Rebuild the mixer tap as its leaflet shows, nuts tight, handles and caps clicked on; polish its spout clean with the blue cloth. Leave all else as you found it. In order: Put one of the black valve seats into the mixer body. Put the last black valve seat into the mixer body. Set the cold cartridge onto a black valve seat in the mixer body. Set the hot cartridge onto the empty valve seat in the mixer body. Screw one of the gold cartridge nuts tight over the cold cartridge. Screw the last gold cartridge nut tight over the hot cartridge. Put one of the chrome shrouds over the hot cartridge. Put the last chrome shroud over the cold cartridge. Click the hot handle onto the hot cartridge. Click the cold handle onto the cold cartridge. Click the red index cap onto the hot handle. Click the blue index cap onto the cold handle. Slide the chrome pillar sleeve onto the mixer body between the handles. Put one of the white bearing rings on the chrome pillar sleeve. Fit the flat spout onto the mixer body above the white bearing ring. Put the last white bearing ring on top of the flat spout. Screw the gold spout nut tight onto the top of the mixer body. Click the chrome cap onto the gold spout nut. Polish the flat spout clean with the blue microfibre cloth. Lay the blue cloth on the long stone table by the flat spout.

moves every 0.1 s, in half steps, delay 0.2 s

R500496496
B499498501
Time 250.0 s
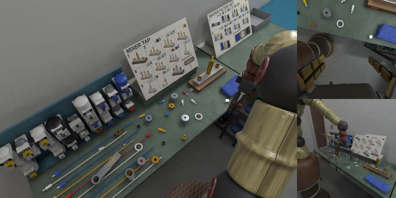C553 R592678374500600501560499580132e552553294

B497494504
R502498498 B494487508
B491480513
B488474516
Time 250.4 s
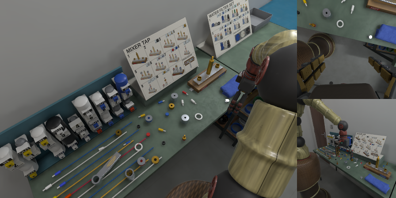C553 R592677376500600501559499581132e554553296

B486469519
B484464522
B482460525
B481458527
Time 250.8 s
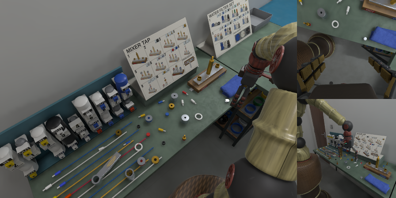C553 R598678386500600500555500584132e563553304

B481457528
B481456527
B481456527
B481458526
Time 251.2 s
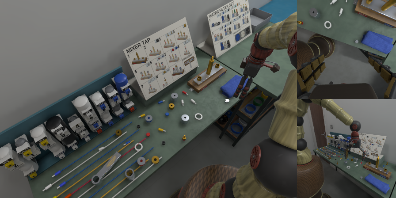C553 R604678400500600500548500588132e576553315

B482462524
B484466522
B487470519
B489475515
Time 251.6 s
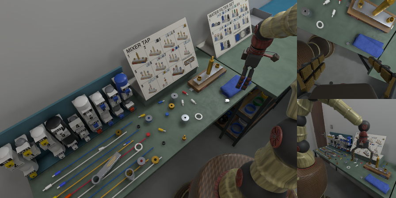C553 R609678413500600500541500591132e586553327

B491481511
B494488508
hold
hold
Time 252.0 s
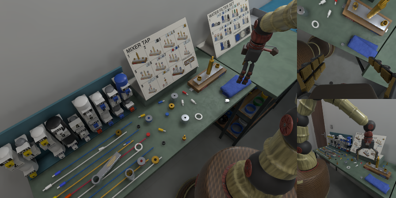C553 R611678421500600500538500592132e592552333

hold
hold
hold
hold
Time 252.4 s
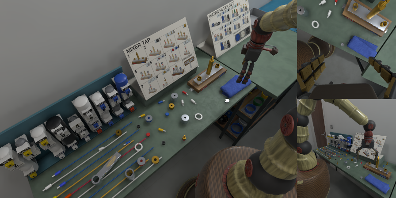C553 R610677420500600501538499592132e592553333

hold
hold
hold
B498497503
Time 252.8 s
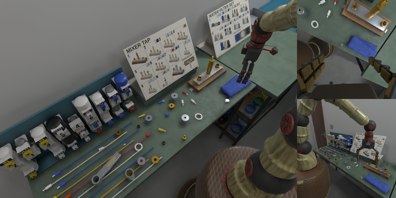C553 R611678421500600500538500592132e592553333

B494490509
B489483516
B485476522
B481470527
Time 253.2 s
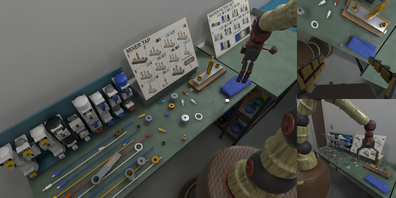C553 R610678423500600501536499593132e594553336

B479465531
B477463533
B477462535
R500496496 B477462534
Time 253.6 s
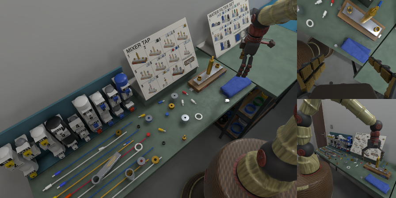C553 R612678435500600500528500596132e603553346

B478464532
B480468529
B484473525
B488479518
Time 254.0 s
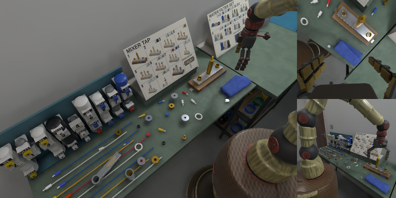C553 R612678447500600500518500598132e611553357

B492487511
B496495505
hold
hold
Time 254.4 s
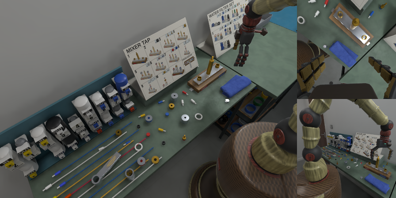C553 R611678452500600500514500599132e614552362

hold
hold
hold
hold
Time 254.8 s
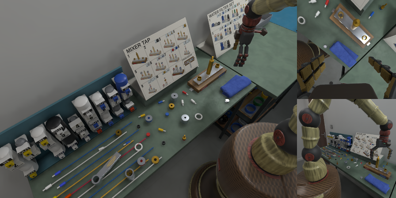C553 R611678452500600500514500599132e614553363

hold
R498480495500502500500
R494462490500504500500
R476442473500508500500
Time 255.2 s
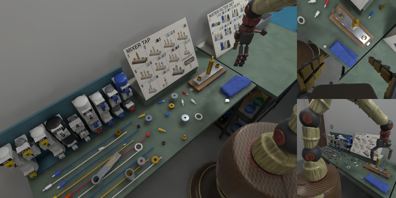C553 R611677452500600500515500599132e614552362

R454436450500510500500
R434448433500512500500
R423468423500514500500
R420486421500514500500
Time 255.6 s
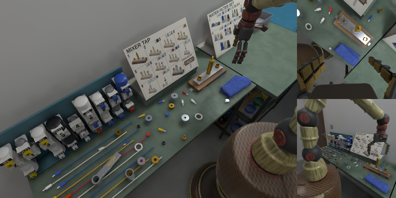C553 R602666443500600501522499598132e611547350

R420494421499514502460
R419502418497514501460
R419504418497514501460
R419508418499514502500
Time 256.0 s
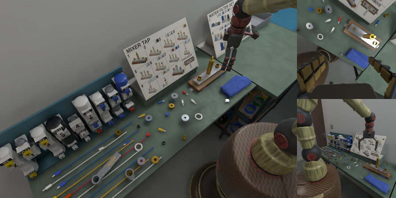C553 R584664427501600501532499595132e609544338

R418510420498512504500
R419512418498512504500
R419514418498514504460
R418516420499514502460
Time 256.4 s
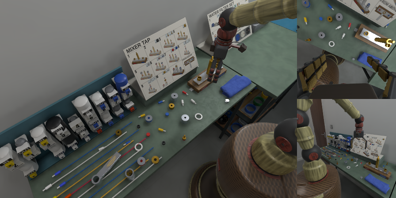C553 R566667410501600501542499591119e608543330

R418520420499514502460
R418522420499514502460
R421524419498514504460
R420526421498512504460
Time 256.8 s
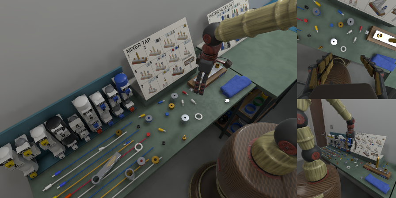C553 R549671393501600502551498586082e606544327

R422530422498512504462
R421534424498514504500
R422538425497514501500
R423544427497514501500
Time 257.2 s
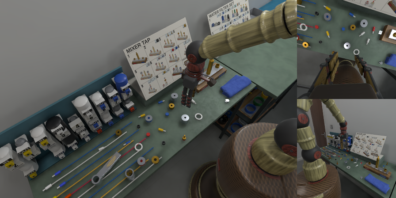C553 R532677377501600501559499581046e599545327

R427552429498514504500
R429560433498514504500
R436568437499514502500
R443580445499514502500
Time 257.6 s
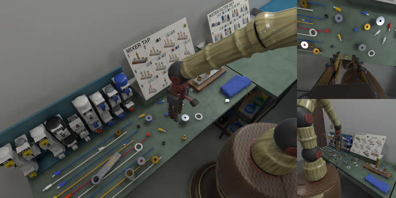C553 R516688362501600501567499574035e586549329

R453590452498514504500
R466594466498512504500
R480588478498512504500
R490574488499510502500
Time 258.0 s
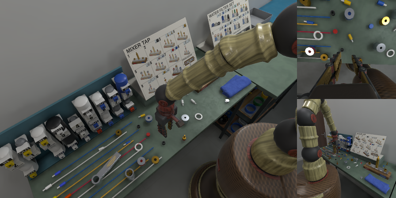C553 R505707352501600501574499567035e569557331

R497558494501508503500
R498540499
R502524501
hold
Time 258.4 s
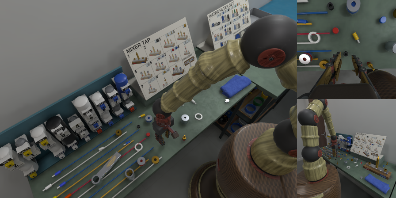C553 R503720350500600501578499563035e560564332

hold
R502498501
hold
hold
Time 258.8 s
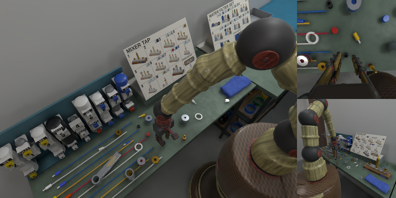C553 R503721350500600501578500563035e560565333

hold
R502494501
hold
hold
R504496500
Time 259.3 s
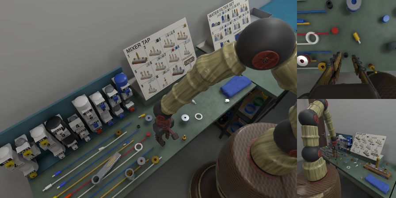C553 R503721351500600501578500563035e560565333

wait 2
R500508500
R499518497
R499524497498500499500
R499522497
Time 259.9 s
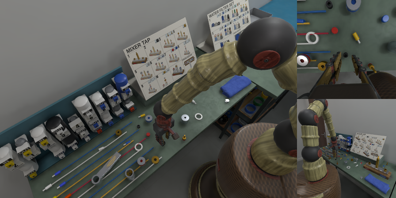C553 R503722350500600501578500563035e558566333

R501516498
R503506499499500502465
R502500501
hold
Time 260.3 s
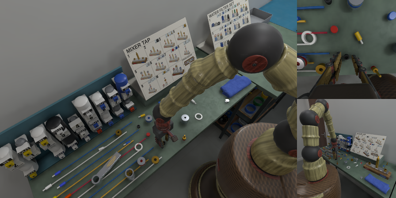C553 R503727350501600500578500563035e556568334

hold
R502498501
hold
hold
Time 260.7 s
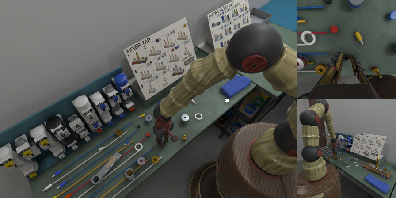C553 R503727350500600500578500563019e556568334

hold
hold
hold
R503494499500500500535
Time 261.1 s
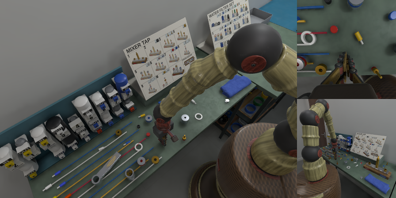C553 R503727350500600500578500563000e556569334

hold
hold
R502496501
hold
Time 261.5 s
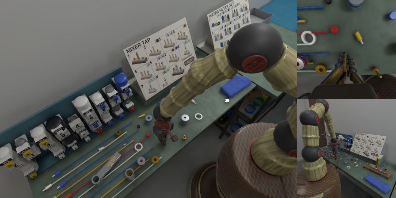C553 R503727350500600500578500563000e556568334

hold
hold
hold
hold
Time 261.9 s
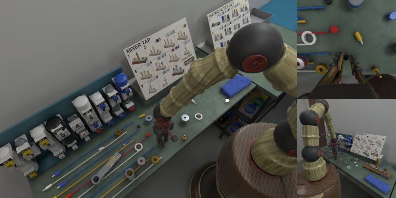C553 R503727350500600500578500563029e556568334

hold
R498500499
R494504499
R494504499
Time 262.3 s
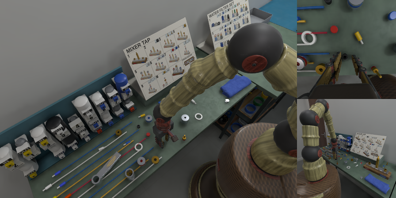C553 R503727350500600500578500563035e556568334

R496500498502500501465
R498498499
hold
R503500499
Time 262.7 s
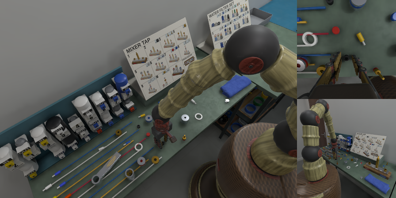C553 R501728350500600500578500563035e554569334

hold
R502498501
hold
hold
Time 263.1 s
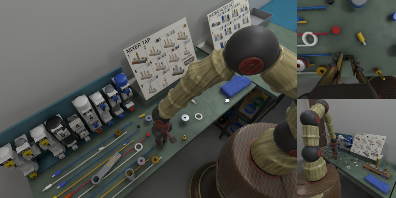C553 R501728350500600500578500563018e554569334

hold
R504482502
R505462503
R510434512
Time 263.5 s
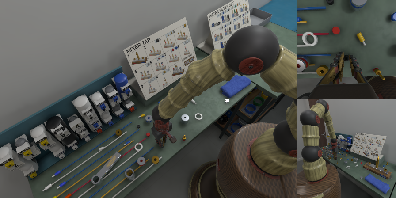C553 R501727350500600500578500563017e555569334

R516414525
R527408544
R538416556
R545430572
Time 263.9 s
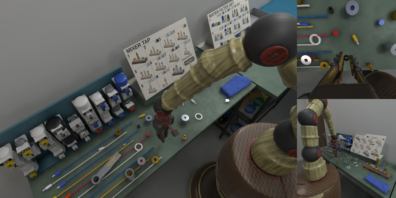C553 R504712355499600500578500563017e567560333

R550444581
R553454587
R557462589
R558470590501500498500
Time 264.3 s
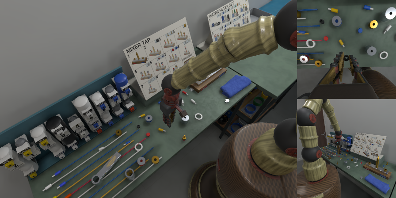C553 R514699371499600500578501563017e578554336

R558472590
R559476593
R559480593
R559484593
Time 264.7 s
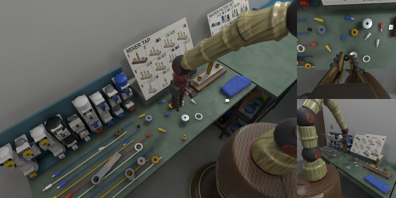C553 R526694390499600499578501563017e585552341

R559486593
R560488591
R559488593
R562490592501500498500
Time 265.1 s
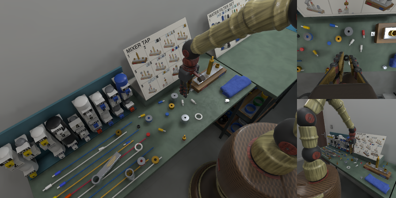C553 R538691409499600499578501563017e589553348

R561492594
R559498593
R559502593
R560510591
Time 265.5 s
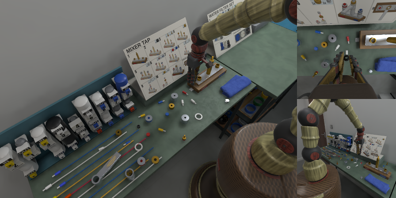C553 R551690429499600499578501563017e591555358

R558518587
R549530574
R539540559
R528546537
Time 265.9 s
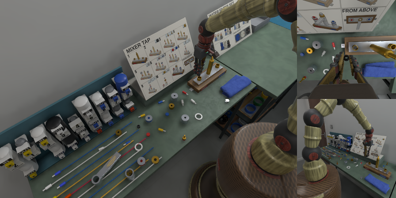C553 R562694447500600499578501562017e593561371

R516544520
R508532506
R504518502
R501506498
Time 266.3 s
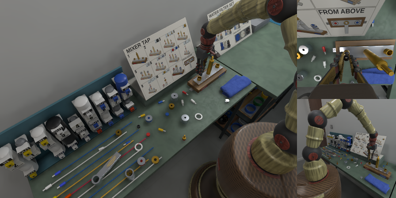C553 R566704453500600499578500563017e593566378

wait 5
R502496496
hold
hold
hold
R502500496
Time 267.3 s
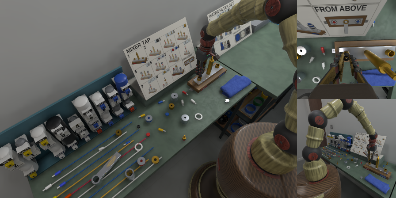C553 R566705453500600500578500563017e593567378

R503502495
R501506494
R502506496
R501508498
R501508498
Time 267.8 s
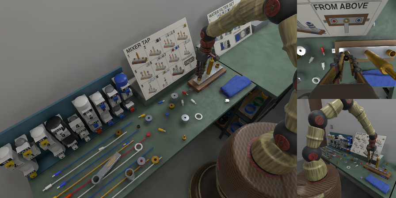C553 R566707452500600500578500563017e593567379

R502510496
R502508496
R501508498
R501508498
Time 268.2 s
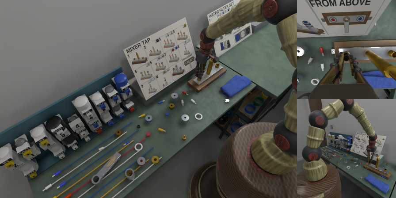C553 R566709452500600500578500563017e592569380

R501508498
R502506496
hold
R502508496
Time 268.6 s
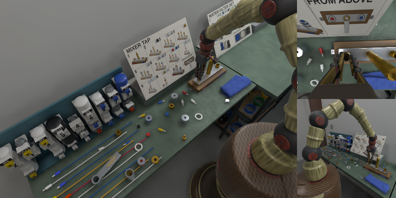C553 R566710453500600500578500563017e592569381

hold
hold
R502516496
R502522496
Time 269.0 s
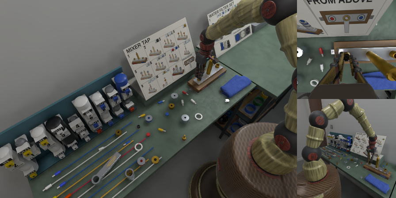C553 R566711453500600500578500563017e592570381

R503522495
hold
hold
R502506496
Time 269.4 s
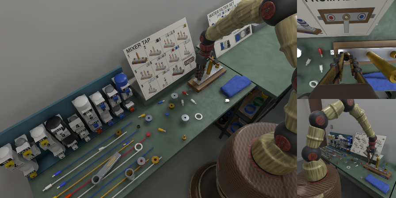C553 R566712453500600500578500563017e592570381

R502500496500500500512
R502498496
hold
hold
hold
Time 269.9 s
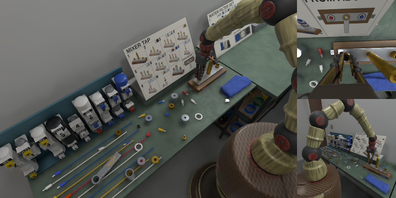C553 R566712453500600500578500563018e592570381

hold
hold
hold
hold
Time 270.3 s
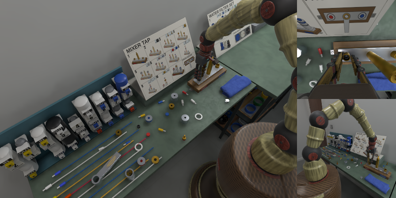C553 R566712452500600500578500563030e592570381

hold
R500480496
R494460490
R479438471
R461432445
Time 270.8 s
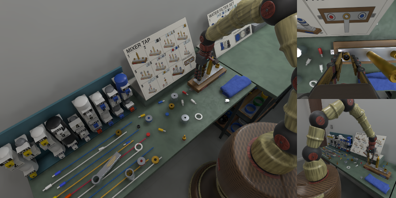C553 R566710452500600500578500563030e592568379

R443440429
R432458419498500499506
R424476417
R421486419
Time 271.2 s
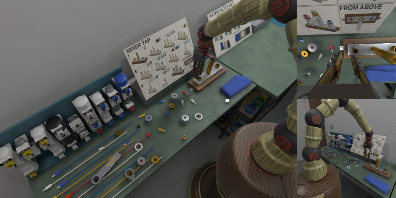C553 R556698441500600501578499563030e590560366

R419490418
R416492419
R416496419
R414500423
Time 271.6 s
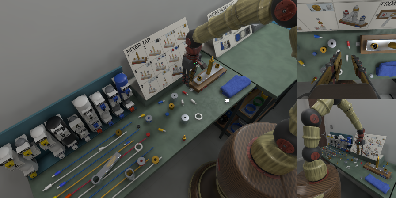C553 R539695424501600501578499562036e584557357

R411502425
R410502427
R409504429
R408506430
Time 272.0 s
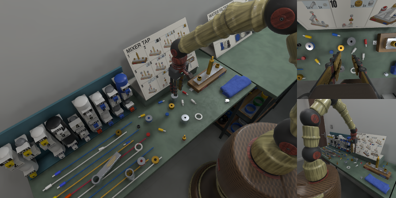C553 R520695408501600500578499562036e576558352

R404510433
R403512435
R404518437
R403524439
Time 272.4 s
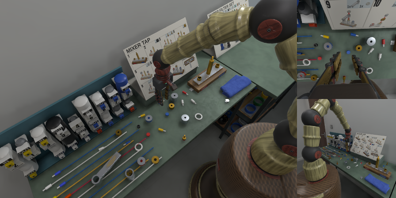C553 R500697394501600500578499562036e565562348

R405534445501500503500
R408542451
R424556459
R441564471
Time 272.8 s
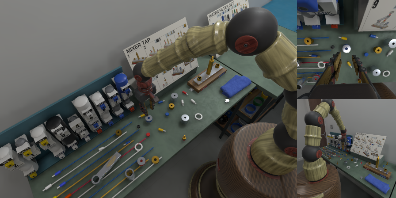C553 R479703382501600500578499562036e552570345

R464564483
R481554492
R495538497
R501524498
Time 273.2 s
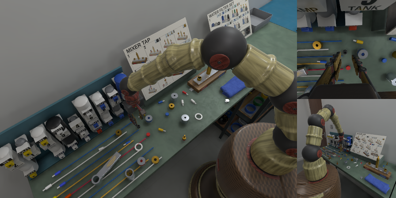C553 R468716376501600500578499562036e542579346

hold
R503502499
hold
hold
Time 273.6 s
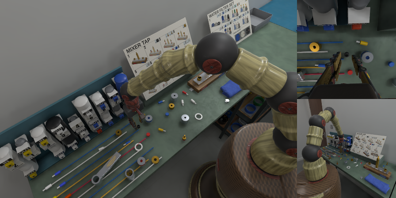C553 R468721376500600500578500562036e541581346

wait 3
R502496501
hold
hold
R503498499
hold
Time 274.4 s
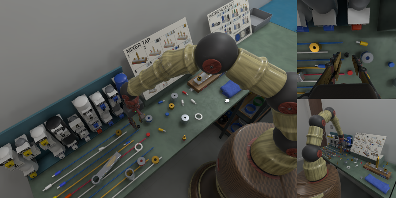C553 R467721377500600500578500562036e540581346

R503504499
R504514497
R504522497
R503526499
R503522499
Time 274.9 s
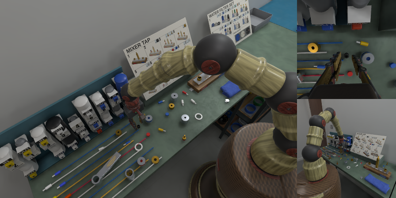C553 R468724376500600500578500562036e539583347

R503514499
R503504499499500502465
R503500499
R503498499500500500500
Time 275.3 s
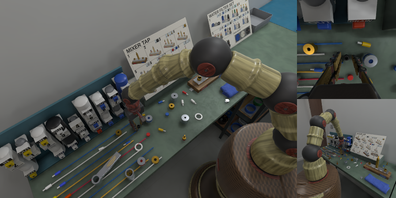C553 R468728376500600500578500562036e538585348

hold
hold
hold
hold
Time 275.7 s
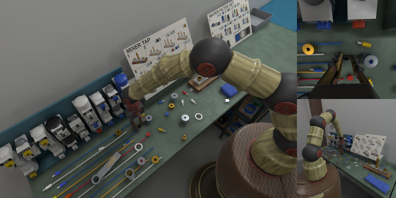C553 R468728376500600500578500562018e538585348

hold
hold
R503480499
R504458500
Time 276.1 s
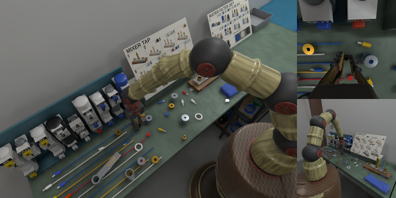C553 R468728376500600500578500562017e538585348

R510424503
R521402507
R534392516
R550396525
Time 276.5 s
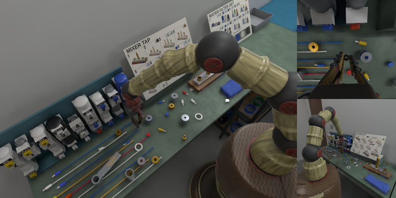C553 R470715377499600500578501563017e544577346

R562406533
R572414539
R580424545
R583432549
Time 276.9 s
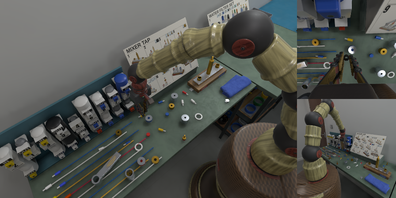C553 R482695384499600500578501563017e559564345

R588440552
R591446555
R592452556
R593456559
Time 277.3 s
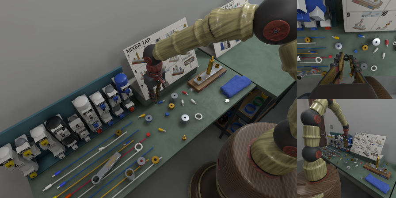C553 R500683395499600500578501562017e573556345

R594460562
R595464564
R595470564
R594474566
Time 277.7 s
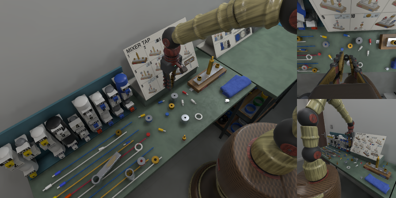C553 R519675408499600500578501562017e585551345

R594476566
R595478569
R594482571
R593486572
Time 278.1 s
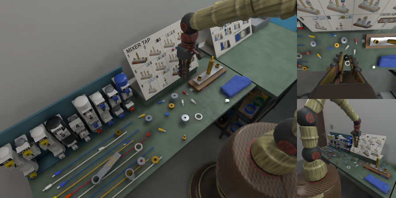C553 R538670422499600500578501562017e593550347

R592488574501500498500
R592492574
R591496576
R589502575
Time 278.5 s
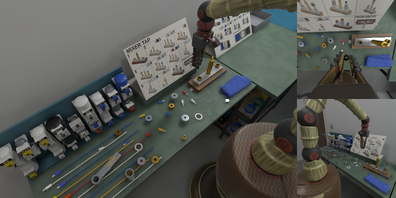C553 R557668438499600499578501563017e598550353

R588506577
R587512578
R586518580
R583524578
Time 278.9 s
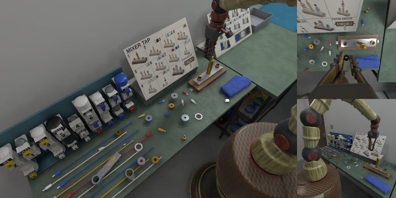C553 R576669454499600499578501563017e602554364

R579536576
R574548574
R567566565
R556580557
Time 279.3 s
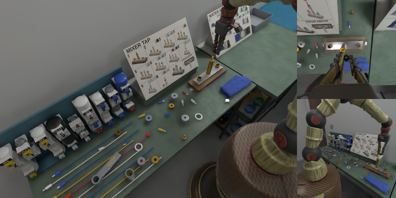C553 R592677470499600499578501563017e606561377

R538588539
R523586521
R510574507
R504560500
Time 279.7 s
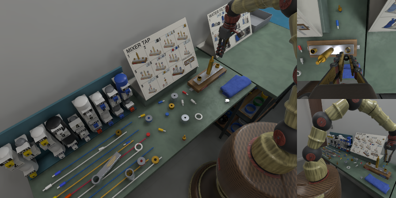C553 R601695480500600499578501562017e609571389

R501540498
R501524498
hold
R504502497
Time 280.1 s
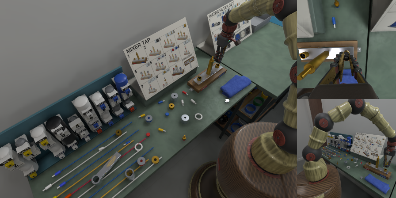C553 R601705480500600500578500563017e608576393

hold
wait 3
R500496496
hold
hold
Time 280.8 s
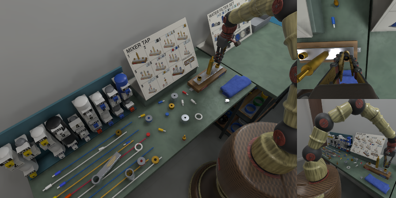C553 R601705480500600500578500563017e608576393

hold
hold
R504500497
R504504497
R504508497
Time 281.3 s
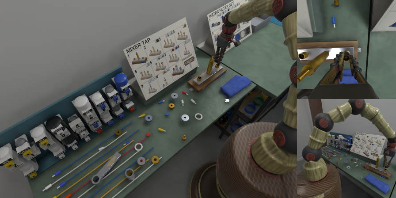C553 R601705480500600500578500563017e608576393

R501508498
R501508498
R501508498
R502508496
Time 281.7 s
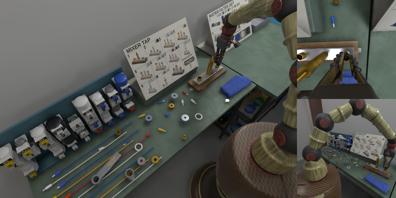C553 R601708480500600500578500562017e608577394

R502508496
R502508496
R501508498
R503506499
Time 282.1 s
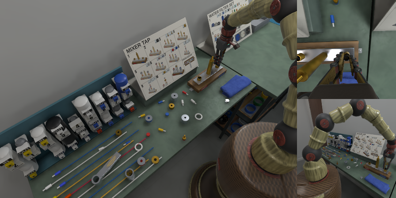C553 R601711480500600500578500562017e608578395

hold
R501502498
hold
hold
R501496498
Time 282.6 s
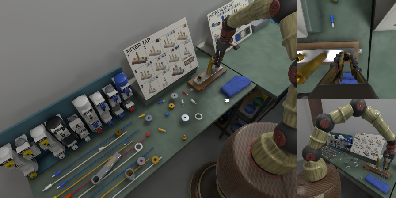C553 R601711480500600500578500563017e608579396

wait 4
R501496498500500500512
hold
hold
hold
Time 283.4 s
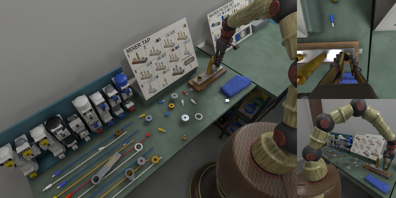C553 R601711480500600500578500562017e608579396

hold
hold
hold
hold
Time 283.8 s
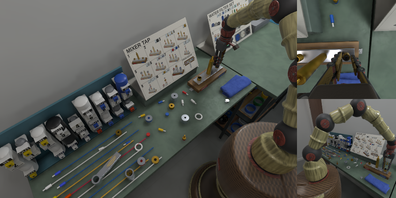C553 R601711480500600500578500563029e608579396

R500484500
R495470504
R475454525
R455452546500500500496
R437466564
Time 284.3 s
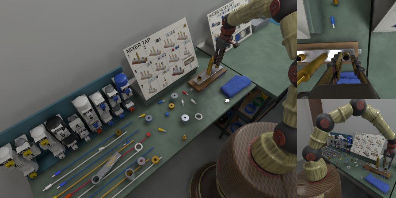C553 R599706482500600500578500562029e607578395

R428484571
R423496572
R421498571
R420506569
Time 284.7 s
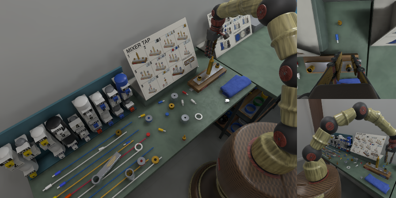C553 R584702497501600499578500562028e600587404

R424514566
R434528555
R447536544
R468542526
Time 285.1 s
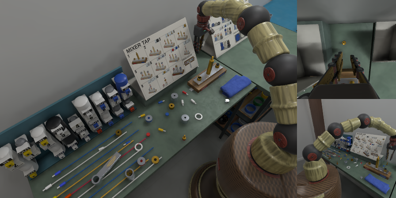C553 R568706511501600499578500563025e591604414

R484540512
R495530502
R499516497
R501504498
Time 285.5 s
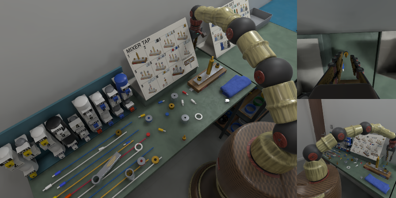C553 R563715515500600499578500563025e588615418

hold
hold
hold
R503512495
R503526495
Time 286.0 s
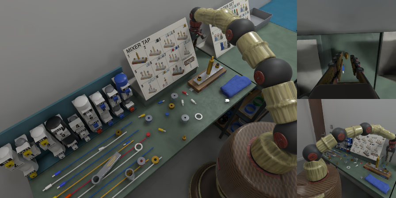C553 R562716516500600500578500563025e588615418

R502536496
R501532498
R500524496
R502510496502500501475
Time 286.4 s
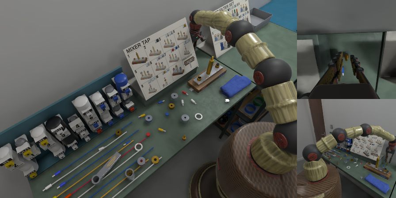C553 R562722516500600500578500563025e588619419

R502502496
hold
hold
R502496496
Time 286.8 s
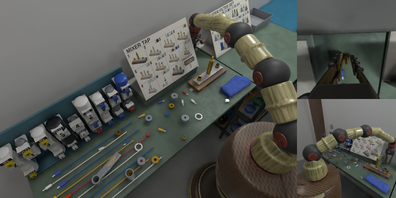C553 R562725516500600500578500563024e588620419

hold
hold
hold
R502496496
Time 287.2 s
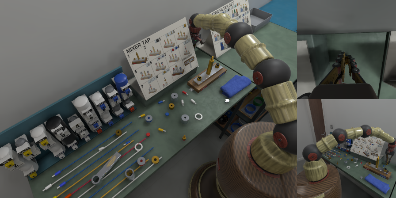C553 R562725516500600500578500563007e588620419

hold
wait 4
R503496495
hold
hold
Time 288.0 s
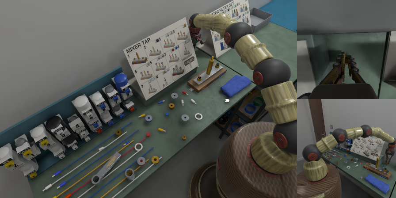C553 R562725515500600500578500563007e588620419

hold
R502482496
R503464495
R509434491
R521416482
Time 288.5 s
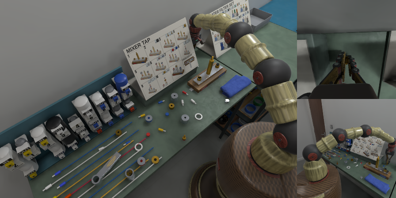C553 R562724515500600500578500563007e588617418

R537408470
R550418457
R563434445
R571448438
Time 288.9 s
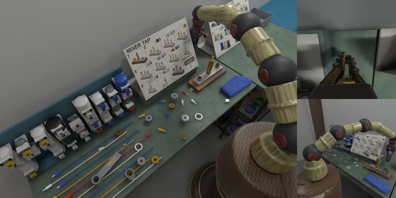C553 R568707511500600501578500563007e592600412

R574460433
R575468431
R574478429
R573488430
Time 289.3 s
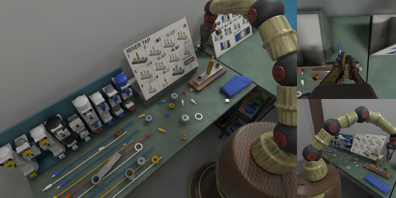C553 R582698498499600501578500563007e601583401

R563502436
R553516447
R536528462
R520532479
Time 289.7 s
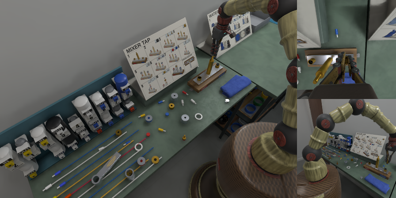C553 R596697485499600501578500562007e607575393

R507526490
R503516495
R503506495
hold
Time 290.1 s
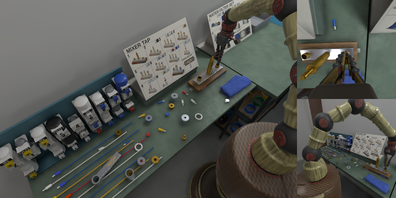C553 R600703481500600500578500563007e608576393

hold
hold
R500500500
R500504500499498502500
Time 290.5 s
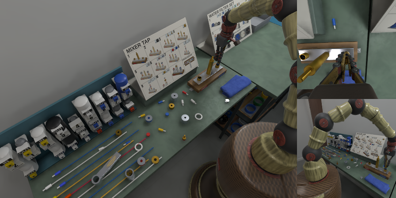C553 R600704481500600500578500563007e608576393

R500510500
R501514498500500500500
R502518496
R502520496
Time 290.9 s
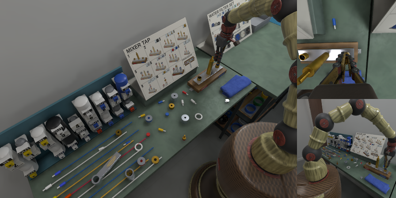C553 R600706481499600500578501563007e608577395

R502520496
R502522496
R503524495
R503528495
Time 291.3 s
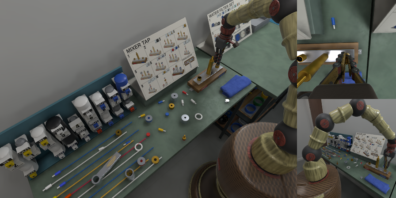C553 R600709481500600500578500563007e608579396

R504532493
R502538492
hold
hold
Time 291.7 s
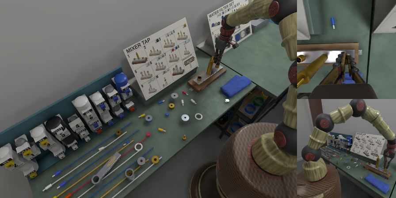C553 R600710481500600500578500563007e608580397

R503518495
R502502496499500502512
R502498496
hold
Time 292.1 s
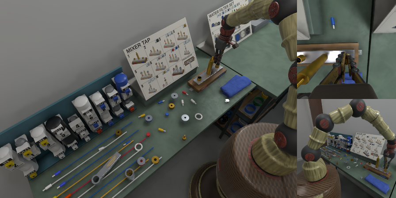C553 R600710481500600500578500563007e608580396

hold
hold
hold
hold
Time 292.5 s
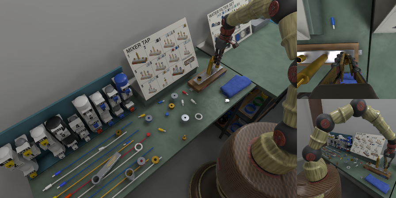C553 R600710481499600500578501563018e608579396

hold
R503482495
R503462495
R502430488
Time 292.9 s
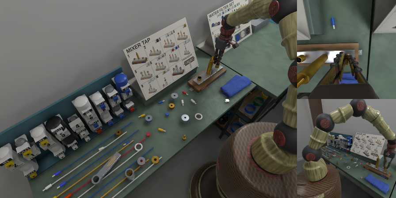C553 R600709481499600500578501563018e608578395

R503410470
R500408441
R496424418
R491444402
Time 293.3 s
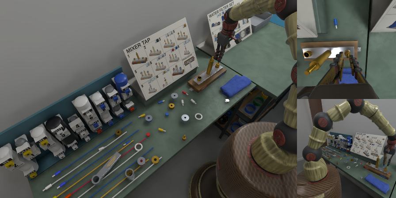C553 R600695477499600500578500563019e609568385

R487460393498500499506
R481472390
R478480388
R472488387
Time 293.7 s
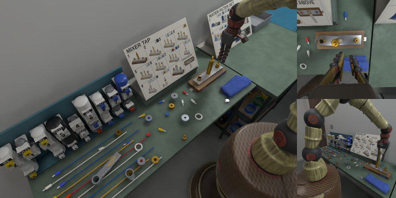C553 R597684456500600501578500563019e608556366

R468492390
R464496390
R460500392
R457502393
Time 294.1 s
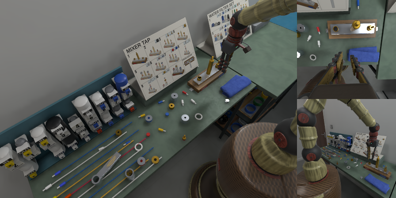C553 R591682434500600501578499563025e608550348

R452504395
R448506397
R445510400
R441512403
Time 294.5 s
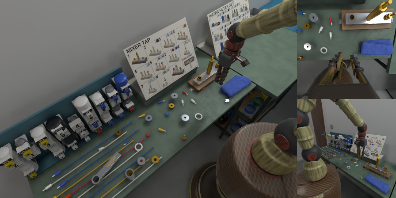C553 R581683412500600501578499563025e608547334

R440514404
R436516407
R433518410
R428520414
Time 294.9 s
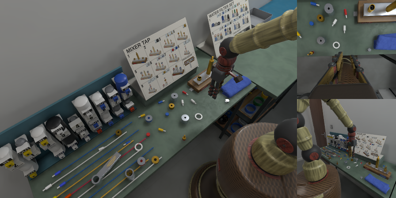C553 R568686392500600501578499563025e609546326

R425524419
R423532423
R424538425
R423544432
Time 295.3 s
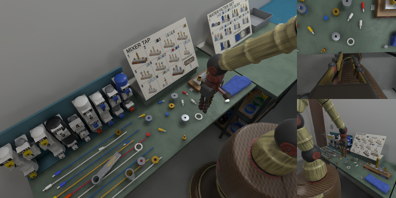C553 R553691374501600501578499563025e605547325

R426552440
R437560453
R451564465
R468562479
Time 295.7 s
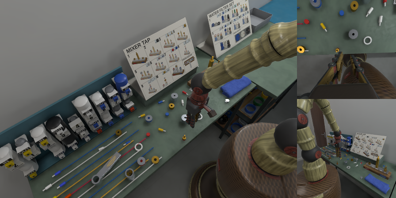C553 R537702360501600500578499563025e591551329

R483552489
R494536494
R498522499
hold
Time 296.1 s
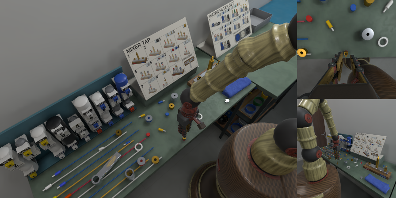C553 R530714356500600500578500563025e581557333

hold
hold
hold
hold
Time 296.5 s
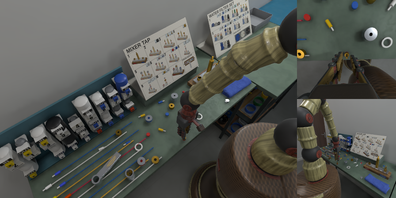C553 R530716356499600500578501563025e580557333

hold
R502500501
R501500503
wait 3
R502510501
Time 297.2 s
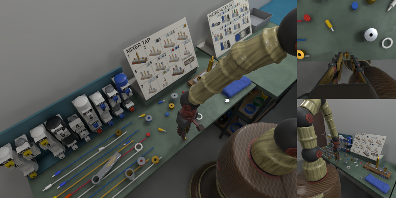C553 R530717357500600499578501563025e579558333

R502524501
R502534501
R502534501
R502524501
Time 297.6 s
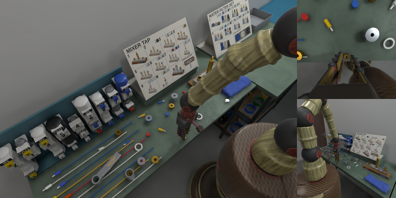C553 R530721357500600499578501563025e576560335

R503512499502500501476
hold
R503500499
hold
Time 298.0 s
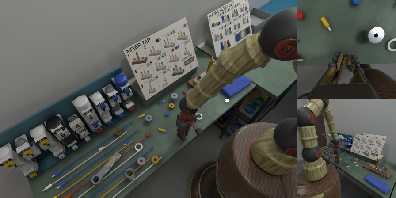C553 R530725357500600500578500563024e573562336

hold
hold
hold
hold
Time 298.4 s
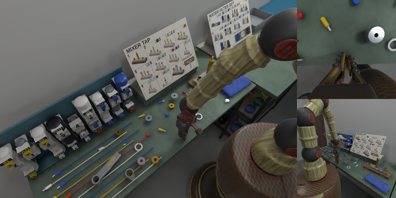C553 R530725357500600500578500563007e573562337

hold
R504482502
R504462505
R508434515
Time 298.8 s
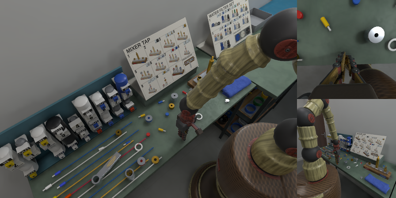C553 R530725357500600500578500563007e574562336

R513414527
R519410549
R526420570
R531436587499500497500
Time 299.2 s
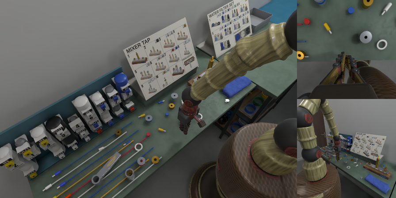C553 R532709363499600500578501563007e586554333

R533450595
R535460600
R536466603
R538472602
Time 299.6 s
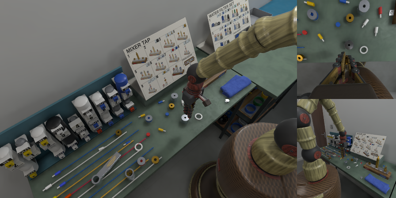C553 R539698382499600499578501563007e593551336

R540478603
R539482605
R539484605
R537486604
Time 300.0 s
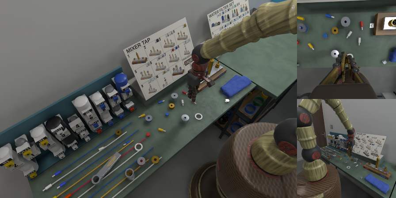C553 R547693404499600499578501563007e594552344

R537488604
R539494605
R539496605
R540504603
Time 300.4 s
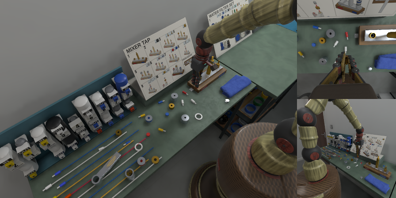C553 R555691426500600499578501563007e594555356

R538512599
R533524588
R527534573
R519542549
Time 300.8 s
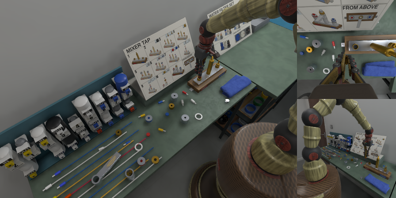C553 R562694447500600499578501563007e594561370

R511542526
R504532509
R502520501
R503508499
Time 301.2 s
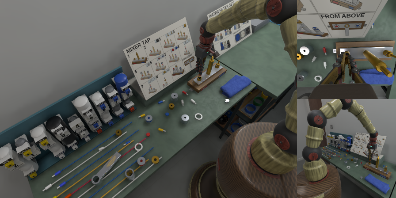C553 R565703454500600500578500563007e593567377

hold
hold
hold
hold
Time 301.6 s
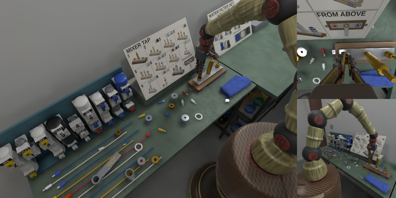C553 R565704454500600500578500563007e593568378

hold
R500496496
R501496494
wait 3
R501498498
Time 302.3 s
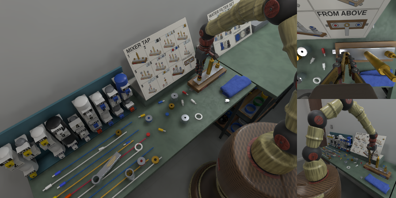C553 R565704454500600500578500563007e592568378

R501502498
R502504496
R504506497
R504508497
R501508498
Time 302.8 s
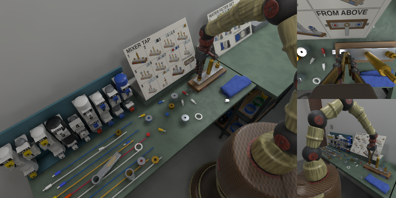C553 R565706454500600500578500563007e592568379

R501508498
R501508498
R502508496
R502506496
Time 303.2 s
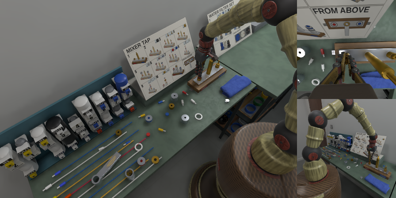C553 R565708454500600500578500563007e592569380

R502504496
hold
hold
R501496498
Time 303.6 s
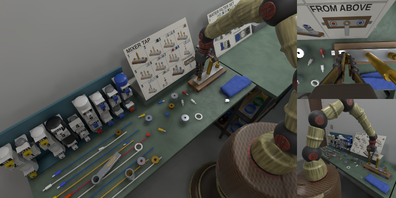C553 R565709454500600500578500563007e592570380

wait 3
R501496498500500500512
hold
hold
R501496498502500501500
hold
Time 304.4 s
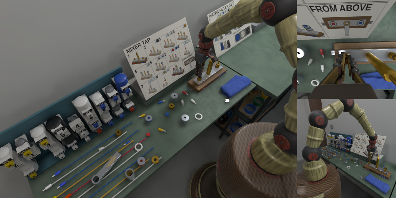C553 R565709454501600499578500563008e592570380

hold
hold
hold
R504484497
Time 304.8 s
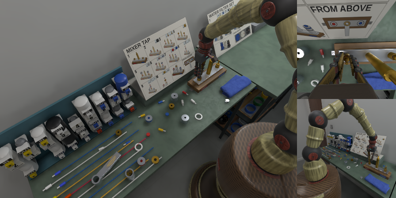C553 R565709454500600500578500563019e592570380

R502464496
R496432491
R484412483499500502532
R461418463
R437444444
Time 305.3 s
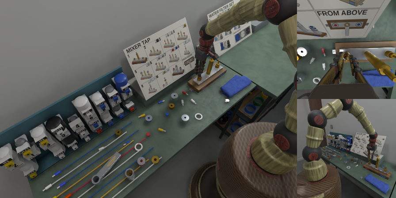C553 R564700453500600500578500563019e593564374

R422476429
R420498425
R422514422
R424522421
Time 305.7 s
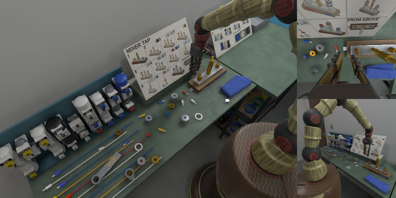C553 R550690441500600500578500563036e589560364

R426528422
R429534421
R431542425
R437550428
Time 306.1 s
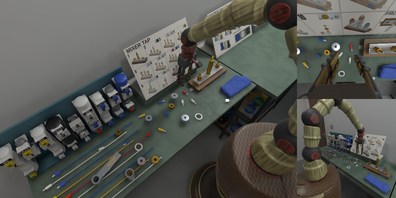C553 R534696425500600500578500563051e581560359

R448558440
R462564452
R476560469
R489550483
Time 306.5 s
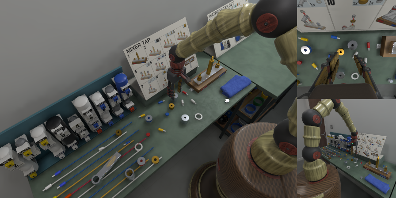C553 R521708412500600500578500563051e572565359

R498534490
R500520496
hold
hold
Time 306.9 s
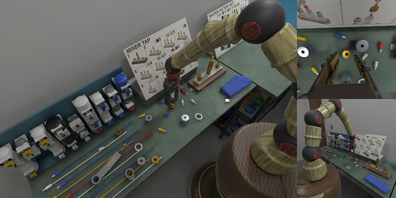C553 R518718409500600499578501563051e568569361

hold
hold
R503514499
R503528499
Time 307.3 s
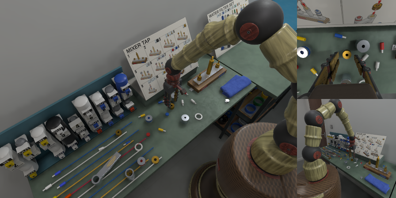C553 R518718408499600499578501563051e568570361

R503538499501500498500
R502534501
R501526498
R501512498502500501473
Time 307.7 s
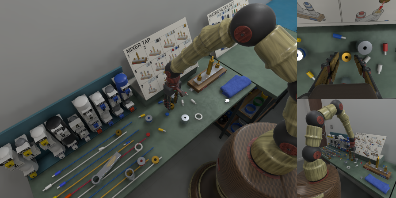C553 R518726409500600500578500563051e565574364

R502504496
hold
hold
hold
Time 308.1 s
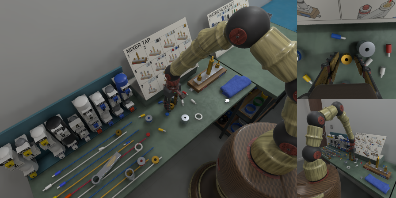C553 R518728409500600500578500563051e564575365

hold
hold
hold
hold
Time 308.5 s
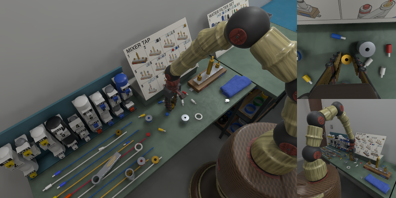C553 R518728409500600500578500563034e564575365

R503480499
R503460499500498500500
R505430503499494502500
R510406510500492500500
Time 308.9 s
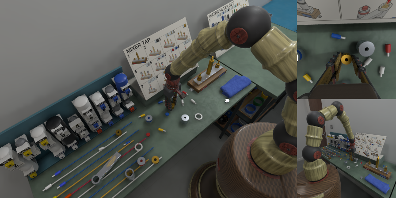C553 R518725409500600500578500563033e566573363

R516394522500492500500
R524396531498492499500
R532402542498492499500
R541408551500492500500
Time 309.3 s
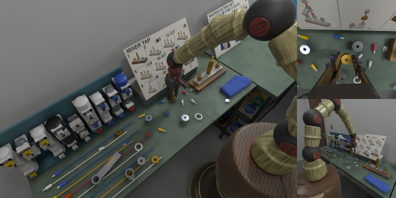C553 R521705413499600500574501568033e575563358

R550416559501492498500
R555424563501492498500
R560434566501490498500
R565440569501490498500
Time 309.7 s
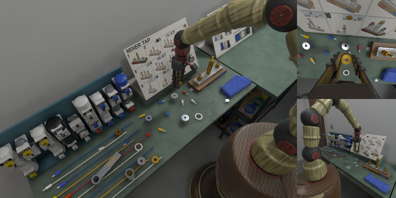C553 R531688425499600500569501572033e584558357

R571448570501492498500
R575454572501492498500
R578462571501492498500
R579468572500492500500
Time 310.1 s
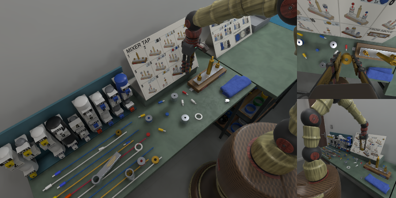C553 R546677440499600499564501577033e590556361

R582474567500490500500
R585480566501490498500
R587486567503492499500
R590492564503492499500
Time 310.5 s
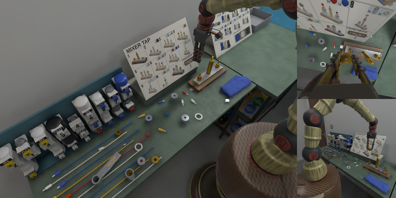C553 R563672456499600499559501581033e596557367

R592502561501492498500
R591510558501490498500
R589526554501490498500
R585540550503492499500
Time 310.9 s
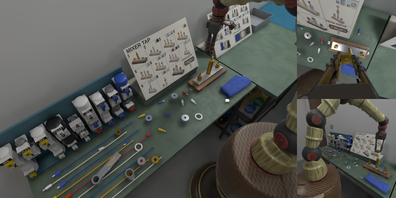C553 R582673469499600499554501584033e602561376

R577560539503492499500
R564574529503492499500
R541582517501492498500
R521580507500492500500
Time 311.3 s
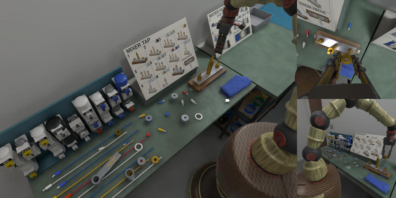C553 R598685479500600499548501588033e608568385

R507568499502494501500
R504552497503496499500
R502534496
R500520496
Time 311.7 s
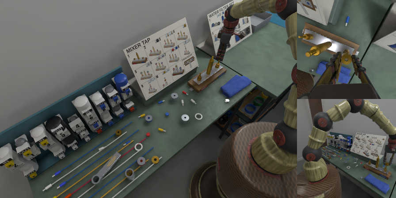C553 R601700480500600500544500590033e609574391

R501506498
hold
hold
hold
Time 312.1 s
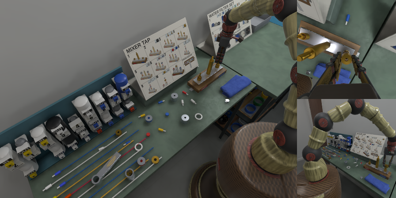C553 R601703480500600500544500590033e608576392

R502498496
R502502496
R502506496
R501506498
R501506498
R502508496
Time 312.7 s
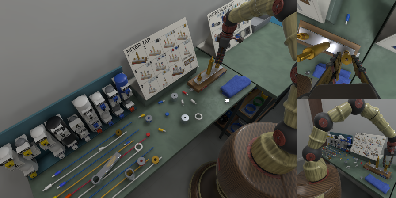C553 R601705480500600500544500590033e608576393

R502508496
R502508496
R501508498
R501508498
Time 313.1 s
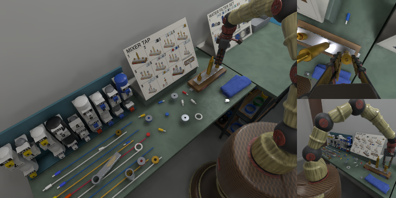C553 R601707480500600500544500590033e608577394

R501508498
R502508496
R502508496
R502506496
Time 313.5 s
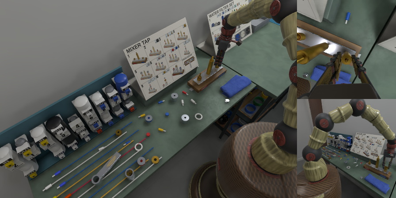C553 R601710480500600500544500590033e608579395

R501504498
hold
hold
R501500498502542501500
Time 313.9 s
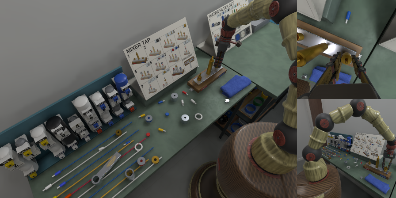C553 R601711480500600500544500590033e608579395

R501500498502586501500
R501500498502606501500
R501500498500610500500
R501500498501610498500
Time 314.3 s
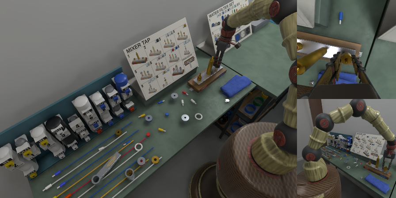C553 R601711480500600500575500566033e608579395

R501500498501610498500
R501500498503608499500
R501500498503608499500
R501500498501610498500
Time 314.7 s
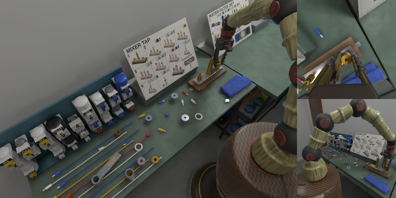C553 R601711480500600500600500493033e608579395

R501500498500610500500
R501500498501608498500
R501500498501608498500
R501500498501610498500
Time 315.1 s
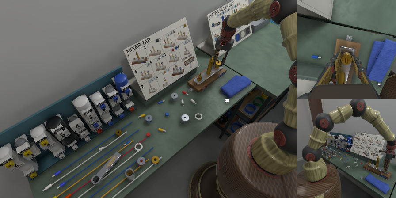C553 R601711480500600500566500425033e608579395

R501500498500610500500
R501500498501610498500
R501500498501610498500
R500500500500608500500
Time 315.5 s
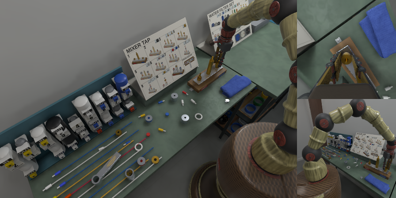C553 R601711480500600500493500400033e608579395

R500500500502608501510
R500500500501610498509
R500500500501594498500
R500500500500520500500
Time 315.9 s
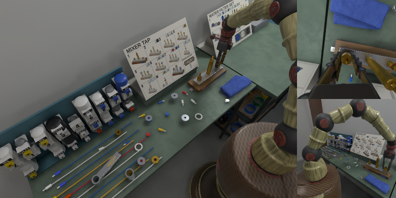C553 R601711479500600500424500435033e608580396

R501498498502438501500
R502494496502394501500
R503494495500386500500
R502494496500386500500
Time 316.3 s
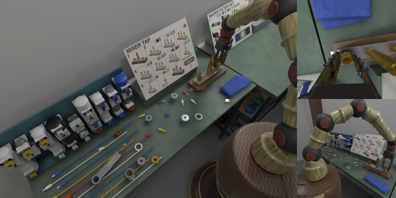C553 R601712480500600500426500432042e608579395

R501496498499386502500
R501496498499386502500
R503496499499386502500
R503496499500386500500
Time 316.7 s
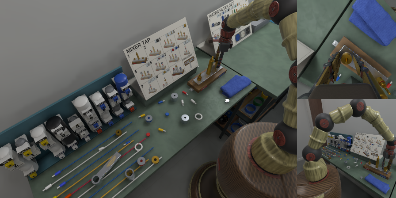C553 R601712480500600500501500400042e608579395

R502496496500386500500
R502496496499386502500
R501496498499386502500
R503496499499386502500
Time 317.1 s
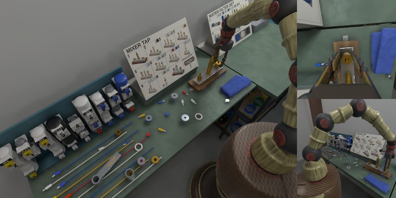C553 R601712480500600500575500433042e608579395

R501498498502386501500
R502496496502386501500
R502496496500386500500
R501496498500386500500
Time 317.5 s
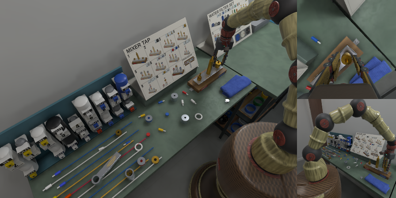C553 R601712480500600500599500511042e608579395

R501498498499386502500
R501496498499386502500
R504496497500386500500
R502496496500386500500
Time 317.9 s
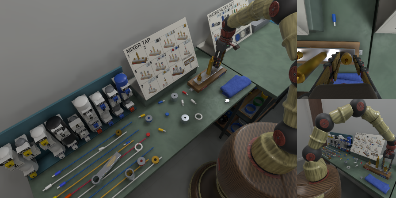C553 R601712480499600500559501581042e608580396

R502496496500386500500
R501496498500386500500
R501496498499386502500
R501496498499386502500
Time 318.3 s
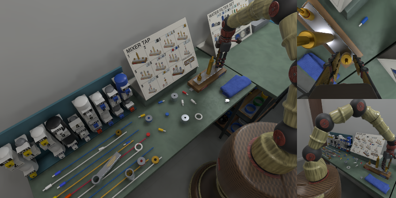C553 R601712480500600500480500598042e608580395

R501496498501388503482
R502496496502388501500
R502496496500394500500
R502496496500432500500
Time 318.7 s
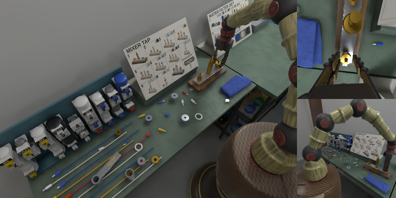C553 R601712480500600500414500552042e608579395

R501496498500474500500
hold
hold
hold
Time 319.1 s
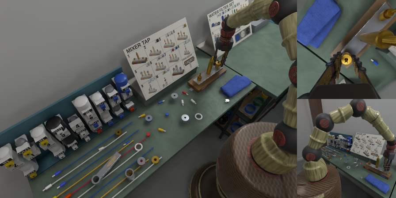C553 R601712480501600500401501513034e608579395

hold
R501496498500546500500
R501496498500592500500
R501496498500612500500
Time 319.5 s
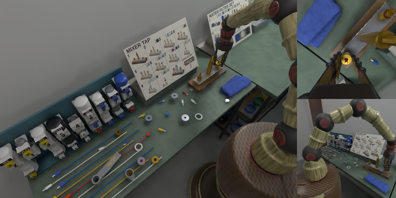C553 R601712480500600500401501516033e608579395

R501496498500614500500
R501496498501614498500
R501496498501614498500
R501496498500614500500
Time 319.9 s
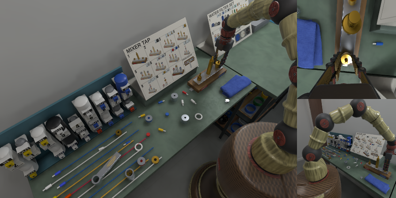C553 R601712480500600499444500583033e608580395

R501496498500614500500
R501496498500614500500
R501496498500614500500
R501496498500614500500
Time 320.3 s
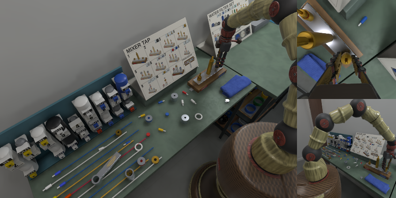C553 R601712480500600500523500597033e608580395

R501496498501614498500
R501496498501614498500
R501496498503614499500
R501496498503614499500
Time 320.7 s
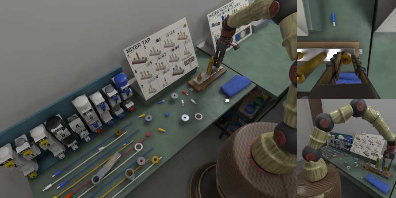C553 R601712480500600500588500548033e608580396

R501496498501614498500
R501496498500614500500
R500496500501614498500
R500496500501614498500
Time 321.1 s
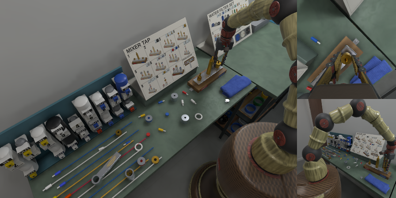C553 R601712480500600500595500468033e608579395

R500496500501616498500
R500496500501616498500
R500496500501614498500
R500496500500614500500
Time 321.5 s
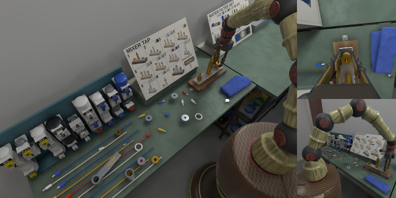C553 R601712479500600500539500408033e608580395

R500496500502614501500
R501496498503614499500
R501496498501614498510
R503496499501614498509
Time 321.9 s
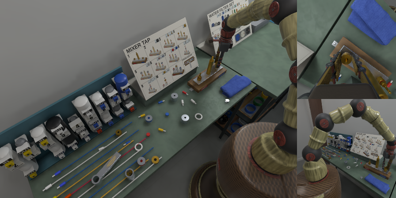C553 R601712479500600500459500409033e608580395

R503496499503598499500
R503496499503522499500
R503496499500438500500
R501498498500394500500
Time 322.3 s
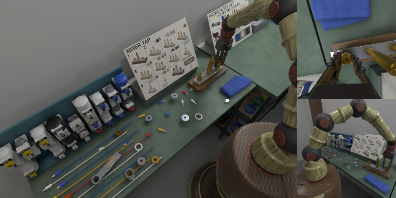C553 R601712480500600500409500459035e608580395

R501498498500386500500
R502496496500386500500
R502496496499386502500
R502496496499386502500
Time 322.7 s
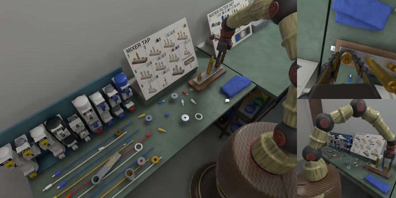C553 R601712480501600500460500408042e608580395

R502496496499386502500
R501496498500386500500
R501496498500386500500
R501496498499386502500
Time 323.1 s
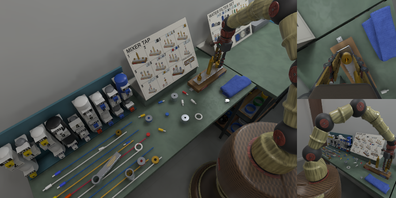C553 R601712480500600500541500409042e608580395

R502496496499386502500
R504496497499386502500
R504496497500386500500
R501496498502386501500
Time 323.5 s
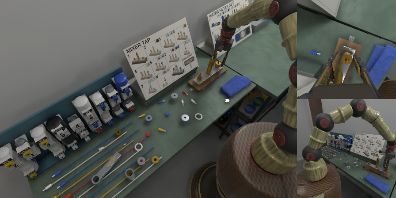C553 R601712480500600500595500469042e608580395

R499498497499386502500
R501498498499386502500
R503498499500386500500
R504496497502386501500
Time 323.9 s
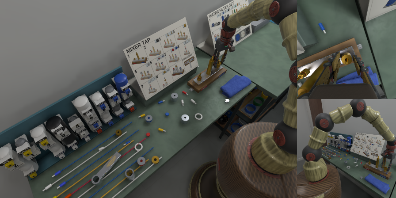C553 R601712480500600500587500550042e608580396

R502494496500386500500
R502496496500386500500
R501496498499386502500
R501498498499386502500
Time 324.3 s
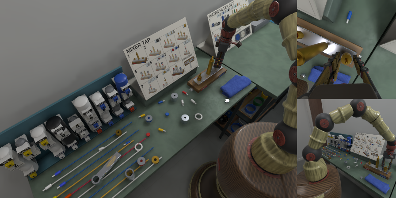C553 R601712480500600500521500598042e608580395

R501496498500386500500
R502496496500386500500
R502496496499386502482
R501496498499388502500
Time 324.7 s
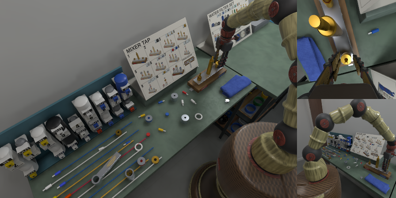C553 R601712480500600499442501581042e608580396

R501496498501394503500
R501496498502432501500
R502496496500474500500
hold
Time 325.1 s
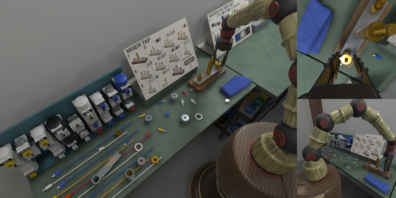C553 R601712480500600500402500517041e608580395

hold
hold
hold
R501496498500546500500
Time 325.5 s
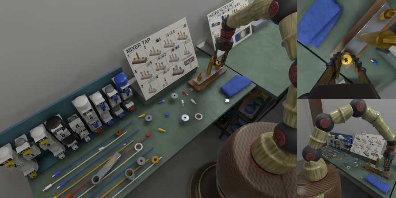C553 R601712480500600499401500513033e608580396

R501496498501594498500
R501496498501614498500
R501496498501614498500
R501496498501614498500
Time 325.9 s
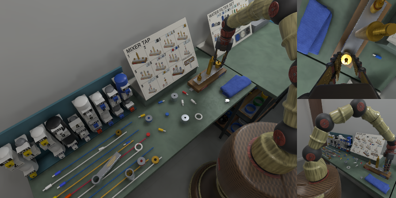C553 R601712480500600499415500553033e608580396

R501496498501614498500
R501496498500614500500
R501496498500614500500
R501496498500614500500
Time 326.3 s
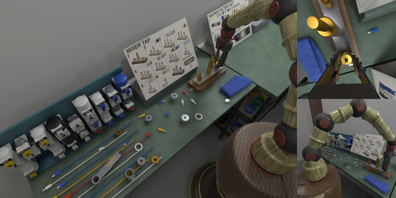C553 R601712480500600500482500598033e608580395

R501496498500614500500
R501496498500614500500
R501496498501614498500
R501496498501614498500
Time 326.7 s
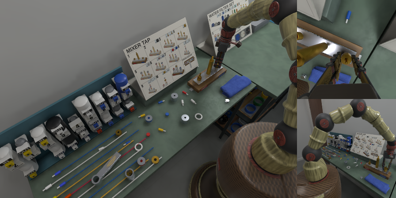C553 R601712480500600500561501579033e608580396

R501496498503614499500
R501496498503614499500
R501496498503614499500
R500496500501616498500
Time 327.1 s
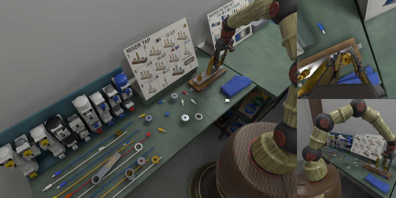C553 R601712480500600500600500509033e608580395

R500496500501616498500
R500496500501614498500
R500496500501614498500
R500496500501614498500
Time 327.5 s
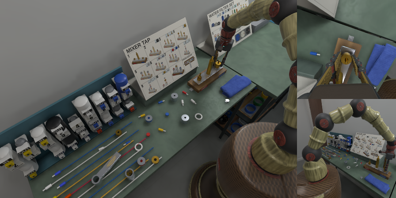C553 R601712479500600500573500431033e608580395

R500496500500614500500
R500496500500614500500
R500496500501614498500
R500496500501614498500
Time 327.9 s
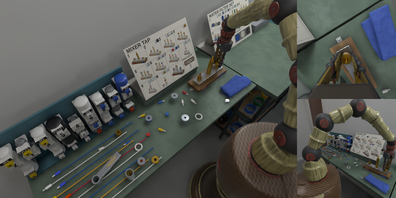C553 R601712479500600500498500400033e608580396

R503496499503614499510
R503496499503614499509
R503496499503600499500
R503496499500522500500
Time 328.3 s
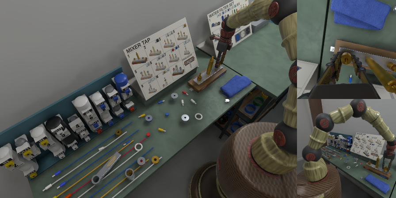C553 R601712480500600500425500434033e608580396

R503496499500438500500
R502498496500394500500
R500498496502386501500
R502496496502386501500
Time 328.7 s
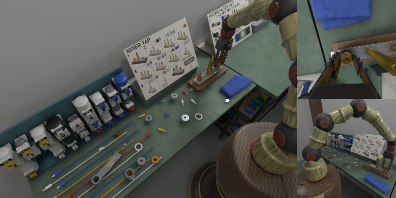C553 R601712480500600499426500433042e608580396

R502496496500386500500
R501496498500386500500
R501496498499386502500
R503496499499386502500
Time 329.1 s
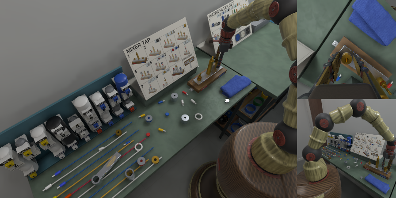C553 R601712480500600500500500400042e608580395

R504498497500386500500
R502496496500386500500
R500496496500386500500
R501496498499386502500
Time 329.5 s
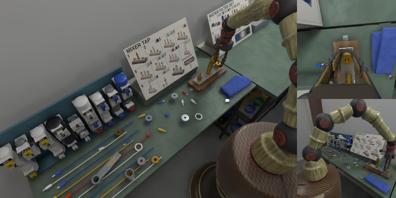C553 R601712480500600500574500433042e608580395

R501498498499386502500
R503496499500386500500
R503496499500386500500
R501496498500386500500
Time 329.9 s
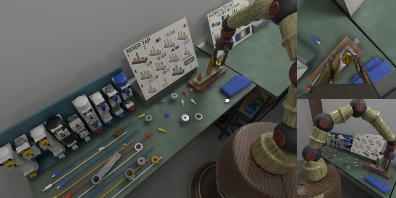C553 R601712480500600500600500510042e608580395

R502496496499386502500
R502496496499386502500
R501496498500386500500
R501496498502386501500
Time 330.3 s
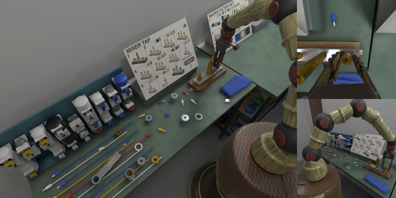C553 R601712480500600499560501580042e608580396

R501496498499386502500
R502496496499386502500
R501498498500386500500
R502498496502388501500
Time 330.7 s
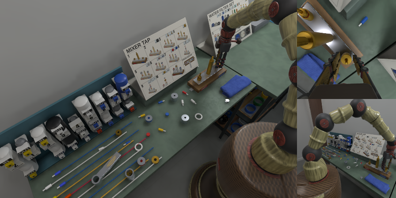C553 R601712480500600499481501598042e608580396

R502496496499386502476
R504494497499386502500
R503496499500394500500
R501498498502432501500
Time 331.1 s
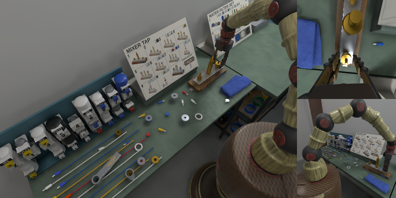C553 R601712480500600499414501552042e608580396

hold
R502496496500496500500
hold
hold
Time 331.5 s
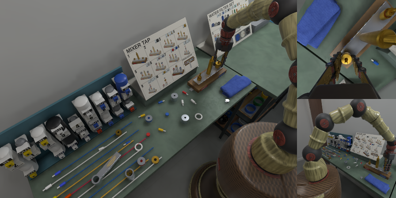C553 R601712480500600500401500514034e608580396

hold
R502496496500544500500
R502496496500588500500
R502496496500608500500
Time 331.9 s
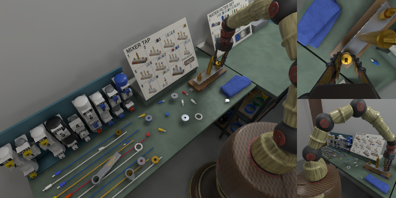C553 R601712480500600500401500516033e608580396

R502496496500608500500
R500496496501608498500
R499496497501606498500
R499496497500606500500
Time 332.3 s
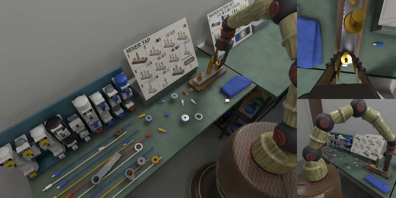C553 R601712480500600500441500581033e608580395

R499496497499608502500
R499496497500608500500
R499496497500608500500
R499496497500608500500
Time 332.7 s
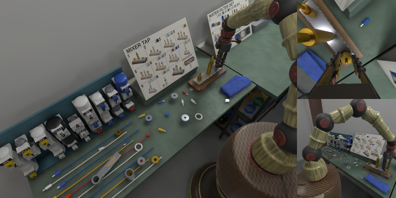C553 R601712480500600500515500599033e608580395

R498496499502608501500
R498496499502608501500
R498496499502606501500
R500496500503606499500
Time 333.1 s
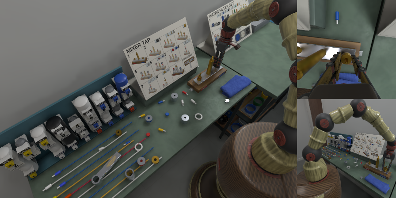C553 R601712480500600500581500559033e608580396

R500496500501608498500
R500496500501608498500
R500496500501608498500
R500496500501608498500
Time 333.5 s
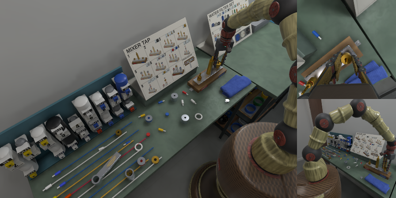C553 R601713479500600500599500485033e608580396

R500496500501608498500
R500496500501608498500
R503496499503604499500
R502496496500500500500
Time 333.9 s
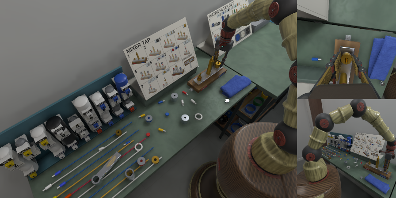C553 R601713480500600500560499420034e608580396

hold
hold
hold
hold
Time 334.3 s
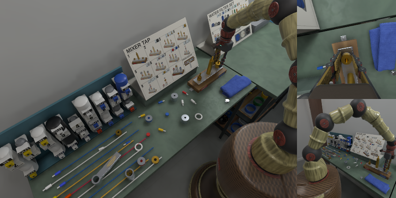C553 R601712480500600500551499414034e608580395

R502496496500500500500
R502496496500518500500
R502496496500538500500
R501496498500542500500
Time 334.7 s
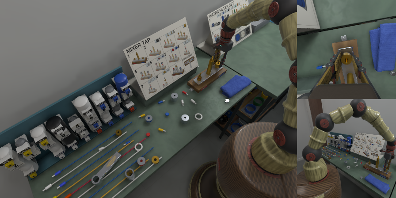C553 R601712480501600500550500413033e608580395

R504496497500536500500
R501496498500520500500
hold
hold
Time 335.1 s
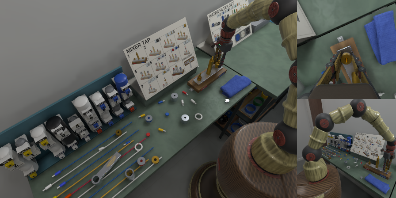C553 R601712479500600500526500404033e608580395

R501496498500500500512
hold
hold
hold
hold
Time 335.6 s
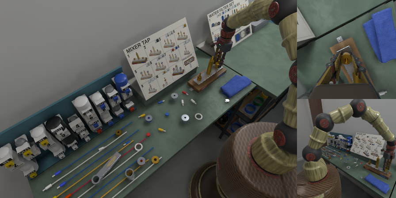C553 R601712480501600500525500403036e608580395

hold
hold
hold
R502480496499498502500
R502460496499492502500
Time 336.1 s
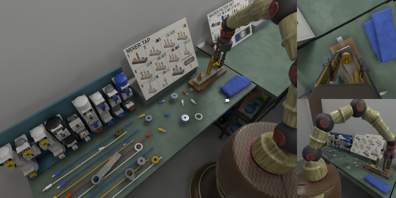C553 R601712480501600500525500403045e608580395

R501426498500484500500
R498404492500476500500
R487390482500470500500
R476396469500468500500
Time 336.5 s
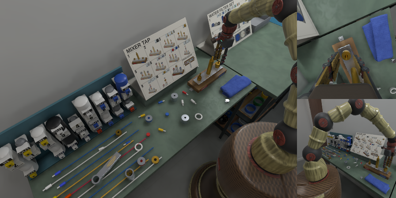C553 R601699479500600500536500407045e608573390

R460406456500468500500
R445420441498468499500
R435438431497468501500
R429452426497470501506
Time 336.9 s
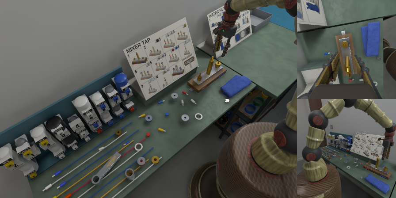C553 R592680471501600501556500417045e606562377

R425466424498470499500
R422474422500468500500
R417482422501468498500
R417488422504468497500
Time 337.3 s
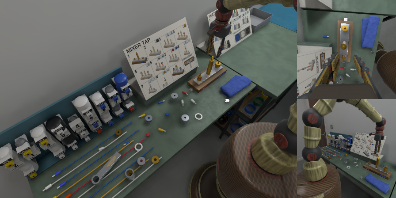C553 R576672455501600501574500432048e601555364

R416494423504470497500
R415496425504470497500
R414500427504468497500
R414504427504468500500
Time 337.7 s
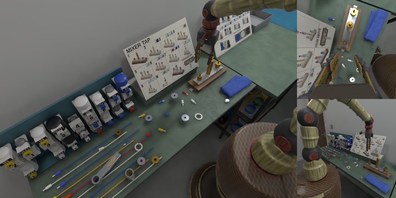C553 R558671440504600505587499451051e597552353

R413508429504468500500
R413510429504470500500
R411510432506470501500
R411514432506468501500
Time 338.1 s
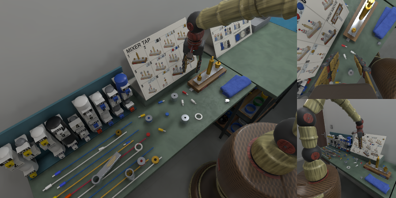C553 R539673425504599510596499472051e592551346

R411516432504468500500
R412518435504468500500
R410520436505468503500
R410522436505468503500
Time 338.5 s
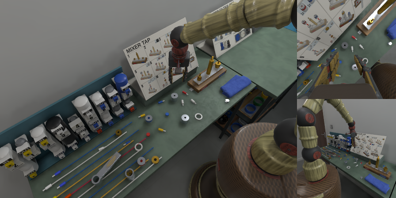C553 R520676411502599515600499495051e585552342

R409522438505470503500
R409524440505470503500
R409526440507468504500
R409528442507468504500
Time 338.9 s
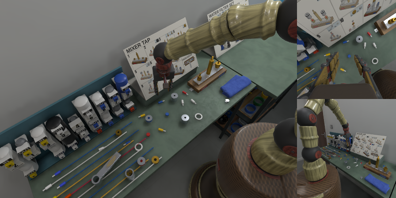C553 R500682398498598519598499518051e576555340

R409530442504468505500
R408532444501468503500
R408534447501468503500
R407538448499470502500
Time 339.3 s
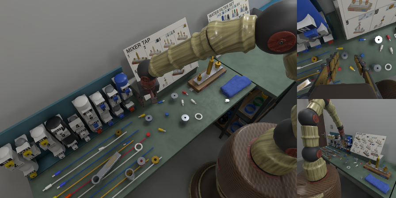C553 R480689386492597522592499540051e565560337

R409540449498470504500
R410544452498468504500
R414548454499468502500
R416552457499468502500
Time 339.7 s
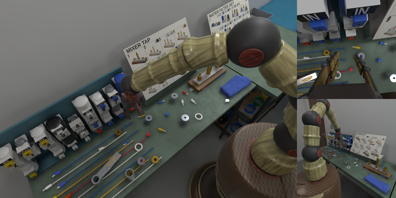C553 R460698375487597519580499560051e551568336

R424554464499472502500
R437556473498474504500
R458552482498478504500
R476546490501484503500
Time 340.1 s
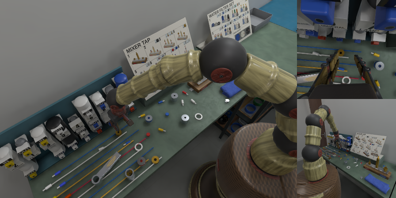C553 R444710367484597516566499575051e539579335

R490532497501490503500
R499520502
R503508504
R504502502
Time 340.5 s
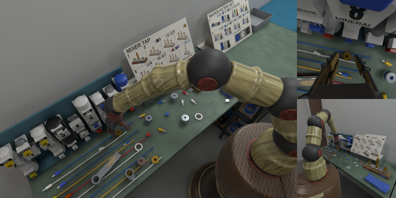C553 R440717365481597514560499580051e534585335

hold
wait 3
R503496504
hold
hold
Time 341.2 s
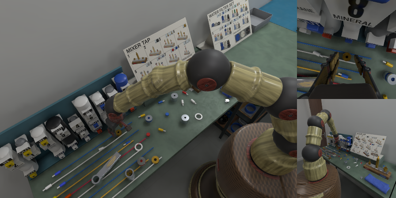C553 R441718366481597514560500580051e534585336

hold
R503512499
R503528499
R503538499500498500500
R500534500
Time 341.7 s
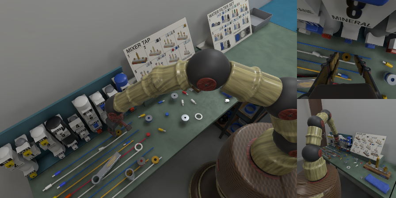C553 R441720366481597514560500580051e533587336

R503526499
R503514499499500502473
R503502499
hold
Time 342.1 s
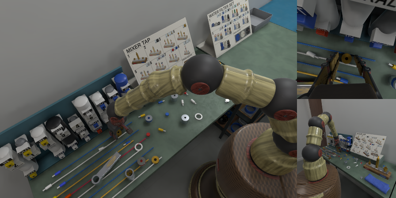C553 R440727366481597514559500581051e531590337

R502498501
R502498501
hold
hold
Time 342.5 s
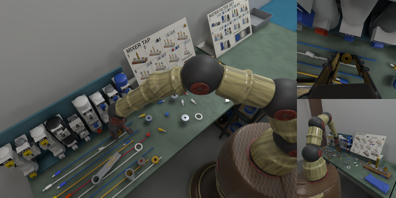C553 R441728366481597514559500581039e531591337

hold
hold
R503478499
R506458501500498500500
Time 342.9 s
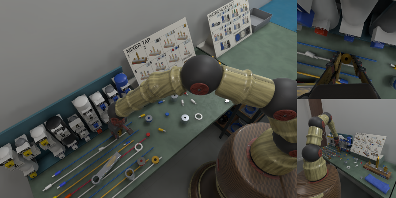C553 R441728366481597514559500581033e531590337

R519428508500496500500
R536410513500494500500
R554404522500492500500
R573414530501492498500
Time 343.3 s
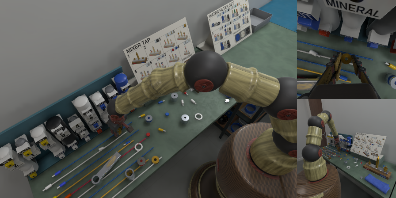C553 R443718367480597514557500582033e538581336

R584432538499492497500
R591444542498492499500
R597456547498492499500
R600460551501492498500
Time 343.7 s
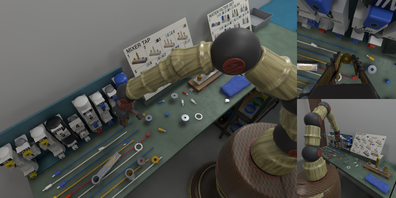C553 R458702373479597512552500585033e553568338

R599466553501492498500
R599472553501492498500
R600476555499492497500
R600478558499492497500
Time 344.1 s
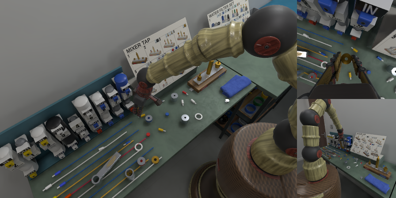C553 R478694383478597511547501588033e569559340

R599482562501492498500
R599484562501492498500
R596484563501494498500
R597486565501494498500
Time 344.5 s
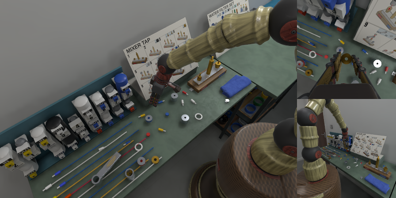C553 R499690396477597509541501591033e581555342

R596488567501492498500
R593490568501492498500
R592492570501492498500
R592494570501492498500
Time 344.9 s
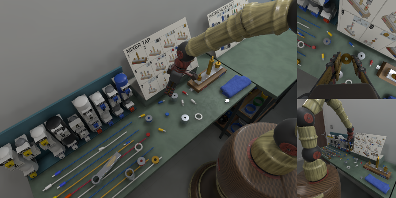C553 R519688410477597508536501593033e590553345

R591494571501492498500
R590496573501492498500
R589502575501492498500
R586506577501492498500
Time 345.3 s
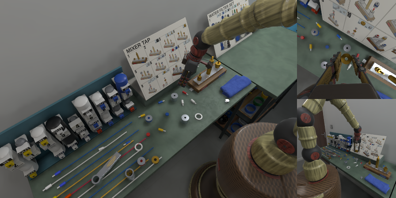C553 R538687425477597507530501595033e596554351

R583512578501492498500
R578520578503494499500
R570532569503494499500
R557540558503494499500
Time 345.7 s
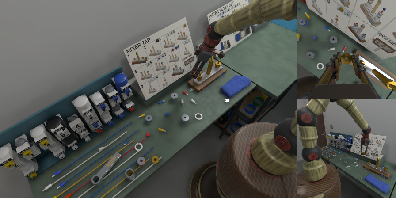C553 R555689441477597505524501597033e600558362

R538546539501494498500
R523544521
R510534507503498499500
R504520502
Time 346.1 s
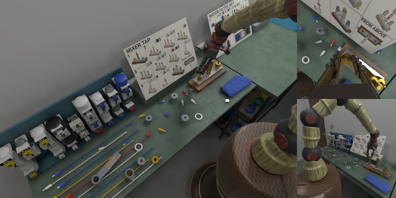C553 R566699452477597504520501598033e601564372

R503506499
hold
hold
hold
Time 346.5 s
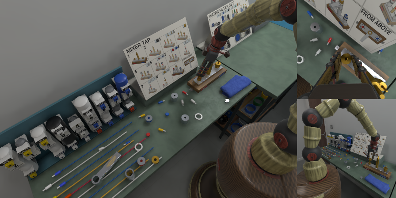C553 R566703453477597505519500598033e601566374

hold
hold
R500496496
R501496494
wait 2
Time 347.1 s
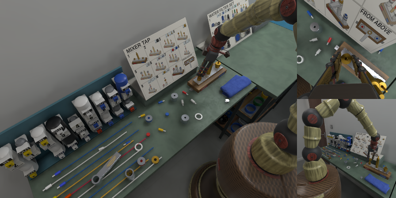C553 R566703453477597505519500598033e601565373

hold
R503498499
R503502499499500502500
R501506498
R502508496
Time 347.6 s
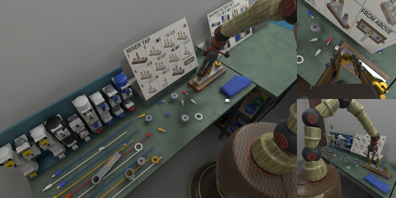C553 R566703453477597504519500598033e601566374

R502508496
R502508496
R501508498
R501506498
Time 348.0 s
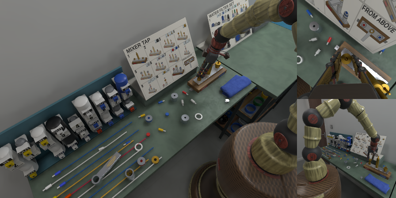C553 R566706453476597504519501598033e601567375

R502506496
R502508496
R502508496
R502508496
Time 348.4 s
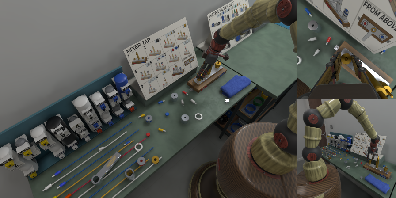C553 R566708453476597504519501598033e601568376

R502508496
R502508496
R501506498
hold
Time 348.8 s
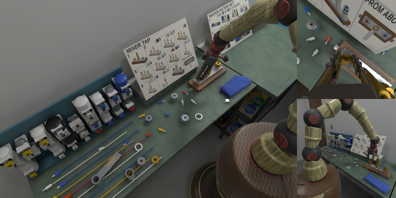C553 R566710453476597505519500598033e600569377

R501508498
hold
R501496498
hold
hold
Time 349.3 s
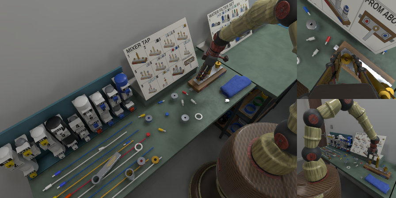C553 R566710453476597504519500598033e600569377

hold
hold
hold
hold
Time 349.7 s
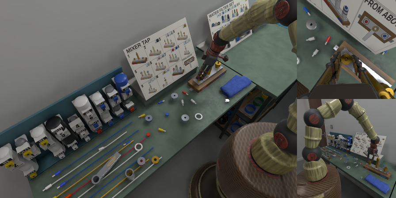C553 R566710453476597504519500598033e600569377

R501492498
hold
R502492496
hold
R504496497
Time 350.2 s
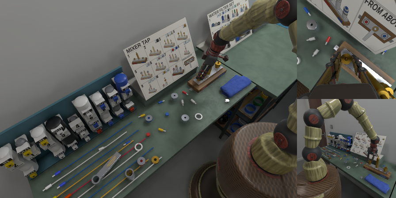C553 R566710453476597504519501598033e600569377

R504500497
R502504496
R502508496
hold
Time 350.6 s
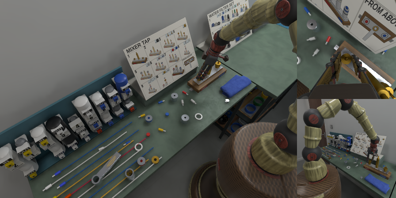C553 R567710453476597504519500598033e601569377

R502506496
hold
hold
hold
R502502496
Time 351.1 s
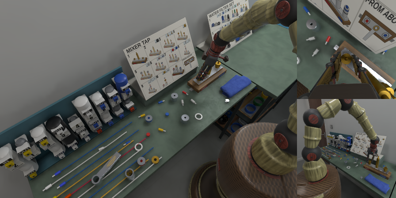C553 R567710452476597505519500598033e600569377

R502496496
R502492496
hold
R503492499
hold
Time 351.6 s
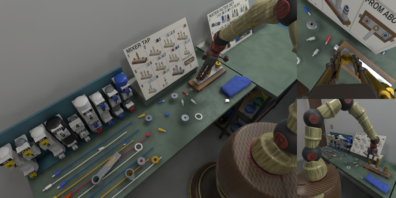C553 R567710452476597504519501598033e601569377

R501496498
R501502498
R502506496
R502506496
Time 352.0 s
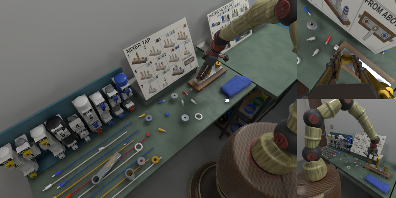C553 R567710453476597504519501598033e600569377

R502506496
hold
hold
hold
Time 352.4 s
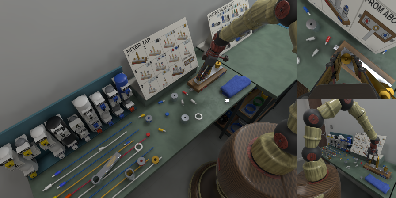C553 R567710453476597504519500598033e600569377

R502500496
R502496496
R502492496
hold
R504492497
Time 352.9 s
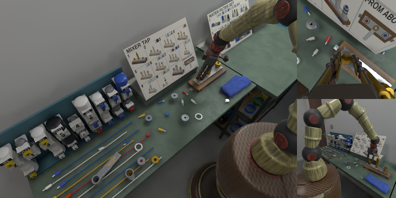C553 R567710453476597504519501598033e600569377

hold
R504498497
R502502496
R502506496
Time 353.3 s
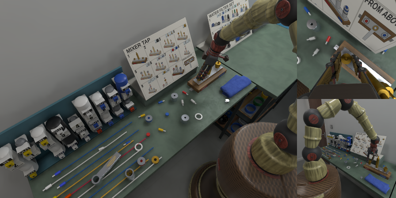C553 R567710453476597504519500598033e601569377

R501504498
R501502498
hold
hold
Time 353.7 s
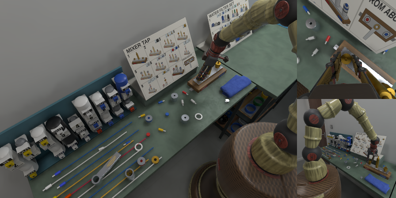C553 R567711453476597504519500598033e600569377

R501500498500500500510
R501500498500500500509
hold
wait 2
R502498496
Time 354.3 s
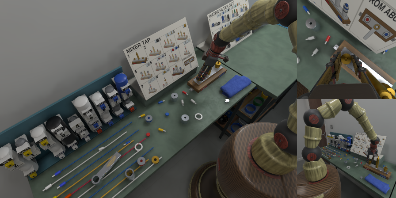C553 R567711453476597504519501598036e600570378

hold
hold
R501496498499500493500
R501496498497500480500
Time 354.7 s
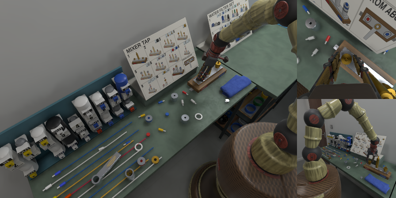C553 R567712452476597504519501598042e600570378

R498496499494500472500
R498496499495500468500
R501494498496500473500
R503494499499500486500
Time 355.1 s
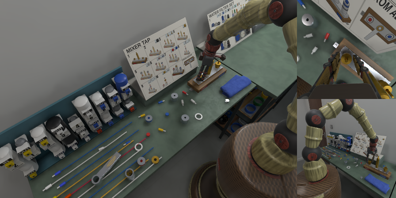C553 R566712452494600500519501598042e594570379

hold
R504496497
R501496498500500500482
hold
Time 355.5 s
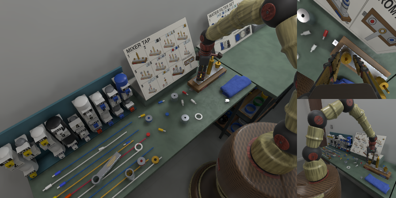C553 R567711453500600500519500598042e593571380

hold
hold
hold
hold
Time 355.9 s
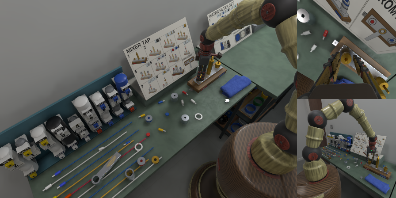C553 R566711453500600499519500598040e592571380

hold
hold
hold
hold
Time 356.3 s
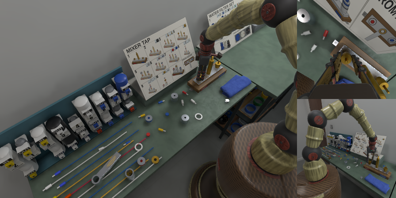C553 R566711453500600499519501598034e592571380

hold
hold
R503498499
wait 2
R501498498500544500500
R501498498500588500500
R503498499503608499500
R503498499503608499500
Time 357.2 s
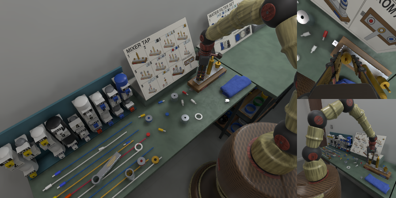C553 R566711452500600499539501592033e592571380

R503498499500608500500
R503498499500610500500
R503498499501610498500
R503498499503610499500
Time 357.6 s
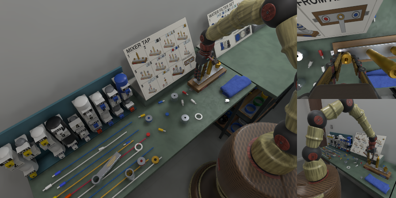C553 R566711452500600499593501538033e592571380

R504498500501608498500
R504498500501608498500
R504498500501610498500
R504498500501610498500
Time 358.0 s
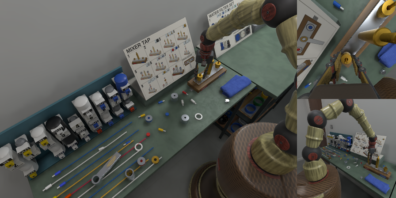C553 R566711452499600499592500461033e593571380

R504498500501610498500
R504498500501610498500
R504498500501608498500
R505498498501608498500
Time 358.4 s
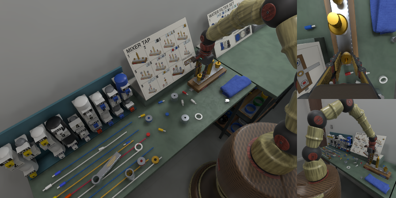C553 R566711452499600500536500407033e593571380

R505498498499610497500
R505498498499610497510
R505498498501610498509
R505498498501594498500
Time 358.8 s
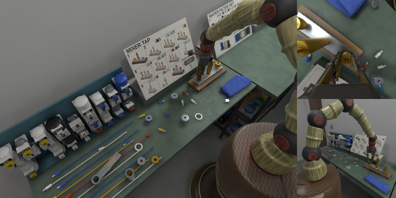C553 R566712452499600500460500409033e592571380

R505498498501518498500
R505498498501438498500
R502496496500396500500
R500496496500386500500
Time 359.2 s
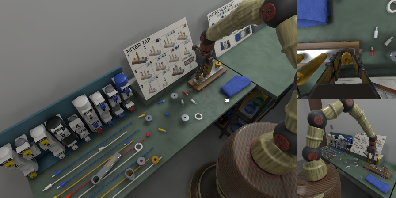C553 R567712453500600500430500428042e592571380

R502496496500386500500
R502496496500386500500
R502496496500386500500
R501496498497386501500
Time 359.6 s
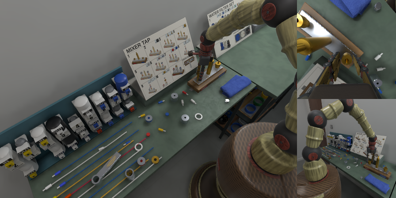C553 R566712453500600501505501400042e592571380

R501498498497386501500
R503498499500386500500
R504496497502386501500
R502494496499386502500
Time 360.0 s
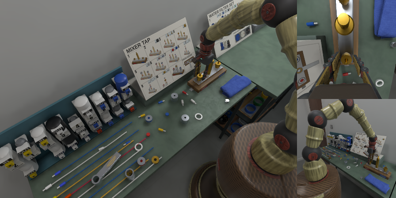C553 R566712453500600499577500436042e592571380

R502496496499386502500
R501496498500386500500
R501496498500386500500
R501496498500386500500
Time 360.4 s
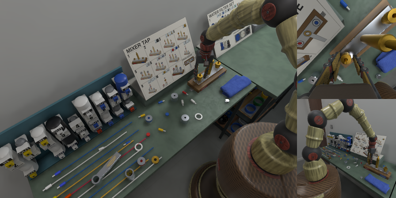C553 R566712452500600500599501514042e592571380

R503496499500386500500
R503496499499386502500
R501496498499386502500
R501496498500386500500
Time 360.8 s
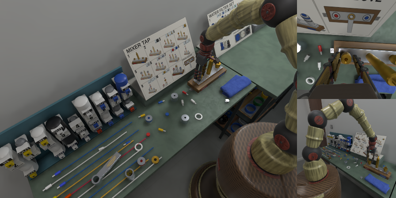C553 R566712453500600500556500583042e592571380

R501496498502386501500
R502496496499386502500
R502496496500386500500
R501496498500386500500
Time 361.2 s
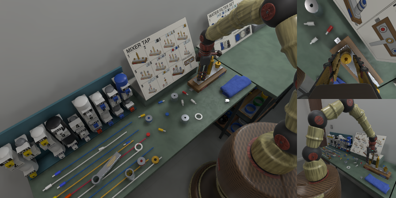C553 R566712453500600500476500597042e592571380

R501496498499386502500
R502496496499386502482
R504496497500388500500
R501496498500394500500
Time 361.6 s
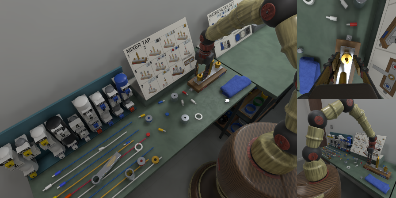C553 R566711453500600499412501548042e592571380

R501496498499432502500
hold
R504496497502496501500
hold
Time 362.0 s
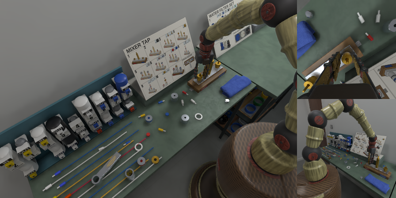C553 R566711453500600500401500489037e592571380

R505496498
hold
hold
R505496498500548500500
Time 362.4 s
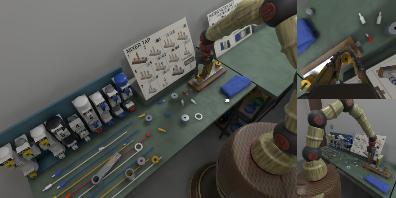C553 R566711453500600500401500488033e592570380

R505496498500594500500
R505496498501614498500
R505496498501616498500
R505496498500618500500
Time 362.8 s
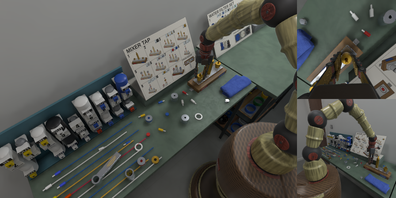C553 R566711453500600500404500530033e592571380

R505496498500618500500
R505496498499616497500
R504496497499616497500
R504496497501616498500
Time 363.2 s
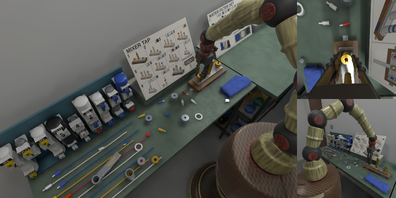C553 R566711453500600500458500591033e592571380

R504496497500616500500
R504496497500618500500
R504496497501618498500
R504496497501616498500
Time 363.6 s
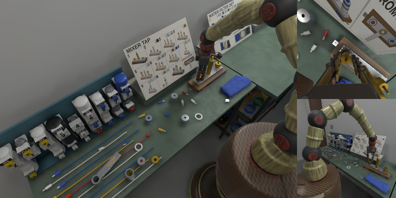C553 R566712453500600500538500592033e592571380

R504496497500616500500
R504496497500616500500
R503496499501616498500
R503496499501616498500
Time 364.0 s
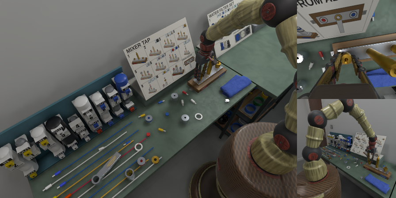C553 R566712452499600500595501533033e592571380

R503496499501614498500
R503496499501614498500
R504496500501616498500
R504496500501616498500
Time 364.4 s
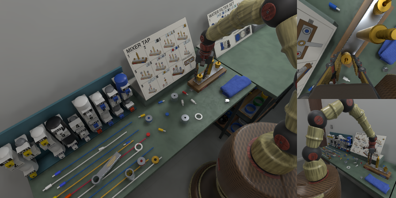C553 R566712452499600500588501452033e592571380

R504496500501614498500
R504496500501614498500
R504496500501616498500
R504496500499616497500
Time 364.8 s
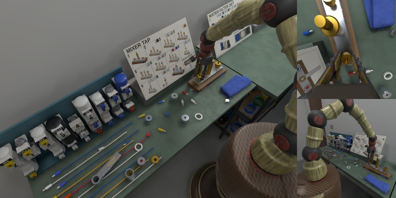C553 R566712452499600500524500403033e593571380

R504496500499614497510
R505496498501614498509
R505496498501600498500
R505496498500524500500
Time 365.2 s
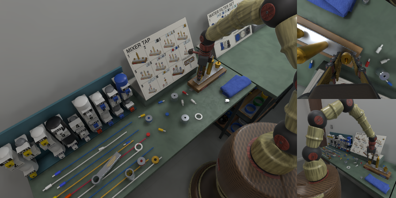C553 R566712452500600500444500417033e592571380

R505496498500440500500
R501498498500394500500
R499498497500386500500
R499496497500386500500
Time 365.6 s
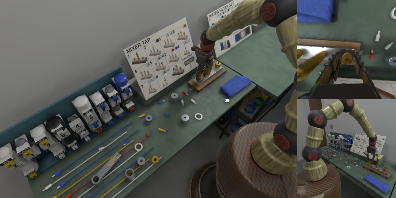C553 R567712453500600500444500417042e592571380

R502496496500386500500
R504496497500386500500
R504496497499386502500
R501496498499386502500
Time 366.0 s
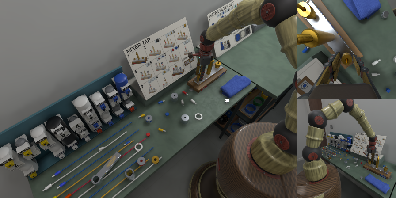C553 R566712453500600500524500403042e592571380

R501496498499386502500
R501496498500386500500
R501496498500386500500
R502498496500386500500
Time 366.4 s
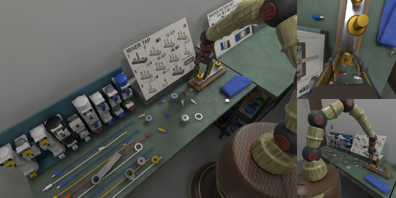C553 R566712453500600500588500453042e592571380

R504498497499386502500
R504496497499386502500
R501496498499386502500
R501496498500386500500
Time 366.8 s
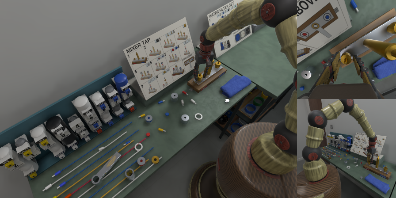C553 R567712452500600499594500534042e592571380

R501496498500386500500
R501496498500386500500
R501496498499386502500
R501496498499386502500
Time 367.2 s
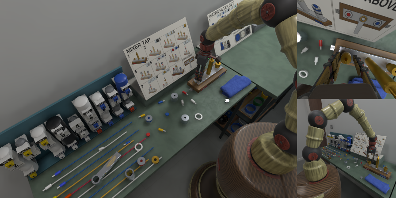C553 R566712453500600499538500592042e592571380

R503496499501386503500
R502498496502386501500
R502496496500386500500
R502496496500386500500
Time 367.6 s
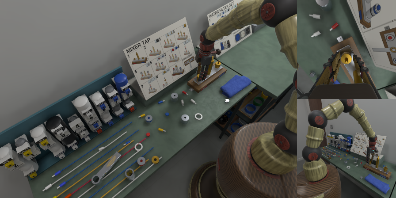C553 R566712453500600500457500590042e592571380

R501496498499386502482
R502498496499388502500
R501496498500394500500
R501496498500432500500
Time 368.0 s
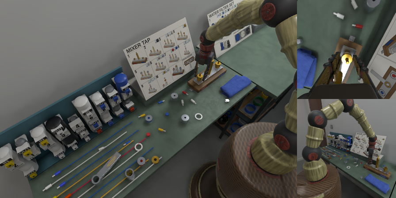C553 R566712453500600500404500529042e592571380

R504496497500474500500
hold
hold
hold
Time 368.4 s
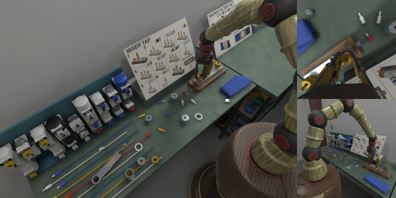C553 R566712453500600500401500489033e592571380

hold
R504496497500548500500
R504496497500594500500
R504496497501614498500
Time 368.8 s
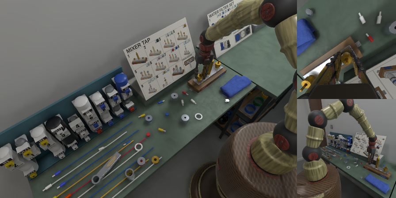C553 R566712453500600500400500492033e592571380

R504496497501616498500
R504496497501616498500
R504496497501616498500
R504496497501616498500
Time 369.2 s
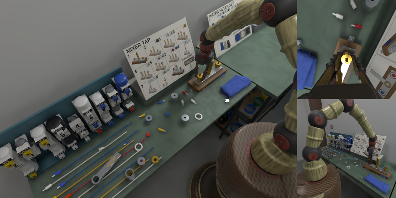C553 R566712453500600500425500566033e592571380

R504496497501616498500
R504496497500616500500
R504496497500616500500
R504496497501616498500
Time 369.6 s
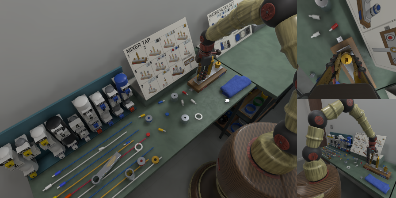C553 R566712453500600500499500600033e592571380

R503496499501616498500
R503496499501616498500
R504496500500616500500
R504496500501616498500
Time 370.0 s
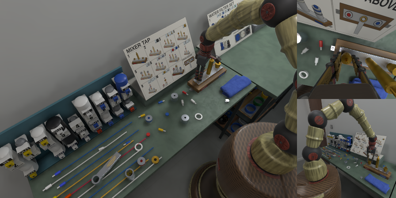C553 R566712452500600500573500568033e592571380

R504496500501616498500
R504496500501616498500
R504496500501616498500
R504496500501616498500
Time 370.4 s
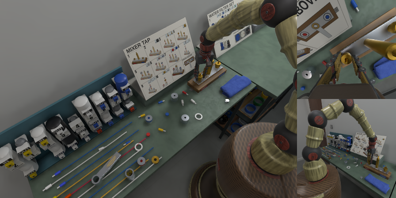C553 R566712452499600500600501492033e592571380

R504496500501616498500
R504496500501616498500
R505496498499616497500
R505496498499616497500
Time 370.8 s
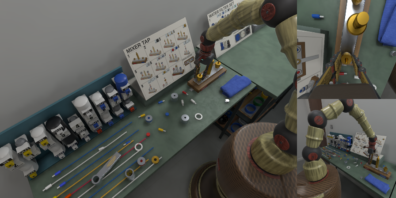C553 R566712452499600500561501421033e593571380

R505496498499616497500
R505496498499616497500
R505496498499616497510
R505496498499616497509
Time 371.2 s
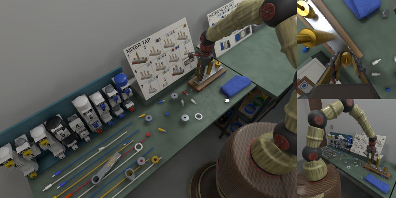C553 R566712453499600500483500401033e592571380

R505496498501602498500
R505496498501524498500
R504496497500440500500
R499496497498396499500
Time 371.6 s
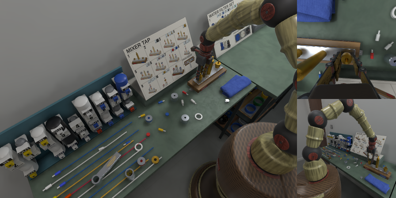C553 R567712453500600501422500438040e592571380

R499496497500386500500
R501496498500386500500
R504496497499386502500
R503496499499386502500
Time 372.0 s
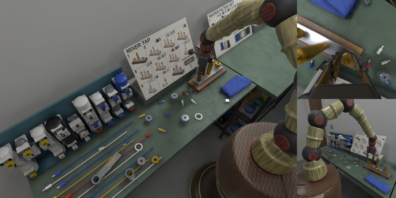C553 R566712453500600500484500401042e592571380

R501498498500386500500
R501498498500386500500
R502496496500386500500
R502496496499386502500
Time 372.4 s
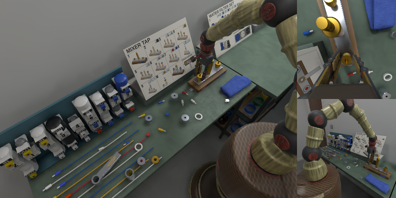C553 R566712453500600500562500422042e592571380

R502496496499386502500
R503496499500386500500
R503496499500386500500
R501496498500386500500
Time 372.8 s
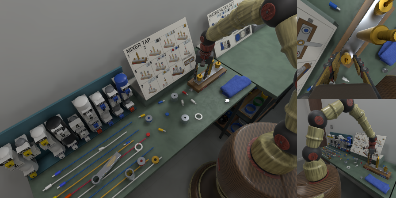C553 R566712452499600500600501493042e592571380

R501496498500386500500
R502496496500386500500
R502498496499386502500
R501498498499386502500
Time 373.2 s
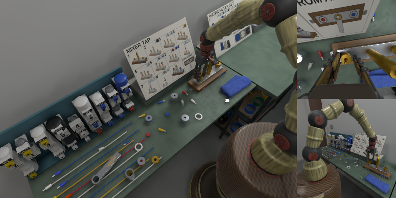C553 R566712453500600500572500569042e592571380

R501496498500386500500
R501496498500386500500
R502496496500386500500
R502496496499388502500
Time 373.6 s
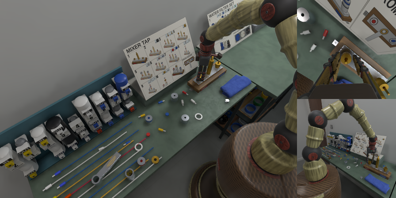C553 R566712453500600500497500600042e592571380

R501496498499388502500
R503496499500386500500
R501496498502386501476
R502496496499386502500
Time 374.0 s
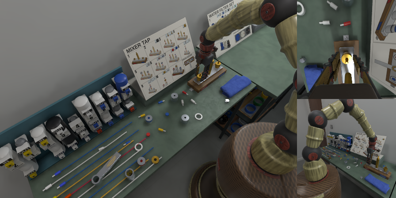C553 R566712453500600499425501566042e592571380

R502496496499394502500
R503498499500432500500
R501498498500474500500
R504498497500496500500
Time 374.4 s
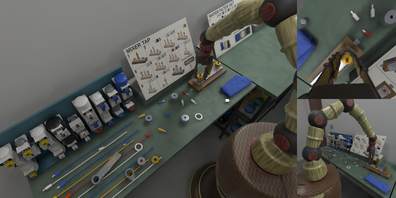C553 R566712453500600500400500494038e592571380

hold
hold
hold
R505498496500544500500
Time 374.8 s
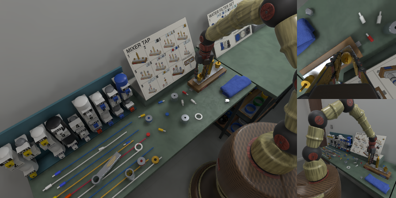C553 R566712453500600500401500489033e592571380

R505498496501588498500
R505498496501608498500
R505498496501610498500
R505498496500610500500
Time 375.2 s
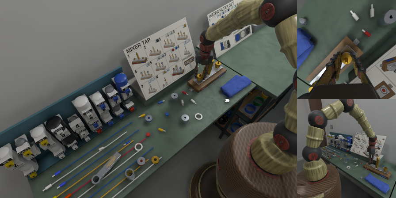C553 R566712453500600500404500528033e592571380

R504498497500610500500
R504498497498610499500
R504498497498610499500
R504498497500608500500
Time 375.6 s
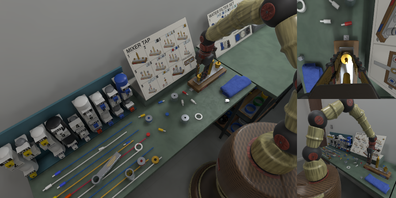C553 R566712453500600500452500588033e592571380

R504498497500608500500
R504498497501610498500
R503498499499610497500
R503498499500610500500
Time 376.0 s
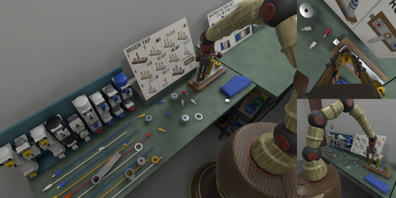C553 R566712452500600500528500596033e592571380

R503498499500610500500
R503498499503610499500
R503498499501608498500
R503498499501608498500
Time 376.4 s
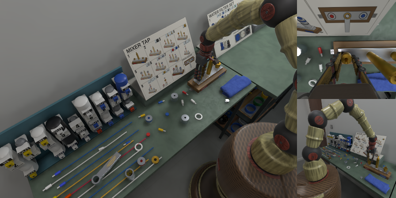C553 R566712452500600499588501548033e592571380

R504498500501610498500
R504498500501610498500
R504498500501610498500
R504498500501608498500
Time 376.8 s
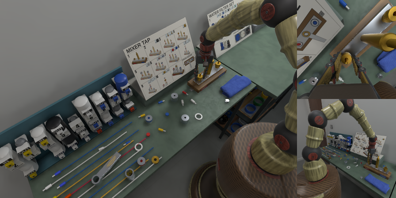C553 R566712452499600499596500472033e592571380

R504498497501604498500
R503496499501582498500
R505496498501556498500
R502496496500490500500
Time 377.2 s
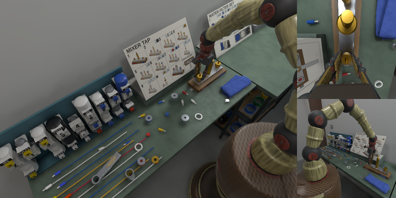C553 R566712453500600500552500415034e592571380

R499496497
hold
hold
hold
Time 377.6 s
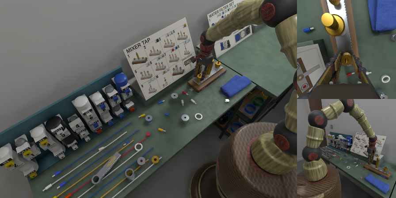C553 R566712453500600500550500414033e592571380

R502496496500520500500
R502496496500540500500
R499496497500544500500
R501496498500534500500
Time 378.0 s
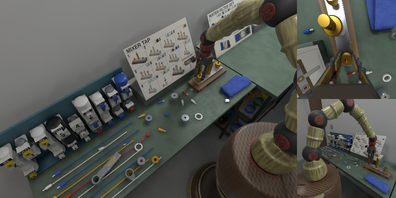C553 R566712452499600500539500408033e592571380

R501496498500520500500
hold
hold
R503496499500502500512
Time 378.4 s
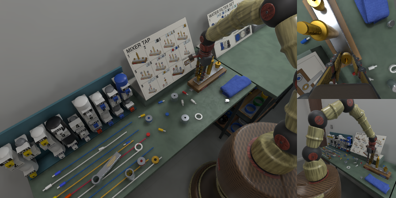C553 R566712452500600500524500403033e592571380

hold
hold
hold
hold
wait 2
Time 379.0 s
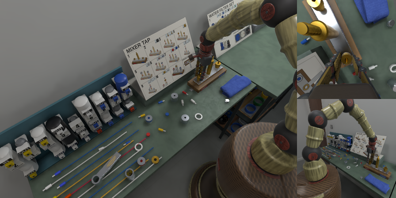C553 R566712453500600500524500403041e592571380

hold
R502482496502492501500
R502468496502482501500
R500454496500472500500
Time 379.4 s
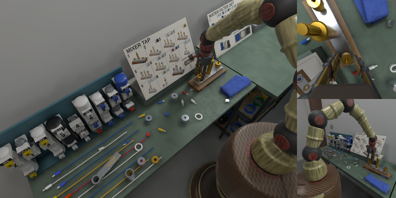C553 R566712453500600500524500403045e592570380

R501448494500466500500
R498448490500462500500
R496452482500462500500
R493458471498460499500
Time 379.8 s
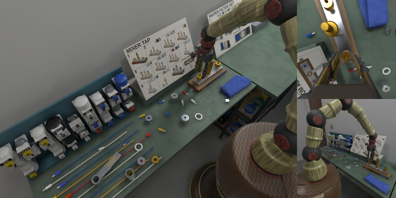C553 R566703452499600500544501410045e594566375

R490462463498460499515
R487470461499462502500
R484476458499462502500
R479484455500462500500
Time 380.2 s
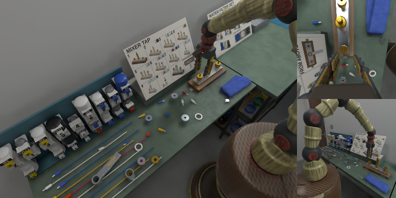C553 R564695446500600500568500427045e595561368

R476490456500462500500
R472494460500462500500
R469498461497462501500
R465500463497462501500
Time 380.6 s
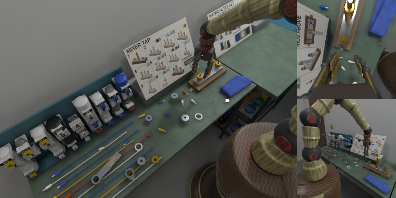C553 R559693437500600500586500449059e594558362

R464504465500462500500
R462506469500460500500
R461506470499460502500
R460508477499462502500
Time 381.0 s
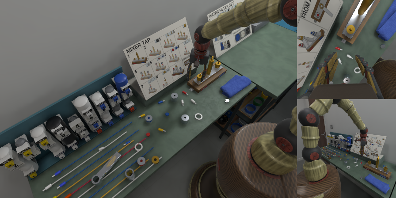C553 R551694430500600500597500475060e590558359

R459510478500462500500
R458512482500462500500
R456514485499462502500
R456516490499462502500
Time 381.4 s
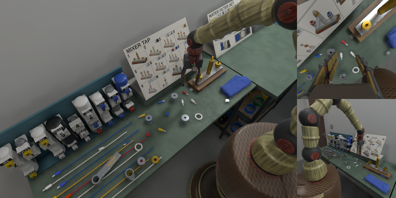C553 R542696425501600500600499504060e586559359

R456518493499462502500
R460520494501462503500
R461524497501462503500
R464528499502460501500
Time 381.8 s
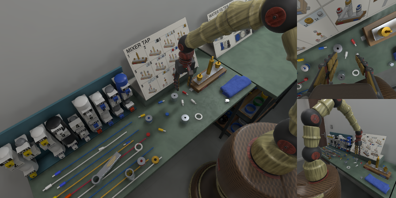C553 R532701424501600499595500532060e580563362

R470534500500460500500
R479538500499462502500
R487538500499466502500
R494528499502476501500
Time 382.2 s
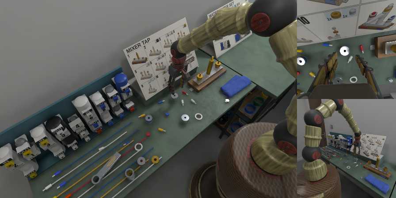C553 R525708424501600499582500558060e574568366

R499518497502488501500
hold
R504500497
hold
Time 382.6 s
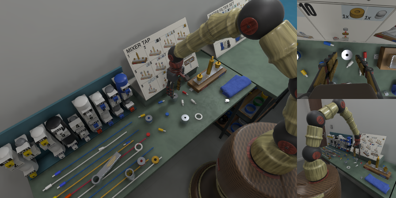C553 R523714424500600499572500569060e572571367

hold
R501512498
R503528499
R504538497
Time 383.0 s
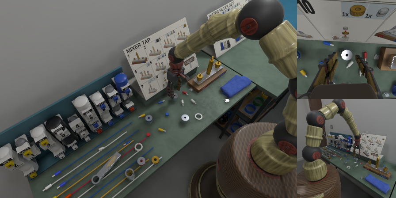C553 R523714424500600500572500569060e571571368

R501534498
R501524498
R501512498502498501473
hold
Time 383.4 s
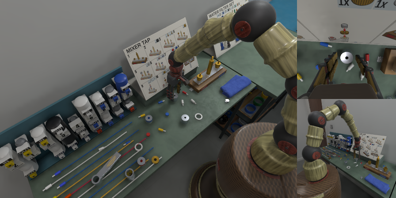C553 R524723424500600499572500569060e569575371

R504500497
hold
hold
hold
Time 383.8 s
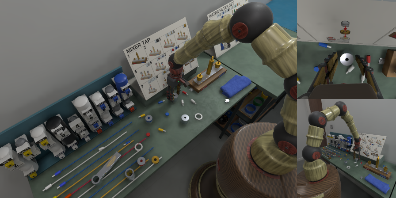C553 R524724424500600500572500570058e569576371

hold
hold
hold
R502480496
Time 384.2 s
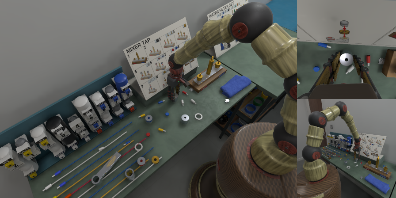C553 R524724424500600500572500570042e569576371

R502458496500502500500
R506426501
R513404505500504500500
R529394513
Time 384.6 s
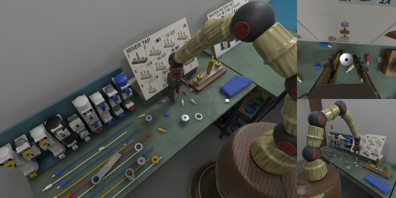C553 R524719424500600500572500569042e571572368

R546398525498504499500
R563414538498504499500
R578432546498504499500
R587450553500504500500
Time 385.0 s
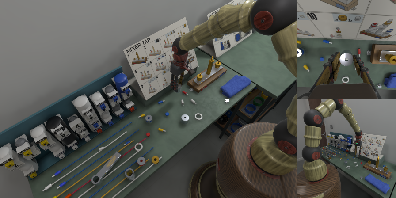C553 R531698428499600500574500567042e581562363

R591464558501504498500
R594478562501504498500
R591490562
R581510557501502498500
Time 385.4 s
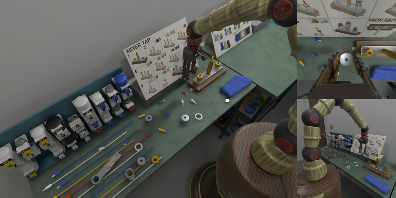C553 R549689440499600499576501565042e591560365

R566530547501504498500
R541544529
R520544513503502499500
R506534501
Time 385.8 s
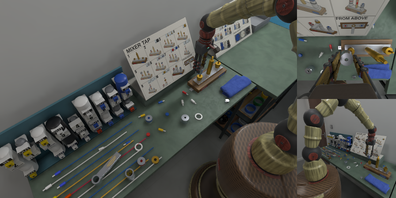C553 R564693451499600499578501563042e594563373

R502520496
R502508496
hold
hold
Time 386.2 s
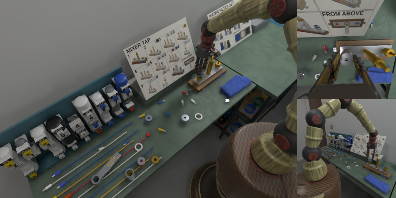C553 R566700453500600500578500563042e594565375

hold
hold
R501500498
R501504498
R501506498
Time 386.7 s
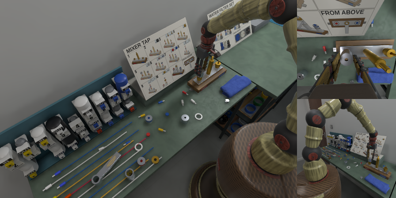C553 R566700453500600500578500563042e594566375

R501506498
R501508498
R501508498
R502508496
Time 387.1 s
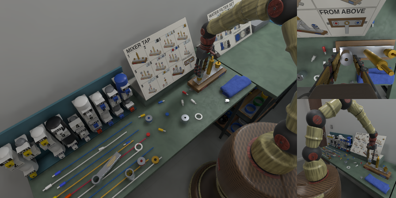C553 R566703453500600500578500563042e593567376

R501506498
R502508496
R501508498
R501508498
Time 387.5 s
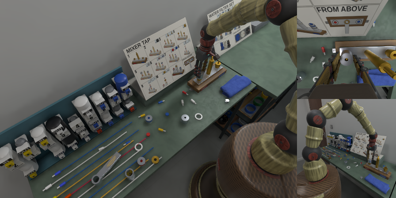C553 R566705453500600500578500563042e593568377

R501508498
R501508498
R501508498
R501508498
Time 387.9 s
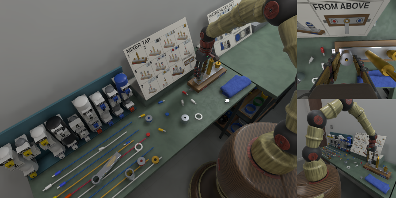C553 R566708453500600500578500563042e593569379

R501508498
R501508498
R501506498
R501502498
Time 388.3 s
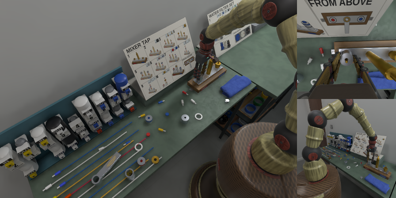C553 R566710453500600500578500563042e592570380

hold
hold
R501500498500500500512
hold
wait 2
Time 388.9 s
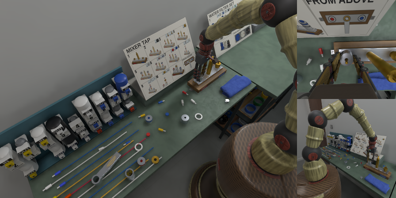C553 R566711453500600499578500563042e592571380

R502498496
hold
hold
hold
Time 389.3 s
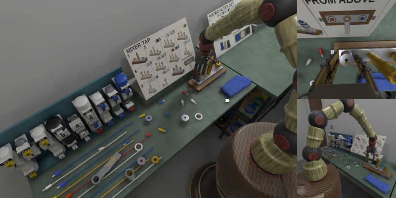C553 R566711453500600499578500563054e592571380

hold
R501480498
R502460496
R500428491
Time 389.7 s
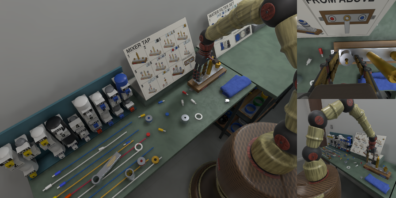C553 R566710453500600499578500563054e592570380

R500410479
R490408456
R483426430500500500506
R475452407
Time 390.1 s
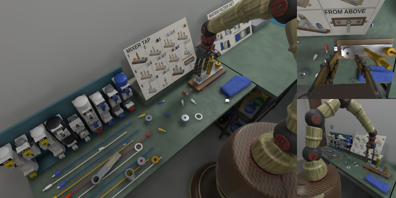C553 R565694448500600500578500563054e595562370

R470476395
R466496394
R463506394
R460516397
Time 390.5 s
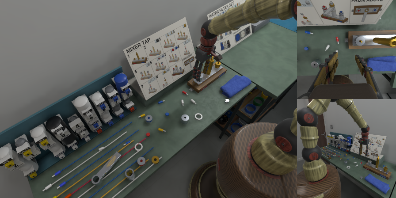C553 R558688428500600501578499563060e596554354

R457520398
R456524400
R455530401
R453538405
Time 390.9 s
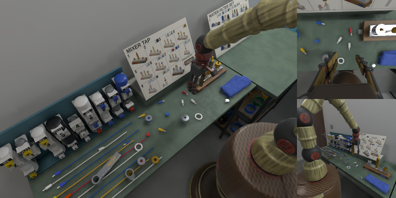C553 R549692407500600501578499563060e594552344

R453544414
R459554428
R467558444
R478556461
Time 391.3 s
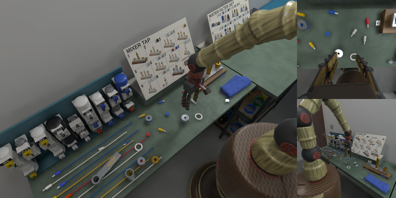C553 R539702389501600500578499563060e589554341

R489548478
R496536491
R499520497
R501508498
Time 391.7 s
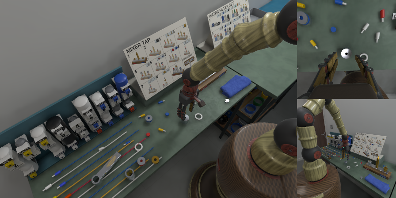C553 R535713384500600500578500563060e582558344

hold
hold
hold
R502512501
R502528501
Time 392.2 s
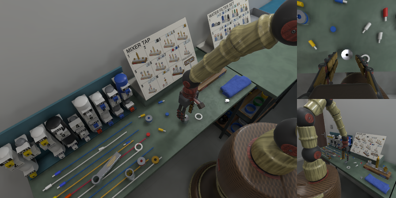C553 R535714384500600500578500563060e581559345

R503538499
R502534501
R503524499
R504514497502500501474
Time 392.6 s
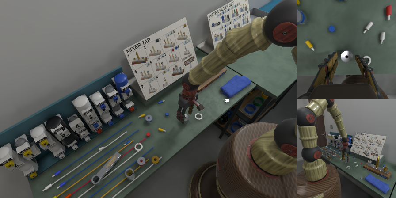C553 R535721384500600499578500563060e577563349

R502504496
R502500496
hold
hold
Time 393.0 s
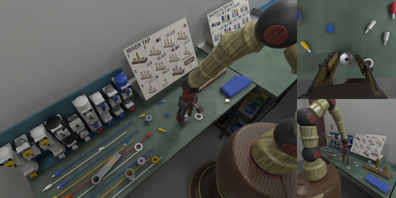C553 R535724384500600500578500563057e576564349

hold
hold
hold
hold
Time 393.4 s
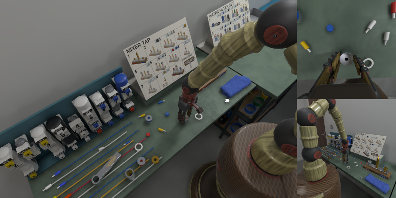C553 R535724384500600500578500563043e576564349

R503480499
R504460500
R514430503
R529410509
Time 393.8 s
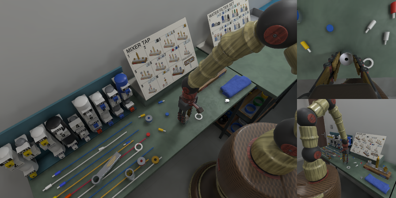C553 R535722384500600500578500563042e578562348

R544400519
R560408528
R572420539
R578430549
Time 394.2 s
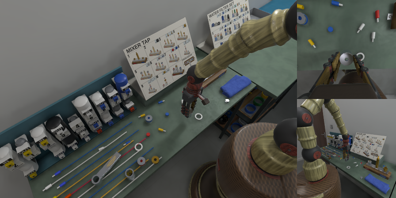C553 R542704387499600500578501563042e593553339

R582440555
R583448560
R582456567
R580462575
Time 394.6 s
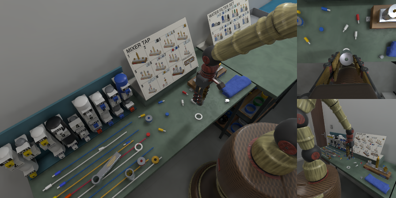C553 R558690397499600500578501563042e603548335

R577468580
R576472583
R571478588
R566482592
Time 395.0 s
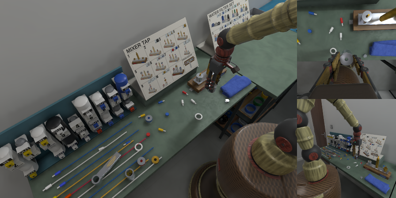C553 R575683413499600500578501563042e607548339

R562484597501500498500
R556488598
R553494601
R546500604
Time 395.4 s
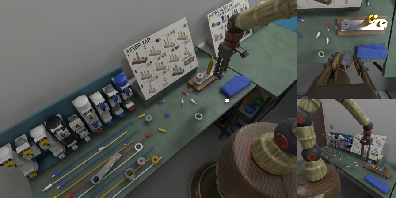C553 R588680433499600499578501563042e608551352

R541506606
R534514606
R527524607
R521536602
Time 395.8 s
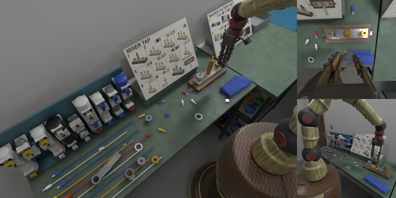C553 R597681455499600499578501563042e609558369

R514548584
R506556565
R503556540
R502550522
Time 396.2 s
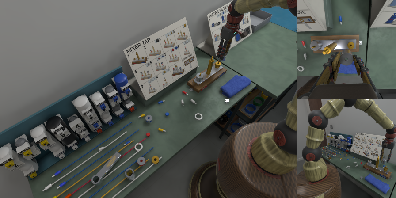C553 R601689475500600499578501563042e609569386

R501536507
R501522498
R501508498
hold
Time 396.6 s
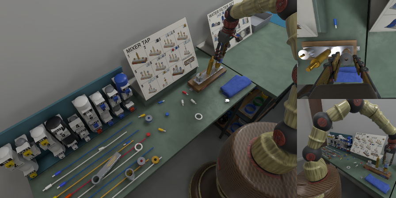C553 R601699480500600500578500563042e609574391

hold
hold
R503498499
R503502499
R504506497
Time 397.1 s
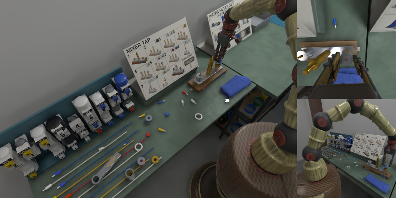C553 R601700480500600500578500563042e608574391

R502508496
R502508496
R501508498
R501506498
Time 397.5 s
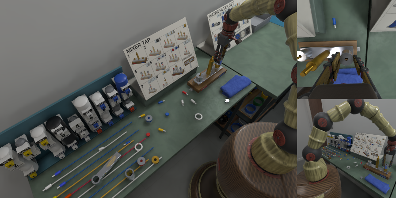C553 R601702480500600500578500563042e608575392

R501506498
R501508498
R501508498
R501508498
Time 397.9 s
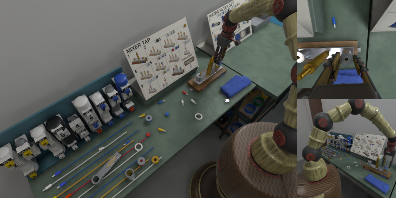C553 R601705480500600500578500563042e608576393

R501508498
R501512498
R501512498
R501508498
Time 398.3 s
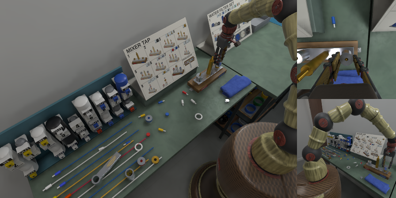C553 R601707480500600500578500563042e608578394

R501506498
R501506498
R501506498
R501504498
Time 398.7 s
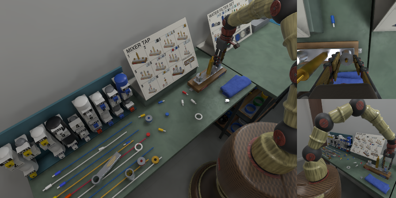C553 R601710480500600500578500563042e608579395

R501500498
R501498498
hold
hold
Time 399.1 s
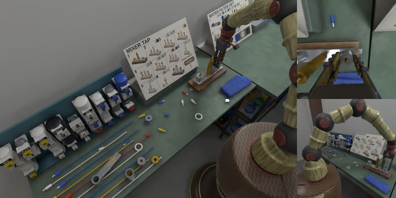C553 R601711480500600500578500563042e608579395

R501498498500500500512
hold
hold
hold
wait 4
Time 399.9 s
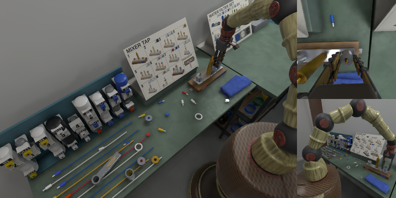C553 R601711480500600500578500563042e608579395

hold
hold
hold
hold
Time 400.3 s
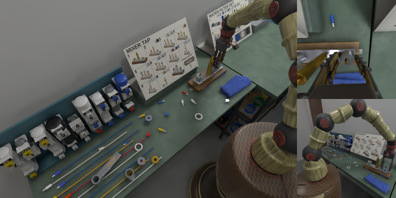C553 R601711480500600500578500563054e608579395

R503480499
R503458499
R502424496
R499400493500498500500
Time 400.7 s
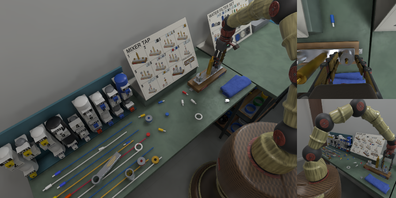C553 R601709480500600500578500563054e608578394

R493386487
R484386475
R470396459500498500500
R459406446
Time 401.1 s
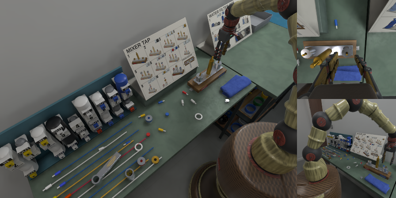C553 R600689478500600500577500564054e608567384

R448422431497498501500
R439436422497496501504
R436452416
R432462411
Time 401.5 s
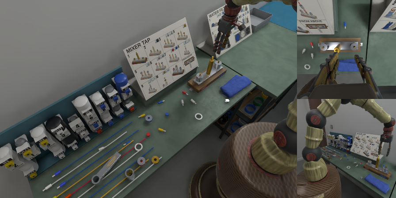C553 R590670467500600501576500565054e605557369

R431470409497498501500
R429476408
R429484408499498502500
R429488408499498502500
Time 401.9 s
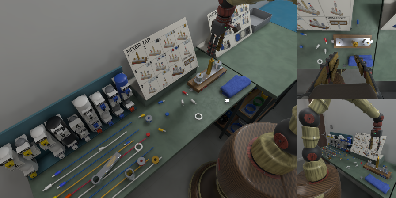C553 R575663449500600500575500566058e603550355

R429492408497496501500
R427496407
R427500407
R427502407499498502500
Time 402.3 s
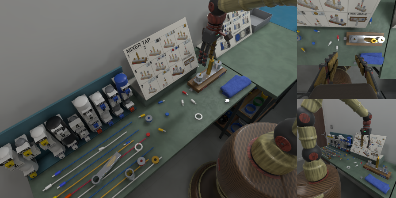C553 R560661430500600501574499568058e601547343

R428506405
R429508408499498502500
R429508408497498501500
R427510407497496501500
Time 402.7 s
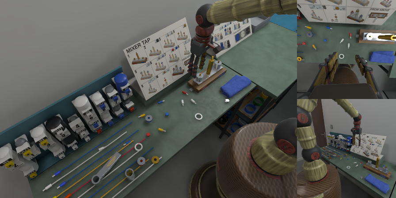C553 R544662410500600501573499568058e601546334

R427514407
R429516408499498502500
R429518408499498502500
R429520408
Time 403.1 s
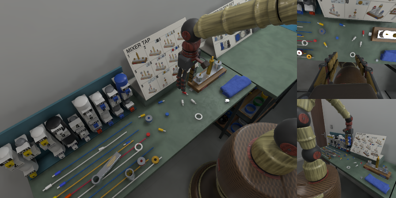C553 R529665392501600501572499570058e598546330

R428522409499498502500
R427524411498496504500
R430528410
R432530411497498501500
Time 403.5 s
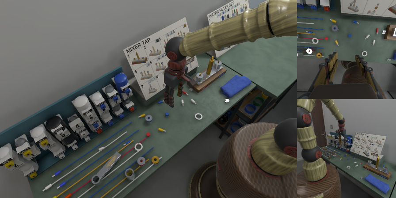C553 R513669373501600501571499571058e591547328

R432534411497498501500
R431536413
R433542414499498502500
R433546417499496502500
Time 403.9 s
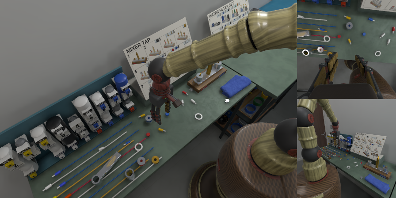C553 R498676354501600500569499572058e580551326

R436554420
R439560422
R445572430498498504500
R452580438498496504500
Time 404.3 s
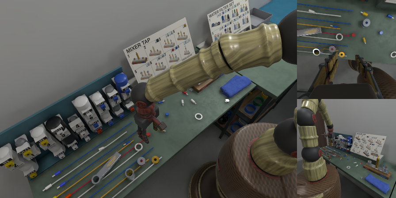C553 R484687337501600501568499573058e566557323

R465586454
R477586472
R490576488499498502500
R500562496
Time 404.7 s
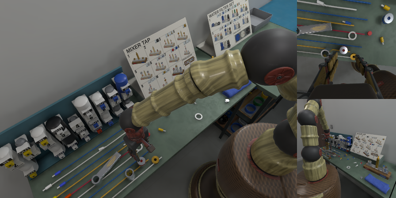C553 R475703325501600501567499574058e553566320

R503540499
R502524501
R502510501
hold
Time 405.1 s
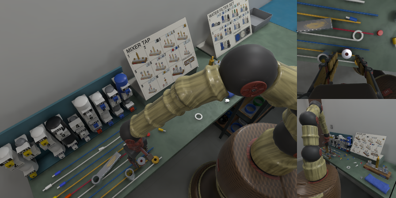C553 R474715324500600500566500575058e548571319

hold
hold
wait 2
R503498506
hold
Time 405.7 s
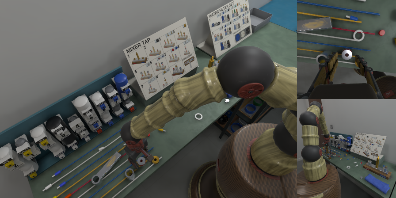C553 R474716324500600500566500575058e547571319

hold
hold
R502506501
R502516501
R503528499
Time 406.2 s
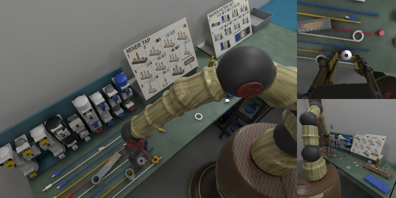C553 R474717324500600500566500575058e547572320

R502532501
R502532501
R502522501
R504512502
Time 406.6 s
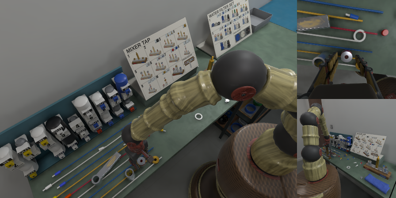C553 R474723324500600500566500575058e543576320

R504506502499500502467
hold
R502500501
hold
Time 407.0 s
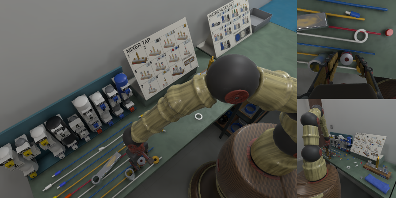C553 R474727324500600500566500575058e543577320

hold
hold
hold
hold
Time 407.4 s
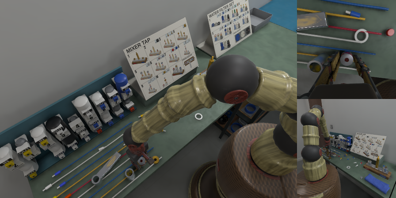C553 R474727324500600500566500575041e542577320

hold
R504480502
R504460505
R511430513500502500500
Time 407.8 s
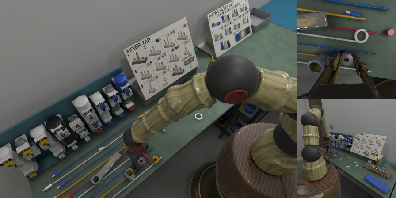C553 R474727324500600500566500575040e543576320

R521412525
R530406541
R541412556499504497500
R547424568
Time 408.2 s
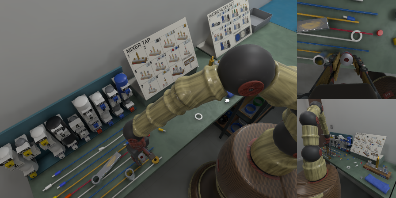C553 R476712327499600500567501575040e553567322

R554436577501504498500
R559448584501504498500
R563456586
R564462589501502498500
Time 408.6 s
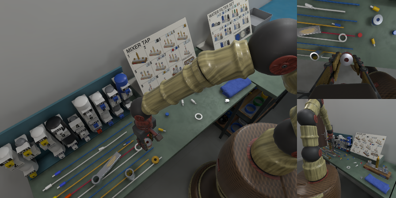C553 R486697342499600499569501573040e566558327

R564468589501504498500
R566472589
R567476590501504498500
R566476592
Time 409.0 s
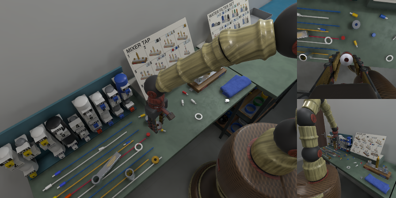C553 R499690360499600499570501571040e577554332

R567480590503504499500
R566482589
R567484590503502499500
R567486590501504498500
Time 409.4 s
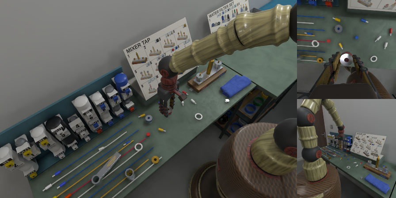C553 R513686379499600499572501569040e585552336

R567486590
R566488592
R566488592503504499500
R567490590
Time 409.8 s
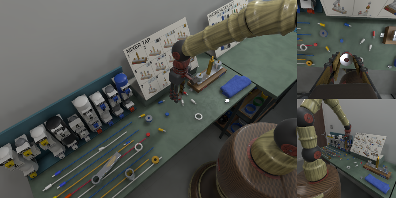C553 R527683398499600499573502568040e589551342

R568492589502504496500
R567496590
R566498589501502498500
R566500589503504499500
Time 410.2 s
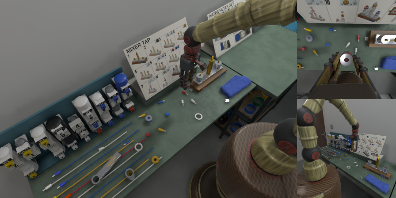C553 R540682417500600499575501566040e592553350

R567504590503504499500
R566510589
R563520586503502499500
R556532573503504499500
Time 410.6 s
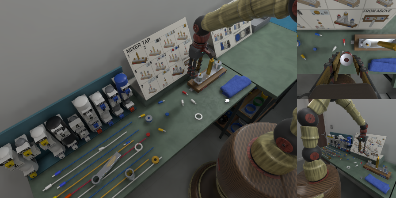C553 R554683436499600499576501564040e594556360

R548540559
R533544540
R520544522501502498500
R508534506
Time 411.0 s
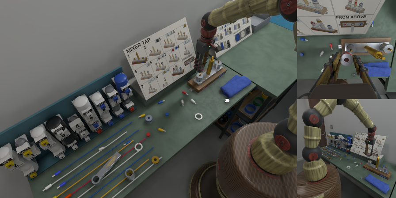C553 R565690451499600499578501563040e595562371

R504520502
R503506499502500501500
hold
hold
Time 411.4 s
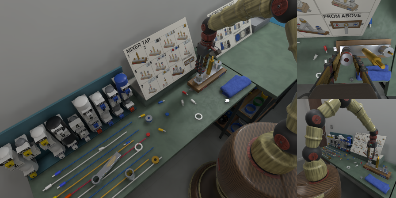C553 R566697453500600499578500562040e594564374

hold
hold
hold
R501496494
hold
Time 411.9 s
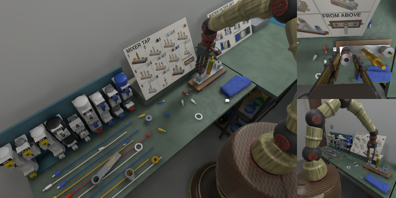C553 R566697453500600500578500562040e594564374

R500496496
hold
hold
hold
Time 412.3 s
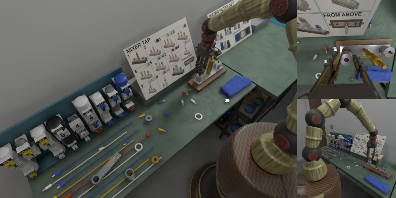C553 R566697453500600500578500562040e594564374

R502500496
R502504496
R501506498
R501508498
R502508496
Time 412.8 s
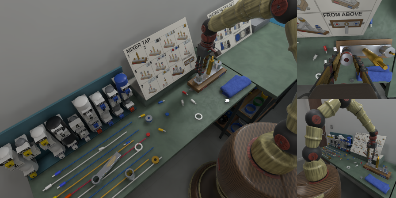C553 R566698453500600500578500562040e594565374

R502508496
R502508496
R501508498
R501508498
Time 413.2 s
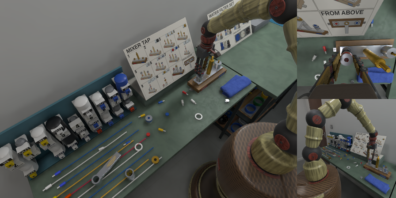C553 R566701453500600500578500562040e594566375

R501506498
R501502498
R501500498
hold
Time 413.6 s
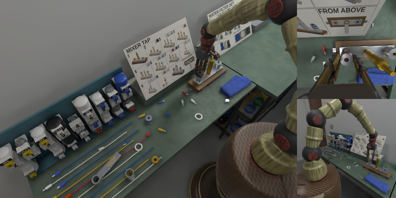C553 R566703453500600500578500562040e593567376

hold
R502504496
R502510496
R502514496
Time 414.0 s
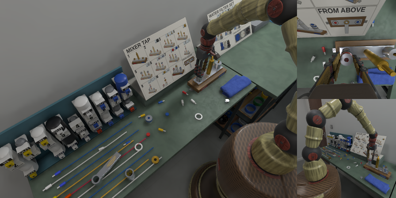C553 R566703453500600500578500562040e593567376

R502518496
R503522495
R502522496
R503518495
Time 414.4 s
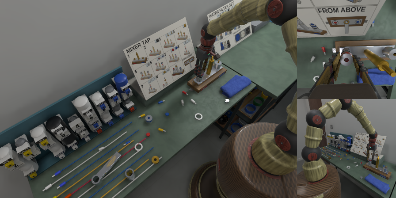C553 R566704453500600500578500562041e593567377

hold
hold
R503506495
R502502496
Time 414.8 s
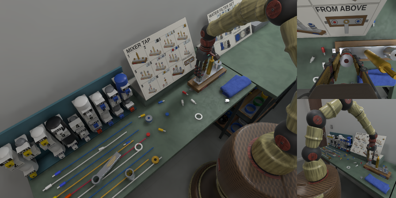C553 R566705453500600500578500562040e593568378

R502498496
R502494496
hold
hold
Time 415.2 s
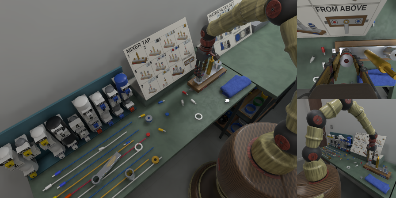C553 R566705453500600500578500562040e593567377

hold
R502496496500500500512
hold
hold
hold
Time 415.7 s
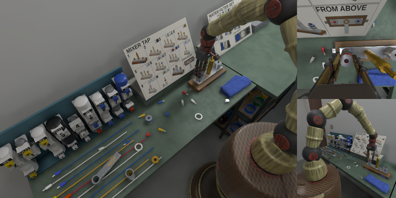C553 R566705453499600500578501562040e593567377

hold
hold
hold
hold
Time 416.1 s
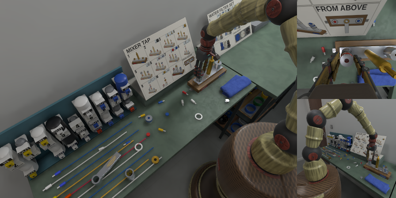C553 R566705452500600500578501562052e593567377

hold
hold
R502478496
R500458496
R491428486
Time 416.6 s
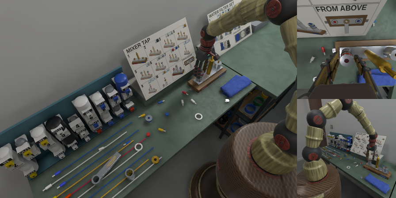C553 R566705452500600500578501562052e593567376

R481414472
R460424447
R440450425500500500506
R426476417
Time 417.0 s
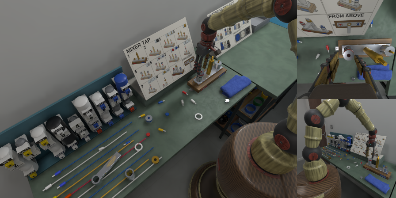C553 R563690449500600500578500562052e594559366

R422492417
R419504418
R418506420
R416512419
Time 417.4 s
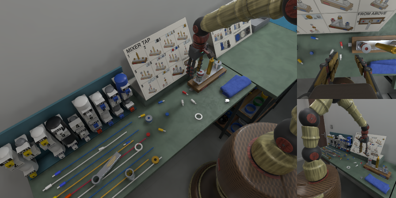C553 R547686432500600501578500562058e590556357

R414514423
R413516424
R412518428
R411520430
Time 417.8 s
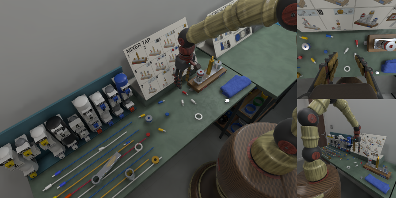C553 R528689416500600501578499562058e583556352

R410522431
R408522435
R407528437
R407534441
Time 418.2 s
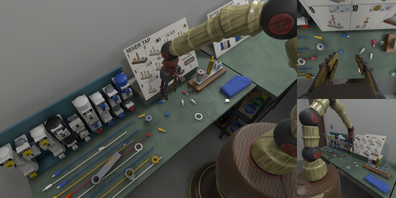C553 R509693401500600500578500562058e572560349

R412544444
R426554456
R443562467
R466562482
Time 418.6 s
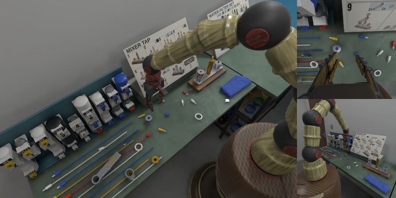C553 R490701390500600500578500562058e559567348

R486554492
R499538497
R503524499
R503510499500500500500
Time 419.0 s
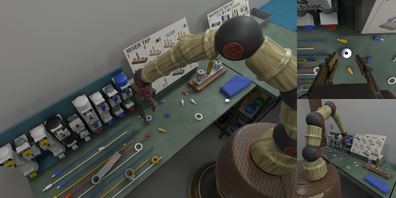C553 R483714386500600500578500562058e552574350

hold
hold
hold
R501506498
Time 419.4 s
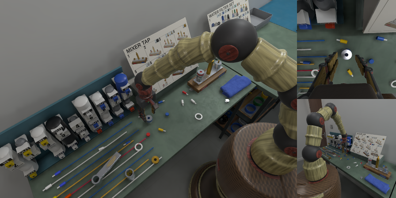C553 R483717386500600500578500562058e551575350

R501518498
R503530499
R502532501
R501528498
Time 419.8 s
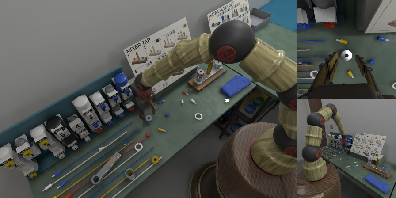C553 R483720386500600500578500562058e549577351

R501522498502498501500
R504514497
R503506499500500500467
hold
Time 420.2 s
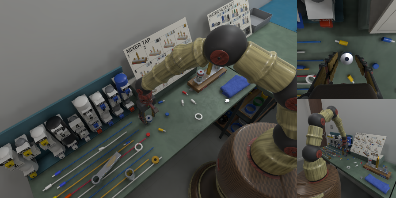C553 R483726387500600500578500563058e547580352

R501498498
hold
hold
hold
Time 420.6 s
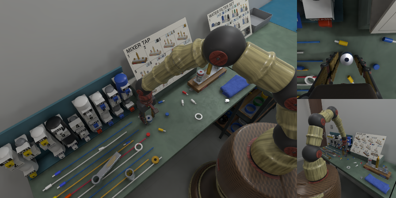C553 R483727386500600500578500563045e547580352

hold
hold
hold
R503480499
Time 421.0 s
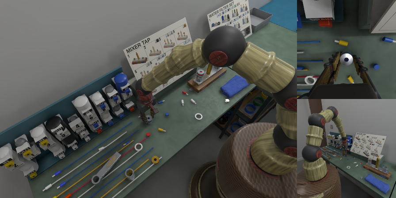C553 R483727386500600500578500563040e547580352

R504460500
R513426505
R524406510
R537394520
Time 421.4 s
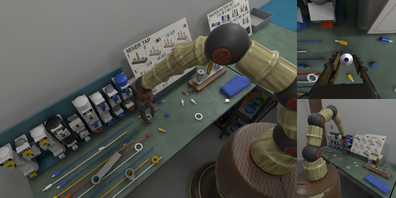C553 R484719387500600500578500563040e551576351

R551400527500500500500
R563410538
R573420546
R580430550
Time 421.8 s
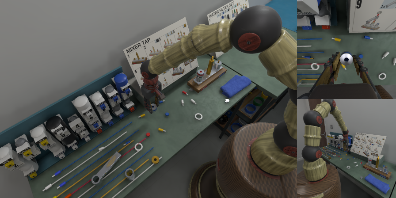C553 R494699393499600500578501563040e564564348

R583438553
R587446558
R589452559
R590458561
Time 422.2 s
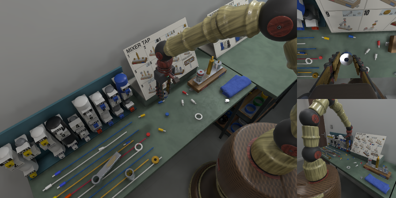C553 R511686404499600500578501563040e578557348

R591462562
R592464565
R591466567
R591472567
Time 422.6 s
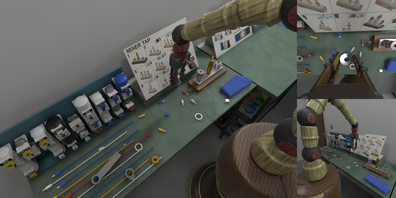C553 R530678417499600500578501563040e588553349

R590474569
R591476571
R591478571
R591482571501500498500
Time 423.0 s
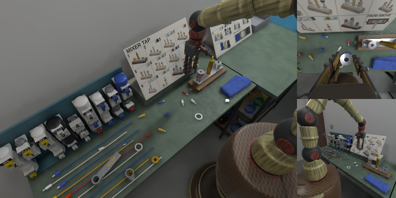C553 R549673432499600500578501563040e594552353

R590484573
R589488575
R588492577
R589498575
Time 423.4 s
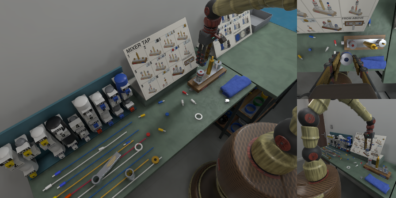C553 R567671448499600499578501563040e600554360

R587502576
R586510577
R584520577
R578538571
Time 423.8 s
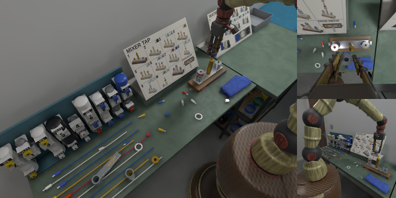C553 R585672464499600499578501563040e604558371

R567554565
R550568547
R531576530
R514570512
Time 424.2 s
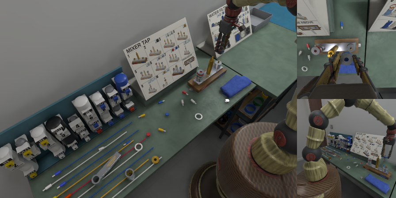C553 R599682478500600499578501563040e608567384

R506558501
R504536497
R502522496
R501508498
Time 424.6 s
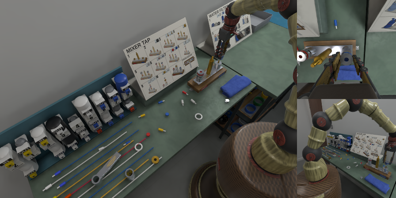C553 R601695480500600500578500563040e609572389

hold
hold
hold
R502498496
R502502496
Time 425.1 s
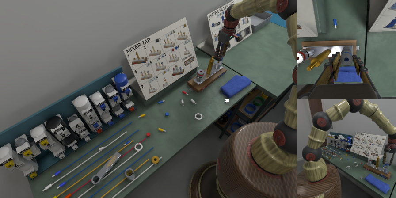C553 R601697480500600500578500563040e609573390

R501506498
R501508498
R501508498
R502508496
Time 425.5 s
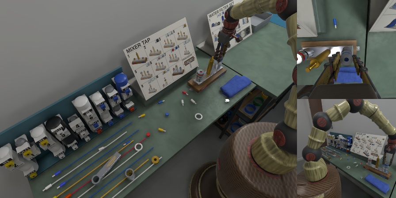C553 R601699480500600500578500563040e609573390

R502508496
R502508496
R501508498
R501508498
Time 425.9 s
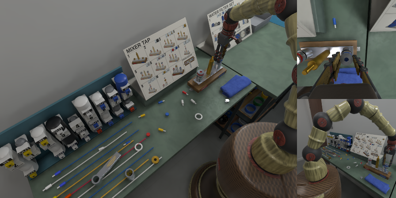C553 R601701480500600500578500563040e608574391

R501506498
R501502498
hold
hold
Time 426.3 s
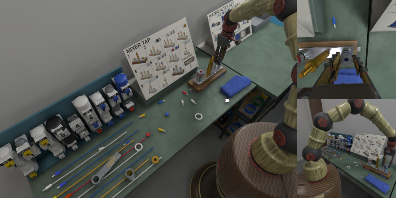C553 R601703480500600500578500563040e608575392

R502510496
R502520496
R503522495
R502520496
hold
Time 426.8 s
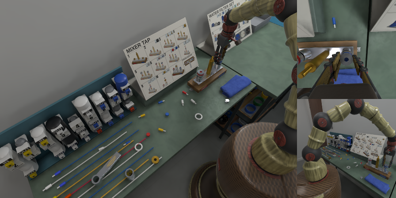C553 R601703480500600501578500563040e608576392

hold
R502508496
R502500496
R502494496
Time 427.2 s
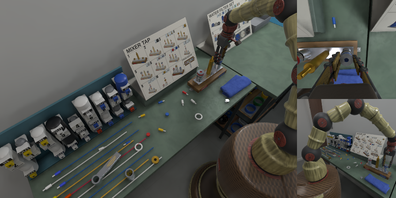C553 R601704480500600500578500563040e608576393

R502490496
hold
hold
R502492496
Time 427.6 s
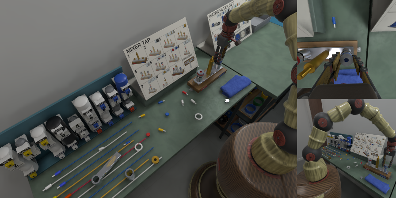C553 R601704480500600500578500563040e608576392

R502496496500500500512
hold
hold
hold
hold
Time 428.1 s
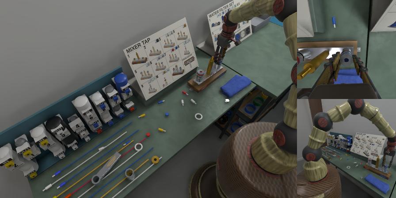C553 R601704480500600500578500563042e608575392

hold
hold
hold
hold
R501480498
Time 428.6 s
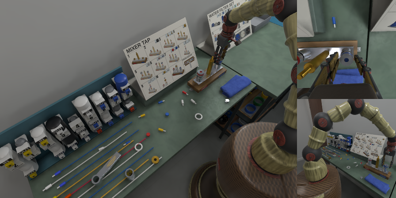C553 R601704480500600500578500563052e608576392

R502460496
R500428496
R496406491
R480392482
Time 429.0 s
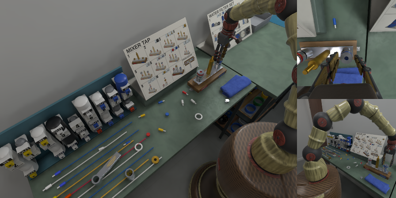C553 R601696479500600500578500563052e609572389

R465400468
R447416451
R435434440
R426452431
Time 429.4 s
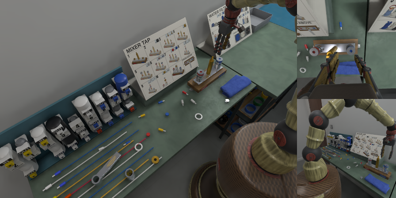C553 R594676473500600501578499563052e607562378

R423464427497500501486
R421476424
R421484424
R419490423
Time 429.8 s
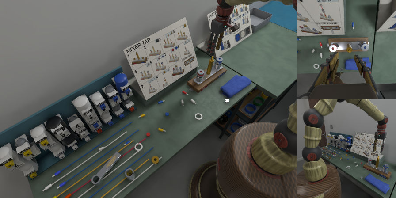C553 R577668459500600500578500563052e602556366

R420494421
R421498419
R421502419
R420506421
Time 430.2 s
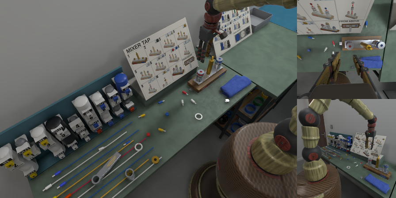C553 R560668443501600500578500563038e598552356

R420508421
R423512420499500502500
R423514420
R423516418
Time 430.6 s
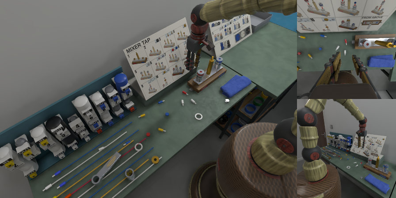C553 R542670426501600500578499563038e593551349

R425518419
R424520421
R424524421
R425526419
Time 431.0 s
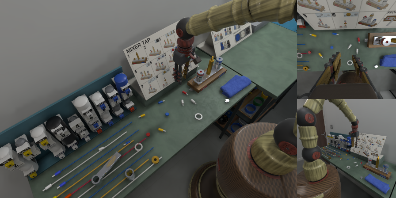C553 R526674409501600500578499563038e588551344

R427530420
R427532420
R429536421
R431542422
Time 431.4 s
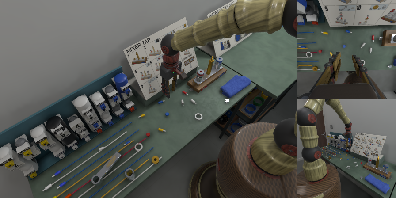C553 R510681393501600500578500563038e580553341

R432548423
R435552427501500503500
R439560431
R446570435499500502500
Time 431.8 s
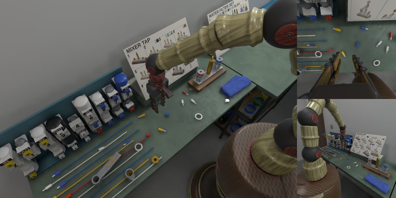C553 R495691377501600500578499563038e570558339

R451578442
R462580457
R475580471
R486568484
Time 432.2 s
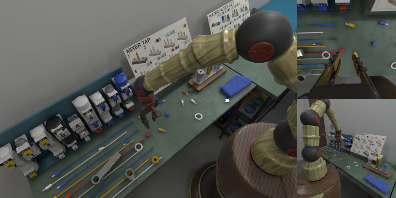C553 R484707365501600500578499563038e557566338

R495554493
R499536497
R503522499
R502508501
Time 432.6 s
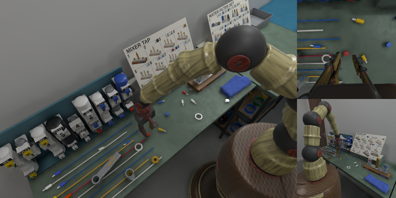C553 R482719362500600500578500563038e550573339

hold
hold
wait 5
R502508501
R502520501
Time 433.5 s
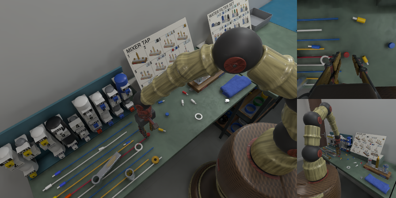C553 R482721363500600500578500563038e549573339

R503528499
R503524499
R503516499
R502508501500500500469
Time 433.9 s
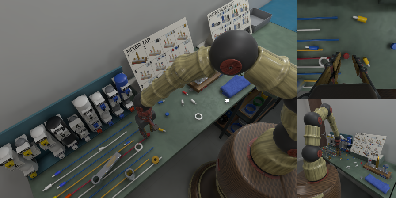C553 R482725363500600500578500563038e547576340

hold
R500500500
hold
hold
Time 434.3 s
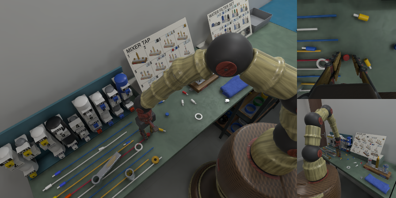C553 R482728363500600500578500563038e546578340

R503496499
hold
hold
hold
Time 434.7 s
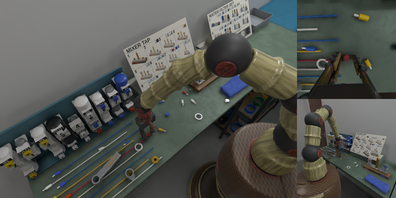C553 R482728363500600500578500563037e546578340

hold
hold
hold
R502480501
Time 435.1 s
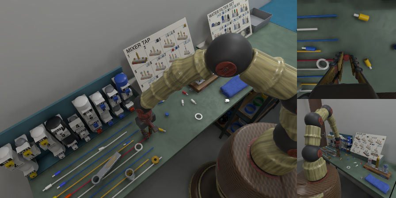C553 R482728363500600500578500563020e546578340

R504458502
R509428509
R521410516
R531400530500500500500
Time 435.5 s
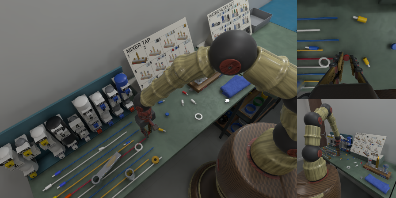C553 R483720363500600500578500563020e550573339

R543404543
R554418556
R563430565
R568442573
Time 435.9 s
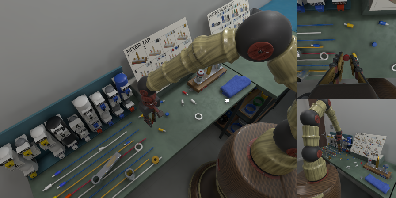C553 R491701372499600500578501563020e564562339

R571450574
R574458578
R576464579
R577470580
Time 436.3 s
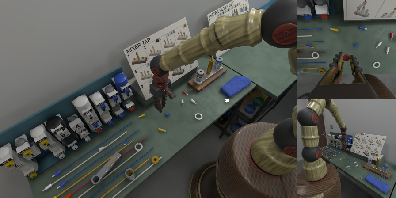C553 R505690387499600500578501563020e575556342

R577472582
R578476583
R579478581
R579480581
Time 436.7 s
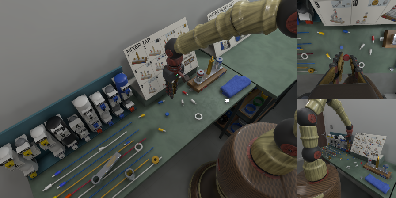C553 R521685405499600499578501563020e584554346

R579482581
R579486581
R579488581
R578492583
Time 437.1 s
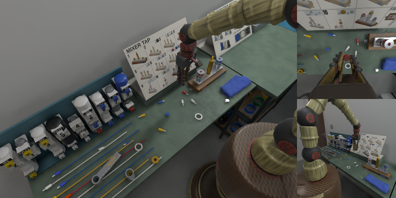C553 R537681422499600500578501563020e589554351

R578498583
R579506581
R578514578
R570526569
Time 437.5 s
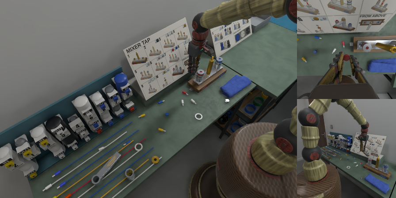C553 R553681439499600500578501563020e593556360

R556538557
R538546536
R522546518
R511534506
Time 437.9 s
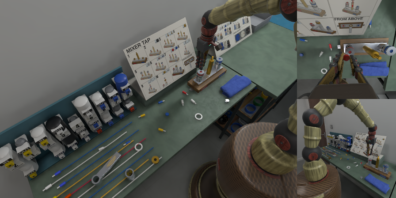C553 R565689452500600499578500563020e595561370

R504520500
R503508499
hold
R503498499499500502500
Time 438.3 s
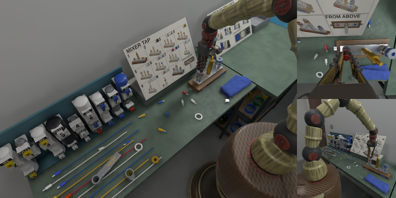C553 R566695453500600500578500563020e595563372

hold
R501496498
hold
hold
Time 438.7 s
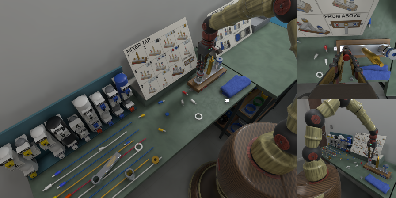C553 R566695453500600500578501563020e595563373

R502496496
R500494496
hold
R502496496
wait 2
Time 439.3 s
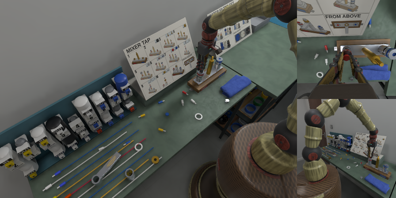C553 R566694452500600500578500563020e595563372

R501498498
R501502498
R501506498
R502508496
R504508497
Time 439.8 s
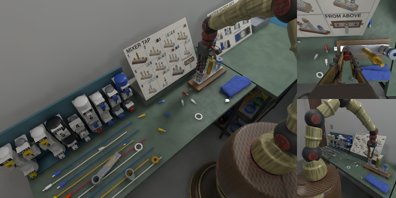C553 R566696452500600500578501563020e595563373

R504508497
R501504498
R501500498
R502498496
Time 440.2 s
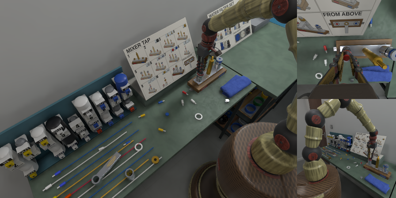C553 R566698453500600500578501563020e594564374

hold
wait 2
R502508496
R502518496
hold
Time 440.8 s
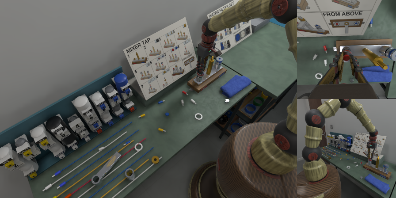C553 R566698452500600500578500563020e594564374

R502518496
hold
hold
R502510496
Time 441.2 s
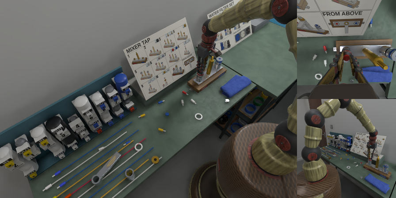C553 R566698452500600500578500563020e594565375

R502502496
R502496496
R502492496
hold
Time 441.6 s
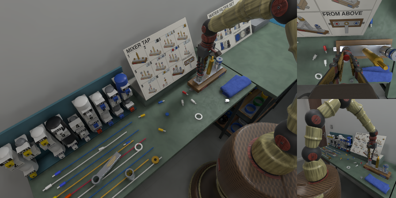C553 R566698452500600500578500563020e594565374

hold
hold
R502494496500500500512
hold
hold
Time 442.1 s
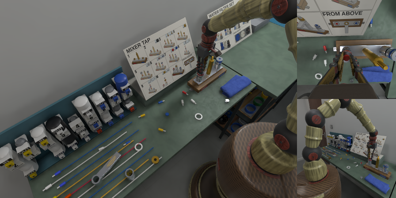C553 R566698452500600500578500563020e594564374

R501496498
R501498498
hold
hold
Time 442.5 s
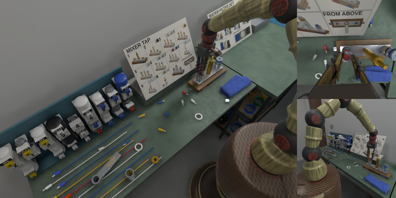C553 R566698452500600500578500563032e594564374

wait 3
R500482496
R494466490
R475450471
R455448449
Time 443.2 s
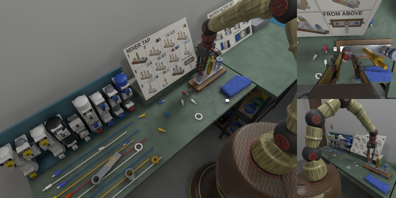C553 R566696452500600500578500563032e595563372

R437462430
R429480421500500500506
R427498420
R427504420
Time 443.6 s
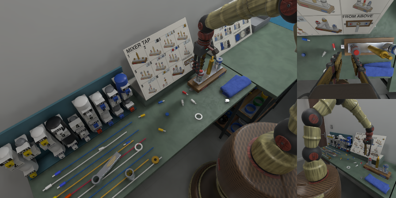C553 R555688441500600500578500563032e592558362

R427512420
R427514420
R429518421
R430524419
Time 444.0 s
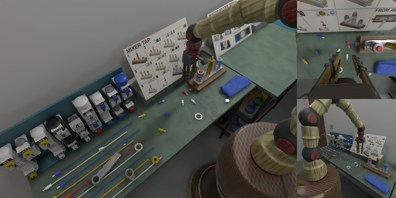C553 R539690424500600500578499563038e586557355

R431532422
R431538425
R437552430
R444562439
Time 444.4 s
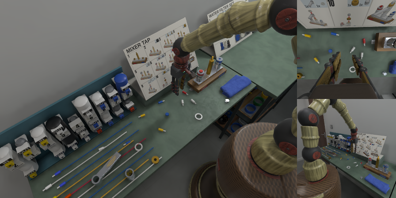C553 R523696408500600500578499563038e579559351

R456570454
R471572469
R487566482
R496552491
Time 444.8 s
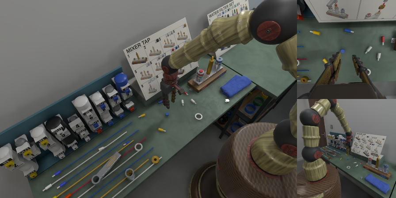C553 R512709397501600500578499563038e568565352

R500534496
R501518498
R501508498
hold
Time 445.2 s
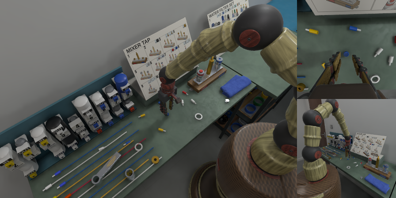C553 R511720395500600500578500563038e564570355

hold
hold
R502506496
R502518496
R501526498
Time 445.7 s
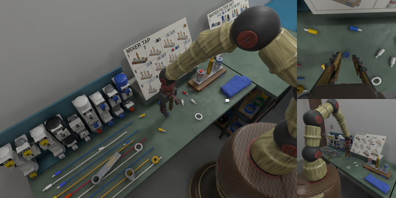C553 R511721395500600500578500563038e564570355

R501526498
R504518497
R501506498502502501470
R501500498
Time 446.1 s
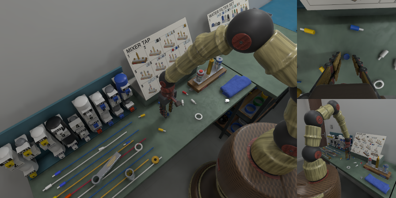C553 R511727395500600499578500563038e561574357

R502500496500500500500
hold
hold
hold
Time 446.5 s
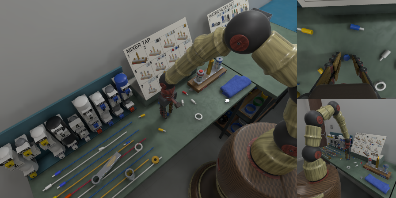C553 R511728395500600500578500562035e561574357

hold
hold
hold
R503480499
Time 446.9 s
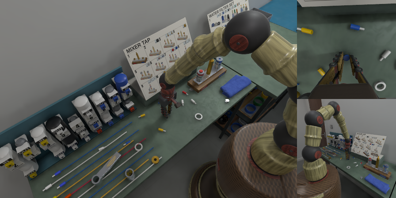C553 R511728395500600500578500562020e561574357

R504460500
R510430503
R520408506
R533398515
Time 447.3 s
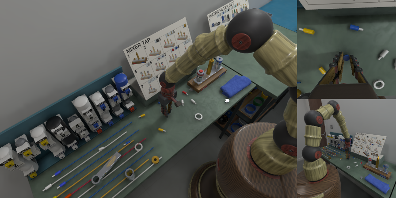C553 R511723395500600500578500562020e565569355

R549400524
R562410533
R570420539
R577432548
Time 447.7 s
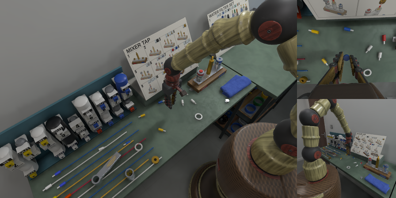C553 R519702399499600500578501562020e578559349

R581442552
R583448556
R586454560
R586460564
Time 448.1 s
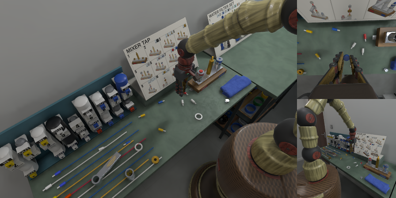C553 R534689410499600500578501562020e590553348

R585464566
R584468568
R585472570
R583476574
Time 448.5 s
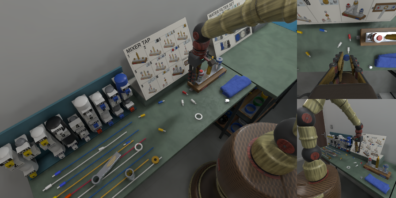C553 R552681423499600499578501562020e597552350

R582478576
R581480577
R579484581
R577488582
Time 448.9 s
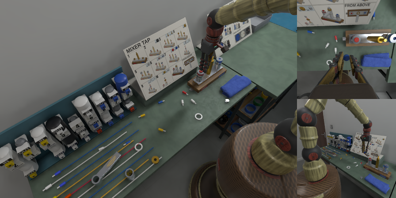C553 R569677439499600499578501562020e601553357

R576492583
R573498584
R570504585
R566518585
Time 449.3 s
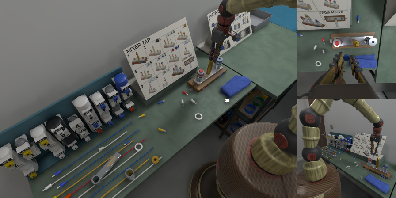C553 R585675457499600499578501562020e605557368

R560532582
R547550566
R533560545
R517560523
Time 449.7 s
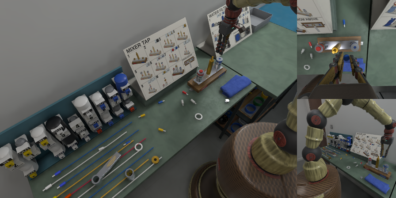C553 R598680475500600499578501562020e608566383

R507550508
R503534499
R502520496
R501510498
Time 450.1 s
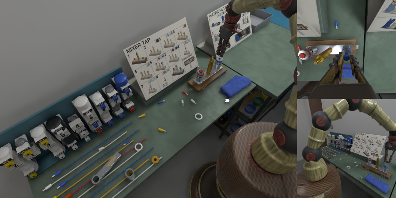C553 R601692480500600500578500562020e609571388

hold
hold
R502496496
hold
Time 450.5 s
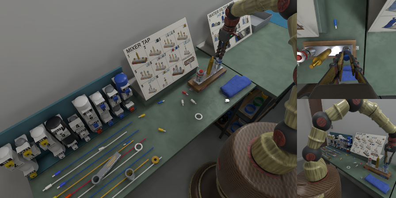C553 R601695480500600500578500562020e609572389

R502500496
R502504496
R501508498
R501508498
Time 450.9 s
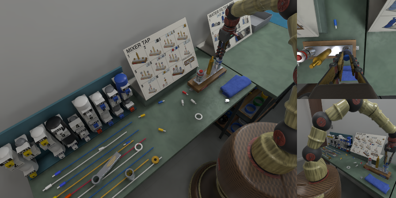C553 R601695480500600500578500562020e609572389

R501508498
R502504496
R502502496
hold
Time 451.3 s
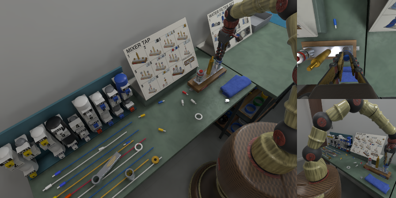C553 R601698480500600500578500562020e609573390

R501498498
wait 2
R502510496
R502518496
R503520495
hold
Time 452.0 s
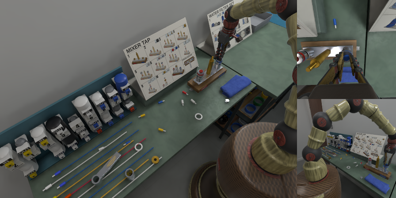C553 R601698480500600501578500562020e609573390

R500518496497500501500
hold
hold
R502510496
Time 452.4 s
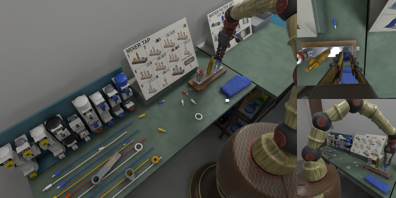C553 R601698480500600500578500562020e608574391

R502502496
R502496496
R502492496
hold
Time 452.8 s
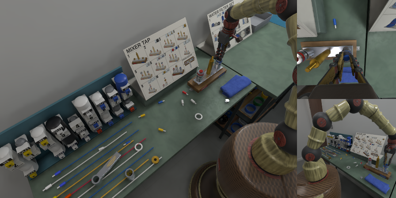C553 R601698480500600500578500562020e609574391

R502490496
hold
hold
R502492496
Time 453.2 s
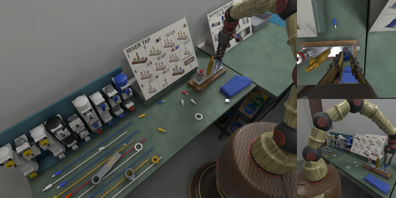C553 R601698480500600500578500562020e609573390

R502494496500500500512
R502496496
hold
hold
R501498498
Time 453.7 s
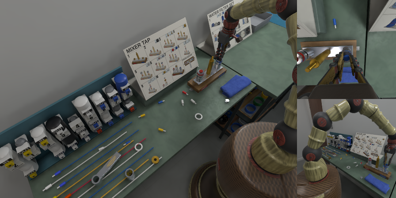C553 R601698480500600500578500562021e609573390

hold
hold
hold
R502496496
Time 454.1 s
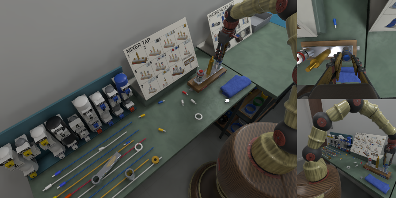C553 R601698480500600500578500562032e609573390

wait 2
R501480498
R500460496
R496430486
R491412470
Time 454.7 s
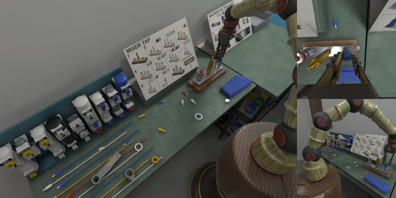C553 R601694480500600500578500562032e609572389

R477410449
R464424427
R456442413
R451452408
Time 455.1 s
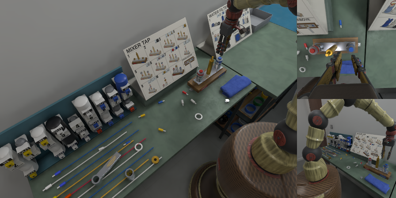C553 R596678470500600501578500562032e608561376

R449464405
R445470403
R444476402
R443478404497500501526
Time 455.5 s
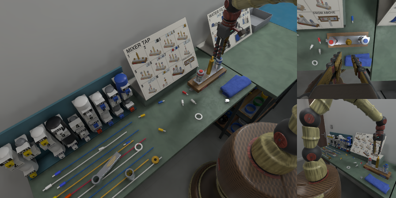C553 R585670450500600501578499562032e605552359

R442480405
R440484404
R438486403
R437488405
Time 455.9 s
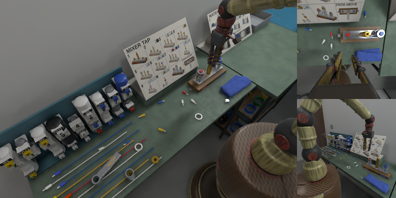C553 R572666431500600501578499562033e605547344

R437490405499500502500
R436492407
R435492406
R434494408
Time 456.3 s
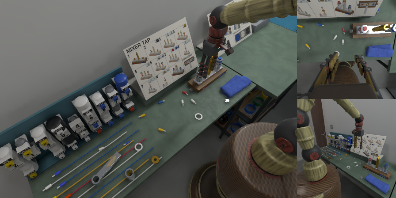C553 R558664411500600501578499562058e606545332

R434496408
R431498409
R431498409
R430500410
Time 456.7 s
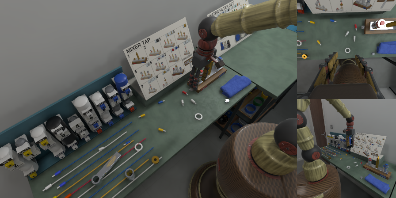C553 R544664392500600501578499562058e607544325

R429500412
R426502413
R426504413
R425506415
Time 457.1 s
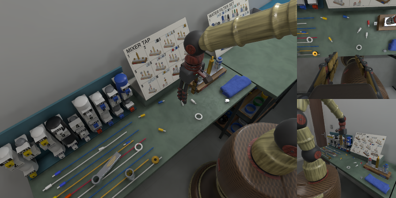C553 R528664374500600501578499562058e605544323

R425508415
R424510417
R423510418
R423512418
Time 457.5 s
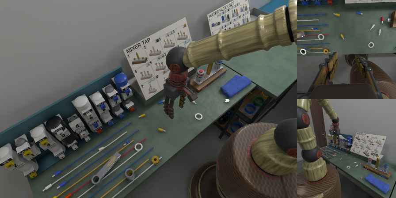C553 R512666356500600501578499562058e598545323

R423516420499500502500
R423518420
R422522422
R421526424
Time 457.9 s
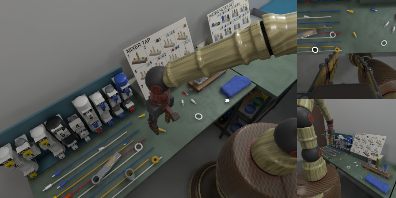C553 R496670339501600501578499562058e585548321

R420532425
R421538428
R423546432
R427554436
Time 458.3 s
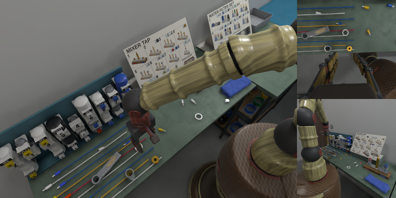C553 R479676323501600501578499562058e570554318

R434566445
R443578454
R459584467
R475582480
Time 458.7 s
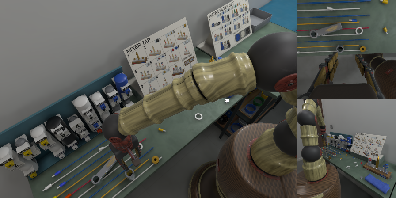C553 R465690311501600501578499562058e553564314

R489570492
R496556498
R502538501
R502524501
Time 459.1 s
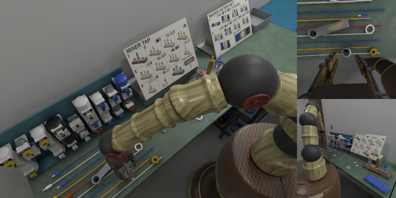C553 R461705308501600500578499562058e545571312

hold
R502502501
hold
hold
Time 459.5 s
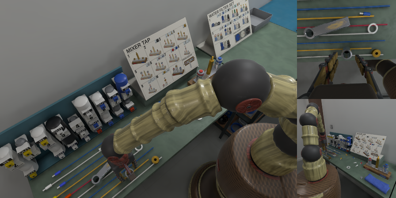C553 R461709307500600500578500562058e543573312

hold
hold
R503498506
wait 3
R504506502
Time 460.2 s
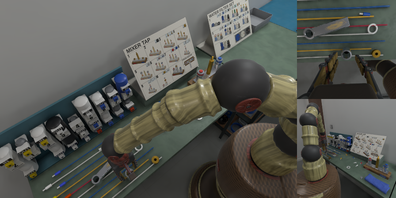C553 R461709308500600500578500562058e543573312

R504518502
R502532501
R501536503
R502532501
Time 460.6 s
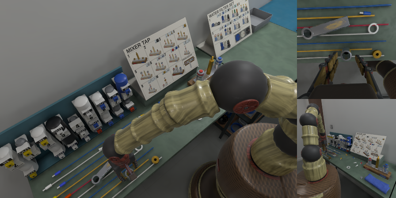C553 R461713308500600500578500562058e541575312

R504524502
R502514501
R502506501499500502475
hold
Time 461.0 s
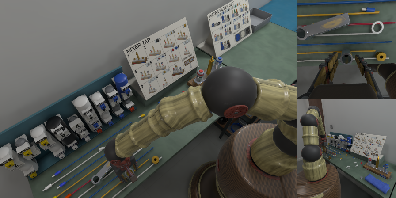C553 R461719308500600500578500562058e539578312

R504498502
hold
hold
hold
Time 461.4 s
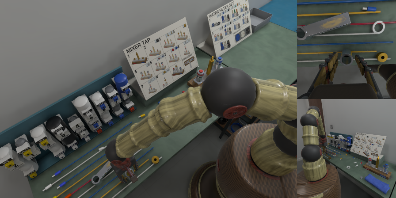C553 R461720308500600500578500562057e539579312

hold
hold
hold
R503480504
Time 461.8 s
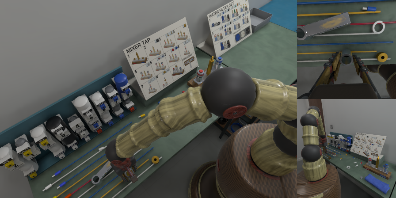C553 R461720308500600500578500562041e539579312

R504460505500500500492
R510430512
R518410521
R527398535
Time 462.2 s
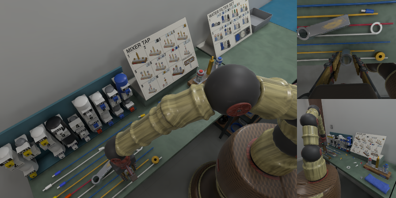C553 R462713309500600500578500562040e542574313

R538402548
R548414559
R553424567
R558434574
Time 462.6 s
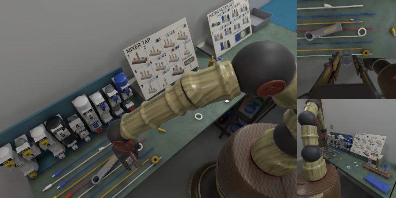C553 R469693318499600499578501562040e556563317

R561440578
R563448581
R566454585
R567460586
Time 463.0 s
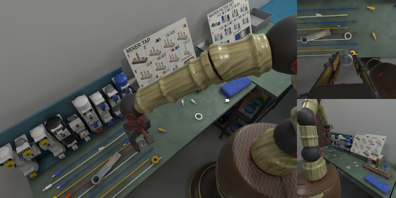C553 R481681334499600499578501562040e570555322

R567462586
R568466589
R568470589
R568472589
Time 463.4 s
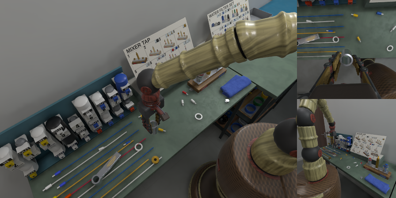C553 R495674352499600499578501562040e582550326

R569474587
R568474589
R570476590
R570478590
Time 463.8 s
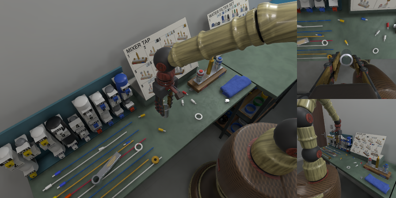C553 R509669370499600499578501562040e591547329

R568478589
R569480587
R571482588
R570482590
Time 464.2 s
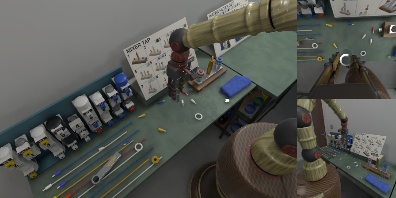C553 R523665388499600499578501562040e597546331

R570484590
R570486590
R571486588
R570486590
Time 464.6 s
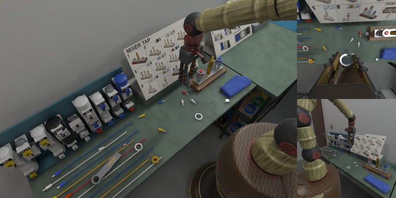C553 R538662407499600499578501562040e599546335

R568488589
R569490587
R571492588
R571494588
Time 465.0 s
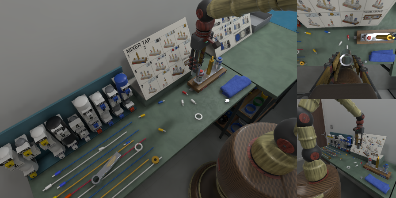C553 R552660426499600499578501562040e600547343

R571498588501500498500
R570502590
R570506590
R569514587
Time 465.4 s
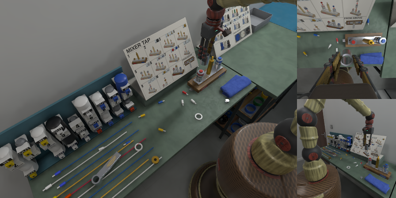C553 R567660445499600499578501562040e601550354

R566524581
R556538569
R544548553
R528550533
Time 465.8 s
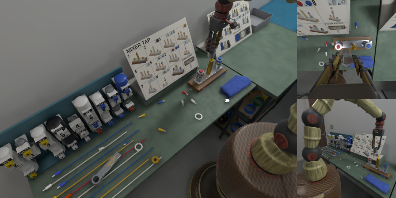C553 R580665462499600499578501562040e603556368

R515546515
R505534503
R504522497
R501508498
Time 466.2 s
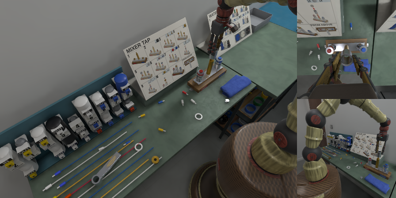C553 R584675467500600500578500562040e603560374

hold
hold
hold
hold
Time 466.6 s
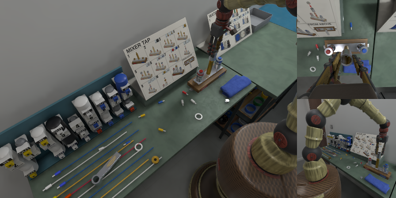C553 R583677467500600500578500562040e603561374

hold
R503494495
R502494492
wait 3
R501498498
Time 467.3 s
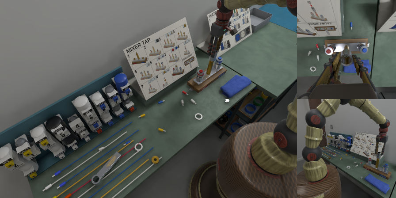C553 R583677466500600500578500562040e603560374

R501502498
R501504498
R504506497
R504506497
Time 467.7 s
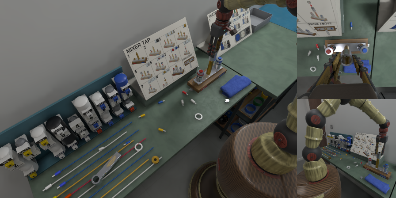C553 R583677466500600500578500562040e603561374

R504508497
R502508496
R502508496
R501504498
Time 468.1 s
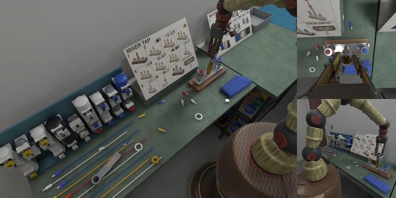C553 R584680466500600500578500562040e603561375

hold
hold
R502510496
R502526496
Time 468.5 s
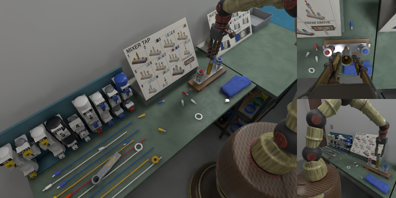C553 R583681466500600500578500562040e603562376

R502544496
R503552499
R504558497
R502558496
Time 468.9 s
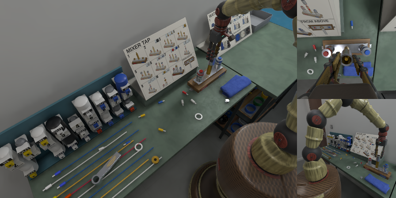C553 R583688466500600500578500562040e602565379

R502552496
R502546496
R501534498
R502526496
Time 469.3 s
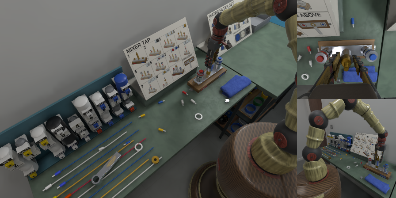C553 R584701466500600500578500562040e601570384

R501516498
R502508496
R501500498
hold
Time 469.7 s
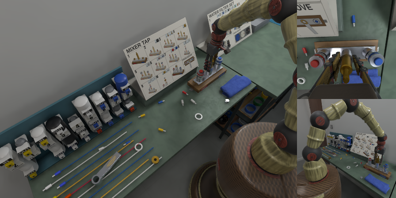C553 R584707466500600500578500562040e600572386

hold
R501498498500500500512
hold
hold
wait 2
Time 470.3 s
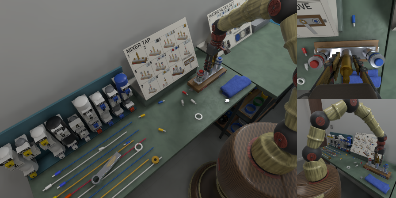C553 R584707466500600500578500562040e600572386

hold
R504496497
hold
hold
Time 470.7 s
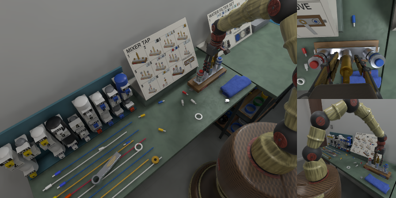C553 R583707466500600500578500562052e600572386

hold
R501478498
R501458498
R501424498
R504402493
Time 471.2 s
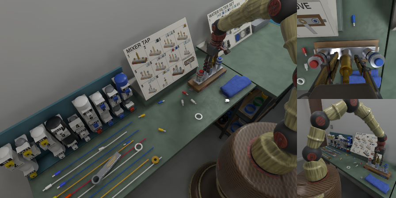C553 R584705466500600500578500562052e601570384

R508388484
R516392470500500500508
R526404448
R532422424
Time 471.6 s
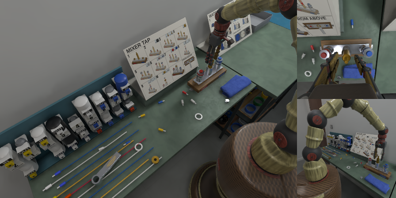C553 R584685464500600500578500562052e603561373

R529448402
R524472391
R514496385
R502512386
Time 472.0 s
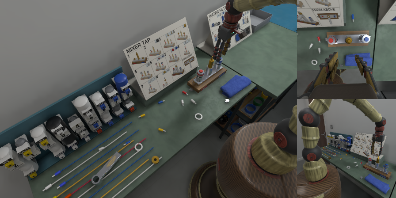C553 R590671448500600501578499562060e608551354

R488526387
R478536393
R466542398497498501500
R458548405
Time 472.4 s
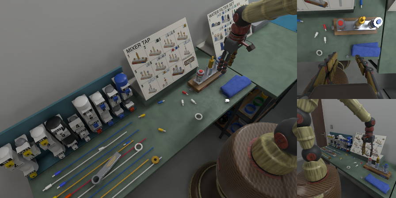C553 R589675425500600501578499562060e610547338

R448552415
R441558423
R437562432
R435568438
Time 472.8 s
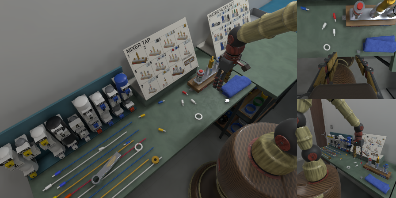C553 R579686406500600501578499563060e608548333

R434574449
R437580457
R447582467
R459578478
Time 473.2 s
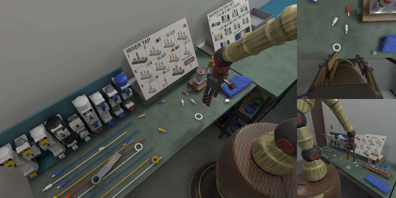C553 R565701394501600500578499563060e599552339

R474568489
R488554493
R495538497
R498522499
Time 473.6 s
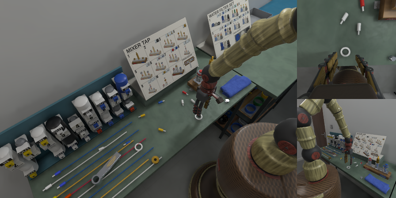C553 R557717390501600500578500563060e590559348

R501508498
hold
hold
hold
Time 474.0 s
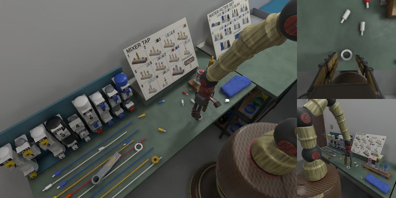C553 R556722390500600500578500563060e588561350

R503508499
R503520499
R502526501
R500524500
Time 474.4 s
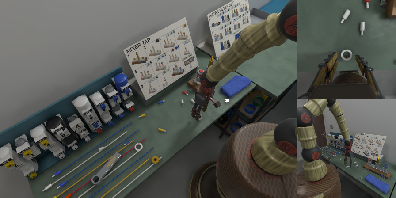C553 R557723390500600500578500563060e587562352

R501518498
R502508496500500500477
R501502498
hold
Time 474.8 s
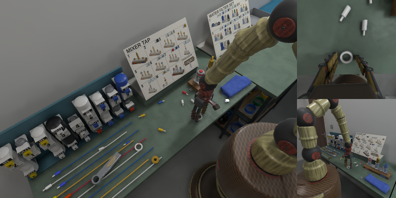C553 R556728390500600500578500563060e585565355

hold
hold
hold
hold
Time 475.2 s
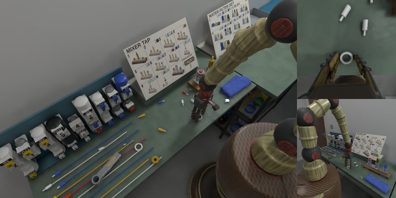C553 R556729390500600499578500563046e584565355

hold
R504498497502500501494
hold
hold
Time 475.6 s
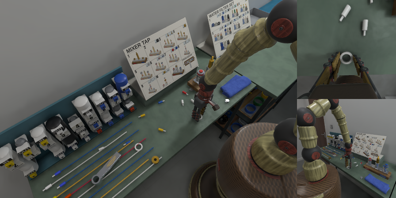C553 R556729390500600500578500563042e585565355

R501496498
R501494498
R501480498
R502460501
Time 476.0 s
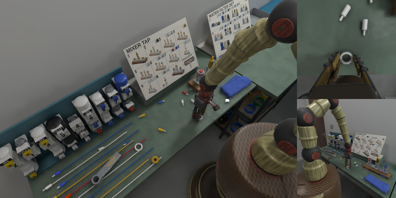C553 R557729390500600500578500563042e585565355

R503426506
R509402514
R513390527
R517392541
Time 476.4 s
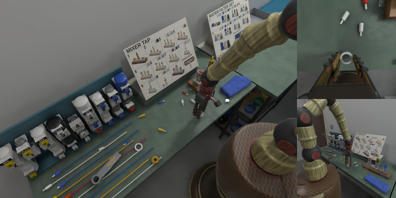C553 R557715391499600501578500563042e592557347

R519400558
R524408570
R529418581
R533428588
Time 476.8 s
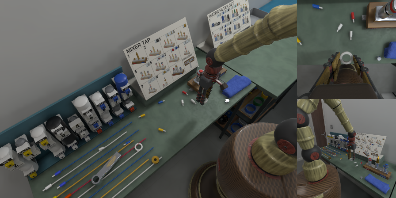C553 R561694402499600500578501563042e601551340

R534438593
R536444598
R537450601
R538454602
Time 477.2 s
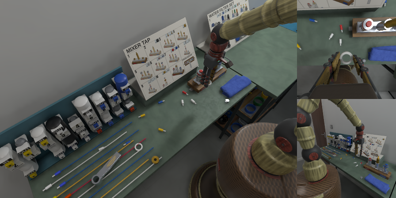C553 R568681422499600500578501563042e603550345

R538462602
R537468604
R539480605
R539490605
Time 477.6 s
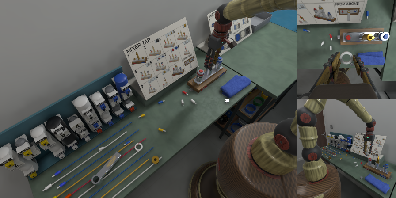C553 R576673444499600499578501563042e603552357

R534516589
R527538569
R516552538
R506550514
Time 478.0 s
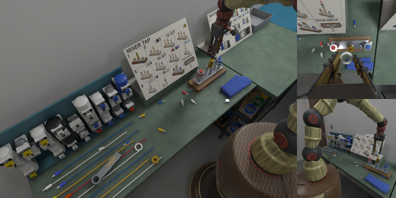C553 R583676464499600499578501563042e603559372

R503538499
R502522496
hold
hold
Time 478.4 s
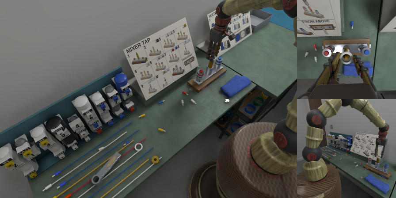C553 R584685466500600500578500563042e602563377

R501498498
hold
hold
R502496496
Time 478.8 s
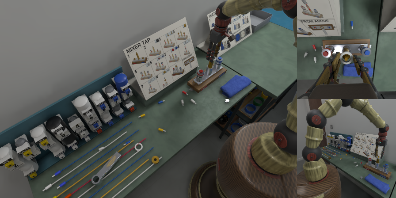C553 R583686466500600500578500563042e602563377

R502498496
R501502498
R501506498
R501508498
R502508496
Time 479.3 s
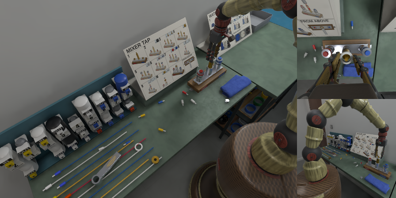C553 R583687466500600500578500563042e602564377

R502508496
R502508496500502500500
R501506498
R501502498500500500500
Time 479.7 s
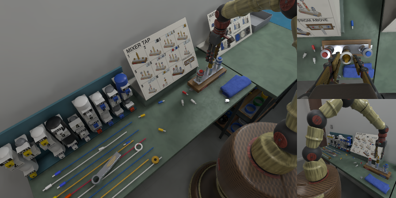C553 R583689466500600500578500563042e602564378

hold
hold
hold
R504508497
R504522497
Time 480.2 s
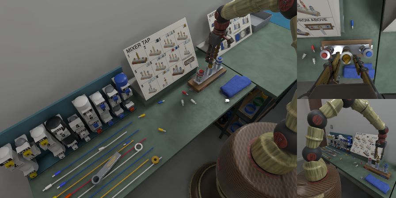C553 R583690466500600500578500563042e602565379

R501534498
R501534498
R501530498
R502524496
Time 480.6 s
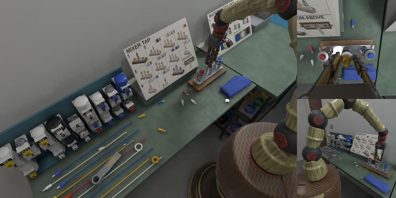C553 R583697466500600500578500563042e601567381

R502514496
R502508496
hold
hold
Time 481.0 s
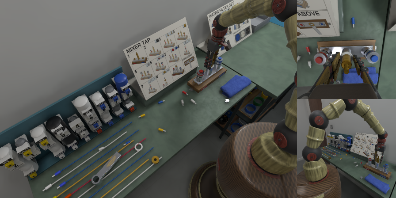C553 R583701466500600500578500563042e601569383

hold
hold
R502498496500500500512
hold
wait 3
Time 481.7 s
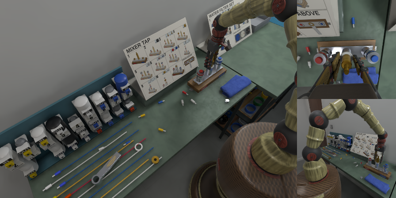C553 R583701466500600500578500563044e601569383

hold
hold
hold
R503480499500498500500
R503458499500494500500
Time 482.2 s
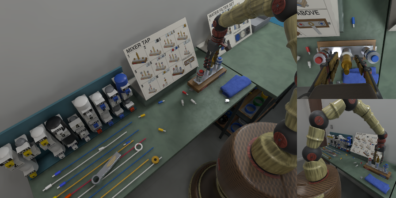C553 R583701466500600500578500563054e601569383

R501426498500488500500
R500402496500482500500
R497388494500478500500
R491388486500476500500
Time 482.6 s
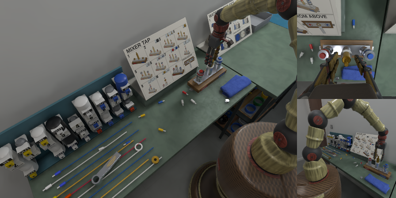C553 R583688466500600500573500569054e602564378

R473400470500476500500
R452418449497478501500
R434442433498478499500
R427462425500478500500
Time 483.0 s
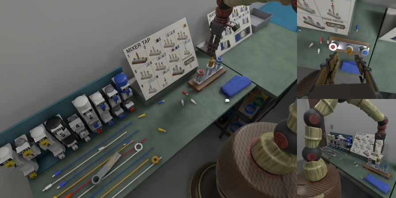C553 R578667460500600500560500580054e602556367

R423478418499476502500
R423486418497476501497
R422494417497478501500
R422500417499478502500
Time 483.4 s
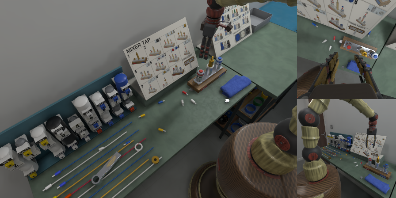C553 R561662444500600500545499589054e599551355

R422504417499478502500
R422506417499476502500
R422508417497476501500
R421510419499478502500
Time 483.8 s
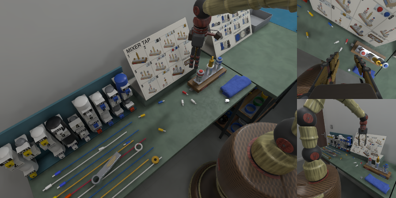C553 R544663427500600500530499595051e595549347

R421512419499478502500
R422514417499476502500
R421514419499476502500
R421516419499478502500
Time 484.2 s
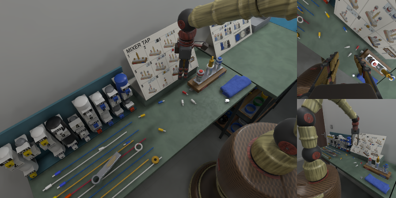C553 R527665410501600501513499599051e591549342

R423516420497478501500
R423516420497478501500
R421518419499476502500
R421518419499476502500
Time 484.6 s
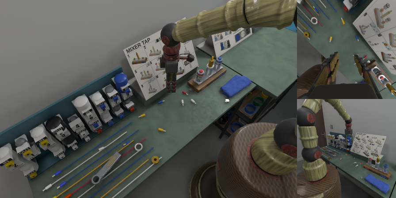C553 R510669394501600500497500600051e584550339

R423520418499478502500
R423520420498478504500
R421522419498476504500
R422522422499476502500
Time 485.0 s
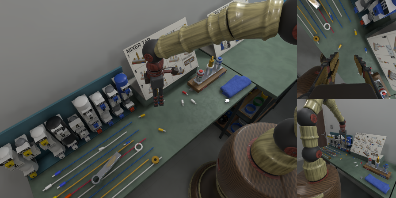C553 R493674377501600500480500598051e575553336

R422524422499478502500
R422524422499478502500
R422524422499476502500
R422526422499476502500
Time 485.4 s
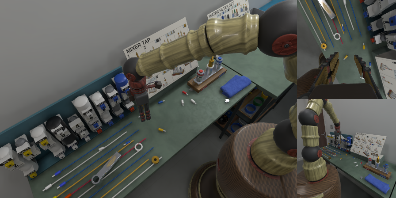C553 R476679360501600501464500593051e564558332

R423528423497478501500
R423530423497478501500
R422532425498478504500
R422534425498476504500
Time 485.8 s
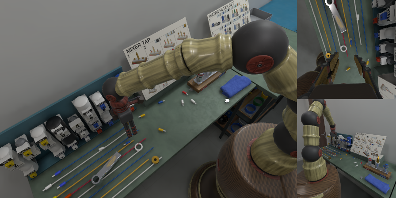C553 R459685344501600500449501586051e550565327

R424536425499476502500
R426540426499478502500
R429550430499478502500
R433554435498478504500
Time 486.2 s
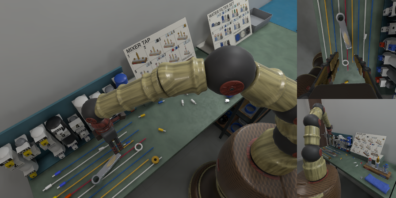C553 R443693328501600500435501576051e537576321

R443560445498478504500
R455562458499482502500
R471558473499486502500
R483550484498488504500
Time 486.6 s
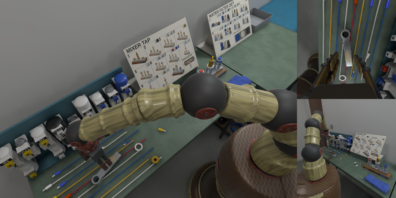C553 R430705315501600500424501565051e525589315

R494536494498492504500
R500522500
R501508503
hold
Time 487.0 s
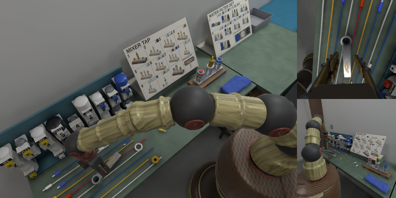C553 R428714313500600500420500561051e522595314

hold
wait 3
R503496504
R504496505
hold
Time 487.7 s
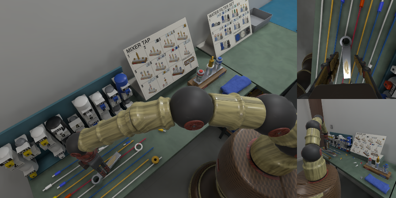C553 R428714313500600500421500561051e522595314

hold
hold
R501508503
R501522503
R504534502
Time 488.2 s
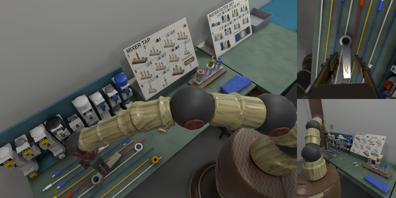C553 R428714313500600500421500561051e522596315

R504538502
R504534502
R504528502
R504518502
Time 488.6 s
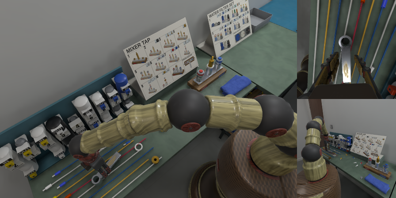C553 R428722314500600500421500561051e519600315

R502508501
R502500501
hold
R504496502500498500467
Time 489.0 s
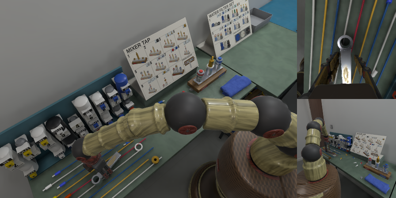C553 R428726314500600500421500561051e519602315

R502494501
R502496501500500500500
R502496501
hold
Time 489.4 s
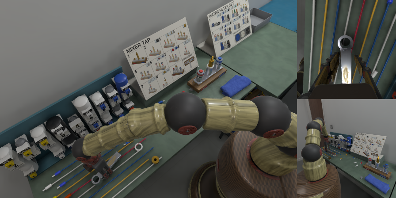C553 R428726314500600500420500560048e519602315

hold
hold
hold
hold
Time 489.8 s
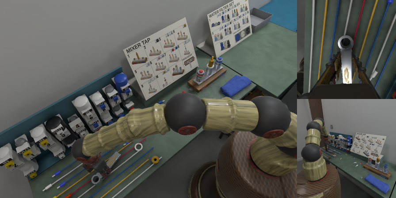C553 R428726313500600500420500560033e518602315

hold
R504480502500502500500
R506458506500506500500
R512424511500514500500
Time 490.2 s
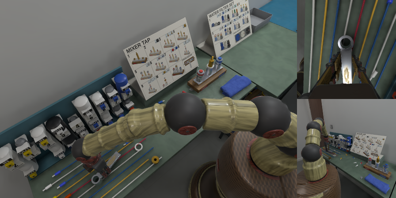C553 R428726314501600500420501560033e519602315

R525402520500520500500
R538396531500522500500
R552402543500524500500
R562416554501524498500
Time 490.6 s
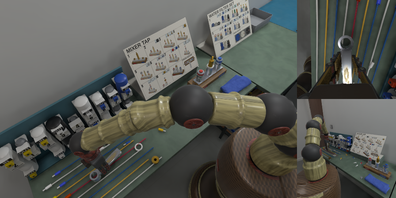C553 R431711316500600500427500569033e526589317

R567426561501524498500
R574438565501524498500
R579444569501524498500
R582448571501524498500
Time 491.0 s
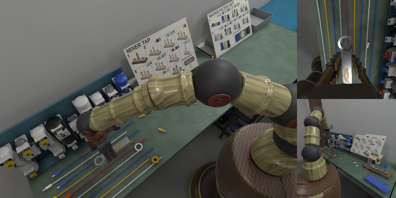C553 R444695327499600500441500580033e540574322

R582454571499524497500
R584460572499524497500
R583464574501524498500
R585466575501524498500
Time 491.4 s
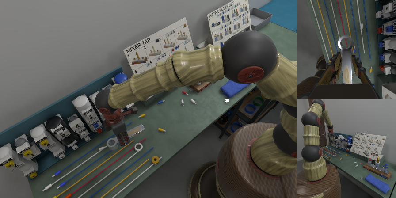C553 R460685342499600499456500590033e554563327

R587468576502524496500
R587470576502524496500
R587472576501524498500
R587476574501524498500
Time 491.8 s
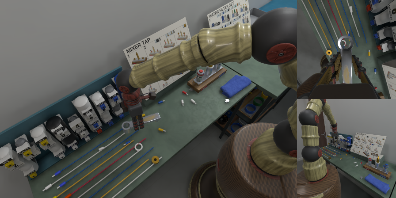C553 R478679357499600500472500596033e568556331

R587476574501524498500
R587478574501524498500
R587478576501526498500
R587480576502526496500
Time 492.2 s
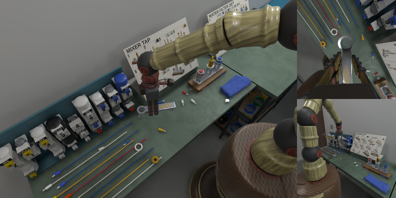C553 R496675373499600500489500599033e580551334

R587480574502524496500
R587482574501524498500
R587482574501524498500
R587484574501524498500
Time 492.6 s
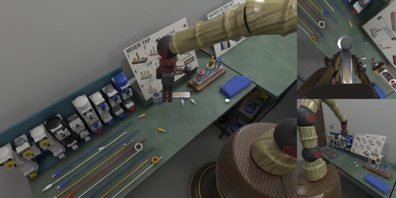C553 R513671388499600500507500600033e589549336

R587486574501524498500
R587486574501524498500
R587484576502524496500
R587486574502524496500
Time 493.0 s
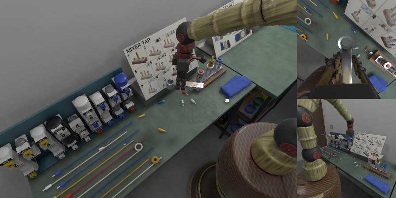C553 R531669404498600499525501597033e596548338

R587488574501524498500
R587490574501524498500
R589492575501524498500
R587494574502524496500
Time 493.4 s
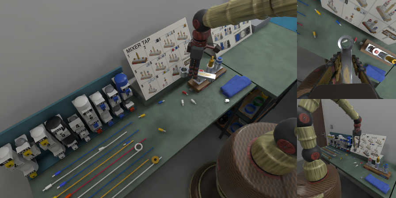C553 R549667420499600499541501591033e600548342

R587496574502524496500
R587500574501524498500
R587506574501524498500
R587512574501524498500
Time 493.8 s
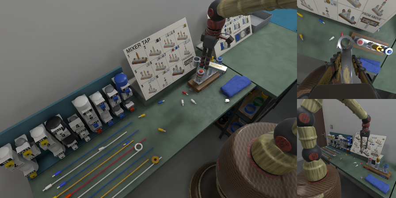C553 R568667436499600500556501583033e603550350

R585520570501524498500
R573532559501522498500
R559544547501520498500
R537550529501516498500
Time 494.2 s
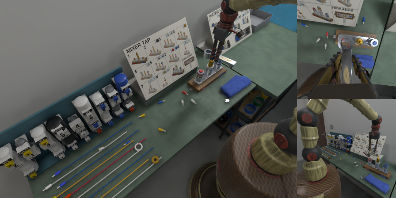C553 R585671451499600499570501571033e606554361

R519546515503512499500
R510534503501508498500
R505520498501504498500
hold
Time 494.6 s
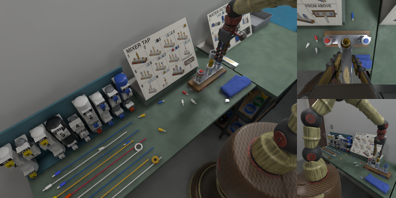C553 R592681457499600500577501564033e607558368

R501500498
hold
hold
hold
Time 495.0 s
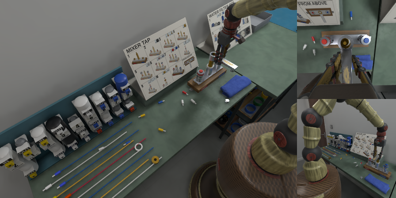C553 R592683457500600500578500563033e606558369

hold
R501494494
hold
R501494494
hold
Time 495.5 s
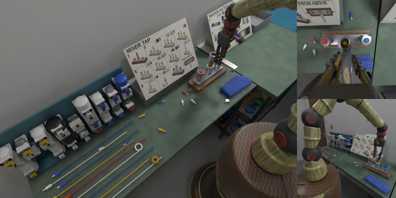C553 R592683456500600500578500563033e606558368

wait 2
R501498498
R501502498
R501504498
R502506496
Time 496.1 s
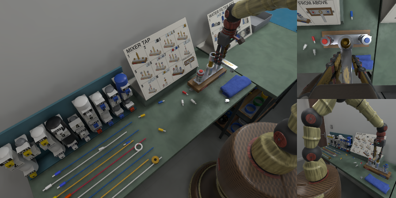C553 R592684456500600500578500563033e606558369

R502506496
R502506496
R501508498
R501510498
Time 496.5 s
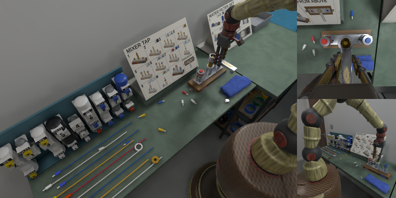C553 R592686456500600500578500563033e606559369

hold
hold
hold
R503508499
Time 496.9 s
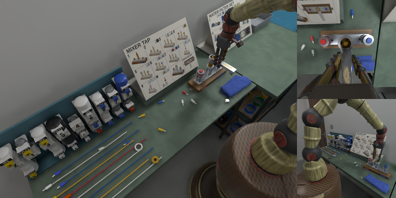C553 R592688456500600500578500563033e606560370

R503522499
R503532499
R501528498
R501520498
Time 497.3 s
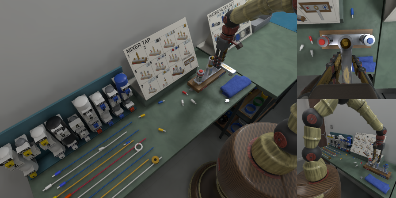C553 R592693456500600500578500563033e606561373

R501510498
R501502498
hold
hold
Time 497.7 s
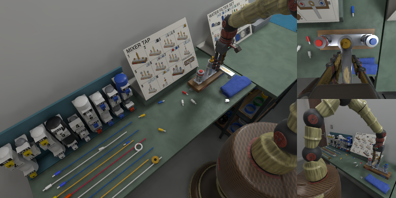C553 R592696456500600500578500563033e605563374

R501494498
hold
hold
hold
R501496498500500500512
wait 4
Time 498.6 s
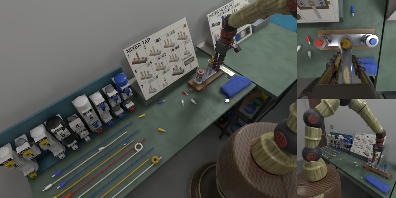C553 R592696456500600500578500563033e605563374

hold
hold
hold
hold
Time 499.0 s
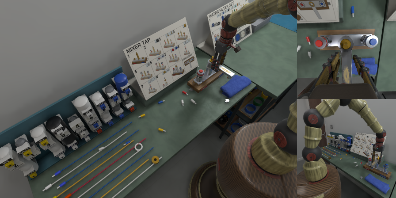C553 R591696456500600500578500563045e605563374

hold
R502482496
R500464496
R490434488
R476418476
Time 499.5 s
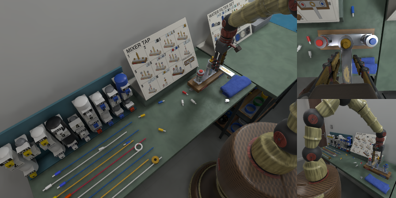C553 R591693456500600500578500563045e606561372

R456422456
R438440437
R427462429
R423474427
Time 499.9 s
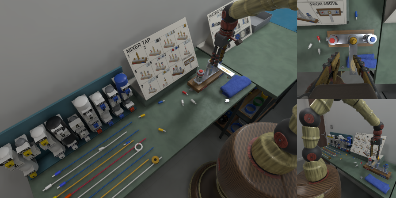C553 R582678448500600500578500563045e604554361

R422486425
R421492424499500502515
R420498421
R419500423
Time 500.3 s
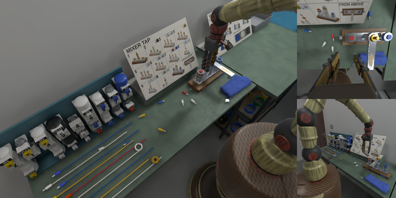C553 R565675433501600500578499563045e601551350

R421502424
R421506424
R421506424
R419508423
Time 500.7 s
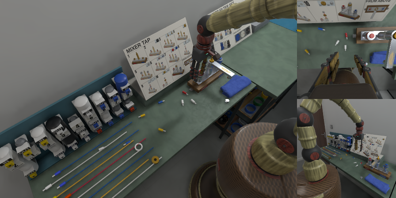C553 R548676417501600500578499563059e597550343

R419510423
R421512424
R421512424499500502500
R421514424
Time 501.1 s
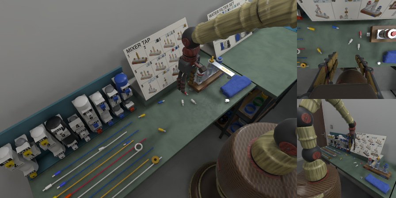C553 R531678401501600500578499563060e592550339

R421516424
R421518424
R420520425
R420522425
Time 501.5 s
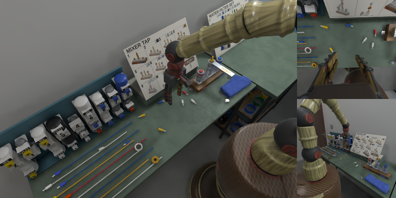C553 R514682385501600500578499563060e584552337

R421526426
R421528426
R423532427
R423536427
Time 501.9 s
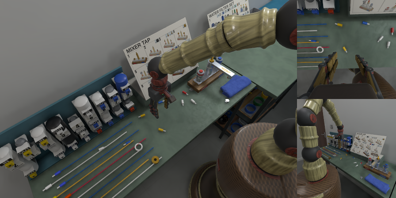C553 R497687370501600500578499563060e573555335

R426544431
R428552435
R435562440
R442572447
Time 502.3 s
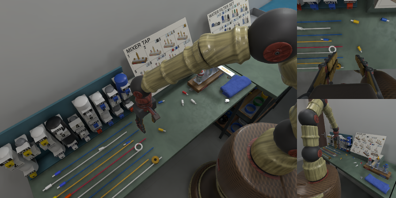C553 R481697355501600500578499563060e560562332

R456576459
R469576472501500503500
R483566484
R495554493
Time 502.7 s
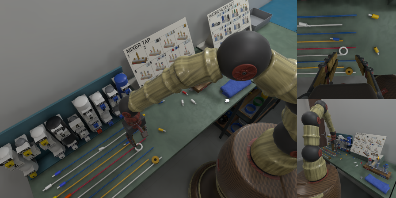C553 R470712346501600500578499563060e547572330

R498536499
R499520502
R502508501
hold
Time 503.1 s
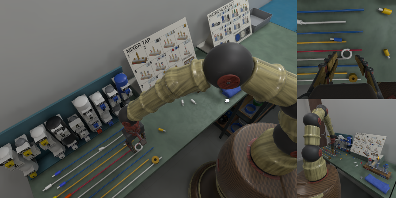C553 R469721345500600500578500563060e542577330

R502498501
hold
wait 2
R503496504
hold
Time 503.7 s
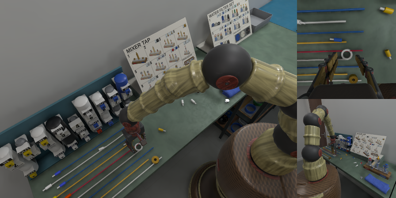C553 R469722345500600500578500563060e542577330

R503498504
hold
hold
hold
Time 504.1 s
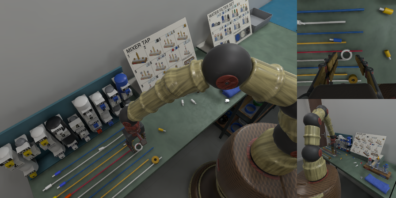C553 R469722345500600500578500563060e542577330

R502506501
R502518501
R504526502
R502526501
R504518502
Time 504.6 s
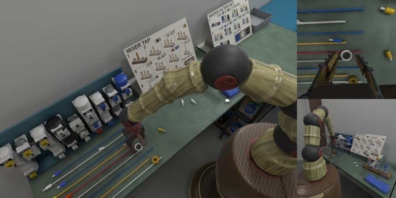C553 R469725345500600500578500563060e540580331

R502508501499500502477
R502500501
hold
hold
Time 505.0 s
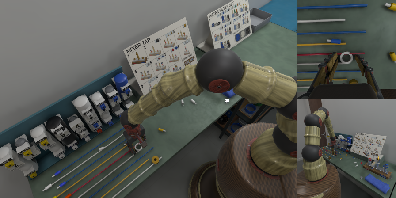C553 R469729345500600500578500563060e539581331

hold
hold
hold
hold
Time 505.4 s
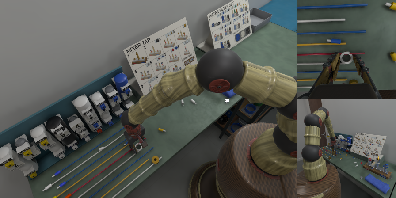C553 R469729345499600500578500563043e539581331

R502498501500500500494
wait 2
R504480502
R505460503
R509428509
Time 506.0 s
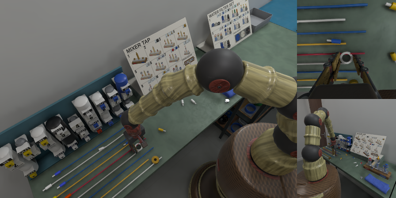C553 R469728345500600500578500563042e540581331

R518406517
R529394531
R541400542
R550410551
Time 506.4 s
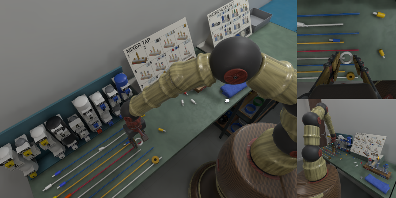C553 R472710349499600500578501563042e550570331

R557418560
R563430568
R570438573
R573446575
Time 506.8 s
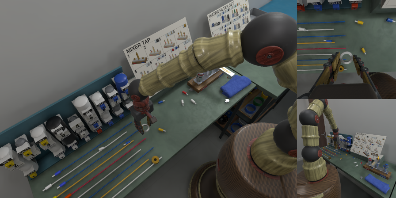C553 R484693361499600500578501563042e564560334

R575450576
R576456579
R577460580
R577466580
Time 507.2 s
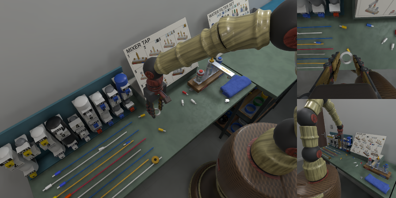C553 R499683377498600500578501563042e577554336

R577468582
R578470583
R579472581
R579474581
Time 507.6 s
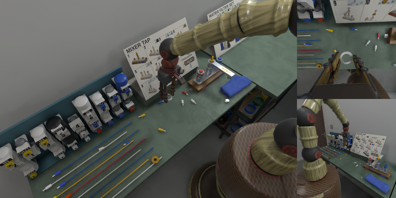C553 R515677394499600500578501563042e586551339

R581476582
R580478584
R580480584
R579482581
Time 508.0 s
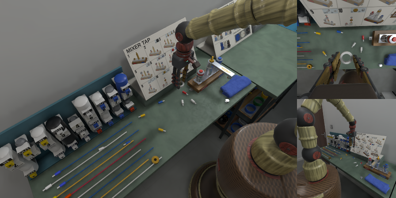C553 R531672411499600500578501563042e592550343

R579482581501500498500
R580484584
R580488584
R580490584
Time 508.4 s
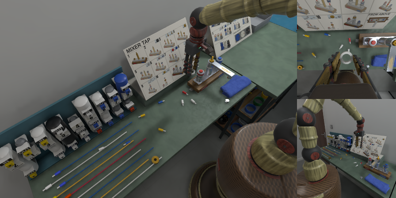C553 R548669429499600499578502563042e596550349

R581494582
R581496582
R581502582
R579514581
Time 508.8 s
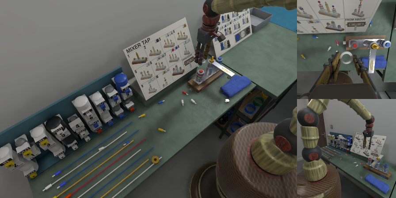C553 R564668446499600499578501563042e599553358

R577526577
R564540566
R549552549
R529558527
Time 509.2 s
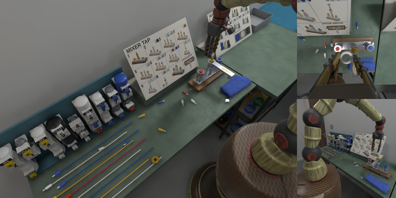C553 R579673463499600499578501563042e602558371

R512552511
R504538500
R504522497
R504508497
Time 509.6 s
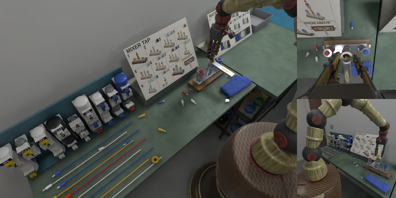C553 R583684467500600500578500563042e602563377

hold
hold
hold
hold
hold
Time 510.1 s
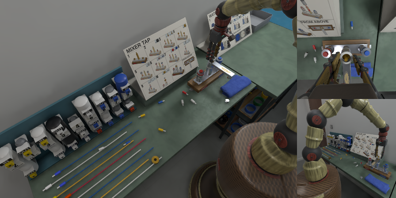C553 R583686467500600500578500563042e602563377

R501496494
hold
hold
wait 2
R501500498
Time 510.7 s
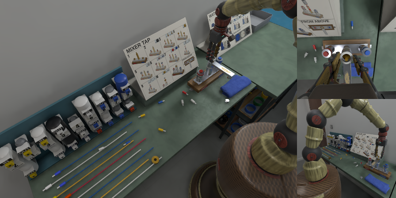C553 R583686466500600500578500563042e602563377

R502504496
R502508496
R502508496
R501508498
R501508498
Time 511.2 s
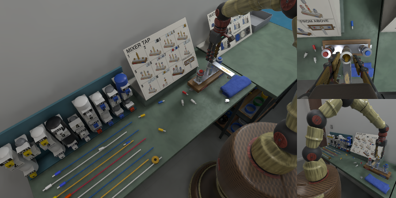C553 R583687466500600500578500563042e602564378

R502506496
R502502496
hold
hold
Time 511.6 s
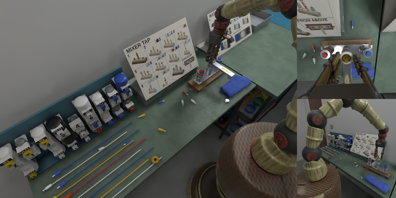C553 R583689466500600500578500563042e602564378

R501498498500500500512
hold
hold
hold
hold
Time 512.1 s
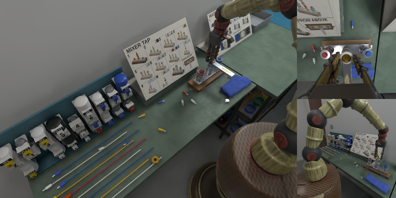C553 R583689466500600500578500563044e602565378

hold
hold
hold
R502494496
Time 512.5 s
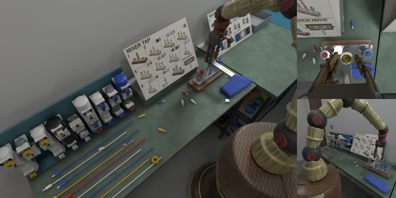C553 R583689466500600500578500563054e602565378

R502480496
R502458496
R498428492500496500500
R492406480500494500500
R476406456500494500500
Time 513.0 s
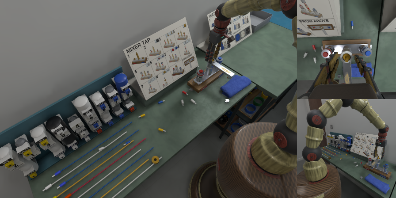C553 R583684466500600500578500563054e602562375

R461424429498494499500
R448450411498492499500
R442468405500492500500
R442484401499492502500
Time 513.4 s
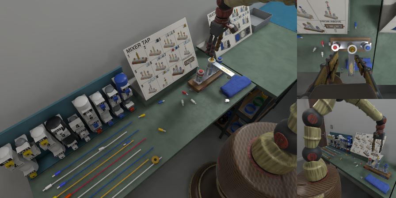C553 R577667455500600500574500567054e602553361

R442492401497492501503
R440500400497494501503
R438504399497494501503
R438508399497492501503
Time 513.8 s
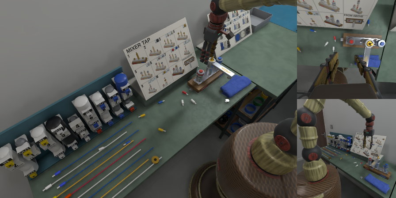C553 R564664435500600501571499571054e601549347

R440510400499492502503
R440512400499492502500
R440514400499494502500
R439516402497494501500
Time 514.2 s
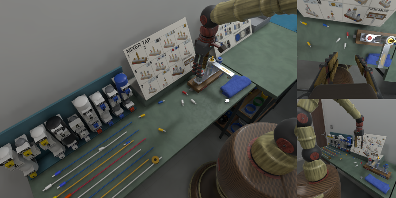C553 R550666415500600501567499574057e601547336

R439518402497492501500
R439520402497492501500
R439522402499492502500
R438522403499492502500
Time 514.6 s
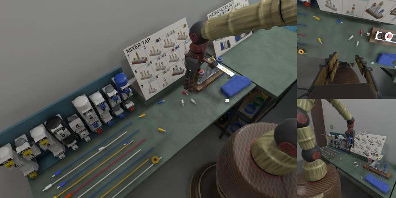C553 R537670394501600500563499578057e600546330

R438524403499492502500
R439528406496494503500
R439532406496494503500
R439534406499492502500
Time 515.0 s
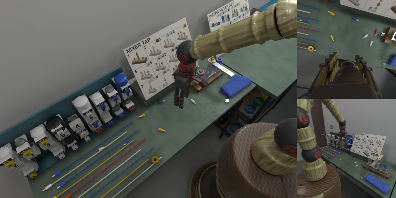C553 R524675374501600501558499581057e596547327

R439536406499492502500
R442540410497492501500
R442546413496492503500
R443554415498494504500
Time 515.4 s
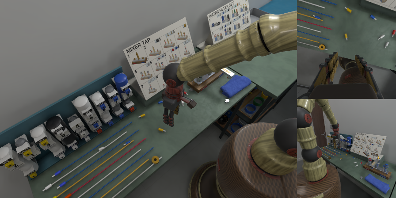C553 R511683355501600501554499584057e587550326

R446560419498494504500
R451570426497492501500
R455580435497492501500
R466586450499494502500
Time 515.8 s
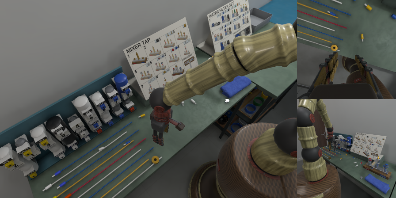C553 R499695337501600501550499587057e573556323

R476584464498494504500
R488572480498494504500
R496558491
R499540497499498502500
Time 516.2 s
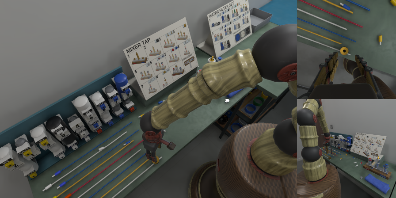C553 R492712327501600500546499589057e559564321

R500524500
R502510501
hold
hold
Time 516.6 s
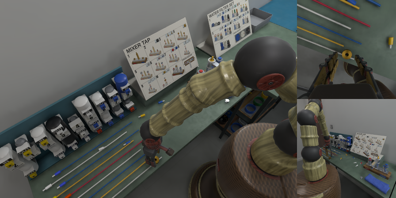C553 R491720326500600500545500589057e555568321

hold
hold
R503498504
R502498505
hold
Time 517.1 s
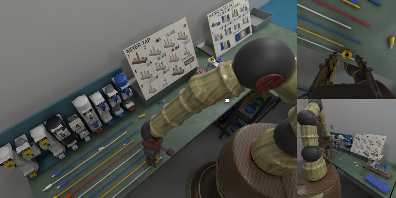C553 R491721326500600500545500589057e555568321

hold
hold
R504510502
R504522502
R502530501
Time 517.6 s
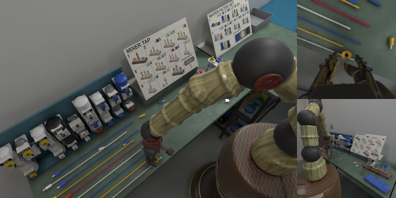C553 R491721327500600500545500589057e555568321

R502528501
R502518501
R501508503499500502472
R502502501
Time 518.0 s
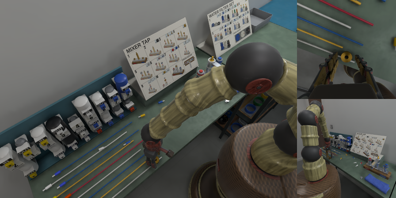C553 R491727327500600500545500589057e551572321

R504500502
hold
hold
R502498501
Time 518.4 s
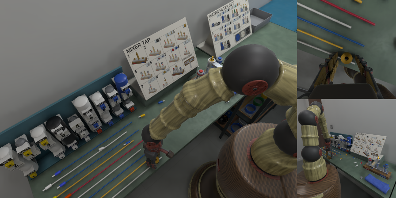C553 R491728327500600500545500589054e551572322

hold
hold
hold
R504482502
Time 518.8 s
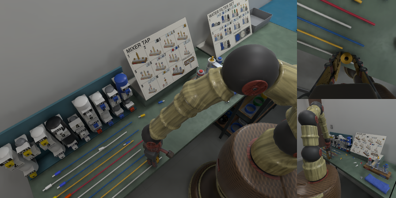C553 R491728327500600500545500589038e551572322

R504460505500498500500
R508428511
R513404518500498500500
R522392530
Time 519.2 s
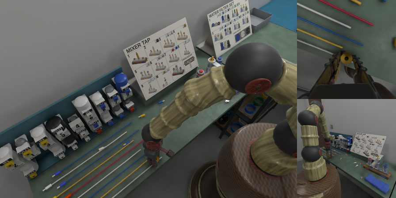C553 R491724327500600500544500590038e556568322

R529396543
R536404556501498498500
R542414566
R548424576501498498500
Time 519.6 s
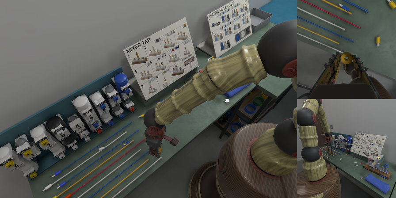C553 R496702334499600500543501590038e571557323

R554434581
R559442586501498498500
R559448588501498498500
R558452590501498498500
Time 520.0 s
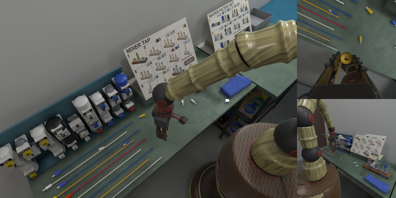C553 R506688349499600499542501591038e585550326

R560458591501498498500
R562462592501498498500
R563464595503498499500
R564468593503498499500
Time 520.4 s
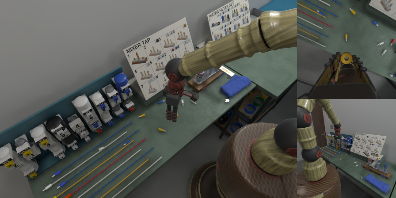C553 R518679368499600499540501592038e594548328

R564472593501498498500
R563474595501498498500
R562474597
R565476596504498497500
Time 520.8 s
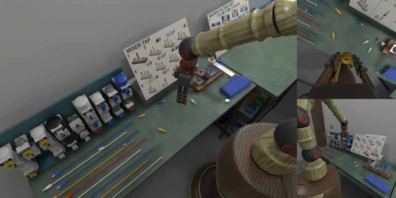C553 R531673388499600498539502592038e599547331

R565478594504496497500
R565480594
R565482594501498498500
R565484596
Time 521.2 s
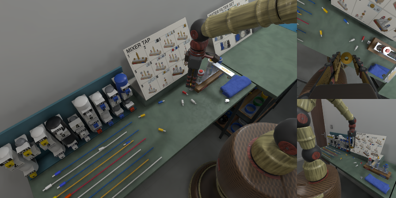C553 R544668408499600499537501593038e600547337

R565486596503498499500
R565488596503498499500
R565488594
R565492594501498498500
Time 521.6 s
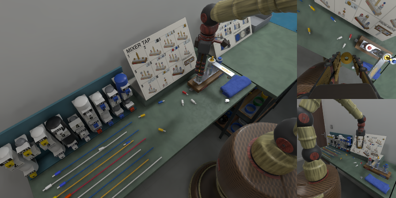C553 R558666428499600499536501593038e601549347

R565496594
R565506594503498499500
R564512593503498499500
R556524582503498499500
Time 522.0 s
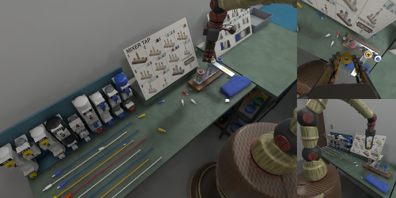C553 R571665448500600499535502594038e602553360

R548534567503498499500
R533542545
R521542525
R510532510
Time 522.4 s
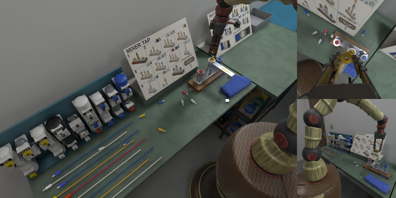C553 R582671464500600499533501594038e603559372

R506520501500498500500
R503508499
hold
hold
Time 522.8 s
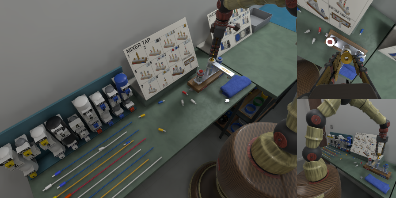C553 R583678466500600499532501595038e603561375

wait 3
R501494494
hold
hold
R502496496
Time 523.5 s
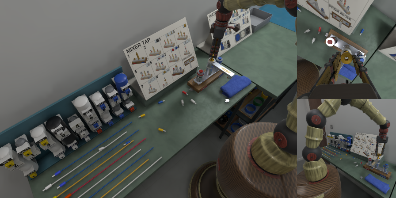C553 R583678466500600499532501595038e603561375

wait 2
R502498496
R502502496
R502506496502500501500
R502508496
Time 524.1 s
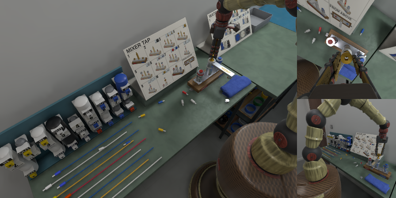C553 R583679466500600499532501595038e603561375

R502508496
R504508497
R501508498
R501508498
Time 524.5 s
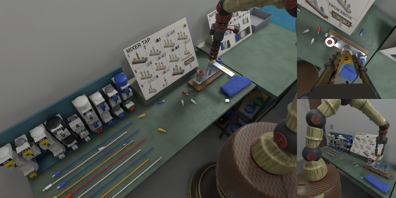C553 R583681466500600500532500595038e603562375

R501506498
R502506496
R502508496
R504508497
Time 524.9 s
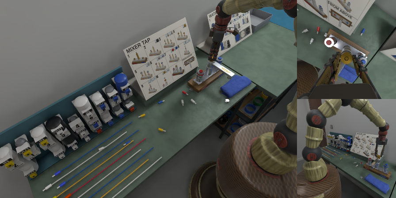C553 R583684466500600500532500595038e602562376

R501506498
R502502496
hold
hold
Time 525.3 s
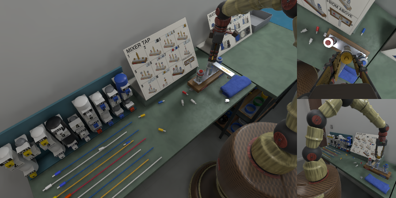C553 R583685466500600500532500595038e602563377

R502500496500544500500
R502500496500588500500
R502500496501608498500
R502500496501610498500
R502500496500610500500
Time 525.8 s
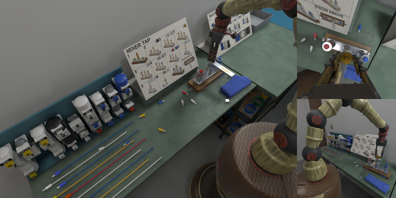C553 R583685466499600500567500574038e602563377

R502500496500608500500
R500500496501608498500
R500500496501610498500
R500498496500610500500
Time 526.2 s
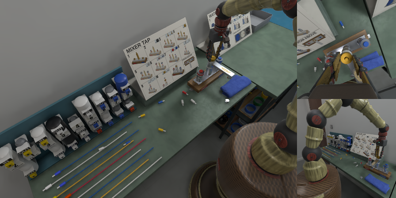C553 R583686466500600500600500505038e602563377

R500498496500610500500
R500498496500610500500
R500498496500608500500
R500498496500608500500
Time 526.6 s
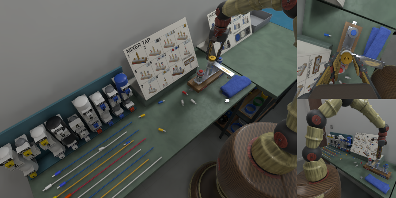C553 R583686466500600500574500432038e602563377

R500498496500610500500
R499498497500610500500
R499498497500610500500
R499498497501610498500
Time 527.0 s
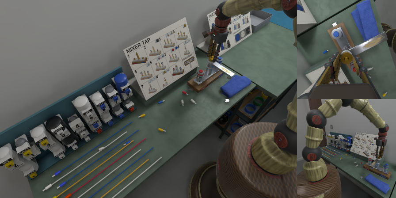C553 R584686466500600500504500400038e602563377

R499500497501610498510
R499500497500608500509
R499500497500594500500
R501500498500520500500
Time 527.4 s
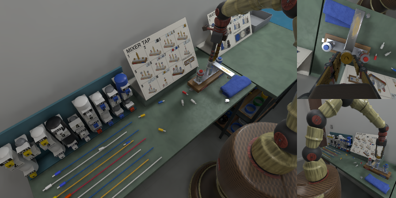C553 R583686466501600500432500427038e602563377

R503496499502436501500
R504494497502394501500
R503494495500386500500
R502496496499386502500
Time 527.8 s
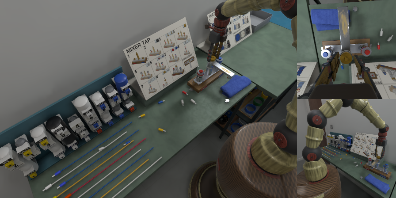C553 R583686466500600500434500424047e602563377

R501496498499386502500
R503496499500386500500
R502496496500386500500
R502496496499386502500
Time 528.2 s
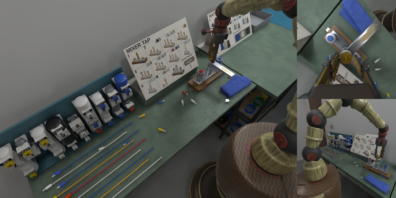C553 R583686466500600500512500401047e602563377

R502496496499386502500
R503496499500386500500
R501496498500386500500
R501496498500386500500
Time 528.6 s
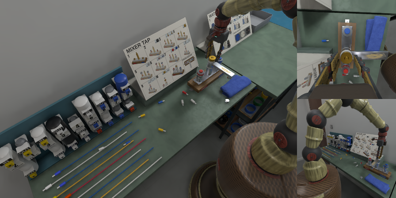C553 R583686466500600500581500442047e602563377

R502496496499386502500
R504496497499386502500
R504496497500386500500
R501496498500386500500
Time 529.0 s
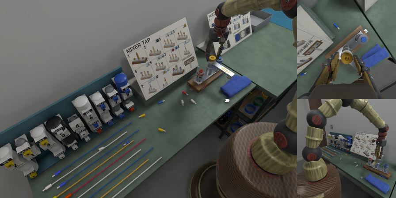C553 R583686466500600500598500521047e602563377

R499496497500386500500
R501496498499388502500
R504498497499388502500
R504498497500386500500
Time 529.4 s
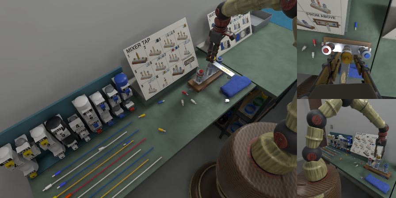C553 R583686466500600500550500587047e602563377

R501496498502386501500
R501494498499386502500
R502496496499386502500
R502498496500386500500
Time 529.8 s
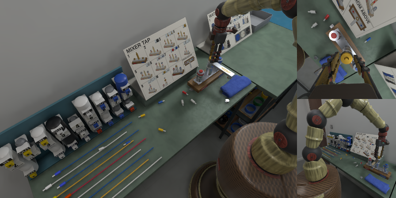C553 R583686466500600500470500595047e602563377

R501496498502386501482
R501494498499386502500
R504496497499394502500
R504498497500432500500
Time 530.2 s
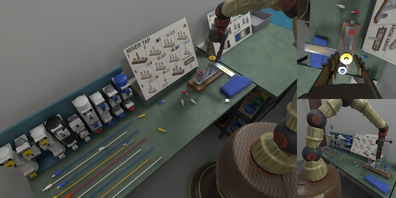C553 R583686466500600500409500542047e602563377

hold
R499496497500496500500
hold
R502496496
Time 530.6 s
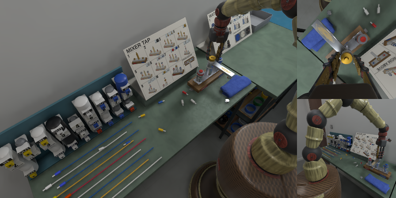C553 R583686466500600500400500502039e602563377

hold
hold
R502496496500546500500
R502496496500592500500
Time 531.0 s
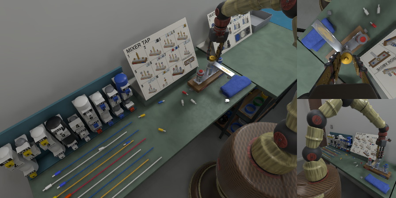C553 R583686466500600500400500502038e602563377

R502496496501612498500
R502496496501614498500
R502496496501614498500
R502496496500614500500
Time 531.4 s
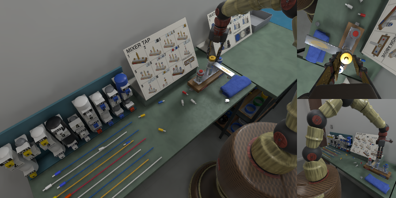C553 R583686466500600500421500561038e602563377

R502496496500614500500
R502496496500614500500
R502496496500614500500
R500496496500614500500
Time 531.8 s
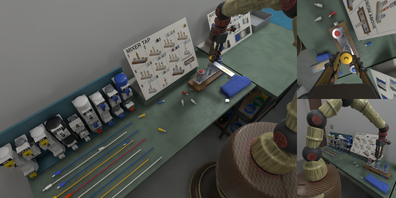C553 R583686466500600500492500600038e602563377

R500496496501614498500
R500496496501614498500
R500496496501614498500
R500496496502614501500
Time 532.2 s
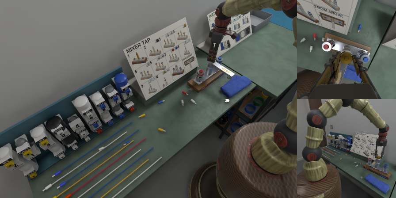C553 R583686466500600500568500573038e602563377

R500496496500614500500
R500496496500614500500
R500496496500614500500
R499496497501614498500
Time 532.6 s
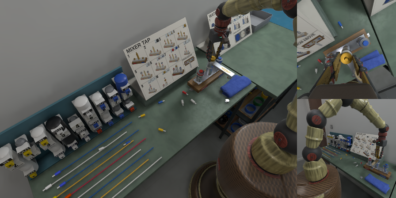C553 R584686466500600500600500499038e602563377

R499496497501614498500
R499496497500614500500
R499496497500614500500
R499496497500614500500
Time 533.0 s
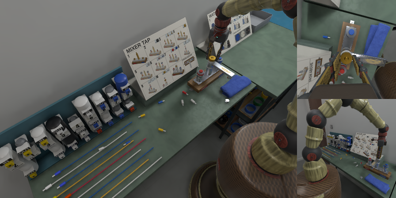C553 R584686466500600500566500425038e602563377

R499496497500612500500
R499496497500614500500
R501496498500614500500
R501496498500614500510
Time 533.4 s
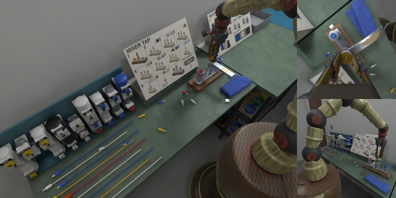C553 R583686466500600500490500401038e602563377

R501496498501614498509
R501496498501598498500
R501496498502522501500
R501496498502438501500
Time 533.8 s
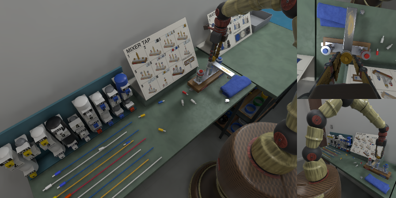C553 R583686466500600499420500440038e602564377

R502496496500394500500
R502496496500386500500
R502496496500386500500
R504496497500386500500
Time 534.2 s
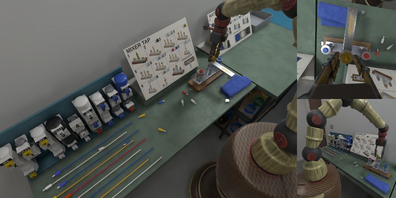C553 R583686466500600500452500412047e602563377

R504496497499386502500
R502498496499386502500
R501498498500386500500
R501496498500386500500
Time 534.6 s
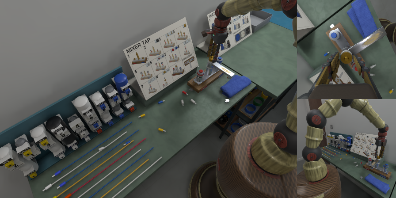C553 R583686466500600500532500405047e602563377

R501496498500386500500
R502496496500386500500
R502496496500386500500
R504496497499386502500
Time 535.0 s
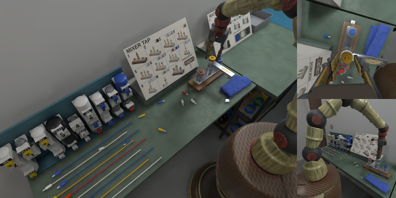C553 R583686466500600500592500461047e602563377

R503496499499386502500
R503496499500386500500
R501496498500386500500
R500498496500386500500
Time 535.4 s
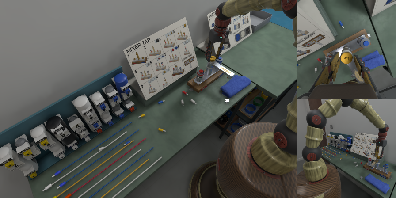C553 R583686466499600500591501542047e602563377

R502498496500386500500
R502496496500386500500
R501496498499386502500
R501496498499386502500
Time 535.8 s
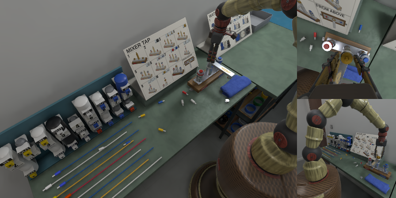C553 R583686466500600500530500595047e602563377

R503496499500386500500
R504496497500386500500
R502496496500386500500
R502496496499388502482
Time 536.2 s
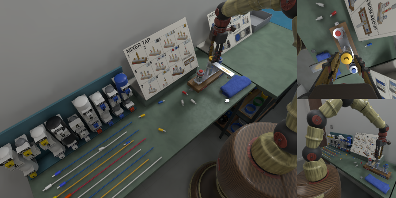C553 R583686466500600500450501586047e602564377

R501496498499388502500
R501498498501394503500
R501498498502432501500
R502496496500474500500
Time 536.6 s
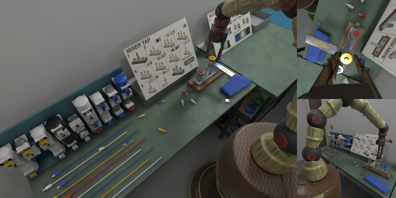C553 R583686466500600499402500522047e602564377

hold
hold
hold
hold
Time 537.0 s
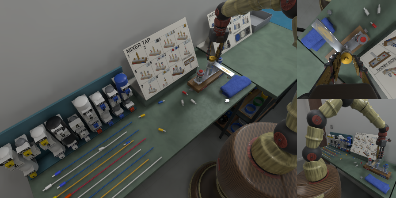C553 R583686466500600500400500502039e602563377

R502496496500546500500
R502496496500592500500
R502496496501614498500
R502496496501614498500
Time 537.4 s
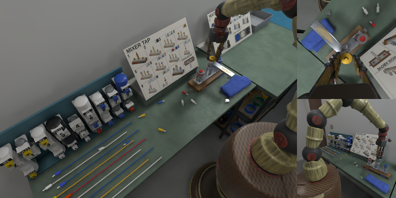C553 R583686466500600499403500523038e602563377

R502496496501614498500
R502496496500614500500
R502496496500614500500
R502496496500614500500
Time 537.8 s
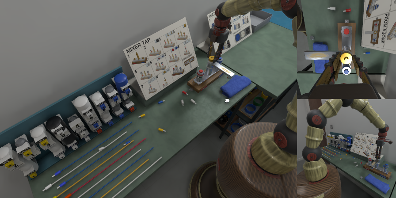C553 R583686466500600500452500588038e602563377

R502496496500614500500
R500496496500614500500
R500496496500614500500
R500496496501614498500
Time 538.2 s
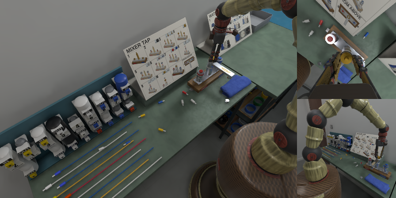C553 R583686466500600500532500595038e602563377

R500496496501614498500
R500496496501614498500
R500496496502614501500
R500496496502614501500
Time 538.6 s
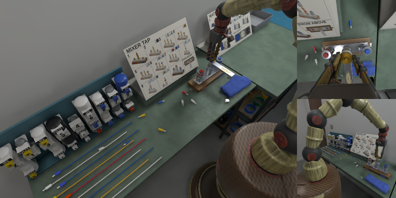C553 R584686466500600500592500540038e602563377

R499496497500614500500
R499496497500614500500
R499496497500614500500
R499496497501614498500
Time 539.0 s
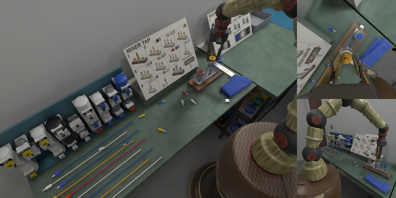C553 R584686466500600500591500459038e602563377

R499496497500614500500
R499496497500614500500
R501496498500614500500
R501496498500614500500
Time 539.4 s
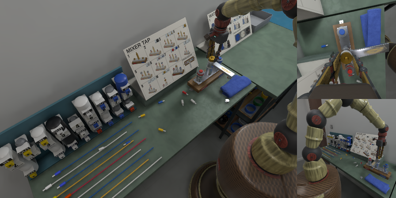C553 R583686466500600500531500405038e602563377

R501496498500614500500
R501496498500614500510
R501496498501614498509
R501496498501598498500
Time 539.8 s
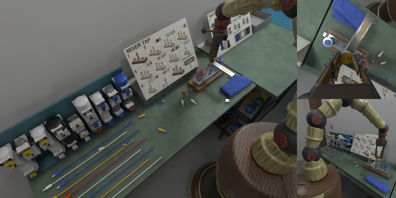C553 R583686466500600500450500413038e602564377

R501496498500522500500
R502496496500438500500
R504496497500394500500
R502496496499386502500
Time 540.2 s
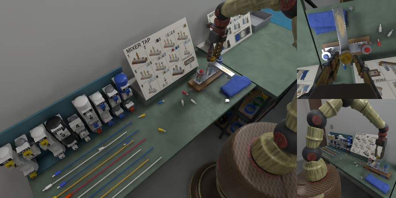C553 R583686466500600500421500439048e602564377

R502498496499386502500
R501498498499386502500
R502496496500386500500
R504496497502386501500
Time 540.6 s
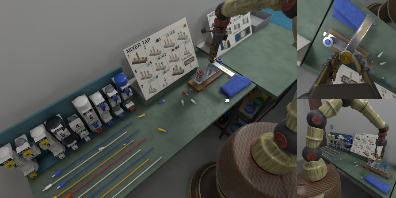C553 R583687466500600500492500400047e602564377

R502496496499386502500
R502496496499386502500
R501496498500386500500
R503496499500386500500
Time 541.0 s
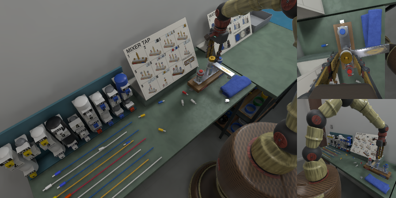C553 R583686466500600500568500427047e602563377

R501496498500386500500
R502496496499386502500
R502498496499386502500
R503496499500386500500
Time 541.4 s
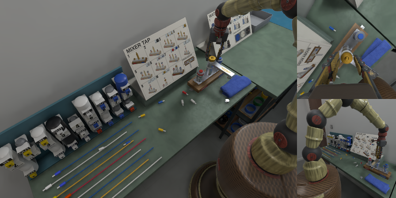C553 R583686466500600500600500501047e602563377

R503496499500386500500
R502496496500386500500
R502498496499386502500
R501496498499386502500
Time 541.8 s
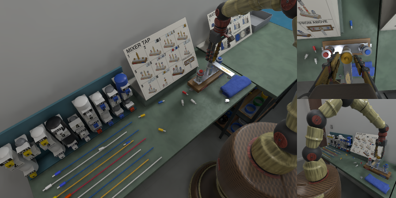C553 R583686466500600500566500575047e602563377

R501496498500386500500
R501496498502386501500
R502496496500386500500
R504496497500386500500
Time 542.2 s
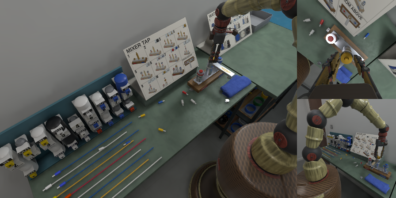C553 R583686466500600500489500599047e602564377

R502498496499386502500
R502498496499388502476
R501496498499388502500
R501496498500394500500
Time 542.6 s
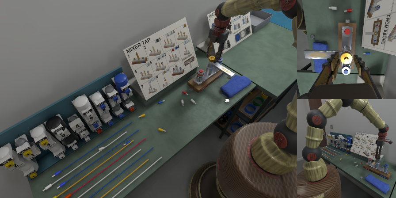C553 R583687466500600499419500559047e602564377

R501496498500432500500
R502496496502474501500
hold
R504496497500500500500
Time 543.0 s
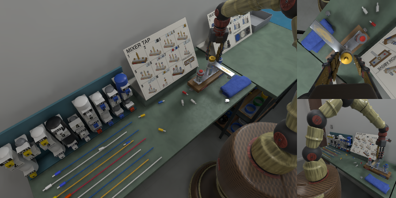C553 R583686466501600500400501502047e602564377

hold
hold
hold
R501498498500544500500
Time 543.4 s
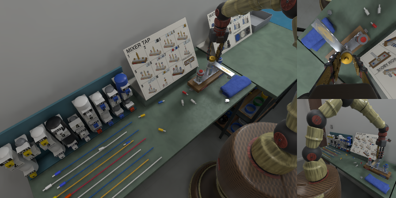C553 R583686466500600500400500501039e602564377

R501498498500588500500
R501498498500606500500
R501498498501606498500
R501498498501608498500
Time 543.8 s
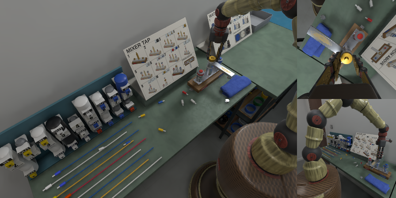C553 R583686466500600499409500541038e602564378

R501498498501608498500
R501498498500608500500
R502498496500608500500
R502498496500608500500
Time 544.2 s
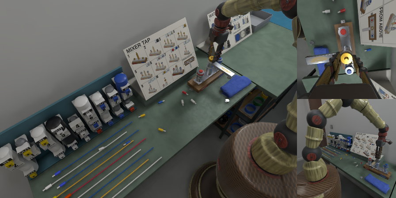C553 R583686466500600500464500593038e602564378

R502498496500608500500
R502498496501606498500
R502498496501606498500
R502498496503608499500
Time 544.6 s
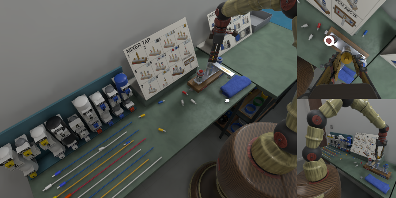C553 R583686466500600499541501591038e602564378

R502498496503608499500
R502498496501608498500
R500498496500608500500
R500498496500608500500
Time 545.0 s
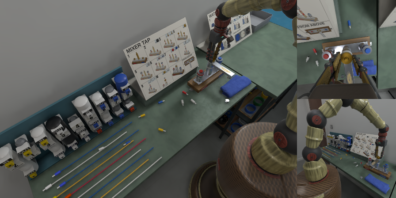C553 R583687466500600500593500536038e602564377

R500498496501608498500
R500498496501608498500
R500498496500604500500
R500498496500580500500
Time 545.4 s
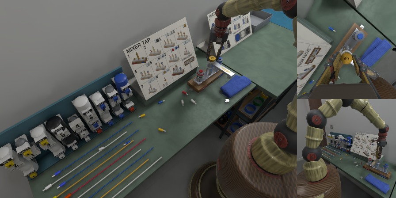C553 R584687466500600500592500460038e602563377

R503496499501472498500
R503496499500442500500
hold
hold
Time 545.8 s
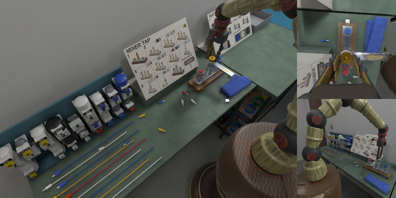C553 R583687466501600501583500444038e602564377

hold
R503496499503542499500
R503496499503580499500
R503496499501574498500
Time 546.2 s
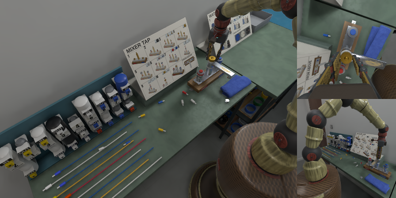C553 R583687466500600500583500444038e602564377

R504496500500546500500
R504496500500522500500
hold
hold
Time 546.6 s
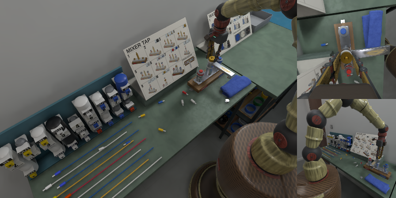C553 R583687466500600500551500414038e602564377

R501496498500500500500
hold
hold
hold
hold
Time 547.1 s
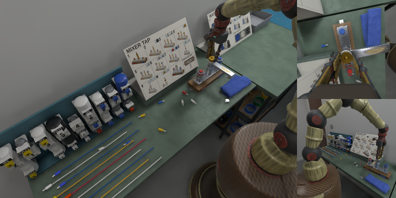C553 R583687466500600500550500413038e602564377

hold
hold
hold
R501496498500500500512
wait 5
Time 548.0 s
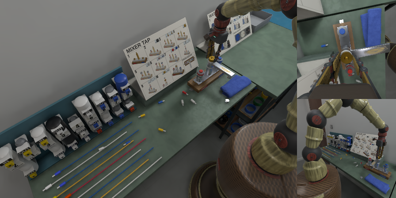C553 R583687466500600500550500413045e602564377

hold
hold
R504480497500498500500
R506460494501492498500
R506434480503482499500
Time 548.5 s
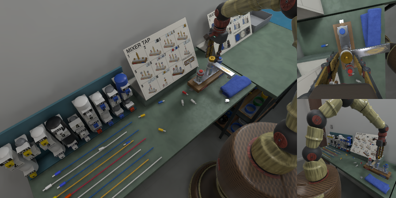C553 R583687466500600500550500414050e602563377

R506424455502472501490
R511448424499466502500
R517488400497462501500
R525520393498462499500
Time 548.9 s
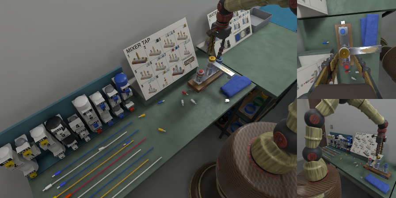C553 R584674460500600501563501422050e604556365

R531534399498464499500
R537548404497464501500
R542556409497464501500
R544564417498464499500
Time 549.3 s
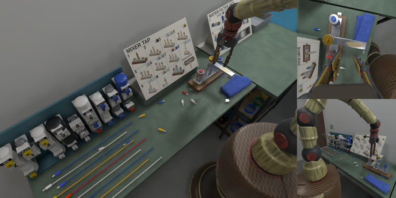C553 R589679439500600501582500442040e608551352

R544570426500462500500
R542580438499462502500
R539586448498464499500
R530588464498468499500
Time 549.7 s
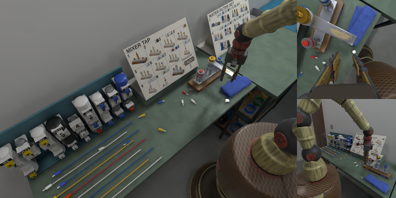C553 R598694422500600501594501467040e610552348

R521582477500470500500
R512568486500476500500
R507552490500482500500
R504534493500488500500
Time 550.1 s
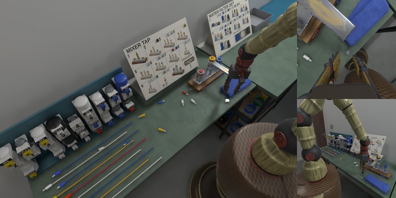C553 R604713416500600500599500489040e611558357

R504520497
hold
R501500498
hold
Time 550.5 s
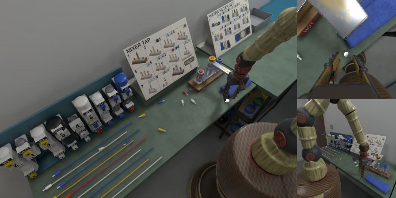C553 R604720415500600499600500497040e610561362

hold
R503510499
R504526502502498501500
R502534501
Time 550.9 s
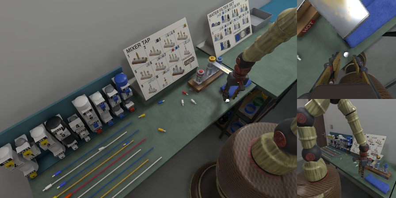C553 R604720415500600500600500497040e610561362

R503532499
R502522496
R502512496501500498468
hold
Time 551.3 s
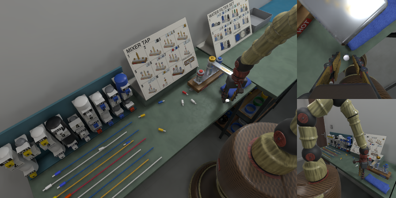C553 R604727416500600500600500497040e610566368

R501500498
hold
hold
hold
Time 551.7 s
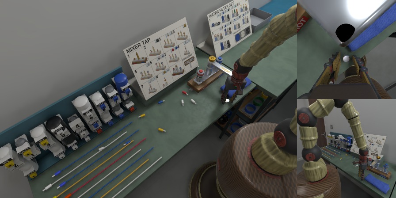C553 R604729416500600500600500497038e609566368

hold
hold
hold
R501482498502498501500
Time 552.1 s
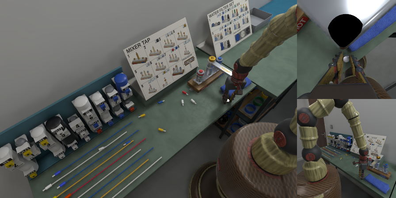C553 R604729416500600500600500497023e609566368

R501464498502494501500
R498434499500488500500
R497412501497482501500
R492398507497480501500
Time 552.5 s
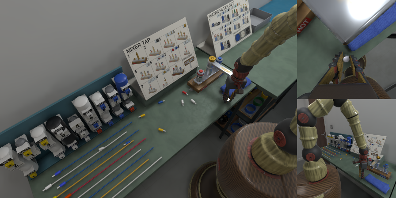C553 R604724416500600501600500500022e610562363

R484396512500478500500
R477396522500478500500
R470400531498476499500
R464406542497476501500
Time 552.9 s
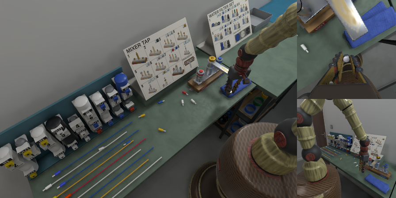C553 R602703418500600501599500515022e611553349

R461414552499478502500
R459422564499478502500
R460432571500478500500
R460442579500478500500
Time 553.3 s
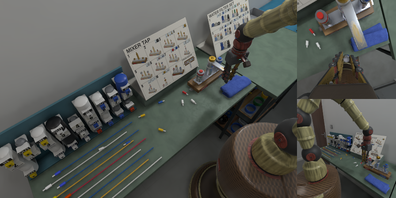C553 R594685428500600500595500531022e609550348

R465452586502478501500
R472462594502476501500
R479472595502478501500
R487490588502480501500
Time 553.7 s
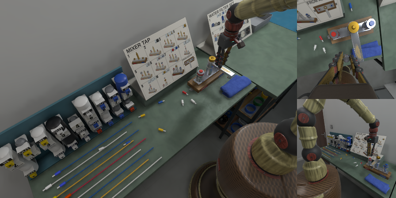C553 R586673445500600500588500547022e606553358

R496506575502482501500
R502522551502486501500
R505528530502490501500
R503526511502494501500
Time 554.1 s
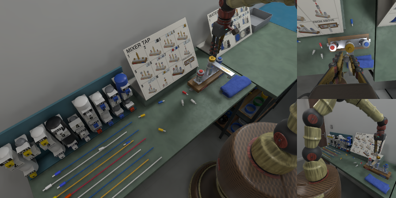C553 R583673464500600499581500559022e603559372

R502516501
R502506496
hold
hold
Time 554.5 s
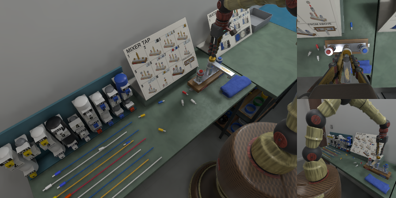C553 R583678466500600500578500562022e603561374

R503498499
R503502499
R504504497500498500500
R502506496
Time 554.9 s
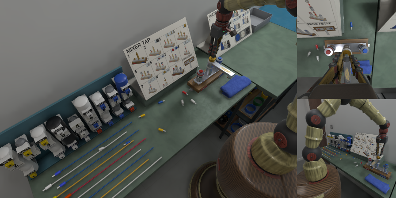C553 R583679466500600500578500562022e603561375

R502506496
R502508496
R502508496
R501508498
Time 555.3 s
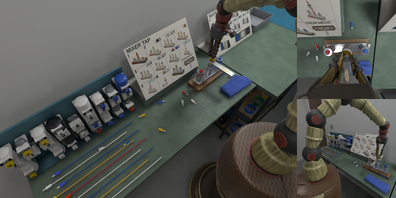C553 R584681466500600500578500563022e603562375

R501506498
R502504496
hold
hold
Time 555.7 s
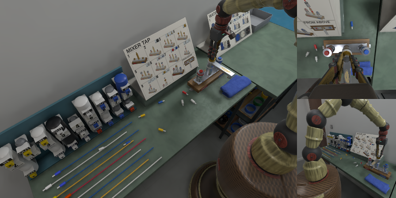C553 R583683466500600500578500563022e603562376

R502510496
R502518496
R502520496
R502518496
hold
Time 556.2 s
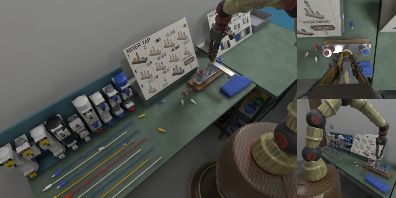C553 R584683466500600501578500563022e602563377

hold
R502508496
R502502496
R501496498
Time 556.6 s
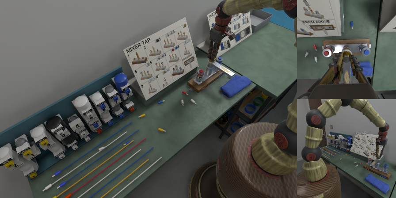C553 R584684466500600500578500563022e602563377

R501492498
hold
hold
hold
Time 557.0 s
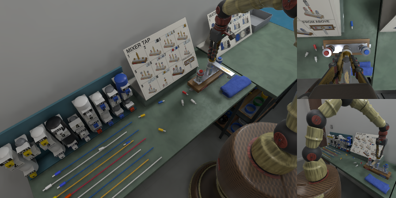C553 R584684466500600500578500563022e602563376

R503496499500500500512
hold
hold
hold
hold
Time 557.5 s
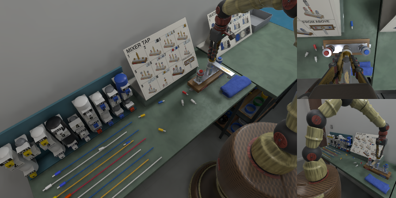C553 R583684466500600500578500563022e602563377

hold
hold
hold
hold
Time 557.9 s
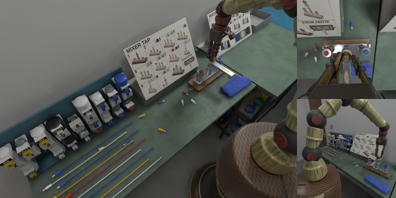C553 R584684466500600500578500563034e602563377

hold
R502482496
R506464497
R523442499502502501500
R548436499502502501526
R578458494500502500500
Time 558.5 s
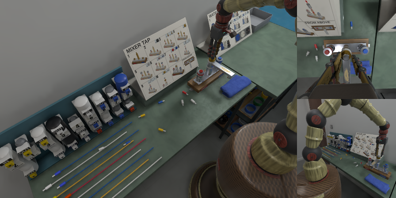C553 R585678466500600500578500562034e604560374

R598490487
R601518477498502499500
R595532467500502500500
R585544455500502500500
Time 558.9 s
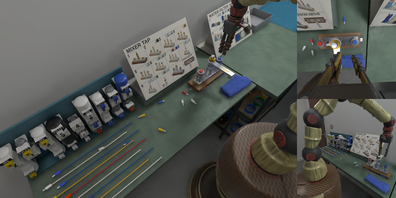C553 R604674464499600500579500561036e611558370

R577554448501502498500
R565566451501502498500
R552578453
R538588459498502499500
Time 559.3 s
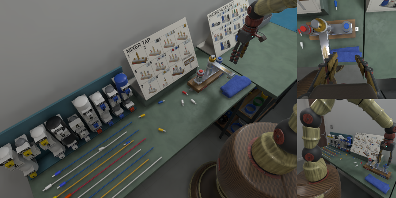C553 R620686455499600501580500560060e617558368

R527592467
R517588477501502498500
R508578484
R505562491
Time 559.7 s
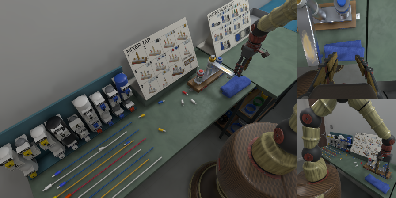C553 R626706448499600500581501559060e620563373

R503548495
R501532498500502500500
R499516497
R501504498
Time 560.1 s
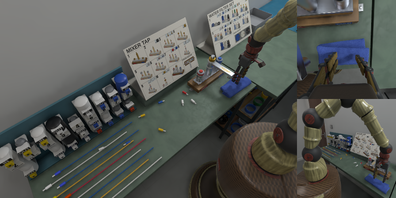C553 R627717447500600500581500559060e621568379

hold
R501498498
hold
hold
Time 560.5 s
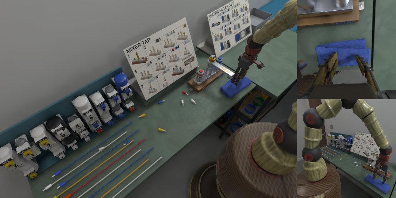C553 R627718447500600500581500558060e621569379

R501496498
R501498498
R501504498
R501508498
R501508498
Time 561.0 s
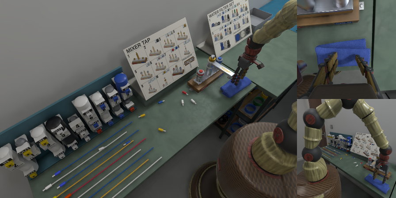C553 R627719447500600500581500558060e621569380

R501508498
R502508496
R502510496
R501510498
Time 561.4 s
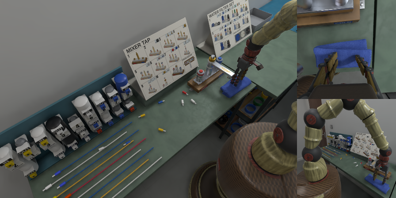C553 R627721447500600500581500558060e621571381

R501510498
R501508498
R502508496
R501508498
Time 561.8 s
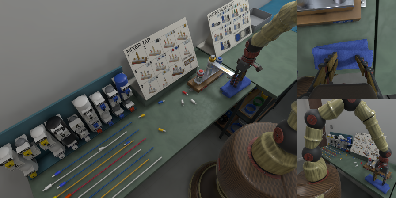C553 R627724447500600500581500558060e621572383

R501508498
R501510498
R502512496
R501494498
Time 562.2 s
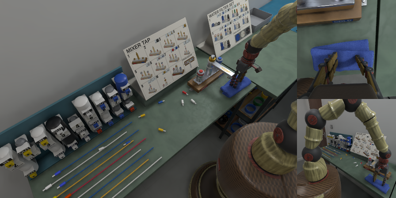C553 R627726447500600500581500558060e621573384

hold
hold
hold
hold
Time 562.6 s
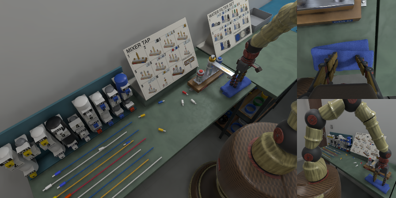C553 R627725448500600500581500558060e621573384

hold
R502500496500500500490
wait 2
R500502496
hold
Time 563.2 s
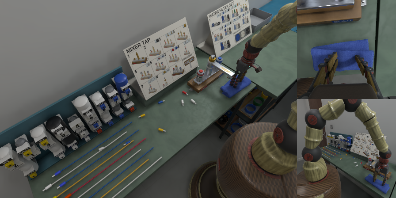C553 R627725448500600500581500558057e621573384

hold
R502500496502500501490
hold
R501502498500500500500
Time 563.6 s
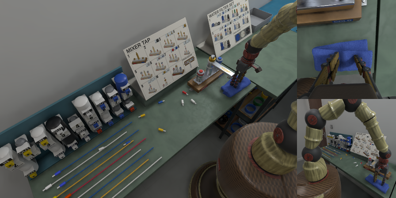C553 R627725447500600500581500558048e621573384

R501502498500500500497
hold
hold
R502502496500500500490
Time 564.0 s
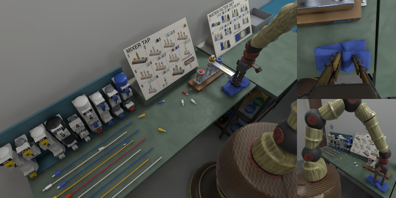C553 R627725447500600500581500558039e621573384

hold
hold
R499500497
R499502497500498500490
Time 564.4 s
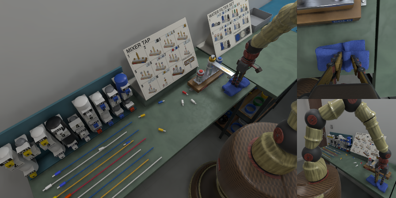C553 R627725447500600500581500558030e621573384

hold
R502500496500500500500
R502500496
R502502496500500500490
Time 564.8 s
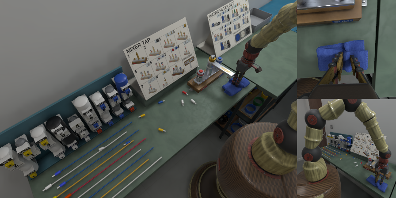C553 R627725448500600500581500558023e621573384

R500502496500500500490
R500502496500500500490
R502502496500500500490
R501502498500500500490
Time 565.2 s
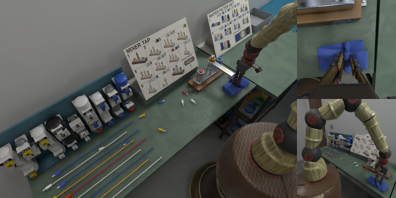C553 R627725447500600500581500558020e621573383

R501502498500500500490
hold
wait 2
R501484498
R500468496
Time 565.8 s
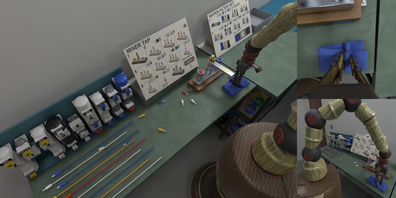C553 R627725448500600500581500558019e621573384

R500440496
R500414496
R499394497
R497390496
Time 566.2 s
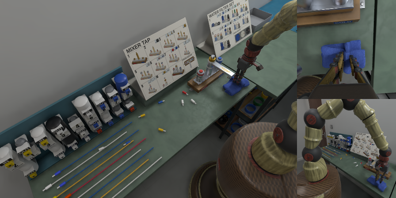C553 R627717447500600501581500558018e620567377

R492390494
R482392491
R469398486
R458404480
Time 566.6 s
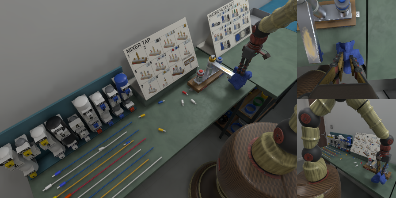C553 R625695446500600501581500558018e619557364

R443414474
R435428470
R436460471
R445492475
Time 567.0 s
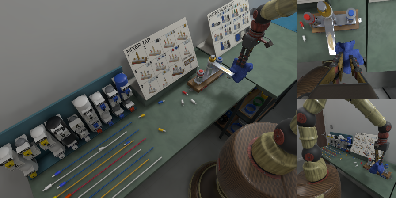C553 R615676442500600501581499558018e615550352

R467522485
R488534493
R500532496
R504518497
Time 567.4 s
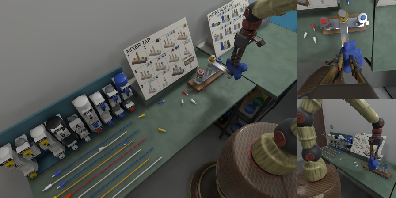C553 R605676438500600500581500558018e612550351

R502506496
R502500496
hold
hold
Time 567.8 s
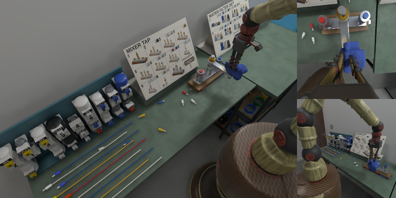C553 R605680438500600500581500558018e612551352

hold
hold
R501498498
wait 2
R501500498
R501504498
R502508496
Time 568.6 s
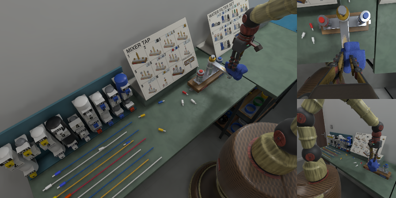C553 R605680438500600500581500558018e612551353

R504508497
R504510497
R502512496
R502512496
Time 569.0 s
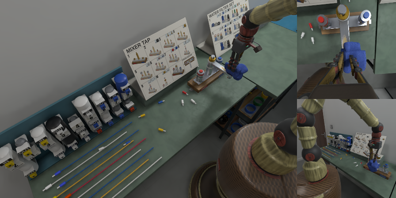C553 R605682438500600500581500558018e612552354

R501494498
hold
R501496498
hold
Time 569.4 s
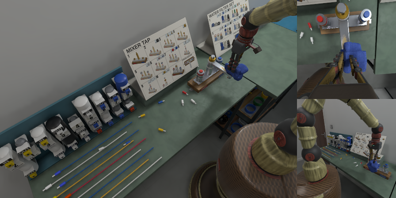C553 R605682439500600500581500558018e612552354

hold
hold
R498500499
R490500510
R481502524
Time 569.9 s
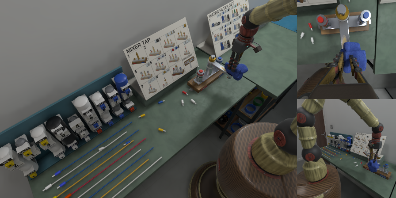C553 R605682439500600500581500558018e612552354

R470502536
R464504542
R462502546
R463502544
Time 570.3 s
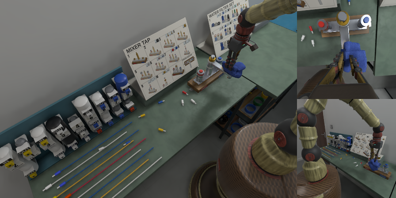C553 R600682444500600500581500558018e610554360

R469502538
R480502525
R498502499
R518502475
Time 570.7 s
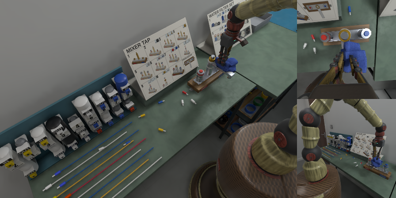C553 R593683453501600500581500558018e607557367

R533502454
R543504446
R544504444
R540504446
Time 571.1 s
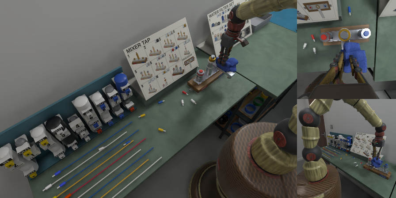C553 R597683449500600501581500558018e609554361

R536504454
R526504464
R506504489
R484504517
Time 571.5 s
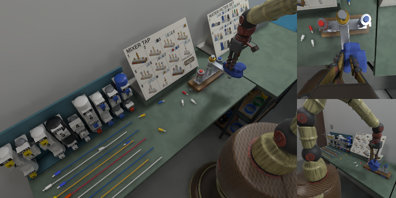C553 R605683439500600501581500558018e612552354

R469504538
R461504547
R458504548
R462504546
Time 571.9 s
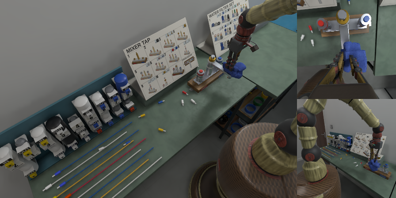C553 R601683444501600500581500558018e610554360

R466502538
R477502526
R497504501
R518504475
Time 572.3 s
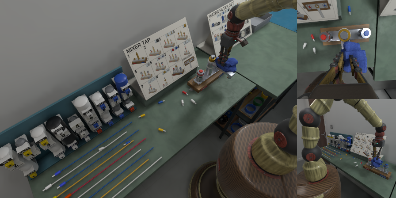C553 R593683453501600500581500558018e607557367

R533502454
R544504444
R545504442
R540504447
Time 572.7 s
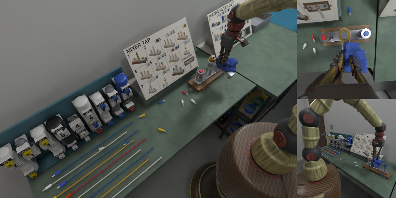C553 R597683449500600501581500558018e609554361

R536504454
R530506461
R518504475
R507504488
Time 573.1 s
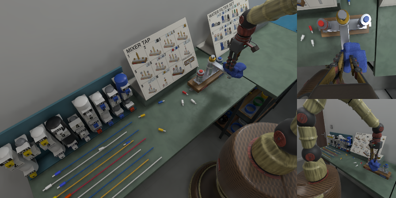C553 R605683439500600501581500558018e612552354

hold
hold
hold
R502484496
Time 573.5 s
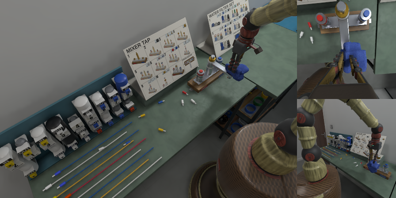C553 R606683438500600501581500558018e612552353

R505468496
R520450501
R537448511
R558486524
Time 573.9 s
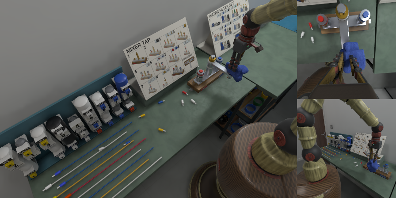C553 R606679438500600500581500558018e613550351

R570542531
R563584527
R549598519
R530604507
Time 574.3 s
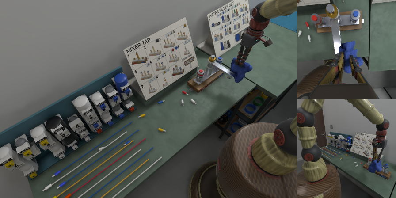C553 R619681443499600499581501558018e617553359

R517604502
R507598499
R503590499
R499574497
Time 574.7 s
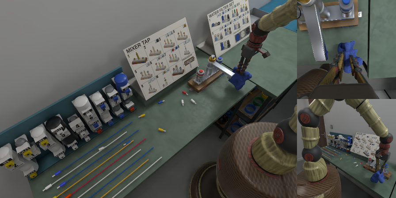C553 R624703445500600499581501558018e619562371

R499556497
R500536496
R502520496
R502508496
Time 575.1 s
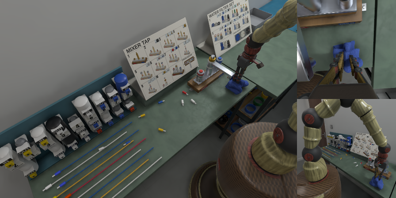C553 R624718445500600500581500558018e620568378

hold
hold
hold
hold
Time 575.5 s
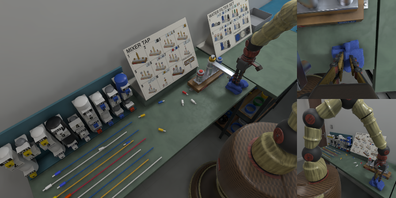C553 R624720445500600500581500558018e620569379

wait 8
R501498498500500500532
hold
hold
hold
hold
hold
hold
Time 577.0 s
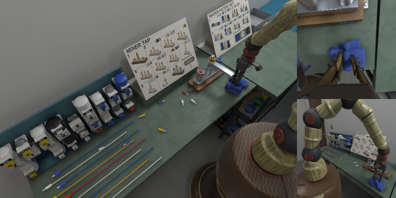C553 R624720445500600500581500558032e620569379

hold
R501494498
R503484499
R505468503
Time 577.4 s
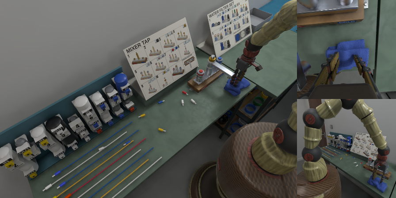C553 R624720445500600500581500558050e620569379

R511440506
R514416508
R516402508
R516402508
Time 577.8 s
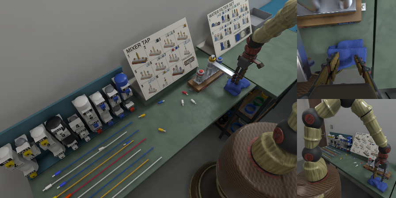C553 R626711447500600500581500558050e620564374

R515410510
R512422511
R510438507
R509448505
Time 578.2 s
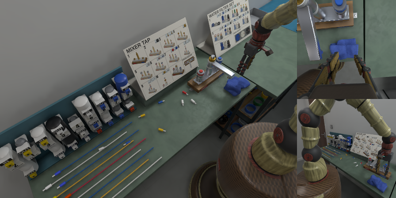C553 R629692448500600500581500558050e620557366

R506466501
R504478500
R503490499
hold
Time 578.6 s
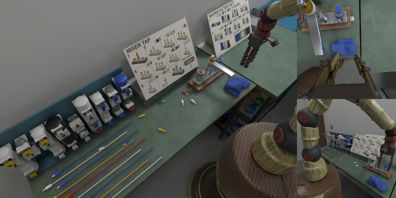C553 R630683450500600500581500558050e620555363

hold
hold
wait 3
R499496497
hold
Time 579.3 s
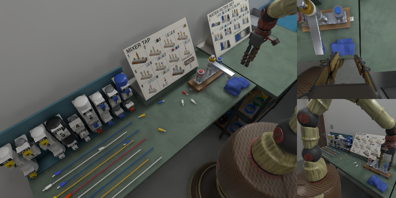C553 R630683450500600500581500558050e620555363

hold
hold
hold
hold
hold
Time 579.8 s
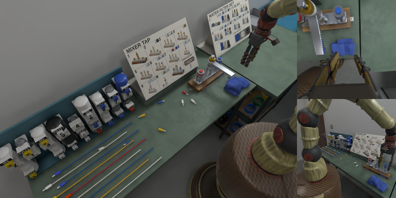C553 R630682450500600500581500558050e620555363

hold
hold
hold
hold
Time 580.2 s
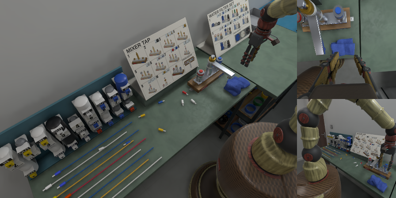C553 R630682450500600500581500558050e620555363

done
